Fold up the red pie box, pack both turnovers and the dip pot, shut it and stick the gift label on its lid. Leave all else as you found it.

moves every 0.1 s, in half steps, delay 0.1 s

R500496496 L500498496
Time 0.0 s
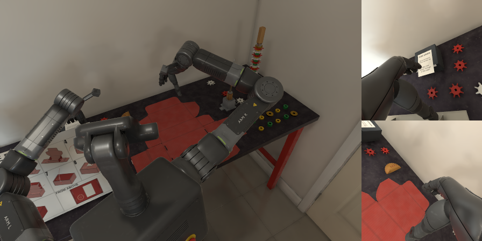C544 R480646453500600500431500572096t515488623i521606624m504606625r487607622l472604602e563619400 L385662416500600500569500428096t515512623i521394624m504394625r487393622l472396602e365637331

R500492496 L500492496
R500482496e502496504 L500480496e510502505
R502468496502500500500e504484504 L500464496502500500500e518496504
R502452496e504466502 L502452496e524484502
R503444494e502448498 L502444496e526472501
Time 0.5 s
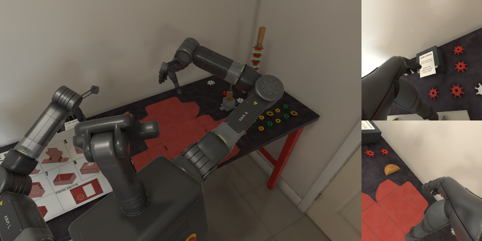C544 R480641453500600500431500572096t515488623i521606624m504606625r487607622l472604602e564615400 L385656416500600500569500428096t515512623i521394624m504394625r487393622l472396602e368636331

R500436496e500438496 L500436496e528466503
R498440496e501438494 L498442496e526462501
R498448498e503442494 L500450498e522462500
R498452498e503446494 L498454498e520464498
R498450498e503444494 L500452498e520462500
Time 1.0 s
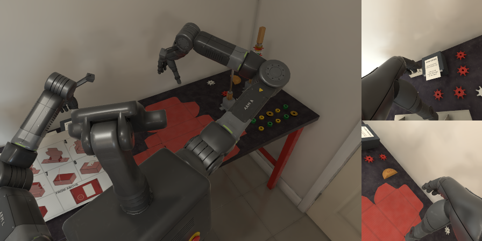C544 R480627452500600500431500572096t515488623i521606624m504606625r487607622l472604602e564600399 L385642416500600500569500428096t515512623i521394624m504394625r487393622l472396602e373627331

R498454498e502448496 L500456496e518464498
R500452498e502446496 L500452498e518462500
R500450498e502446496 L498452498e518462500
R498450498e502446496 L498452498e518460500
R498450498e500446498 L500452498e518462502
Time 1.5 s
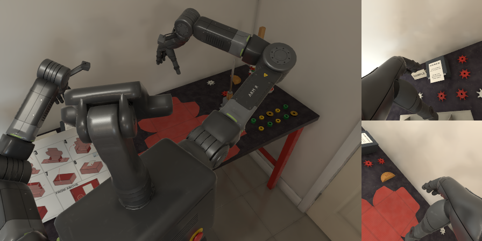C544 R480617452500600500431500572096t515488623i521606624m504606625r487607622l472604602e564586398 L385632416500600500569500428096t515512623i521394624m504394625r487393622l472396602e377618330

R498452498e500448498 L500454498e518462504
R498454498e500450498 L500456498e518466504
R498456498e500454500 L498458498e518468504
R498460498500500500500e502458500 L498462498e518472504
R498472498e502468502 L498472498500500500500e518482504
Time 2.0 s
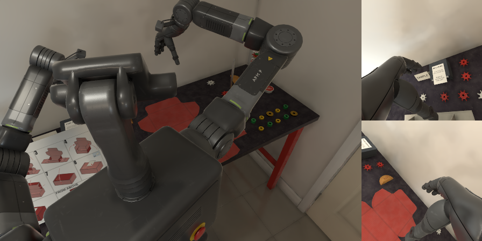C544 R480605453500600500431500572096t515488623i521606624m504606625r487607622l472604602e564574398 L385621416500600500569500428096t515512623i521394624m504394625r487393622l472396602e380610331

R500486498 Le516498506
hold
hold
hold
hold
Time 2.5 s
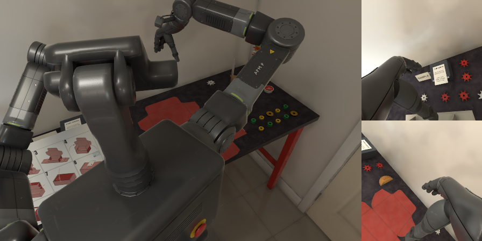C544 R480605453500600500431500572096t515488623i521606624m504606625r487607622l472604602e564572398 L385621416500600500569500428096t515512623i521394624m504394625r487393622l472396602e382610331

hold
R498498496
R500506496500498500500
R503522494498496500500
R505540492496492500500
R503560488496486500500
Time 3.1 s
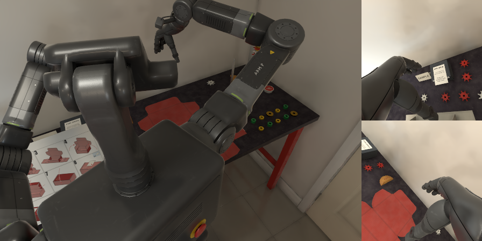C544 R480609452500600499429501570096t515488623i521606624m504606625r487607622l472604602e565575399 L385621416500600500569500428096t515512623i521394624m504394625r487393622l472396602e382610331

R500578482496482500500
R491594473496476500500
R480604462494472499500
R465606450496466502500e494622518 Le502498502
R450604437497462506500e484638515
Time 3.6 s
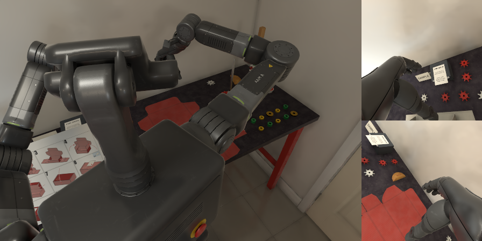C544 R477632446501600495416504554096t515488623i521606624m504606625r487607622l472604602e567596402 L385620416500600500569500428096t515512623i521394624m504394625r487393622l472396602e382610331

R433600425499458508500e468642515
R424588418501456510500e461624508
R416572411505456513500e449616505
R415556407507456515500e448608499
R417540407507460515500e444592498
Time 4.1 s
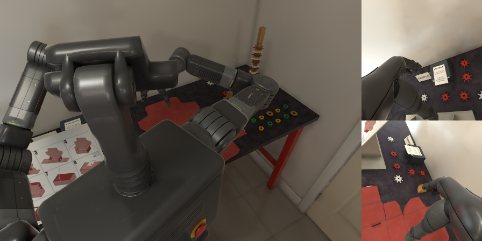C544 R461651429495600495403496525096t515488623i521606624m504606625r487607622l472604602e557627405 L385620416500600500569500428096t515512623i521394624m504394625r487393622l472396602e382610331

R422526412507462515500e444582496
R432516421507468515500e448568493
R446506434507474513500e459552492
R461502450505482511500e469536493
R477498470503490506500
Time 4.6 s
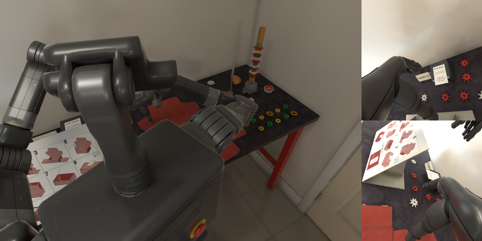C544 R444657411485599499401485497096t515488623i521606624m504606625r487607622l472604602e545642404 L385620416500600500569500428096t515512623i521394624m504394625r487393622l472396602e382610331

hold
R498496496500498502500
hold
hold
hold
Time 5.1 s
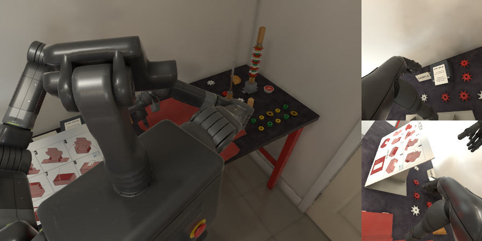C544 R442657409483598498402482493096t515488623i521606624m504606625r487607622l472604602e544643403 L385620416500600500569500428096t515512623i521394624m504394625r487393622l472396602e382610331

hold
hold
R501496494
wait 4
L500498496 B498495497
B494487492
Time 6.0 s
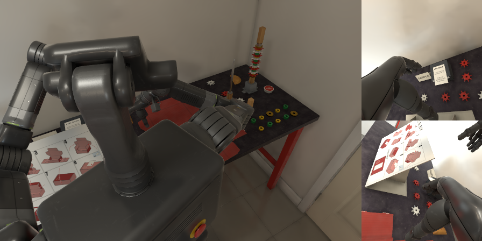C544 R442656408483598499402483494096t515488623i521606624m504606625r487607622l472604602e545643403 L385621416500600500569500428096t515512623i521394624m504394625r487393622l472396602e383610332

B488477487
B483469481
B479460476
B476454472
B473448469
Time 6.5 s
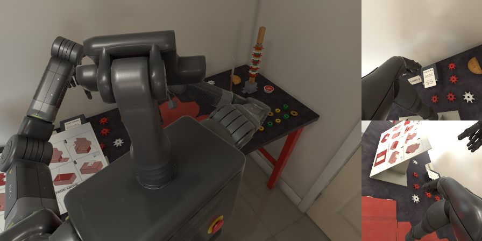C544 R469656415483598500402483501096t515488623i521606624m504606625r487607622l472604602e571643403 L412620427500600500564500423096t515512623i521394624m504394625r487393622l472396602e403610343

R500498500 B470445466
B469441464
B468440464
B469442465
B470444466
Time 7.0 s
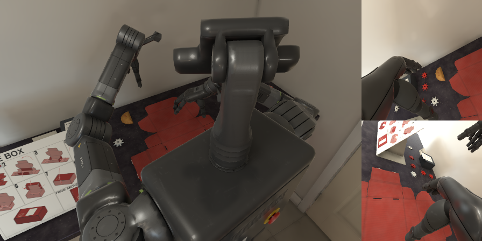C544 R515656423482598502402482513096t515488623i521606624m504606625r487607622l472604602e614643398 L461621442500600500554500416096t515512623i521394624m504394625r487393622l472396602e441610359

B473448468
B475453471
B479460476
B484469481
B488477486
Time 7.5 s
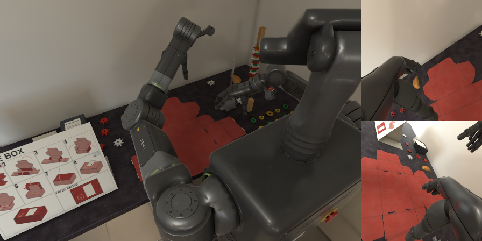C544 R549656425482598503404482521096t515488623i521606624m504606625r487607622l472604602e647643391 L497620448500600500546500411096t515512623i521394624m504394625r487393622l472396602e471610368

B493486492
hold
hold
hold
hold
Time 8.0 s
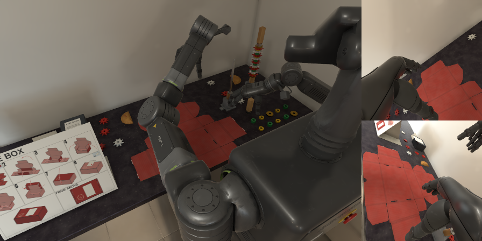C544 R556656425483598504404482523096t515488623i521606624m504606625r487607622l472604602e652644390 L504621449500600500544500410096t515512623i521394624m504394625r487393622l472396602e475610369

hold
hold
hold
hold
hold
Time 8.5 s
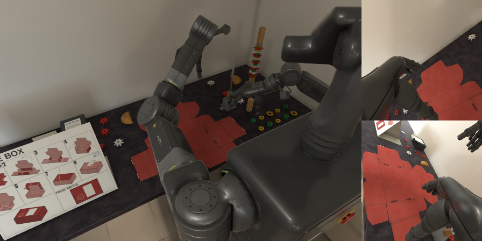C544 R556656425483598504404482523096t515488623i521606624m504606625r487607622l472604602e652643390 L504620449500600500544500410096t515512623i521394624m504394625r487393622l472396602e476610369

hold
L497506495498504500500
L489520488494514499500
L477538480489526496500
L463554471487538495500
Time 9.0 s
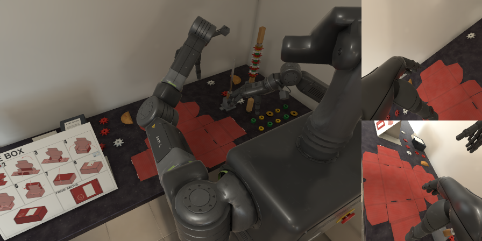C544 R556656425483598504404482523096t515488623i521606624m504606625r487607622l472604602e652643390 L502624448500600496537496407096t515512623i521394624m504394625r487393622l472396602e473613368

L455570462484548493500
L449580451486558493500
L445586440490564492500
L442588430494568493500
L443584422500568492500
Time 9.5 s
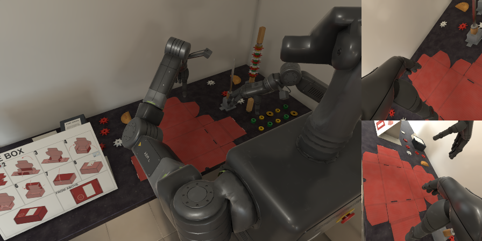C544 R556656425483598504404482523096t515488623i521606624m504606625r487607622l472604602e652643390 L490644436501599486490486401096t515512623i521394624m504394625r487393622l472396602e458628356

L446578419505568493500
L452570418509564494500
L459560421513558495500
L466548427514548497500
L471536439514540497500
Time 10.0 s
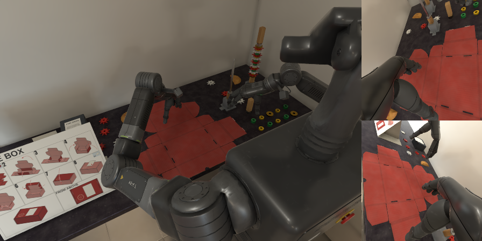C544 R556656425483598504404482523096t515488623i521606624m504606625r487607622l472604602e652643389 L479660418500600494443495418096t515512623i521394624m504394625r487393622l472396602e445642335

L480524451512530498500
L487516466508520498500
L494508483504510499500
hold
L500498498
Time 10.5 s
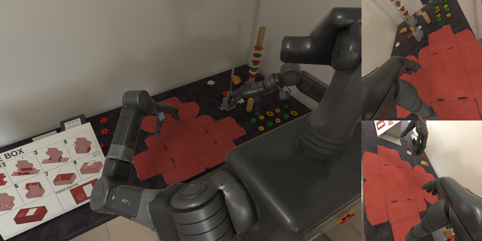C544 R556656425483598504404483523096t515488623i521606624m504606625r487607622l472604602e652643389 L477664411500600500431500428096t515512623i521394624m504394625r487393622l472396602e442645326

hold
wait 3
L499496496
hold
hold
hold
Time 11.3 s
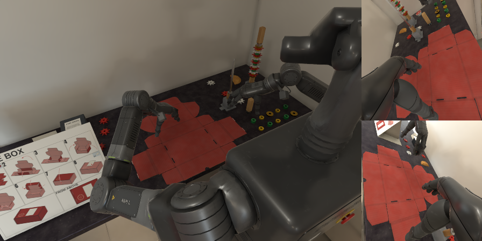C544 R556656425483598504404482523096t515488623i521606624m504606625r487607622l472604602e652643389 L477664411500600500431500428096t515512623i521394624m504394625r487393622l472396602e442645326

E502500
E518502
E548506
E583511
E609515
R500498498 E619516
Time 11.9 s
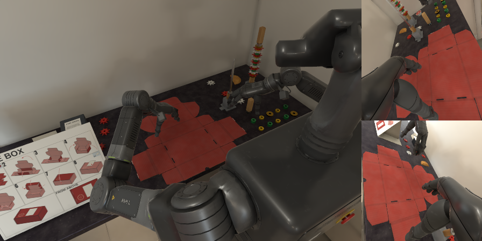C544 R556656425483598504404482523096t515488623i521606624m504606625r487607622l472604602e652643389 L477664411500600500431500428096t515512623i521394624m504394625r487393622l472396602e442645326

E609515
E580511
hold
hold
hold
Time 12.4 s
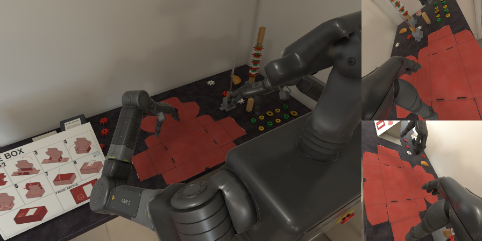C544 R556656425483598504404483523096t515488623i521606624m504606625r487607622l472604602e652643389 L477664411500600500431500428096t515512623i521394624m504394625r487393622l472396602e442645326

hold
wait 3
Rm500499500
Ri498500500m500485500r500492501l500499501
Ri496500500m500453485r500462496l502480507
Ri495500500m501446465r502438471l505448498
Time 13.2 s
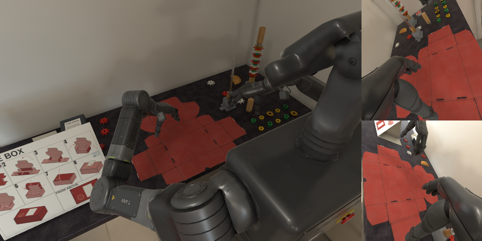C544 R556656425483598504404483523092t515488623i519606624m504584623r487591623l472598605e652643389 L477664411500600500431500428096t515512623i521394624m504394625r487393622l472396602e442645326

Rm502460454r502448450l507438471
Ri498500500m502484466r503476452l505461452
Rl502488465
Rm501499495l500501484
hold
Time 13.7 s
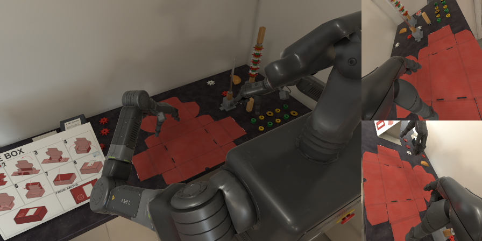C544 R556656425483598504404482523072t515488623i515605624m506544575r490540567l479538563e652643389 L477664411500600500431500428096t515512623i521394624m504394625r487393622l472396602e442645326

R496518496t500505501i500495501m500500499r500500499l500501497 L505518503500504500500t500495501i500505501m500506500r500506500l500504502
R487554491499496497500t500511502i500489502 L521550513500508500500t500489501i500511501m500511500r500511500l500508504
R479586487500494496500t500512501i500488501 L532580521500512500500t500489501i500512501m500512500r500512500l500507504
R478598487500494496500t500511499i500487495 L537592523500512500500t500491500m500506500r500506500
R478598487500494496500t500510493i500489489 L532594521500512500500t500489501i500505501m500503500r500506500l501505502
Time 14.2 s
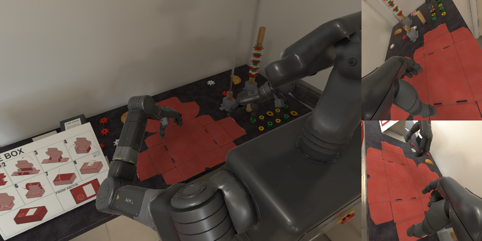C544 R553670423485599503403485521051t515501624i515590624m506544574r490540566l478539560e650648386 L481676415500600500426500433078t515500624i521407626m504406625r488406622l472403606e447649328

R478598487500494496500t500511486i501488483 L528596516502514501500t500498500i500501500m500502500r500502500l500499500
R479600487500494496500t501511484i500497492 L517598511502514501500t500495500i500501500r500504500l500502501
R484598487500494496500t500505491i500497494 L509598505502512501500t501481499i500508500m500505500r500502500l500503501
R488598487500494496500t499502497i499499499 L504590500500510500500t500501500i500502500m500503500l500502501
R494598490500494496500t500507500i501492498m500500498r500500498l501500498 L504576497l500502501
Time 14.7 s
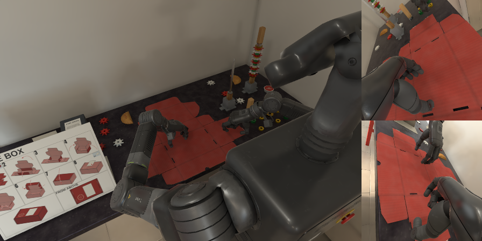C544 R549697421489599501402489515031t515515609i516578609m506544574r490540566l478539560e646657381 L486702417500600499419500441062t516488625i521413626m504411625r488410622l472407608e454655330

R498580495t500502500i500499500m500499500r499500500l501500500 L501550498i500497499
R500544496t501507498i501494498m500500498r500500499l500500498 L499524497502500501500
R499512497t500498498i500502499m500500501r500500501l500500501
hold
Lt499501499
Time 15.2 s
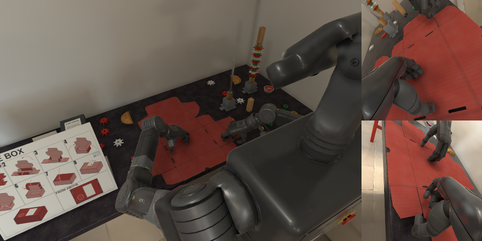C544 R549705420490599501402489514028t516518607i516576608m506544574r490540566l479539560e644659379 L486705418500600501419500442069t516495625i521411625m504412625r488410622l472408608e456657330

hold
Ri500501500 Li500499500m500498501
R499498502 Lt499501500
R498498504
hold
hold
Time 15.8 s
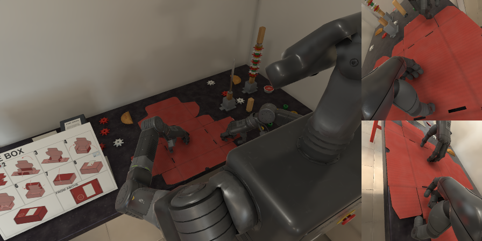C544 R549705420490599501402489514029t516517607i516577608m506544574r490540566l479539560e644659379 L486705418500600501419501441069t515495624i521411625m504411625r488410622l472408608e456657329

Li500499501m499497502
Lt498501501
R497502501 L496514496
R496518498 L497520496
R495534497 L496528498t499500500i500497499m500498500
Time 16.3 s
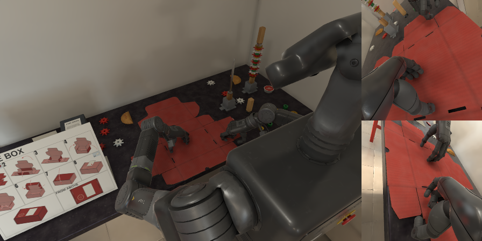C544 R549706420489599502402489514029t516517607i516577608m506544574r490540566l479539560e644660379 L486705418500600501419501441070t515496625i521410626m504412626r488410622l472408608e456657329

R489530495 Lt500493500i500501500m500501500
R482512495 L494528495t501483499i500506500m500502499
R484496496 Lt501477499i500510501m500504500
R489492499 Lt501479499i500510500m500503500
R500498504t502501499 Lt500484500i500509501m500501501
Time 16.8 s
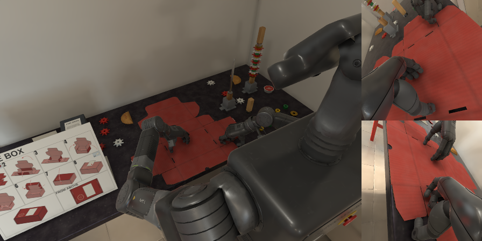C544 R547709419490599502401490514031t514515608i516577608m506544574r490540566l479539560e642661378 L486705418499600501419500441067t516494624i521408625m504415625r488410622l472408608e456656330

R509504509e507500495 Lt500489500i499508500m500499500
R501508503500500500500t502502499 Lt500493500i500506500m500498500
R487504495 Lt500496500i500504500
R481498493t499500500 Lt500497500
R485490495499500502500t501500500 Lt500498500m500497501
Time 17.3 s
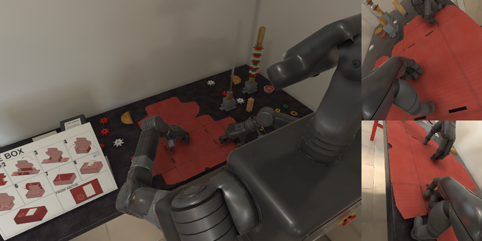C544 R548709419490600502401490514030t515515607i516577608m506544574r490540566l479539560e642662378 L486705418499600501419500441067t516494624i521410625m504414624r488410622l472408608e456657330

R488478496501500512500 Lt500498501i500502501
R490466497503500521500 Lt499499501
R487456494504500531500t503503499 Li500501500
R487454491503500535500t503504498 Lt499499500
R487466494503500526500
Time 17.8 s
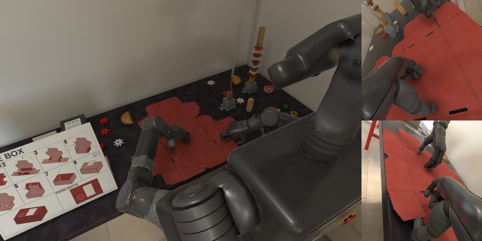C544 R545701418470595504405470513029t517517607i516577608m506544574r490540566l479539560e647660375 L486705418500600501419500441069t515495624i521411625m505413625r488410622l472408608e456657330

R493484501t501501499 Lt500499500
Rt499499500
hold
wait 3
R497502501
hold
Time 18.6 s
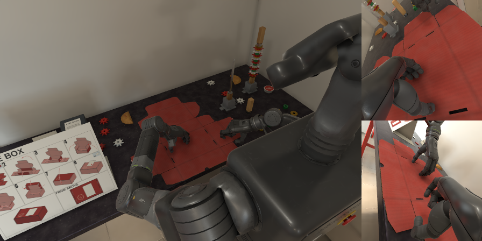C544 R545700418468595505406468513029t516517607i516577608m506544574r490540566l479539560e648660374 L486705418499600501419500441069t515495624i521410625m505413625r488410622l472408608e456657330

hold
hold
R503512508497500487500
R508524511496500476500
R512532515494500468500
R513530513496500469500
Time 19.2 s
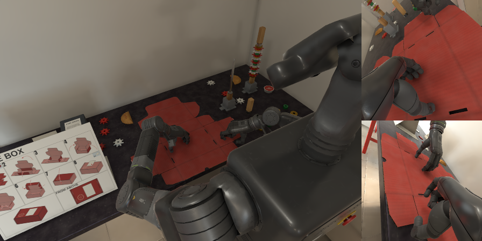C544 R548704420482598502402482513029t516517607i516577608m506544574r490540566l479539560e646660377 L486705418499600501419500441069t515495624i521410625m505413625r488410622l472408608e456657330

R510520512498500477500
R503508504499500488500
hold
hold
R496500503
R495508502
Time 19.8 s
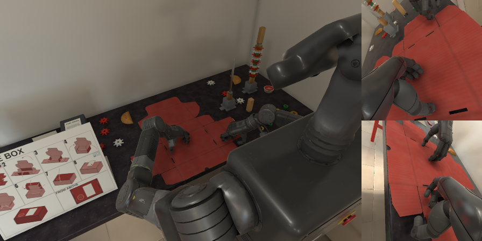C544 R549706420490599502401490513029t516517607i516577608m506544574r490540566l479539560e644660379 L486705418499600501419500441069t515495624i521410625m505413625r488410622l472408608e456657330

R492522498500502500500
R487526494
R484516492
R483500494
R485494495
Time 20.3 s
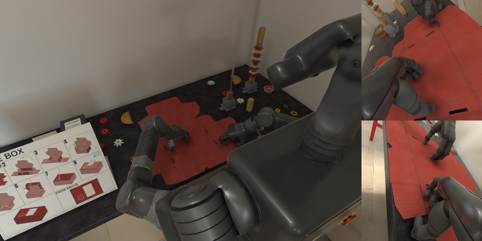C544 R547709419490599502402490514030t515516607i516577608m506544574r490540566l479539560e642661378 L486705418499600501419500441069t515495624i521411625m505413625r488410622l472408608e456657330

R494494499t501500500
R506502505t502501500
R506508505
R493508501
R482502495
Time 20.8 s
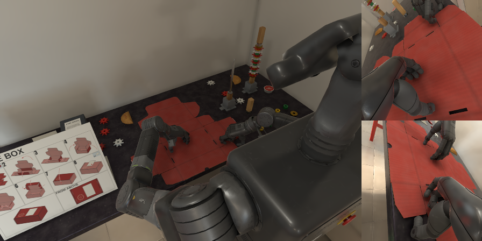C544 R548709419490599502402489514029t516517607i516577608m506544574r490540566l479539560e643661378 L486705418499600501419500441069t515495624i521410625m505413625r488410622l472408608e456657330

R483496494
R487486495499500506500
R490474497501500516500t502502499
R491460496503500526500
R488452492504500536500t503503498
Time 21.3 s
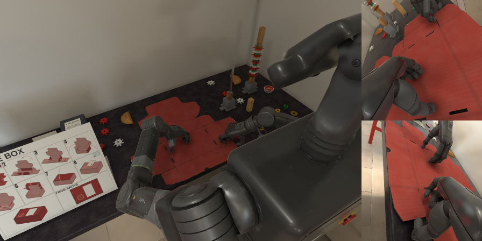C544 R547705419482598503403482514031t515514608i516577608m506544574r490540566l479539560e645660377 L486705418500600501419500441069t515496624i521411625m505414625r488410622l472408608e456657330

R486458493503500533500t503503498
Rt502503498
R492492498
R493498501499502502500
hold
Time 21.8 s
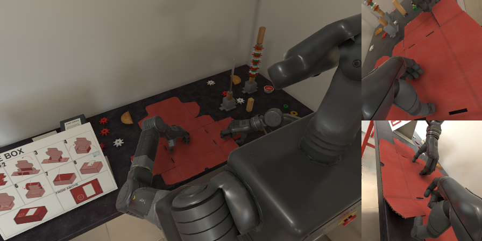C544 R545699418468595505406468513028t516518606i516577608m506544574r490540566l479539560e648659374 L486705418500600501419500441069t515496624i521411625m505413625r488410622l472408608e456657330

Rt501500499
R489498499501500503500
R478478491501500516500
R462458481503500529500t501499500e497514474
R443462476503500526500
R428482475501500516500t501499500
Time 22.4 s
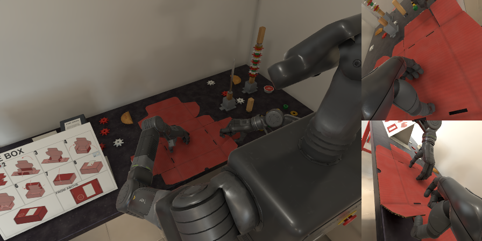C544 R540694415456590507411456513028t517517606i516577608m506544574r490540566l479539560e647661371 L486705418500600501419500441069t515496624i521411625m505413625r488410622l472408608e456657330

R418492472t500499500
R418500468
R420516464
R426536465
R440552472
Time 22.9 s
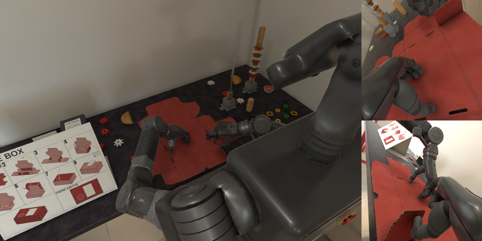C544 R523695408454588506413453513029t517517607i516577608m506544574r490540566l479539560e633671369 L486705418500600501419500441069t515495624i521411625m505413625r488410622l472408608e456657330

R456556480t499500500
R476542490
R490516497
R507484508
R520462514
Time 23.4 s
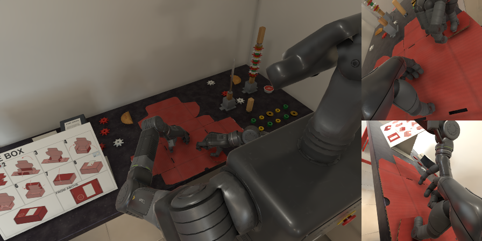C544 R515703405454588506412453513029t516516607i516577608m506544574r490540566l479539560e628673367 L486705418499600501419500441069t515495624i521411625m505413625r488410622l472408608e456657330

R539448524e535482511
R553448529
R560462532500500500500
R557476538
R536480561499504493500
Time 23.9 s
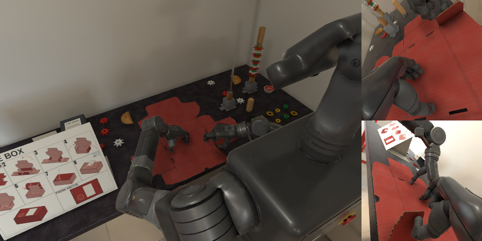C544 R528692411454588507413453513029t516517607i516577608m506544574r490540566l479539560e639667370 L486705418500600501419500441069t515495624i521411625m505413625r488410622l472408608e456656330

R512474587496508487500
R494478609496510482500
R490490614495510479500
R490502614495510479500
R488508613495512479500
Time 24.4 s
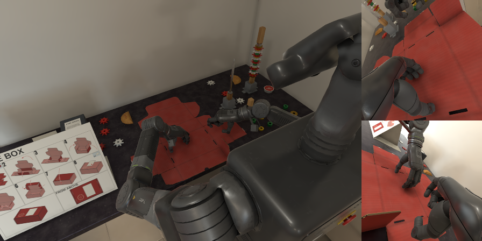C544 R530689434466594507408466521029t516517607i516577608m506544574r490540566l479539560e631663385 L486705418500600501419500441069t515495624i521411625m505413625r488410622l472408608e456656330

R487516610496510482500
R486518612496510480500
R487526610496510480500
R488536604496512480500
R489564575496512480500
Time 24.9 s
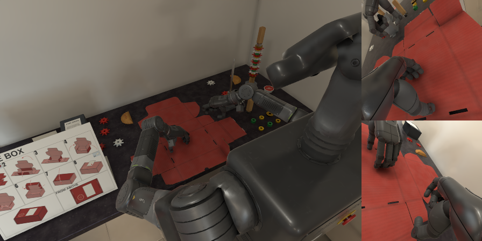C544 R528694458480598505406480529029t516517607i516577608m506544574r490540566l479539560e614657399 L486705418500600501419500442069t515496624i521411625m505413625r488410622l472408608e456656330

R491580545497510483500
R494566517499506488500
hold
hold
hold
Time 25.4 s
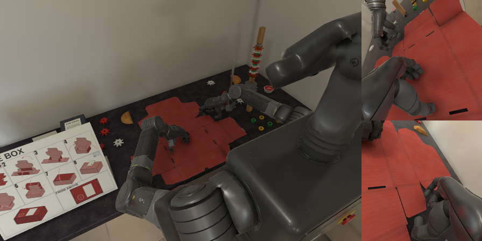C544 R527706466490599503407489534029t516517607i516577608m506544574r490540566l479539560e606656401 L486705418500600501419500442069t515496624i522411625m505413625r488410622l472408608e456656330

hold
R498516499
R495528497500502500500
R487526494
R484508492
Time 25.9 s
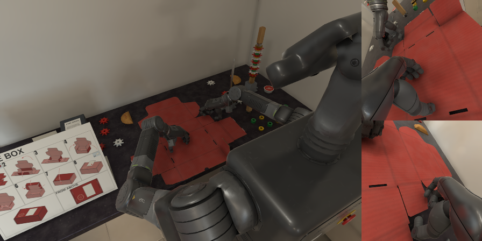C544 R527709466490599504407489535029t515517607i516577608m506544574r490540566l479539560e605657400 L486705418500600501419500442069t515496624i522411625m505413625r488410622l472408608e456656330

R486498493
R491494496t502500500
R501498503
R510506507500500500500t504501500
R501508503t504501500
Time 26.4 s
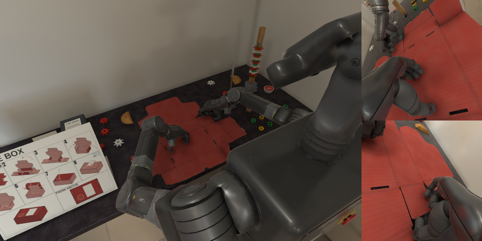C544 R527709465490599504407489535029t516516607i516577608m506544574r490540566l479539560e606657400 L486705418500600501419500442069t515496624i522411625m505414625r488410622l472408608e456656330

R487504495t501500500
R481500493
R486492493
R489480495502500510500
R491468496506500519500
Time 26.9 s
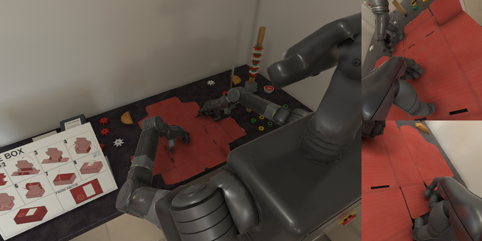C544 R526708465489599504407488535031t514515607i516577608m506544574r490540566l479539560e606657400 L486705418500600501419500442069t515496624i522411625m505414625r488410622l472408608e456656330

R488456492512500530500t504502499
R486452488512500535500t505502499
R487466491507500526500
R487484494
Rt506502499
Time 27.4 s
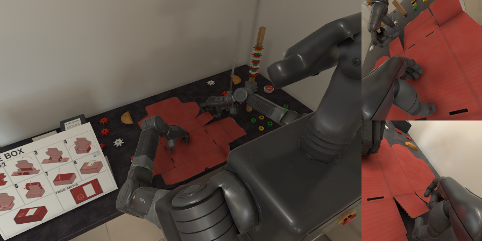C544 R525700464470595511411468533029t514516607i516577608m506544574r490540566l479539560e612660396 L486705418500600501419500441069t515496624i521411625m505414625r488410622l472408608e456656330

hold
Rt505501499
R489504495
hold
R484496492502502505500
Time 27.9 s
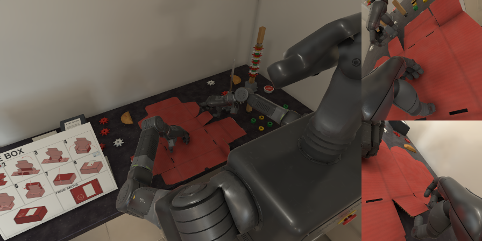C544 R525699464470595511411468533028t516518606i516577608m506544574r490540566l479539560e612660396 L486705418500600501419500441069t515496624i521411625m505414625r488410622l472408608e456656330

R471474483508502520500t504499500
R453462474510500530500
R436472472506500523500
R423494470503500513500
R410510466
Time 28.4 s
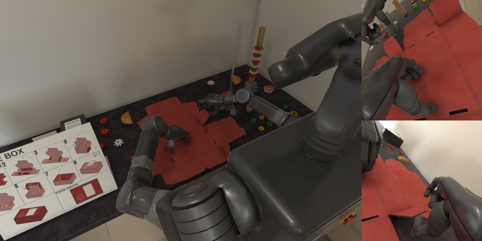C544 R517691461457589517417454531027t518519606i516577608m506544574r490540566l479539560e610663393 L486705418499600501419500441069t515496624i521411625m504414625r488410622l472408608e456656330

R407528462t502496501
R414524466t500498501
R430540465t499498500
R446554473t498499500
R462552483t498500500
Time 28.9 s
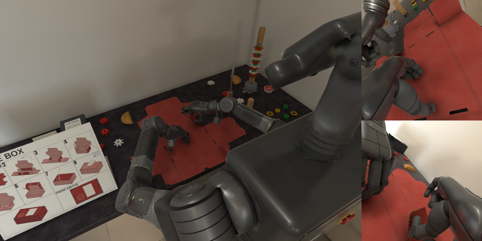C544 R497699452456588517417453531030t518515607i516577608m506544574r490540566l479539560e597666389 L486705418500600501419500441069t516496624i521411625m505413625r488410622l472408608e456656330

R479534492t498500500
R497504501
R513480506t499500500
R528458516
R546444525t499500499
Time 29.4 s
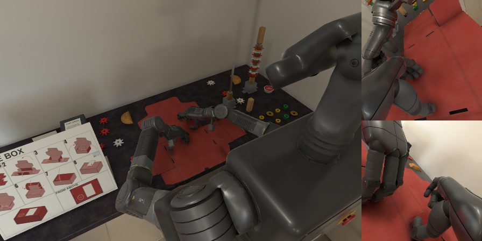C544 R496701452456588517417453531030t516516607i516577608m506544574r490540566l479539560e597666389 L486705418500600501419500441069t516496624i521411625m505413625r488410622l472408608e456656330

R558450531t499501499
R561468531t500501500
R562476529499498497500
R567464527498494490500
R577454521496488485500
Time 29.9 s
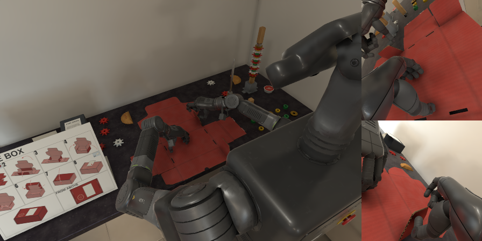C544 R510691458457589517417454530029t516517607i516577608m506544574r490540566l479539560e609663393 L486705418500600501419500441069t515496624i521411625m505413625r488410622l472408608e456656330

R589464509494486481500
R598488498494486481500
R603504491495486479500
R603514487495486479500
R601520486496486480500
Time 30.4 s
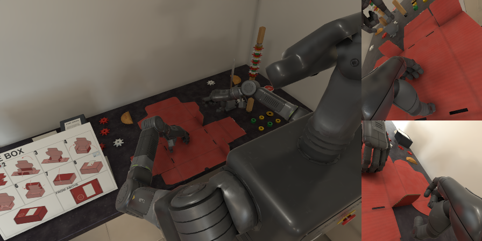C544 R533686458469595510408468522029t516517607i516577608m506544574r490540566l479539560e625657396 L486705418500600501419500441069t515496624i521411625m505414625r488410622l472408608e456656330

R598532484494486481500
R592542486494486481500
R579560486494486481500
R553582489496486480500
R527586491496486482500
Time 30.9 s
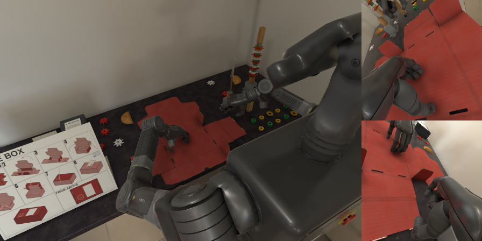C544 R557699453485599503402485511029t516517607i516577608m506544574r490540566l479539560e636654393 L486705418500600501419500441069t515496624i521411625m505414625r488410622l472408608e456656330

R508556497
hold
hold
hold
R493512501
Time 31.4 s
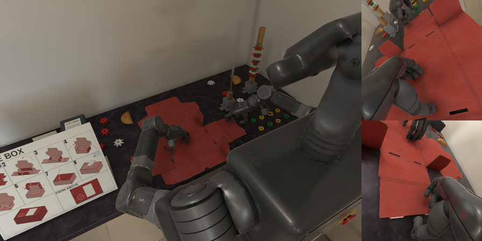C544 R558706453489599501401489508029t516517607i516577608m506544574r490540566l479539560e634655393 L486705418500600501419500441069t515496624i521411625m505414625r488410622l472408608e456656330

R488524501
R483524498500498500500
R479508496
R485496495
R488492496
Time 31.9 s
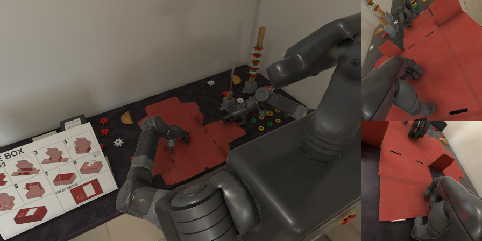C544 R556709452489599501401489507030t515515608i516577608m506544574r490540566l479539560e631656393 L486705418500600501419500441069t515496624i521411625m505414625r488410622l472408608e456656330

R490484497
R492480498
R503496504
R512518508t503502498
R501524503t502502498
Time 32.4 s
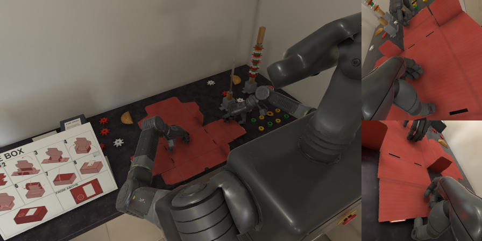C544 R557708453489599501401489507029t516517607i516577608m506544574r490540566l479539560e632656393 L486705418500600501419500441069t515496624i521411625m505414625r488410622l472408608e456656330

R487512495t500500499
R479498492t499499500
R487490495
R490478497500500509500
R493466496501500521500
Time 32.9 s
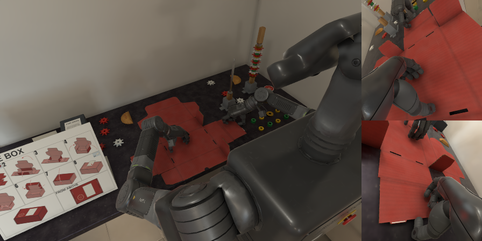C544 R555707452486599501401486507030t515515607i516577608m506544574r490540566l479539560e632656393 L486705418500600501419500441069t515496624i521411625m505414625r488410622l472408608e456656330

R492456494502500532500
R490454493503500535500t502501500
R489466495501500525500
R491484496500500513500
Rt503502499
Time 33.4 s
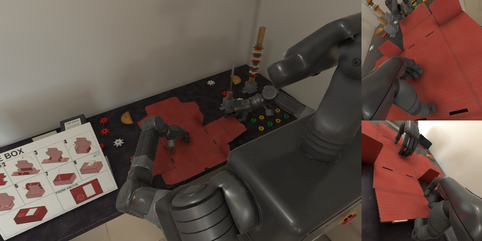C544 R554699452468595503405468506030t515515607i516577608m506544574r490540566l479539560e635658389 L486705418500600501419500441069t515496624i521411625m505414625r488410622l472408608e456656330

hold
Rt503502499
hold
Rt503501499
R484484492500500509500
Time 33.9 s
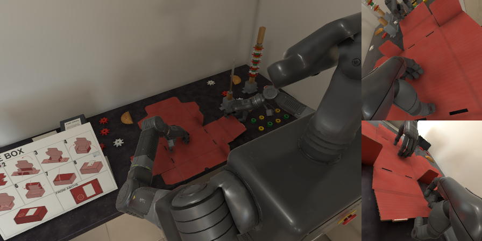C544 R554699452468595503406467506029t515517607i516577608m506544574r490540566l479539560e635658389 L486705418500600501419500441069t515496624i521411625m505414625r488410622l472408608e456656330

R470462485501500525500
R462464481501500534500
R464494486500500536500t504501500
R476526495500500527500t503500500
R490540502
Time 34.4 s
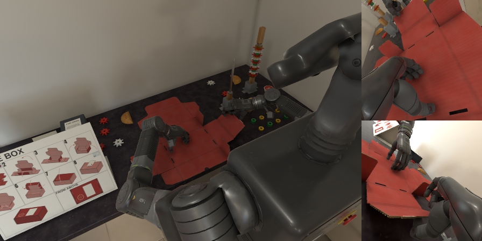C544 R547697449446584504416446505029t519517607i516577608m506544574r490540566l479539560e632663384 L486705418500600501419500441069t515496624i521411625m505413625r488410622l472408608e456656330

R493520501501502503500t499500500
R485486495500502496500
R475456492499500493500
R471444490500500491500t499500500
R466448487499500488500t499500500
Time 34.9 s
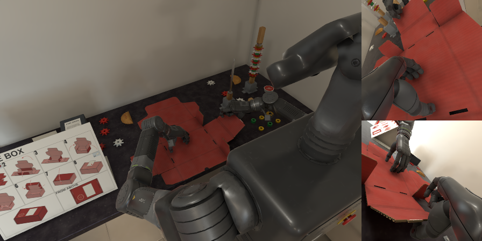C544 R544691448449586504414449506029t517517607i516577608m506544574r490540566l479539560e632663384 L486705418500600501419500441069t515496624i521411625m505414625r488410622l472408608e456656330

R462452486498500486500
R457456483497500483500t499500500
R455456482500500482500t499500500
R454460481500500482500
R448470478498500481500
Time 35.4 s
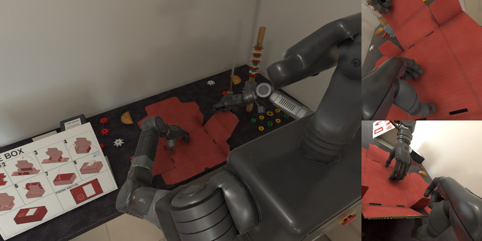C544 R536682444461592504408461506030t516515607i516577608m506544574r490540566l479539560e632658391 L486705418500600501419500441069t515496624i521411625m505414625r488410622l472408608e456656330

R444474478497500479500t500501499
R440478477497500479500t500502499
R440484477497500479500r500500501
R438492476496500480500t501503498
R438498476496500480500t502503498
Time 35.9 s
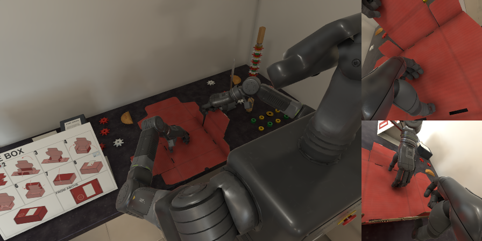C544 R524678438477597503403477506031t515515608i516577608m506544574r490541566l479539559e622655399 L486705418500600501419500441069t515496624i521411625m504414625r488410622l472408608e456656330

R437500475496500482500
R459490484496500487500t502504497l500499501
R491470500
R520450514498502499500r499499500 L493514487
R530438520t503504496 L486492479
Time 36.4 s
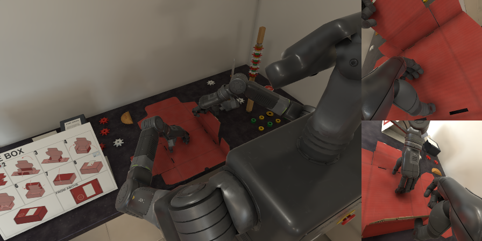C544 R518673435486599502401486506027t516518606i516577608m506544574r490541567l479538560e615653403 L486705418500600501419500441069t515495624i521410625m504413625r488410622l472408608e456656330

R527458513r500499499l500501500 L482470473
R515476505498500499500t501499499 L480450472t500501500
Rt500497501 L487450478t500502500m500499500
R502498496t499496501
Lt500501500
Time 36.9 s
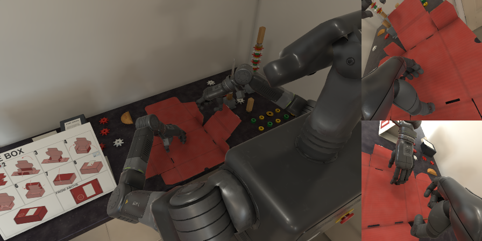C544 R522668437486599501401486507028t517518606i516577608m506544574r490540566l479539560e617650405 L482697413500600500419500441070t515496625i521411625m504411625r488410622l472408608e451655325

hold
hold
hold
hold
R502498496
R503496495
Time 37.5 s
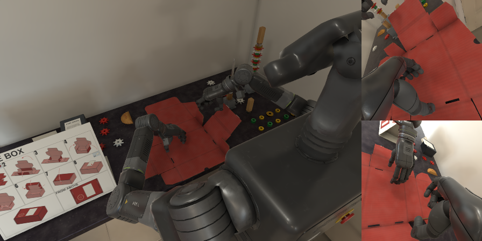C544 R522668437486599501401486507029t516517607i516577608m506544574r490540566l479539560e617650405 L482697413500600500419500441070t515496625i521411625m504410625r488410622l472408608e451655325

R503496495
hold
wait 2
Rt500499503i500502504m500500503
Rt502493511i500510513m499503518r500498508l501499503
Rt501484516i502520516m498516538r499505533l501498521
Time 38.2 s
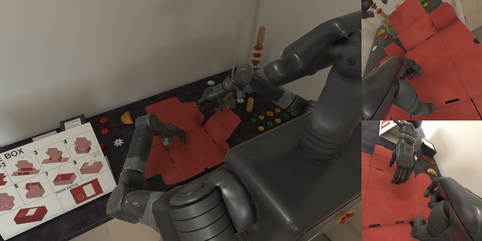C544 R522668437486599501401486507031t516516609i516579611m506543577r490539566l479539560e617650404 L482697413500600500419500441070t515496625i521411625m504410625r488410622l472408608e451655325

Rt497476513i503520511m498548545r496537553l498517543
Rt500480505i505515503m499558530r498563543l493553541
Rt499488500r499558519l491562519
Rt499495499i502503499m500520500r501528502l495542499
Rr500512498l499519493
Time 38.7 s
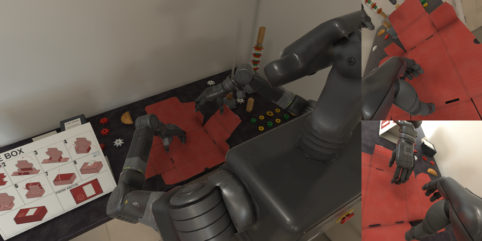C544 R522668437486599501401486507096t516489623i521605624m504603626r488600623l472593607e617650404 L482697413500600500419500441070t515496625i521411625m504410625r488410622l472408608e451655325

hold
Lt500501500i499498500m500503499
Lt500506500i498493500m500521493r500511499l501505501
Lt500511500i496488500m500537476r501537484l504527501
Lt500514499i495488499m501538462r502547460l507549483
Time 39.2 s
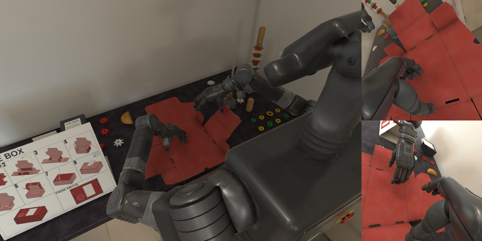C544 R522668437486599501401486507096t515488623i521603625m504606626r487607621l472604602e617650404 L482697413500600500419500441069t515502625i519403626m503434615r488427618l474419610e451655325

Lt500510498i496492498m503522460r502534453l506544459
Lr501512467l502520455
Ll500502471
Lm500501497r500500497l500498489
Li500497499r501500498l501500496
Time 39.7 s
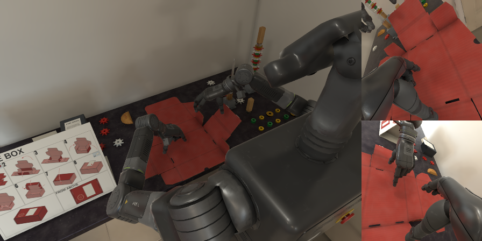C544 R522668437486599501401486507096t515488623i521603625m504606626r487607621l472604602e617650404 L482697413500600500419500441070t515512623i515398625m506456576r490461570l478461562e451655325

R498496495t500502501i500499501m500498500r500497500l500499501 L500496496t500493502i500502501r500499496
R486482475501498498500t500507501i500493500m500492499r500492500l500495503 L493494479501494498500t500487502i500508501l500500499
R470466449500496496500t500512501i500489500m500488500r500488500l501492504 L483490458503488499500t500485500i500512501
R455472435501496494500t500514501i500490500m500488500r500488500l501491504 L476488441504482497500t500489496i500511496r500500499
R449498436500496491500i500496500m500495500r500495500l500492503 L476488436504482497500t500491491i500510491
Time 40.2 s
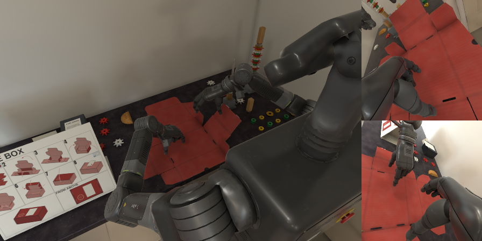C544 R519664431488599501401488505084t515496624i521593625m504596625r488596621l472598606e613650406 L481696409500600501422501437050t515497624i515408626m506457575r490460566l479461560e448656317

R460540455499496493500i500497500m500495500r500496500 L478490437503482495500t501489484i500511484
R477572475499496493500t500496499m500498500l500498501 L479490440502482496500t501492488i501509486
R493592492501496494500t500508501i500491500m500493500 L478490442504482497500t500496492i500503493
R497596496501496494500t500501500i500499500m500499500 L479492440504482497500t499498499i500500501m500500499
R501594498501496494500t501513499i500495500m500497500 L478498437504482497500t500493498i500505500m500500497r500500498l500500498
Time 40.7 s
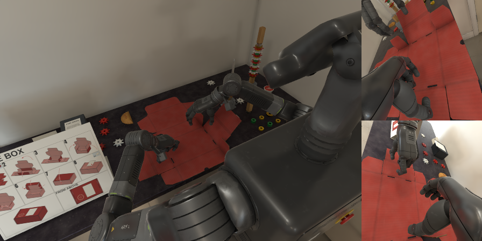C544 R512680424495600501400495502064t515507626i521585626m504588625r488590621l472592608e609655402 L474694393503600505434505425031t516485608i516421609m506457575r490460566l479461560e442656299

R501596498499496493500t500497499i500504500m500502500 L479506440502482496500t500499500i500501499m500500499r501500500l501500500
R501594498501496494500m500501500 L483522449502484496500t500495499i501505497m500500499r500500499l500500499
R500592500501496494500 L488538462504484497500t500502499i500499499m500500502r500500501l500500501
R501582498 L493552479504482497500t500502499i500498499
R502566501 L496556489504482497500m500500501
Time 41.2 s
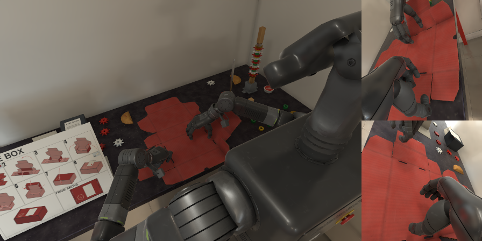C544 R512702423500600500400500499069t515505625i521589626m504589625r488590621l472592608e607660397 L470700382505600508445509417027t516482607i516424608m506457574r490460566l479461559e442655283

R503538499 L499542497
R504518500
hold
Rm500501501
Ri501501500
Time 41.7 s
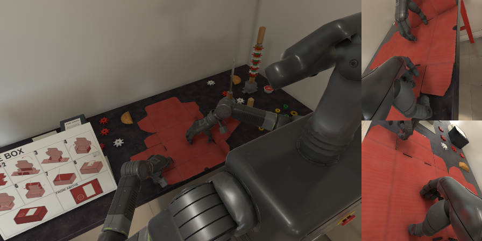C544 R511705423499600501400499499070t515503624i521589625m504588625r488590621l472592608e606661396 L470706381505599509450510414029t516483607i516423607m506457574r490460566l478461559e444657282

Rt500502500m500502501
hold
Rt499502500 L502500505
Ri500501500m499503501 L501500507
Rt499503500
Ri500501500
hold
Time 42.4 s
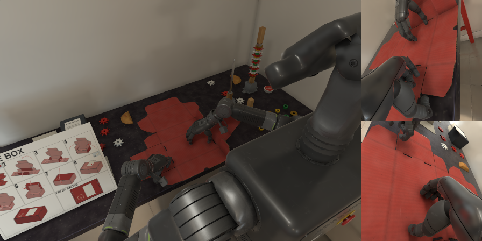C544 R511705423499600501400499499071t515504624i521589625m504589625r488590621l472592608e607661396 L470706382505599509449510414029t516483607i516423607m506457574r490460566l478461559e444657282

Ri501501500
R504520500 L501502503
R504522500m500503501 L503516504
R504526500t500504501 L507526504
L513522506
Ri500501500 L515506510
Rm500505502 L511494510
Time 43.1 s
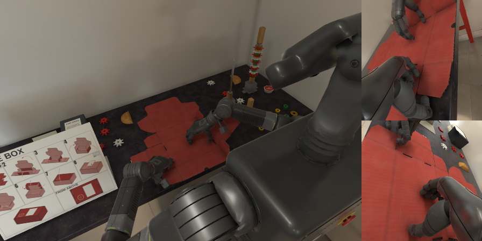C544 R511705423499600501400499499071t515503624i522589625m504588625r488590621l472592608e606661396 L472709382505599509449510414030t515484607i516423607m506457574r490460566l478461559e446659283

L505492507
Rt499505501 L495498502t502499499
Rt499506500 L487506498
Ri499500500m499507501 L496508503t502498499
Rt500503500i499499500m500504501 L511502510t501500500
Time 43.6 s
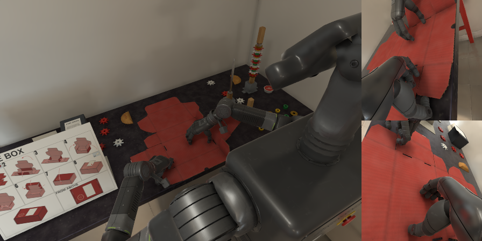C544 R511705423499600501400499499071t515503624i521590625m504588625r488590621l472592608e606661396 L471709382505599509449511414029t516483607i516423607m506457574r490460566l478461559e445658283

Rt500507500i500496500m500500501 L517496511
Rt500509500i500494500m500499500 L513490509501500498500
Rt500508500i500496500 L510478507510498494500
R509526500t500508501i500498501 L509464505520498488500t502498499
Rt500507501m500502501 L512454504529500483500t502497498
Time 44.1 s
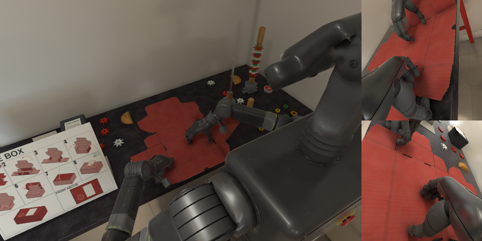C544 R511705423499600501400499499071t515502624i521589625m504587625r488590621l472592608e606661396 L472706383507599514450516415032t515486608i516423607m506457574r490460566l478461559e445658281

Rt500506501i500499501 L515454505530500481500
Rt500505501i500499500 L513468506521500486500t503496498
hold
Rt500507500i500498500 Lt502498499
Rt500509500i500497500m500500501
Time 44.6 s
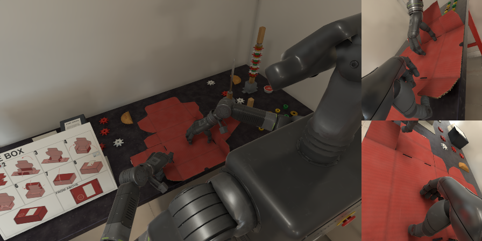C544 R511705423499600501400499499071t515502624i521589626m504587625r488590621l472592608e606661396 L474699384516595528452532419028t516482606i516423607m506457574r490460566l478461559e445656276

hold
Rt500508500 L515486510509500496500
Rt500506500i500498500m500501500 L530464515522500488500t501500500
L549460527525500486500
Rt500505501i500499500 L560474537517498488500t501501500
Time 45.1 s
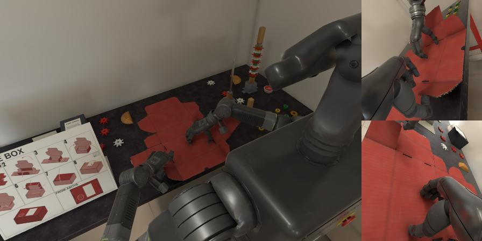C544 R511705423499600501400499499071t515502624i521589625m504588625r488590621l472592608e606661396 L478694386521590537454543422028t516482606i516423607m506457574r490460566l478461559e446658274

Rt500504501 L569490546
Ri500499500 L575494547504500497500
Rt500503500 L579508544
L575528538t500501500
L564548532
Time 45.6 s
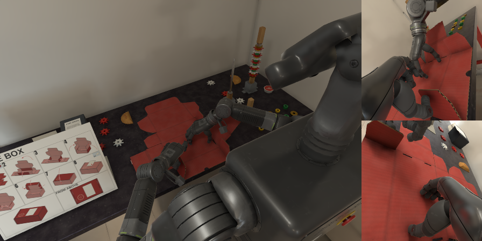C544 R511705423499600501400499499071t515502624i521589625m504588624r488590621l472592608e606661396 L496695395524588541455547424029t517483607i516423607m506457574r490460566l478461559e456667284

Rm500502501 L549558527
L529550517t499501500
Rm500501501 L513528509
L496496500t499500500
L483472494e494496490
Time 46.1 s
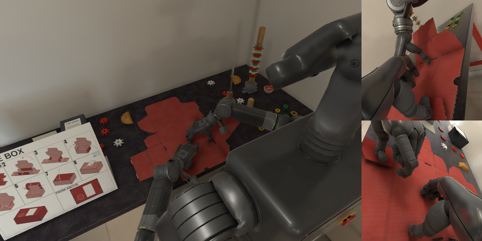C544 R511705423499600501400499499071t515502624i521590625m504588625r488590621l472592608e606661396 L503703398523588541455547424030t516484607i516423607m506457574r490460566l478461559e462671287

L464452486e476486481
L450444479
L439454474
Rt500502501 L437472473
L458484459493492501500
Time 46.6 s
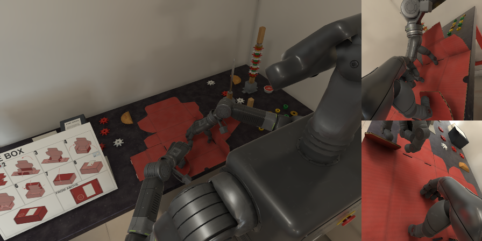C544 R511705423499600501400499499071t515502624i521589625m504588625r488590621l472592608e606661396 L491692393523588541455547424029t516484607i516423607m506457574r490460566l478461559e453665281

L490486439482480504500
L530490428474472507500
L553500435471466508500
L566520462470464510500
L572540494470464510500e640572519
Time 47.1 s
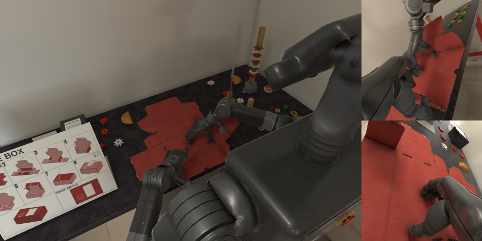C544 R511705423499600501400499499071t515502624i521589625m504587625r488590621l472592608e606661397 L495691379513595530469533411029t516484607i516423607m506457574r490460566l478461559e464669270

L560560528470464510500e637566553
L535576551471466508500e614550571
L511564548479474507500e571530563
L503536530488486505500
L499508511496496503500
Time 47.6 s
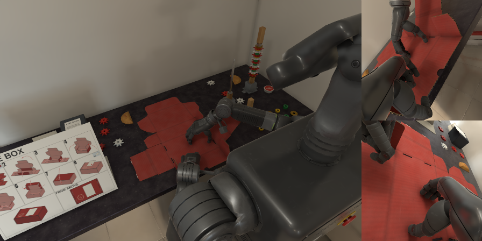C544 R511705423499600501400499499071t515502624i521589625m504587625r488590621l472592608e606661397 L504706385501599511492511401029t516484607i516423607m506457574r490460566l478461559e487680282

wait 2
L499500502
hold
L499502502
L496502503
hold
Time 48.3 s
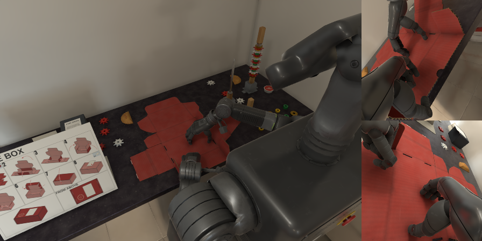C544 R511705423499600501400499499071t515502624i521589625m504587625r488590621l472592608e606661397 L504706384500599511492511401029t516484607i516423607m506457574r490460566l478461559e487680282

L498502504
hold
hold
L500514504
L498526508
L495524513
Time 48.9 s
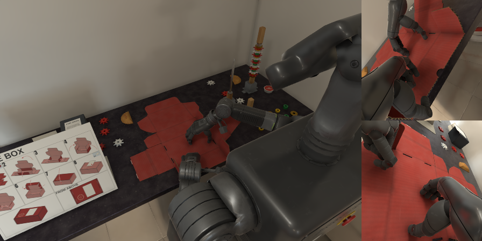C544 R511705423499600501400499499071t515502624i521589625m504587625r488590621l472592608e606661397 L504709385500599510492510401029t516484607i516423607m506457574r490460566l478461559e487680282

L493508519
L494494517
L495488509
L502496496t499498499
L506504487t498497498
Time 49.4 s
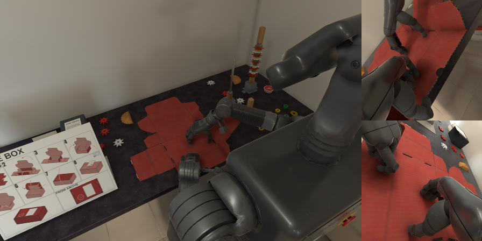C544 R511705423499600501400499499071t515502624i521589625m504587625r488590621l472592608e606661397 L503709387501599510492510401031t517486608i516423607m506457574r490460566l478461559e487680283

L502510496t499498499
L493504514
L489496521t500501500
L493486514502500501500
L495476509511500501500
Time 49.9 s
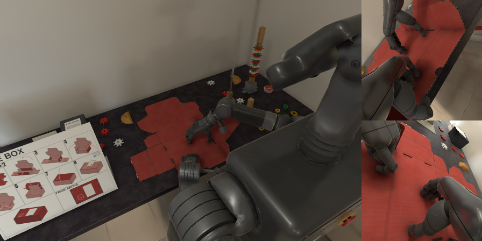C544 R511705423499600501400499499071t515502624i521589625m504588625r488590621l472592608e606661397 L503710387501599510492510401031t518486608i516423607m506457574r490460566l478461559e487680283

L495464506521500499500t498497498
L494456508530500497500t498497498
L493452510535500497500t497497498
L494466508526500497500t498498499
L496486503t500501500
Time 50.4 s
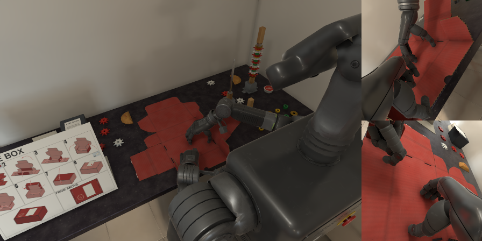C544 R511705424499600501400500499071t515502624i521589625m504587625r488590621l472592608e606661397 L502701389502595530493530405028t515482606i516423607m506457574r490460566l478461559e486679276

hold
hold
hold
L504512497488500501500
L509524491474500503500
L512530486465500503500
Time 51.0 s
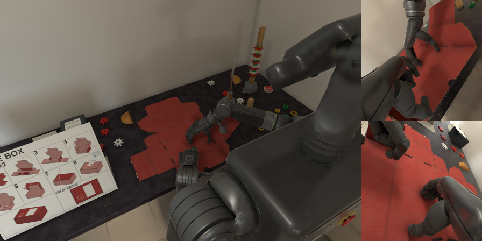C544 R511705424499600501400500499071t515502624i521589625m504587625r488590621l472592608e606661397 L503702387502597526493526404029t516483607i516423607m506457574r490460566l478461559e486679277

L511528488468500502500
L506520492477500502500
hold
hold
L499500502
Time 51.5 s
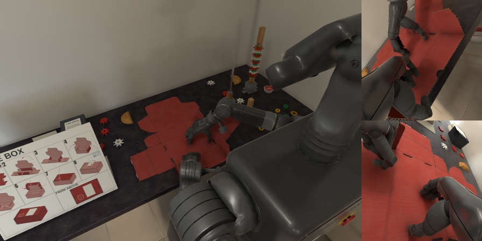C544 R511705424499600501400500499071t515502624i521589625m504587625r488590621l472592608e606661397 L504706385500599510493510401029t516483607i516423607m506457574r490460566l478461559e487680282

L499500502
L498510504
L496524507
L492528512
L492516516
L491500518
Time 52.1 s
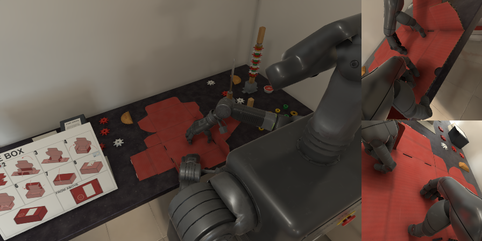C544 R511705424500600501400500499071t515502624i521589625m504588625r488590621l472592608e606661397 L503710386500599510493510401029t516484607i516423607m506457574r490460566l478461559e487680282

L493490514
L497492505
L505500491t498497499
L504506493
L496506507
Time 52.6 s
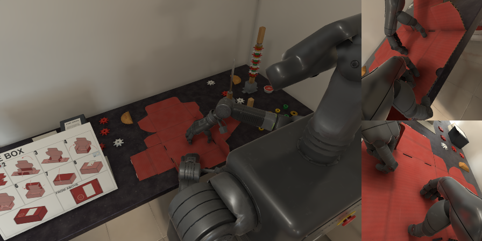C544 R511705424499600501400500499071t515502624i521589625m504588625r488590621l472592608e606661397 L503710385500599510493510401029t516483607i516423607m506457574r490460566l478461559e487680282

L492500521
L494492517
L495482511507500499500t498498499
L495470509516502499500
L494458508526502497500
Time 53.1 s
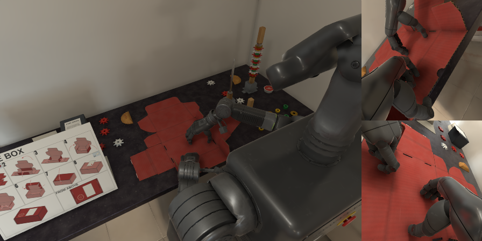C544 R511705424500600501400500499071t515502624i521589625m504588625r488590621l472592608e606661397 L503707387501599514492514401030t517485608i516423607m506457574r490460566l478461559e486680282

L494452508533500497500
L496460504530500497500
L498476504519500498500
L498494504
hold
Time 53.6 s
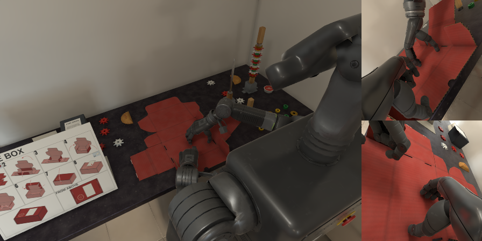C544 R511705424500600501400500499071t515502624i521589625m504588625r488590621l472592608e606661397 L502700389503595532492533406029t516483607i516423607m506457574r490460566l478461559e486679276

hold
L504512497487500503500
L507524490474500503500
L512532486467500503500
L511530488468500502500
L506520492477500502500
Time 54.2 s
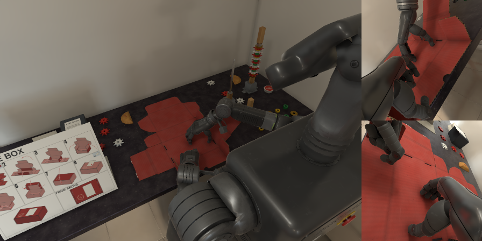C544 R511705424500600501400500499071t515502624i521589625m504587625r488590621l472592608e606661397 L503704386501598518492518402029t516483607i516423607m506457574r490460566l478461559e487680281

hold
hold
hold
hold
L497516505
L495528509
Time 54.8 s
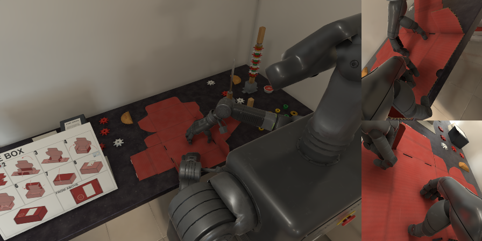C544 R511705424500600501400500499071t515502624i521589625m504588625r488590621l472592608e606661397 L504706385500599511492510401029t516483607i516423607m506457574r490460566l478461559e487680282

L493526514
L493508519
L494494517
L495490511
L501496498
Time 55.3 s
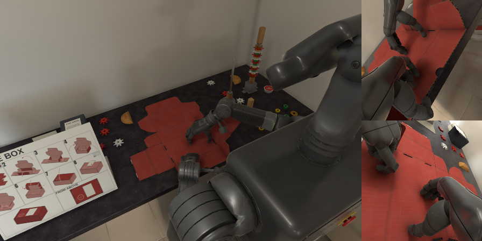C544 R511705424500600501400500499071t515503624i521589625m504588625r488590621l472592608e606661397 L503709387500600510492510401032t518486608i516423607m506457574r490460566l478461559e487680284

L505504489
L500506500t498497498
L492504516
L490494520t500501500
L492486516503500499500
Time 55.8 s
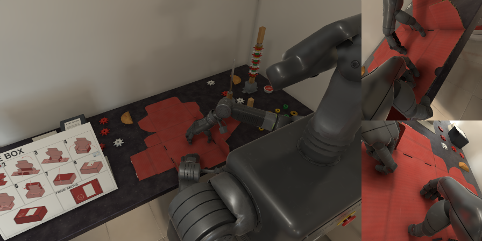C544 R511705423500600501400500499071t515503624i521589625m504588625r488590621l472592608e606661397 L503710386500600510492510401031t518485608i516423607m506457574r490460566l478461559e487680283

Rt500502500 L495476511512500499500t497498499
L495464509521500499500t497496498
L494454508530500497500t497496498
L495456506533502497500
L494468504526502497500t500501500
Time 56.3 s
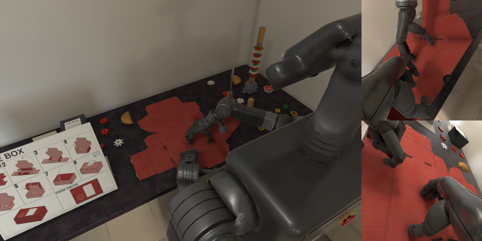C544 R511705424499600501400499499071t515502624i521589625m504588625r488590621l472592608e606661397 L502700389502595530492530405028t515483606i516423607m506457574r490460566l478461559e486679278

hold
hold
hold
L504512497488498501500
L507524490474498503500
L512532486465500503500
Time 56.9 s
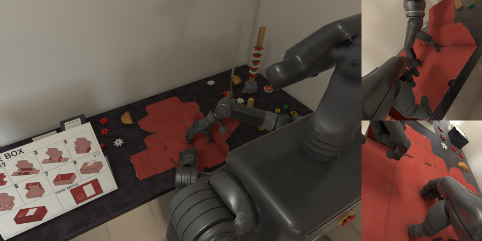C544 R511705424499600501400499499071t515502624i521589625m504588625r488590621l472592608e606661397 L502701388502596529492529405029t515484607i516423607m506457574r490460566l478461559e486679278

L511530488467500503500
L506520492477500502500
hold
hold
hold
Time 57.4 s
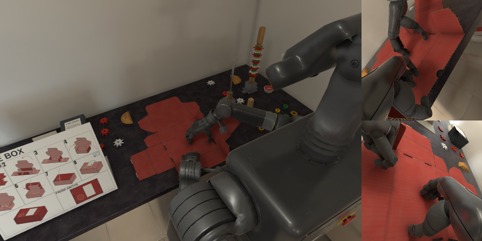C544 R511705424499600501400499499071t515502624i521589625m504588625r488590621l472592608e606661397 L504706385500599510492510401029t515484607i516423607m506457574r490460566l478461559e487680282

hold
L497516505
L495528509
L493526514
L491508518
L492494516
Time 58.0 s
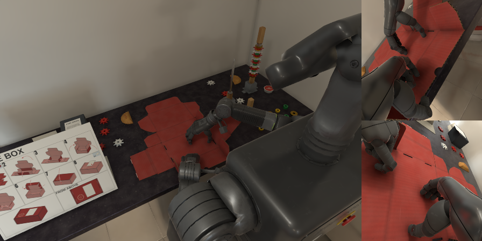C544 R511705424499600501400499499071t515502624i521589625m504588625r488590621l472592608e606661397 L503710386500600510492510401030t516485607i516423607m506457574r490460566l478461559e487680283

L495490511
L501496498t498497499
L505504491t497496498
L500508500t497496498
L493504514t499499499
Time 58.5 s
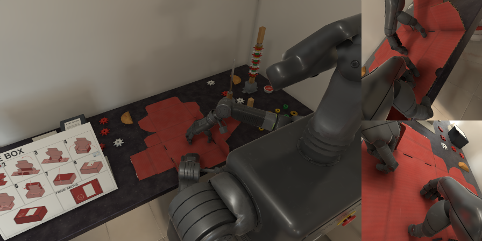C544 R511705424499600501400499499071t515502624i521589625m504588625r488590621l472592608e606661397 L503710386500599510492510401028t516483606i516423607m506457574r490460566l478461559e487680282

L490494520
L492486516503502499500t499499500
L494476513512502499500
L495464511521500499500t496496498
L493454510532500498500
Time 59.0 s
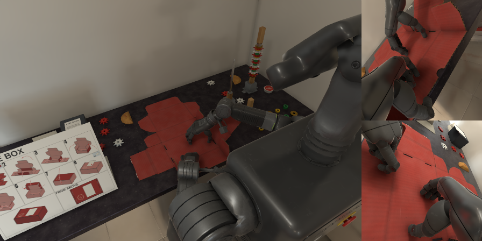C544 R511705424499600501400499499071t515502624i521589625m504588625r488590621l472592608e606661397 L502706388501599516492516402029t516484607i516423607m506457574r490460566l478461559e486680282

L495456506535500497500t499500499
L495468502526500497500t501501500
L498484504
hold
hold
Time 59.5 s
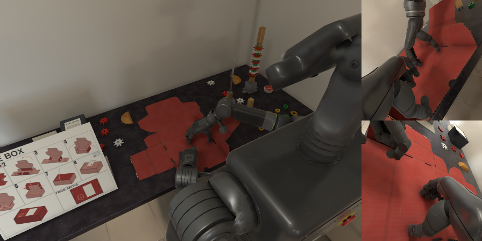C544 R511705424499600501400499499071t515502624i521589625m504588625r488590621l472592608e606661397 L502699389502594533492533406029t516483607i516423607m506457574r490460566l478461559e485679276

hold
L502512496487500500500
L507524490474500503500
L512532486465500503500
L512530486468500502500
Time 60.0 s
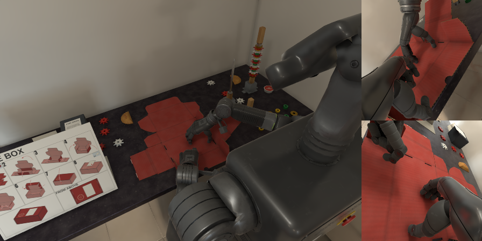C544 R511705424499600501400499499071t515502624i521589625m504588625r488590621l472592608e606661397 L503704386501598517492517402029t516483607i516423607m506457574r490460566l478461559e486679280

L506520492477500502500
hold
hold
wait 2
R513524488 L503500495
R519522476 L506500487
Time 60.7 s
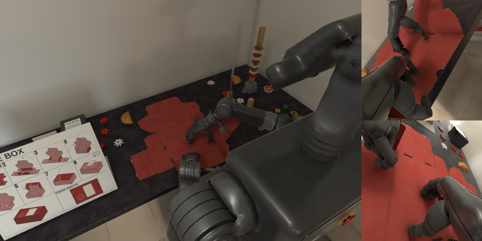C544 R511705423499600501400499499071t515503624i521590625m504588625r488590621l472592608e606661396 L504706385500599510492510401029t516483607i516423607m506457574r490460566l478461559e487680282

R523520467 L509500482
R522518466 L509500482
R515518479 L506500487
R507518495
hold
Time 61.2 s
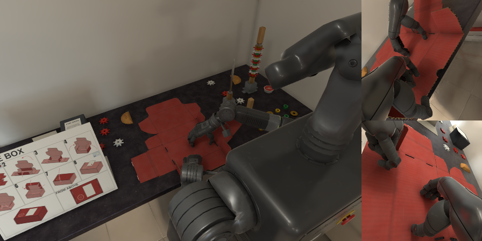C544 R513705419499600502400499499069t510506624i521589625m504589625r488590621l472592608e610662395 L505706381500599510492510401029t516483607i516423607m506457574r490460566l478461559e488680279

hold
hold
R505522498 L498518504
R505526498 L498532508
L494530517
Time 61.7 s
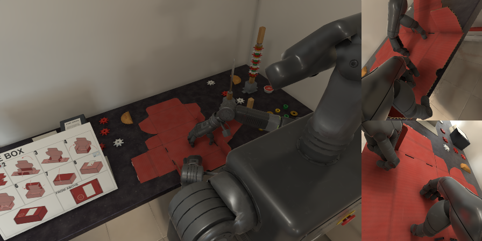C544 R513705419499600501400499498069t511505624i521588625m504588625r488590621l472592608e609662395 L505709382500599510492510401029t516483607i516423607m506457574r490460566l478461559e488679278

L489510526
L488494523
L494484513503498499500i500499501
L495474506512498499500
L496466504521500499500t498498499
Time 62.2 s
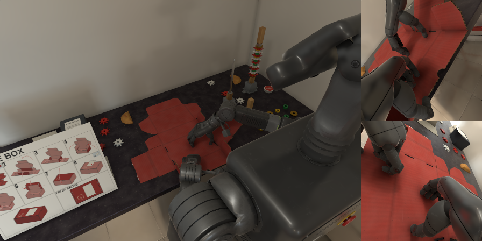C544 R513705419499600501400499499069t511504624i521588625m504588625r488590621l472592608e609662395 L504707385501599514493514401031t518485607i516422608m506457574r490460566l478461559e487680280

L495456506530500497500
L492452507535500497500t497497499
L492464507526500497500
L495480506t497497498
Lt497497498
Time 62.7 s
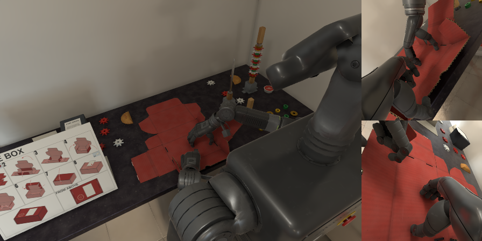C544 R513705419499600501400499499069t511504624i521588625m504588625r488590621l472592608e609662395 L504700386502595532493532405030t517485608i516422608m506457574r490460566l478461559e486678273

L497494505502500501500
Lt497497498
hold
L493482514509500500500t497497497
L484458528523500498500
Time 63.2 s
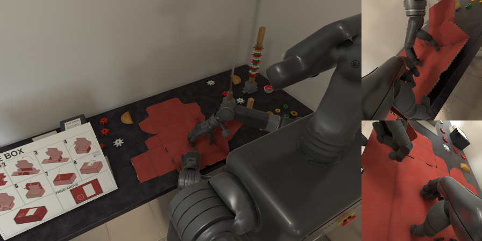C544 R513705419499600501400499499069t511504624i521588625m504588625r488590621l472592608e609662395 L503699386502594534493534406029t516484607i516422608m506457574r490460566l478461559e487678273

L478450543528500498500
L476462557523500498500
L477480564
L474486565
L485472539t499501499
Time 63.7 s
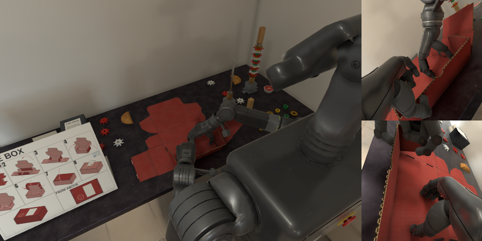C544 R513705420499600502400499499069t511504624i520588625m504588625r488590621l472592608e609662395 L499692398503589546493547412027t515481606i516422608m506457574r490460566l478461559e483679280

L500452500
L492438485497504501500
L455442500492506503500t499501500
L418454526487510504500t501502501
L401466540483510503500e397460562
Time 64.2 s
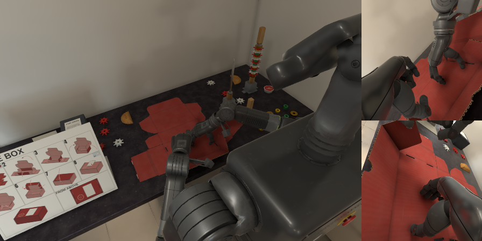C544 R513705420499600502400499499069t511504624i521588625m504588625r488590621l472592608e609662395 L489679400503591541489541410028t515483606i516422608m506457574r490460566l478461559e472676286

R506526496 L399478545483510503500e406456562
L401492551483510503500t501501500e420454561
L406512553483510503500e433456558
L410526558483510503500e450460560
L414540560483510503500
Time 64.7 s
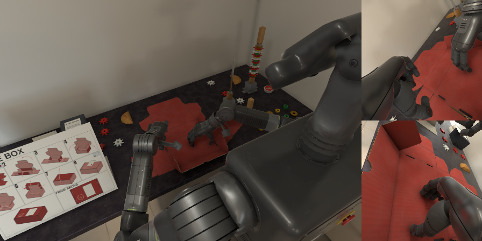C544 R513705420499600501400499499069t511504624i521588625m504588625r488590621l472592608e609662395 L468680410504596529481529406029t516484607i516422608m506457574r490460566l478461559e454666301

L418548561485510504500
L423558560485510504500
L429566556485510504500
L444578545485510504500
L466594532485510504500
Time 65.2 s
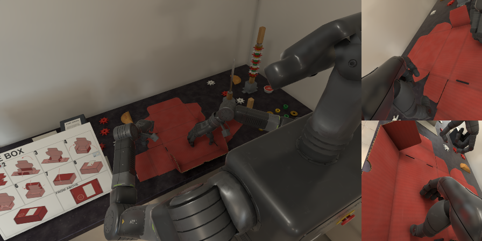C544 R513705420499600501400499499069t512504624i521588625m504588625r488590621l472592608e609662395 L450695423504599516472516405029t516484607i516422608m506457574r490460566l478461559e450658318

L487586516487508503500
L497550505
L499514502
hold
hold
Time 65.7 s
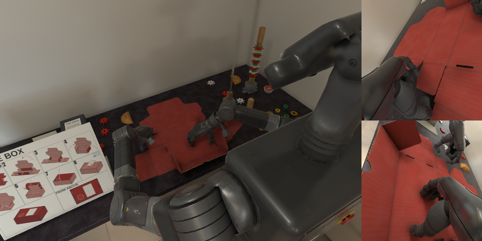C544 R513705420499600501400499499069t512504624i521588625m504587625r488590621l472592608e609662395 L449706425503599510468511406029t516484607i516422608m506457574r490460566l478461559e452658323

hold
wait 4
L504514506499502502500
L505526512499504502500
L513524513500504500500
L514508512
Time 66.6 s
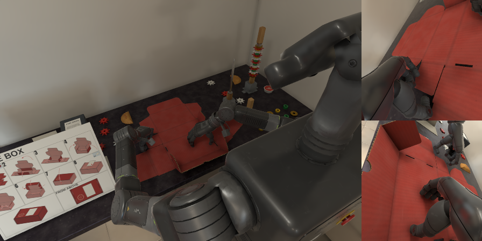C544 R513705420499600501400499499069t512504624i521588625m504587625r488590621l472592608e609662395 L450709427503599510467510406030t516484607i516422608m506457574r490460566l478461559e454658325

L514494507
L511492505t501499500
L497498501
L488506496t503498499
L497508501t503498499
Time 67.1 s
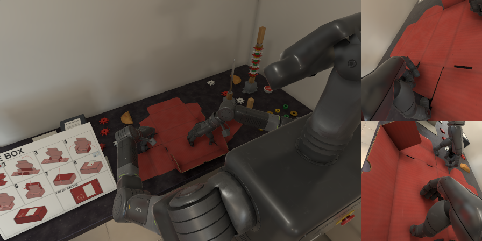C544 R513705420499600501400499499069t512503624i521587625m504587625r488590621l472592608e609662395 L450709427503599510466511406030t515484607i516422608m506457574r490460566l478461559e454658325

L513504506t501499500
L519496507
L517490506t501500500
L512478504509500496500
L512466504520500492500
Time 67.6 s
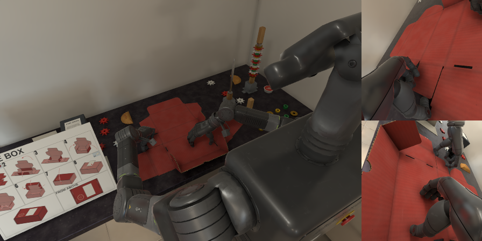C544 R513705420499600501400499499069t512503624i521587625m504587625r488590621l472592608e609662395 L450708427503599510466510406030t513485608i516422608m506457574r490460566l478461559e454658325

L514456503530500488500t505498498
L519454503533500488500
L516468504523500489500
L513486505512500495500t506498499
hold
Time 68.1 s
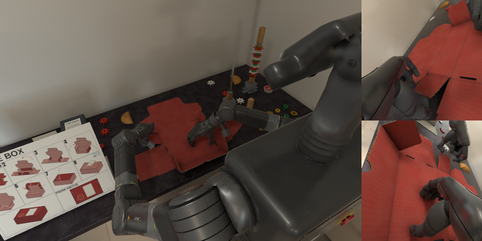C544 R513705420499600501400499499069t512503624i521587625m504587625r488590621l472592608e609662395 L452699428510595530468532411029t514483607i516422608m506457574r490460566l478461559e454661318

hold
Lt505500499
L512502504
L523486507510500494500
L540466514523500489500t505501500
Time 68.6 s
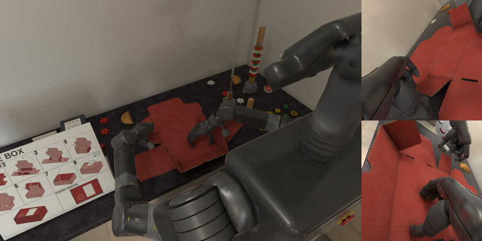C544 R513705420499600501400499499069t512503624i521587625m504587625r488590621l472592608e609662395 L452699428510595531468533411028t516482606i516422608m506457574r490460566l478461559e454662317

L557464524526498488500
L567480536519498494500t505502500
L577500543508500497500t504503500
L585514545t502504501
L585528545t500504501
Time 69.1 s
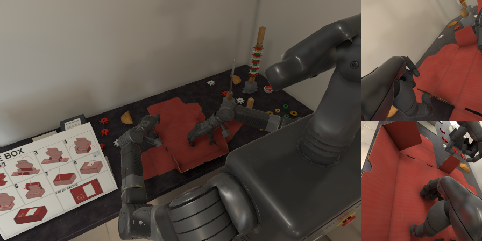C544 R513705420499600501400499499069t511504624i520588625m504588625r488590621l472592608e609662395 L467693435515589543470546417029t520483607i516422608m506457574r490460566l478461559e461665320

L579530540t498502500
L563548530t497501500
L549556522
L527546513t498500499
hold
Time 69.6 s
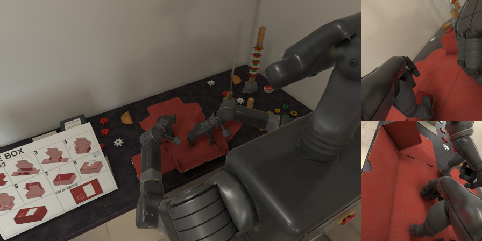C544 R513705420499600501400499499069t512504624i521588625m504588625r488590621l472592608e609662395 L482703442515588544470547417031t517485607i516422608m506457574r490460566l478461559e470668325

L494490499t499500499
L481468493t499500499
L462450486
L447446476
L438456471
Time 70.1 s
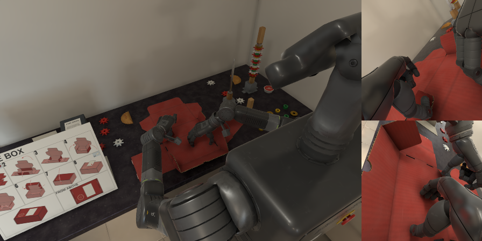C544 R513705420499600501400499499069t512504624i521588625m504588625r488590621l472592608e609662395 L476695440515588544470547417029t516484607i516422608m506457574r490460566l478461559e466667323

L437472470
L438472462495502502500t501500500
L442458451489506504500
L442454433484508505500
L445472418483508507500
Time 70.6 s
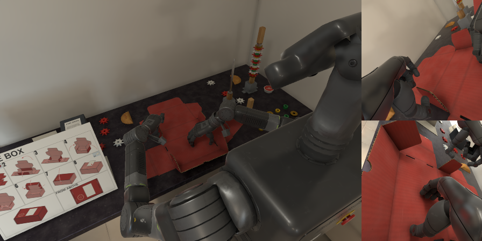C544 R513705420499600501400499499069t512504624i521588625m504587625r488590621l472592608e609662395 L461686429514591539467541415029t517484607i516422608m506457574r490460566l478461559e454663315

L446494408480508508500
L447508406480510508500
L449518405481510506500
L451524406483510507500
L454534410481508506500
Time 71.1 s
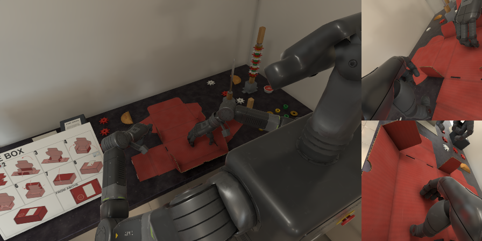C544 R513705420499600501400499499069t512503624i521587625m504587625r488590621l472592608e609662395 L448688406510596525458527413029t517484607i516422608m506457574r490460566l478461559e444658299

L455546412480508508500
L467568432480508508500
L479590453482510509500
L493578479486508506500
L499542493492504503500
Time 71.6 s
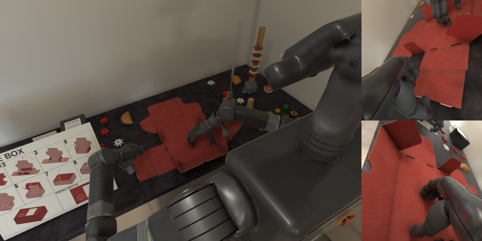C544 R513705420499600501400499499069t512503624i520587625m504587625r488590621l472592608e609662395 L441703390505599511452512413029t517484607i516422608m506457574r490460566l478461559e443657292

L499508502
hold
hold
L504516506
L506528510
L512526511
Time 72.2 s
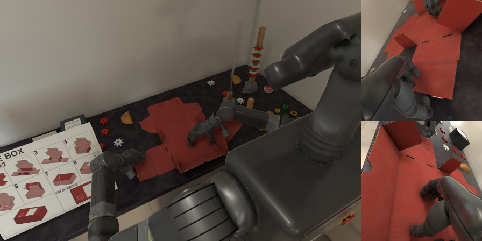C544 R513705420499600501400499499069t512503624i521587625m504587625r488590621l472592608e609662395 L441708390505599509451510414029t517484607i516422608m506457574r490460566l478461559e444658293

L514508512
L514500507t499500500
L511494505
L507486504
L501480503t501500500
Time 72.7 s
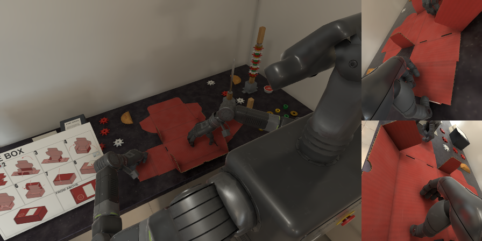C544 R513705420499600501400499499069t512503624i521587625m504587625r488590621l472592608e609662395 L444708392505599509451510414029t515483607i516422608m506457574r490460566l478461559e444658294

L487496498
L480518495
L494524499
L514512507
L520498510
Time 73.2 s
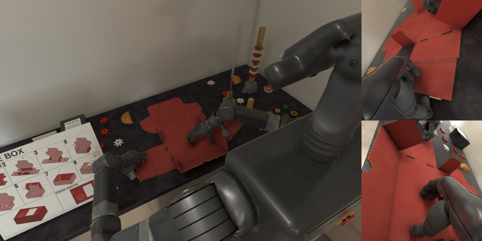C544 R513705420499600501400499499069t512503624i520587625m504587625r488590621l472592608e609662395 L442709391505599509451510413030t515484607i516422608m506457574r490460566l478461559e444658294

L514490507501502498500
L511478505510502494500
L509466505519500489500t503498499
L513456505526500484500
L516454504530500481500t504497498
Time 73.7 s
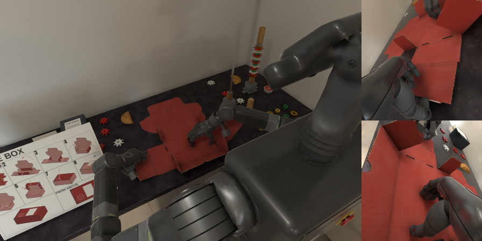C544 R513705420499600501400499499069t512503624i520587625m504587625r488590621l472592608e609662395 L443705392509598516451518415031t514485608i516422608m506457574r490460566l478461559e444658290

L515466505522500487500
Lt505497498
L511498505
Lt504498499
hold
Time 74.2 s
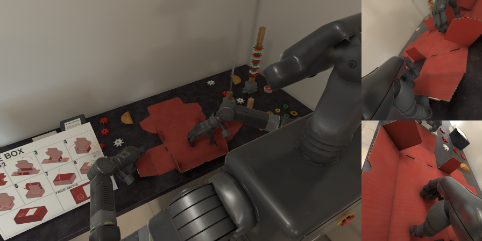C544 R513705420499600501400499499069t512503624i520587625m504587625r488590621l472592608e609662395 L444699392515595528452532418029t515483607i516422608m506457574r490460566l478461559e445659288

L521490508508500493500
L534466513521500486500
L543466517530500481500
L538496522530500481500
L527530518523500485500t504500500
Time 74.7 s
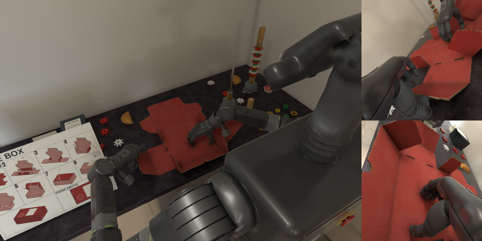C544 R513705420499600502400499499069t511503624i520587625m504587625r488590621l472592608e610662395 L447693394522589540455546423027t516481606i516422608m506457574r490460566l478461559e449662286

L516554513t504502501
L520548510t504504502
L533520514496500498500t505506502
L547484522494500499500t508506502
L552466522494500499500t509505501
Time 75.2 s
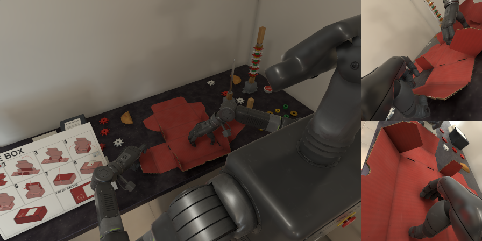C544 R513705420499600502400499499070t513499624i520581625m504586625r488590621l472592608e610662395 L449694396524586545457551426028t512482606i516422608m506457574r490460566l478461559e451664287

L554464523493500501500t510504501
L552466522489500504500
L550466521486500506500t509503500
L546462521485500508500
L547462522483500507500t504501500
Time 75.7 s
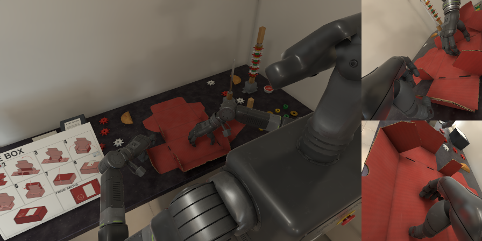C544 R513705420499600501400499499070t512500624i520582625m505587625r488590621l472592608e610662395 L459685400521590538454543422031t519485607i516422608m506457574r490460566l478461559e447661290

L551470523482498509500
L555476525482498509500t502500499
L554476527482498509500t499499499
L553480529482500509500t495498499
L554488530482500509500t495499500
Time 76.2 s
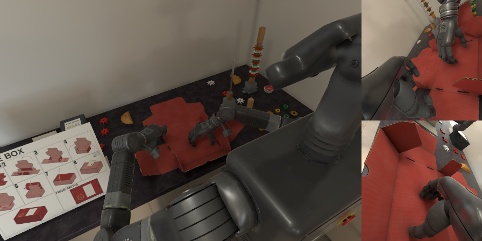C544 R513705419499600501400499498070t512500624i520583625m505587625r488590621l472592608e610662395 L472678405513596523452527416030t520484607i516422608m506457574r490460566l478461559e446659302

L556496531484500510500
L554498530484500510500t498500500
L537488521487500507500
L504470504
R496512498 L475454492497500501500
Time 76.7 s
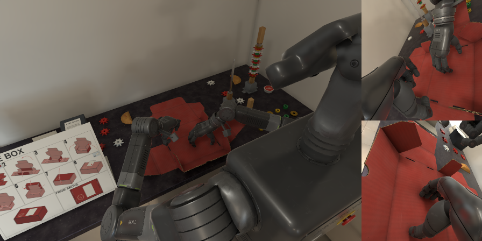C544 R513705419499600501400499498070t512500624i521583625m505587625r488590621l472592608e610662395 L482676410507599512451514414029t516484607i516422608m506457574r490460566l478461559e448658314

R482486500 L462448486
R475472501t502505501 L470458489
R481472502t501501500i500503500m500502500 L483476494
hold
hold
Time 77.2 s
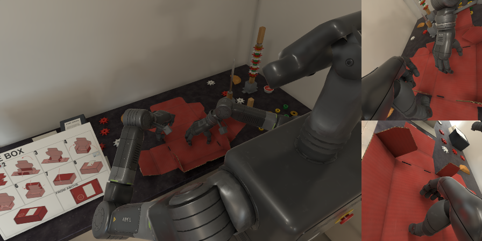C544 R510702420500600500400500499070t515504624i521589625m504589625r488590621l472592608e606661396 L476668408507599512451514414029t516484607i516422608m506457574r490460566l478461559e444654313

L504498497
hold
hold
R500498500 L502500496
R502498501
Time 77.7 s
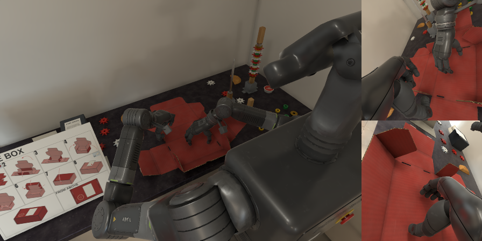C544 R510701420500600500400500499070t515504624i521589625m504589625r488590621l472592608e607661396 L476668408507599512451514414029t516484607i516422608m506457574r490460566l478461559e444654313

L502498496
hold
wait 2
Lt501502504i499497506m500500504r500500501
Lt502508512i500488514m499497521r500502512l501502505
Lt500518516i502479516m498475542r498488540l501500525
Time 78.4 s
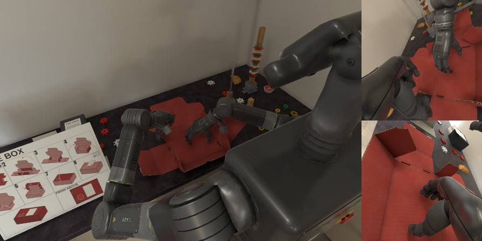C544 R510701420500600500400500499070t515504624i521589625m504589625r488590621l472592608e607661396 L476668407507599512451514414035t517487612i515417616m506457582r490461570l479462561e444654313

Lt498524511i504478509m498451543r497454553l497476545
Lt501519504i505487502m499444526r497436538l492441538
Lt499509500m500467509r499448513l492439515
Lt499503499i502499500m500482500r501479500l496464497
Lr501491498l500488495
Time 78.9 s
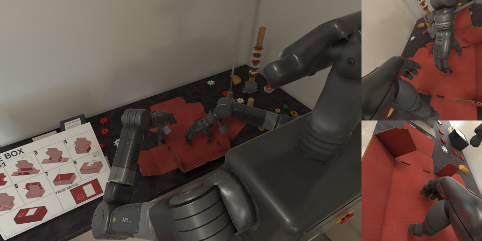C544 R510701420500600500400500499070t515504624i521589625m504589625r488590621l472592608e607661396 L476668407507599512451514414096t516511623i521395624m504400626r487398623l472404606e444654313

Rt500498500i500503500m500502500r500502500l500502499 L501498503t499498501i500502501m500501499r500500499l501508503
R498498499500498500500t500492500i500508500m500508500r500507500l500506497 L492500525499508502500t500492501i500508501m500510500r500506499l501505503
R496500500t500488500i500510501m500513500r500512500l500510496 L483504552496516504500t500487501i500511501m500512500r500512500l500504502
R493500501500496500500m500510500r500509500l500506497 L477506571496520504500t500487501i500512500m500512500r500512500l500505502
R495500502i500505500r500505500 L477508576496522504500i500511500m500512500r500512500l500511502
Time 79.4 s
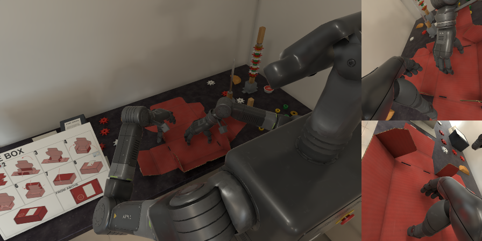C544 R509701420500600500400500498091t515494624i521599626m504600625r487600622l472599605e606661397 L474669414506599510445511417082t515503624i521405626m504406625r488405622l472406607e445651322

R495498502500496500500t500499500l500501500 L477514571496522504500i500511500m500512500r500512500l500515502
R494498499l500502499 L478524565495522506500t500498498i500512500m500512500r500512500l500513500
R494498499 L481540551495520506500t500493499i500511500m500512500r500512500l500511500
R494500499500498500500 L486556538497520505500t500491500i500512500m500512500r500512500l500511500
R496500500500496500500 L490568520497520505500t500489500i500512500m500512500r500512500l500510500
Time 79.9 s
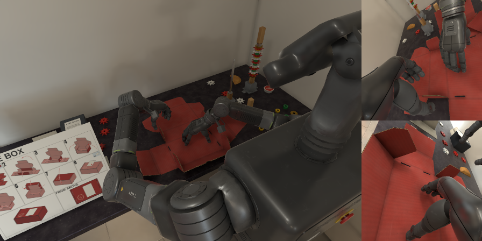C544 R508702421500600500400500496095t515491624i521600626m504602625r487603622l472601604e604660397 L468675429504600504431505428052t515491624i521423626m504425626r488424622l472426609e450645338

R494502499 L495574509497522505500t500489500i500512500r500511500l501505500
R496522500 L497576501495522506500t500489500i500506500m500506500r500505500l501503500
R498542499 L498570499496520504500t500488500i500505500m500504500r500503500
R504540497 L499546497t500494500i500502500m500501500
L501520498499506502500t501490497i500507498m500504498
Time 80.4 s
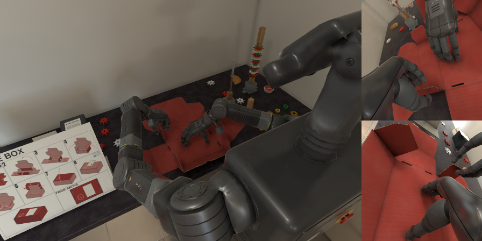C544 R506705421499600500400499494095t515491624i521600626m505601624r487603622l472602603e602661396 L467693431501600500419500441023t515474625i521437626m504437626r488436622l473435609e456644344

Lt500497500i500501500m500501500
R505524498i500503499 Lt500495499i500502499m500501499
Rm499501502 Lt501488497i500505498m500503499
Ri501503499 Lt499499500i500498500m500499500
Rm499502502 Lm500498501
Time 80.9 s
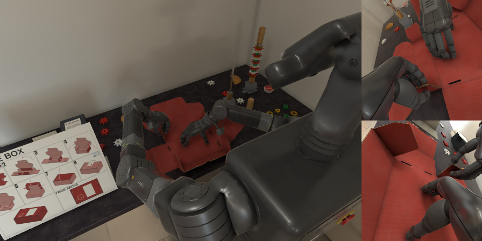C544 R506705421498600501400498494096t515490624i521601626m505601624r487603622l472602603e602661396 L467694431500600500418500442007t516463622i521443624m504440624r488437622l473435609e456644344

Ri501504499 Lt499506502
Rt501502501m499503502 L498498504
Ri500502499
Ri499499500m498504502 L498498504
hold
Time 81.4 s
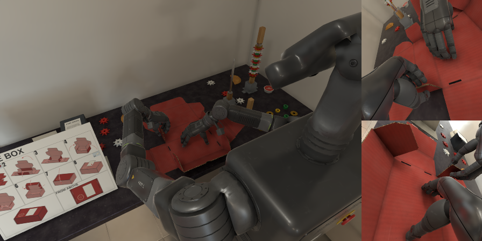C544 R506705421497600501400497494096t515491624i521603625m505601625r487603622l472602603e603661396 L467694431500600500418500442016t515468624i521438625m504438625r488437622l473435609e456644345

hold
Rm498504501 Lt500495500i500504500m500505500r500505500l500505500
Rt501502501
Rm498505501 Lt500495500i500504500m500505500r500505500l500505500
Lt500496500i500504500m500505500r500505500l500506500
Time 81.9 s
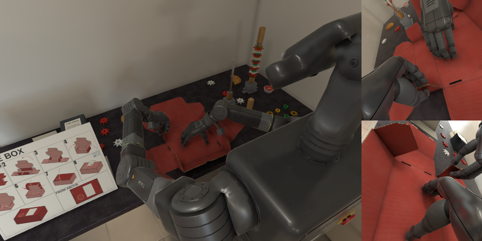C544 R506705421497600501400497494096t515491624i521603625m504601626r487603622l472602603e603661396 L467694431500600500418500442007t515464624i521442625m504443625r488442622l473440609e456644345

Lt500498500i500504500m500505500r500505500
Lt500501500i500504500m500505500r500500499l500506500
Rm498506501 Li500504500m500502500
Lt500497499i500502500r500501499l500503500
Rm497506500 Lt502485495i500504498m500503498r500501500l500503500
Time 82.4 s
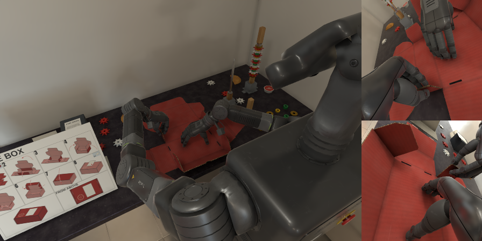C544 R506705421497600501400497494096t515491624i521603625m504602626r487603622l472602603e603661396 L467694431500600500418500442003t515465625i521448625m504447626r488443621l472447610e456644345

Rt501502501 Lt503474490i499509495m500506496r500502499
Lt504471487i499511494m501509495r500504499
Lt504471487i499511495m501510495r501505498l501501499
Rm498506500 L500500496502500501500m501511495
L505500487505500503500
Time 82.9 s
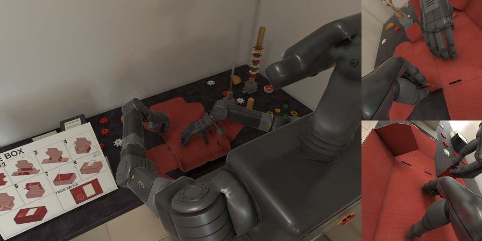C544 R506705421497600501400497493096t515492624i521603625m504602625r487603622l472602603e603661396 L467694431499600500418500443000t514461624i521450624m504446626r488443622l472449609e456644344

Rm498507500 L512498472508502506500
L518498460512504508500
R505524498m497507501 L524502447514506512500
L527510442516506513500
Rm496503502 L530520441515508510500t505473487i499513493l504500500
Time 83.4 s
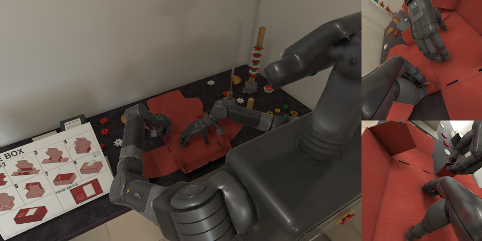C544 R506705421498600500400498493096t516490624i521603625m505607625r487603622l472602603e602661396 L470693424491599513416500445000t514460624i521448624m504447626r488445621l470450609e451652331

Rm496500501 L529534443515508510500
Rt500504501m496499501 L525546446513508509500t505472486i498512494m500509495r500501500l504500500
Rm496497501 L523558451509508509500
Rm496496501 L516570459500506504500
Rm496495501 L512584468
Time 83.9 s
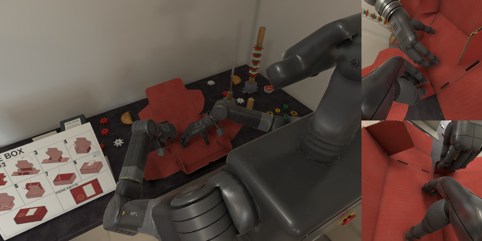C544 R506705420498600501400498493096t515491624i521603625m504608625r487603622l472602603e602661396 L475694417483593533413502450000t511459623i520447625m502447625r488445621l464449608e449658317

R504504504t501504501m497494502 L505590471
R504472504m497492502 L496564489
R503456504t502503501m499491502
R498462504t501499500m502496500 Lt505476488i499517492m502509496r500502499l499501500
Rt500497499m502500499
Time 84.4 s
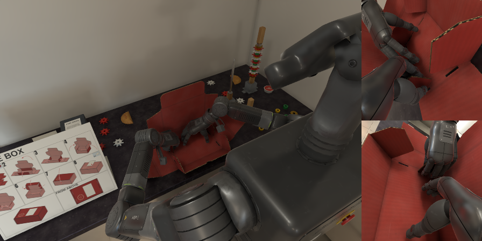C544 R507700421500600500400500494093t516494625i521603625m501600626r487602622l472602603e603659398 L476704413485595528413500451000t514457622i520444625m503446625r488446620l472449609e451660315

R501498498500500500500m502502499
R501498498
Rm501501500
hold
Lt504476488i502517493l499500500
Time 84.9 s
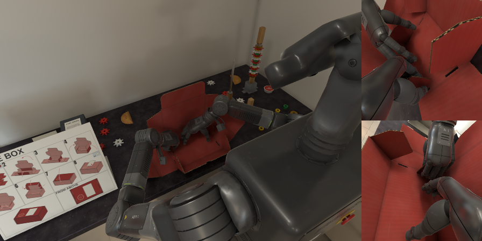C544 R507699421500600500400500494096t515491624i521603625m504602626r487602622l472602603e603659398 L476704413485595527413500451000t514457622i518444625m503446625r488447620l471449609e451660315

R499500502
R497500501 L497510496
Lt502476488l497499500
hold
hold
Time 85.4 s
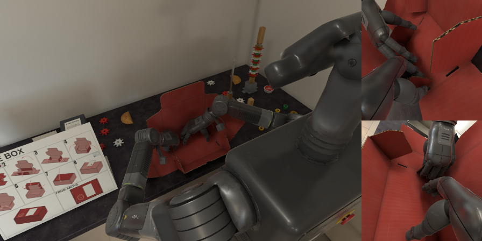C544 R506700421500600500400500494096t515491624i521603625m504602626r487602622l472602603e602659398 L476704414485595528413500451000t515457622i521444625m503446625r488447620l471449609e451660315

R490464493503514508500t500505501i500496501m500498500r500498500l500501500 L498512495497500501500t502477489i498516493
R483432485504528513500t500511501i500490501m500492500r500492500l500497502 Lt501480491i499514494m501508497r500500501
R488418462507536517500t499513500i500487500m500489500r500488500l500494503 Lt501482492
R502430443509538518500t499510500i500490500m500489500r500488500l500492504 Lt501483493i500513495m501507497
R520450425508538520500t500510500i500491500m500488500r500488500l500492503 Lt501483493i499512495r500501500
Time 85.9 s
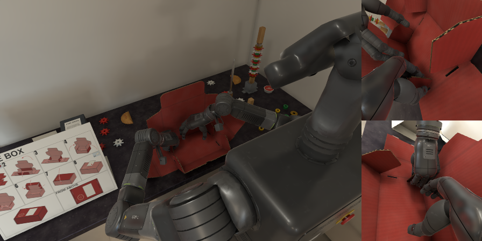C544 R505686413489599507402488517069t515506625i521588626m504590626r487589622l472595607e606662395 L475704413485595528413500451000t514458623i522444625m504446625r488447621l471449609e451660315

R531464417508538520500t500512500i500489500m500488500r500488500l501492503 Lt501484493
R537478413506538519500t500511500i500490500m500488500r500488500l501491502 Li499511496
R538486412506538519500t500510500i500490500m500488500r500488500l500488501
R536496411507536517500t500509500i500495500m500493500r500495500l500488500 Lt500485494
R532508411507538517500t500502500i500493500m500494500r500495500l500490499 Lm500506497r500501499
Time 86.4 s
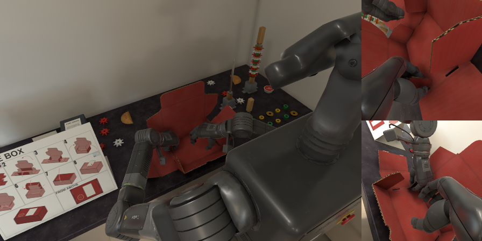C544 R513681393477596518415471545037t515522625i520574626m504573626r487573622l473577609e615674374 L475704413485595528413500451000t514458623i522445625m504446625r488447621l471449609e451660315

R516532423507538517500t500503500m500496500l500497500
R500558437507538517500t500502499i500497499m500498499l500496500 Li499510496r500501500
R487578455509538518500t501511498i500495499m500497499
R478580473507534517500t500502500i500498500m500499500
R472554511505522512500t500505499i500496499m500498500
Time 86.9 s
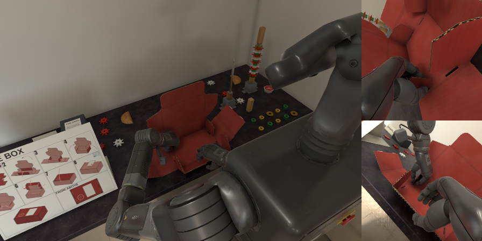C544 R512694381471591530436458564025t515528624i520567625m504568625r488570622l473572609e617680342 L475704413485595528413500451000t514458623i521445625m503446625r488447621l470449609e451660315

R469520545t500496500i501502500m500501500
R470484559t500497500m500501500e464504545
R473466554t500496501
R476458553
R474460556 L499512497499500502500
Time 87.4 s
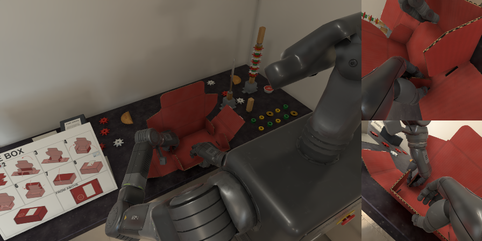C544 R505692392470590532440456566033t515522625i521569625m504569625r488570622l473572609e609681348 L475704413484595528413500451000t514458623i521445625m503446625r488447621l470449609e451660315

R477474549t499503500 L500512496508498506500
R482486536 L501514494518498513500
R490494520t500506499 L502514492527496518500m501506498r500502499l503501500
R496498509t500508499 L504514491529496519500
Rt501509498 L505514489529496519500
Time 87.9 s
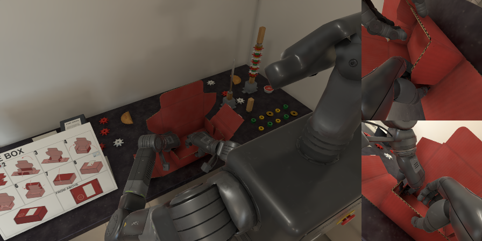C544 R502688399470590532439456566035t514520625i521569625m504569625r488570622l473572609e604681353 L476704413474586545414501449000t513459623i521446625m504446626r488447621l471448610e452663307

Rt501510498 L504514491528498521500
L504514491528498521500
Rt501510499 L506514492527496518500t501482493i499507498l499501500
L518516500519498512500
Rt502509499 L530518506
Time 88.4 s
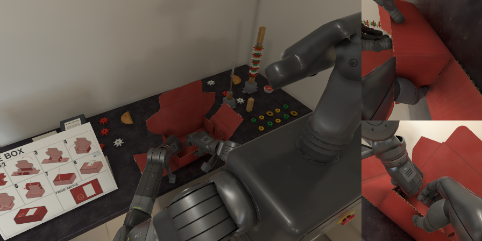C544 R501688399470590532439456566030t514524625i521569625m504569625r488570622l473572609e604681354 L477704413463571560415501447000t513459623i521446625m504447626r488448621l470449610e456667298

L529518508
L520516501501500503500t502482492i500508496l502501499
Rt502508498
hold
hold
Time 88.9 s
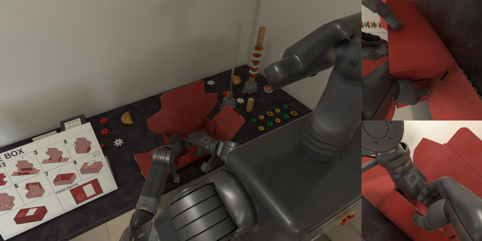C544 R501688399470590532439456566030t515524624i521569625m504569625r488570622l473572609e604681354 L479704415462571560416500446000t513460623i521446625m504448625r488449620l472450609e458669300

R506494501500498500500t502507499m500501500e507498513
R537474494496488494500t502500499i500506500m500507500r500506500l500506500e538490544
R574452486494476486500t501494499i500510500m500510500r500510500l500509500e569480568
R604448485491468482500t500490500l500508500e597466578
R616458491489464481500t499490501e612454576 L506516496
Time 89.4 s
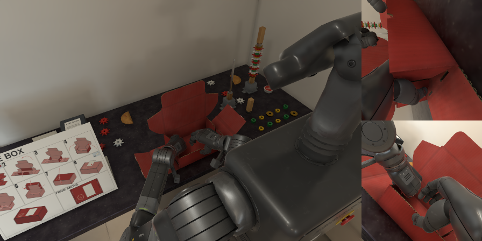C544 R512682397473593526429462560043t516521623i521578625m504578625r487579622l473580609e615678363 L479704415463571560416501446000t513460623i521445625m504448625r488449620l472450609e458669300

R623472501488464478500t499494501e627436577
R623480508488464478500
R624488516488464478500
R623492522488464478500
R621498527489464481500 Lt503482492i500507498m500503498
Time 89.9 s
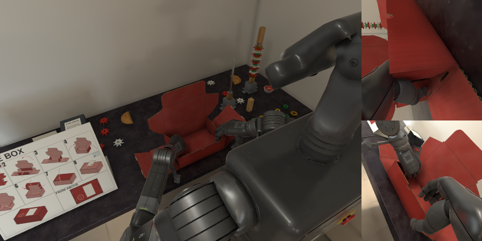C544 R542677398483598512410480538050t515514624i521579625m504579625r488580622l473581609e647657379 L480704415463571560415501447000t513460623i521445625m504448625r488449620l472450609e458669300

R618502533489464481500
R614508540488466480500
R611512547489468481500
R604520550493478496500 Lt503481492
R596526550498490513500
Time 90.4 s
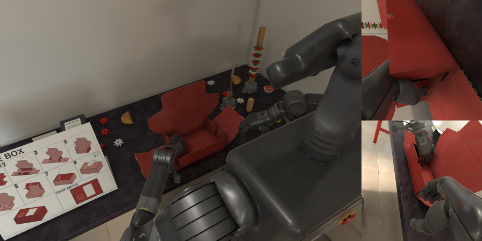C544 R571680408493600501401493513050t515514624i521579625m504579625r488580622l473581609e669621383 L480704415463571560415501447000t513460623i521446625m504448625r488449620l472450609e458669300

R579526551502498519500
R563522552503500517500
R545520556503500517500
R522518572502500519500
R497514590502498523500
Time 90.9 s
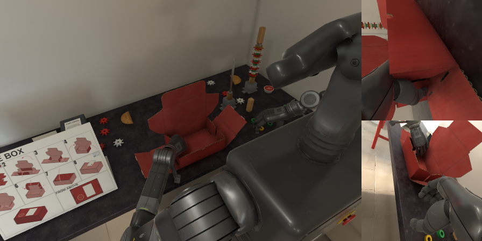C544 R583685422477597503403477513050t515514624i521579625m504579625r488580622l473581609e673606381 L480704414463571560415501447000t513460623i521446625m504448625r488449620l472450609e458669300

R474510601503498526500 Lt503480492
R462510597503496526500
R443514579503492529500
R429516556503484530500
R421504523503474521500
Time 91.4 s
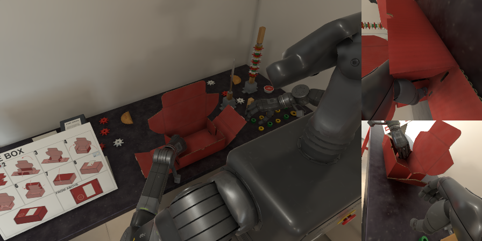C544 R573688440457590503410457506050t515514624i521579625m504579625r488580622l473581609e662636384 L480704415463571560415501447000t513460623i521446625m504448625r488449620l472450609e458669300

R422484499502464510500e435542545
R419464484502460501500
R412458478501458498500
R405460475501458498500
R405470475498458499500
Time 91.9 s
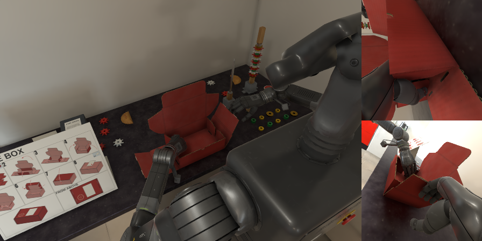C544 R553681437454588489415453477050t515514624i521579625m504579625r488580622l473581609e646644395 L480704415463571560415501447000t513460623i521446625m504448625r488449620l472450609e458669300

R406480473498462499500
R411488473500468500500
R424502473500480500500
R441514475m500501501e459510511
R457526478
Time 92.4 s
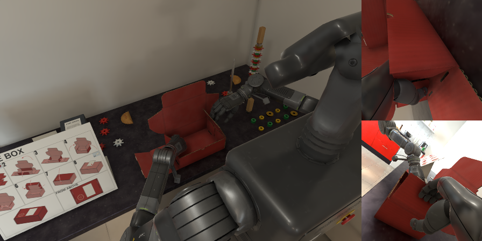C544 R533680430458588478422453459048t515514624i521577625m504578625r488580622l473581609e627647403 L480704415463571560415501447000t513460623i521446625m504448625r488449620l472450609e458669299

R468530484
R475536487i499503501m500503501 Lt504480491i500506498
R480540490501502498500
R486538493506500487500m500504501
R489530495514500476500i500499500
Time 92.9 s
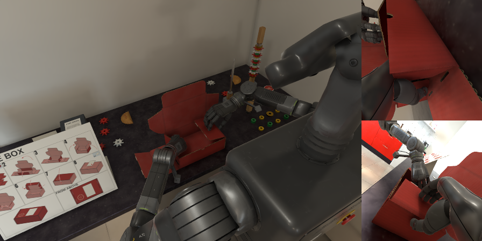C544 R528688428460589479420455459051t515514624i520580626m504580626r488580622l473581609e623650403 L480704415463571560415501447000t513460623i521446625m504448625r488449620l472450609e458669300

R489524495518500469500m500502500
R491526495516500468500
R491528495516500468500
R492530498515500470500
R493532496516500472500m500498500
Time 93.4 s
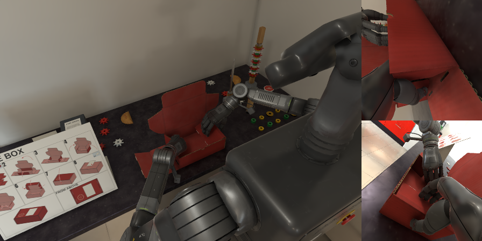C544 R527695427485599492413483455052t515514624i521579626m504581626r488580622l473581609e620647407 L480704414463571560415501447000t513460623i521446625m504448625r488449620l472450609e458669300

R494532499515500474500 Li500505498l501500500
R496522498509500482500t499501500i501500500
hold
Rt499502500
Ri500499499
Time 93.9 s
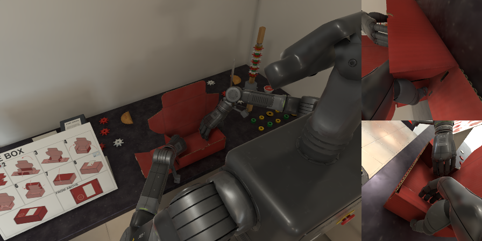C544 R526699427497600498411496454051t515514624i521580625m504580626r488580622l473581609e616646408 L480704415463571560415501447000t514459623i521445625m504447625r488449620l473449609e458669300

Rm500499499
R502504501501500498500t501508499i500496499m500497499r500494500l500495500
R505508503503500495500i500496500
R506510505504500493500
R506510505t501507499i500495500m500497500r500497500l500498500
R507510504t500508499i500494500m500496500l500498500
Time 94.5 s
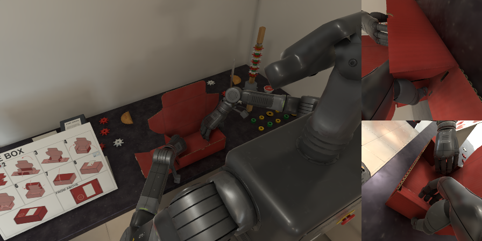C544 R528701428500600500411500454042t515520624i521576625m504577625r488574622l472576609e616645408 L480704414463571560415501447000t514459623i521445625m504447625r488449620l473449609e458669300

R509510505t500508500i499494500m500496500r500498499l500497500
R509508505t500509499i499493499m500496499r500497499l500497500
R506506505t500509499i500492499m500495499r500498500l500496500
R506506505t500509498i500492499l500496500
R504504504t500509498i500492499m500496500r500499500
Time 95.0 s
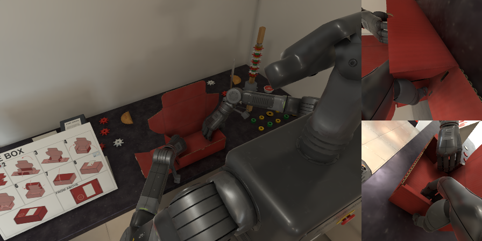C544 R529703429500600500411500454027t515528623i521570625m504571624r488571621l472570609e617646408 L480704415463571560415501447000t514459623i521445625m504447625r488449620l473449609e458669300

R505502503t500510498i500492499m500496500r500498500l500497500
Rt500511498i500490498m500495500
R504500502t501512497i500489497m500495499r500498500l500498500
R504500502t501513497i499487497m500493499r500498500l500498500
R504498502t501514496m500493498r500498500l500497500
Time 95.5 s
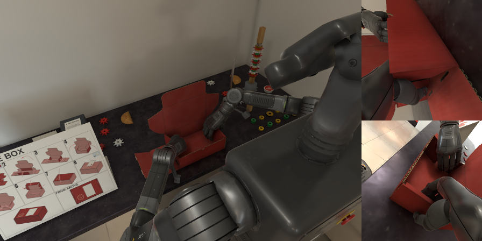C544 R530702429500600500411500454024t515530623i521569625m504569625r488569621l472567609e617646408 L480704415463571560415501447000t514459623i521445625m504447625r488449620l473449609e458669300

R504496504t501515496i499487497r500498500
R504496504t501517495i500486496m501492498r500497499
R504494504t501518494i500485496r500497499l500499500
R505494503t501519493i500484495m501491497r500497499l500499500
Rt501520493i499483495m500490497l500499500
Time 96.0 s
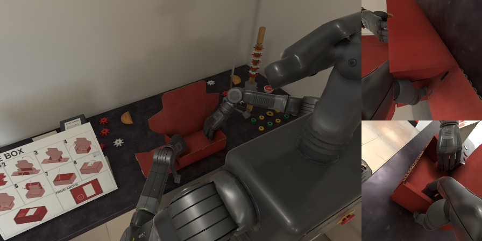C544 R531702429500600500411500454018t515533623i522566625m504566625r487566621l472565609e618645408 L480704415463571560415501447000t514459623i521445625m504447625r488448621l473449609e458669300

R503494504t501520493m500491497r500498500l500499500
R501494503t502520493i499485495m500492497r500498500l500498500
Rt502521492i499485495m500492497r500498500
Rt502521492i499485495m500492497r500498500l500498500 Lt504480491
Rt502521491m500495499r500498500l500498500
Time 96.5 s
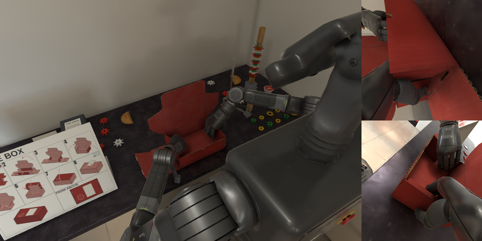C544 R532702430501600500411501454005t515539622i521558623m504558622r488563621l472562609e619645408 L480704415463570560415501447000t514459623i521445625m504447625r488448621l473450609e458669299

R496496498t502522491i500488496m500496500r500498500l500497500
Rt502523490i500487496m500495499r500498500
Rt502525489i499486495m500493498r500497499l501498500
Rt502526488i499484494m501492497l501498500
Rt502528487i499483493m501491497r500498500l500497500
Rt503529485i499482492m501490496
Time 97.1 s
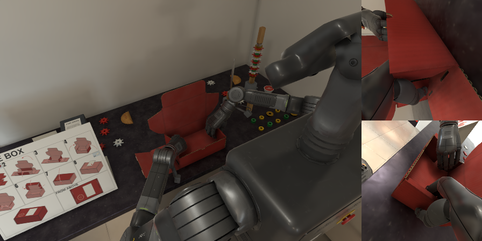C544 R532702430500600500411500454004t515539623i521557624m505557624r487559620l472557610e619645408 L480704415463570560415501447000t514459623i521445625m504447625r488448621l473450609e458669299

Rt503531484i498481492r500498500l500497499
hold
R496498498t502525489i500486495m500492497
R495506497t501509497i501495498m500497499r501500500l501500500
R495514497t501500500i501501500m500501500r500501500l500501500e497500501
R495510497t500500499i500502500m500502500r500502500l500502500
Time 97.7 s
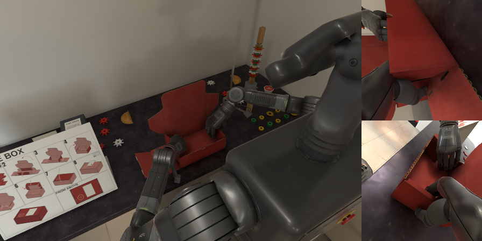C544 R531702430500600500411500454006t515536624i521557624m505557624r488558620l473557609e618645408 L480704415463570560415501447000t514459623i521445625m504447625r488448621l473450609e458669300

R495498497499500502500t500500499i500503500m500503500r499503500l500503500
R496456498496500507500t500500499i500503500m500503500r500504500l500504500
R500416500493500514500t500497499i500505500m500505500r500505500l500506500
R512398511491500518500t500497500m500505501r500504501l500508500
R526412520491500518500t500496501i500504501
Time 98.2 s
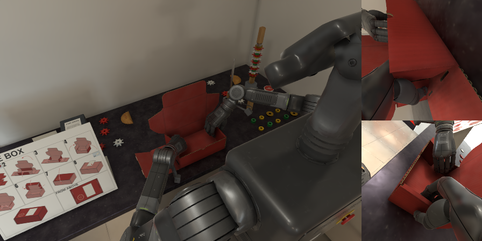C544 R531691430493600497411492454017t515531623i521563625m505563624r487564621l473565609e622642409 L480704415463571560415501447000t514459623i521445625m504447625r488448621l473449609e458669300

R522446518t500497501
R512478508496500504500 Lt502480491i500505499l502500500
hold
Rm499501500
hold
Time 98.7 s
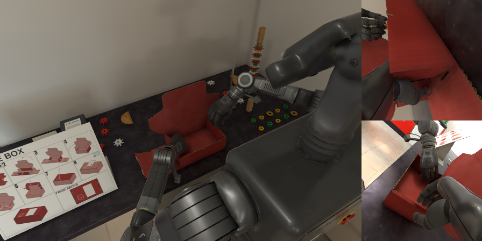C544 R534684432487599494412486455022t515528624i521565625m504565625r487565621l473568609e625640409 L480704415463571560415501447000t514459623i521445625m504447625r488448621l475449609e458669300

R501504498 Ll499500500
R506510496500504500500r500501500
R507520495
R505526498
R500528500
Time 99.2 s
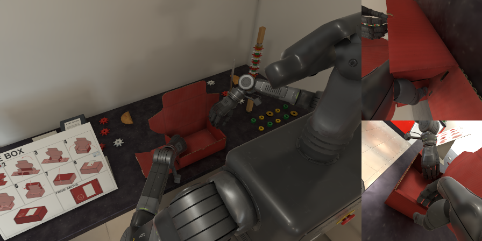C544 R535686431486599494411485456022t515528624i521565625m504565624r487566621l473568609e627641408 L480704415463570560415501447000t514459623i521445625m504447625r488448621l474449609e459669300

R502532501
R504532502i500501500m500501502
hold
R505508503m500502504
R507472504
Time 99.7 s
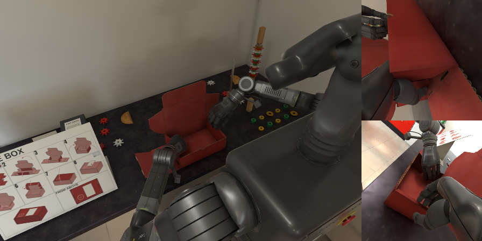C544 R534687431485599494412484456022t515528624i521566625m504564623r487566621l473568609e626642407 L480704414463570560415501447000t514459623i521445625m504447625r488448621l474449609e459669300

R505456503m500503505
R499460502m500501502e504478511
Rm500499499
hold
R500500500
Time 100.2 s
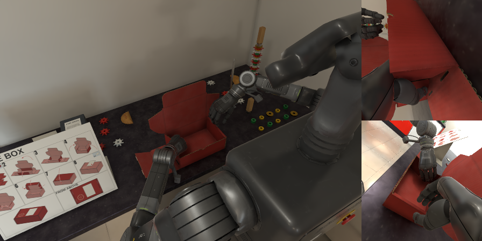C544 R535681431487599494411486456023t515528624i521566625m504565626r487566621l473568609e627639409 L480704415463571560415501447000t514459623i521445625m504447625r488448621l474449609e459669299

R495500497501502498500t500497500i500503500m500503499r500503500l500503500
R466496483500512496500t500492500i500508500m500509500r500508500l500509500
R432492466502524492500t500487500i500513500m500514500r500512500l500514500
R411500455503530490500t500484500i500516500m500516500r500514500l500516500
R410516457503532490500t500484500i500516500m500515500r500515500l500512500
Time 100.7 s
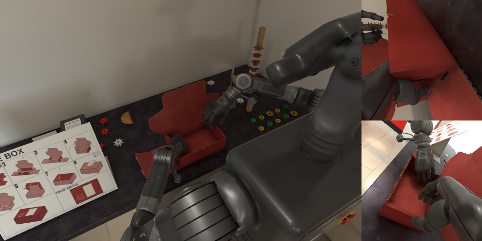C544 R525681426491600496406490467049t515515624i521579625m504579625r487579621l473583609e622640410 L480704415463571560415501447000t514459623i521445625m504447625r488448621l474449609e459669299

R434550467503534490500i500510500r500511500
R462578481503534490500
R487600491503534490500l500502499
R496602498504530491500
R498588499503520495500
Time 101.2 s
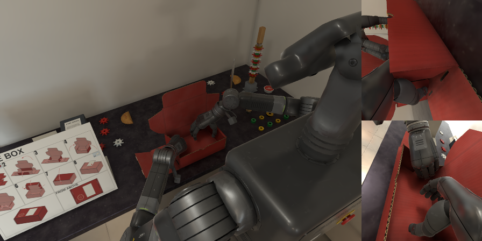C544 R516698422499600499400499494070t515504624i521589625m504589625r487589621l473590609e615648407 L480704415463571560415501447000t514459623i521445625m504447625r488448621l474449609e459669300

R500568500 L498516495
R499538502l500499501 L489510490
L480504486
Ri500501500m500503501l500500501 L481502488i499508497
Rt500502501l500501500
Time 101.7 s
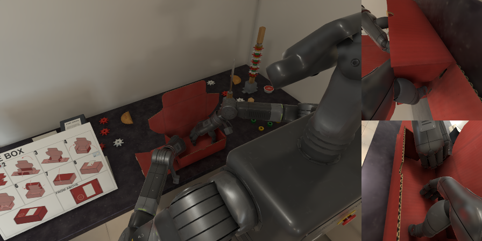C544 R515705422499600500400499498070t515503624i521589625m504587625r487590621l473591609e614650405 L478704413463571560415500447000t514458623i521444626m503445626r487446621l473447610e457668298

Rm500504501 Lt502482492i499506498m501506497l501503499
Rt499503501m499504501
hold
Rm499505501 Lt501490496i500503499m500503498r500502499l500502499
Rt499503500i500501500 L494500499t500499500i500500499m499500500r500501500l499500500
Rm499506501 L492486498495500497500t500501500i500499500m500499500r500499500l500499500
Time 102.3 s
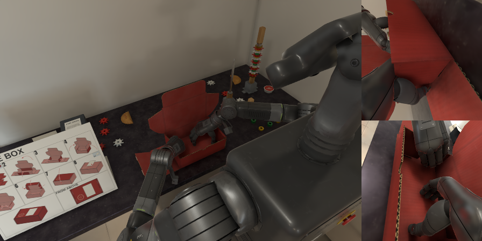C544 R515705422500600500400500498070t515503625i521589625m504587625r487590621l473591608e614650405 L478704412462571559415499447000t513460623i521444625m503445626r487445622l473446610e456668298

L488462501485500490500t500501499i500498500m500498500r500498500l500498500
Rt499504500 L488438505479500485500t500501499i500497500m500498500r500497500l500498500
Ri500501500m499507501 L493432505479498485500t500501499i500497500m500497500r500497500l500498500e476476539
L496436504480498486500t501505501i500496500m500495500r500495500l500492499e481480538
Rm499507501 L498436504481500488500t501506501e483480538
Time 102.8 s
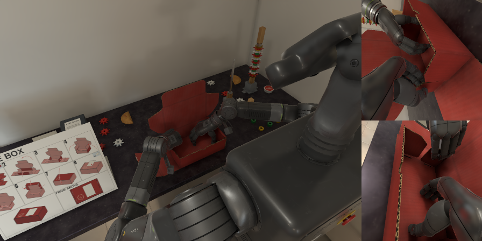C544 R515705422499600500400499498071t515503624i521589625m504588625r487590621l473591608e614650405 L476692412470582548415500447007t514463623i521440625m504441626r487441622l474442610e451663305

Rt499505500m499507501 L498432499483496485500l499494500
Rm499507501 L501424485487488478500t501502501l499498500
L491426464489482472500
L472434450490480470500
Rm499507502 L450452443490480470500
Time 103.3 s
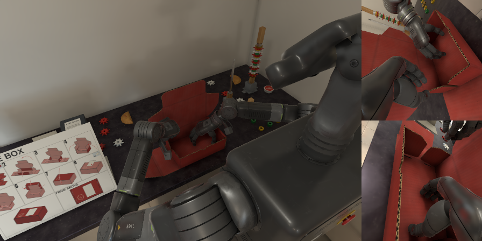C544 R515705422499600500400499498071t515504624i521590625m504589625r487590621l473591608e614650405 L474674404483592535423510437014t515467624i521439625m504438626r487438622l473436609e445658306

Rt499505501 L438466442490480470500
Rm499507502 L430474440490480470500t500501500
L429476442489480472500
L440482454491484478500
Rt499506500i500499500m499508501 L467490477496490487500
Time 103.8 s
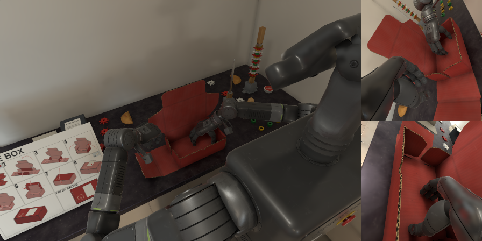C544 R515705422499600501400499498071t515503624i521590625m504589625r487590621l473591608e614650405 L460668391498596528436520426015t515468624i521439625m504438626r487438622l473436609e439652290

hold
R506522501m499509501
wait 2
Rt498506501
L498502504
L497504505
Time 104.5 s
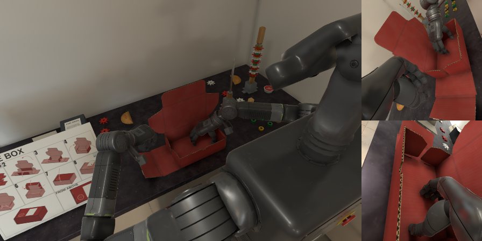C544 R516705422499600501400499498070t515504625i521589625m504590625r487590621l473591608e614650405 L459668390500596527437521425015t515468624i521439625m504438626r487438622l473436609e438652289

hold
Rm500508501
Rt499503500m500504501
Rt500505500i500497500m500499500
Rt500509500i500495500m500497500 L496500498t500503500i500497500m500497499r500497500l500497500
Rt500511500i500495500 L476502472501496494500t500508500i500491500m500492499r500491500l500492500
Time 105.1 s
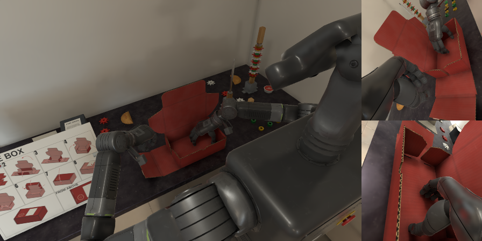C544 R515705422500600500400500498070t515503624i521588625m504588625r487590621l473591608e614650405 L459668390500596527437521425016t515469624i521438625m504438626r487437622l473435609e438652289

Rt500510500i500497500 L454506441502494487500t500513500i500487500m500487500r500487500l500488500e499486426
Rt500508500i500498500m500499500 L438510419502492483500t500515500i500486500m500486500r501486500l500486500e504482403
Rt500506500i500499500 L438518419502492483500t500510500e511482407
Rm500500501 L447538431502490483500e522494421
Rt500505501i500500501 L462564447501490485500
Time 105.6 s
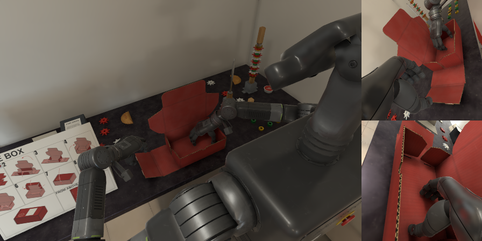C544 R515705422499600501400499498070t515503624i521588625m504588625r487590621l473591608e614650405 L446672374510595530445530422049t515485624i521421625m504421625r488421622l473419609e440648269

Rt500504501m500501501 L481588470500490482500
Ri500501500 L499596497502492483500
L509576536511502483500
Rt500508500i500498500m500499500 L515544568520514483500
L532500579517528488500
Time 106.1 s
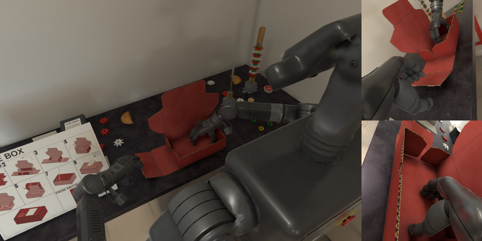C544 R515705422499600501400499498070t515503625i521588625m504588625r487590621l473591608e614650405 L446690375523590536452543424050t515485624i521421625m504421625r488421622l473418609e449659271

Rt500507500i500499500 L553474569507536495500
Rt500506500m500500501 L567456563502540501500
Rt500505500 L574454562500542500500
Rt500504500i499500500m500501500 L576460563500542500500
Ri500501500 L574468562498540499500
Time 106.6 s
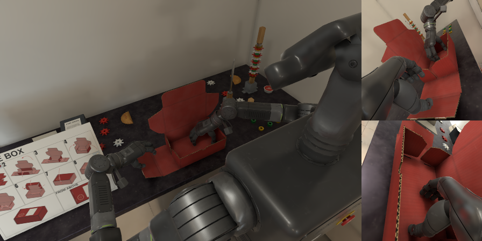C544 R515705422499600501400499498070t515502624i521588625m504588625r487590621l473591608e614651405 L459682389535588531433547442050t515485624i521421625m504421625r488421622l473418609e446660293

L577480561498538499500
Rt500503501 L574490557500532500500
L566504547500520500500
L554516534
Rm500501501 L540524522
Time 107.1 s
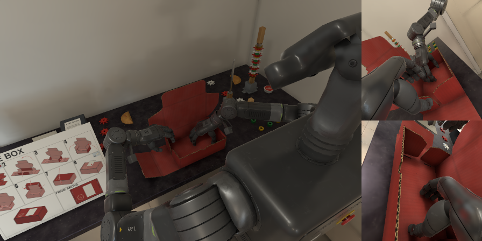C544 R515705422499600500400499498070t516503624i521588625m504588625r487590621l473591608e614650405 L478680402542588520421547461050t515485624i521421625m504421625r488421622l473418609e450660312

L530530515
L522534513
L517538511499500502500
L513534509494500513500
L510530507488500523500
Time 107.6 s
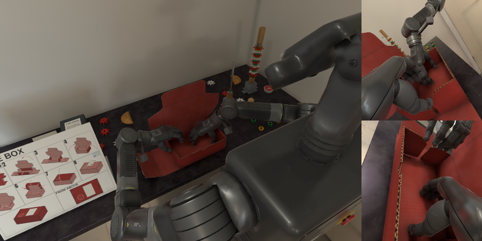C544 R515705422499600500400499498070t516503624i521588625m504588625r487590621l473591608e614650405 L484688405540590519420544460050t515485624i521421625m504421625r488421622l473418609e454663314

L508524506486500533500
L508524506486500533500
L507526504484500532500
L507528504486500529500
L507530504486500529500
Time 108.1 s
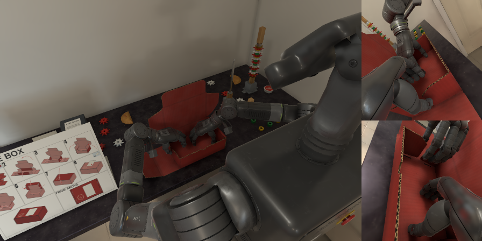C544 R515705422499600500400499498070t516503624i521588625m504588625r487590621l473591608e614650405 L484695405518598509412520457050t515485624i521421625m504421625r488421622l473418609e453660318

L506528505487500527500
L503520504491500518500
hold
hold
hold
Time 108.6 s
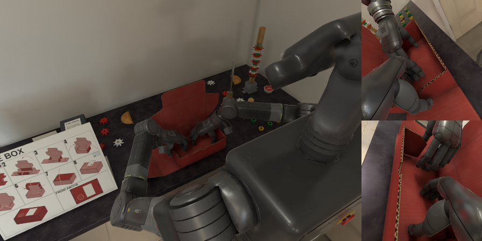C544 R515705422499600500400499498070t516503624i521588625m504588625r487590621l473591608e614650405 L485699405503600502410503456050t515486624i521421625m504421625r488421622l473418609e453659321

hold
hold
L502500501
L503498499
hold
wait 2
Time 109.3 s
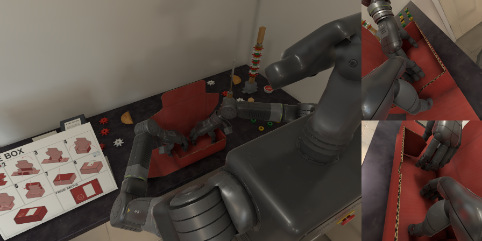C544 R515705422499600500400499498070t516503624i521588625m504588625r487590621l473591608e614650405 L485699405503600502410503456050t515486624i521421625m504421625r488421622l473418609e453659321

R507522499 L495458497t500496500i500503500m500502500r500503500l500502500
R507524499 L486416493t500494500i500505500m500508500r500505500l500508500
L468390484507498495500t500494500i500505500m500505500r500505500l500505500
R507526499 L452402471516496490500t500495500i500505500m500505500r499505500l500504500
L428430452524494483500t500496500i500505500m500504500r499505500l500504500
R507528499 L410456439530492480500t501500500i500501500m501500500r500504500
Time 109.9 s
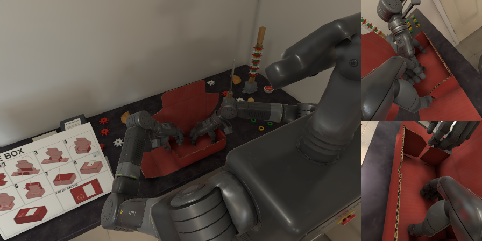C544 R515705422499600500400499498070t516502624i521587625m504588625r487590621l473591608e614650405 L477679400508599511412512455035t515478624i521428625m504429625r487428622l473426609e445655314

L400486432533492479500t501494499i500503500m500501500
L398502431535492480500t500499500i500502500m500502500
R509530500 L399520434536492478500t500495500i500503500m500502500
L404538441536492478500t500489497i500506498m500504499
L421566458536492478500t500501500i500499500m500501500
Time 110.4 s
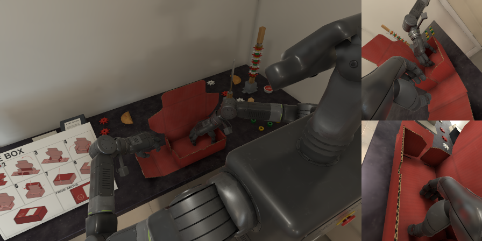C544 R515705422499600501400499498070t516502624i521587625m504587625r487590621l473591608e614650405 L454679385524589540419541457024t515471624i521433625m504431625r488430622l473428609e443657287

L444590478535492480500m500500501
L474604503533490479500i500497501
L499600520532492480500m500499500
L521566533522494487500
L534530535
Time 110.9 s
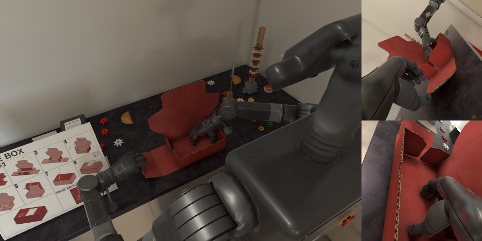C544 R515705422499600500400499498070t516502624i521587625m504587625r487590621l473591608e614651405 L448697384533571562430563466030t515475624i521431625m504431625r488430622l473428609e455667288

L534494526
L527482514
L515482505
hold
Lt500499500
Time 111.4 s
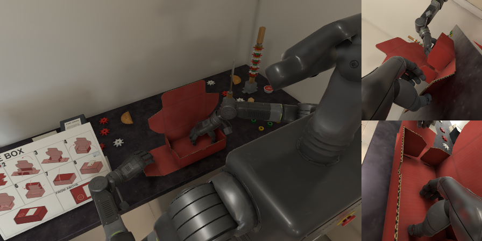C544 R515705422499600501400499498070t516502624i521587625m504587625r487590621l473591608e614650405 L454696388534569564431564467031t515476624i521431625m504431625r488430622l473428609e457669288

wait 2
L500500504
hold
L501500507
hold
L499500506
hold
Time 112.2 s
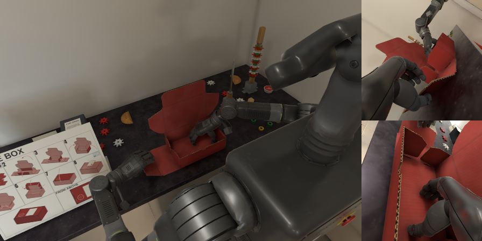C544 R515705422499600501400499498070t516502624i521587625m504587625r487590621l473591608e614650405 L454696388534569564431564467030t515476624i521431625m504431625r488430622l473428609e457669288

hold
Lt499499500
Lt500495500i500505500m500505500r500506500l500505500
Lt500499500
Lt500501500i500505500m500505500r500506500l500505500
Li500505500m500505500r500506500l500505500
Li500505500m500505500r500506500l499505500
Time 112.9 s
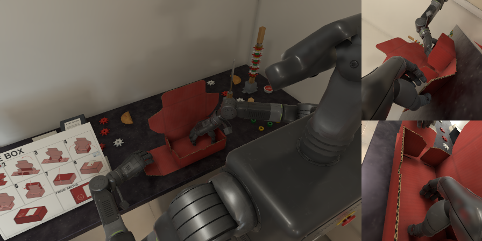C544 R515705422499600500400499498070t516502624i521587625m504587625r487590621l473591608e614650405 L454696388534569564431564467024t515476624i521437625m504437625r488438622l473435609e457669288

Li500505500m500505500r500506500l500505500
Li500505500m500505500r500506500l500505500
Li500505500m500505500r500506500l500505500
Li500505500m500505500r500505499l500505500
Li500506500m500505500l500505500
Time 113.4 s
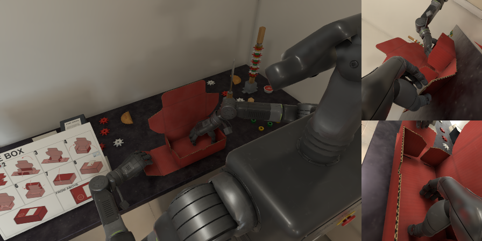C544 R515705422499600501400499498070t516502624i521587625m504587625r487590621l473591608e614651405 L454696388534569564431564467016t515476625i521446626m504446625r488448622l473444609e457669288

Lt500494499i500502499m500501499r500502500l500504500
Lt501480495i499508496m500504498
Lt503467489i499514493m501507496r500504500l500505500
Lt505463483i499518491m501510495
Lt504469485i499519490
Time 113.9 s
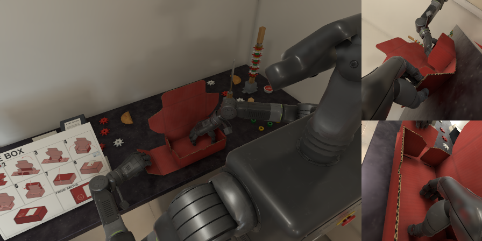C544 R515705422499600500400499498070t516502624i521587625m504587625r487590621l473591608e614650405 L454696389534569564431564467000t515463622i521450624m504450623r487450622l472450610e457669288

Lt504469484i498521489m500510495r501506497
L504490506496500503500i498522489m500510496r501507497
L509472509493500510500
L518452513490500520500t505468483i498521489
L526442515487500527500
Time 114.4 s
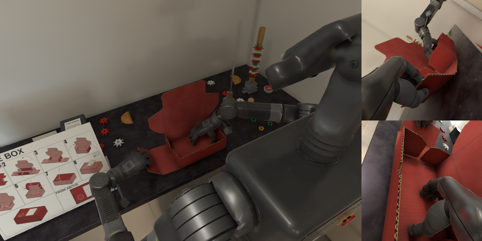C544 R515705422499600500400499498070t516502624i521587625m504587625r487590621l473591608e614651405 L455692389530573561427559465000t515464623i521452624m502452624r487452622l473451609e455667287

L536436522484498532500
L546434528482498536500e457464501
L555440532482500536500e456464520
L562448533482500536500e464470540
L565458535482500536500
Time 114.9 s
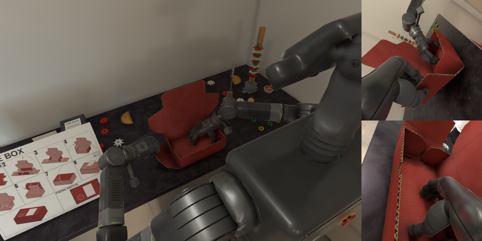C544 R515705422499600500400499498070t516502624i521587625m504587625r487590621l473591608e614650405 L467678395503587548413527458000t515464623i521452624m502452624r487452622l473451609e446660289

L569466537481498538500
L571476538481500538500
L569484537481500538500
L554490530485498530500
L532494521492498521500t505467483m503509494r502507496
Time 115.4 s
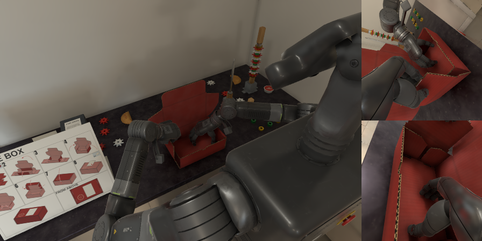C544 R515705422499600500400499498070t516502624i522587625m505587625r487590621l473591608e614650405 L481674402477591535410494456000t515464623i521453624m502452624r487451622l473451609e446657309

L513498509496498512500
L503498504
hold
hold
Lt502482493i499511495m501505497r501504498
Lt499500500i500501500m500501500r500500501
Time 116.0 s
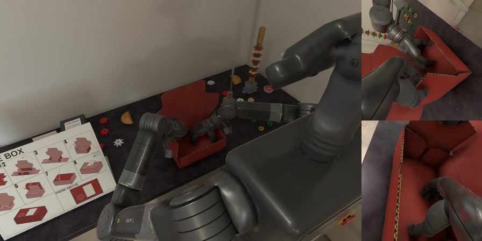C544 R515705422499600500400499498070t516502624i522587625m505587625r487590621l473591608e614650405 L482674402474590535411491456000t515464623i522452625m504451624r487451622l473451609e447657312

Lt500501500i500499500m500499500r500499500l500499500
Lt500501500i499498500m499498500r500498499l500498500
Lt500500499i500498499m500498499r500497500l500497500
Lt500501499i499497500m500497500r500497500l500496500
L498500504498500499500t500507500i500487501m500488501r500488500l499488500
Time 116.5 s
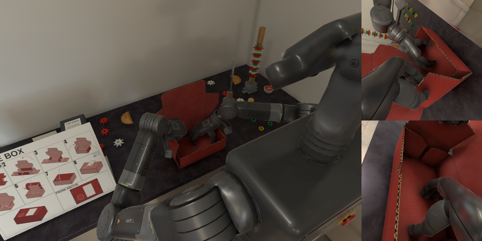C544 R515705422499600500400499498070t516502624i522587625m505587625r487590621l473591608e614650405 L482674402474590535411491456004t515468623i521450624m504448624r486447623l473448609e447657312

Lt500514501i500483501m500484501r500484500l499484500
Lt500521501i500482501m500481501r501483499l499479500
L501502503t500523499i500482500m500485500r501484499l500484500
Lt500518499i500487500m500488500l501487500
Lt500511499r500493500
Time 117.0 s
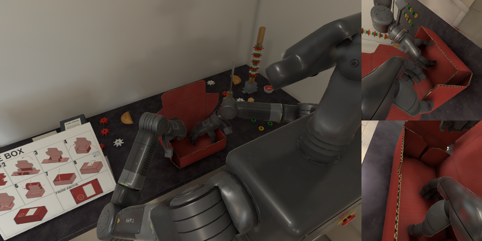C544 R515705422499600500400499498070t516502624i521587625m504587625r487590621l473591608e614650405 L482674402474590534411491456058t515496623i521423625m504424625r487423622l472422610e447657313

Lt500499500
Lt500492501
Lt500490501
Lt500491501
hold
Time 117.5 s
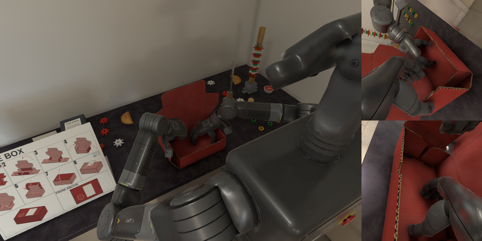C544 R515705422499600500400499498070t516502624i521587625m504587625r487590621l473591608e614650405 L482674402474590534411491456054t515490624i521421625m504421625r487420622l473418610e447657313

Lt500495500
hold
hold
Lt500499500
hold
L498488504
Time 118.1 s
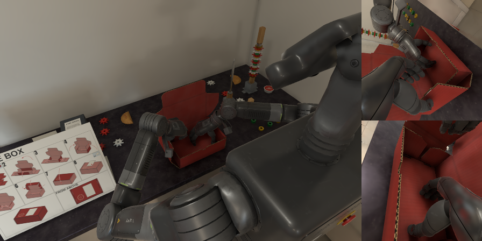C544 R515705422499600500400499498070t516502624i521587625m504587625r487590621l473591608e614650405 L482674402474590534411491456052t515487624i521421625m504421625r487420622l473418610e447657313

L498468504t500500501
L491450500499496493500t500501500
L477446493496486480500t500502500
L457456483495478470500
L443474476494474468500t500499500e486500457
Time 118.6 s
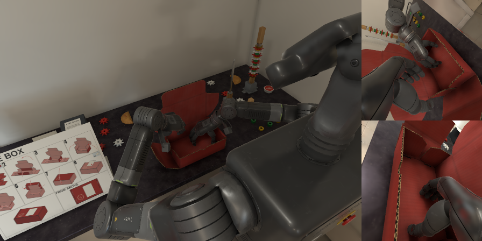C544 R515705422499600500400499498070t516502624i521587625m504587625r487590621l473591608e614650405 L479664401481593531414499450053t515489625i521421625m504421625r487420622l473418610e444654312

L437492470492474467500t500498500e490506444
L435506469493474465500t500497500e493508438
L435512469493474465500
L435516469494474468500
L437516470494474468500
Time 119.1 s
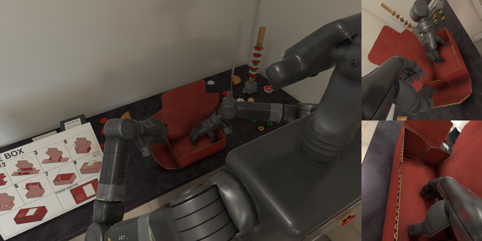C544 R515705422499600500400499498070t516502624i521587625m504587625r487590621l473591608e614650405 L464664392502597524429519432051t515486625i521421625m504421625r487420622l473418610e442655298

L437518470494474468500
L449516477494478472500
L472510488
L491504500
hold
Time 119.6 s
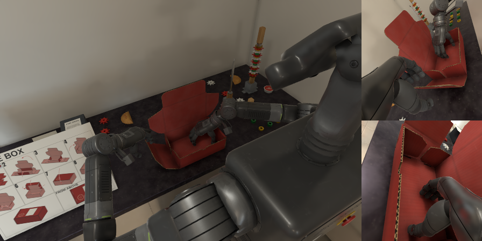C544 R515705422499600500400499498070t516502624i521587625m504587625r487590621l473591608e614650405 L455667387516596522443528422051t515486625i521421625m504421625r487420622l473418610e442656290

hold
L481516479511496492500
L464534455523492485500
L461560449530490480500
L476576468533490479500e578554443
L488588487533488479500e589562471
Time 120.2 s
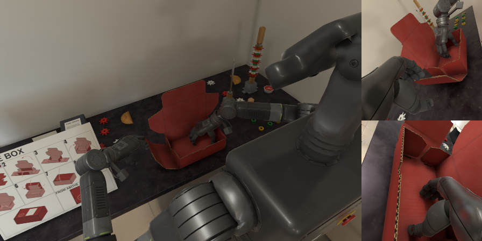C544 R515705422499600501400499498070t516502624i521587625m504587625r487590621l473591608e614650405 L449676380525588540452547426051t515486625i521421625m504421625r487420622l473418610e451662276

L500588500530490481500
L519574521525496486500
L538556539520504488500
L554534554513510491500
L559520557507512495500
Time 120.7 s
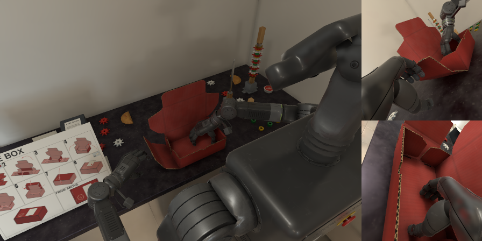C544 R515705422499600501400499498071t516502624i521587625m504587625r487590621l473591608e614650405 L454691384535575557461566436051t515486625i521421625m504421625r487420622l473418610e466673280

L560508555503514499500
L560502550500514500500
L554494545499518502500
L551490541498520499500
L544486538497526501500
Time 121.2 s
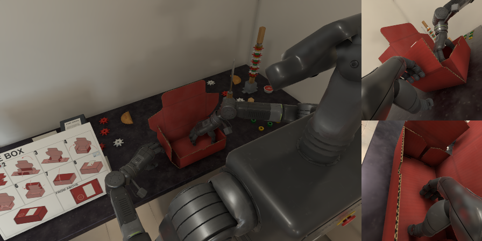C544 R515705422499600501400499498071t516502624i521587625m504587625r487590621l473591608e614650405 L469691396543573553453568444050t515486625i521422625m504421625r487420622l473418610e467674291

L540484536496530503500
L530484529495530506500
L527488522494526508500i500495501
L529492519492524507500i501489502
L533494519491522509500i501485502
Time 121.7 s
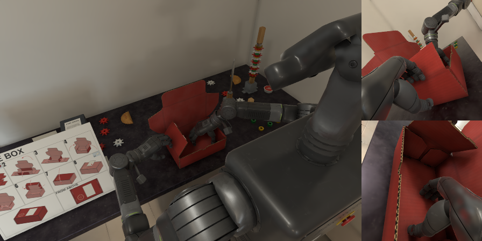C544 R515705422499600501400499498071t516501624i521586625m504586625r487590621l473591608e614650405 L474688400550577541440564452043t515486625i520433623m504423624r487420622l473418610e462671303

L540496523489524512500i502480502m500496501
L543500526487526518500i502477503
L539508524485524521500i502481501
L524506519487518522500i500499500
L512504511492510516500i499507500
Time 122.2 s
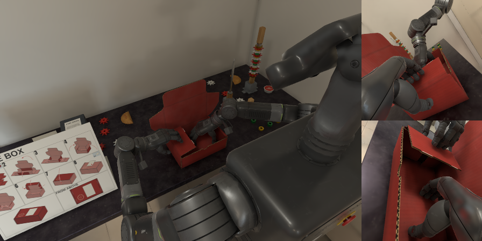C544 R515705422499600500400499498071t514500624i521585625m504587625r487590621l473591608e614650405 L483688404546586524424552460056t515486625i522411626m504420625r487420622l473418610e459666314

Li499509500
L501502503
Lm501500501
hold
Lm501501501
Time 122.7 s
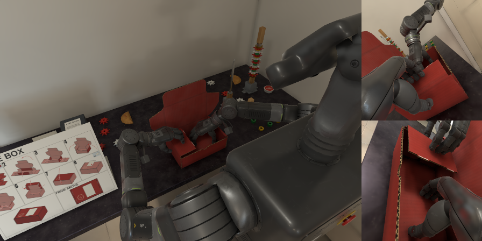C544 R515705422499600501400499498071t514500624i521585625m504587625r487590621l473591608e614650405 L484688405542588521421547461051t515486625i521420626m504420625r487420622l473418610e458666315

Lm500501501
hold
Lm500502500
hold
R506526496 L501506503496500507500
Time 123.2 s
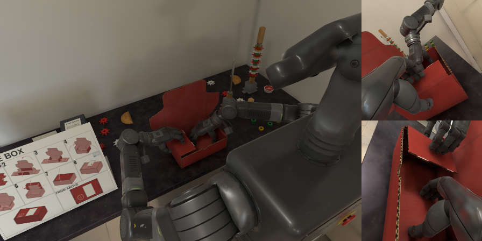C544 R515705422499600501400499498071t514500624i521585625m504587625r487590621l473591608e614650405 L484688405542588521421547461051t515486625i521420626m504420626r487420622l473418610e458666315

R506524496 L504514504491500518500
R506522496 L508520506486500529500
L507524508482500531500m500501500
L506526505484500532500
L504530504485500530500
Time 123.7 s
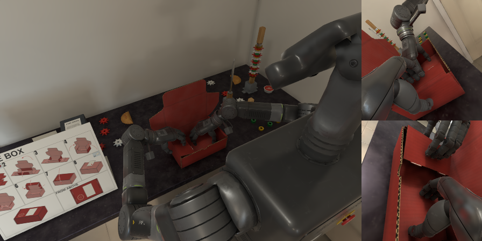C544 R515705422499600501400499498071t514500624i521585625m504588625r487590621l473591608e614650405 L485693405523597511413526457051t515486625i521420626m504421626r487420622l473418610e457664318

L504532504485500530500m499501499
L506532505486500529500
L504526504488500523500
hold
Lm500499501
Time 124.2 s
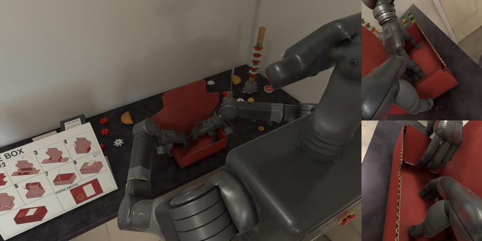C544 R515705422499600500400499498071t514500624i521586625m504588625r487590621l473591608e614650405 L485699406503600502410504456050t515486625i521420626m503422625r487420622l473418610e457662322

Li500501500
hold
Li500501499m501500500
hold
L498502499
L497502496
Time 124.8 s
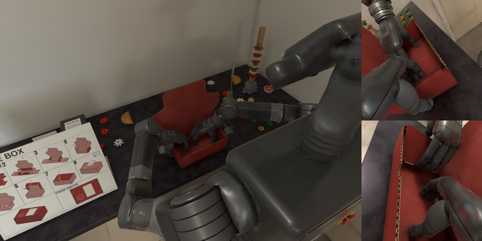C544 R515705422499600500400499498071t514500624i521586625m504588625r487590621l473591608e614650405 L485699406503600502410504456051t515486625i521420625m504420625r487420622l473418610e457662322

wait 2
Li500502501
hold
L498500499499500502500t500498500i500500501r500502500
L496504498498500504500t500495500i500499500r500505500l500503500
L492508498496500507500r500505500
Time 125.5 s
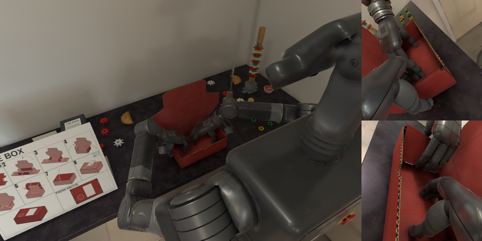C544 R515705422499600500400499498071t514500624i521586625m504588625r487590621l473591608e614650405 L485699405502600502410503456050t515484625i521420626m504420625r487422622l473419610e457662321

L490512497t500495500r500505500l500503500
L490512497t500496500r501500500l500503500
L490510497t500496500l500503500
L490508497t500496500r500499500l500503500
L492508498t500496500l499503500
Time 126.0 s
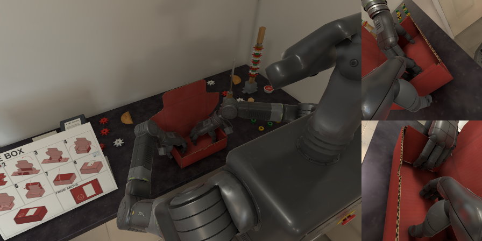C544 R515705422499600501400499498071t514500624i521586625m504588625r487590621l473591608e614650405 L483702404500600500410500456042t515477625i521419626m504420625r488423622l473425610e456662321

L492508498t500496500l499503500
L490508497t500496500l500504500
Lt500496500l500505500
L493506496t500496500r500501500
L492504498t500496500l500500499
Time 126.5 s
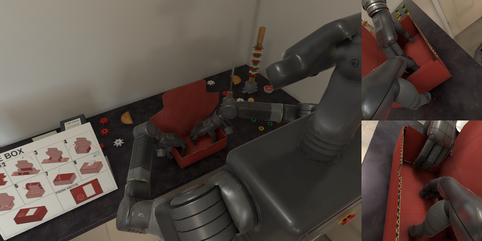C544 R516705422499600501400499498071t514501624i521586625m504588625r487590621l473591608e614650405 L482702404500600501410500456037t515471625i521419626m504420625r487422622l472428610e456662320

L492502498t500496500
L492500498t500497500
L492498498t500496500r500501500
L492498498t500496500m500501500
L492498498t499496500i500500499m500501500r500501500
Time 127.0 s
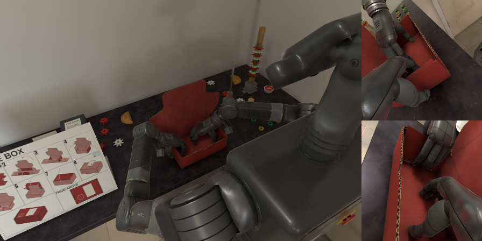C544 R516705422499600500400499498071t514501624i521586625m504588625r487590621l473591608e614650405 L482702403500600500410500456032t516465625i521418626m504418626r487421622l472427609e456662320

L492496498t499496500
L490496497t500496500m500501500
Lt500496500i500500501r500501499
L492496498
Rt501505500 Lt501488495i500509500m500506499r500503499l500496500
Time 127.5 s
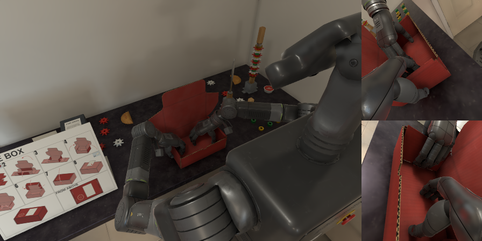C544 R515705422499600501400499498072t514501624i521588625m505589625r487590621l473591608e614650405 L481702403500600500410500456030t515461625i521416626m504417626r487419622l472426609e455662320

Rt501506500i500500501m499500500 Lt503474487i499518497m500510497r500504500
L496498500t505465479i499524495m500514496r501506499
Lt505468481r501507499
Rt501505501i500501500 Li500520496m500510498r500507499l500501500
Lt505473484m500509498r500506499l500502501
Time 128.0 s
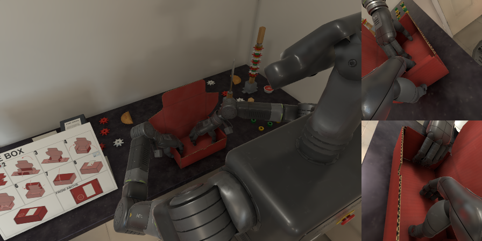C544 R515705422498600500400498498072t514501624i521587626m504589625r487590621l473591608e614650405 L479703402499600500410499456012t515452621i521425625m504425624r488426621l472423609e455662319

R506522496t501505501 Lr500506499l500503501
Rt501506501i500501500 Lt504473484i499517496l500503500
Rt501507501i499500500 Li499517496
Rt501509500i500499500m500499500
Rt501510500 Lr500505499l500498500
Rt501511500i500498500 L504490504
Rt501509500i500499500 L504494504t502484492i500510498m500504499r500503500l500499500
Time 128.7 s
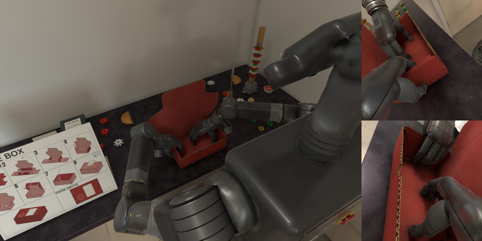C544 R515705422499600500400499498072t514501624i521587625m504589625r487590621l473591608e614650405 L479703402499600499410499456012t515452621i521426625m504426624r487427621l472425609e455662319

Rt501507501i500500501 L508502506t500498499i500501500m500501500r501500500l500501500
Rt501506501m500499501 L509506504t500501500i500499500m500499500r500499500l500501500
L507508504t500501500i500498500m500498500r500498500l500499500
Rt501505501i500501500 L505510503t500499499i500498500m500497500r500497500l500498500
Rt501508500i500499499 L504512504t500499499i500498500m500497500r500497500l500497500
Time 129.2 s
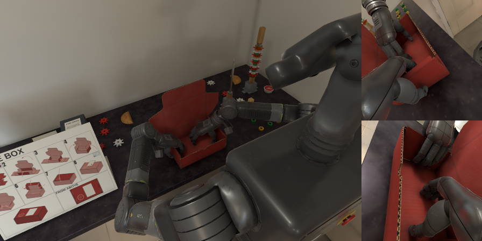C544 R515705422499600500400499498071t514502624i521588626m504588625r487590621l473591608e614650405 L480703403500600500410500456020t515458623i521423625m504423624r488424621l473424609e456662319

Rt501512501i500497500m500499500 L504512502i500498500l500499500
Rt501512500 L504508502l500501500
Rt501510500i500498500 Lt500497498l500503500
Rt501508500i500499500 Lt501496498l500503500
Rt501506501m501500500 Lt501495498
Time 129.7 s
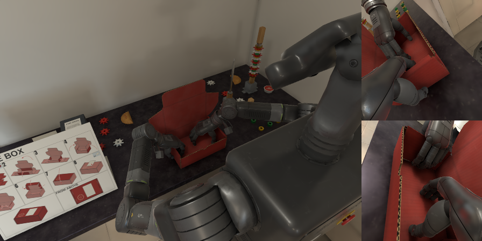C544 R515705422499600500400499498071t514502624i521588625m504588625r487590621l473591608e614650405 L480704403500600500410500456024t514460622i521421625m504421624r488422621l473426609e456662319

Rt501505501i500500501 Lt501507502i500499501m500501501r500502500l500502500
Rt501504501i500501500 Lt501509502m500504501r500504500l500505500
Lr500501500
Li500501500m500505500r500499500l500505500
Rt501503500 Lt500498499i500503499m500501499r500500501l500496500
Lt502482493i500511498m500505498r500502500
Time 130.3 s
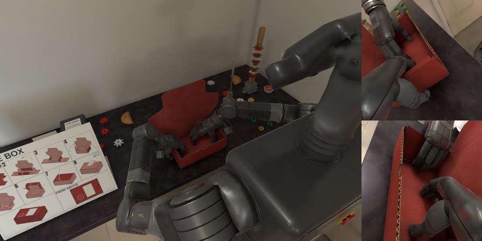C544 R515705422499600500400499498071t514503624i521588625m505588625r487590621l473591608e614650405 L481705403500600500410500456031t515468624i521420626m504425626r488424621l472430609e456662320

Lt503469486i500519496m500509497r500504499
Lt504469484i499519496m500511497r500506499l499500500
Li499517496m500509498l500502500
Rm499501501 Lt504474486i499516496m500509498r500504500
Lt504474486i500516496r500504500l500503500
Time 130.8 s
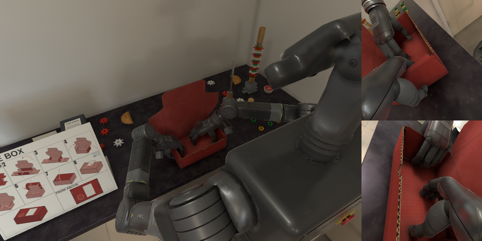C544 R515705422499600500400499498071t514502624i521587625m504588625r487590621l473591608e614650405 L480705403500600500410500456012t516456621i520430624m504430624r488430621l473427609e456662319

Lt504473486i500516496m501509498
Lt504472485i500516496r500504499l500502500
Lm501509497r500504499l500502500
hold
Lm500509497l500502500
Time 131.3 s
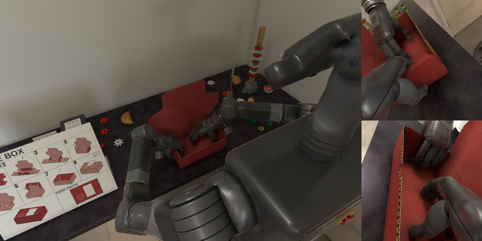C544 R515705422499600501400499498071t514502624i521587625m504588625r487590621l473591608e614650405 L480705403500600500410500456010t516456621i521431625m504431625r487432621l472431609e456662319

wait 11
L504494504t501485493i500508498m500504498r500502500
L503490504t500501500i500500501m500501500r500500501
Li500499500m500499500r500499500l500499500
Lt500501500i500499500m500499500r500498499l500498500
L501500503t500500499i500499499m500498499r500498499l500497500
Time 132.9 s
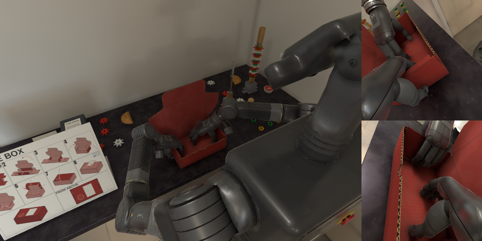C544 R515705422499600500400499498071t514502624i521587625m504588625r487590621l473591608e614650405 L480704403500600500410500456015t516460622i521430625m504430625r487431622l473431609e456662320

L502504501t500500499i500498499m500498499r500497500l500496500
L502506501m500498500l500498500
Lr500499500
Lr500501500
Lr500503500
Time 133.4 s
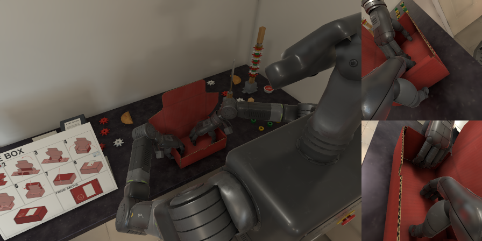C544 R515705422499600501400499498071t514502624i521588625m504588625r487590621l473591608e614650405 L481704403500600500410500456020t516461622i521427624m504426625r487428621l473428609e456662319

Li500500501
Lt499509502i500497501m500504500r500499500l500505500
hold
Lm500501500l500505500
Lt501489497i500508499m500502499r500501500l500498500
Lt503473490i499516497m500506498r500503500
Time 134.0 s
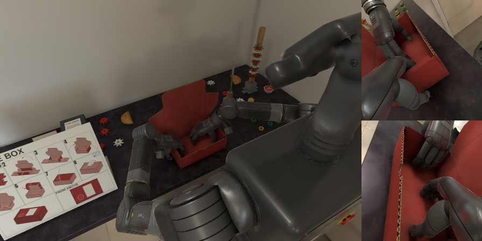C544 R515705422499600501400499498071t514502624i521588625m504588625r487590621l473591608e614650405 L481705403500600500410500456019t515463622i521428625m504429625r487428621l473431609e456662319

Lt505465483i499521495m500510497r501505499l500497500
Lt504473485r501505499l500499500
Lt504474486i500517495m501509497r500504499l500502500
Lr500503500
Lt504474486i500517495m500509497
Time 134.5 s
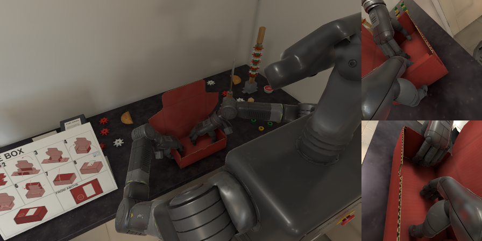C544 R515705422499600501400499498071t514502624i521587625m504588625r487590621l473591608e614650405 L480705403500600500410500456007t516456621i521434624m505434624r488434621l473431609e456662319

Lt504473486r500503500l500502500
Ll500502500
hold
Lt503473484i499516494m501508497r500504499l500502500
hold
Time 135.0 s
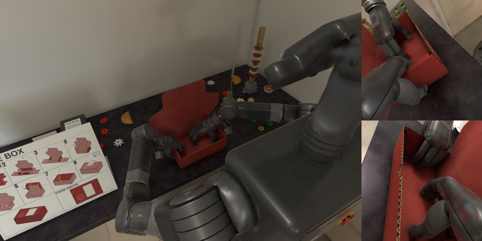C544 R515705422499600501400499498071t514502624i521587625m504588625r487590621l473591608e614650405 L480705403500600500410500456006t516455621i522435624m504435624r488435621l473434609e456662319

hold
L504498504t502486494i499508498m500504499r500501500
L503500504t500501500i500499500m499500500r500499500l500499500
L503496504t500501500m500499500r500499500l500498500
L503488504t500501500i500499500m500499500r500498500l500497500
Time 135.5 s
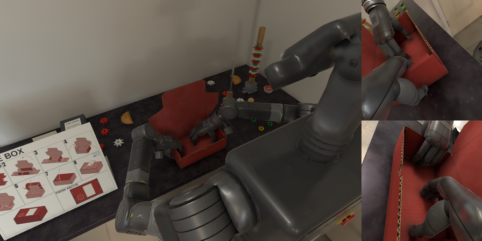C544 R515705422499600501400499498071t514502624i521587625m504588625r487590621l473591608e614650405 L480705403500600500410500456010t516458622i521433625m504433625r487434621l473434609e456662319

L501450503504500493500r500499500l500498500
L497410501507500486500t500498499m500500499
L482392495509500482500r500501500
L469406491509500482500t500496498
L471442492
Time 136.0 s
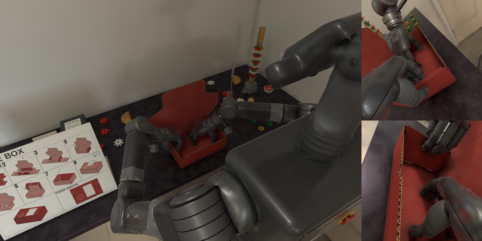C544 R515705422499600501400499498071t514502624i521588625m504588625r487590621l473591608e614650405 L477685402511599506411512456010t516458621i521433625m504432624r487434621l473432609e452659318

L486476497501500494500m500502500r500502500
Lt500505501
Lt500510503m500502501r500501500
Lt500509502m500502500
Lm500502500
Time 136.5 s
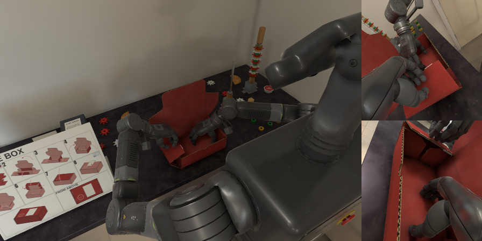C544 R515705422499600501400499498071t514502624i521588625m504588625r487590621l473591608e614650405 L477684402512599506411514457016t516465623i521434624m504435624r487435621l473432609e450658318

L500502500i500500501
L503508499500498500500
L505518498500496500500
L505526498500496500500
L503528499
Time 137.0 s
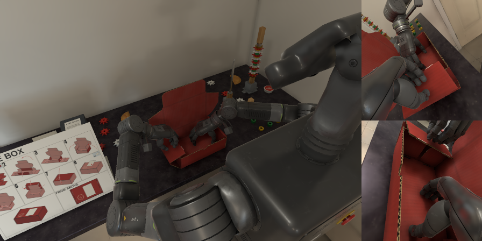C544 R515705422499600501400499498071t514502624i521588625m504588625r487590621l473591608e614650405 L478686402513599507412514455016t516467623i521435625m504436624r487435621l473432609e451660317

L500532500i500498500
L500538500
L500540500t499505502i500499501m500499501r500499500
L500534500t500502501i500499501
L500502500t500496499i499502500m500501500
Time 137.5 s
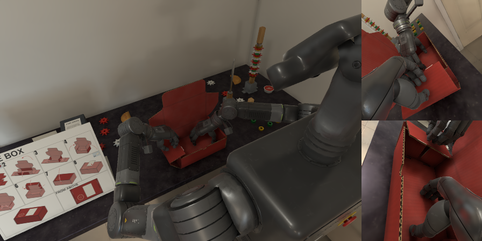C544 R515705422499600501400499498071t513503624i520588625m504589625r487590621l473591608e614651405 L477686402513599508412515455016t516466623i521435624m504436624r487435621l473432609e451660317

L500472500t501489497i499506499m500502499
L500466500t501489497
L499472502t499510503i501498501m500498501
hold
Lt499512503
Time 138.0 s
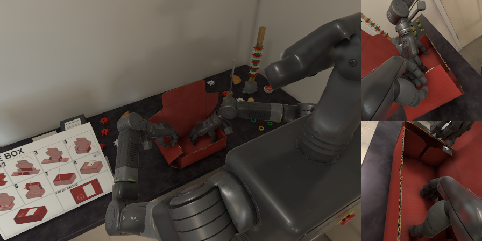C544 R515705422499600501400499498071t514502624i521588625m504588625r487590621l473591608e614651405 L477682401512599506412514455019t515470624i521436625m504435625r487434621l473432609e450658317

hold
hold
L501498503
hold
L501498503
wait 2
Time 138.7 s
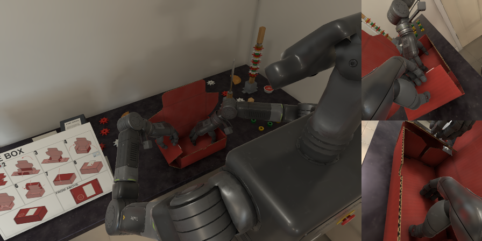C544 R515705422499600501400499498071t514502624i521588625m504588625r487590621l473591608e614650405 L478681402512599506412514455021t515471624i521435625m504435625r487434621l473432609e450658318

R507526499 L485508490507496486500t500506500i500494500m500494500r500494500l500495500
R507528499 L469518478514492471500t500512500i500488500m500488500r500488500l500489500
L459528470520490465500t500513500i500487500m500487500r500488500l500489500
L464532473521490463500i499490500r500492500l500492500
L475532483522490464500i499496500
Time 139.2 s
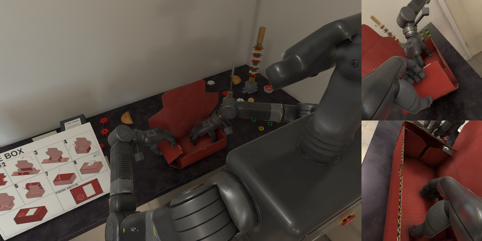C544 R515705422499600501400499498071t514502624i521587625m504588625r487590621l473591608e614651405 L472685397531593519419536453048t515484624i521421625m504422625r487422621l473420609e452663307

L483532489522488464500
L493528496522488466500
L500526500521490468500
L514514512517494475500
L528502521511498483500
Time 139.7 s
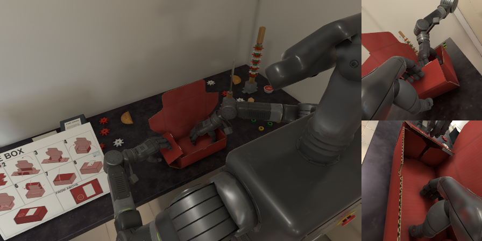C544 R515705422499600501400499498071t514502624i521587625m504588625r487590621l473591608e614651405 L473691397553576538438566457050t515485624i521420625m504420625r487420621l473418609e460670302

L541488530502506496500
L545482531493512510500
L542484532487516521500
L535490529485516526500
L530496524486514524500
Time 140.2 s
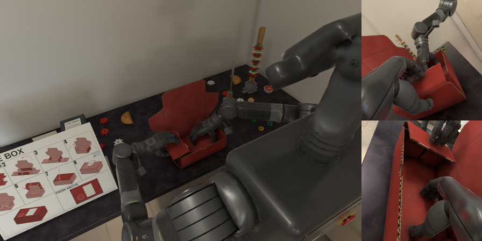C544 R515705422499600501400499498071t514502624i521587625m504588625r487590621l473591608e614651405 L482688403548584527427555459052t515487624i521420625m504420625r487420621l473418609e460668309

L526500520486510524500
L520508514485506526500
L512516511483502529500
L509522509484500532500
L507526508484500532500t500498500
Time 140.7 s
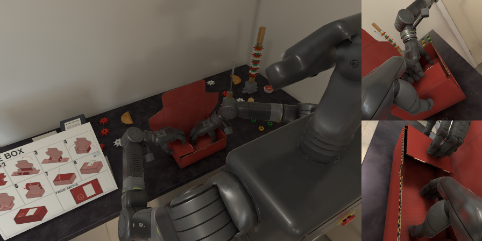C544 R515705422499600501400499498071t514502624i521587625m504588625r487590621l473591608e614651405 L485691405527595514415531456052t515487624i521420625m504420625r487420621l473418609e457665315

L507528508485500530500
L506530505484500528500
L506532505484500528500
L504530504487500527500t500498500
L503520504491500518500
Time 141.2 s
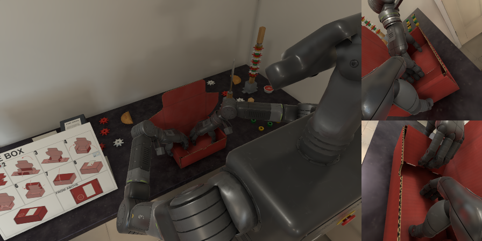C544 R515705422499600501400499498071t514502624i521587625m504588625r487590621l473591608e614651405 L486699405504600502411505454051t515486624i521420625m504420625r487420621l473418609e457662321

L501510503
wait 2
L499500502
L497502501499500502500t500499500i500505500r500505500l499504500
L494508499497500505500
L492512498496500507500i501500500l500504500
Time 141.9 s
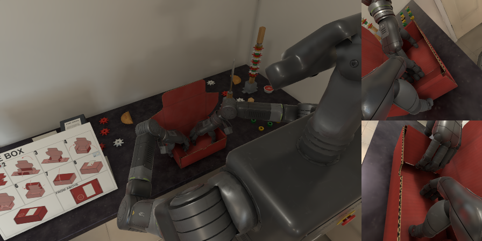C544 R515705422499600501400499498071t514502624i521587625m504588625r487590621l473591608e614651405 L486699405502600501411502454049t515485624i521422625m504420625r487423621l472421609e457662321

L490512497t500492499i500502500m500502500
L492510498r500501500l500502500
L492510498t500493500i500503500m500503500r500502500l500502500
L492510498t500496500i500504500m500503500r500503500l500503500
L492508498t500496500i500504500m500503500r500504500l500503500
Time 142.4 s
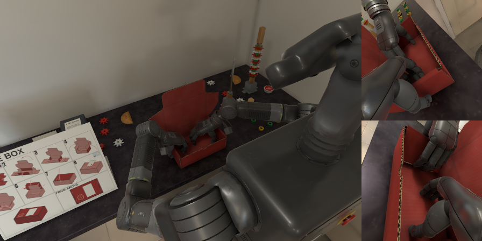C544 R515705422499600501400499498071t514502624i521587625m504588625r487590621l473591608e614651405 L484702404499600500411499454038t515476624i521425625m504424625r487427621l473425609e456662321

L492508498t500496500i500504500m500503500r500504500l500503500
L492508498i500504500m500503500r500504500l500503500
L492506498t500496499i500504499m500504499r500501500l500503500
L492504498t500495499i500505500m500504500r500501500l500504500
L494500499t500494499i500505500m500504500
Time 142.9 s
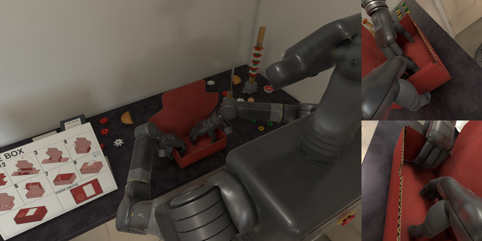C544 R515705422499600501400499498071t514502624i521587625m504588625r487590621l473591608e614651405 L482703403499600500411499454028t515471623i521429625m504429625r487430621l473429609e456662320

L494498499t500494499i500505499m500503500l500502500
L494498499t501494498i500506498m500504499r500501500l500503500
L494498499t501494498i500507498m500504499l500503500
L494498499t500494499m500504499r500501500
L494496499t500495499i500507499r500501500
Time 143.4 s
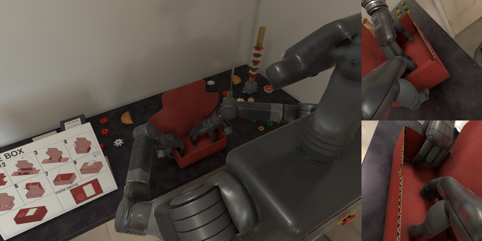C544 R515705422499600500400499498071t514502624i521587625m504588625r487590621l473591608e614651405 L481703403499600500411499454015t516463621i521433624m504433625r487432621l473434609e455662319

Lt500494498i500508498m500504499r500502500l500501500
L496494500t501493498i500510498m500505499l500502500
L496494500t501493498m500506499r500502500
Lt501492497i499511497m500506498r500502500l500502500
Lt501490497i499512497m500507498l500502500
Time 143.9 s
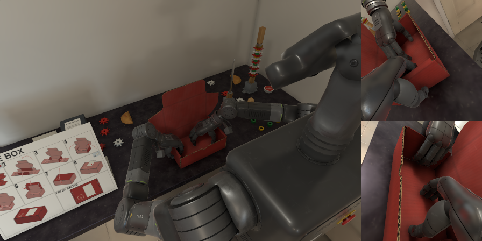C544 R515705422499600500400499498071t514502624i521587625m504588625r487590621l473591608e614651405 L481703402499600500411499454010t516460621i521435625m504434625r487434621l473436610e455662319

L495494502t501489496i499513497m500507498r500502499l500502500
Lt501488495i500513496r500503499l500502499
Lt502486494i500514495m501508497l500503499
R508530497 Lt502486494i499515495m501509497
Lt502485494i499515495l500501500
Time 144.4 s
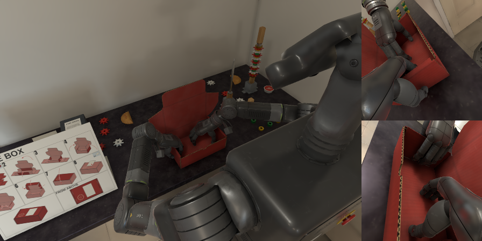C544 R515705422499600500400499498071t514502624i521587625m504588625r487590621l473591608e614651405 L481703402499600500411499454007t516459621i521437625m504436625r487436621l472438609e455662319

Lt502484493i499515495l501502500
Lt502482492i500516494m500509496
Lt502481492i499517494m500510496
L497494501t502480491i499518494r500502500
Lt502480490i499518493m500510496
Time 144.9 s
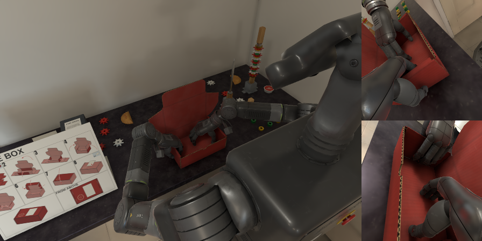C544 R515705422499600501400499498071t514502624i521587625m504588625r487590621l473591608e614651405 L480703402499600500411499454005t516457621i521438625m504438625r487436621l473438609e455662319

Lt503478490i500519493m500511496r500502500l500502499
Lt503478489i499520492r501503499
L496494503t503476488m501512495
L493494501t504475487i499521491m501512495
Lt504474486i500522491m501513494
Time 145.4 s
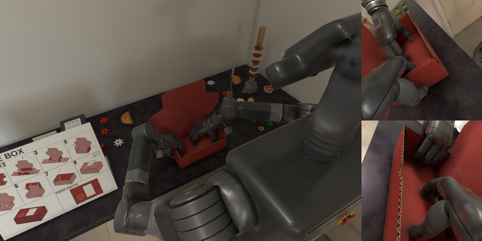C544 R515705422499600501400499498071t514502624i521587625m504588625r487590621l473591608e614651405 L480703402499600500411499455004t515457621i519439625m504438625r488438621l472438609e455662319

L491494500
L491498500t504473485i500523490m501514494
L491502500
L493504501
L495508502
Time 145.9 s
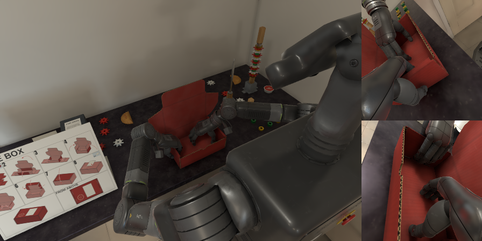C544 R515705422499600501400499498071t514503624i521588625m504589625r487590621l473591608e614651405 L480703402500600500411500455003t515457621i516439625m504438626r488438621l472438609e455662318

L495510502
hold
Li503524490r500502500
hold
L496510500
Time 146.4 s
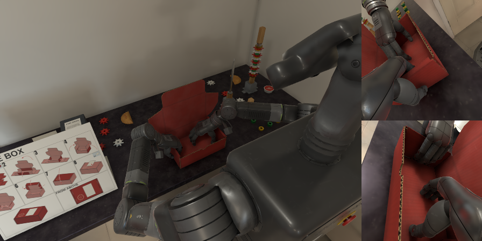C544 R515705422499600501400499498071t514503624i521588625m504589625r487590621l473591608e614651405 L480703402500600501411500455003t516457622i524439625m505439626r488438621l473438609e455662319

Lt502478489i495518493m500510495l500501500
L497514496t499492497i495506498m500503499r500501500l499500500
L499516497t499500500i498499500m500499500r500499500l500499500
L501514498t499501500i499499500m500499500r500498500l500498500
L504510502t500501500i500498500m500498500r500497500l500498500
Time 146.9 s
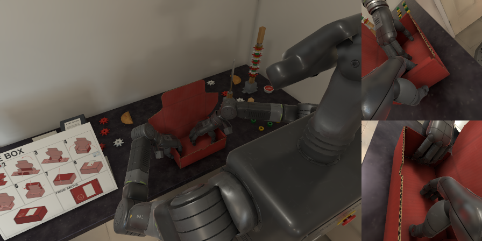C544 R515705422499600501400499498071t514503624i521588625m504589625r487590621l473591608e614651405 L480704402499600501411500454007t516459622i525437626m505437626r488437621l473437609e455662318

L504498504t500502500i500498500m500498500r500497500l500497500
L506484505501500498500t500504500i500496500m500496500r500496500l500496500
L504448504504500493500r500499500
L498412504507500486500i500498499m500498499r500501500
L483398498509500482500t501500499r500503500
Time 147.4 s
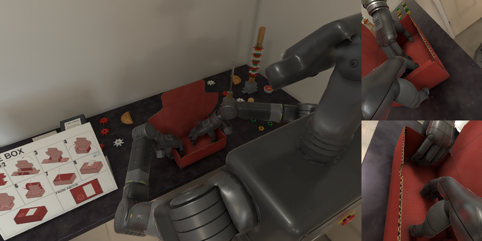C544 R515705422499600501400499498071t514502624i521588625m504588625r487590621l473591608e614651405 L481696403504600503411504454018t516465623i525432626m505432626r488433621l473433609e454661319

L471412492509500482500
L474446494t499505502i497500500m499500500r499500500l499501500
L487478498501500494500t499500501i496503500m499502500r499500500l499502500
Lt499498500i497504499m499502499l500499500
Lt500495498i499504499m500503499r500501500
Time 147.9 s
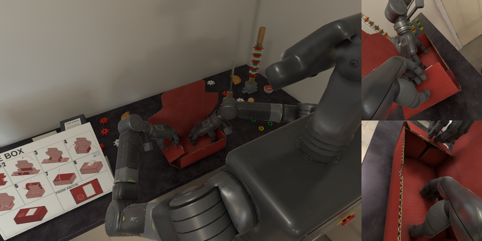C544 R515705422499600501400499498071t514502624i521588625m504588625r487590621l473591608e614651405 L477684402512599507412514455017t516465623i521434625m504433625r487435621l472433609e450659317

Lt499506501i500501500m500502500r501499500
Li500499501
Lr500499500
hold
hold
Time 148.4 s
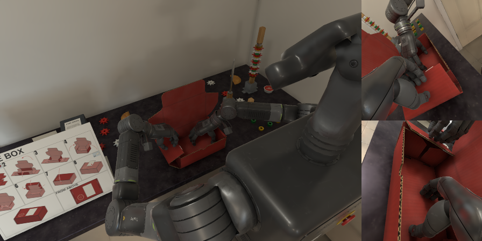C544 R515705422499600501400499498071t514502624i521588625m504588625r487590621l473591608e614651405 L477684402512599506412514455021t515471624i521435625m504435625r487434621l473432609e450659317

L482500491507496486500t500507500i500493500m500494500r500494500l500494500
L466502478515494474500t500512500i500486500m500488500r500489500l500489500
L456514471520490465500t500513500i500486500m500487500r500488500l500488500
L465524476521490463500i500493500r500492500l500493500
L475530483521490463500l500497500
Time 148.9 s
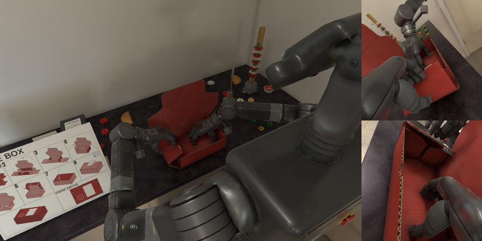C544 R515705422499600501400499498071t514502624i521588625m504588625r487590621l473591608e614651405 L472686397531593518419536453048t515484624i521420625m504421625r487422621l473419609e451662307

L483532489522490464500
L492528494522490466500
L502524501522490466500
L515514510518494473500
L529502522511498483500
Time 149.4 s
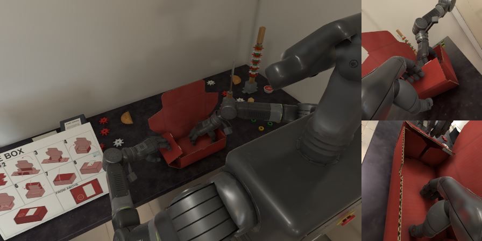C544 R515705422499600501400499498071t514502624i521588625m504588625r487590621l473591608e614651405 L471691396552578536436563456050t515485624i521421625m504421625r487420621l473419609e459669302

L541488530501504498500
L546482534493510510500
L542484532487516521500
L535490529486516524500
L529498523485514526500t500499500
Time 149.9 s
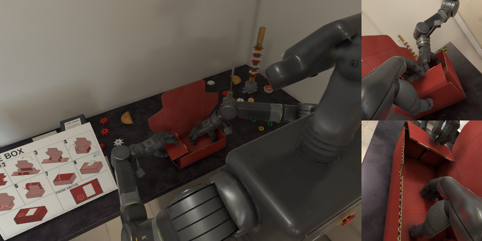C544 R515705422499600501400499498071t514502624i521588625m504588625r487590621l473591608e614651405 L480688402551580531431559459051t515486624i521421625m504421625r487420621l473419609e459668309

L526500520486510524500
L520508514485506526500
L514514512485502530500
L510522507484500532500
L510524507484500532500t500498500
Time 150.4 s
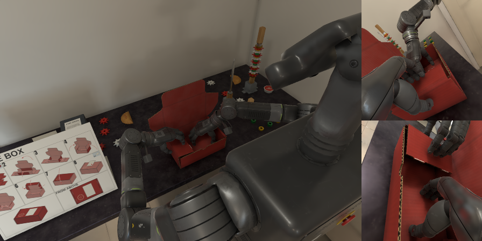C544 R515705422499600501400499498071t514502624i521588625m504588625r487590621l473591608e614651405 L484690405532593517417537457051t515487624i521421625m504420625r487420621l473419609e457664315

L508530506483500529500
L507530508484500528500
L506532505486500529500
L504530504487500527500
L503520504491500518500t500498500
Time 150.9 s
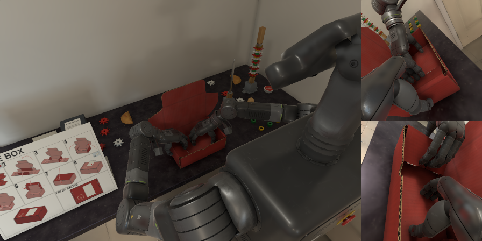C544 R515705422499600501400499498071t514502624i521588625m504588625r487590621l473591608e614651405 L485698405506600504411507454051t515486624i521421625m504420625r487420621l473419609e456662320

hold
hold
hold
L496506500498500504500m500504500r500505500l500505500
L494510499496500507500t500500501
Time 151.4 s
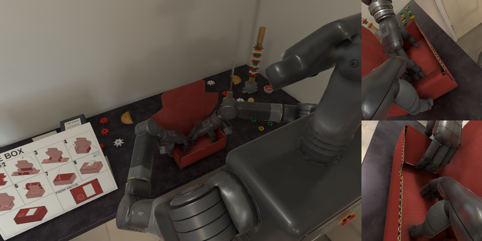C544 R515705422499600501400499498071t514502624i521588625m504588625r487590621l473591608e614651405 L485700405501600501411502454049t515485624i521421625m504422625r487423622l473421609e456662321

L492512498t500499500m500499500
L492510498t500493499i500504500m500500499r500502500
L490510497t500492499m500501500l499501500
L492508498t500493499i500504500l499502500
L492508498t500495500i500504500m500503501l500503500
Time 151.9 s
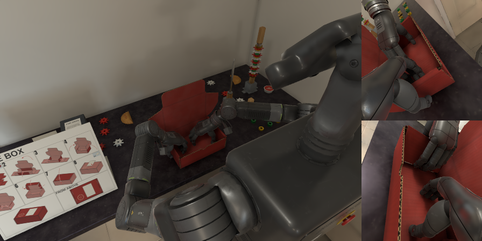C544 R515705422499600501400499498071t514502624i521588625m504588625r487590621l473591608e614651405 L483702404500600500411500454040t515478624i521424625m504423625r487426622l472424609e456662321

L492506498t500496500i500505500m500503500r500501500l500503500
L490504497t500497500m500503500l500503500
L492500498t500497499i500505499m500504499r500501500l500503500
L494498499t500496499i500506499l500503500
L494498499t500495499m500504499r500501500l500503500
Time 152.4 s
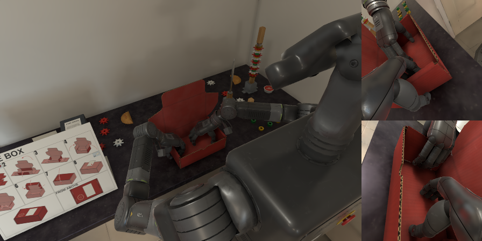C544 R515705422499600501400499498071t514502624i521588625m504588625r487590621l473591608e614651405 L482703404500600500411500454029t515472623i521428625m504428625r487427622l473429609e455662320

L494496499t500495499i500505499m500503500r500501500
L494496499t500495499i499505499m500503500r500501500l500502500
L496494500t501495499i499506499m500503500r500502500l500502500
L496494500t501494499i500506499m500503500l500502500
L494494499t501494499i500506499m500503500r500502500l500502500
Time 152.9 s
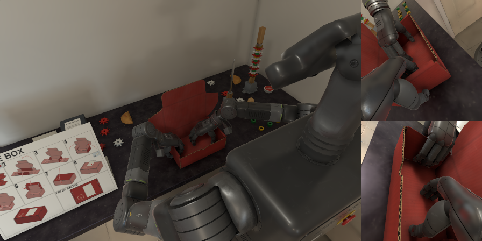C544 R515705422499600501400499498071t514502624i521588625m504588625r487590621l473591608e614651405 L481702403500600500411500454017t516464622i521433625m504432625r487429621l473432609e455661319

L494496499t500494499i500507499m500504500r500502500l500502500
L492496498t500494498i500508498m500504499l500503500
Lt500493498i500509498m500505499r500502500l500503500
L492496498t501493498i500510498m500506499r500502500
Lt501493498i499511497m500506498r500502499l500502500
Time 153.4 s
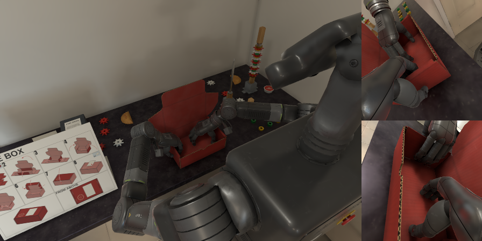C544 R515705422499600501400499498071t514502624i521588625m504588625r487590621l473591608e614651405 L480701403500600500411500454009t516459621i521435625m504434625r487432621l472436609e454661319

L492496498t501492497i499512497m500507498r500503499
Lt501491496i499513496m500508497
Lt501490496i500514496
Lt501489496i500514496m501508497l501502500
Lt502488495i500515495m501508497r500501500
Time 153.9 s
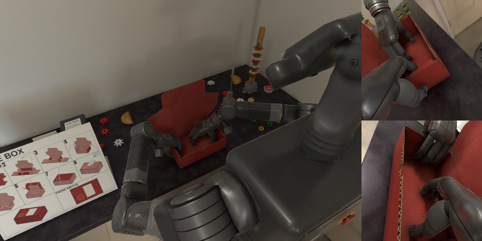C544 R515705422499600501400499498071t514503624i521588625m504589625r487590621l473591608e614651405 L480701402500600500411500455006t516457621i521436625m504436625r487435621l473436609e454661319

Lt502487495i499516495m500509497l500502499
Lt502486494r500501500l500503499
Lt502485493i499517494m500510496r500502500
Lt502483492i499518493m501510496l501502500
Lt502482492i499519493m501511496r500502500
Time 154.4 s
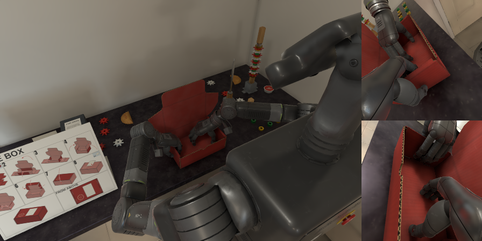C544 R515705422499600501400499498071t514503624i521588625m504589625r487590621l473591608e614651405 L480701402500600500411500455004t516456621i521437625m504437625r487436621l473437609e454661319

Lt503481491r500502500
L493496501t503480490i500520492m500511495r500503499l500503499
L491498500m500512495
L492502498499500502500t503479489i499521492
L492504498498500504500t503478488
L492510498496498507500t503477487i498522491
L491516500494498513500t503476487i499523490m501513494
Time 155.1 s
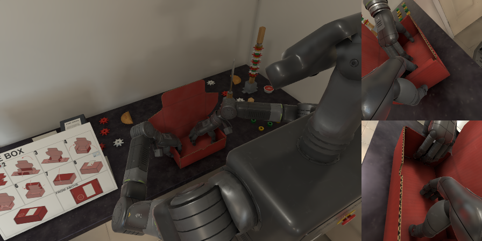C544 R515705422499600501400499498071t514503624i521588625m504589625r487590621l473591608e614651405 L480701402499600500411499455003t516456621i521438626m503437626r487437621l472438609e454661319

L494520499493498514500
L494526499490498515500t503475486
L493528496492498512500
L491530496t503473485i495521492m501511496r501503500l500501500
hold
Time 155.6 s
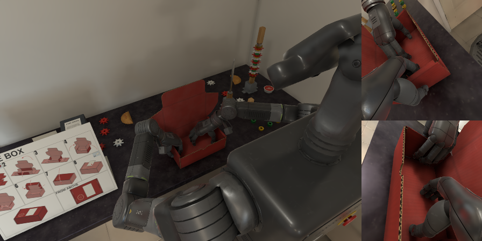C544 R515705422499600501400499498071t514503624i521589625m504589625r487590621l473591608e613651405 L480701403490599497412490455003t517457621i524439625m504438625r488438620l473439608e454660321

L491530495494500504500
hold
hold
R507504499 L492526498497498501500
R507480499e513486509 L494522499498498499500
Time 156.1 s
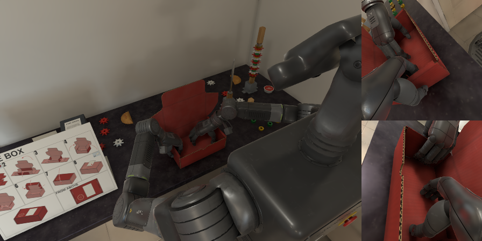C544 R515705422499600501400499498071t514503624i521589625m504589625r487590621l473591608e614650405 L480701403490599496411489455004t517457621i521438625m504438625r488438621l473439609e454660322

R504454500 L496520500498498499500
R499434502t500499500m501499500 L498516499498498499500
R500432496501506503500t500499500i500501500 L498516499500498500500t503473484i499521491r500504499
R501434494503512504500
R503436486504522509500
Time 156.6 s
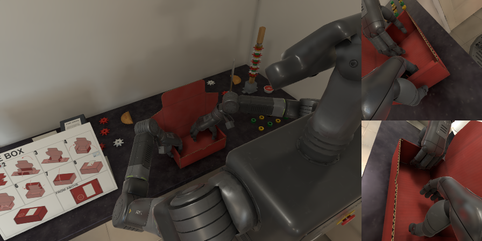C544 R516692421499600501400498502070t515505624i521589625m504589625r487590621l473591608e617646408 L480701403493600497411492455004t516457621i519439625m504439625r488439621l473439609e454660321

R503440477505530512500 L497516501
R504444466507536513500
R504450457507538513500
R503458445508538515500
R503466437508538515500
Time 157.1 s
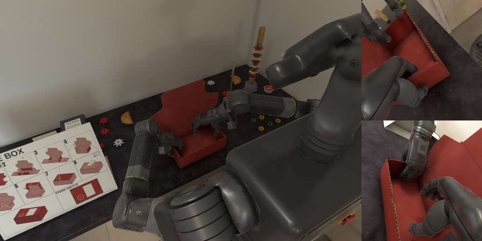C544 R517679412489599509405487529070t515505624i521590625m504589625r487590621l473591608e622649404 L480701403492600497411492455004t516457621i519439625m504439625r488439621l473439609e454660321

R500476428508536515500
R497482427506538514500
R487492424506538514500
R476496427509538513500
R459504435509538513500
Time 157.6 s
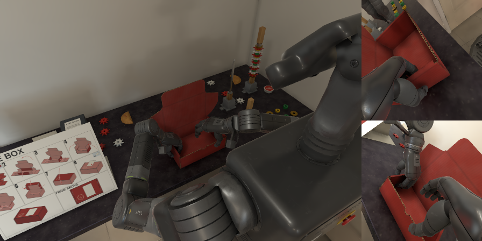C544 R516675397481597518419474553070t515505624i521590625m504589625r487590621l473591608e615664391 L480701403492600497411492455004t516457621i519439625m504439625r488439621l473439609e454660321

R444512447509538513500e411554433
R433520460507538513500
R429524468509536513500
R429528477507534513500
R437536484507530513500
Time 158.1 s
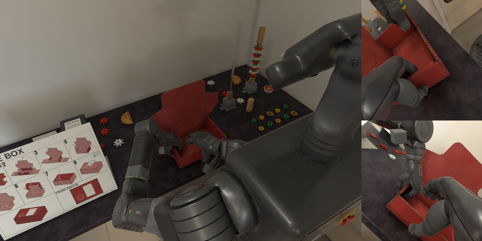C544 R502678386478592531443462572070t515505624i521590625m504589625r487590621l473591608e594674375 L480701403492600497411492455004t516457621i519439625m504439625r488439621l473439609e454660321

R454548493505520507500
R473554500503508504500e490504484
R491540504
hold
hold
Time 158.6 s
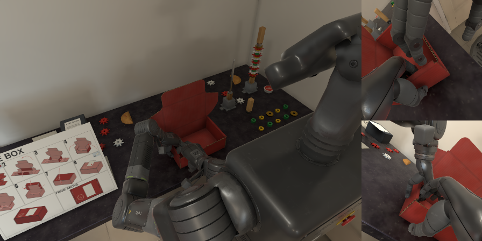C544 R494688385478590537453457577070t515505624i521590625m504589625r487590621l473591608e589676370 L480701403492600497411492455004t516457621i519439625m504439625r488439621l473439609e454660321

hold
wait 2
R500500504
R499500506
hold
hold
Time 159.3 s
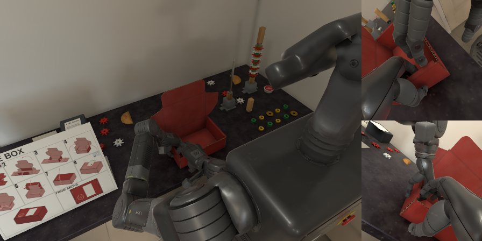C544 R494688385478590536453457577070t515505624i521590625m504589625r487590621l473591608e589676370 L480701403492600497411492455004t516457621i519439625m504439625r488439621l473439609e454660321

hold
R499510502
R499520502
R501526503
R501524503
R500524504i500498500
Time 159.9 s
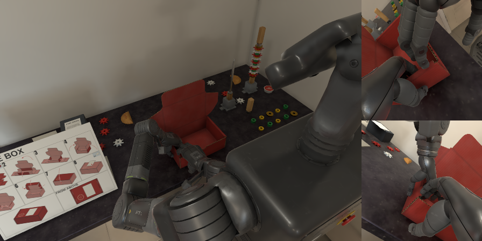C544 R493690385477590537453456577071t515505624i521592625m504589625r487590621l473591608e590676370 L480701403492600497411492455004t516457621i519439625m504439625r488439621l473439609e454660321

R500526504 L497516501497500501500
R501524507i501494501
Ri501493502
Ri501491502
Ri501490502
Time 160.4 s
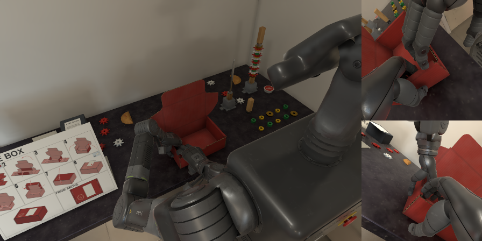C544 R493691384475589539454454576072t515505624i521594625m504589625r487590621l473591608e591676369 L480701403493600497411492455004t516457621i519439625m504439625r488439621l473439609e454660322

Ri501489501
Ri500488501 Lt504473485l499500500
Ri500487501
Ri500487502 Lt503479490i501517494m500509497r500503499l500501500
Ri500486502 L497514501t502486495i502512496m500506498r500502500l501500500
Ri500485501 L499512502t501491497i501510497m500505498r500501500
Ri500485501 Lt501493498i500508498m500504499
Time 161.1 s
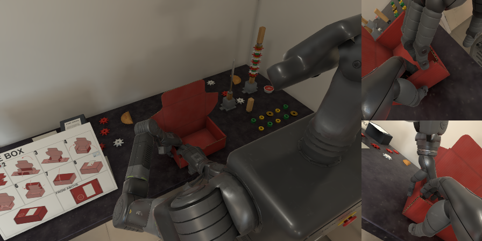C544 R493691385475589539454454576071t515505624i521593625m504589625r487590621l473591608e591676369 L480701403492600497411492455005t516459622i521439625m504439625r487439621l473439609e454660322

Ri500484501 L498510499t500495498i500506498m500503499l500499500
L498508499t500496499i500505499
Ri500484501 Lt500497499i500504499m501502499
R501522503 Lt500498500i500504499r500499500l500499500
Ri500484500 Li500503499m500501500
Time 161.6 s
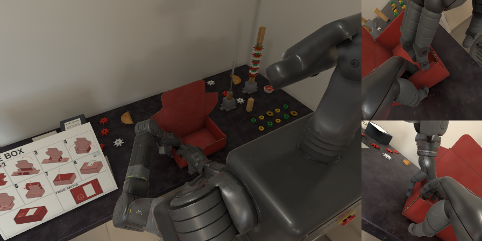C544 R493691385475589539454454576071t515505624i521591626m504589625r487590621l473591608e591676369 L480702403492600496411491455006t516460622i521439625m504439625r487439621l473438609e454660321

hold
Ri500484500 Lt501497499l500499500
Lt501498499
R504514502493500492500t500504500i500489500m500497500r500497500l500496501 Li500502499
R508478502487494487500t500509500m500492500r500491500l500490501e492494516 L497504501502500496500t500499500i500501500m500501500
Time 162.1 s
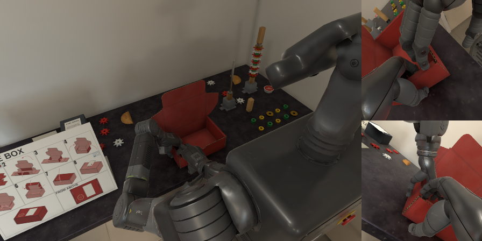C544 R493691385476589539454454576070t515505624i521591625m504588625r487589621l473590609e591676369 L480702403492600496411491455007t516460623i521439625m504438625r487438621l473437609e454660321

R518436505479488483500t500513500i500487500m500488500r500488500l500487500e487486529 L499500502504500491500t500501500i500499500m500499500
R545412509475482478500t500511500i500487500m500489500r500489500e499482542 L501498503506500487500t500502500i500499500r500498500l500499500
R572414512473478478500t500503500i500495500m500495500r500495500l500497500e520482546 L504494502505500489500t500502500i500498500m500498500r500497500l500498500
R597446526472476475500t500502500i500496500m500497500r500497500l500499500e551482550 L506488501t500502500i500497500m500497500r500497500l500497500
R605470544471476477500t500502500i500498500e571478554 L506476501501500498500t500507501i500494500m500494500r500494500l500494500
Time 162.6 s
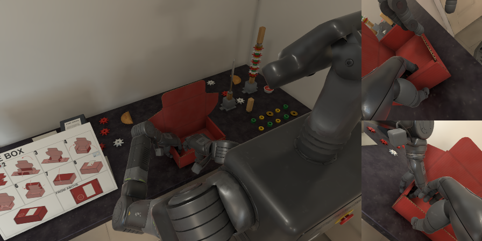C544 R508676388489598516435480574043t515518624i521576625m504575625r487575622l473577609e594673378 L480701403499600500411500455014t516464623i521435625m504435625r487435621l473434609e454661320

R606494560472476475500t501513498i500493499m500495499e589472554 L506442501t499514501i500490500m500490500r500489500l500489500
R596504562473478478500t500501500i500499500m500499500 L502410501t499514501r500491500
R563504543481484484500m500501500 L500386496t499511501
L498384490r500499500l500498500
L496384480498496499500
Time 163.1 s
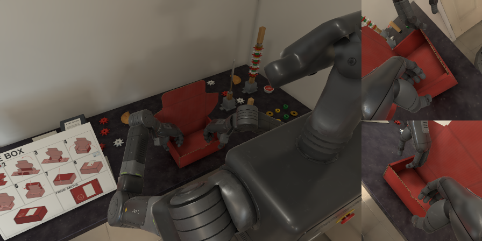C544 R524676397500600500425500566039t515520624i521574625m504574625r487575622l473577609e610667387 L481681403499600500411500454039t515480625i521426625m504426626r487425621l473424609e450656322

R499500497 L492386471498492499500
L488390462500480500500
L485392459500470500500
L479394458500462500500
L471394461498460499500
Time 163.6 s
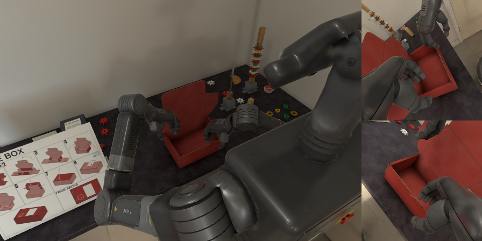C544 R524676397500600500425500566040t515519624i521574625m504575625r487575622l473577609e610667387 L476652394499600500423500436039t515480625i521426625m504426626r487425621l473424609e443649321

L461396467500460500500e459454488
L452400471498462499500e454440486
L445400477500462500500e452432485
L441402479500462500500e452422480
L440402481500460500500e454420479
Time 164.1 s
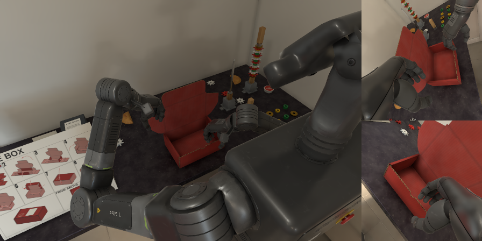C544 R524676397500600500425500566040t515519624i521574625m504575625r487575622l473577609e610667387 L464629388500600500447500415039t515480625i521426625m504426626r487425621l473424609e432635317

L444406483500462500500e457416474
L464438486500476500500e472442479
R503498499
hold
L504500502500500500500
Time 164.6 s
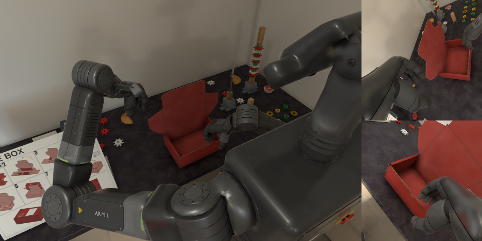C544 R524676397500600500425500566040t515519624i521574625m504575625r487575622l473577609e610667387 L457619386500600500460500408039t515480625i521426625m504426626r487425621l473424609e426624313

hold
L502498501
hold
R504498497
R504498496
hold
R503498499
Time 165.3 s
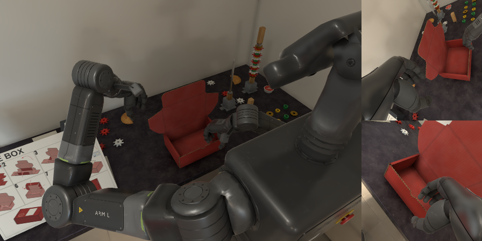C544 R524676396500600500425500566040t515519624i521574625m504575625r487575622l473577609e611667387 L457619386500600500460500408039t515480625i521426625m504426626r487425621l473424609e426624313

hold
hold
L518538509501512498500
L532578521504526497500
L544606529504534496500
L544606529504534496500
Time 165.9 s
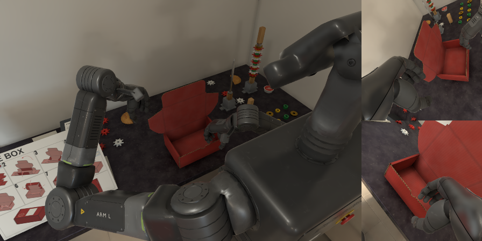C544 R524676396500600500425500566040t515519624i521574625m504575625r487575622l473577609e611667387 L462631389502600502448502415039t515480625i521426625m504426626r487425621l473424609e429631312

L542604528504534496500
L542604528504534496500
L540606531507534495500
L538606531507534495500
L532608530507534495500
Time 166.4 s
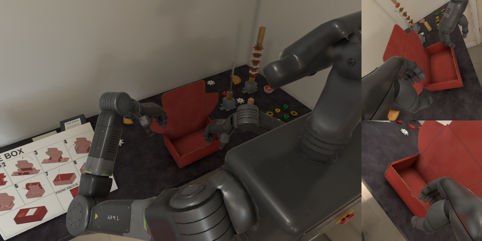C544 R524676396500600500425500566040t515519624i521574625m504575625r487575622l473577609e611667387 L471656397507600505426508433039t515480625i521426625m504426626r487425621l473424609e436644313

L526610529504534496500
L513614522504534496500
L504614513504532496500
L498586504505522498500
L500556500
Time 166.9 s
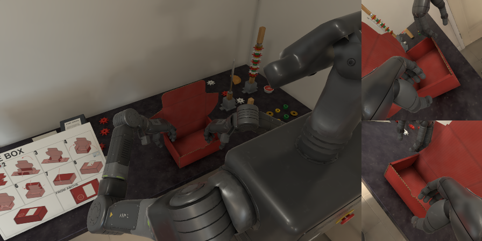C544 R524676397500600500425500566040t515519624i521574625m504575625r487575622l473577609e611667387 L475681401512599505413513453039t515480625i521426625m504426626r487425621l473424609e443652315

L501534498
L503530499
L501530498
L499534497m500498502
L497534496i499499501
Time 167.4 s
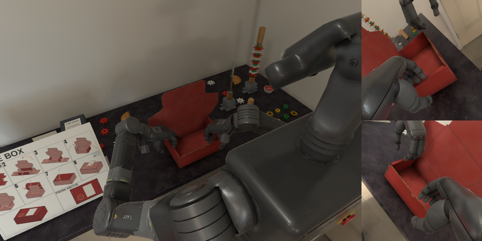C544 R525676396500600500425500566040t515519624i521574625m504575625r487575622l473577609e611667387 L475687402513599509412516456039t515480625i521427625m504427623r487425621l473424609e445654315

L496528496
L496494496i499498500m500497504
L497462496i500498500m500497505
L501458498m501497504
Lm501500500
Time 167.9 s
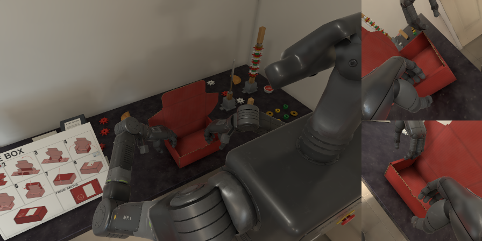C544 R524676397500600500425500566040t515519624i521574625m504575625r487575622l473577609e611668387 L474682401512599507412514456041t515481625i521425625m504424628r487425621l473424609e443652315

Li500501500m500502498
L501496498
hold
hold
hold
L502494496
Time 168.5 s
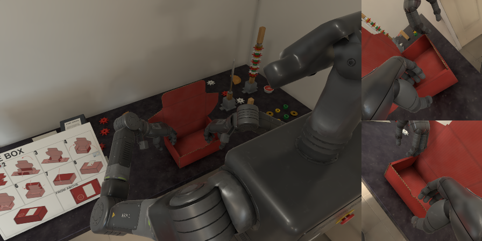C544 R524676397500600500425500566040t515519624i521574625m504575625r487575622l473577609e610667387 L474681401512599506412513455040t515481625i521426626m504426626r487425621l473424609e443652316

hold
hold
hold
hold
L500454496497488501500t500504500i500496500m500496500r500496500l499495500
L498410490496474503500t500510500i500490500m500490500r500490500l500491500
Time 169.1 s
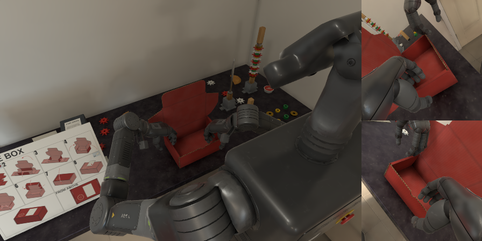C544 R524676397500600500425500566040t515519624i521574625m504575625r487575622l473577609e611667387 L475679401512599506412513454042t515481625i521425626m504425626r487424621l473422609e442652315

L496378487496466504500t500514500i500486500m500486500r500486500l500489500
L496382482495466506500
L488380480495466506500
L480384477496466504500
L471388472494464504500
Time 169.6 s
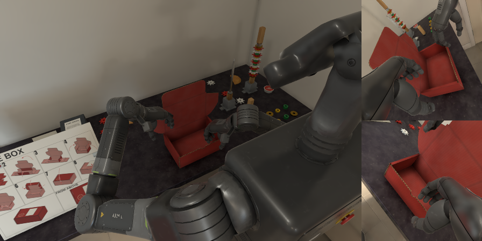C544 R524676396500600500425500566040t515519624i521574625m504575625r487575622l473577609e611667387 L471651397506600505428507431069t515495625i521411626m504411626r487410621l473411609e435642314

L465390467494464504500
L460394464494466504500
L458396463496466504500
L456398462495466506500
L458404463495468506500
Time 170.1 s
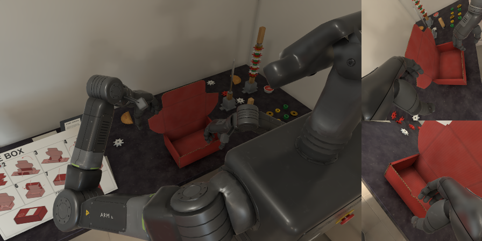C544 R524676396500600500425500566040t515519624i521574625m504575625r487575622l473577609e611667387 L460624387500600501454501411070t515495625i521411626m504411626r487410621l473411609e428628313

L472434475496478503500
L490470488
L501494498
hold
hold
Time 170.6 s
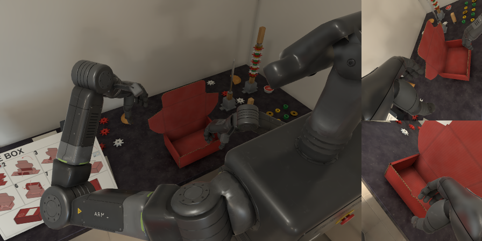C544 R524676396500600500425500566040t515519624i521574625m504575625r487575622l473577609e611667387 L457618385500600500460500408070t515495625i521411626m504411626r487410621l473411609e426623312

hold
hold
L504500500
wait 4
Lt500502500i499497500m500505499r500501500
Lt500507500i497492500m500523490r500516497l501505502
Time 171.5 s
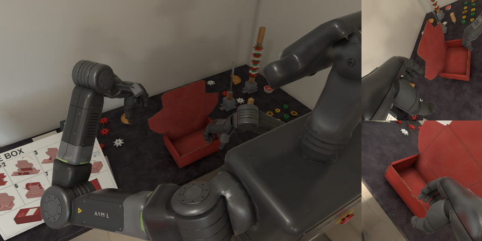C544 R524676396500600500425500566040t515519624i521574625m504575625r487575622l473577609e611667387 L458618385500600500460500408070t515496625i521410626m504412625r487410621l473411609e426623312

Lt500513499i496487499m501537473r501542479l504530498
Lt501514498i496487498m502536460r502544459l507549478
Lm501520462r503529455l505541456
Lt500505499r502509471l502516458
Ll499500475
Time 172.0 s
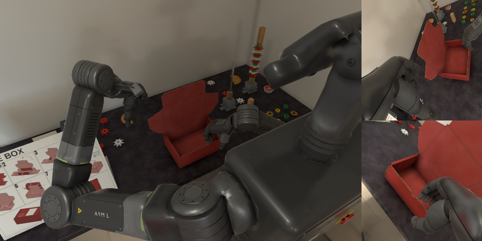C544 R524676396500600500425500566040t515519624i521574625m504575625r487575622l473577609e611667387 L458618385500600500460500408073t515513623i516394624m506456576r490460571l479462566e426623312

Lm500501497l500498493
Lr500499496l501499496
hold
Lr500500498l500500498e490478484
Lr500500499e481456466
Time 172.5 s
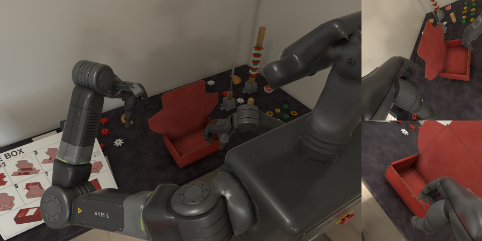C544 R524676396500600500425500566040t515519624i521574625m504575625r487575622l473577609e611667387 L458618385500600500460500408072t515513623i516394624m506457574r490460567l479461560e425622312

Le476438454
Le480440459
L503498499500500500500e484442461
Le488444465
Le491446469
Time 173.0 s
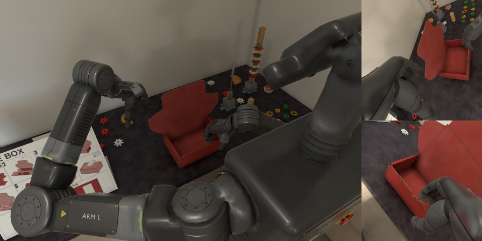C544 R524676396500600500425500566040t515519624i521574625m504575625r487575622l473577609e610668387 L458618385500600500460499408072t515513623i516394624m506457574r490460566l479461560e421608302

Le494452472
Le496454476
L503496499e498452477
Re506494496 Le500454478
Le503456481
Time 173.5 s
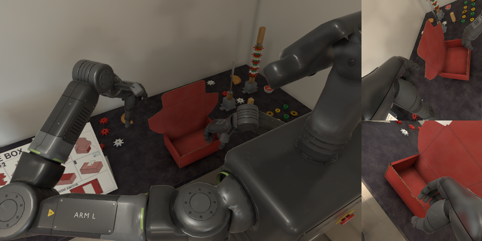C544 R524676396500600500425500566040t515519624i521574625m504575625r487575622l473577609e611667387 L458618385500600500460500408072t515513623i516394624m506457574r490460566l479461560e420596297

Le503458481
hold
hold
hold
hold
B501500499
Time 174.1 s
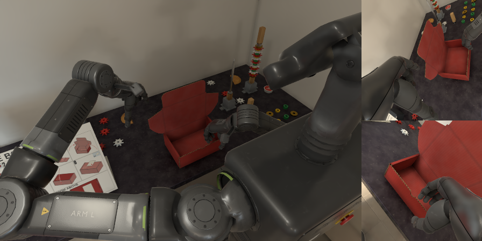C544 R524676396500600500425500566040t515519624i521574625m504575625r487575622l473577609e610668387 L458618385500600500460500408072t515513623i516394624m506457574r490460566l479461560e420591294

B503499493
B507496484
B511494474
B515492465
B519490456
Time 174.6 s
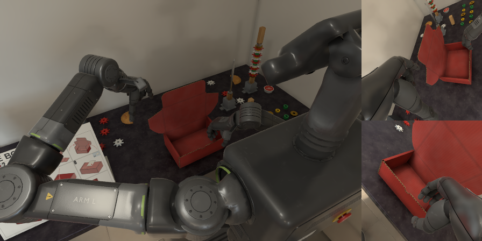C544 R530676402500600500430500571040t515519624i521574625m504575625r487575622l473577609e615668388 L463618395500600500454500411072t515513623i516394624m506457574r490460566l479461560e419591308

B522487448
B525485440
B528483432
B530482427
B533481422
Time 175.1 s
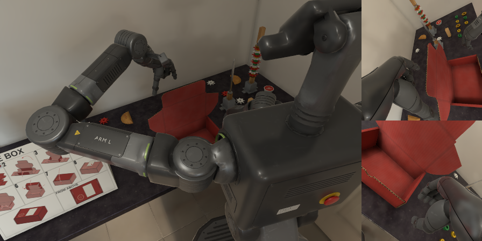C544 R555676422500600500449500586040t515519624i521574625m504575625r487575622l473577609e632668388 L488618432500600500434500425072t515513623i516394624m506457574r490460566l479461560e423591352

B534480418
B535479414
B535478414
B536478414
B537478413
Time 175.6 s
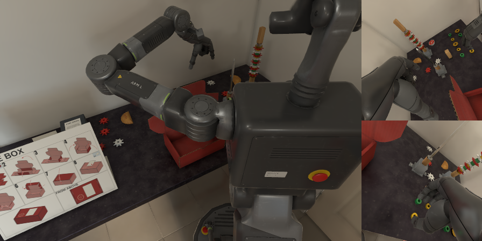C544 R586676437500600500474500597040t515519624i521574625m504575625r487575622l473577609e653668382 L525618464500600500416500446072t515513623i516394624m506457574r490460566l479461560e443591410

B535479415
B534480417
B532481421
B530482427
B528483433
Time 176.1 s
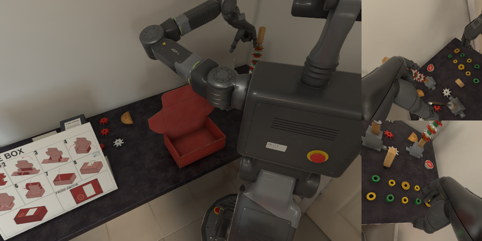C544 R623676442500600500503500600040t515519624i521574625m504575625r487575622l473577609e671668370 L572618486500600500404500472072t515513623i516394624m506457574r490460566l479461560e478591456

L500496496 B526485440
B522488447
B519490455
B515492464
B512494474
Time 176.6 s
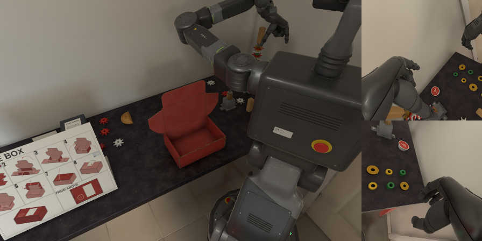C544 R646676440500600500521500598040t515519624i521574625m504575625r487575622l473577609e680668361 L603618492500600500401500490072t515513623i516394624m506457574r490460566l479461560e506591480

B507496484
hold
hold
hold
hold
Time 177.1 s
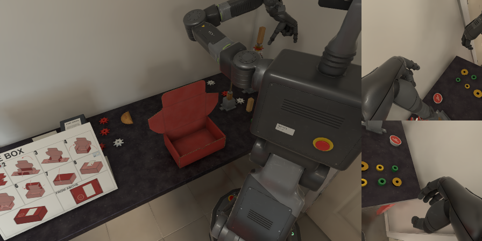C544 R649676439500600500524500597040t515519624i521574625m504575625r487575622l473577609e682668359 L608618493500600500400500493072t515513623i516394624m506457574r490460566l479461560e511591483

hold
hold
hold
hold
hold
L486460512500496500500t500494502i499510502
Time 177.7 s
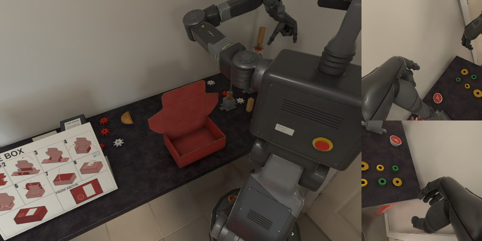C544 R650676439500600500524500597040t515519624i521574625m504575625r487575622l473577609e682668359 L608618493500600500400500493072t515513623i516394624m506457574r490460566l479461560e511591483

L472424530500492500500t500489501i499516501
L457408550500490500500t500488501i500515497
L448424561500490500500t500490499i500507497
L441450576500490500500t500493498i500502497
L438470586500490500500t500496498
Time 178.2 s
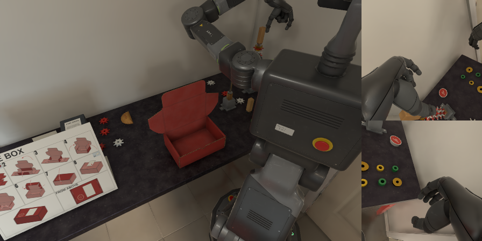C544 R650676439500600500524500597040t515519624i521574625m504575625r487575622l473577609e682668359 L600603503500600500401500486049t515498624i515412622m506457574r490460566l479461560e509588482

L438484593501490502500t500496499i500502500e487498492
L441490593501490502500t500492501i500508500m501500498r500500498l500500498
L445494595501490502500t500499498i500500499m501500500r499500500l501500500
L446500597500490500500t500498501i500502500r499500500
L450508599501490502500t501494500i501506499m500500498r500500498l500500498
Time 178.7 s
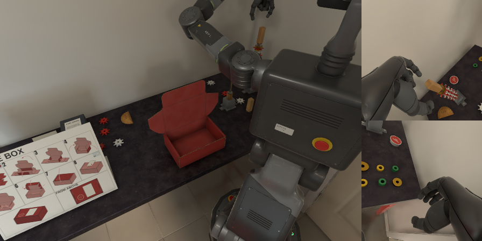C544 R650676439500600500524500597040t515519624i521574625m504575625r487575622l473577609e682668359 L585600526500600499402500478040t515491622i515416621m507457574r490460566l479461559e509588482

L456520597503490500500t498502498i500497500m500500501r501500500l500500501
L468546586503490500500r500500501l500500501
L480572568
L492594545e501528504
L503604525e493530500
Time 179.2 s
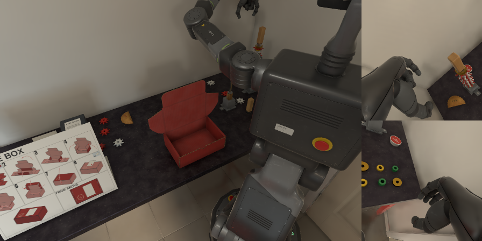C544 R650676439500600500524500597040t515519624i521574625m504575625r487575622l473577609e682668359 L577611547500600500404500472043t513493620i515413621m507457575r490460566l479461560e513592484

Re498500501 L510610510e488532496
L511610505500498500500
L510608503t502500500
L508614501
L506612501
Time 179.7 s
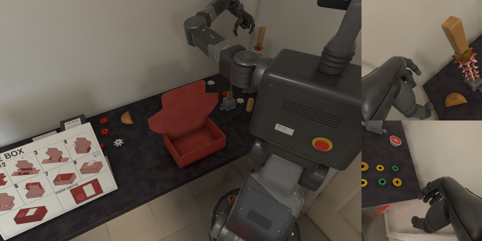C544 R650676439500600500524500597040t515519624i521574625m504575625r487575622l473577609e682668359 L579638550500600499404500471044t514493620i515413621m507457575r490460566l479461560e511600484

L503612500
L502612499e503534500
L502612499e504530499
L502612499
L500606497
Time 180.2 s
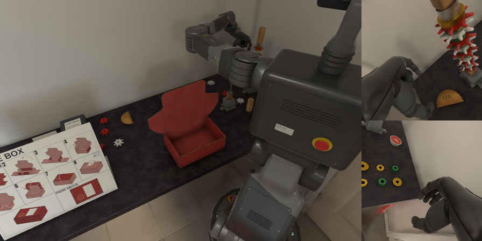C544 R650676439500600500524500597040t515519624i521574625m504575625r487575622l473577609e682668359 L579665551500600499404500471044t515493620i515413621m507457575r490460566l479461560e512608484

L502570496
hold
hold
hold
hold
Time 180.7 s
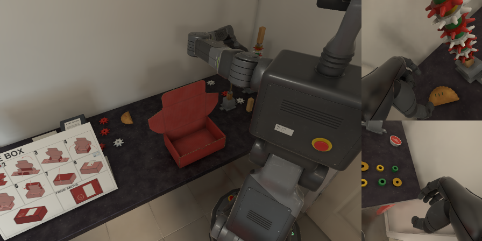C544 R650676439500600500524500597040t515519624i521574625m504575625r487575622l473577609e682668359 L579677550500600500404500471044t515493620i515413621m507457575r490460566l479461560e513612484

hold
hold
L500496500
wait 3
L500532500500504500500
L501566502500506500500
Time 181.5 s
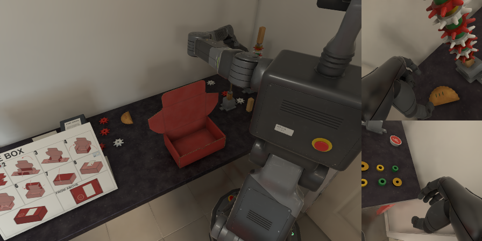C544 R650676439500600500524500597040t515519624i521574625m504575625r487575622l473577609e682668359 L579678551500600500404500471044t515493620i515413621m507457575r490460566l479461560e514613484

L500592503500508500500
L501588504502506499500
L500588503503504500500
L502584499e540542501
L500566497
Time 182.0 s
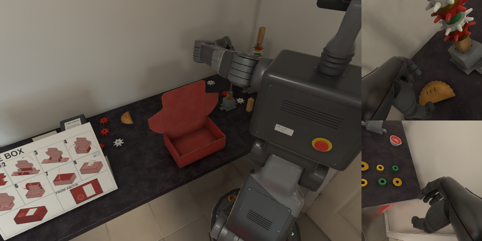C544 R650676439500600500524500597040t515519624i521574625m504575625r487575622l473577609e682668359 L579698552500600500403500476044t515493620i515413621m507457575r490460566l479461560e522624485

L500544497500500500500
L499524498
hold
Lt499500500
Lt498500500
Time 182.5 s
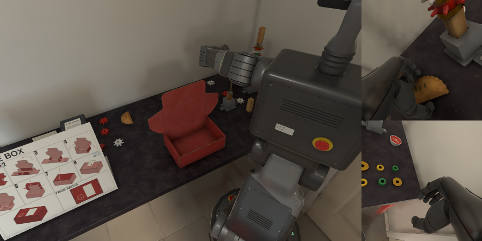C544 R650676439500600500524500597040t515519624i521574625m504575625r487575622l473577609e682668359 L579706552500600500403500476044t516493620i515413621m507457575r490460566l479461560e526627485

hold
L500502497t499496494i500505492
L500506497t500495492
L500510497t500495492i500504492
L500512497t501496493i501504493
L500512497t501495494i501505494
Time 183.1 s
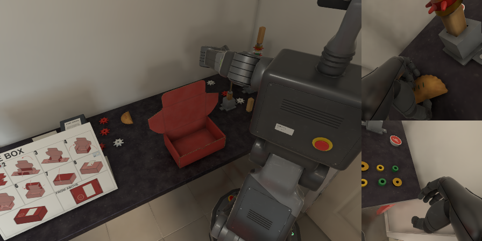C544 R650676439500600500524500597040t515519624i521574625m504575625r487575622l473577609e682668359 L579709552500600500403500476034t515487611i515420611m507457575r490460566l479461560e527629485

L502510499t501496496i501505497
Lt500499502i500502501m500500499
Lt499498503i500504501m500500498r500500498l500500498
L500504497m500500497r500500497
Lt500496500i501505498m500500497r500500497l501500497
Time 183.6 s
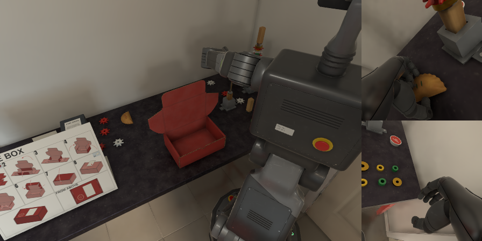C544 R650676439500600500524500597040t515519624i521574625m504575625r487575622l473577609e682668359 L579709552500600500403500476031t516485609i516422609m507457572r490460564l478461558e528630485

L499502498t500496499m500500497r500500497
L499496498
L500484497m500499498r500499498l500499498
L500474497
L500462497
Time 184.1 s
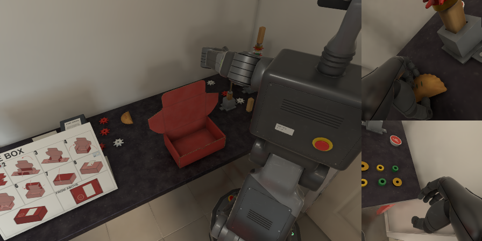C544 R650676439500600500524500597040t515519624i521574625m504575625r487575622l473577609e682668359 L579708552500600500403500476030t516484609i516423608m507456569r490460561l479460555e527628485

L500456497t500496498i500503499m500500499
L500436497t500496498i500503499r500499499l500500499
L500424497t500500499i500504501m500501506r500501505l500501505
L500440497t501497499i500504501
Li500504501
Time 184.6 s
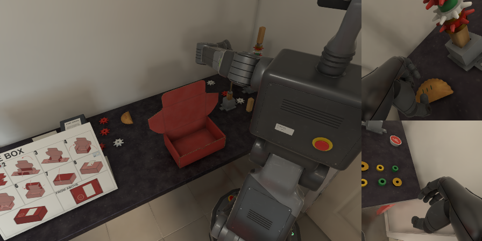C544 R650676439500600500524500597040t515519624i521574625m504575625r487575622l473577609e682668359 L579694552500600500403500476021t516479606i517430607m507457573r490460565l478461559e520621485

Lt501497500i501505500
Lt501496500i501505500
Li501505500
Lt500496500i500505500
L500496497t500497500i500505500
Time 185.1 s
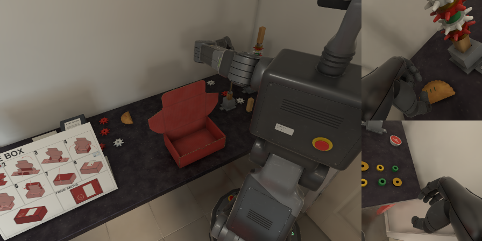C544 R650676439500600500524500597040t515519624i521574625m504575625r487575622l473577609e682668359 L579694552500600500403500476011t517473606i518438608m507457574r490460566l478461560e520621485

Lt500497500i500505500
Lt500496500i500505500
Lt500496500i500505500
Lt500496500i500505500
Lt500496500i500505500
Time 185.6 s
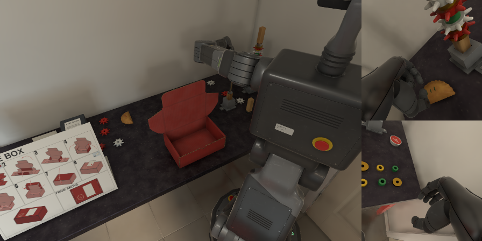C544 R650676439500600500524500597040t515519624i521574625m504575625r487575622l473577609e682668359 L579694552500600500403500476001t517467606i519445608m507457574r490460566l478461560e520621485

Lt500496500i500504500
Lt500496500
L500498497500502500500t500504500i499489500
L502502496500506500500t500510500i498483499
L502506496500508500500t499516500i497480499
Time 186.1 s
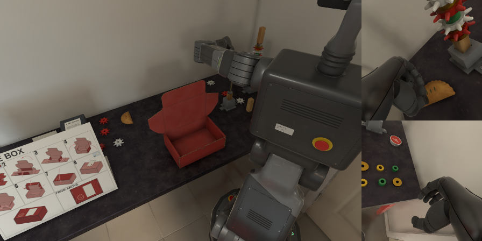C544 R650676439500600500524500597040t515519624i521574625m504575625r487575622l473577609e682668359 L579694552500600500403500476002t517466606i518443608m507457574r490460566l478461560e520621485

L503510498t498516501i498482500
L502512499t497516508i498483509
L500516497t498513513i499489513
L499518498
L500520497i500497504
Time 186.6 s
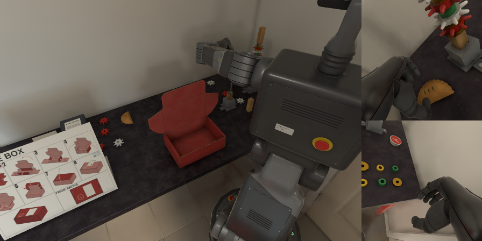C544 R650676439500600500524500597040t515519624i521574625m504575625r487575622l473577609e682668359 L579698552500600500402500479041t514491619i515415620m507457574r490460566l478461560e523624485

L500522497t500501501
L500526497t501502501
L500528497
L502528499
L500524497
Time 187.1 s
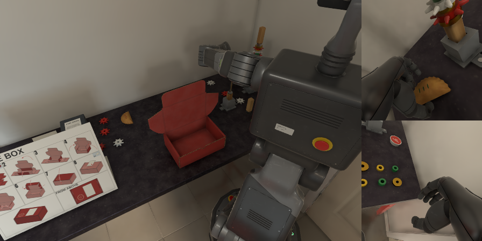C544 R650676439500600500524500597040t515519624i521574625m504575625r487575622l473577609e682668359 L579705552500600500402500479044t515494621i515413621m507457574r490460566l478461560e526628485

hold
Lt499500500
hold
Lt499499500
Lt500498497i500503496
L499506498t500495492i500505493
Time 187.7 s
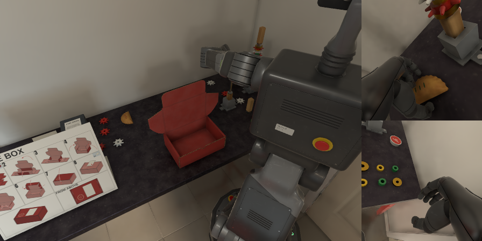C544 R650676439500600500524500597040t515519624i521574625m504575625r487575622l473577609e682668359 L579706552500600500402500479044t515494620i515413620m507457574r490460566l478461560e527629485

L502510499t501495492i500504492
L502512499t500495492i500504492
L500512497t501495494i501504494
L500512497t501495495i501505496
L500510497t500500501i500501500
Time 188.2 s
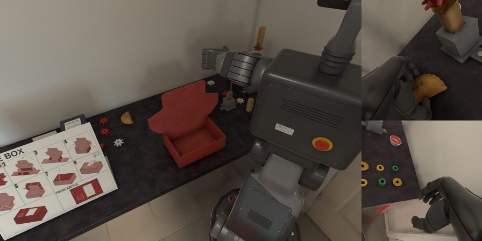C544 R650676439500600500524500597040t515519624i521574625m504575625r487575622l473577609e682668359 L579710552500600500402500479031t515485608i516421608m507457574r490460566l478461560e529631484

L502510496t500498502i500503500m500500499r500499499l501500499
L500512497i500504500m500500497r500499498l501500497
Lt501496500i501505498r500500497
Lm500500497r500500497l500500497
Lt500496501m500500497
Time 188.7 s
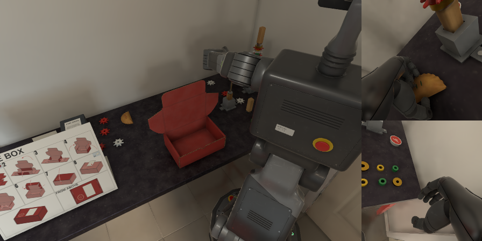C544 R650676439500600500524500597040t515519624i521574625m504575625r487575622l473577609e682668359 L579710552500600500402500479031t516485607i516422607m507457571r490460563l479461557e530631484

Lr500499498l500499498
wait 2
L500508497
L500504497
L500500497
L500498497
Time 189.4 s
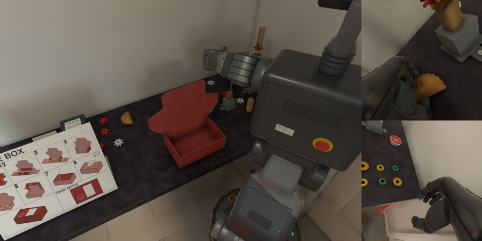C544 R650676439500600500524500597040t515519624i521574625m504575625r487575622l473577609e682668359 L579710552500600500402500479031t516485608i516422607m507457569r490459561l479460555e530631484

L500492497
L500486497
L500480497
L500476497t500495498i500504499m500499499r500500499
L500472497t500495498i500505499m500499498l500500499
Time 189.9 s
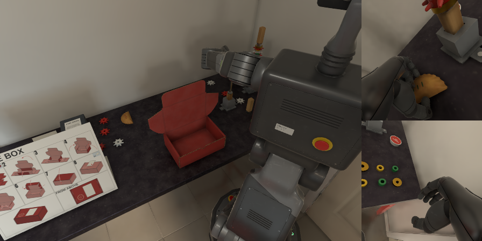C544 R650676439500600500524500597040t515519624i521574625m504575625r487575622l473577609e682668359 L579707552500600500402500479030t516485609i516423607m507457569r490459561l479460555e527629484

L500472497t500494498m500499498r500499498
L500478497t500493498i501506499m500500498l500499498
L500488497i501507498m500500498r500499498
Lt500492498i501508498m500500497r499499498l500499498
hold
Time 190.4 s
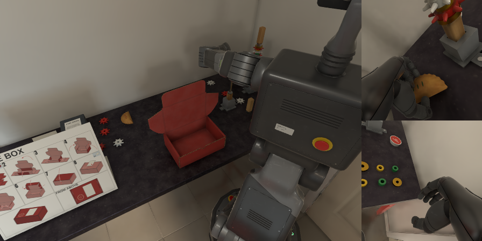C544 R650676439500600500524500597040t515519624i521574625m504575625r487575622l473577609e682668359 L579704552500600500402500479030t516484608i516423607m507456565r490458558l478459552e525627485

hold
L502472499e490480503
L502446496t501492498m500499499r500499499l500500499e475464503
L502416496500492500500
L501406492500486500500
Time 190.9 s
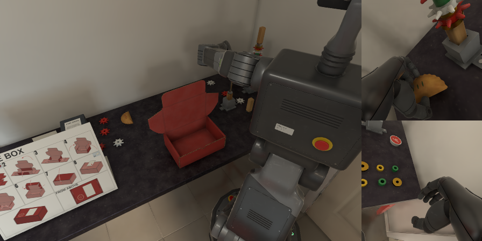C544 R650676439500600500524500597040t515519624i521574625m504575625r487575622l473577609e682668359 L580696552500600500402500478030t516484608i516423607m507455563r490457557l478458551e521622485

L503394493500488500500
L501390494
L503384498
L500386497
L502384496e483452497
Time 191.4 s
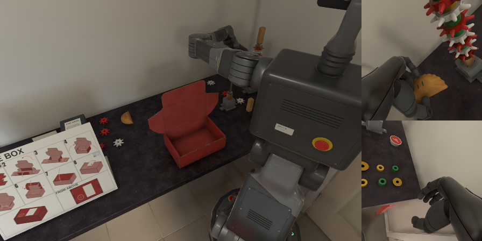C544 R650676439500600500524500597040t515519624i521574625m504575625r487575622l473577609e682668359 L580672551500600500404500473030t516484608i516423607m507455563r490457556l478458551e513611484

L501386494
L499384496
L499386496
L498384494
L497386492
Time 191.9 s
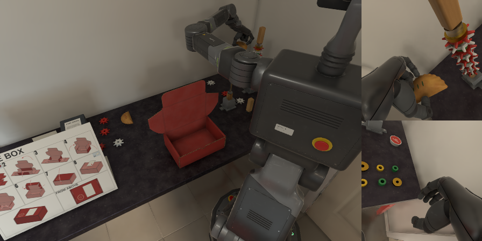C544 R650676439500600500524500597040t515519624i521574625m504575625r487575622l473577609e682668359 L579646550500600500404500473030t516484608i516423607m507455563r490457556l478458551e511602484

L496384491
L494386492e511462502
L492384489e512458504
L492386486e510454500
L494392475e506460498
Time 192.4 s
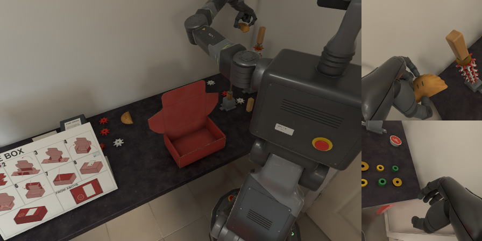C544 R650676439500600500524500597040t515519624i521574625m504575625r487575622l473577609e682668359 L577616548500600500404500473030t516484608i516423607m507455563r490457556l478458551e513593485

L502394462
L513414439500502500500
L525434418500504500500
L535462404500508500500
L543480398500510500500
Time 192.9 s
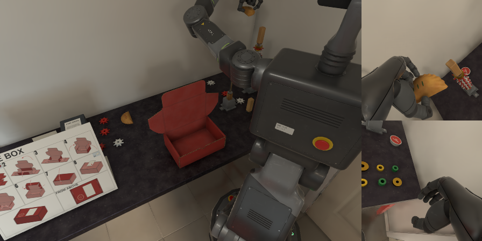C544 R650676439500600500524500597040t515519624i521574625m504575625r487575622l473577609e682667358 L581598534500600500403501475030t516484608i516423607m507455563r490457556l478458551e510587483

L548496398498512501500
L550500398498512501500
L553504399500514500500
L554506400500514500500e499498498
L555514402499512498500e499496498
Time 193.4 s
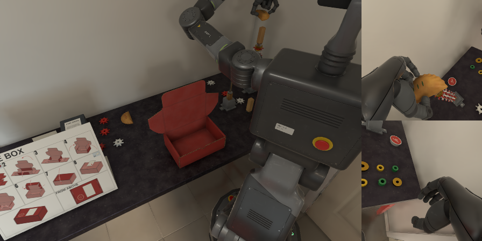C544 R650676439500600500524500597040t515519624i521574625m504575625r487575622l473577609e682667358 L593598510500600501401500486030t516484608i516423607m507455563r490457556l478458551e508588482

L554520403497512500500t499492498r500500499
L551530405497512500500
L549538406500512500500
L547546408500512500500
L546550409500512500500
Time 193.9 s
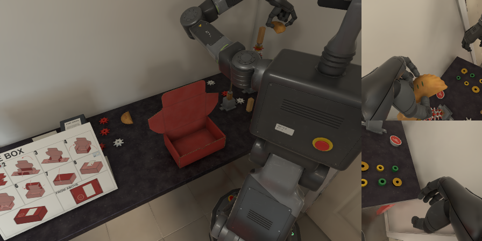C544 R650676439500600500524500597040t515519624i521574625m504575625r487575622l473577609e682668359 L604606487500600501400500495030t515484608i516423608m507455563r490457556l478458551e510589483

L542554411499512498500
L542556411499514498500e523504511
L542558414500514500500e528504515
L538554419500512500500e538500515
L527538444
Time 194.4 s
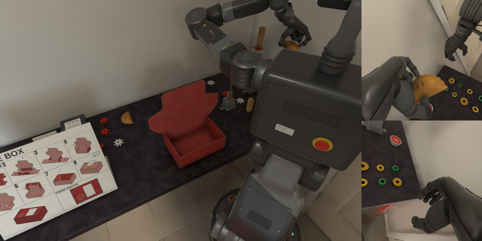C544 R650676439500600500524500597040t515519624i521574625m504575625r487575622l473577609e682668359 L614620467500600500400500506030t515484608i516423608m507455563r490457556l478458551e516590486

L511514475
hold
hold
hold
L502498499
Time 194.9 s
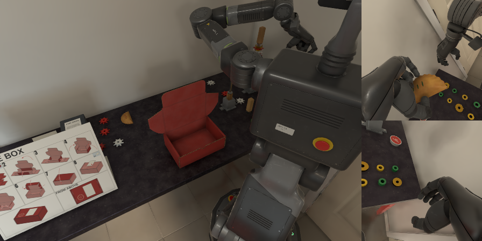C544 R650676439500600500524500597040t515519624i521574625m504575625r487575622l473577609e682668359 L615622464500600500400500507030t515484608i516423608m507455563r490457556l478458551e518590486

hold
L504500499
hold
hold
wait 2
B498501505
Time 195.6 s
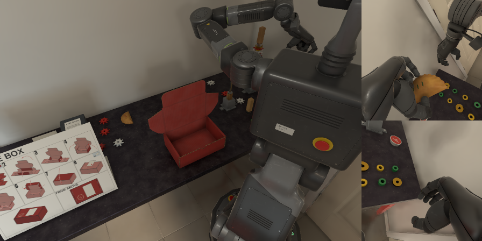C544 R650676439500600500524500597040t515519624i521574625m504575625r487575622l473577609e682668359 L616622464500600500400500507030t515484608i516423608m507455563r490457556l478458551e518590487

B495503514
B491506526
B488508536
B484509546
B480511555
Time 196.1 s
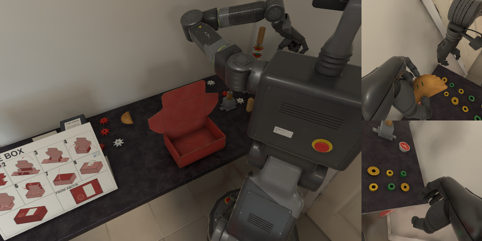C544 R638676443500600500514500599040t515519624i521574625m504575625r487575622l473577609e678668365 L602623464500600500400500497030t515484608i516423608m507455563r490457556l478458551e502590477

B477513563
B475514570
B474514576
B472515580
B470516584
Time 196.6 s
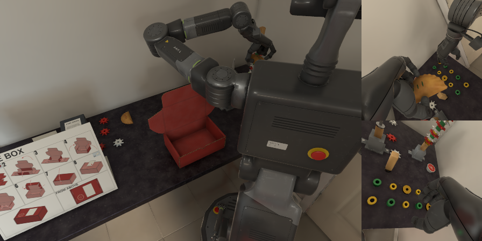C544 R603676445500600500486500599040t515519624i521574625m504575625r487575622l473577609e665668381 L562623456500600500405500469030t515484608i516423608m507455563r490457556l478458551e467590444

B469517586
B470517585
B470516584
B471515581
B473515577
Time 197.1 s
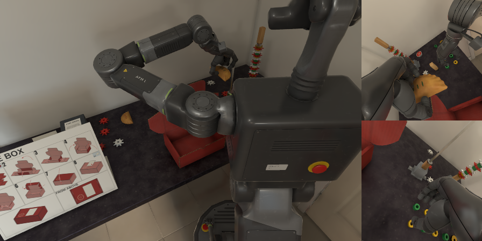C544 R567676437500600500457500590040t515519624i521574625m504575625r487575622l473577609e645668393 L525622435500600500418500443030t515484608i516423608m507455563r490457556l478458551e437590396

B474515572
B477513565
B480511557
B483510549
B486508539
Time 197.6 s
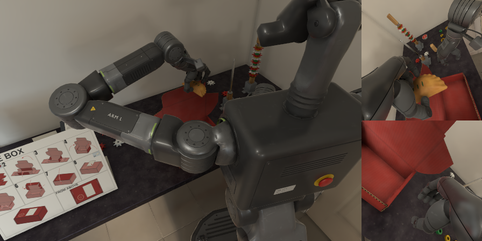C544 R546676426500600500441500580040t515519624i521574625m504575625r487575622l473577609e628668399 L505622415500600500431500428030t515484608i516423608m507455563r490457556l478458551e425590356

B490506529
B494504518
hold
hold
hold
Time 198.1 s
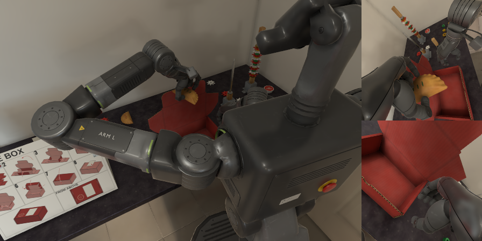C544 R540676422500600500436500577040t515519624i521574625m504575625r487575622l473577609e623668400 L499622409500600500435500424030t515484608i516423608m507455563r490457556l478458551e423590345

hold
hold
hold
R536486524500504500500t500496500i500504500m500503500r500503500l500504500
R572476551500506500500t500491500i500509500m500509500r500509500l500506500 L504504501
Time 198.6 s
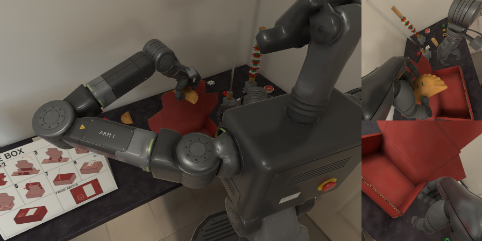C544 R543675424500600500437500578044t515517624i521576625m504576625r487577622l473579609e624667400 L499623409500600500435500424030t515484608i516423608m507455563r490457556l478458551e423590345

R599468572500508500500t500486500i500514500m500514500r500514500l500511500 L518536508500508500500
R599468572500508500500t500486500i500514500m500514500r500514500l500512499 L534574513500514500500
R597468571500508500500 L540598519500520500500
R595470569500508500500l500504499 L539602523500520500500
R597474569500508500500l500502499 L536602524500520500500e517542545
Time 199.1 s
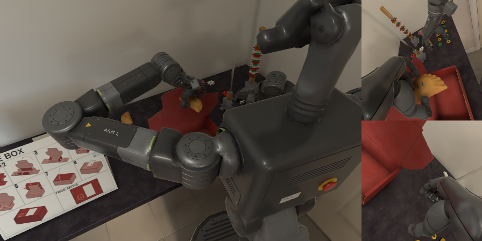C544 R564668440500600500442500581075t515502624i521592625m504592625r487592622l473593608e644658401 L506639413500600500427500432030t515484608i516423608m507455563r490457556l478458551e425598351

R597476569500510500500 L537604522500520500500e517544544
R597480569500510500500 L535602522502518501500e522548543
R598486568500508500500 L533604521502520501500e522550541
R600488568500508500500l499503499 L528602524502520501500
R600492568502508501500 L522604522500520500500
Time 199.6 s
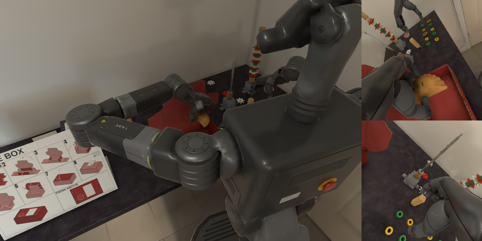C544 R590664458500600499448500585076t515502624i521592625m504592625r487592622l473592608e661648397 L514667419499600500416499446030t515484608i516423608m507455563r490457556l478458551e430609362

R600496568500510500500 L512608521500518500500
R600500568500508500500 L503610518503518499500
R597502569500508500500 L497612510503512499500
R595506571503508499500 L497612503e518550504
R589506575503510499500 L499612497
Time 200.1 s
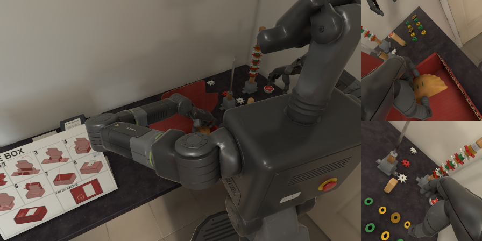C544 R611665473500600499453500588076t515502624i521592625m504592625r487592622l473594607e669640393 L516691422500600500411500455030t515484608i516423608m507455563r490457556l478458551e435622366

R583508582503510499500 L499606497
R571510592500508500500 L499580497
R551514601500508500500 L498546499
R522516608500508500500 L498518499
R491518611503510499500
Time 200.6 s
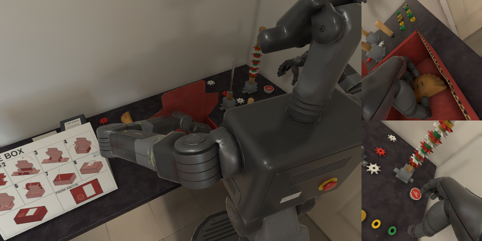C544 R627668496499600499460500592076t515502624i521592625m504592625r487592622l473594607e662639403 L516708422500600500411500455030t515484608i516423608m507455563r490457556l478458551e439631366

R467522609503508499500 Lt501492498
R455530605503508499500
R458554583501508498500
R469572557503508497500
R481558525503506497500 L499498497
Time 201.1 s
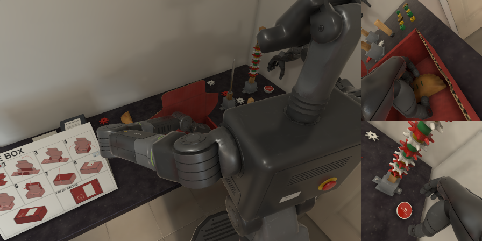C544 R620681519499600499467501594076t515502624i521592625m504592625r487592622l473594607e641639420 L516708422500600500411500455030t516483607i516423608m507455563r490457556l478458551e439631366

R491524508
R496500499
hold
hold
hold
hold
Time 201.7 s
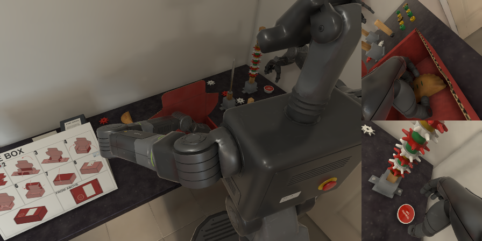C544 R619683520500600500467500595076t515502624i521592625m504592625r487592622l473594607e640640420 L515708422500600500411500455030t516483607i516423608m507455563r490457556l478458551e439631366

R495496496 L497498495
L496498494
R495496496
hold
hold
hold
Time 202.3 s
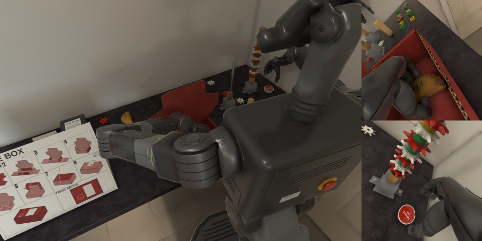C544 R619683519500600500467500595076t515502624i521592625m504592625r487592622l473594607e640640420 L515708422500600500411500455030t516483607i516423608m507455563r490457556l478458551e439630365

R502536501 Lt500496499i501505499
R505574504 Lt500499500i500501500
R506598502 L499494497t500501500i500499500
R502588501 L500486500t500502500i500498500
R499568497 L498462499t499503501i499497502
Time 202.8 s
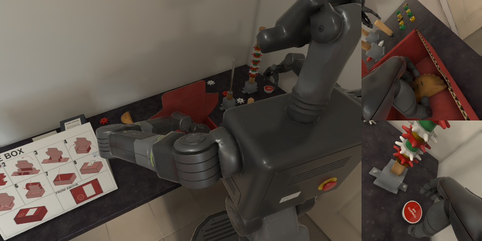C544 R620698520500600500467500595076t515502624i521592625m504592625r487592622l473594607e635642421 L515707422500600500411500455031t516484607i516422608m507455563r490457556l478458551e438630365

R499546497 L499436497t499506507i499494508m500501504r500501502l500501501
R499520497 L499408497t499506508m500501506r500502506l501502505e481452500
L501394496i500497505m500500506r500501504l501501504
L497386497t500501502m500500506r500503504l501501503
L494388494m500501505r500502504l500500502
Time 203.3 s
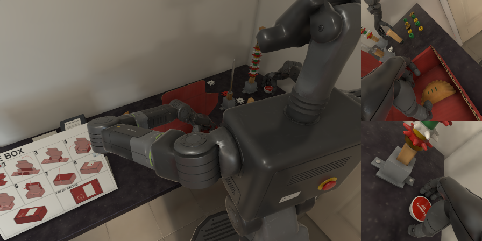C544 R620705520500600500467500595076t515502624i521592625m504592625r487592622l473594607e632643421 L515684422500600501411500455041t515491616i515415617m507456571r490460562l478460555e434620365

L482386490500494500500
L473390485498488499500m499500502l500500502e475442475
L460394481498482499500r500500502
L455398477498482499500m500500501l501500502
L449402475500482500500r500499501
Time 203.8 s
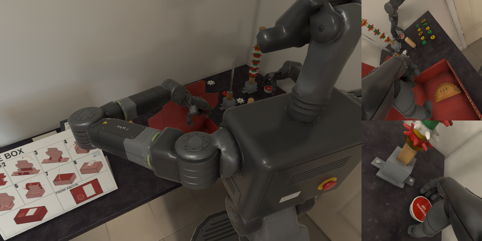C544 R619705520500600500467500595076t515502624i521592625m504592625r487592622l473594607e632643421 L507659418500600500417500445040t515491616i515415617m506456574r490461565l478461558e427607357

L446402478500482500500r500499501
L444400486500482500500l500500501
L444402492499484502500
L446402499499482502500e490458467
L444402505498482499500e495458471
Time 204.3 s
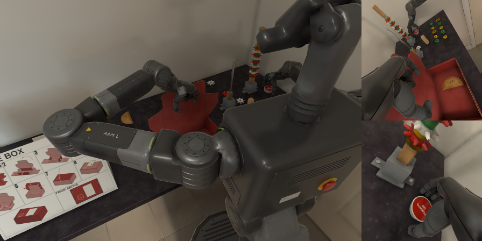C544 R619705520500600500467500595076t515502624i521592625m504592625r487592622l473594607e632643421 L495638416500600501425500434040t515491616i515415617m506456574r490460566l478460559e423598345

L445400507498482499500
L449408509500484500500
L467438506
L485472501500496500500
hold
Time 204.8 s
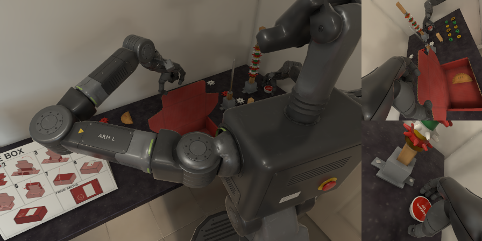C544 R619705520500600500467500595076t515502624i521592625m504592625r487592622l473594607e632643421 L485621418500600500432500427040t515491616i515415617m506456574r490460566l478460559e422592341

L501498498
hold
hold
hold
R503496499
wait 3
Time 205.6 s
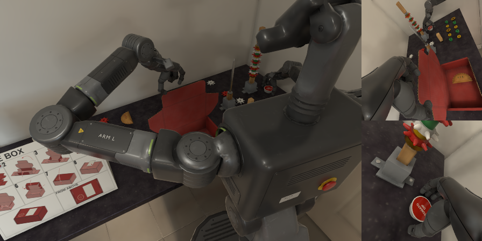C544 R620705520500600500467500595076t515502624i521592625m504592625r487592622l473594607e632643421 L485621418500600500432500427040t515491616i515415617m506456574r490460566l478460559e422592341

Rt500503500i500497500m500497500r500497500l500497501
R501498498t500506500i500495500m500495500r500495500l500496502
Ri500495500m500495500r500495500
Rt500505500i500495500m500495500r500495500l500493501
Rt500505500i500495500m500495500r500495500l500496500
Rt500505500i500495500m500495500r500495500l499499499
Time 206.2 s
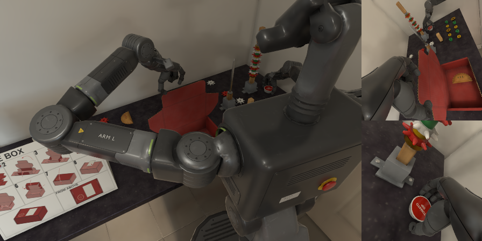C544 R620705520500600500467500595059t515510624i521584625m504584625r487584622l474583611e632643422 L485621418500600500432500427040t515491616i515415617m506456574r490460566l478460559e422592341

Rt500505500i500495500m500495500r500495500l499502498
Rt500504500i500495500m500495500r500495500l499503498
Rt500504500i500495500m500495500r500495500
Rt500504500i500495500m500495500r500495500l500497500
Rt500499500i500495500m500495500r500495500l500495500
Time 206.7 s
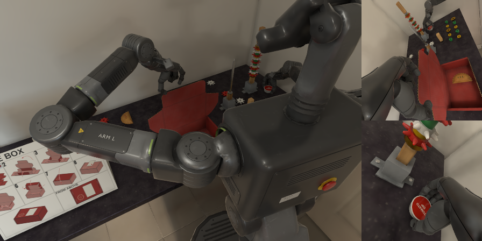C544 R620705520500600500467500595048t515514624i521577625m504577626r487577622l473584609e632643422 L485621418500600500432500427040t515491616i515415617m506456574r490460566l478460559e422592341

Rt500502500i500499500m500499500r500495500l500492500
Rt501509499i500498499l500492500
Rt501516498i500496499m500499499
Rt501515498i499494499m500497499
Rt500513498i499491499m500493498r500499500l500498500
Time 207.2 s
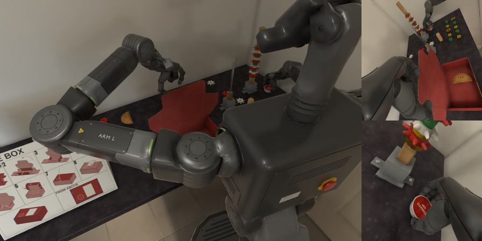C544 R620705520500600500467500595044t515518624i521577625m504578625r487572622l473574609e632643421 L485621418500600500432500427040t515491616i515415617m506456574r490460566l478460559e422592341

Rr500498500l500498500
hold
hold
Rm500494499r500498499
hold
hold
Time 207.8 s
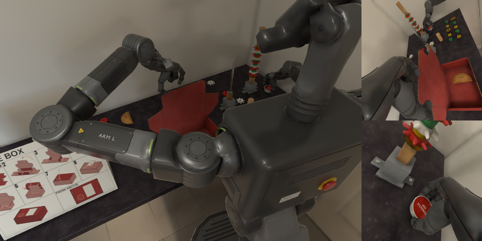C544 R620705520500600500467500595043t515518624i521575625m504576625r487571621l473572609e632643421 L485621418500600500432500427040t515491616i515415617m506456574r490460566l478460559e422592341

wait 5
R501494498
R501488498
R501474498
R501454498
R501424498
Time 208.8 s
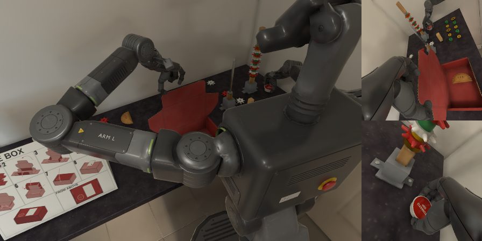C544 R620702520500600500467500595043t515518624i521575625m504576625r487570621l473572609e634643421 L485621418500600500432500427040t515491616i515415617m506456574r490460566l478460559e422592341

R501398498
R501382498
R502380492
R516404463
R530432426
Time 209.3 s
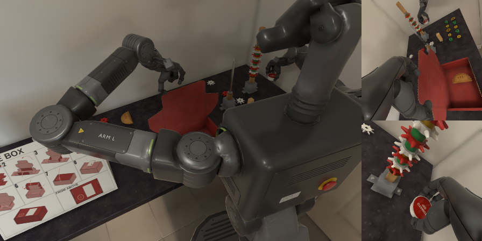C544 R621676518500600501468499595043t515518624i521575625m504576625r487570621l473572609e642638420 L485621418500600500432500427040t515491616i515415617m506456574r490460566l478460559e422592341

R538456401497498501500t499513498r501500500
R532458395e596500426
R516460392499496502500e587492425
R495464391
R466472397
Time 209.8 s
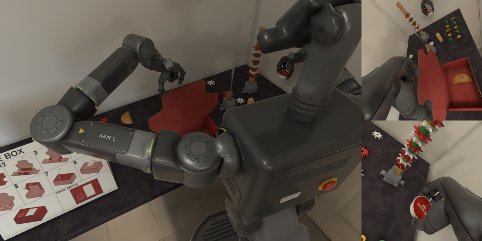C544 R626667497500600501466499594043t514518624i521575625m504576625r488571621l473572609e663639402 L485621418500600500432500427040t515491616i515415617m506456574r490460566l478460559e422592342

R443478404498498499500
R425484413
R417488420497498501500
R408492426497498501500
R405494431
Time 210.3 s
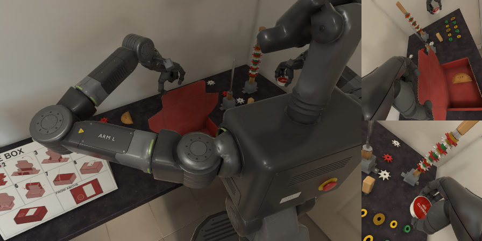C544 R609662474500600501465499594043t514518624i521575625m504576625r488571621l473572609e667641396 L485621418500600500432500427040t515491616i515415617m506456574r490460566l478460559e422592342

R405496431
R405496431499496502500
R407498430
R410500429
R413502425498498499500
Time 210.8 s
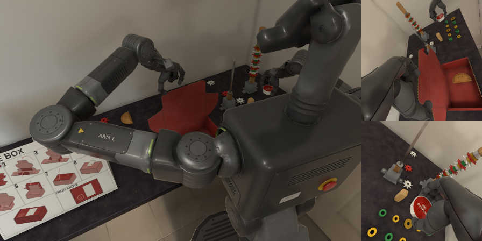C544 R586662457500600501463499593043t514518624i521575625m504576625r488571621l473572609e658648400 L485621418500600500432500427040t515491616i515415617m506456574r490460566l478460559e422592342

R415506424
R417510420
R424512423500498500500t501513498r499499500
R452506449
R478502476
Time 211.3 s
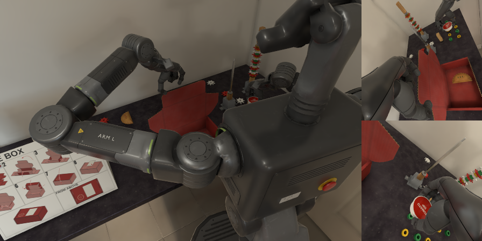C544 R568664440500600500462500593043t514518624i521575625m504576625r487571621l473572609e644656403 L485621418500600500432500427040t515491616i515415617m506456574r490460566l478460559e422592342

hold
hold
hold
hold
hold
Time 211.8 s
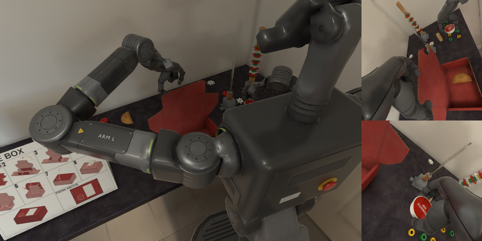C544 R568664440500600500462500592043t514518624i521575625m504576625r487571621l473572609e643657403 L485621418500600500432500427040t515491616i515415617m506456574r490460566l478460559e422592342

R502500501
hold
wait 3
Le500516506
Le500530513
Re500502500 Le501542517
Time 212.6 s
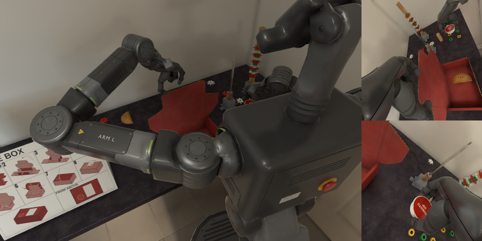C544 R568665440500600500462500592043t514518624i521575625m504576625r487571621l473572609e643657403 L485621418500600500432500427040t515491616i515415617m506456574r490460566l478460559e422594342

Le503546518
Le506546521
Le508546521
Le510546522
L503500499e513550525
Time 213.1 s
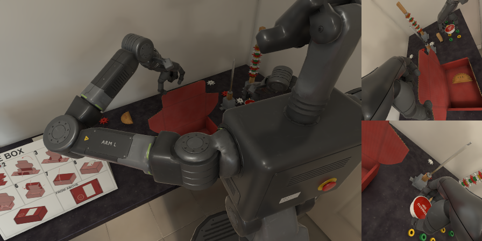C544 R568664440500600500462500593043t514518624i521575625m504576625r487571621l473572609e643657403 L485621418500600500432500427040t515491616i515415617m506456574r490460566l478460559e423605347

Le516552528
hold
hold
hold
hold
B501500498
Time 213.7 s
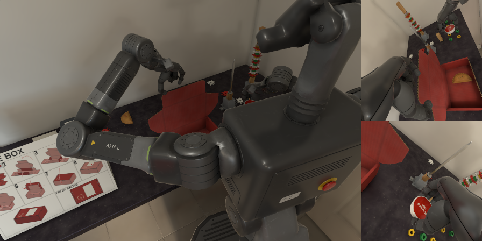C544 R568665440500600500462500592043t514518624i521575625m504576625r487571621l473572609e643657403 L485621418500600500432500427040t515491616i515415617m506456574r490460566l478460559e425612350

B505500488
B511500472
B517500455
R500502506 B523499442
B527499432
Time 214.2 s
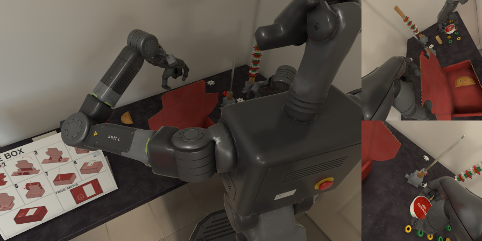C544 R578664444500600500473500596043t514518624i521575625m504576625r487571621l473572609e649657399 L493621431500600500424500435040t515491616i515415617m506456574r490460566l478460559e426612371

B529499427
B529499426
B527499429
B524499437
B520499448
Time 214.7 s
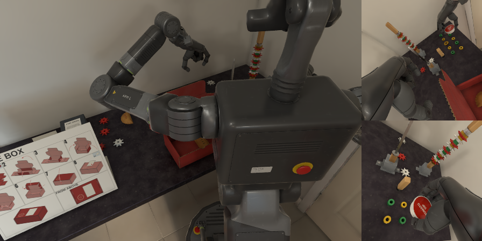C544 R601665450500600500497500600043t514518624i521575625m504576625r487571621l473572609e658657387 L515621458500600500410500455040t515491616i515415617m506456574r490460566l478460559e436612415

B515499463
B508500480
hold
hold
hold
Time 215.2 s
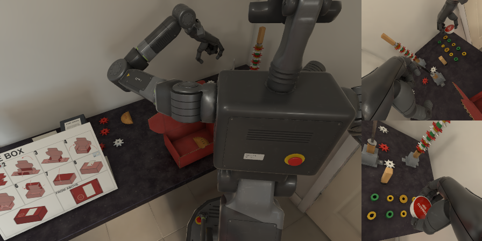C544 R608665449500600500504500600043t514518624i521575625m504576625r487571621l473572609e661657384 L523621464500600500408500462040t515491616i515415617m506456574r490460566l478460559e440612428

hold
hold
L467500530t500502503i500497504
L432502558500498500500t500502504
L407502578
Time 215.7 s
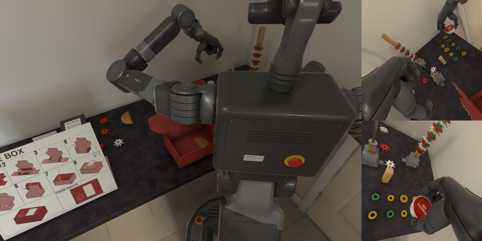C544 R608665450500600500504500600043t514518624i521575625m504576625r487571621l473572609e661657384 L520621467500600500408500462043t515492617i515413619m506456574r490460566l478460559e438612426

L404504576500498500500t500501502i500500501
L402506570
R502498498 L398508560500498502500
L393510545
L387512530502496500500
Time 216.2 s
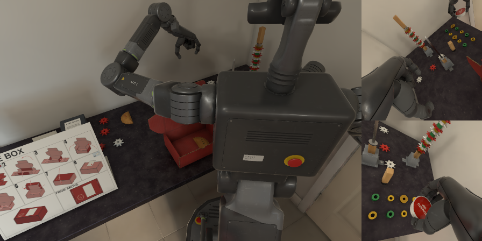C544 R608665450500600500504500600043t514518624i521575625m504576625r487571621l473572609e661657384 L493623485500600500408500460044t515493620i515412621m506456574r490460566l478460559e435612421

L385516512
L381518498
L381520486500498502500e463486446
L383522480
L386522471500496502500
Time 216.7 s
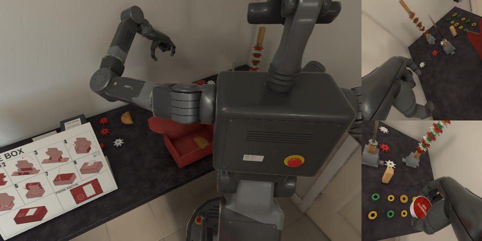C544 R607665449500600500504500600043t514518624i521575625m504576625r487571621l473572609e661657384 L465628486500600500409501458044t515493620i515412621m506456574r490460566l478460559e427610410

L389524467
L391528465
L393536464498498500500
L395546466
L399556468
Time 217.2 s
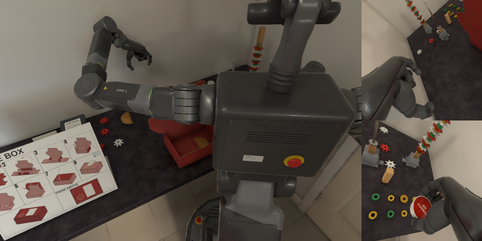C544 R607664449500600500504500600043t514518624i521575625m504576625r487571621l473572609e661657384 L440635479501600500410501457044t515493620i515412621m506456574r490460566l478460559e421607397

L412568472500498502500
L422580475
L437596481500498502500
L452606486500498500500
L465612490
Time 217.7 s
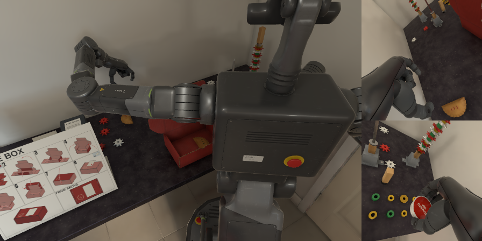C544 R607664449500600500504500600043t514518624i521575625m504576625r487571621l473572609e661657384 L421654473500600500411500455044t515493620i515412621m506456574r490460566l478460559e419607392

L471616493500496502500
L475616495e510536519
L479610494
L488572497
hold
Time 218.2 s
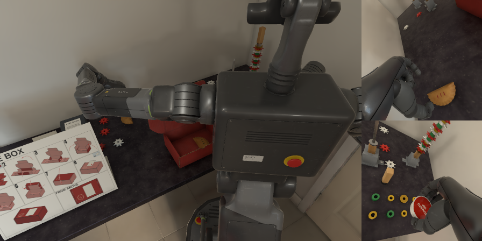C544 R607664449500600500504500600043t514518624i521575625m504576625r487571621l473572609e661657384 L414683471500600500411500454044t515493620i515412621m506456574r490460566l478460559e422616397

hold
L502496498
hold
L502520500500502500500
L502562502500510500500
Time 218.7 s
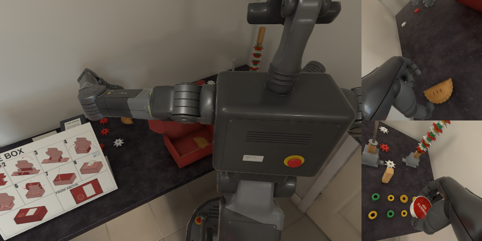C544 R608664449500600500504500600043t514518624i521575625m504576625r487571621l473572609e661657384 L413685471500600500411500454044t515493620i515412621m506456574r490460566l478460559e422617397

L504594502498512500500
L504598502
L502578500500502500500
L502556500
L502532498
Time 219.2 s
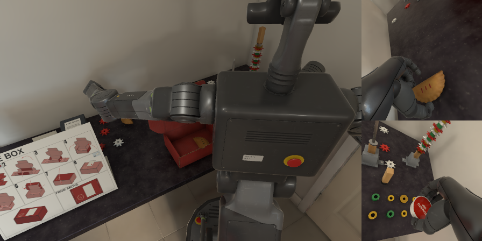C544 R607665449500600500504500600043t514518624i521575625m504576625r487571621l473572609e661657384 L414705472501600500409501459044t515493620i515412621m506456574r490460566l478460559e431629407

L502514498
hold
Lt499501500
L502500500
Lt500499498i500503496
L502506500t500495492i500505492
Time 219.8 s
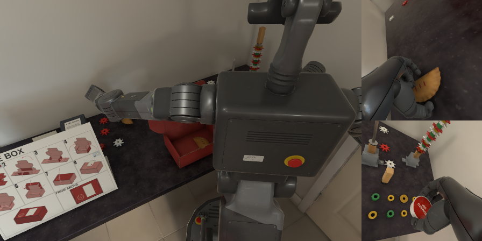C544 R607665449500600500504500600043t514518624i521575625m504576625r487571621l473572609e661657384 L414706471500600500409500459044t515493620i515413621m506456574r490460566l478460559e432630408

L502510500i500505492
L504512500t500496493i500504493
L502512500t501496494i501505494
L502512500t501495495i501505496
L504512500t501498498i500499500
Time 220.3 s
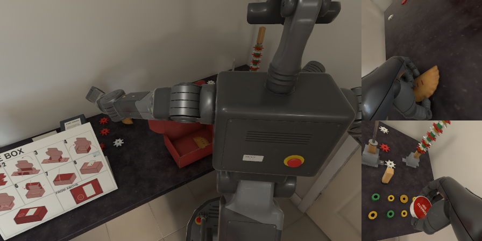C544 R607664449500600500504500600043t514518624i521575625m504576625r487571621l473572609e661657384 L413709472500600500409500458032t515486609i516421609m506456574r490460566l478460559e435632411

L504510498t500499503i500502501m500500499r500500499
L504512498t499498503i500504501m500500497r500500497l501500498
Lt500497501i501505498
Lm500500497r500500497l500500497
Lm500500497r500500497
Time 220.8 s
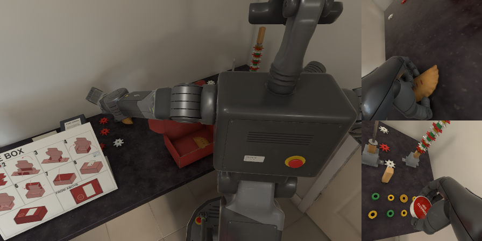C544 R608665449500600500504500600043t514518624i521575625m504576625r487571621l473572609e661657384 L413710472500600500409500458031t515485607i516422607m506456571r490460563l479460557e436632413

hold
hold
L504508498
L504504498
L504500500
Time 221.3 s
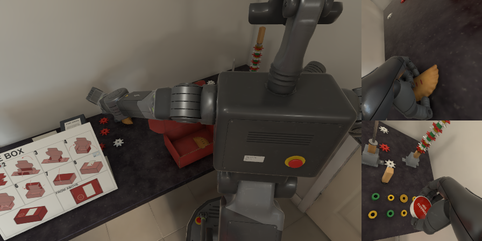C544 R608665449500600500504500600043t514518624i521575625m504576625r487571621l473572609e661657384 L413710472499600500409499458031t516485608i516422607m506456569r490460561l478460556e435632412

L504496500
L504492498
L504486498t499496500r500499499l501499499
L504480498
L504476500t500495499i500504500m500500499
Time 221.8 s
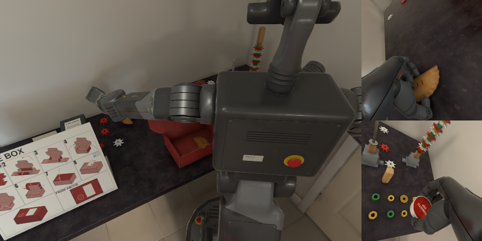C544 R607664449500600500504500600043t514518624i521575625m504576625r487571621l473572609e661657384 L414708472500600500409500459031t515485609i516423607m506456569r490459561l479460555e433631409

L502472498t501494498i501505499m500500498r500499499l500500499
L502466500i501506499r500499498
L500452500t501493498i501507498m500499498l500500498
L502438500i501508498m500499498r500499498e473462475
L502420498t500492499m500499498r500499498l500499498
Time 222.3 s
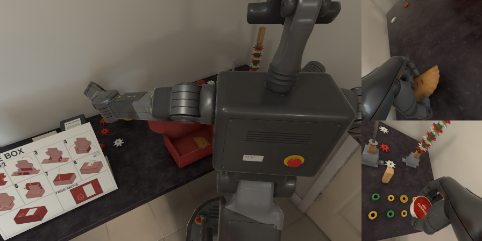C544 R607664449500600500504500600043t514518624i521575625m504576625r487571621l473572609e661657384 L414698472500600500409500459030t516484608i516423608m506455565r490458558l478459553e428626404

L502406498i501509498m500500498
L503394496
L505390495
L509388493500502500500t500492498m500500499r499500499l500500499
L514388496
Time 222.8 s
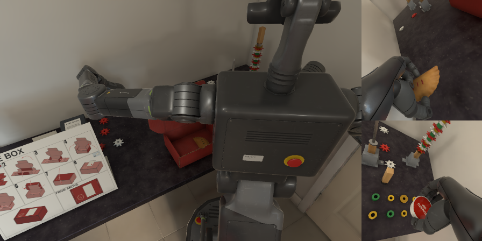C544 R607665449500600500504500600043t514518624i521575625m504576625r487571621l473572609e661656383 L414675471500600500409500459030t516484608i516423608m506455564r490457557l478459552e421613396

L526392501
L539398509500502498500
L558406515
L571416522
L580426527
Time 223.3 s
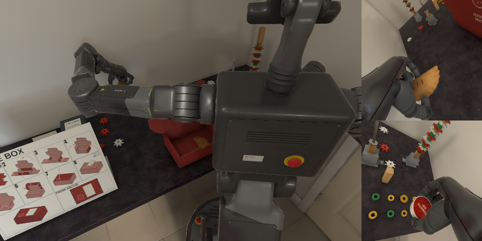C544 R607664449500600500504500600043t514518624i521575625m504576625r487571621l473572609e661656383 L424652473500600500408500460030t516484608i516423608m506455563r490457556l478459551e419606393

L586434530500502500500
L590440532
L595444533e513506539
L595448533500502498500
L595452533
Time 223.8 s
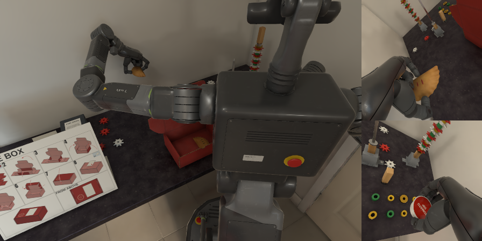C544 R607665449500600500504500600043t514518624i521575625m504576625r487571621l473572609e661657384 L445638480500600500408500461030t516484608i516423608m506455563r490457556l478459551e422608400

L598454531
L600456528
L604458524500502500500
L603460518
L604462512
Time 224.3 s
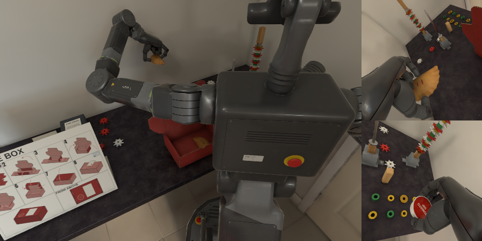C544 R608665449500600500504500600043t514518624i521575625m504576625r487571621l473572609e661657384 L471627487500600499407500462030t516484608i516423608m506455563r490457556l478459551e429611413

L607466503502502500500
L608470493
L609474483
L606482473e521498528
L607486465500502500500e521498526
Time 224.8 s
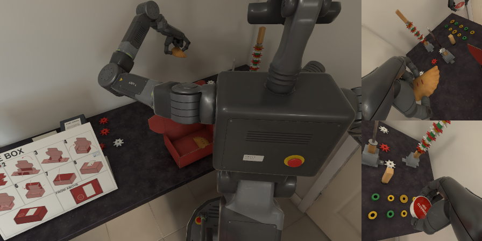C544 R608665449500600500504500600043t514518624i521575625m504576625r487571621l473572609e661657384 L494622485500600500407500463030t516484608i516423608m506455563r490457556l478459551e435611422

L601492456e519500522
Rt502513498m501494498r501498500 L601494450
L596500444
L598500442500502498500
L596500440
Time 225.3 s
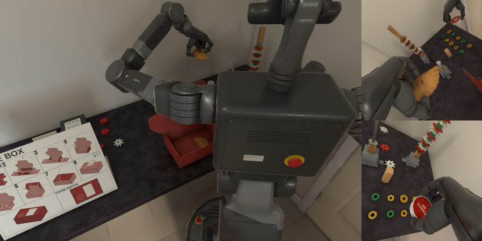C544 R608665449500600500504500600043t516517624i521575625m504576625r488570622l473572609e661657384 L520622472500600500406500465030t516484608i516423608m506455563r490457556l478459551e441612428

L588500445
L560498465
L528498483
hold
Rt499514498m500494499
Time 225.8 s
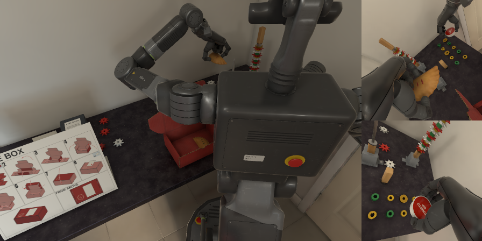C544 R608665449500600500504500600043t516517624i521575625m504576625r488570622l473572609e661657384 L530622466500600500406500465030t516484608i516423608m506455563r490457556l478459551e446613433

hold
B498500503
B493500512
B485500526
B476500541
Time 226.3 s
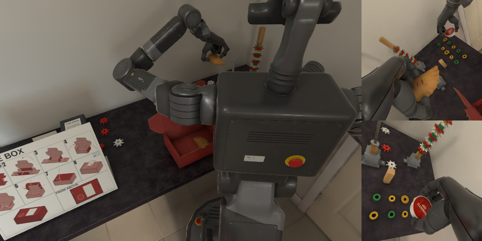C544 R605665449500600500501500600043t515517624i521575625m504576625r488570622l473572609e660657385 L527622464500600499408500462030t516484608i516423608m506455563r490457556l478459551e443613426

B469500554
L498496492 B463499564
B458499571
B455498577
B454498579
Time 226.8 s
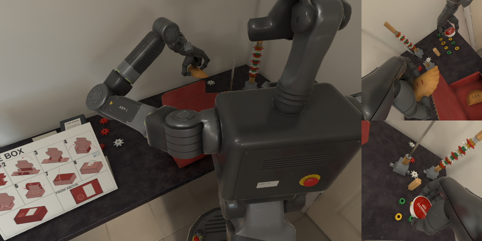C544 R579664437500600500475500597043t515517624i521575625m504576625r488570622l473572609e650657389 L500622431501600500420501440030t516484608i516423608m506455563r490457556l478459551e430613380

B455498579
B456499576
B460499570
B464499562
L501498503499500502500 B470499553
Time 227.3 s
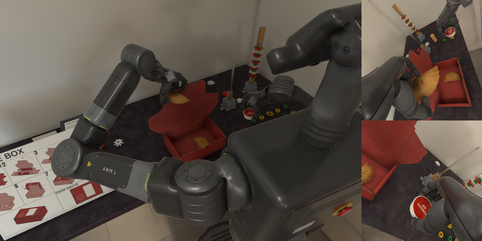C544 R560664422500600500454500589043t515517624i521575625m504576625r488570622l473572609e639657392 L484622397501600500436501423030t516484608i516423608m506455563r490457556l478459551e428613327

B478500539
L502500505 B485500526
hold
hold
hold
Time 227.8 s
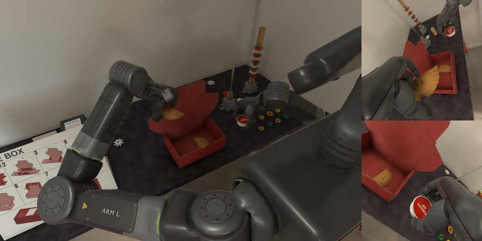C544 R554665416500600500447500585043t515517624i521575625m504576625r488570622l473572609e635657392 L481622385500600500443500418030t516484608i516423608m506455563r490457556l478459551e431613310

hold
hold
hold
L517530516503508499500
L531562536504516497500
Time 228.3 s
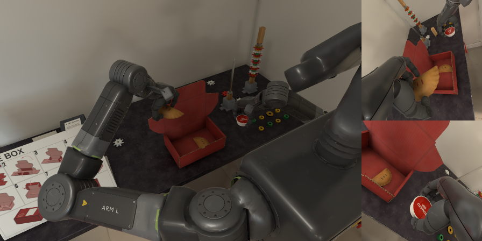C544 R554664416500600500447500585043t515517624i521575625m504576625r488570622l473572609e635657392 L483625388500600501440501420030t516484608i516423608m506455563r490457556l478459551e431613311

L539586550503520495500
L538586552505520494500
L537586549505520494500
L541586546505522496500
L539584546506522497500t499492499i502509497
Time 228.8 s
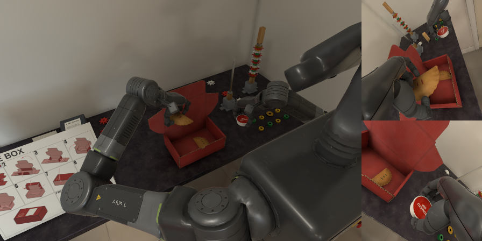C544 R554665416500600500447500585043t515517624i521575625m504576625r488570622l473572609e635657392 L491644399505600503429505430030t516484608i516423608m506455563r490457556l478459551e437626319

L538586547506520497500
L536586548505520494500
L535586545505520494500
L531590544505520494500
L524594540506520497500
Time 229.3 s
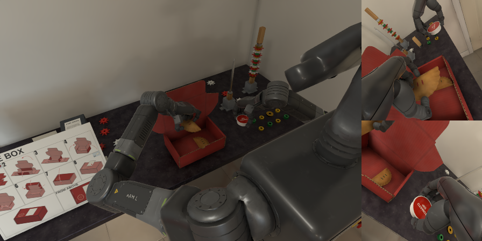C544 R554665416500600500447500585043t515517624i521575625m504576625r488570622l473572609e635657392 L500666410510599505418511444030t515484608i517423608m506455563r490457556l478459551e446637327

L515596533506520497500
L504600522506520497500
L499606511505514496500e531536505
L498610504e528536499
L499612497
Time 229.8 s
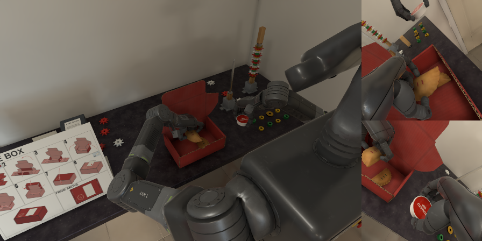C544 R555665416500600500447500585043t515517624i521575625m504576625r488570622l473572609e635657392 L502691416514599507412516455030t515484608i517423608m506455563r490457556l478459551e455646330

L499602497
L499572497
L501542498
L501514498
Lt501492499i500509497
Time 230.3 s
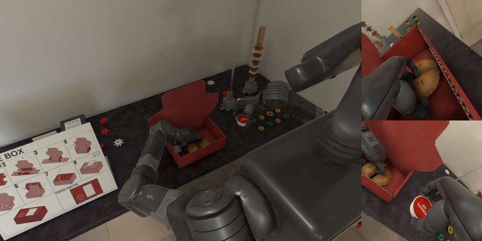C544 R555665416500600500447500585043t515517624i521575625m504576625r488570622l473572609e635657392 L502707416514599507412516455030t515484608i517423608m506455563r490457556l478459551e460652329

hold
hold
hold
hold
L500496500
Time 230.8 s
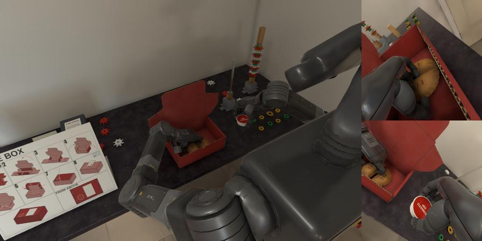C544 R555665416500600500447500585043t515517624i521575625m504576625r488570622l473572609e635657392 L502707416514599507412516455030t515484608i516423608m506455563r490457556l478459551e460652329

hold
hold
hold
Lt501494499i501506498
Lt500498499i500502499
Lt500501501i500499500
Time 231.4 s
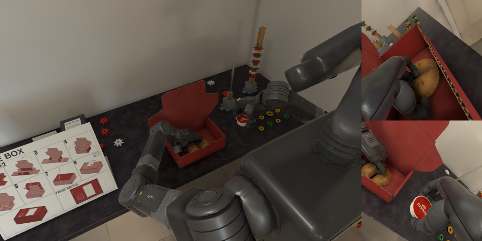C544 R555665416500600500447500585043t515517624i521575625m504576625r488570622l473572609e635657392 L502707416514599507412516455030t516484609i516424608m506455563r490457556l478459551e460652330

Lt500501502i500498500
Lt499502504
Lt499504506i499496504m500500501
Lt499503506i499496506
Lt499503504
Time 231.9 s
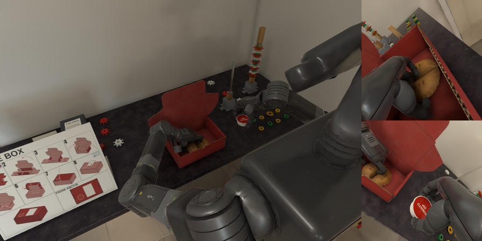C544 R555665416500600500447500585043t515517624i521575625m504576625r488570622l473572609e635657392 L502706416514599507412516455034t515486614i515419612m506455564r490457556l478459551e460652330

Lt498504503
Li500499500
Lt498505502
L497504496
Rt501513498i500493499r500498499 L497496496t497505501
L495472497
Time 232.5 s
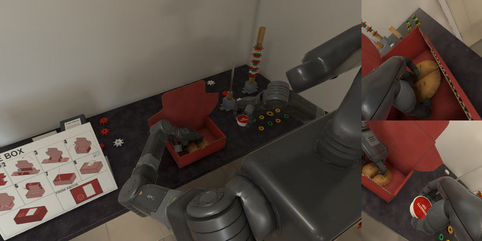C544 R555665416500600500447500585043t515517624i521575625m504576625r487570622l473572609e635657392 L502705416514599507412515455036t514488616i515417613m506455564r490457556l478459551e460651330

L496444498t498504500
L498420499t502500499i500499502m500501503r500502502l500501501
L499414497t503498497m500501506r500501504l501502505
L498414495m500500506l500501504e472466501
R494498495 L495416493500498500500m500500506r500501506l501501503
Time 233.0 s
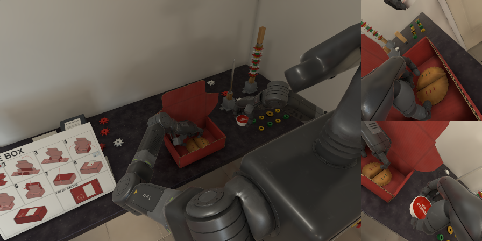C544 R555665416500600500447500585043t515517624i521575625m504576625r487570621l473572609e635657392 L502689416514599508412516455038t515489614i515416615m506456569r490459560l478460555e455646329

R461498475 L487418486498492499500t500501500m500500504
R426498452 L477422479496484498500t500501500m500500503r500501505l501500502
R400498441 L465430468493474496500r500500502
R392500443 L456440459490464497500r500500502l500500502
R387500457 L450448453490460497500l500500502
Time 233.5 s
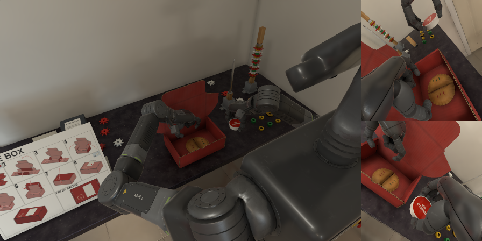C544 R538665407500600500447500585043t515517624i521575625m504576625r487570621l473572609e615661394 L495672411514599506421515441039t515490614i515416615m506456574r490460566l478461557e446639323

R387502470 L449454451490460497500
R384502484e393488502 L447458450490460497500
R385504496e408464520 L445462451490458497500l501500501
R384504507e419442539 L446464449490458497500
R387508513e426432542 L446464449490458497500
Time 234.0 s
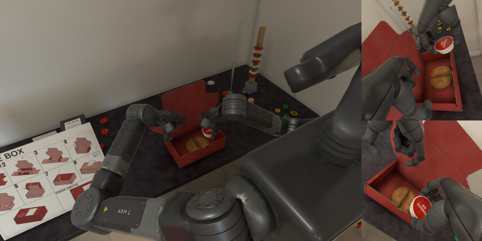C544 R512666404501600500447500585043t515517624i521575625m504576625r487570621l473572609e591656397 L483663400514599503443511419039t515490614i515416615m506456574r490460566l479461559e436634307

R390518517e427446523 L446466449490460497500
R398532518 L446466449490460497500
R422560520 L446468449489460499500
R453586521 L446468449489460499500
R482610513 L446466449490460497500
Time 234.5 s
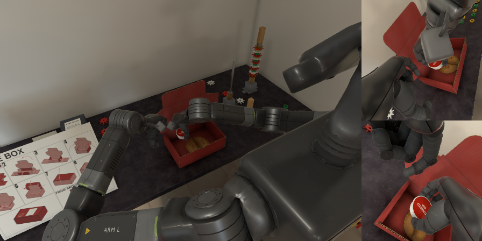C544 R488675408501600500447500585043t515517624i521575625m504576625r487570621l473572609e577650397 L469655388516599501474505404039t515490614i515416615m506456574r490460567l479461559e431626291

R498614508t499514498r500499500 L451468452492462498500
R504612500e519534476 L468478467494474499500
R506600501e515526481 L488490485
R504572500
R504544502 L502498501
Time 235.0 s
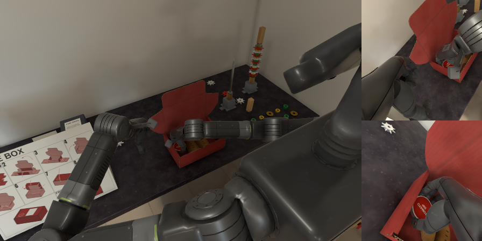C544 R487702410500600500447500585043t514517624i521575625m504576625r487570621l473572609e580657392 L461651380517598499495500400039t515490614i515416615m506456574r490460567l479461559e430621283

R503518499
hold
hold
hold
hold
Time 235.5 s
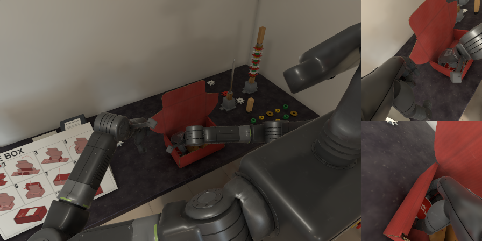C544 R487704410500600500447500585043t514517624i521575625m504576625r487570621l473572609e580658391 L461651380517599499495500400039t515490614i515416615m506456574r490460567l479461559e430621283

hold
hold
L504498500
hold
Rt501513498m501494499
L504498500
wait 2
Lt500501501i500499501m500500501
Lt501505505i501494506m499499512r500501504l500501501
Lt503512509i503486510m498489533r499498525l501503513
Lt500518508i504485508m498459546r497473550l499491538
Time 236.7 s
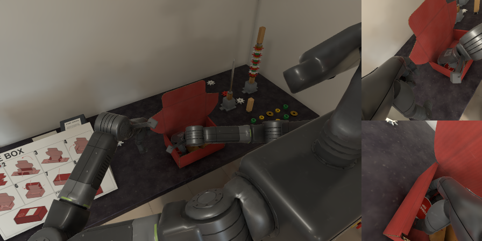C544 R487704410500600500447500585043t514517624i521575625m505576625r487570621l473572609e580658391 L461651380517599499495500400050t516496619i516408622m505455590r490462575l479463563e430621283

Lt498516504i505490503m499446537r498446549l493458546
Lt500508500i503495499m500457515r499438525l491438528
Rt502514498m500494499 Lt500504499i502496499m500477501r500460504l495451505
Lm500488499r500482498l499474493
Lt499501500r500494499l501490495
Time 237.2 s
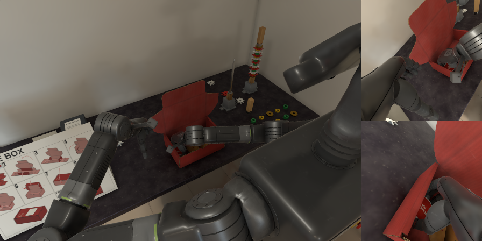C544 R487704410500600500447500585043t515517624i521575625m505576625r487570621l473572609e580658391 L461651380517599499495500400096t516512623i521395624m504399625r488397622l472403606e430621283

hold
Rt500507499i500496499m500497499 Lt500491501i500505501m500505500r500504500l500504502
Rt500501500i500499500m500499500r500499500 Lt500495501m500505500r500505500l500503502
Rt500499500i500501500m500501500r500501500l500501500 Lt500495501i500505501m500505500
Rt500499500i500502500m500502500r500502500l500502500 Lt500494500i500506500m500505500r500504500l500502501
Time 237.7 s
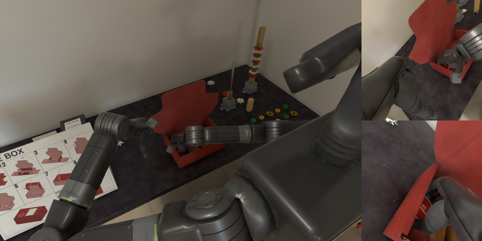C544 R487704410500600500447500585045t515516624i522576625m505577625r487570621l473572609e580658391 L461651380517599499495500400093t515506624i521399625m504399625r488398622l472400605e430621283

Rt500499500i500502500m500502500r500503500l500503500 Lm500505500r500504500l500504502
Rt500498500i500503500m500503500r500504500l500503500 Li500504500m500505500r500504500l500504502
Rt500492500i500507500m500507500r500512500l500512500 Lt500495500i500505500m500505500r500504500l500504502
Ri500508500m500507500r500514500 Lt500494500i500505500m500505500r500504500l500504502
Lt500494500i500504500m500505500r500504500l500504502
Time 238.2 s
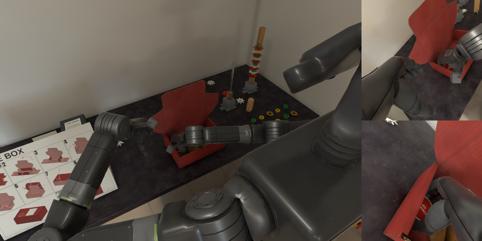C544 R487704409500600500447500585057t515511624i522582625m504583625r487579622l473582610e580658391 L461651380517599499495500400076t515498624i521408625m504406625r488404622l472406607e430621283

Rl500502500 Lt500495500i500505500m500505500r500504500l500504501
Ri499501500l500502500 Lt500495500i500505500m500505500r500504500l500505501
Rl500503500 Lt500495500i500505500m500505500r500504500l500504500
Lt500496500i500505500m500505500r500504500l500501499
Lt500496500i500505500m500505500r500504500l500498499
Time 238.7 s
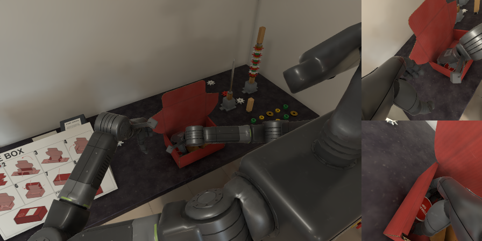C544 R487704410500600500447500585064t515507624i521586625m504586625r487587621l473589609e580658391 L461651380517599499495500400060t515490624i521415625m504414625r488410622l473417611e430621283

Lt500496500i500505500m500505500r500504500l499497498
Lt500496500i500505500m500505500r500505500l499497498
Lt500496500i500505500m500505500r500505500l499497498
Lt500496500i500505500m500505500r500505500l499492498
Lt500496500i500505500m500505500r500505500
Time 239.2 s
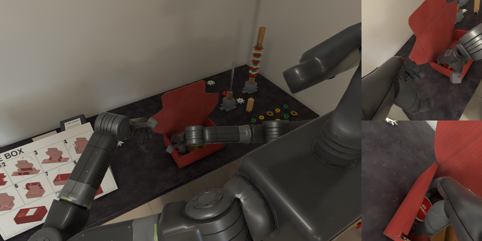C544 R487704410500600500447500585064t515507624i521586625m504586625r487587621l473589609e580658391 L461651380517599499495500400046t515484624i521423625m504422625r488417622l473418611e430621283

Lt500496500i500505500m500505500r500505500
Li500505500m500505500r500505500
Lt500497500i500505500m500505500r500505500
Lt500497500i500505500m500505500r500505500
Lt499497500i500505500m499505500r500505500
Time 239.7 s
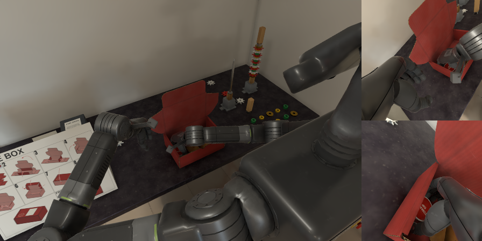C544 R487704410500600500447500585064t515507624i521586625m504586625r487587621l473589609e580658391 L461651380517599499495500400033t516479624i521431625m505430625r488425622l472410609e430621283

Lt499497500i500505500m499505500r500505500
Lt500497500i500505500m500505500r500505500
Lt500496500i500506500m500505500r500506500
Lt500496500i500506500m500505500r500506500
Lt500496500i500506500m500505500r500506500
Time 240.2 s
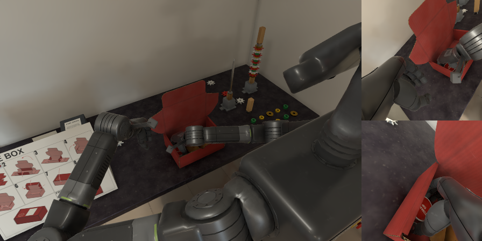C544 R487704410500600500447500585064t515507624i521586625m504586625r487587621l473589609e580658391 L461651380517599499495500400019t515474624i521441626m504439626r488435622l472410609e430621283

Lt500496500i500506500m500506500r500506500
Lt500496500i500506500m500506500r500506500
Lt500496500i500505500m500506500r500506500
Lt500496500m500505499r500506500
Lt500496500i500502499r499506500
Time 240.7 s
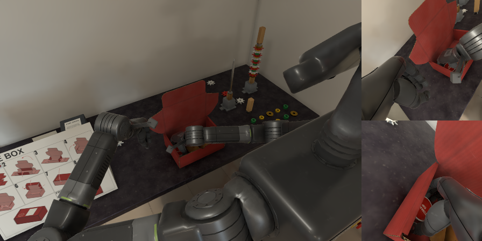C544 R487704410500600500447500585064t515507624i521586625m504586625r487587621l473589609e580658391 L461651380517599499495500400004t515467624i521448626m504448625r488444622l472410609e430621283

Lt500496500r500505499
Lt500496500
Lt500496500r500501500
R503496499 Lt500496500
Lt500495500
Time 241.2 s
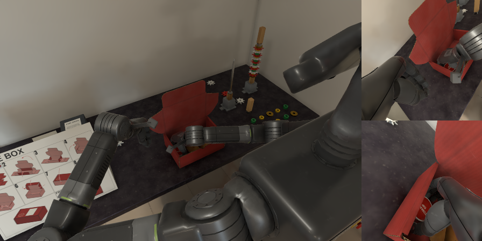C544 R487704409500600500447500585064t515507624i521586625m504586625r487587621l473589609e580658391 L461651380517599499495500400000t515462625i521449625m504449625r488449622l472410609e430621283

Lt500495500
R503482499 Lt501491497i500505498m500502499
R503452499 Lt502479490i499513495m501506497l501501500
R502418501 L508482506502496501500t502484493i499510496m501504498
R503396499 L517450523504490502500t501495498i499506498m500501500
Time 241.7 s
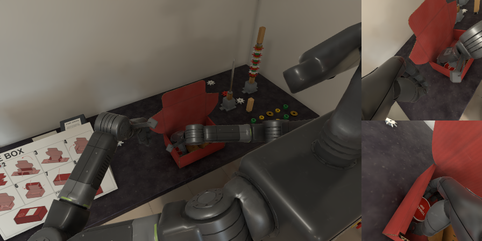C544 R487697410500600500447500585064t515507624i521586625m504586625r487587621l473589609e580656392 L461650381517599499495500400000t515456623i521449626m504451624r488449622l473411609e430621284

R507388499e487464529 L527420539506484501500t500500499i500503499m500500501e496490559
R516384499 L533406549506480501500t500500499l500501500e497486575
R537394503499500502500 L536410553506480501500i500502499e501484584
R562408503495500509500 L539418559505480503500e507484594
R587426503493502517500 L544426566506480501500l500501500
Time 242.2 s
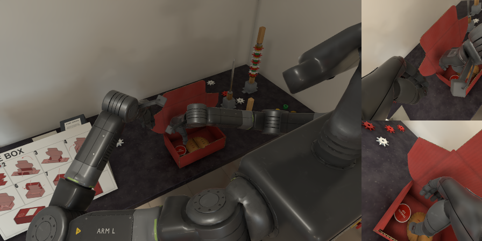C544 R491674410499600500447499585064t515507624i521586625m504586625r487587621l473589609e582649400 L467633391516598506509505400000t515459623i522449625m504451625r488449622l473412609e430618302

R604444505491502522500 L551440574508480502500
R612458507490502524500 L556456579508482502500
R616464511489502526500 L557468584507480504500
R615468518487504525500 L556480586505480503500t500497500
R613470526487504525500 L557488589506480501500i500503500l500501500
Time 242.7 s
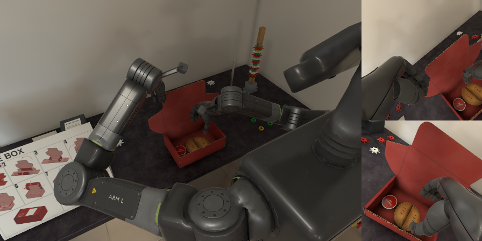C544 R517661412477597492449495586064t515507624i521586625m504586625r487587621l473589609e610654401 L480621412513598514526510404000t515459623i521449625m504451625r488449622l473413609e438615327

R608470536490502524500e641490486 L558496587508480502500t501496500
R605468546490502524500 L560500588508480502500i499503499
R602468556489502526500 L556514582508480502500
R596468562489502526500 L546538567508480502500
R592470566489502526500 L530546545508484502500
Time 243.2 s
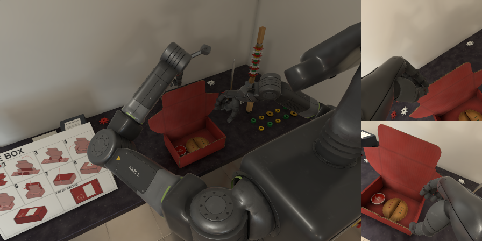C544 R541653423458589484452493587064t515507624i521586625m504586625r487587621l473589609e642649395 L494623432509597521541516410000t515459624i521449626m504451625r488449622l473414609e452614346

R589470567490504524500 L514532521
R572474556492504520500
R542482531495502513500
L498498495500500500500
Lt500497499
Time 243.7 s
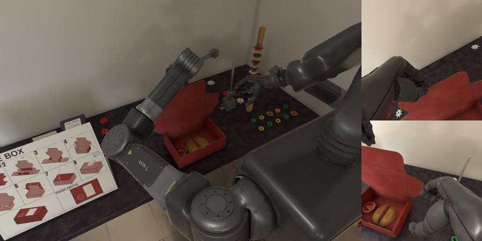C544 R555648434445581480455491589064t515507624i521586625m504586625r487587621l473589609e658642389 L495628435508597523545518412000t515459624i521449626m504451625r488449622l473414609e454617347

R496500498
L499498497
Ll500501500
L497498496
R498496495 L496498495
hold
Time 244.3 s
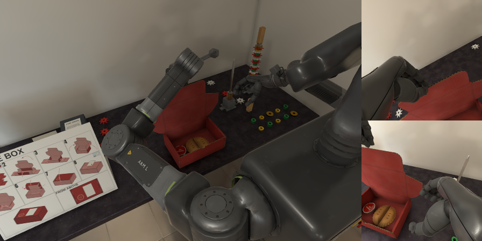C544 R555648434445581480455491589064t515507624i521586625m504586625r487587621l473589609e658642389 L495628435507597523545518412000t515459624i521449626m504451625r488449622l473415609e454617347

hold
R497498496 Li500502499
hold
Lt500497498
L499500497i500503499
L496512500e496500495
L492524503
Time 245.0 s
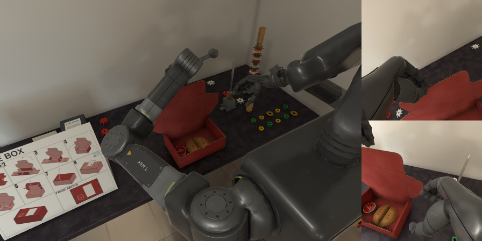C544 R555648433445581480455491589064t515507624i521586625m504586625r487587621l473589609e658642389 L495628435508597523544518412000t515459623i522449625m504451625r488449622l473415609e454617347

L495526493504500502500
L507518479507500504500
L517524459509500505500
L522530450511498506500t500497499
L518538457512500507500
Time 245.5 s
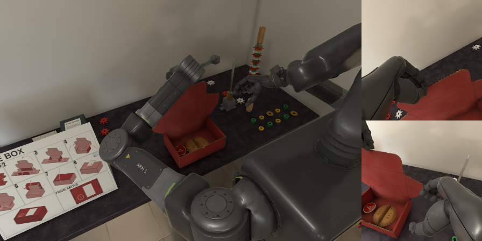C544 R555648433445581480455491589064t515507624i521586625m504586625r487587621l473589609e658642389 L497631430504595530544526414000t515459624i522449625m505453624r488451620l473415609e451620344

L511546470514500507500
L510560472519500508500
L513574466520500508500
L516578461524500510500i499505499m500499501r500502501e494556461
L516576461525500513500
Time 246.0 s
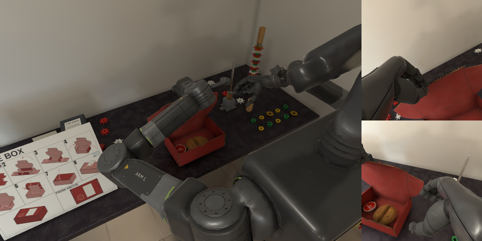C544 R555648433445581480455491589064t515507624i521586625m504586625r487587621l473589609e658642389 L500640424497590544541541419000t515459623i522448626m504452624r488450621l473415609e449630337

L513576466527500514500
L509574473527500514500
L504570484528500515500t500496499
L502560488526502511500i500503498m500499500r500496500e507540465
L500520462508504497500i500503499e486512463
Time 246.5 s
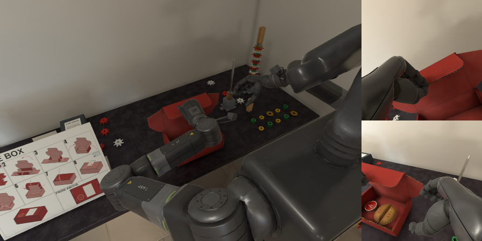C544 R555648433445581480455491589064t515507624i521586625m504586625r487587621l473589609e658642389 L503657418487576564535564431000t515459624i521449626m504452625r488452622l473415609e451643328

L495480432490508481500e461482454
L471464422482510470500e441462433
L443472427481510467500
L425482436482508466500
L421484440482508466500
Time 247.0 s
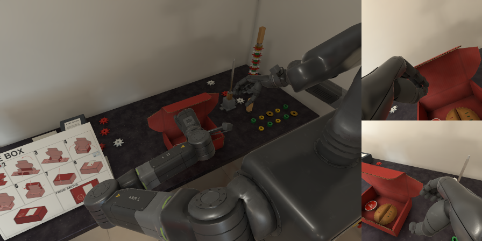C544 R555648433445581480455491589064t515507624i521586625m504586625r487587621l473589609e658642389 L495653402508583555541548422000t515459624i522449626m504451625r488449622l473415609e438635310

L421484445481508467500l500501500
L416484449481508467500
L413484459481508467500e472414390
L408486465481508467500e485420404
L406486473482508466500l500501500e493428419
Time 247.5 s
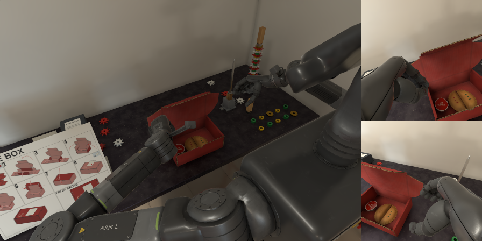C544 R555648433445581480455491589064t515507624i521586625m504586625r487587621l473589609e658642389 L478651392531585542545525415000t515459624i522449626m504451625r488449622l473416609e429616283

R500500500 L410486478484506467500
L439488486490504477500
L474492493
hold
hold
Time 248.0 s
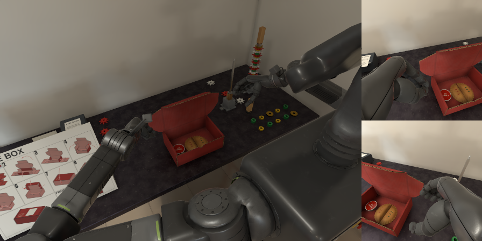C544 R554648433445581480455491589064t515507624i521586625m504586625r487587621l473589609e658642389 L464648387548581533545509411000t515459624i522449626m504451625r488449622l473417609e429609275

hold
hold
L502500501
L504502502
Lt500497499
L502500501
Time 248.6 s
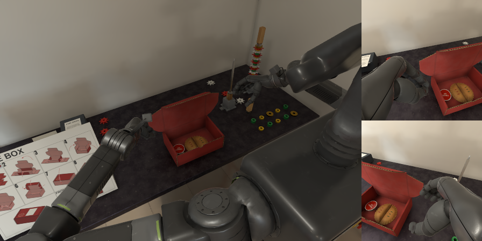C544 R555648433445581480455491589064t515507624i521586625m504586625r487587621l473589609e658642389 L465649388548582533545509411000t515459624i522449626m504451625r488449622l473417609e428609275

hold
hold
R477502531495506504500t500507500i500494500m500494500r500494500l500496500 L486502540501496494500t500499499i499501499m500498500r500499500l499502500
R454506562491512509500t500512500i500488500m500489500r500489500l500490500 L472504578500492487500t500505500i500492501m499492501r499493500l499506501
R437510585485516512500t500513500i500487500m500488500r500488500l499489500 L463508609501490480500t500513501i500487500m500490500r499486500l500510500
R437510586485518512500t500511500i500488500m499488500r500488500l499490500 L461508613501490480500t500514501i500486500m500484500r500489500l500510500
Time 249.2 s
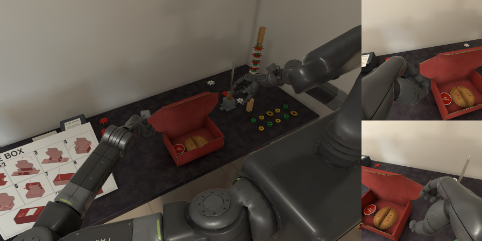C544 R549649440442579480459493591048t515515624i521578625m505578625r487579621l473581609e648646394 L462649397551579534548506413001t515461623i521445626m504446625r487445622l472421610e428613285

R437508585485518512500t500509500i500496500m499495500r500495500l500490500 L463508609501490480500i500490499r500490500l500507500e506524591
R440508575487516511500t500502500i500496500m500495500r500495500l500496500 L469508601502490483500e510518589
R447520545494512508500t500502500i500497500l500497500 L491520572r500497500
R454532510498506504500t500502500i500498500m500498500 L518530543502496496500
R459540488t501514497i500493499m500496499l500498500 L535542523500498500500
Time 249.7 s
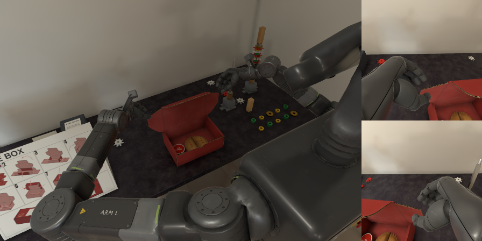C544 R533654457433571479470500595028t515525624i521568625m504568625r487568621l472571610e632651399 L457654421559571538554500416026t515474624i521433625m504432625r487432622l472430610e430618303

R464540483t500501500i500499500m500499500 L537540520
R476526490 L525526513
R489510494 L511510506
Rm500501500
hold
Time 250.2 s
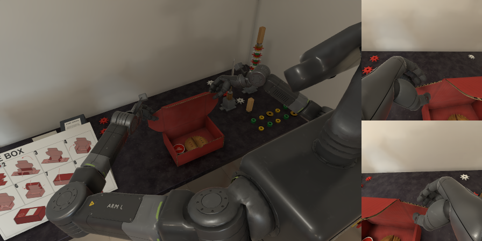C544 R528659455433571479471500596025t515527624i521567625m504567625r487568621l472570610e628654398 L462659424559571538555500416026t515474624i521433625m504432625r487432622l472430610e432622307

hold
hold
hold
R504498502
L501496498
hold
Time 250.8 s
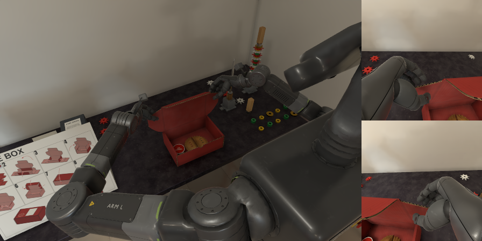C544 R529659455433571479471500596026t515526624i521567625m504567625r487568621l472570610e628654398 L462659424559571538555500416026t515474624i521433625m504432625r487432622l472430610e432622307

hold
hold
Rt500503500i500498500m500497500r500497500l500497500 Lt500497500i500502500m500502500r500503500l500503500
Rt500505500i500496500m500495500r500495500l500495500 Lt500495500i500504500m500504500r500505500l500505500
Rt500505500i500496500m500495500r500495500l500494500 Lt500495500i500504500r500505500l500506500
Rt500504500i500496500m500495500r500495500l500494500 Lt500496500i500504500m500504500r500505500l500506500
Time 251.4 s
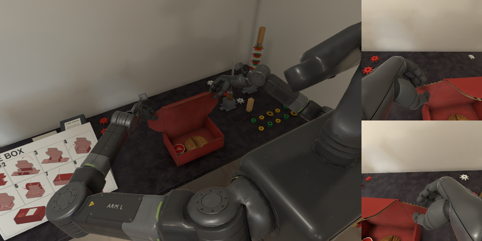C544 R529659455433571479471500596018t515530624i521563625m504563625r487564622l472565610e628654398 L462659424559571538555500416019t515470624i521436625m504436625r487437622l472435610e432622307

Rt500504500i500496500m500495500r500495500l500494500 Lt500496500i500504500m500504500r500505500l500506500
Rt500504500i500496500m500495500r500495500l500494500 Lt500496500i500504500m500504500r500505500l500506499
Rt500504500i500495500m500495500r500495500l500494500 Lt500496500i500505500m500504500r500505500l500507499
Rt500504500i500495500m500495500r500495500l500494500 Lt500496500i500505500m500504500r500505500l500506500
Rt500505500i500495500m500495500r500495500 Lt500496500i500505500m500504500r500506500
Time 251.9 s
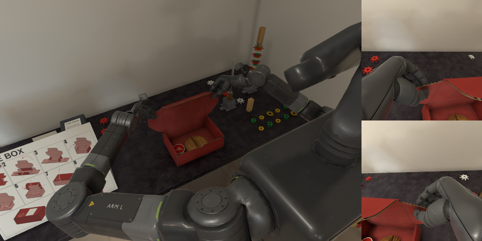C544 R529659455433571479471500596004t515536625i521556625m504554626r487556622l472555610e628654398 L462659424559571538555500416006t515464625i521444625m504442625r487445622l472446609e432622307

Rt500505500i500495500m500495500r500495500 Lt500499500i500505500m500504500r500503500l501502500
Rt500501500i500497500m500499500r501499500l500498500 Lt500501500i500505500m500504500r500500499
Rt501516494i500494497m500496497r501497499l500497500 Lm500505500
Rt503530485i499487493m501493495r501495498 Lt500497499i500501499m500499500r501502499l500502500
Rt505538478i499482490m501489494r501494497 Lt502482494i499508496m500502498l500503500
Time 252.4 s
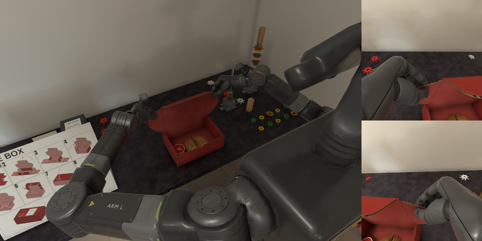C544 R528659455433571479470500596000t515540624i520552625m504553625r487554622l472551610e628654398 L462659424559571538555500416001t515463624i521448625m504446625r488446621l472448609e432622307

Rt505536479m501489494r501493497 Lt504469486i498515493m500506496r501503499
Rt505535480i499480490m500488494 Lt505462479i498521489m500510495r501506498
R504498497500504500500r501495498 L502498496500498500500t505464480r501506497
R504498493499516502500 L504500493500484500500i500523488
R506498489498532504500 L506500489501468498500i499523488m502509495
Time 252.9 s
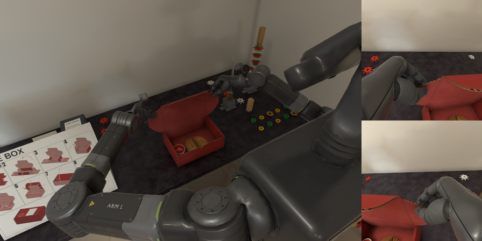C544 R529659455431571483476500597000t516540624i522552625m502552625r488552621l472551610e628655397 L462659424556571542559500420000t515459623i520448625m503447624r488447621l473450609e432622307

R505498487498542504500 L507500486502458496500
R505498487500544504500 L507500488504456497500r500505498
R504498488500544504500 L507500490504456497500
R504498488500544504500 L507500490504456497500
R503500486499546502500 L510500489502454496500i498521489
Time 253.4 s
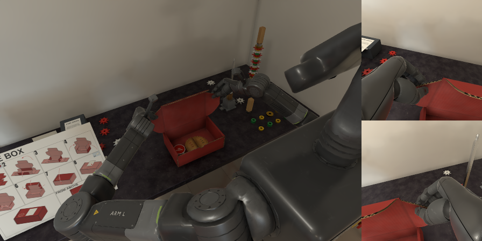C544 R529659452427568509511499599000t515540624i522551624m501552625r488553622l472551610e623663390 L463659422540569561583501445000t515460624i521449625m505447624r487446621l473450609e435631305

R502500483499546502500i498482491 L514500487501454498500e521532525
R503498481499546502500 L514498487501454498500
R503500481499546502500 L515498488500454500500r501507497l501502499
R501500480498546499500e441518478 L515500488500454500500
R501500480498546499500e440512482 L517500489500454500500
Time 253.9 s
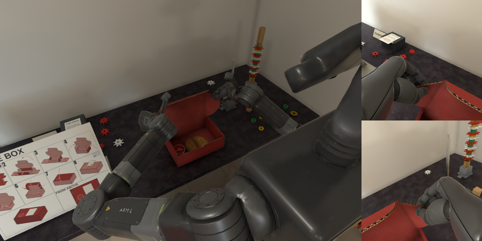C544 R529659449434568532543500590000t514539624i519550624m501552625r488555622l472551610e610670382 L466659420518568571597501475000t515460624i521449625m505447624r487445622l472450609e441639313

R497500480500544500500i500484491m504488493r501493497e446504492 L518500491501456498500
R493500478499544502500e448498500 L522500493501456498500
R492500477501544503500e444496500 L524500492501456498500
R487498477503540504500i499484492m497490495r500491496e442498490 L528500494504458497500
R483498476505522507500e464504483 L530500498509478500500
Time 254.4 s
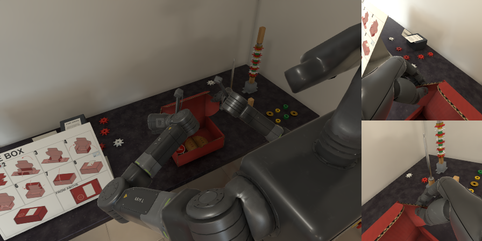C544 R528659445448567553571499570000t515539624i521550624m508552625r488555622l472551610e598670381 L470659418492567574600501510000t514460624i521449625m505447624r487444622l472451608e452645326

R479498475509502509500 L536500501513498500500
R479500475510486512500 L535500502515514501500
R480504474511480513500i500481490m499489494r501496498 L536502501518518500500
R497518458514484516500i500479489r501499500 L536518478522516500500t504466481i498524488
R513534441518490521500e563536432 L539534452529510501500i498526487m500508496r500501500e509550432
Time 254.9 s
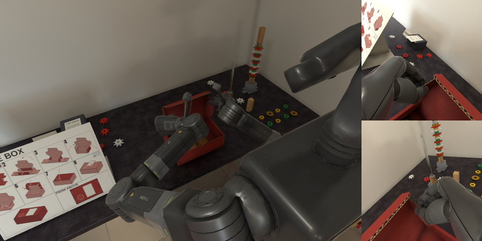C544 R525661439440555557568499573000t517541623i520555625m502552625r488549620l472551610e601673376 L476661416495555583600501506000t517459624i521446626m505448624r488452619l473452608e453649323

R522544432520494526500e576536420 L540544442534506500500e521566416
R521550439524496528500t503534481i500477489r500499500e578526426 L535550446536504501500e530568412
R518550453524496528500 L527552458536506501500e531558415
R514552460522494527500 L521554464534506500500t503466481i498525487r500503499e534550418
R512554468520494526500m503488493r500497499 L519556469534506500500e536544424
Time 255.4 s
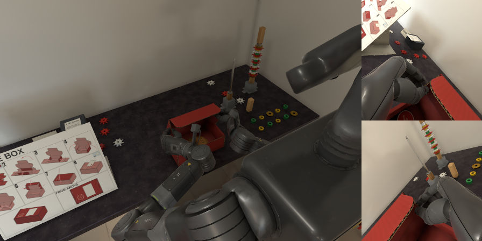C544 R531670428430528566569499573000t515540624i520554625m502553625r488550621l472551610e618678360 L481670404495528596600501505000t516460624i521447625m504447624r487450621l473452608e459663304

R510552472517494523500 L516554474530504500500e538538436
R505536482510494515500 L511538483518504500500i498523488m500508496r501505498e526524459
R497518492i500480490r501494497 L507522495
hold
R494506499496496500500 Li498522489r501506497
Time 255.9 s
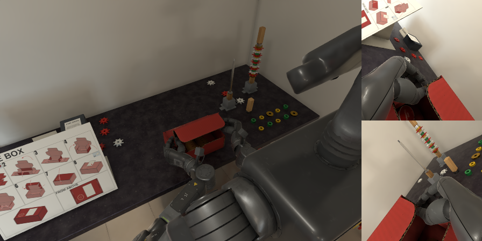C544 R533675425428516567568499573000t515540624i520552624m504553625r487550621l472551610e624679356 L483674402494515599600501506000t515461624i521448625m504447624r487450621l473452608e464668295

L504508502
Ri500481491
Lt501481492i499511495m501504498r501503499
Lt500499500i500501500m500501500r501500500e505502491
Lt500501500i500499500m500499500r500499500l500499500
Ri500482491m501488493r502493496 Lt500501500i500498500m499498500r500498500l500498500
Lt500501499i500499499m500497499r499498500l500497500
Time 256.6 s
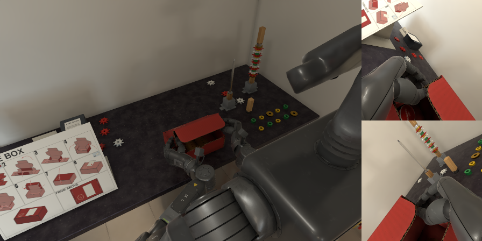C544 R533675425428516567568499573000t515540624i520553624m503553625r487550621l472551610e624678356 L483675401495516599600501505003t515463625i522445626m504446624r488448621l473451608e465669294

Lt500502500i500498500m500497500r500497500l500497500
Lt500508500i500491499m500491500r500489500l499488501
Lt500513500i500484499m500486501r500481501l499481501
Lt500516500i499480498m500485501r500482500l500482501
Lt500517500i499482500m500483501r500484500l500482501
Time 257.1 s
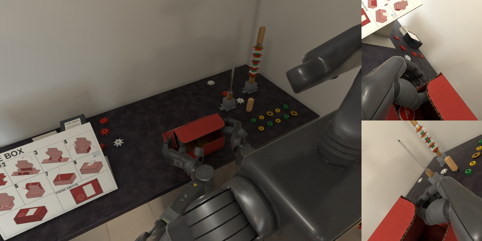C544 R532675425428516567568499574000t515540624i520552624m503553625r488550621l472551610e624678356 L483675402496517598600500504031t515476624i521428624m504431625r487429622l472432609e465669294

Lt500518500i500485501m500482500r500487500l499480500
Lt500515500i500488501m500485500r500485500l500484499
Li500493500l501492499
Li500497500
Rt504535480i500483492 Ll500497499
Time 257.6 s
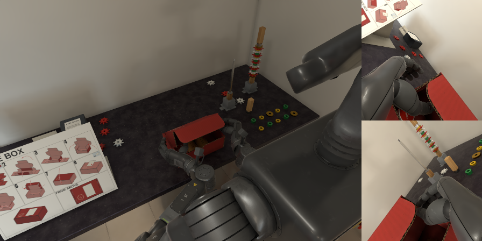C544 R532675425427516567568499574000t515540624i520552624m503553625r488550621l472551610e624678356 L483675402496517598600500504070t515496624i521411625m504411625r487411622l473411609e465669294

hold
Le505504496
Le509508491
Le515510490
L500498500
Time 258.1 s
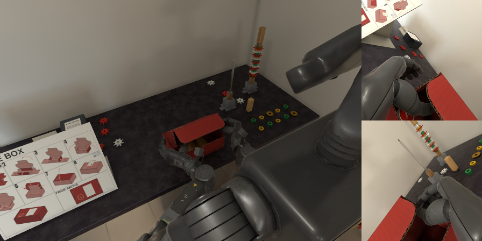C544 R532675425427516567568499574000t515539624i521552624m503553625r488550621l472551610e624679356 L483675402496517598600500504070t515496624i521410625m504411625r487410622l472408608e466670293

L503496495e518510482
Ri499484493m502488494r501493496 L508496484e527516471
L517492464494506499500e525514448
L522486441482514500500e497496433
L505480439473522504500
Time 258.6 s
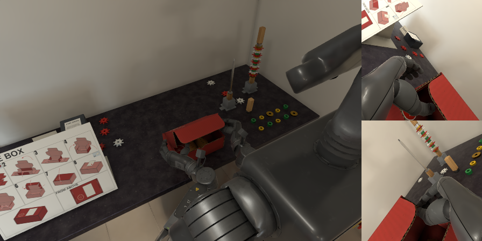C544 R532675425427516567567499574000t514539624i517552624m503553625r488550621l472551610e624678356 L487674393502524597600500498070t515496624i521410625m504411625r487410622l472408608e470672284

L472476463470524509500
L442474485469524515500
L434470497471524516500
L437466499470526518500e408414490
L443460502470526518500e414408496
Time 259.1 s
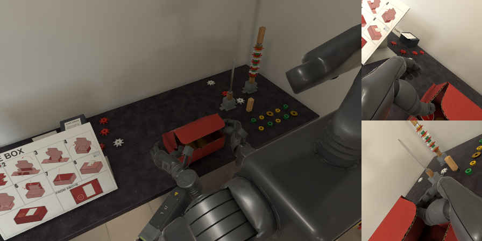C544 R532675424427516567567499574000t514539624i517552624m503552625r488550620l472551610e624678356 L476669389515546588597508479070t515496624i521410625m504411625r487410622l472408608e451656277

L454448505470524518500e427412507
L476436512471524516500e443426522
L503432520471524516500e459446544
L527438530471524516500
L546448538468524517500
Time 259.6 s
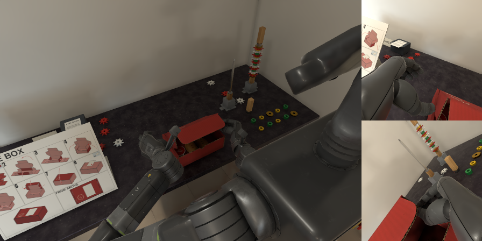C544 R532675424427516567567499574000t514539624i517552624m503552625r488550620l472551610e624679356 L473654392523569568588515455070t515496624i521410625m504411625r487410622l472408608e438641284

L556464543468524517500
L563472547470526518500
Rt504535481i502483492r501492495 L567482549471526516500e517492618
L569488550471524516500e524486619
Ri501484493 L570494548470524518500e527476616
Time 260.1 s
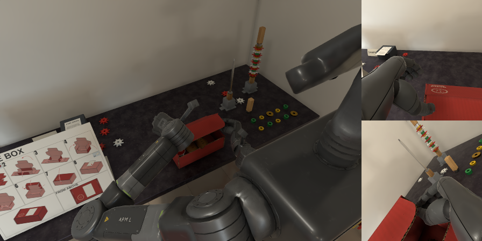C544 R532675425427516567568499574000t516539624i523552624m503552625r488549620l472551610e624679356 L487650401524585546576513436070t515496624i521410625m504411625r487410622l472408608e441639311

Rt502536480i497487494m502490494r501494496 L570498548470524518500e532468612
L571500546470524518500e538466608
Ri502483492 L571504546471524516500e544470600
Rt502535481i501484493m499490495r501494497 L569510545471524516500
L567518544471524516500
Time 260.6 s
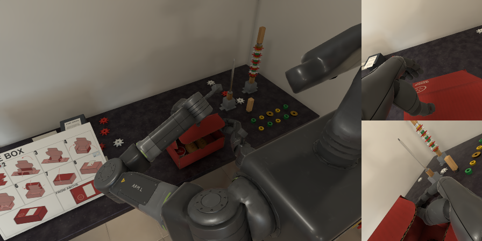C544 R532675425427517566567499574000t516539624i521552625m506552625r488550619l472551610e624679356 L503651411517597520560506420070t515496624i521410625m504411625r487410622l472408608e450632336

R498502499i498486494 L564530541471524516500
L557544534471524516500
L545556530471524516500
Ri500484493 L530550520477520513500
L515530510
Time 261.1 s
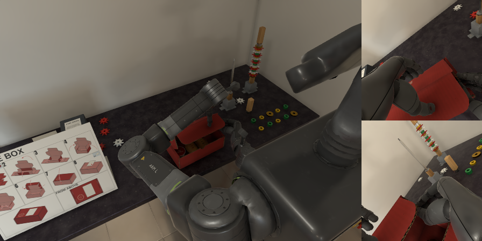C544 R532675425427517566567500574000t515539624i520552625m504552625r488550620l472551610e624679356 L516663418504600492543491410071t514496624i521410625m504411625r487410622l472408608e464630350

L504508502
L500500500500500500500
hold
hold
hold
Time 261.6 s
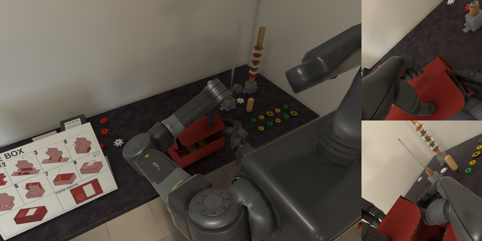C544 R532675425427517566567500574000t516539624i520552625m504552625r488550620l472551610e624679356 L516663418504600492542491410071t515496624i521410625m504411625r487410622l472408608e465630351

Lt502499500
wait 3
Rt500519493i500492497m501495498r501497498
Rt500501500i500499500m500499500r500499500
R498500499t500499500i500501500m500501500r500501500l500501500
Rt500499500i499502500m499502500r500502500l500502500 L497500501
Rt499499499i500502499m500502499r500503500l500503500
Rt499498499i500503499m500503499r500503500l500504500
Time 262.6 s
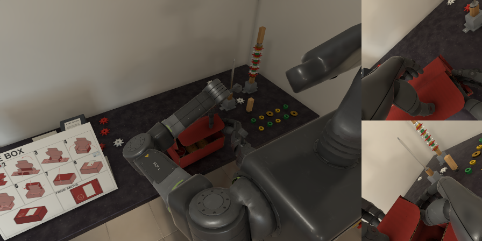C544 R532676425427517566567500574004t516536624i520555625m504555625r488553620l473553610e624679356 L516663419504600492542491410071t516496624i521410625m504411625r487410622l472408608e464630351

Rt499493500i500510500m500509500r500510501l500509500
Rt500488500i500515500m500514500r500510501l500517500 Lt500498501
Rt500484501i500517501m500517501r500514501l499519500
Rt500482500i500517500m500516500r500515501l500518500
Rt500482500i500517500m500517500r500518501l499519500
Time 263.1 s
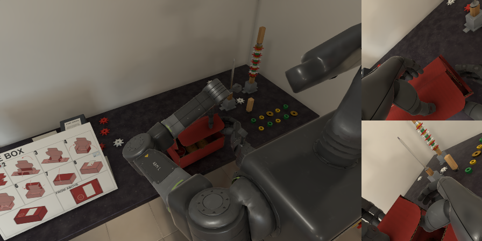C544 R532676425427517566567500574046t515516625i521578625m504577625r488572621l472578610e624679356 L516663419504600492542491410071t516496625i521410625m504411625r487410622l472408608e464630351

Rt500482500i500517500m500518500r500521501l500518498
Rt500486500i500514500m500515500r500517500l501514496 Lt499498500
Rr500512499l501507497
hold
Rr500503500
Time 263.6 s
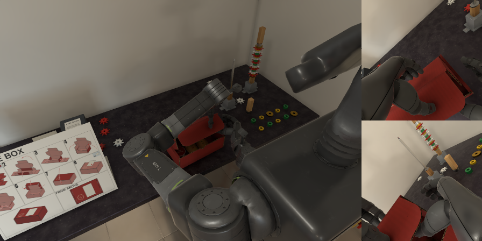C544 R532675425427517566567500574080t515500625i521594625m504594625r488594621l473592608e624679356 L516663419504600492542491410070t515496625i521410625m504411625r487410622l472408608e464630351

Lt499498499
hold
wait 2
R502498492
R508498481
R520496461496496495500
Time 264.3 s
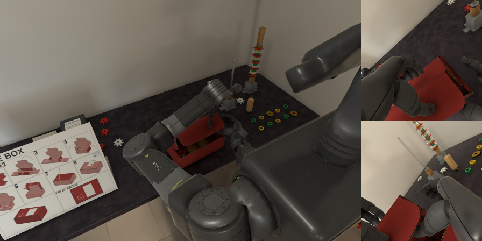C544 R533675423427518566567500575080t515499625i521594625m504594625r488595622l473592608e625679355 L516663419504600492542491410070t515496624i521410625m504411625r487410622l472408608e464630351

R537494443489486487500
R548494448484478478500 Lt500498501
R547494479486474475500e581466527 L501498498
R539494512488476471500e570460552
R533496528488476471500
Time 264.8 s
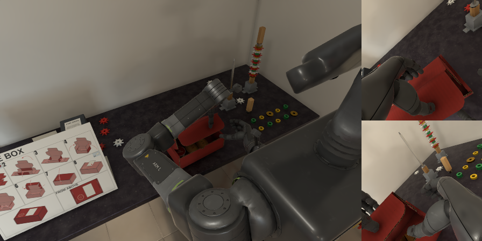C544 R543675416422538549553498585080t515499625i521594625m504594625r488595622l473592608e641673357 L516663418504600492542491410069t515495625i521410625m504411625r487410622l472408608e464630351

R524498531488476471500
R519500533487476473500 Lt500499500
R514500534488476471500
R510502537488476471500 Lt500499500
R506504537488474471500
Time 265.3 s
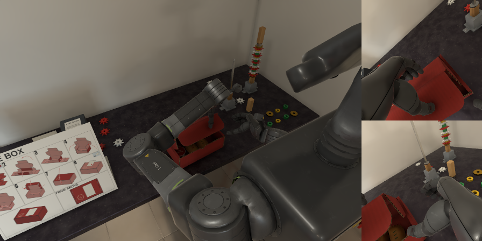C544 R547677423425558531536497593080t515499625i521594625m504594625r488595622l473592608e650662372 L516663418504600492542491410070t515495625i521410625m504411625r487410622l472408608e464630351

R504504536488476471500
R503502538486476470500
R504502536486476470500
R503502538487476473500e500448561 Lt500500499
R501502537487476473500
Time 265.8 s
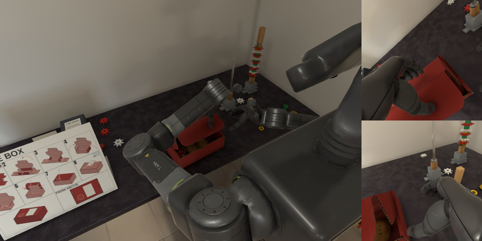C544 R548679432438578507514502599080t515499625i521594625m504594625r488595622l473592608e652651387 L516663419504600492542491410070t515496624i521410625m504411625r487410622l472408608e464630351

R500502538488476471500
R499500536488476471500
R496502543492472477500 Lt501499501
R486504552496466491500
R481508562499460502500
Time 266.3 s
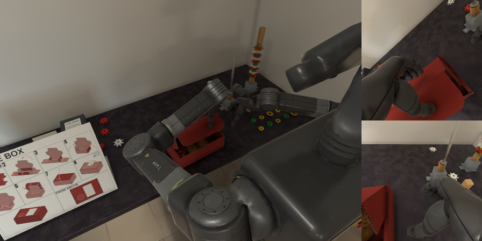C544 R548680441453588490494509599080t515499625i521594625m504594625r488595622l473592608e648643397 L516663419504600492542491410070t515496624i521410625m504411625r487410622l472408608e464630351

R477508565501458507500
R474512563503458508500
R467518555503458508500
R459524539504458509500
R455532517503458511500
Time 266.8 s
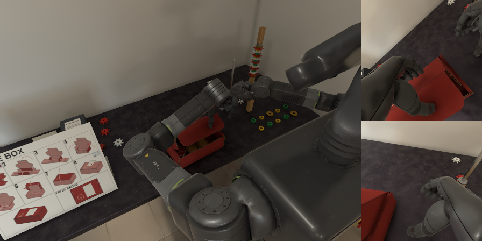C544 R541684455454585474460507591080t515499625i521594625m504594625r488595622l473592608e641640403 L516663419504600492542491410070t515496624i521410625m504411625r487410622l472408608e464630351

R453534495503458511500
R453532482503458508500
R452524475503458506500
R452518470503458506500
R458512464502466505500 L499508497
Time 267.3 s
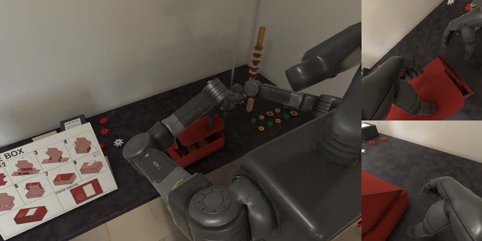C544 R531692451460582460430501572080t515499625i521594625m504594625r488595622l473592608e628644406 L516663419504600492542491410070t515496625i521410625m504411625r487410622l472408608e464630351

R468506454500480504500 L499526497
R482504457 L499538497505500503500e497516489
R492502473502500501500 L497540501514500507500e495516488
R498498490 L495536504520500508500
L494536508520500508500
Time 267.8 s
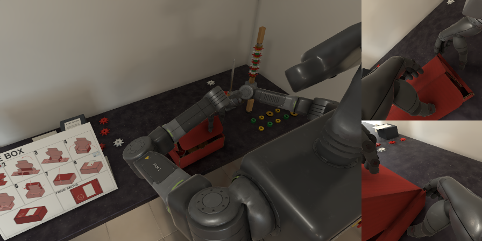C544 R526693444462582457425499566080t515499625i520595625m504594625r488595622l473592608e626646405 L516671419500600498542498409072t515498624i521410625m504411625r487410622l472408608e464633349

R498498499 L491534509517500507500
Ri501498501 L494532508516500508500t501495500
L494522503512500507500
L497514501t501492501
Ri501496501 Lt501492501
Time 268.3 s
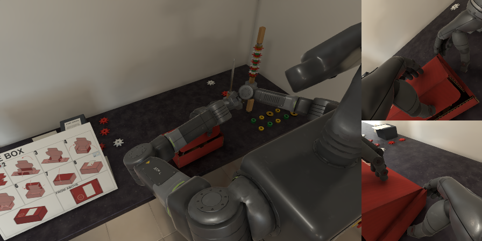C544 R526693445462582457425499566082t515499625i520597625m504594625r488595622l473592608e626646405 L515677421496600509542510410074t515499624i521410625m504411625r487410622l472408608e464637346

L496502500502498501500t501491501
Ri501495500
Lt501491501
Ri501495500 L498498499
Ri501494501 L497502496505498503500t501491500
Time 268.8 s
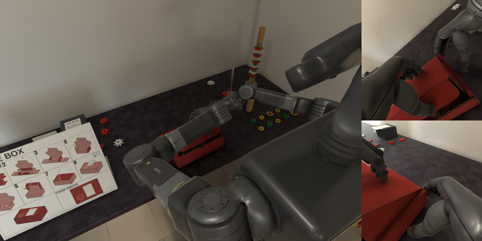C544 R526693445462582457425499566081t515499625i521596625m504594625r488595622l473592608e626646405 L515677421496600509542510410071t515497624i521410625m504411625r487410622l472408608e464637346

L500510491514490507500
Ri501494501 L501520485523484512500t502491500
Ri501493501 L506524480528488515500
L508522477523494512500t501494501
L513516471502498501500i500501500e503510495
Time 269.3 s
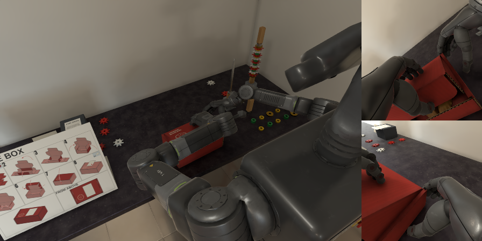C544 R526693445462582457425499566080t515499625i521593625m504594625r488595622l473593608e626646405 L516681418486596524547528416069t515493625i521409625m504409625r487410622l472408608e466642344

L513512471479500489500t501496500
L513512475466500482500t501497500i500503500m501504500
Ri500501500 L508518481467500481500m501503500r500503500l500503501
Ri499504500 L505522487474500484500t500493500i500506501m500504500
Ri499504500 L502524492481500488500t500492500i500505501
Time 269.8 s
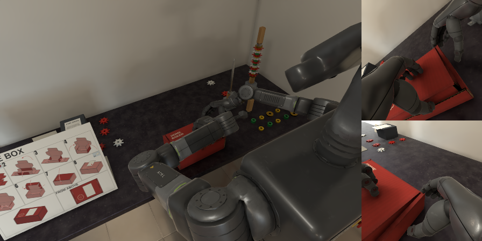C544 R526693445462582457425500566079t515499625i522591626m504594625r488595622l473593608e626646405 L518684414497600505549506413071t516492625i521409625m504404625r487412622l472410609e466642344

Ri499503500 L501518494t500491500i499506501m500506501r500502500l500502500
L500512496t500494499r500502500
L498506495496500498500t500501500i500503500m500505500r500497500l500497499
Lt500504500i500501500
Lt500505500i500500499
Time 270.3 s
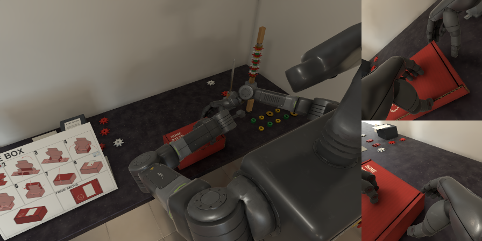C544 R526693445462582457425499566080t515499625i521594626m504594625r488595622l473593608e626646405 L519686413500600501549501413060t516487624i521413626m504410625r487411622l472409608e467643344

Lt500506500i500499500
R499496497 L500504496m500501500
R511478510 L498474495499498502500t500504500
R526454527 L494434495m500502501r500502500l500501501e492470516
R534428534503500499500 L478404491505496503500t500503500i500498500m500499501r501500500e477458510
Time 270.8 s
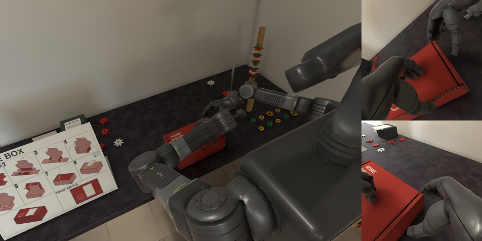C544 R528690447462582457425499566080t515499625i521594626m504594625r488595622l473593608e627645406 L518681413499600501549501413066t515493624i521412626m504412625r487411622l472409608e466641345

R532414521505498496500 L454406480511492506500m500499500l501500500e462458496
R523408499513496489500 L428424469515490510500i500499500r500499500l500499500
R518408478523494483500 L410442464515488510500
R515418454530492477500 L401456461515490510500
R517436434533490477500e538452509 L401464461515490510500e435478439
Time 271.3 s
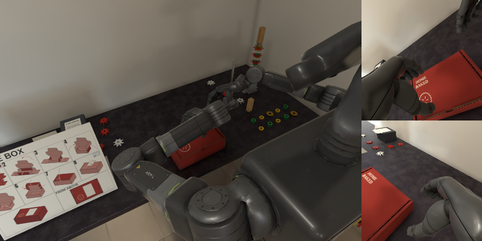C544 R535668445474592470422498563080t515499625i521594626m504594625r488595622l473593608e635634409 L499664407491599513556516418070t515495624i521411626m504411625r488410622l472409609e454634339

R520454415533490477500 L401468461514490512500e435476434
R520468406531490476500 L401468464514488512500e441474433
R517476403531492476500 L426476473511492508500
R515482402531490476500 L461486484
R515486402531490476500
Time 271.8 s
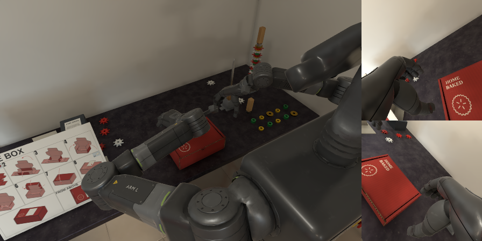C544 R540662426493599492418498557080t515499625i521594626m504594625r488595622l473593608e641627410 L482658401484596521559526424070t515495624i521411626m504411625r487410622l472409609e442629325

R517488403531490476500
R513490428523494483500
R506494463
hold
hold
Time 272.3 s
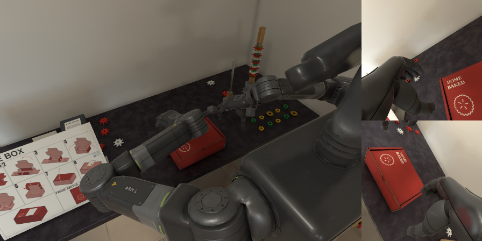C544 R542661413504600507415500553080t515499625i521594626m504594625r488595622l473593608e638628411 L482658401484596521559526424070t515495624i521411626m504411625r488410622l472409609e442629325

R501498498 L500498500
Le504510500
Le517540493
Le532570487
Le544586485
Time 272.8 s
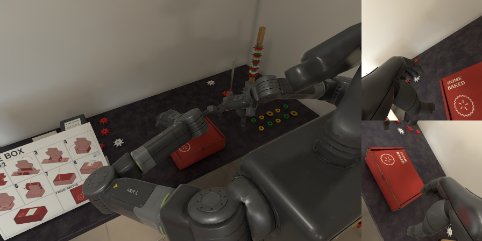C544 R542661413504600507415500553080t515499625i521594626m504594625r488595622l473593608e638628411 L482658401484597521559526424070t515495624i521411626m504411625r488410622l472409609e444636324

Le551588484
Le559586486
Le567584488
Le574578489
L501498498e582574491
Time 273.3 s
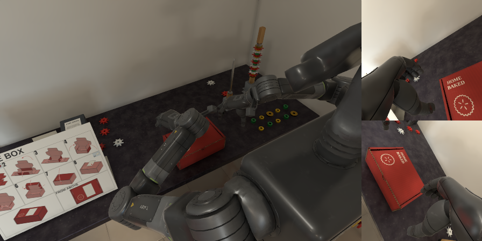C544 R543661413504600507415500553080t515499625i521594626m504594625r488595622l473593608e638628411 L482658401484597520559526424070t515495624i521411626m504411625r487410622l472409609e458656320

Le588568492
Le596564494
Le590552496
hold
hold
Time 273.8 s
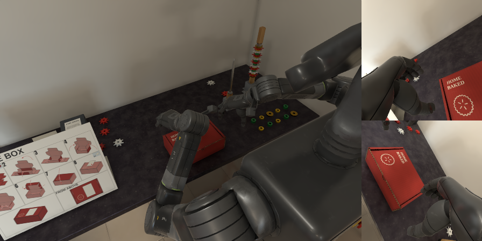C544 R543661413504600507415500553080t515499625i521594626m504594625r488595622l473593608e638628411 L482658401484597520559526424070t515495624i521411626m504411625r488410622l472409609e478670319

hold
hold
Re497512496
Re491538486 L499498497
R499498497e485564476
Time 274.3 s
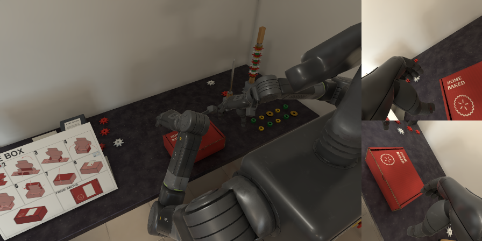C544 R543661413504600507415500553080t515499625i521594626m504594625r488595622l473593608e637630410 L482658401484596521559526424070t515495624i521411626m504411625r488410622l472409609e478669319

Re478576468
Re473578465
R498498499503500499500e469578461
Re463578458
Re457576453
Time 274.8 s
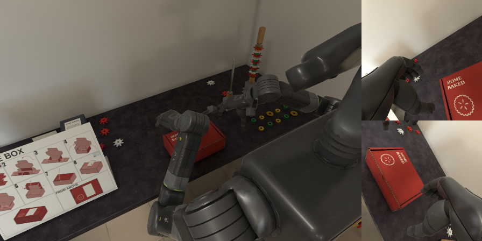C544 R542661413504600508415499553080t515499625i521594626m504594625r488595622l473593608e631649402 L482658401484596521559526424070t515495624i521411626m504411625r487410622l472409609e478669319

R499500497e452574450
Re452564450
hold
R501498498
hold
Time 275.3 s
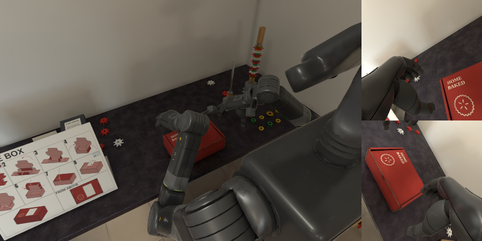C544 R542661413504600508415500553080t515499625i521594626m504594625r488595622l473593608e622660393 L482658401484596521559526424070t515495624i521411626m504411625r487410622l472409609e478669319

hold
hold
hold
B505497499
B516491498
B529483496
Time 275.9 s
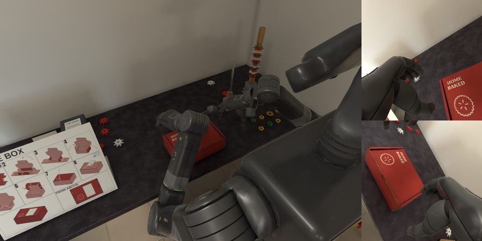C544 R543660414505600509415499553080t515499625i521594626m504594625r488595622l473593608e623660396 L482658402484596521559527424070t515495624i521411626m504411625r487410622l472409609e478669322

B541476494
B549471492
B553469491
B554468491
B551470492
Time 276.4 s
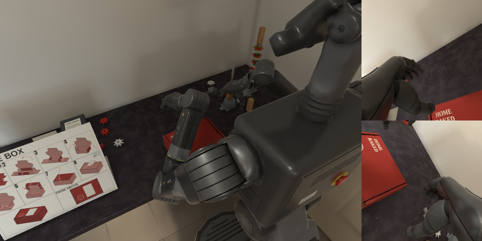C544 R548661445505600508417500556080t515499625i521594626m504594625r488595622l473593608e627660422 L487658435484596521557526422070t515495624i521411626m504411625r487410622l472409609e480669352

B542475493
R499496493500500500500 B532481494
B520488496
hold
hold
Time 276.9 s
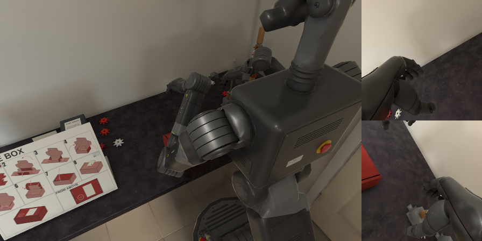C544 R551661462505600507418500557080t515499625i521594626m504594625r488595622l473593608e630660438 L490658452485596521556526421070t515495624i521411626m504411625r488410622l472409609e482669370

hold
hold
hold
hold
hold
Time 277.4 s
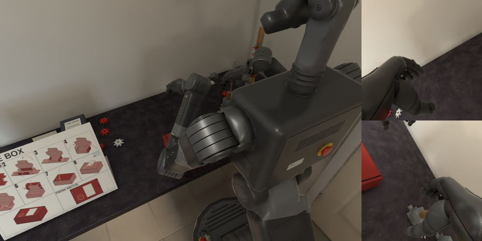C544 R551661461505600507418500557080t515499625i521594626m504594625r488595622l473593608e630660437 L490658452485597521556526421070t515495624i521411626m504411625r487410622l472409609e482669370

hold
hold
Rt500504500i500498499m500495500r500496500l499494501 L457500493505494504500t500495500i500503500m500505500r500505500l500505501
Rt500510500i500492499m500490500r500490500l499489501 L416502491507486510500t500490500i500508500m500510500r500510500l500510501
Rt500511500i500489500m500488500r500488500l499488501 L384506488509482513500t500488500i500510500m500512500r500512500l500510500
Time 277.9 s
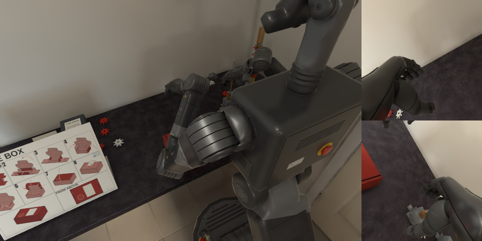C544 R551661461505600507418500557067t515506625i521588625m504587625r488588622l473583610e630660437 L480659451480595523559531425056t515488624i521416626m504418625r488418622l473418611e479669367

Rt500511500i500487500m500488500r500488500 L384504488509482513500t500489500i500510500m500512500r500512500l500506499
Rt500510500i500488500m500488500r500488500l500492499 L385506486511482514500t500491500i500511500m500505500r500505500l500506499e453490449
Rt500510500i500488500m500488500r500488500l500492499 L387504487511480514500t500498500i500506500m500505500r500505500l500503500
Rt500510500i500490500m500495500r500495500l500496500 L387504487511480514500t500498500i500504500l500504500
Rt500508500i500495500m500495500r500495500l500497500 L386504489509482513500t500494499i500505499
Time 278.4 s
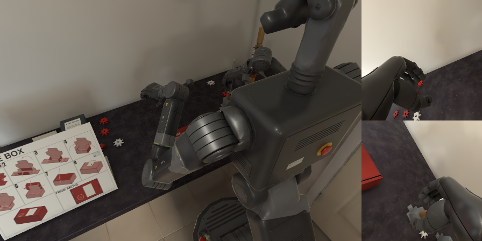C544 R551661461505600507418500557036t515520625i521571625m504571625r488572622l472572609e630660437 L455660449467591526565542437037t515480625i521428626m504428625r488428622l473425609e468667355

Rt500504500i500497500 L387504487509482513500t500499500i500501500l500501500
Rt500502499i500498500m500499500r500497500l500499500 L388504485511482514500t499500500e472486465
Rt501511497i500493499m500497499 L389506483511480514500e474486466
Rt500501500i501500500m500499500 L387506482511482514500
L390506480511482514500
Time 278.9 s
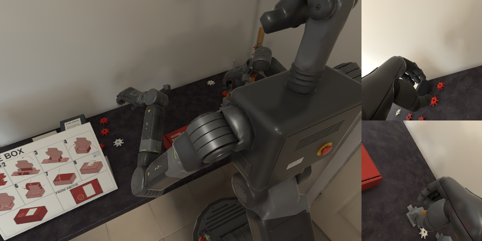C544 R550661461505600507418500557022t516530623i521565625m504568625r488569622l472571609e630660437 L427661446454584528568554451034t515478624i521429626m504429625r488428622l472426609e462664347

L392508476509482513500
Ri500501500 L392508472509480513500
L394508468509482513500e484490482
L393510463510482516500e483488479
L394510457510482516500
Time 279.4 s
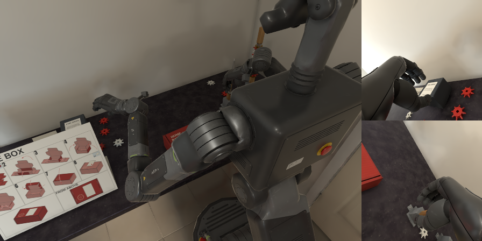C544 R551661461505600507418500557028t515526624i521568625m504568625r488569622l472571609e630660437 L400663439441576526568564466034t515478624i521429626m504429625r488428622l472426609e458662342

L398512454511480514500
L406510456509482513500
L438506471507488508500
L475500488
hold
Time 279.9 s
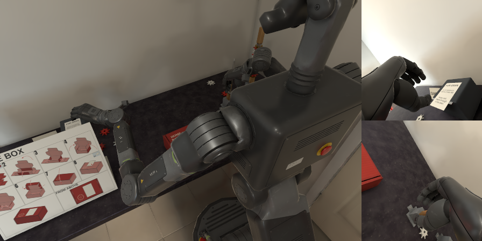C544 R550661461505600507418500557028t515526624i521568625m504568625r488569622l472571609e630660437 L381666431433570524566572478034t515478624i521429626m504429625r488428622l472426609e457661341

L504496502499500502500
hold
hold
L500526496497500512500e505506494
L499554493491502524500
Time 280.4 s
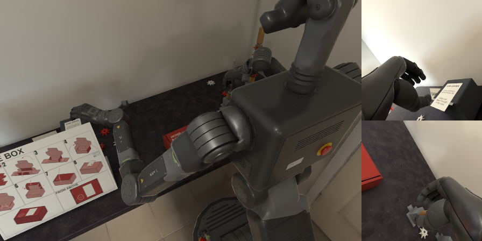C544 R550661461505600507418500557028t515526624i521568625m504568625r488569622l472571609e630660437 L381666431431568523564573478034t515478624i521429626m504429625r488428622l472426609e457661341

L499576488487502532500
L498574490487502533500
L494574493487502533500
L486572496487504532500
L469554501492504523500
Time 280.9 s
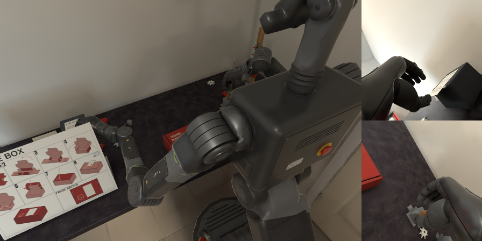C544 R550661461505600507418500557028t515526624i521568625m504568625r488569622l472571609e630660437 L378684429415550518543585468034t515478624i521429626m504429625r488428622l472426609e462665342

L451534506496502514500
L438514511
L439504513499500502500
L458496509
L483496503
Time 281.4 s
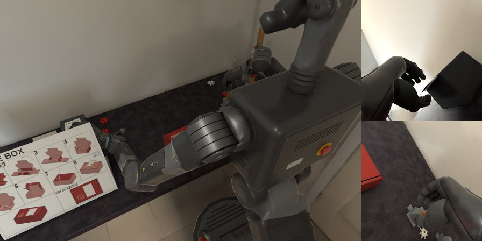C544 R550661461505600507418500557028t515526624i521568625m504568625r488569622l472571609e630660437 L365689432412545518537586466034t515478624i521429626m504429625r488428622l472426609e457660353

hold
hold
hold
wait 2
L504496500
hold
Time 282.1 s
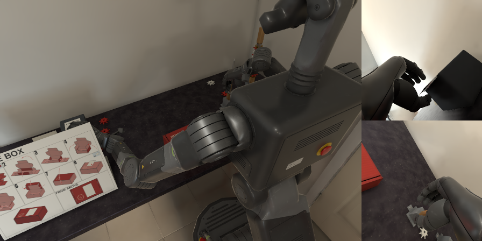C544 R550661461505600507418500557028t515526624i521568625m504568625r488569622l472571609e630660437 L365689432413545518537586466034t515478624i521429626m504429625r488428622l472426609e457660353

hold
hold
Lt500495500i500507500m500505500r500505500l500504500
hold
Lt500495500i500507499m500505500r500505500l500504500
Lt500496500i500507499m500505500r500505500l500505500
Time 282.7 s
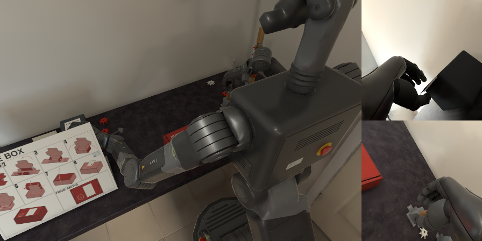C544 R550661461505600507418500557028t515526624i521568625m504568625r488569622l472571609e630660437 L365689432413545518537586466024t515473624i521436626m504434625r488433622l472430609e457660353

Lt500496500i500506500m500505500r500505500l500505500
Lt500496500m500505500r500505500l500506500
Lt500496500i500505500m500505500r500505500l500506500
Lt500496500i500506500m500505500r500505500l500506500
Lt500496500i500506500m500505500r500505500l500506500
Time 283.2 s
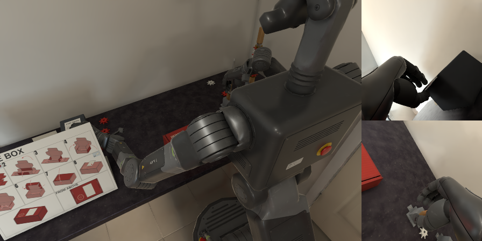C544 R550661461505600507418500557028t515526624i521568625m504568625r488569622l472571609e630660437 L365689432413545518537586466008t515466624i521445626m504442625r488442622l472440610e457660353

Lt500496500i500506500m500505500r500505500l500506500
Lt500495500m500505500r500505500l500506500
Lt500499500i500503499m500501500r500506500l500505500
Lt500494498i500505498m500500499r500506500l501506500
Lt501489496i499507497m500501499
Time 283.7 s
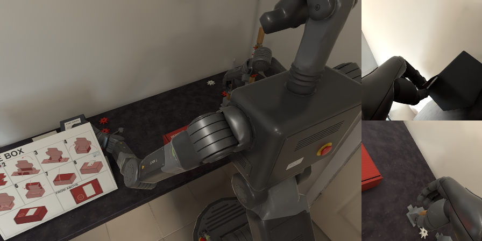C544 R550661461505600507418500557028t515526624i521568625m504568625r488569622l472571609e630660437 L365689432412545518537586466002t515465625i521449626m504447625r487450622l472448610e457660353

Lt501485494i499507497m500502498
hold
L503496499t501488496i500507497
L502486501t501490496
L501472503
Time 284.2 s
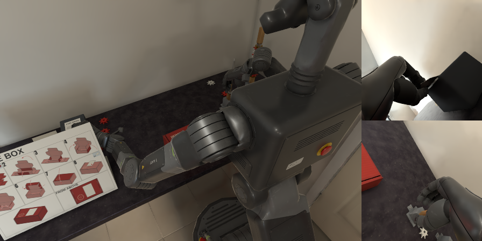C544 R550661461505600507418500557028t515526624i521568625m504568625r488569622l472571609e630660437 L365687432412545518537587466000t515461623i521450626m504449623r487452622l473451610e457660353

L501454507i499507497
L505436509
L509424509
L522416510i500504498m500503499
L542412515e499502478
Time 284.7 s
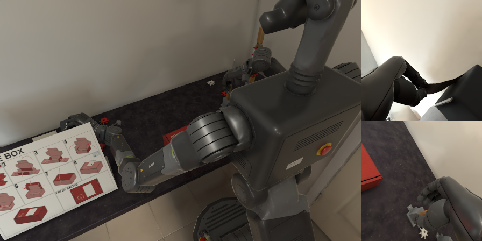C544 R550661461505600507418500557028t515526624i521568625m504568625r488569622l472571609e630660437 L367672434413545518537586466000t514461623i521452625m504447624r487452622l473451610e456660349

L566418524
L587442532
L601464538
L607480541
L609486540
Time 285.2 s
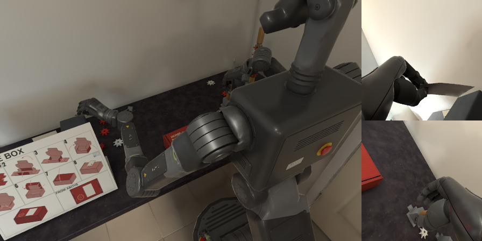C544 R550661461505600507418500557028t515526624i521568625m504568625r488569622l472571609e630660437 L386661441413545518537586466000t514462623i521452625m504448624r487452622l473451610e462664348

L610490538e541526521
L612492535e541524521
L611496532499502502500i500503498m501504498
L614498531498506504500
L612498526497512505500
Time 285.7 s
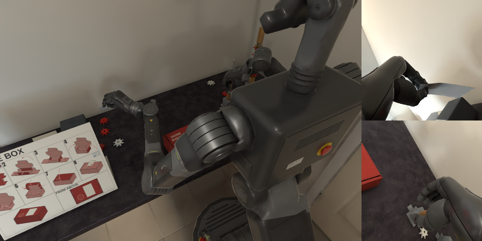C544 R551661461505600507418500557028t515526624i521568625m504568625r488569622l472571609e630660437 L413660450412544519536586465000t515462623i521452625m504448624r487452622l473451610e472670353

L615498523497516507500
L614498520495518506500
L614500520494516508500e530514497
L612500519496516509500
L614502520496518509500
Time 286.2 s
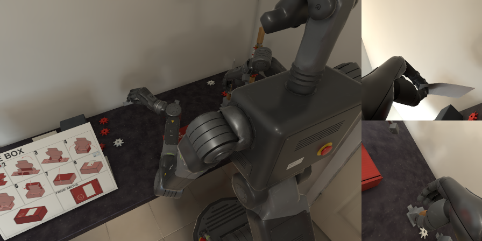C544 R551661461505600507418500557028t515526624i521568625m504568625r488569622l472571609e630660437 L440660455413540529525587457000t515462623i521452625m505448624r487452622l473451610e481674352

L612500519495518506500
L613500518495518506500
L613500518495518506500
L613500518496518509500t503490497i499502498m500505497e516504512
L613500518496518509500e504498520
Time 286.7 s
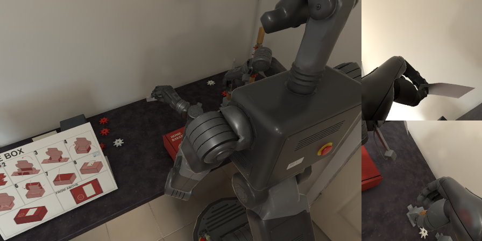C544 R551661461505600507418500557028t515526624i521568625m504568625r488569622l472571609e630660437 L468660460416536540513586451000t515462623i521452625m504448623r487452622l473451610e489677353

L611500517496516509500e510498520
L610502516495516506500
L589500513496514505500
L549500508
hold
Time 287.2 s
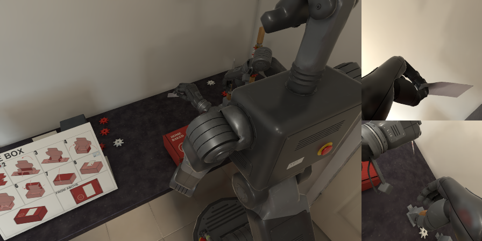C544 R551661461505600507418500557028t515526624i521568625m504568625r488569622l472571609e630660437 L491660464419533549503585447000t515462623i520452625m504449623r487452622l473451610e494677357

L498500499
hold
hold
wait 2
L496500498
hold
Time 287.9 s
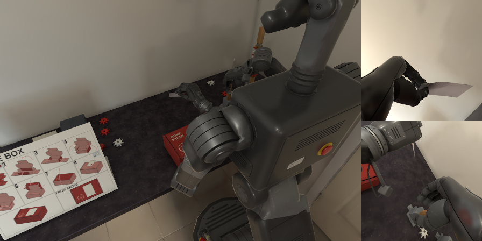C544 R551661461505600507418500557028t515526624i521568625m504568625r488569622l472571609e630660437 L490660464419533549503585447000t515462623i520452625m504449623r487452622l473451610e494677357

hold
hold
B499500501
B495497508
L499498497 B487491522
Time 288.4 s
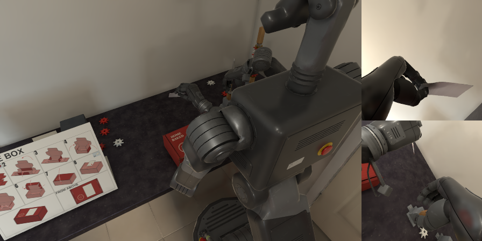C544 R550661461505600507417500556028t515525624i521568625m504568625r488569622l472571609e630660437 L490661463419533548503585447000t515462623i520452625m504449623r487452622l473451610e494677356

B477483538
B468476553
B461471563
B457467571
B455466575
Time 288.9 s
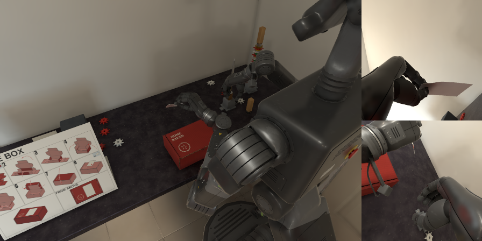C544 R550660445503600508407500538028t515525624i521568625m504568625r488569622l472571609e632660439 L491660434410533530514585449000t515462623i520452625m504449623r487452622l473451610e515678334

B457466574
B459468571
B464472561
B469478551
B478484536
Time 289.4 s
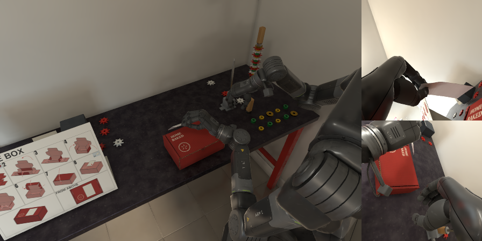C544 R554660431501600509401499516028t515525624i521568625m504568625r488569622l472571609e634660443 L498660407406533510525585453000t515462623i520452625m504449623r487452622l473451610e544677313

L494502500500500500500 B489492519
hold
hold
L494500499t502490497i500501499
hold
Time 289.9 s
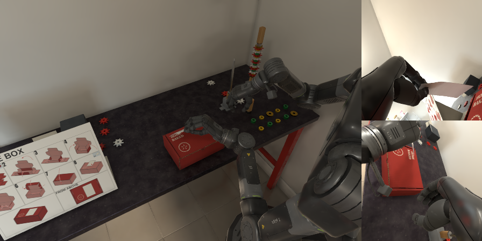C544 R552661429501600509401500514028t515525624i521568625m504568625r488569622l472571609e634660443 L497661404406533508526585454000t515462623i520452625m504449623r487452622l473451610e548677310

hold
hold
hold
hold
R496500501500498500500 L502500503
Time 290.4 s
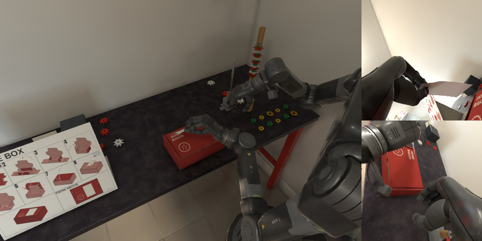C544 R553661429501600509401500514028t515525624i521568625m504568625r488569622l472571609e634660443 L498661404406533508526585454000t515462623i520451625m504449623r487452622l473451610e549677310

R482504519500486500500 L525502531503504495500
R467508539500472497500 L550506563505506491500
R457512555500464497500 L567508585506510488500
R455512559500464497500 L564508584506508488500e525490570
R454514557499464498500 L544504555e509490547
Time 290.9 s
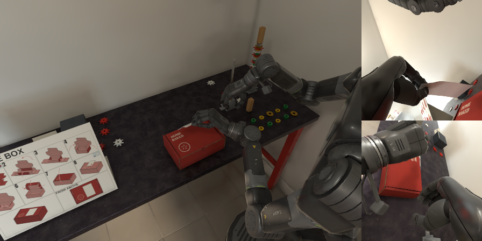C544 R545663440501600509400502491028t515525624i521568625m504568625r488569622l472571609e633656447 L510663420409539514530585456000t515461623i520451625m504449623r487452622l473451610e555677322

R456512550502464499500 L517500522
R469506532500476500500 L502500499502502499500
R486500511
hold
hold
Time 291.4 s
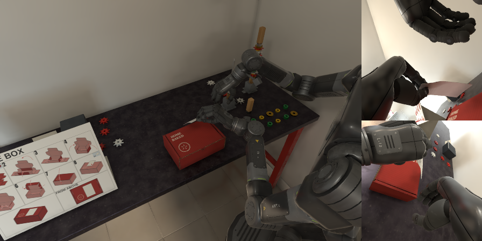C544 R540665446500600509403502477028t515525624i521568625m504568625r488569622l472571609e630653450 L511663421410540515530585456000t515461623i520451625m504449623r487452622l473451610e554676325

hold
hold
R499498496
R498500494
hold
hold
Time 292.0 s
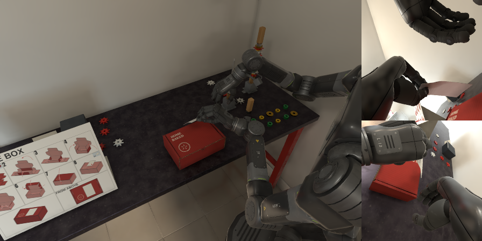C544 R540665446500600509403502477028t515525624i521568625m504568625r488569622l472571609e630653449 L511663422410540515530585456000t515461623i520451625m504449623r487452622l473451610e554676325

hold
L500508497
L500520497
L499528496
L499524496
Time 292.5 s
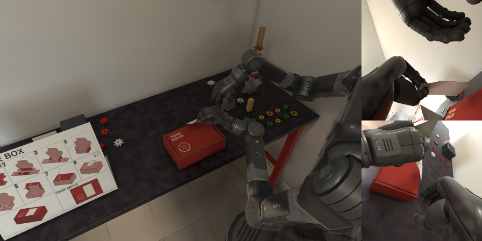C544 R540665446500600509403502477028t515525624i521568625m504568625r488569622l472571609e630653449 L511667421410540515530585456000t515461623i520451625m504449623r487452622l473451610e555676324

L500518497
R495500497 L502512496
R474512490 L506520488
R451524483 L511532476
R437534479502498499500 L513542472
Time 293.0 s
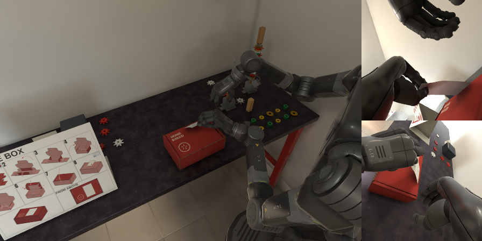C544 R534668444501600509403502477028t515525624i521568625m504568625r488569622l472571609e626654448 L513673419410540515530585456000t515461623i520451625m504449623r487452622l473451610e556677322

R434536478 L512546473
R434536478 L509550480
R438532480 L509548485
R459522487 L505532491
L501512494
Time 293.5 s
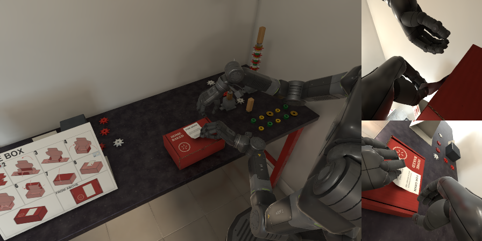C544 R521676440501600509403503477028t515525624i521568625m504568625r488569622l472571609e615654443 L515683415410540515530585456000t515461623i520451625m504449623r487452622l473451610e557678318

L500500497
hold
hold
hold
L497464505
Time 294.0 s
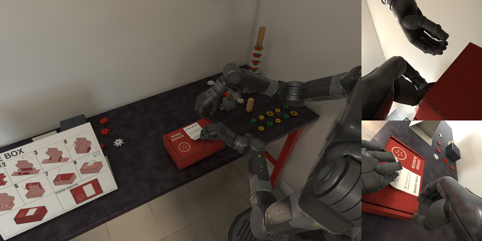C544 R521676440501600509403503477028t515525624i521568625m504568625r488569622l472571609e615655443 L515683415410540515530585456000t515461623i520451625m504449623r487452622l473451610e557678318

R500498497 L493430513
L491406520
L494414518
L496450511
L497490502
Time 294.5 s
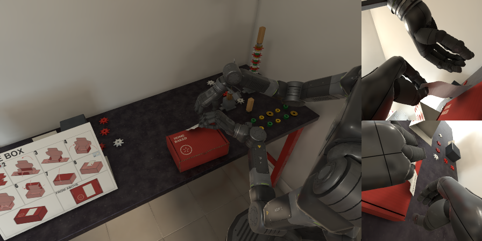C544 R521676440501600509403503477028t515525624i521568625m504568625r488569622l472571609e615655443 L513667419410540515530585456000t515461623i520451625m504449623r488452622l473451610e556677322

L499514498
L502514496e493500498
L507520487
L511530476
L515542470
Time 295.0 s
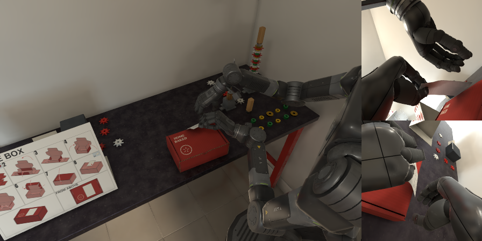C544 R521676440501600509403503477028t515525624i521568625m504568625r488569622l472571609e615655443 L514673417410540515530585456000t515461623i520451625m504449623r488452622l473451610e556678320

L514546473
L511550478
L508550484
L505534491
hold
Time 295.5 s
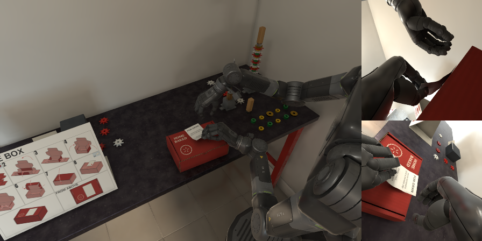C544 R521676440501600509403503477028t515525624i521568625m504568625r488569622l472571609e615655443 L516683413410540515530585456000t515461623i521451625m504449623r488452622l473451610e558679315

hold
Lt501491497i500503498
hold
hold
hold
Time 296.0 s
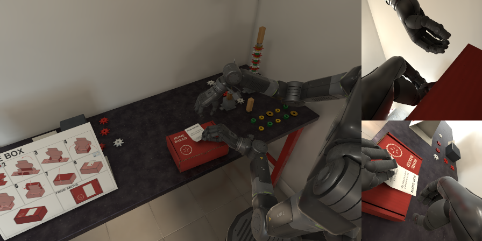C544 R521676440501600509403503477028t515525624i521568625m504568625r488569622l472571609e615655443 L516683413410540515530585456000t515461623i521451625m504449623r488452622l473451610e558679315

hold
hold
L498476504
L494454512
L489442522
L487446526
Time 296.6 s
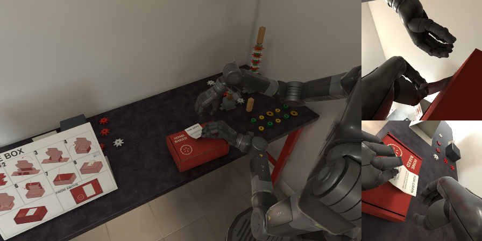C544 R521676440501600509403503477028t515525624i521568625m504568625r488569622l472571609e615655443 L515676416410540515530585456000t515462624i521451625m504449623r488452622l473451610e557679318

L482448529
L481450531
L486458524
L493464511i500500499e490492516
L500462500e479492509
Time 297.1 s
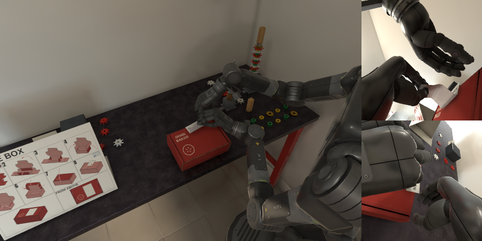C544 R521676440501600509403503477028t515525624i521568625m504568625r488569622l472571609e615655443 L512666422410540515530585456000t515463624i521452625m504449623r488452622l473451610e556677324

L502460496e469490506
L502472496e475494504
hold
hold
hold
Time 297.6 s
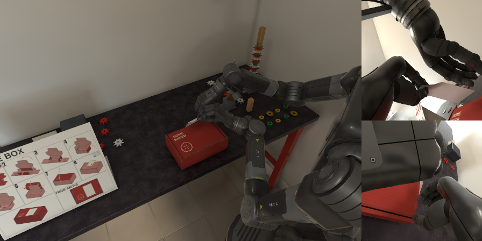C544 R521676440501600509403503477028t515525624i521568625m504568625r488569622l472571609e615655443 L512662421410540515530585456000t515462624i521452625m504449623r488452622l473451610e551675325

R517496502500502500500 L510508497500504503500
R531498504 L519520498498508504500
R530498502500502500500 L519528498
R514498499500502500500 L512526496500504500500
L511532481500502500500
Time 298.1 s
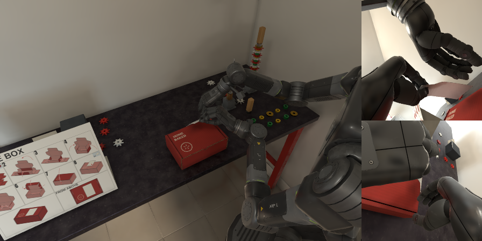C544 R525676441501600509403503478028t515525624i521568625m504568625r488569622l472571609e619656444 L515666422410539518527585454000t515462624i521452625m504449623r488452622l473451610e552676323

L514544466
L519552459
L520554464
R500498497 L514556473
L509554480
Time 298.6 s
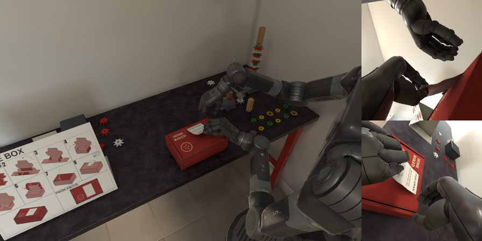C544 R525676441501600509402503478028t515525624i521568625m504568625r488569622l472571609e619656444 L519679414410538519526585454000t515462624i521452625m504449623r488452622l473451610e554678315

L504536489
L502516493
hold
hold
hold
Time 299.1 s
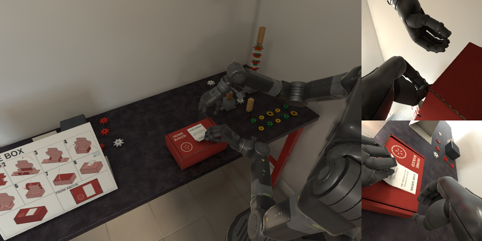C544 R525676441501600509402503478028t515525624i521568625m504568625r488569622l472571609e619656444 L519683413410539519526585454000t515462624i521451625m504450623r488452622l473451610e555679314

R474498483
R447500465
R427502453
R427508453 L499498498
R435520460
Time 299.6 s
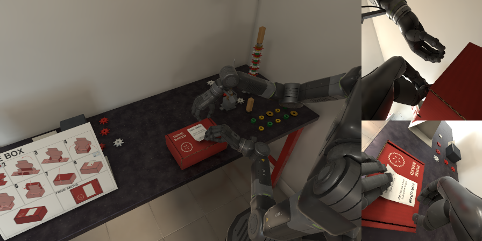C544 R512678433501600509402503478028t515525624i521568625m504568625r488569622l472571609e608654439 L519683413410539519527585454000t515462624i521451625m504450623r488452622l473451610e555679314

R448534467
R469538481
R488532492
R500526497
R502522499
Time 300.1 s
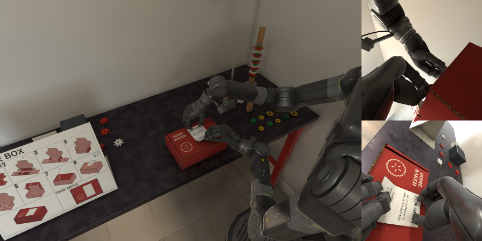C544 R506685430501600509402503478027t515525624i521567625m504568625r488569622l472571609e603655434 L519683413410539519527585454000t515462624i521451625m504450623r488452622l473451610e555679314

R502514499
hold
Ri500503501
hold
hold
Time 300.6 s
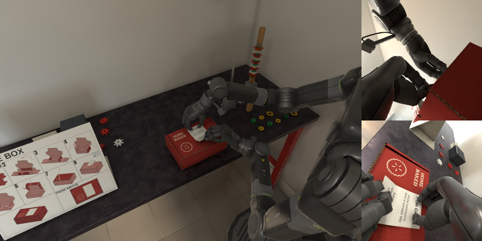C544 R505685430499600509402501478027t515525624i521566624m504568625r488569622l472571609e603656434 L519683413410539519527585454000t515462624i521451625m504450622r488452622l473451610e555679314

R506510501500500503500i500504502 L498496501t501495499m500501500
R507510502499500508500i500505502 L498492504t501500500i500499500m500501500
R507510502499500511500 L497488505t500501500m500499500r500499500l500499500
R506512501497500510500i501505501 L497490505t500501500i500497501m500498500r500498500l500498500
R504512502498500507500 L495492504t500501499i500496501m500497499r500497500l500497500
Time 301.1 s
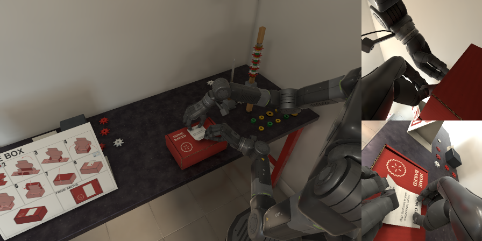C544 R506685430492599508403494478028t515526624i521571626m504568625r488569622l472571609e607658434 L519681414410539519527585454000t515464624i520452625m504448623r488451622l473449610e554679315

Ri500499499 L497492502t500502500i500495501m500497500r500496500l500496500
Rt500498501i500498499 Lt500510500i500486501m500490501r500489500l500489500
Ri500498499 L500498500t500512500i500483501m500490502r500485501l500485500
Rt500497501i500499500 L501500494t500512500i500486500m500492502r500489500
L504500489t500508500i501493499m500496501r500494500
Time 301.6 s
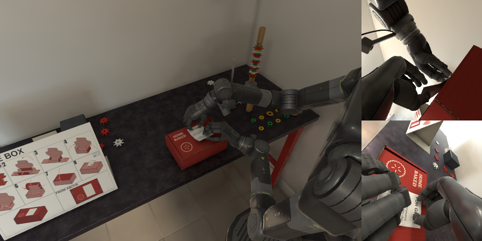C544 R506685430491599507403493478027t515527624i521569625m504568625r488569622l472571609e608658434 L519680414410539519527585454024t515476624i520436626m504437624r487436622l473434610e554679315

L509500480m500498501
Rt500497501 L516498472
L524498456t495501500e501504463
R503512500 L524498443500500497500m500499500
R503500500t497496501 L496494424500502484500t496498500
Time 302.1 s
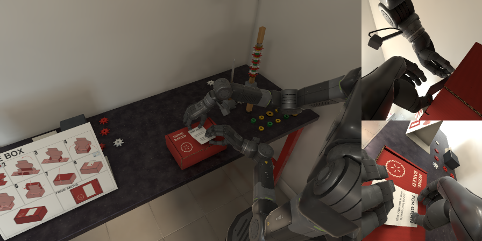C544 R506685430491599507403493478027t516526624i521569625m504568625r488569622l472571609e608658434 L523680404410540519527585454029t514479624i521434625m504435625r487434622l473433610e555679308

R503486498 L460486414501506469500t500495500
R514484479 L429478411500508459500t501494500
R522488457t500500499 L418472419502510458500t501495500e443470402
R522510460t501502499 L408466432502508458500e429462421
R511520481 L402462447500508459500e420454438
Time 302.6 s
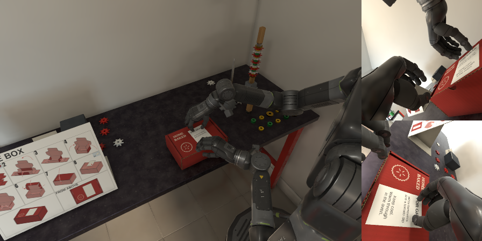C544 R509684424491599507403493478030t515524625i521569625m504568625r488569622l472571609e610660433 L508677387427564525548573452023t515472624i521434625m504434625r487434622l473433610e544675285

R503522498 L395462461500508459500e416448452
R501514502t500501500 L391462469502510458500
R498514501501500489500 L391462472502510458500
R496510501504500479500 L399464476500508459500
R496498501504500482500 L431474483500506472500
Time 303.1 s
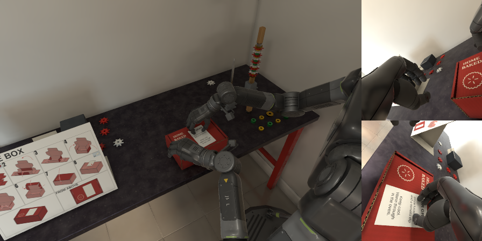C544 R509685423497600508402499478028t515525624i521568625m504568625r488569622l472571609e608659433 L483669379455584530566554448023t515472624i521434625m504434625r487434622l473433610e524660275

R502484499
R517480479e504492512
R527486460e513498513 L507498502
R526508462
R512524480
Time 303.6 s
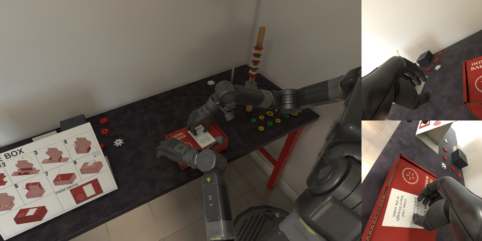C544 R512684418501600509402503478028t515525624i521568625m504568625r488569622l472571609e608658434 L480667379460587531569550447023t515472624i521434625m504434625r487434622l473433610e521657274

R502522496
R500512500
R505510503497500510500
R508508504495500517500i500503501
R508496504497500515500
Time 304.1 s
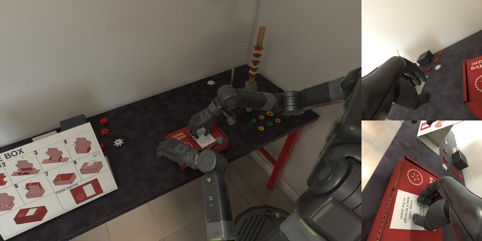C544 R512685417494600508402496478027t515526624i521568625m504568625r488569622l472571609e611660434 L480667378460587531569550448023t515472624i521434625m504434625r487434622l473433610e521657274

R507484499
R512482480
R522488460i500499500
R521510463
R514520482
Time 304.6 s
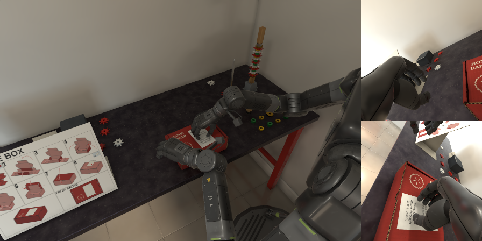C544 R515685411491599507403493478028t515526624i521568626m504568625r488569622l472571609e614663432 L479667378460587531569550448023t515472624i521434625m504434625r487434622l473433610e521657274

R504522499
R501514502
R500512503501500489500
R497506502504500479500
R497478502504500482500
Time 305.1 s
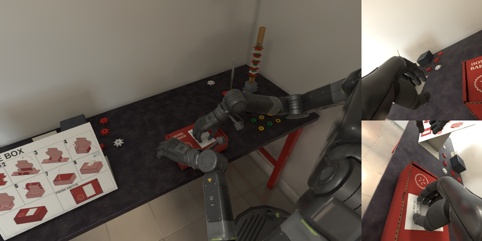C544 R516686411497600508402499478027t515526624i521568625m504568625r488569622l472571609e612662432 L480667378460586531569550448023t515472624i521434625m504434625r487434622l473433610e521657274

R500450503i500501500
R501448502
R503470500
hold
hold
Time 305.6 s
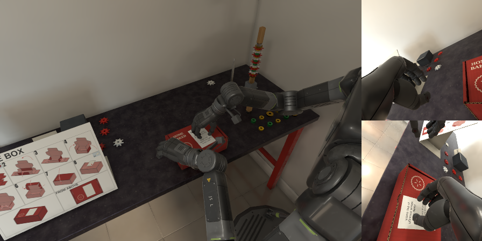C544 R515679411501600509402503478028t515525624i521569625m504568625r488569622l472571609e608659433 L480667379460587531569550447023t515472624i521434625m504434625r487434622l473433610e521657274

hold
hold
hold
R504498505 L504498502
hold
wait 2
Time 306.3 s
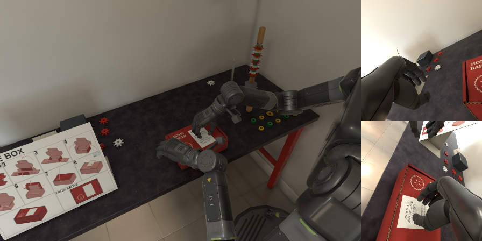C544 R515679412501600509402503478028t515525624i521569626m504568625r488569622l472571609e608659433 L480667379460587530569550447023t515472624i521434625m504434625r487434622l473433610e521657274

R509464508t500497500i500502500m500503500r500503500l500502500 L501490502t500504500i500496500m500496500r500496500l500495500
R516432518t500492500i500508500m500508500r500508500l500508500 L501482502t500510500i500491500m500491500r500490500l500490500
R535420534t500487500i500513500m500513500r500512500l500512500 L503476500t500515500i500486500m500486500r500486500l500486500
R553436545t500484500i500516500m500516500r500514500l500516500 L503478500t500517500i500484500m500484500r500484500l500484499
R571452554t500482500i500517500m500517500r500516500l500513499 L504478502t500517500i500483500m500483500r500485500l500487499
R576458554t500482500i500517500m500517500r500517500l500512496 L504478502t500518500i500483500m500483500r500483499l500488497
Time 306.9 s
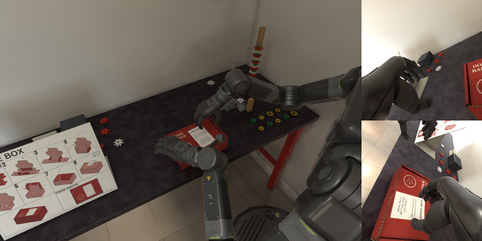C544 R522665418500600509402502478060t515510625i521585626m504584625r488584622l472588609e612655441 L480664379460587531569550447057t515489624i521417625m504417625r487417622l473414609e520656275

R578464556t500482499i500514500m500517500r500517500l501509496 L503478500t500516500i499486501m500483500r500485499l500489496
R572466552t500487498i500509499m500513500r500514499l499512494 L502478499t500515499i500486499m500485500r500488500l500490496
R549478535i500507498 Lr500493500
R521490514 Lr500494500l499493496
L500498500
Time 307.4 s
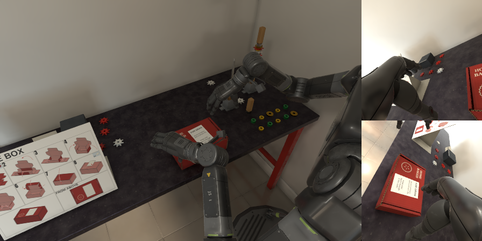C544 R538658429500600509402502478096t515488623i521601626m504605626r488606621l472601604e623653448 L480660379460587530569550447096t515512623i521396625m504394625r487397622l473400605e518655276

Rm500501500
hold
hold
R503498500
hold
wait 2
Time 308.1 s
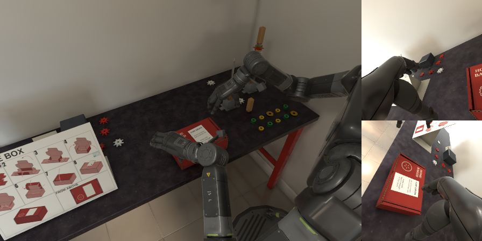C544 R538658429501600509402503478096t515488623i521603625m504606626r488606621l472602603e622653448 L480660379460587530569550447096t515512623i521395625m504394625r487394622l472399604e518655276

hold
hold
hold
Ri500503499
hold
hold
hold
hold
hold
hold
Rl500502499
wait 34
R467514500500498500500t500510502i500495501m500496500r500495500l500497502
R432530501500496500500t500515502i500490501m500490500r500489500l500493504
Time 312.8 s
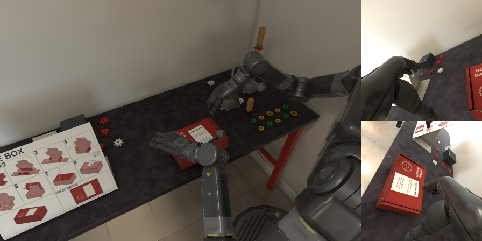C544 R536659429501600509402503478096t515490623i521602625m504605626r488605621l472604603e621653447 L480660379460587530569550447096t515512623i521395625m504394625r487394622l472399604e518655276

R408540499500494500500t500516501i500490500m500489500r500487500l500491505
R408542499501494502500t500511500i500493499m500489500r500487500l500490504
R412546498501494502500t500510500i500492499m500489500r500487500l501490503
R418554496501496502500t500512500i500489500m500488500r500487500l500491502
R433566492501496502500t500513500i500489500m500488500r500488500l500489501
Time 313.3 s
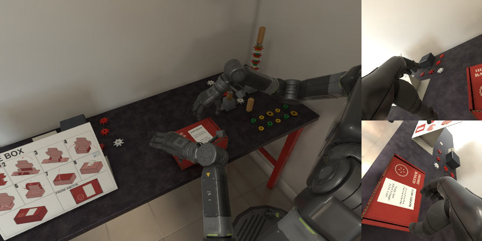C544 R517669429501600509404503474064t515510625i521588625m504589626r488585621l473589609e607652441 L479660379460587530569550447096t515512623i521395625m504394625r487394622l472399604e518655276

R447572488501496502500t500510500i500488500m500488500r500488500l500487500
R470554491t500508500i500488500m500487500r500494500l500488500
R489522496500498503500t501502499i500497499m500498499r500497500l500496500
Rt502517496i500491498m500495498r500497500l500497500
Rt500502500i500497500m500497500l500498500
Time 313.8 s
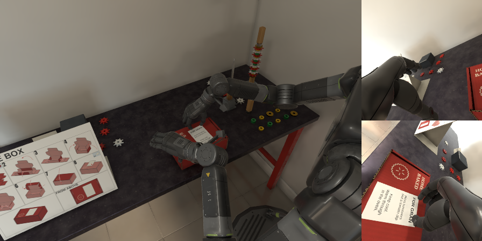C544 R507680427500600509404503471032t516526624i521572625m504574625r488572621l473574609e604653437 L479660379460587531569550447096t515512623i521395625m504394625r487394622l472399604e518655276

Rt501510498i500493500m500495500
Rt499494502i500501501m500500501
Rm500499500
hold
R503500500t500497500
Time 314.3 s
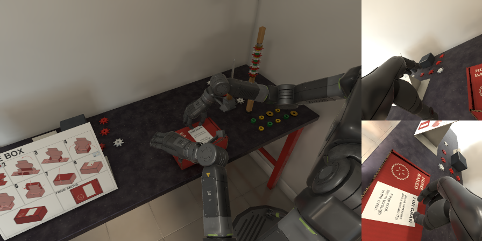C544 R507680428500600509404503471029t515526625i521569625m504569625r488570621l472572609e604653437 L479660379460587531569550447096t515512623i521395625m504394625r487394622l472399604e518655276

R503514500
R503530500
R503534500
R503524500
R503514500
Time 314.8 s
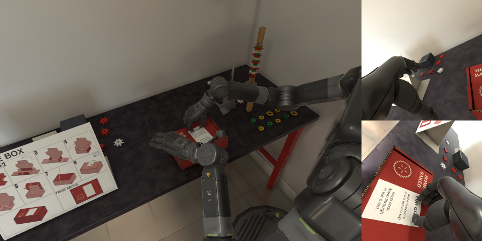C544 R507685428500600509404502471030t515524624i521568625m504569625r488570621l473572609e605655436 L479660379460587530569550447096t515512623i521395625m504394625r487394622l472399604e518655276

hold
hold
Ri501503501
hold
Ri501504501
hold
Ri501505501
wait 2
Ri500505502
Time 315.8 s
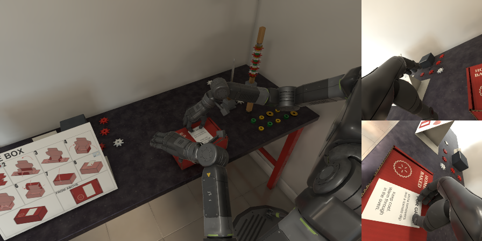C544 R507685427498600509404501471029t515524624i521568625m504569625r488570621l473572609e605655436 L480660379460587531569550448096t515512623i521395625m504394625r487394622l472399604e518655276

hold
Ri500506502
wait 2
Ri501507501
hold
R506514501498500501500
R507514502496500511500
R508502501494500515500i501508502
R510484503497500510500
R514476492i500497499
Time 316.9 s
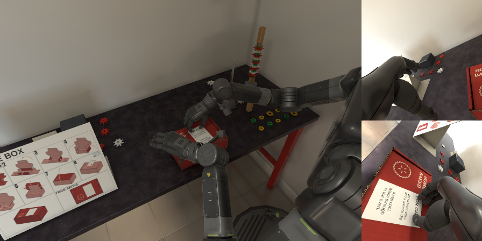C544 R508685427491599506404494471033t515525624i522576627m504569625r488570621l473572609e609657436 L480660379460587531569550448096t515512623i521395625m504394625r487394622l472399604e518655276

R524478469i499494498
R528498458i499495499
R520518471
R508524491i500499500
R503522500
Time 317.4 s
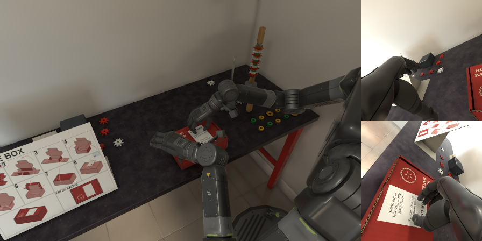C544 R511684422491599507404493471031t515524624i521570626m504569625r488570621l473572609e612660435 L480660379460587531569550448096t515512623i521395625m504394625r487394622l472399604e518655276

R501512502501500494500
R500512500503500485500
R497502500505500481500
R497484500
R508476488
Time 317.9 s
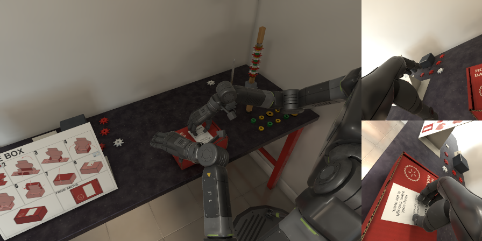C544 R511685422500600509404503472030t515524624i521569625m504569625r488570621l473572609e608657435 L479660379460587530569550448096t515512623i521395625m504394625r487394622l472399604e518655276

R524478466
R530498458
R522516473
R508524491
R503522500
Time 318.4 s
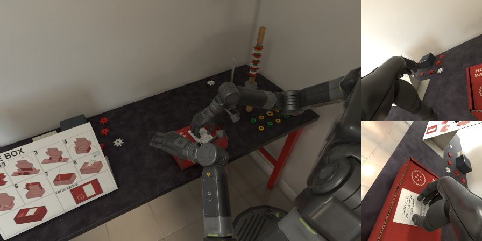C544 R515685415500600509404503471030t515524624i521569625m504569625r488570621l473572609e610660434 L480660379460587531569550448096t515512623i521395625m504394625r487394622l472399604e518655276

R501512502499500506500
R507510502496500514500
R508500504495500517500
R508484504496500511500
R511476491
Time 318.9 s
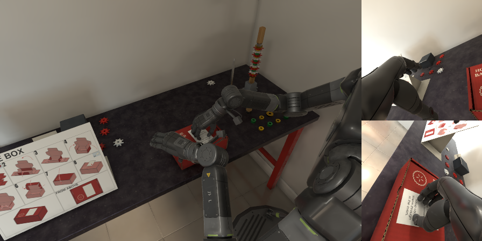C544 R515685415492599507404494471029t515525624i521569625m504569625r488570621l473572609e615662434 L480660379460587531569550448096t515512623i521395625m504394625r487394622l472399604e518655276

R522478467
R526500459
R519518472
R508524491
R503520500
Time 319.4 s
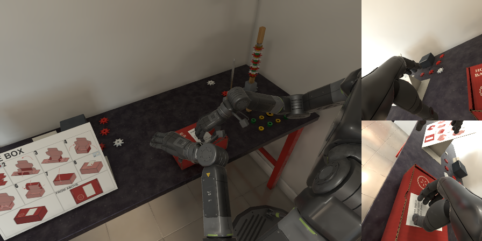C544 R519685409491599507404493472030t515524624i521569625m504569625r488570621l473572609e617664432 L480660379460587531569550448096t515512623i521395625m504394625r487394622l472399604e518655276

R500512503502500496500
R498512501505500483500
R497494502505500481500
R498460501
R501444502
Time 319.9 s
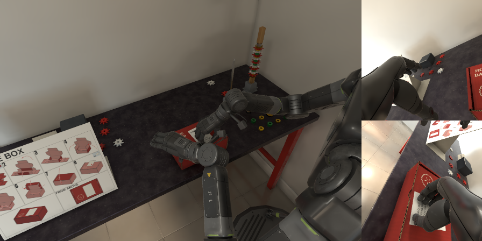C544 R519685410500600509404502472030t515524624i521569625m504569625r488570621l473572609e612662432 L480660379460587531569550448096t515512623i521395625m504394625r487394622l472399604e518655276

R503456500
R503484500
R503496500500500500500
hold
hold
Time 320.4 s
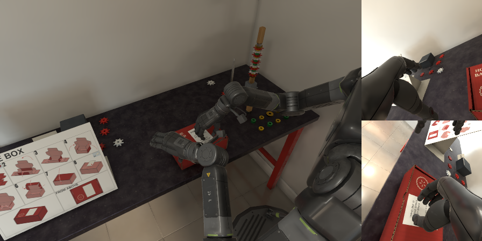C544 R519679410500600509404503471030t515524624i521569625m504569625r488570621l473572609e610660433 L480660379460587531569550448096t515512623i521395625m504394625r487394622l472399604e518655276

R505462509t500497500i500503500m500504500r500503500l500503500
R513430520t500491500i500509500m500509500r500509500l500509500
R533418538t500486500i500514500m500514500r500513500l500512500
R554438552t500483500i500516500m500516500r500515500l500515499
R568452563t500483500i500517500m500517500r500517500l500515497
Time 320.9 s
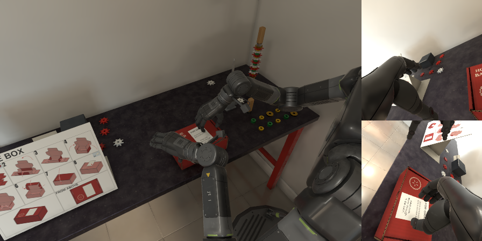C544 R524666415500600509404502471058t515511624i521584625m504584625r488584621l472586609e611656439 L479660379460587531569550448096t515512623i521395625m504394625r487394622l472399604e518655276

R572460565t500482500i500516500m500517500r500515500l500514495
R574464564t500483499i500516499m500517500r500518500l500513494
R567468559r500512500
R547478540i500505499
hold
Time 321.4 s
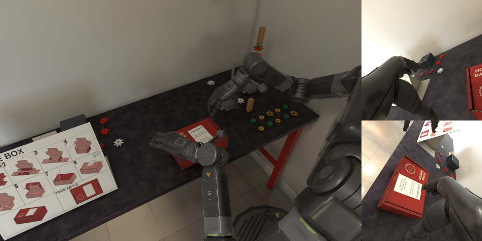C544 R540658430499600509404502471096t515488623i521605624m504606625r487606622l472604602e624653448 L480660379460587531569550447096t515512623i521395625m504394625r487394622l472399604e518655276

hold
hold
hold
hold
hold
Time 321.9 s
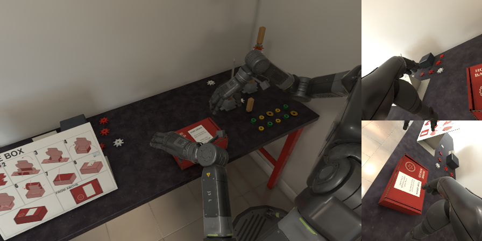C544 R540658430500600509404503471096t515488623i521606624m504606625r488607622l472604602e624653448 L480660379460587530569550447096t515512623i521395625m504394625r487394622l472399604e518655276

hold
hold
hold
hold
hold
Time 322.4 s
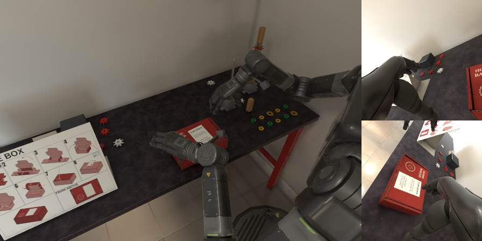C544 R540658430500600509404503471096t515488623i521606624m504606625r488607622l472604602e624653448 L480660379460587530569550447096t515512623i521395625m504394625r487394622l472399604e518655276

hold
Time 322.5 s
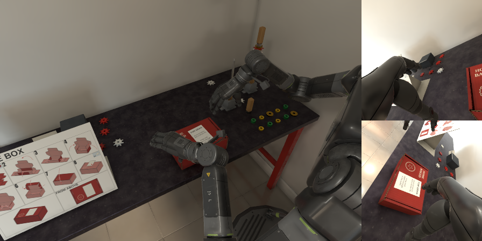C544 R540658430500600509404503471096t515488623i521606624m504606625r488607622l472604602e624653448 L480660379460587530569550447096t515512623i521395625m504394625r487394622l472399604e518655276

hold
hold
hold
hold
hold
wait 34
done
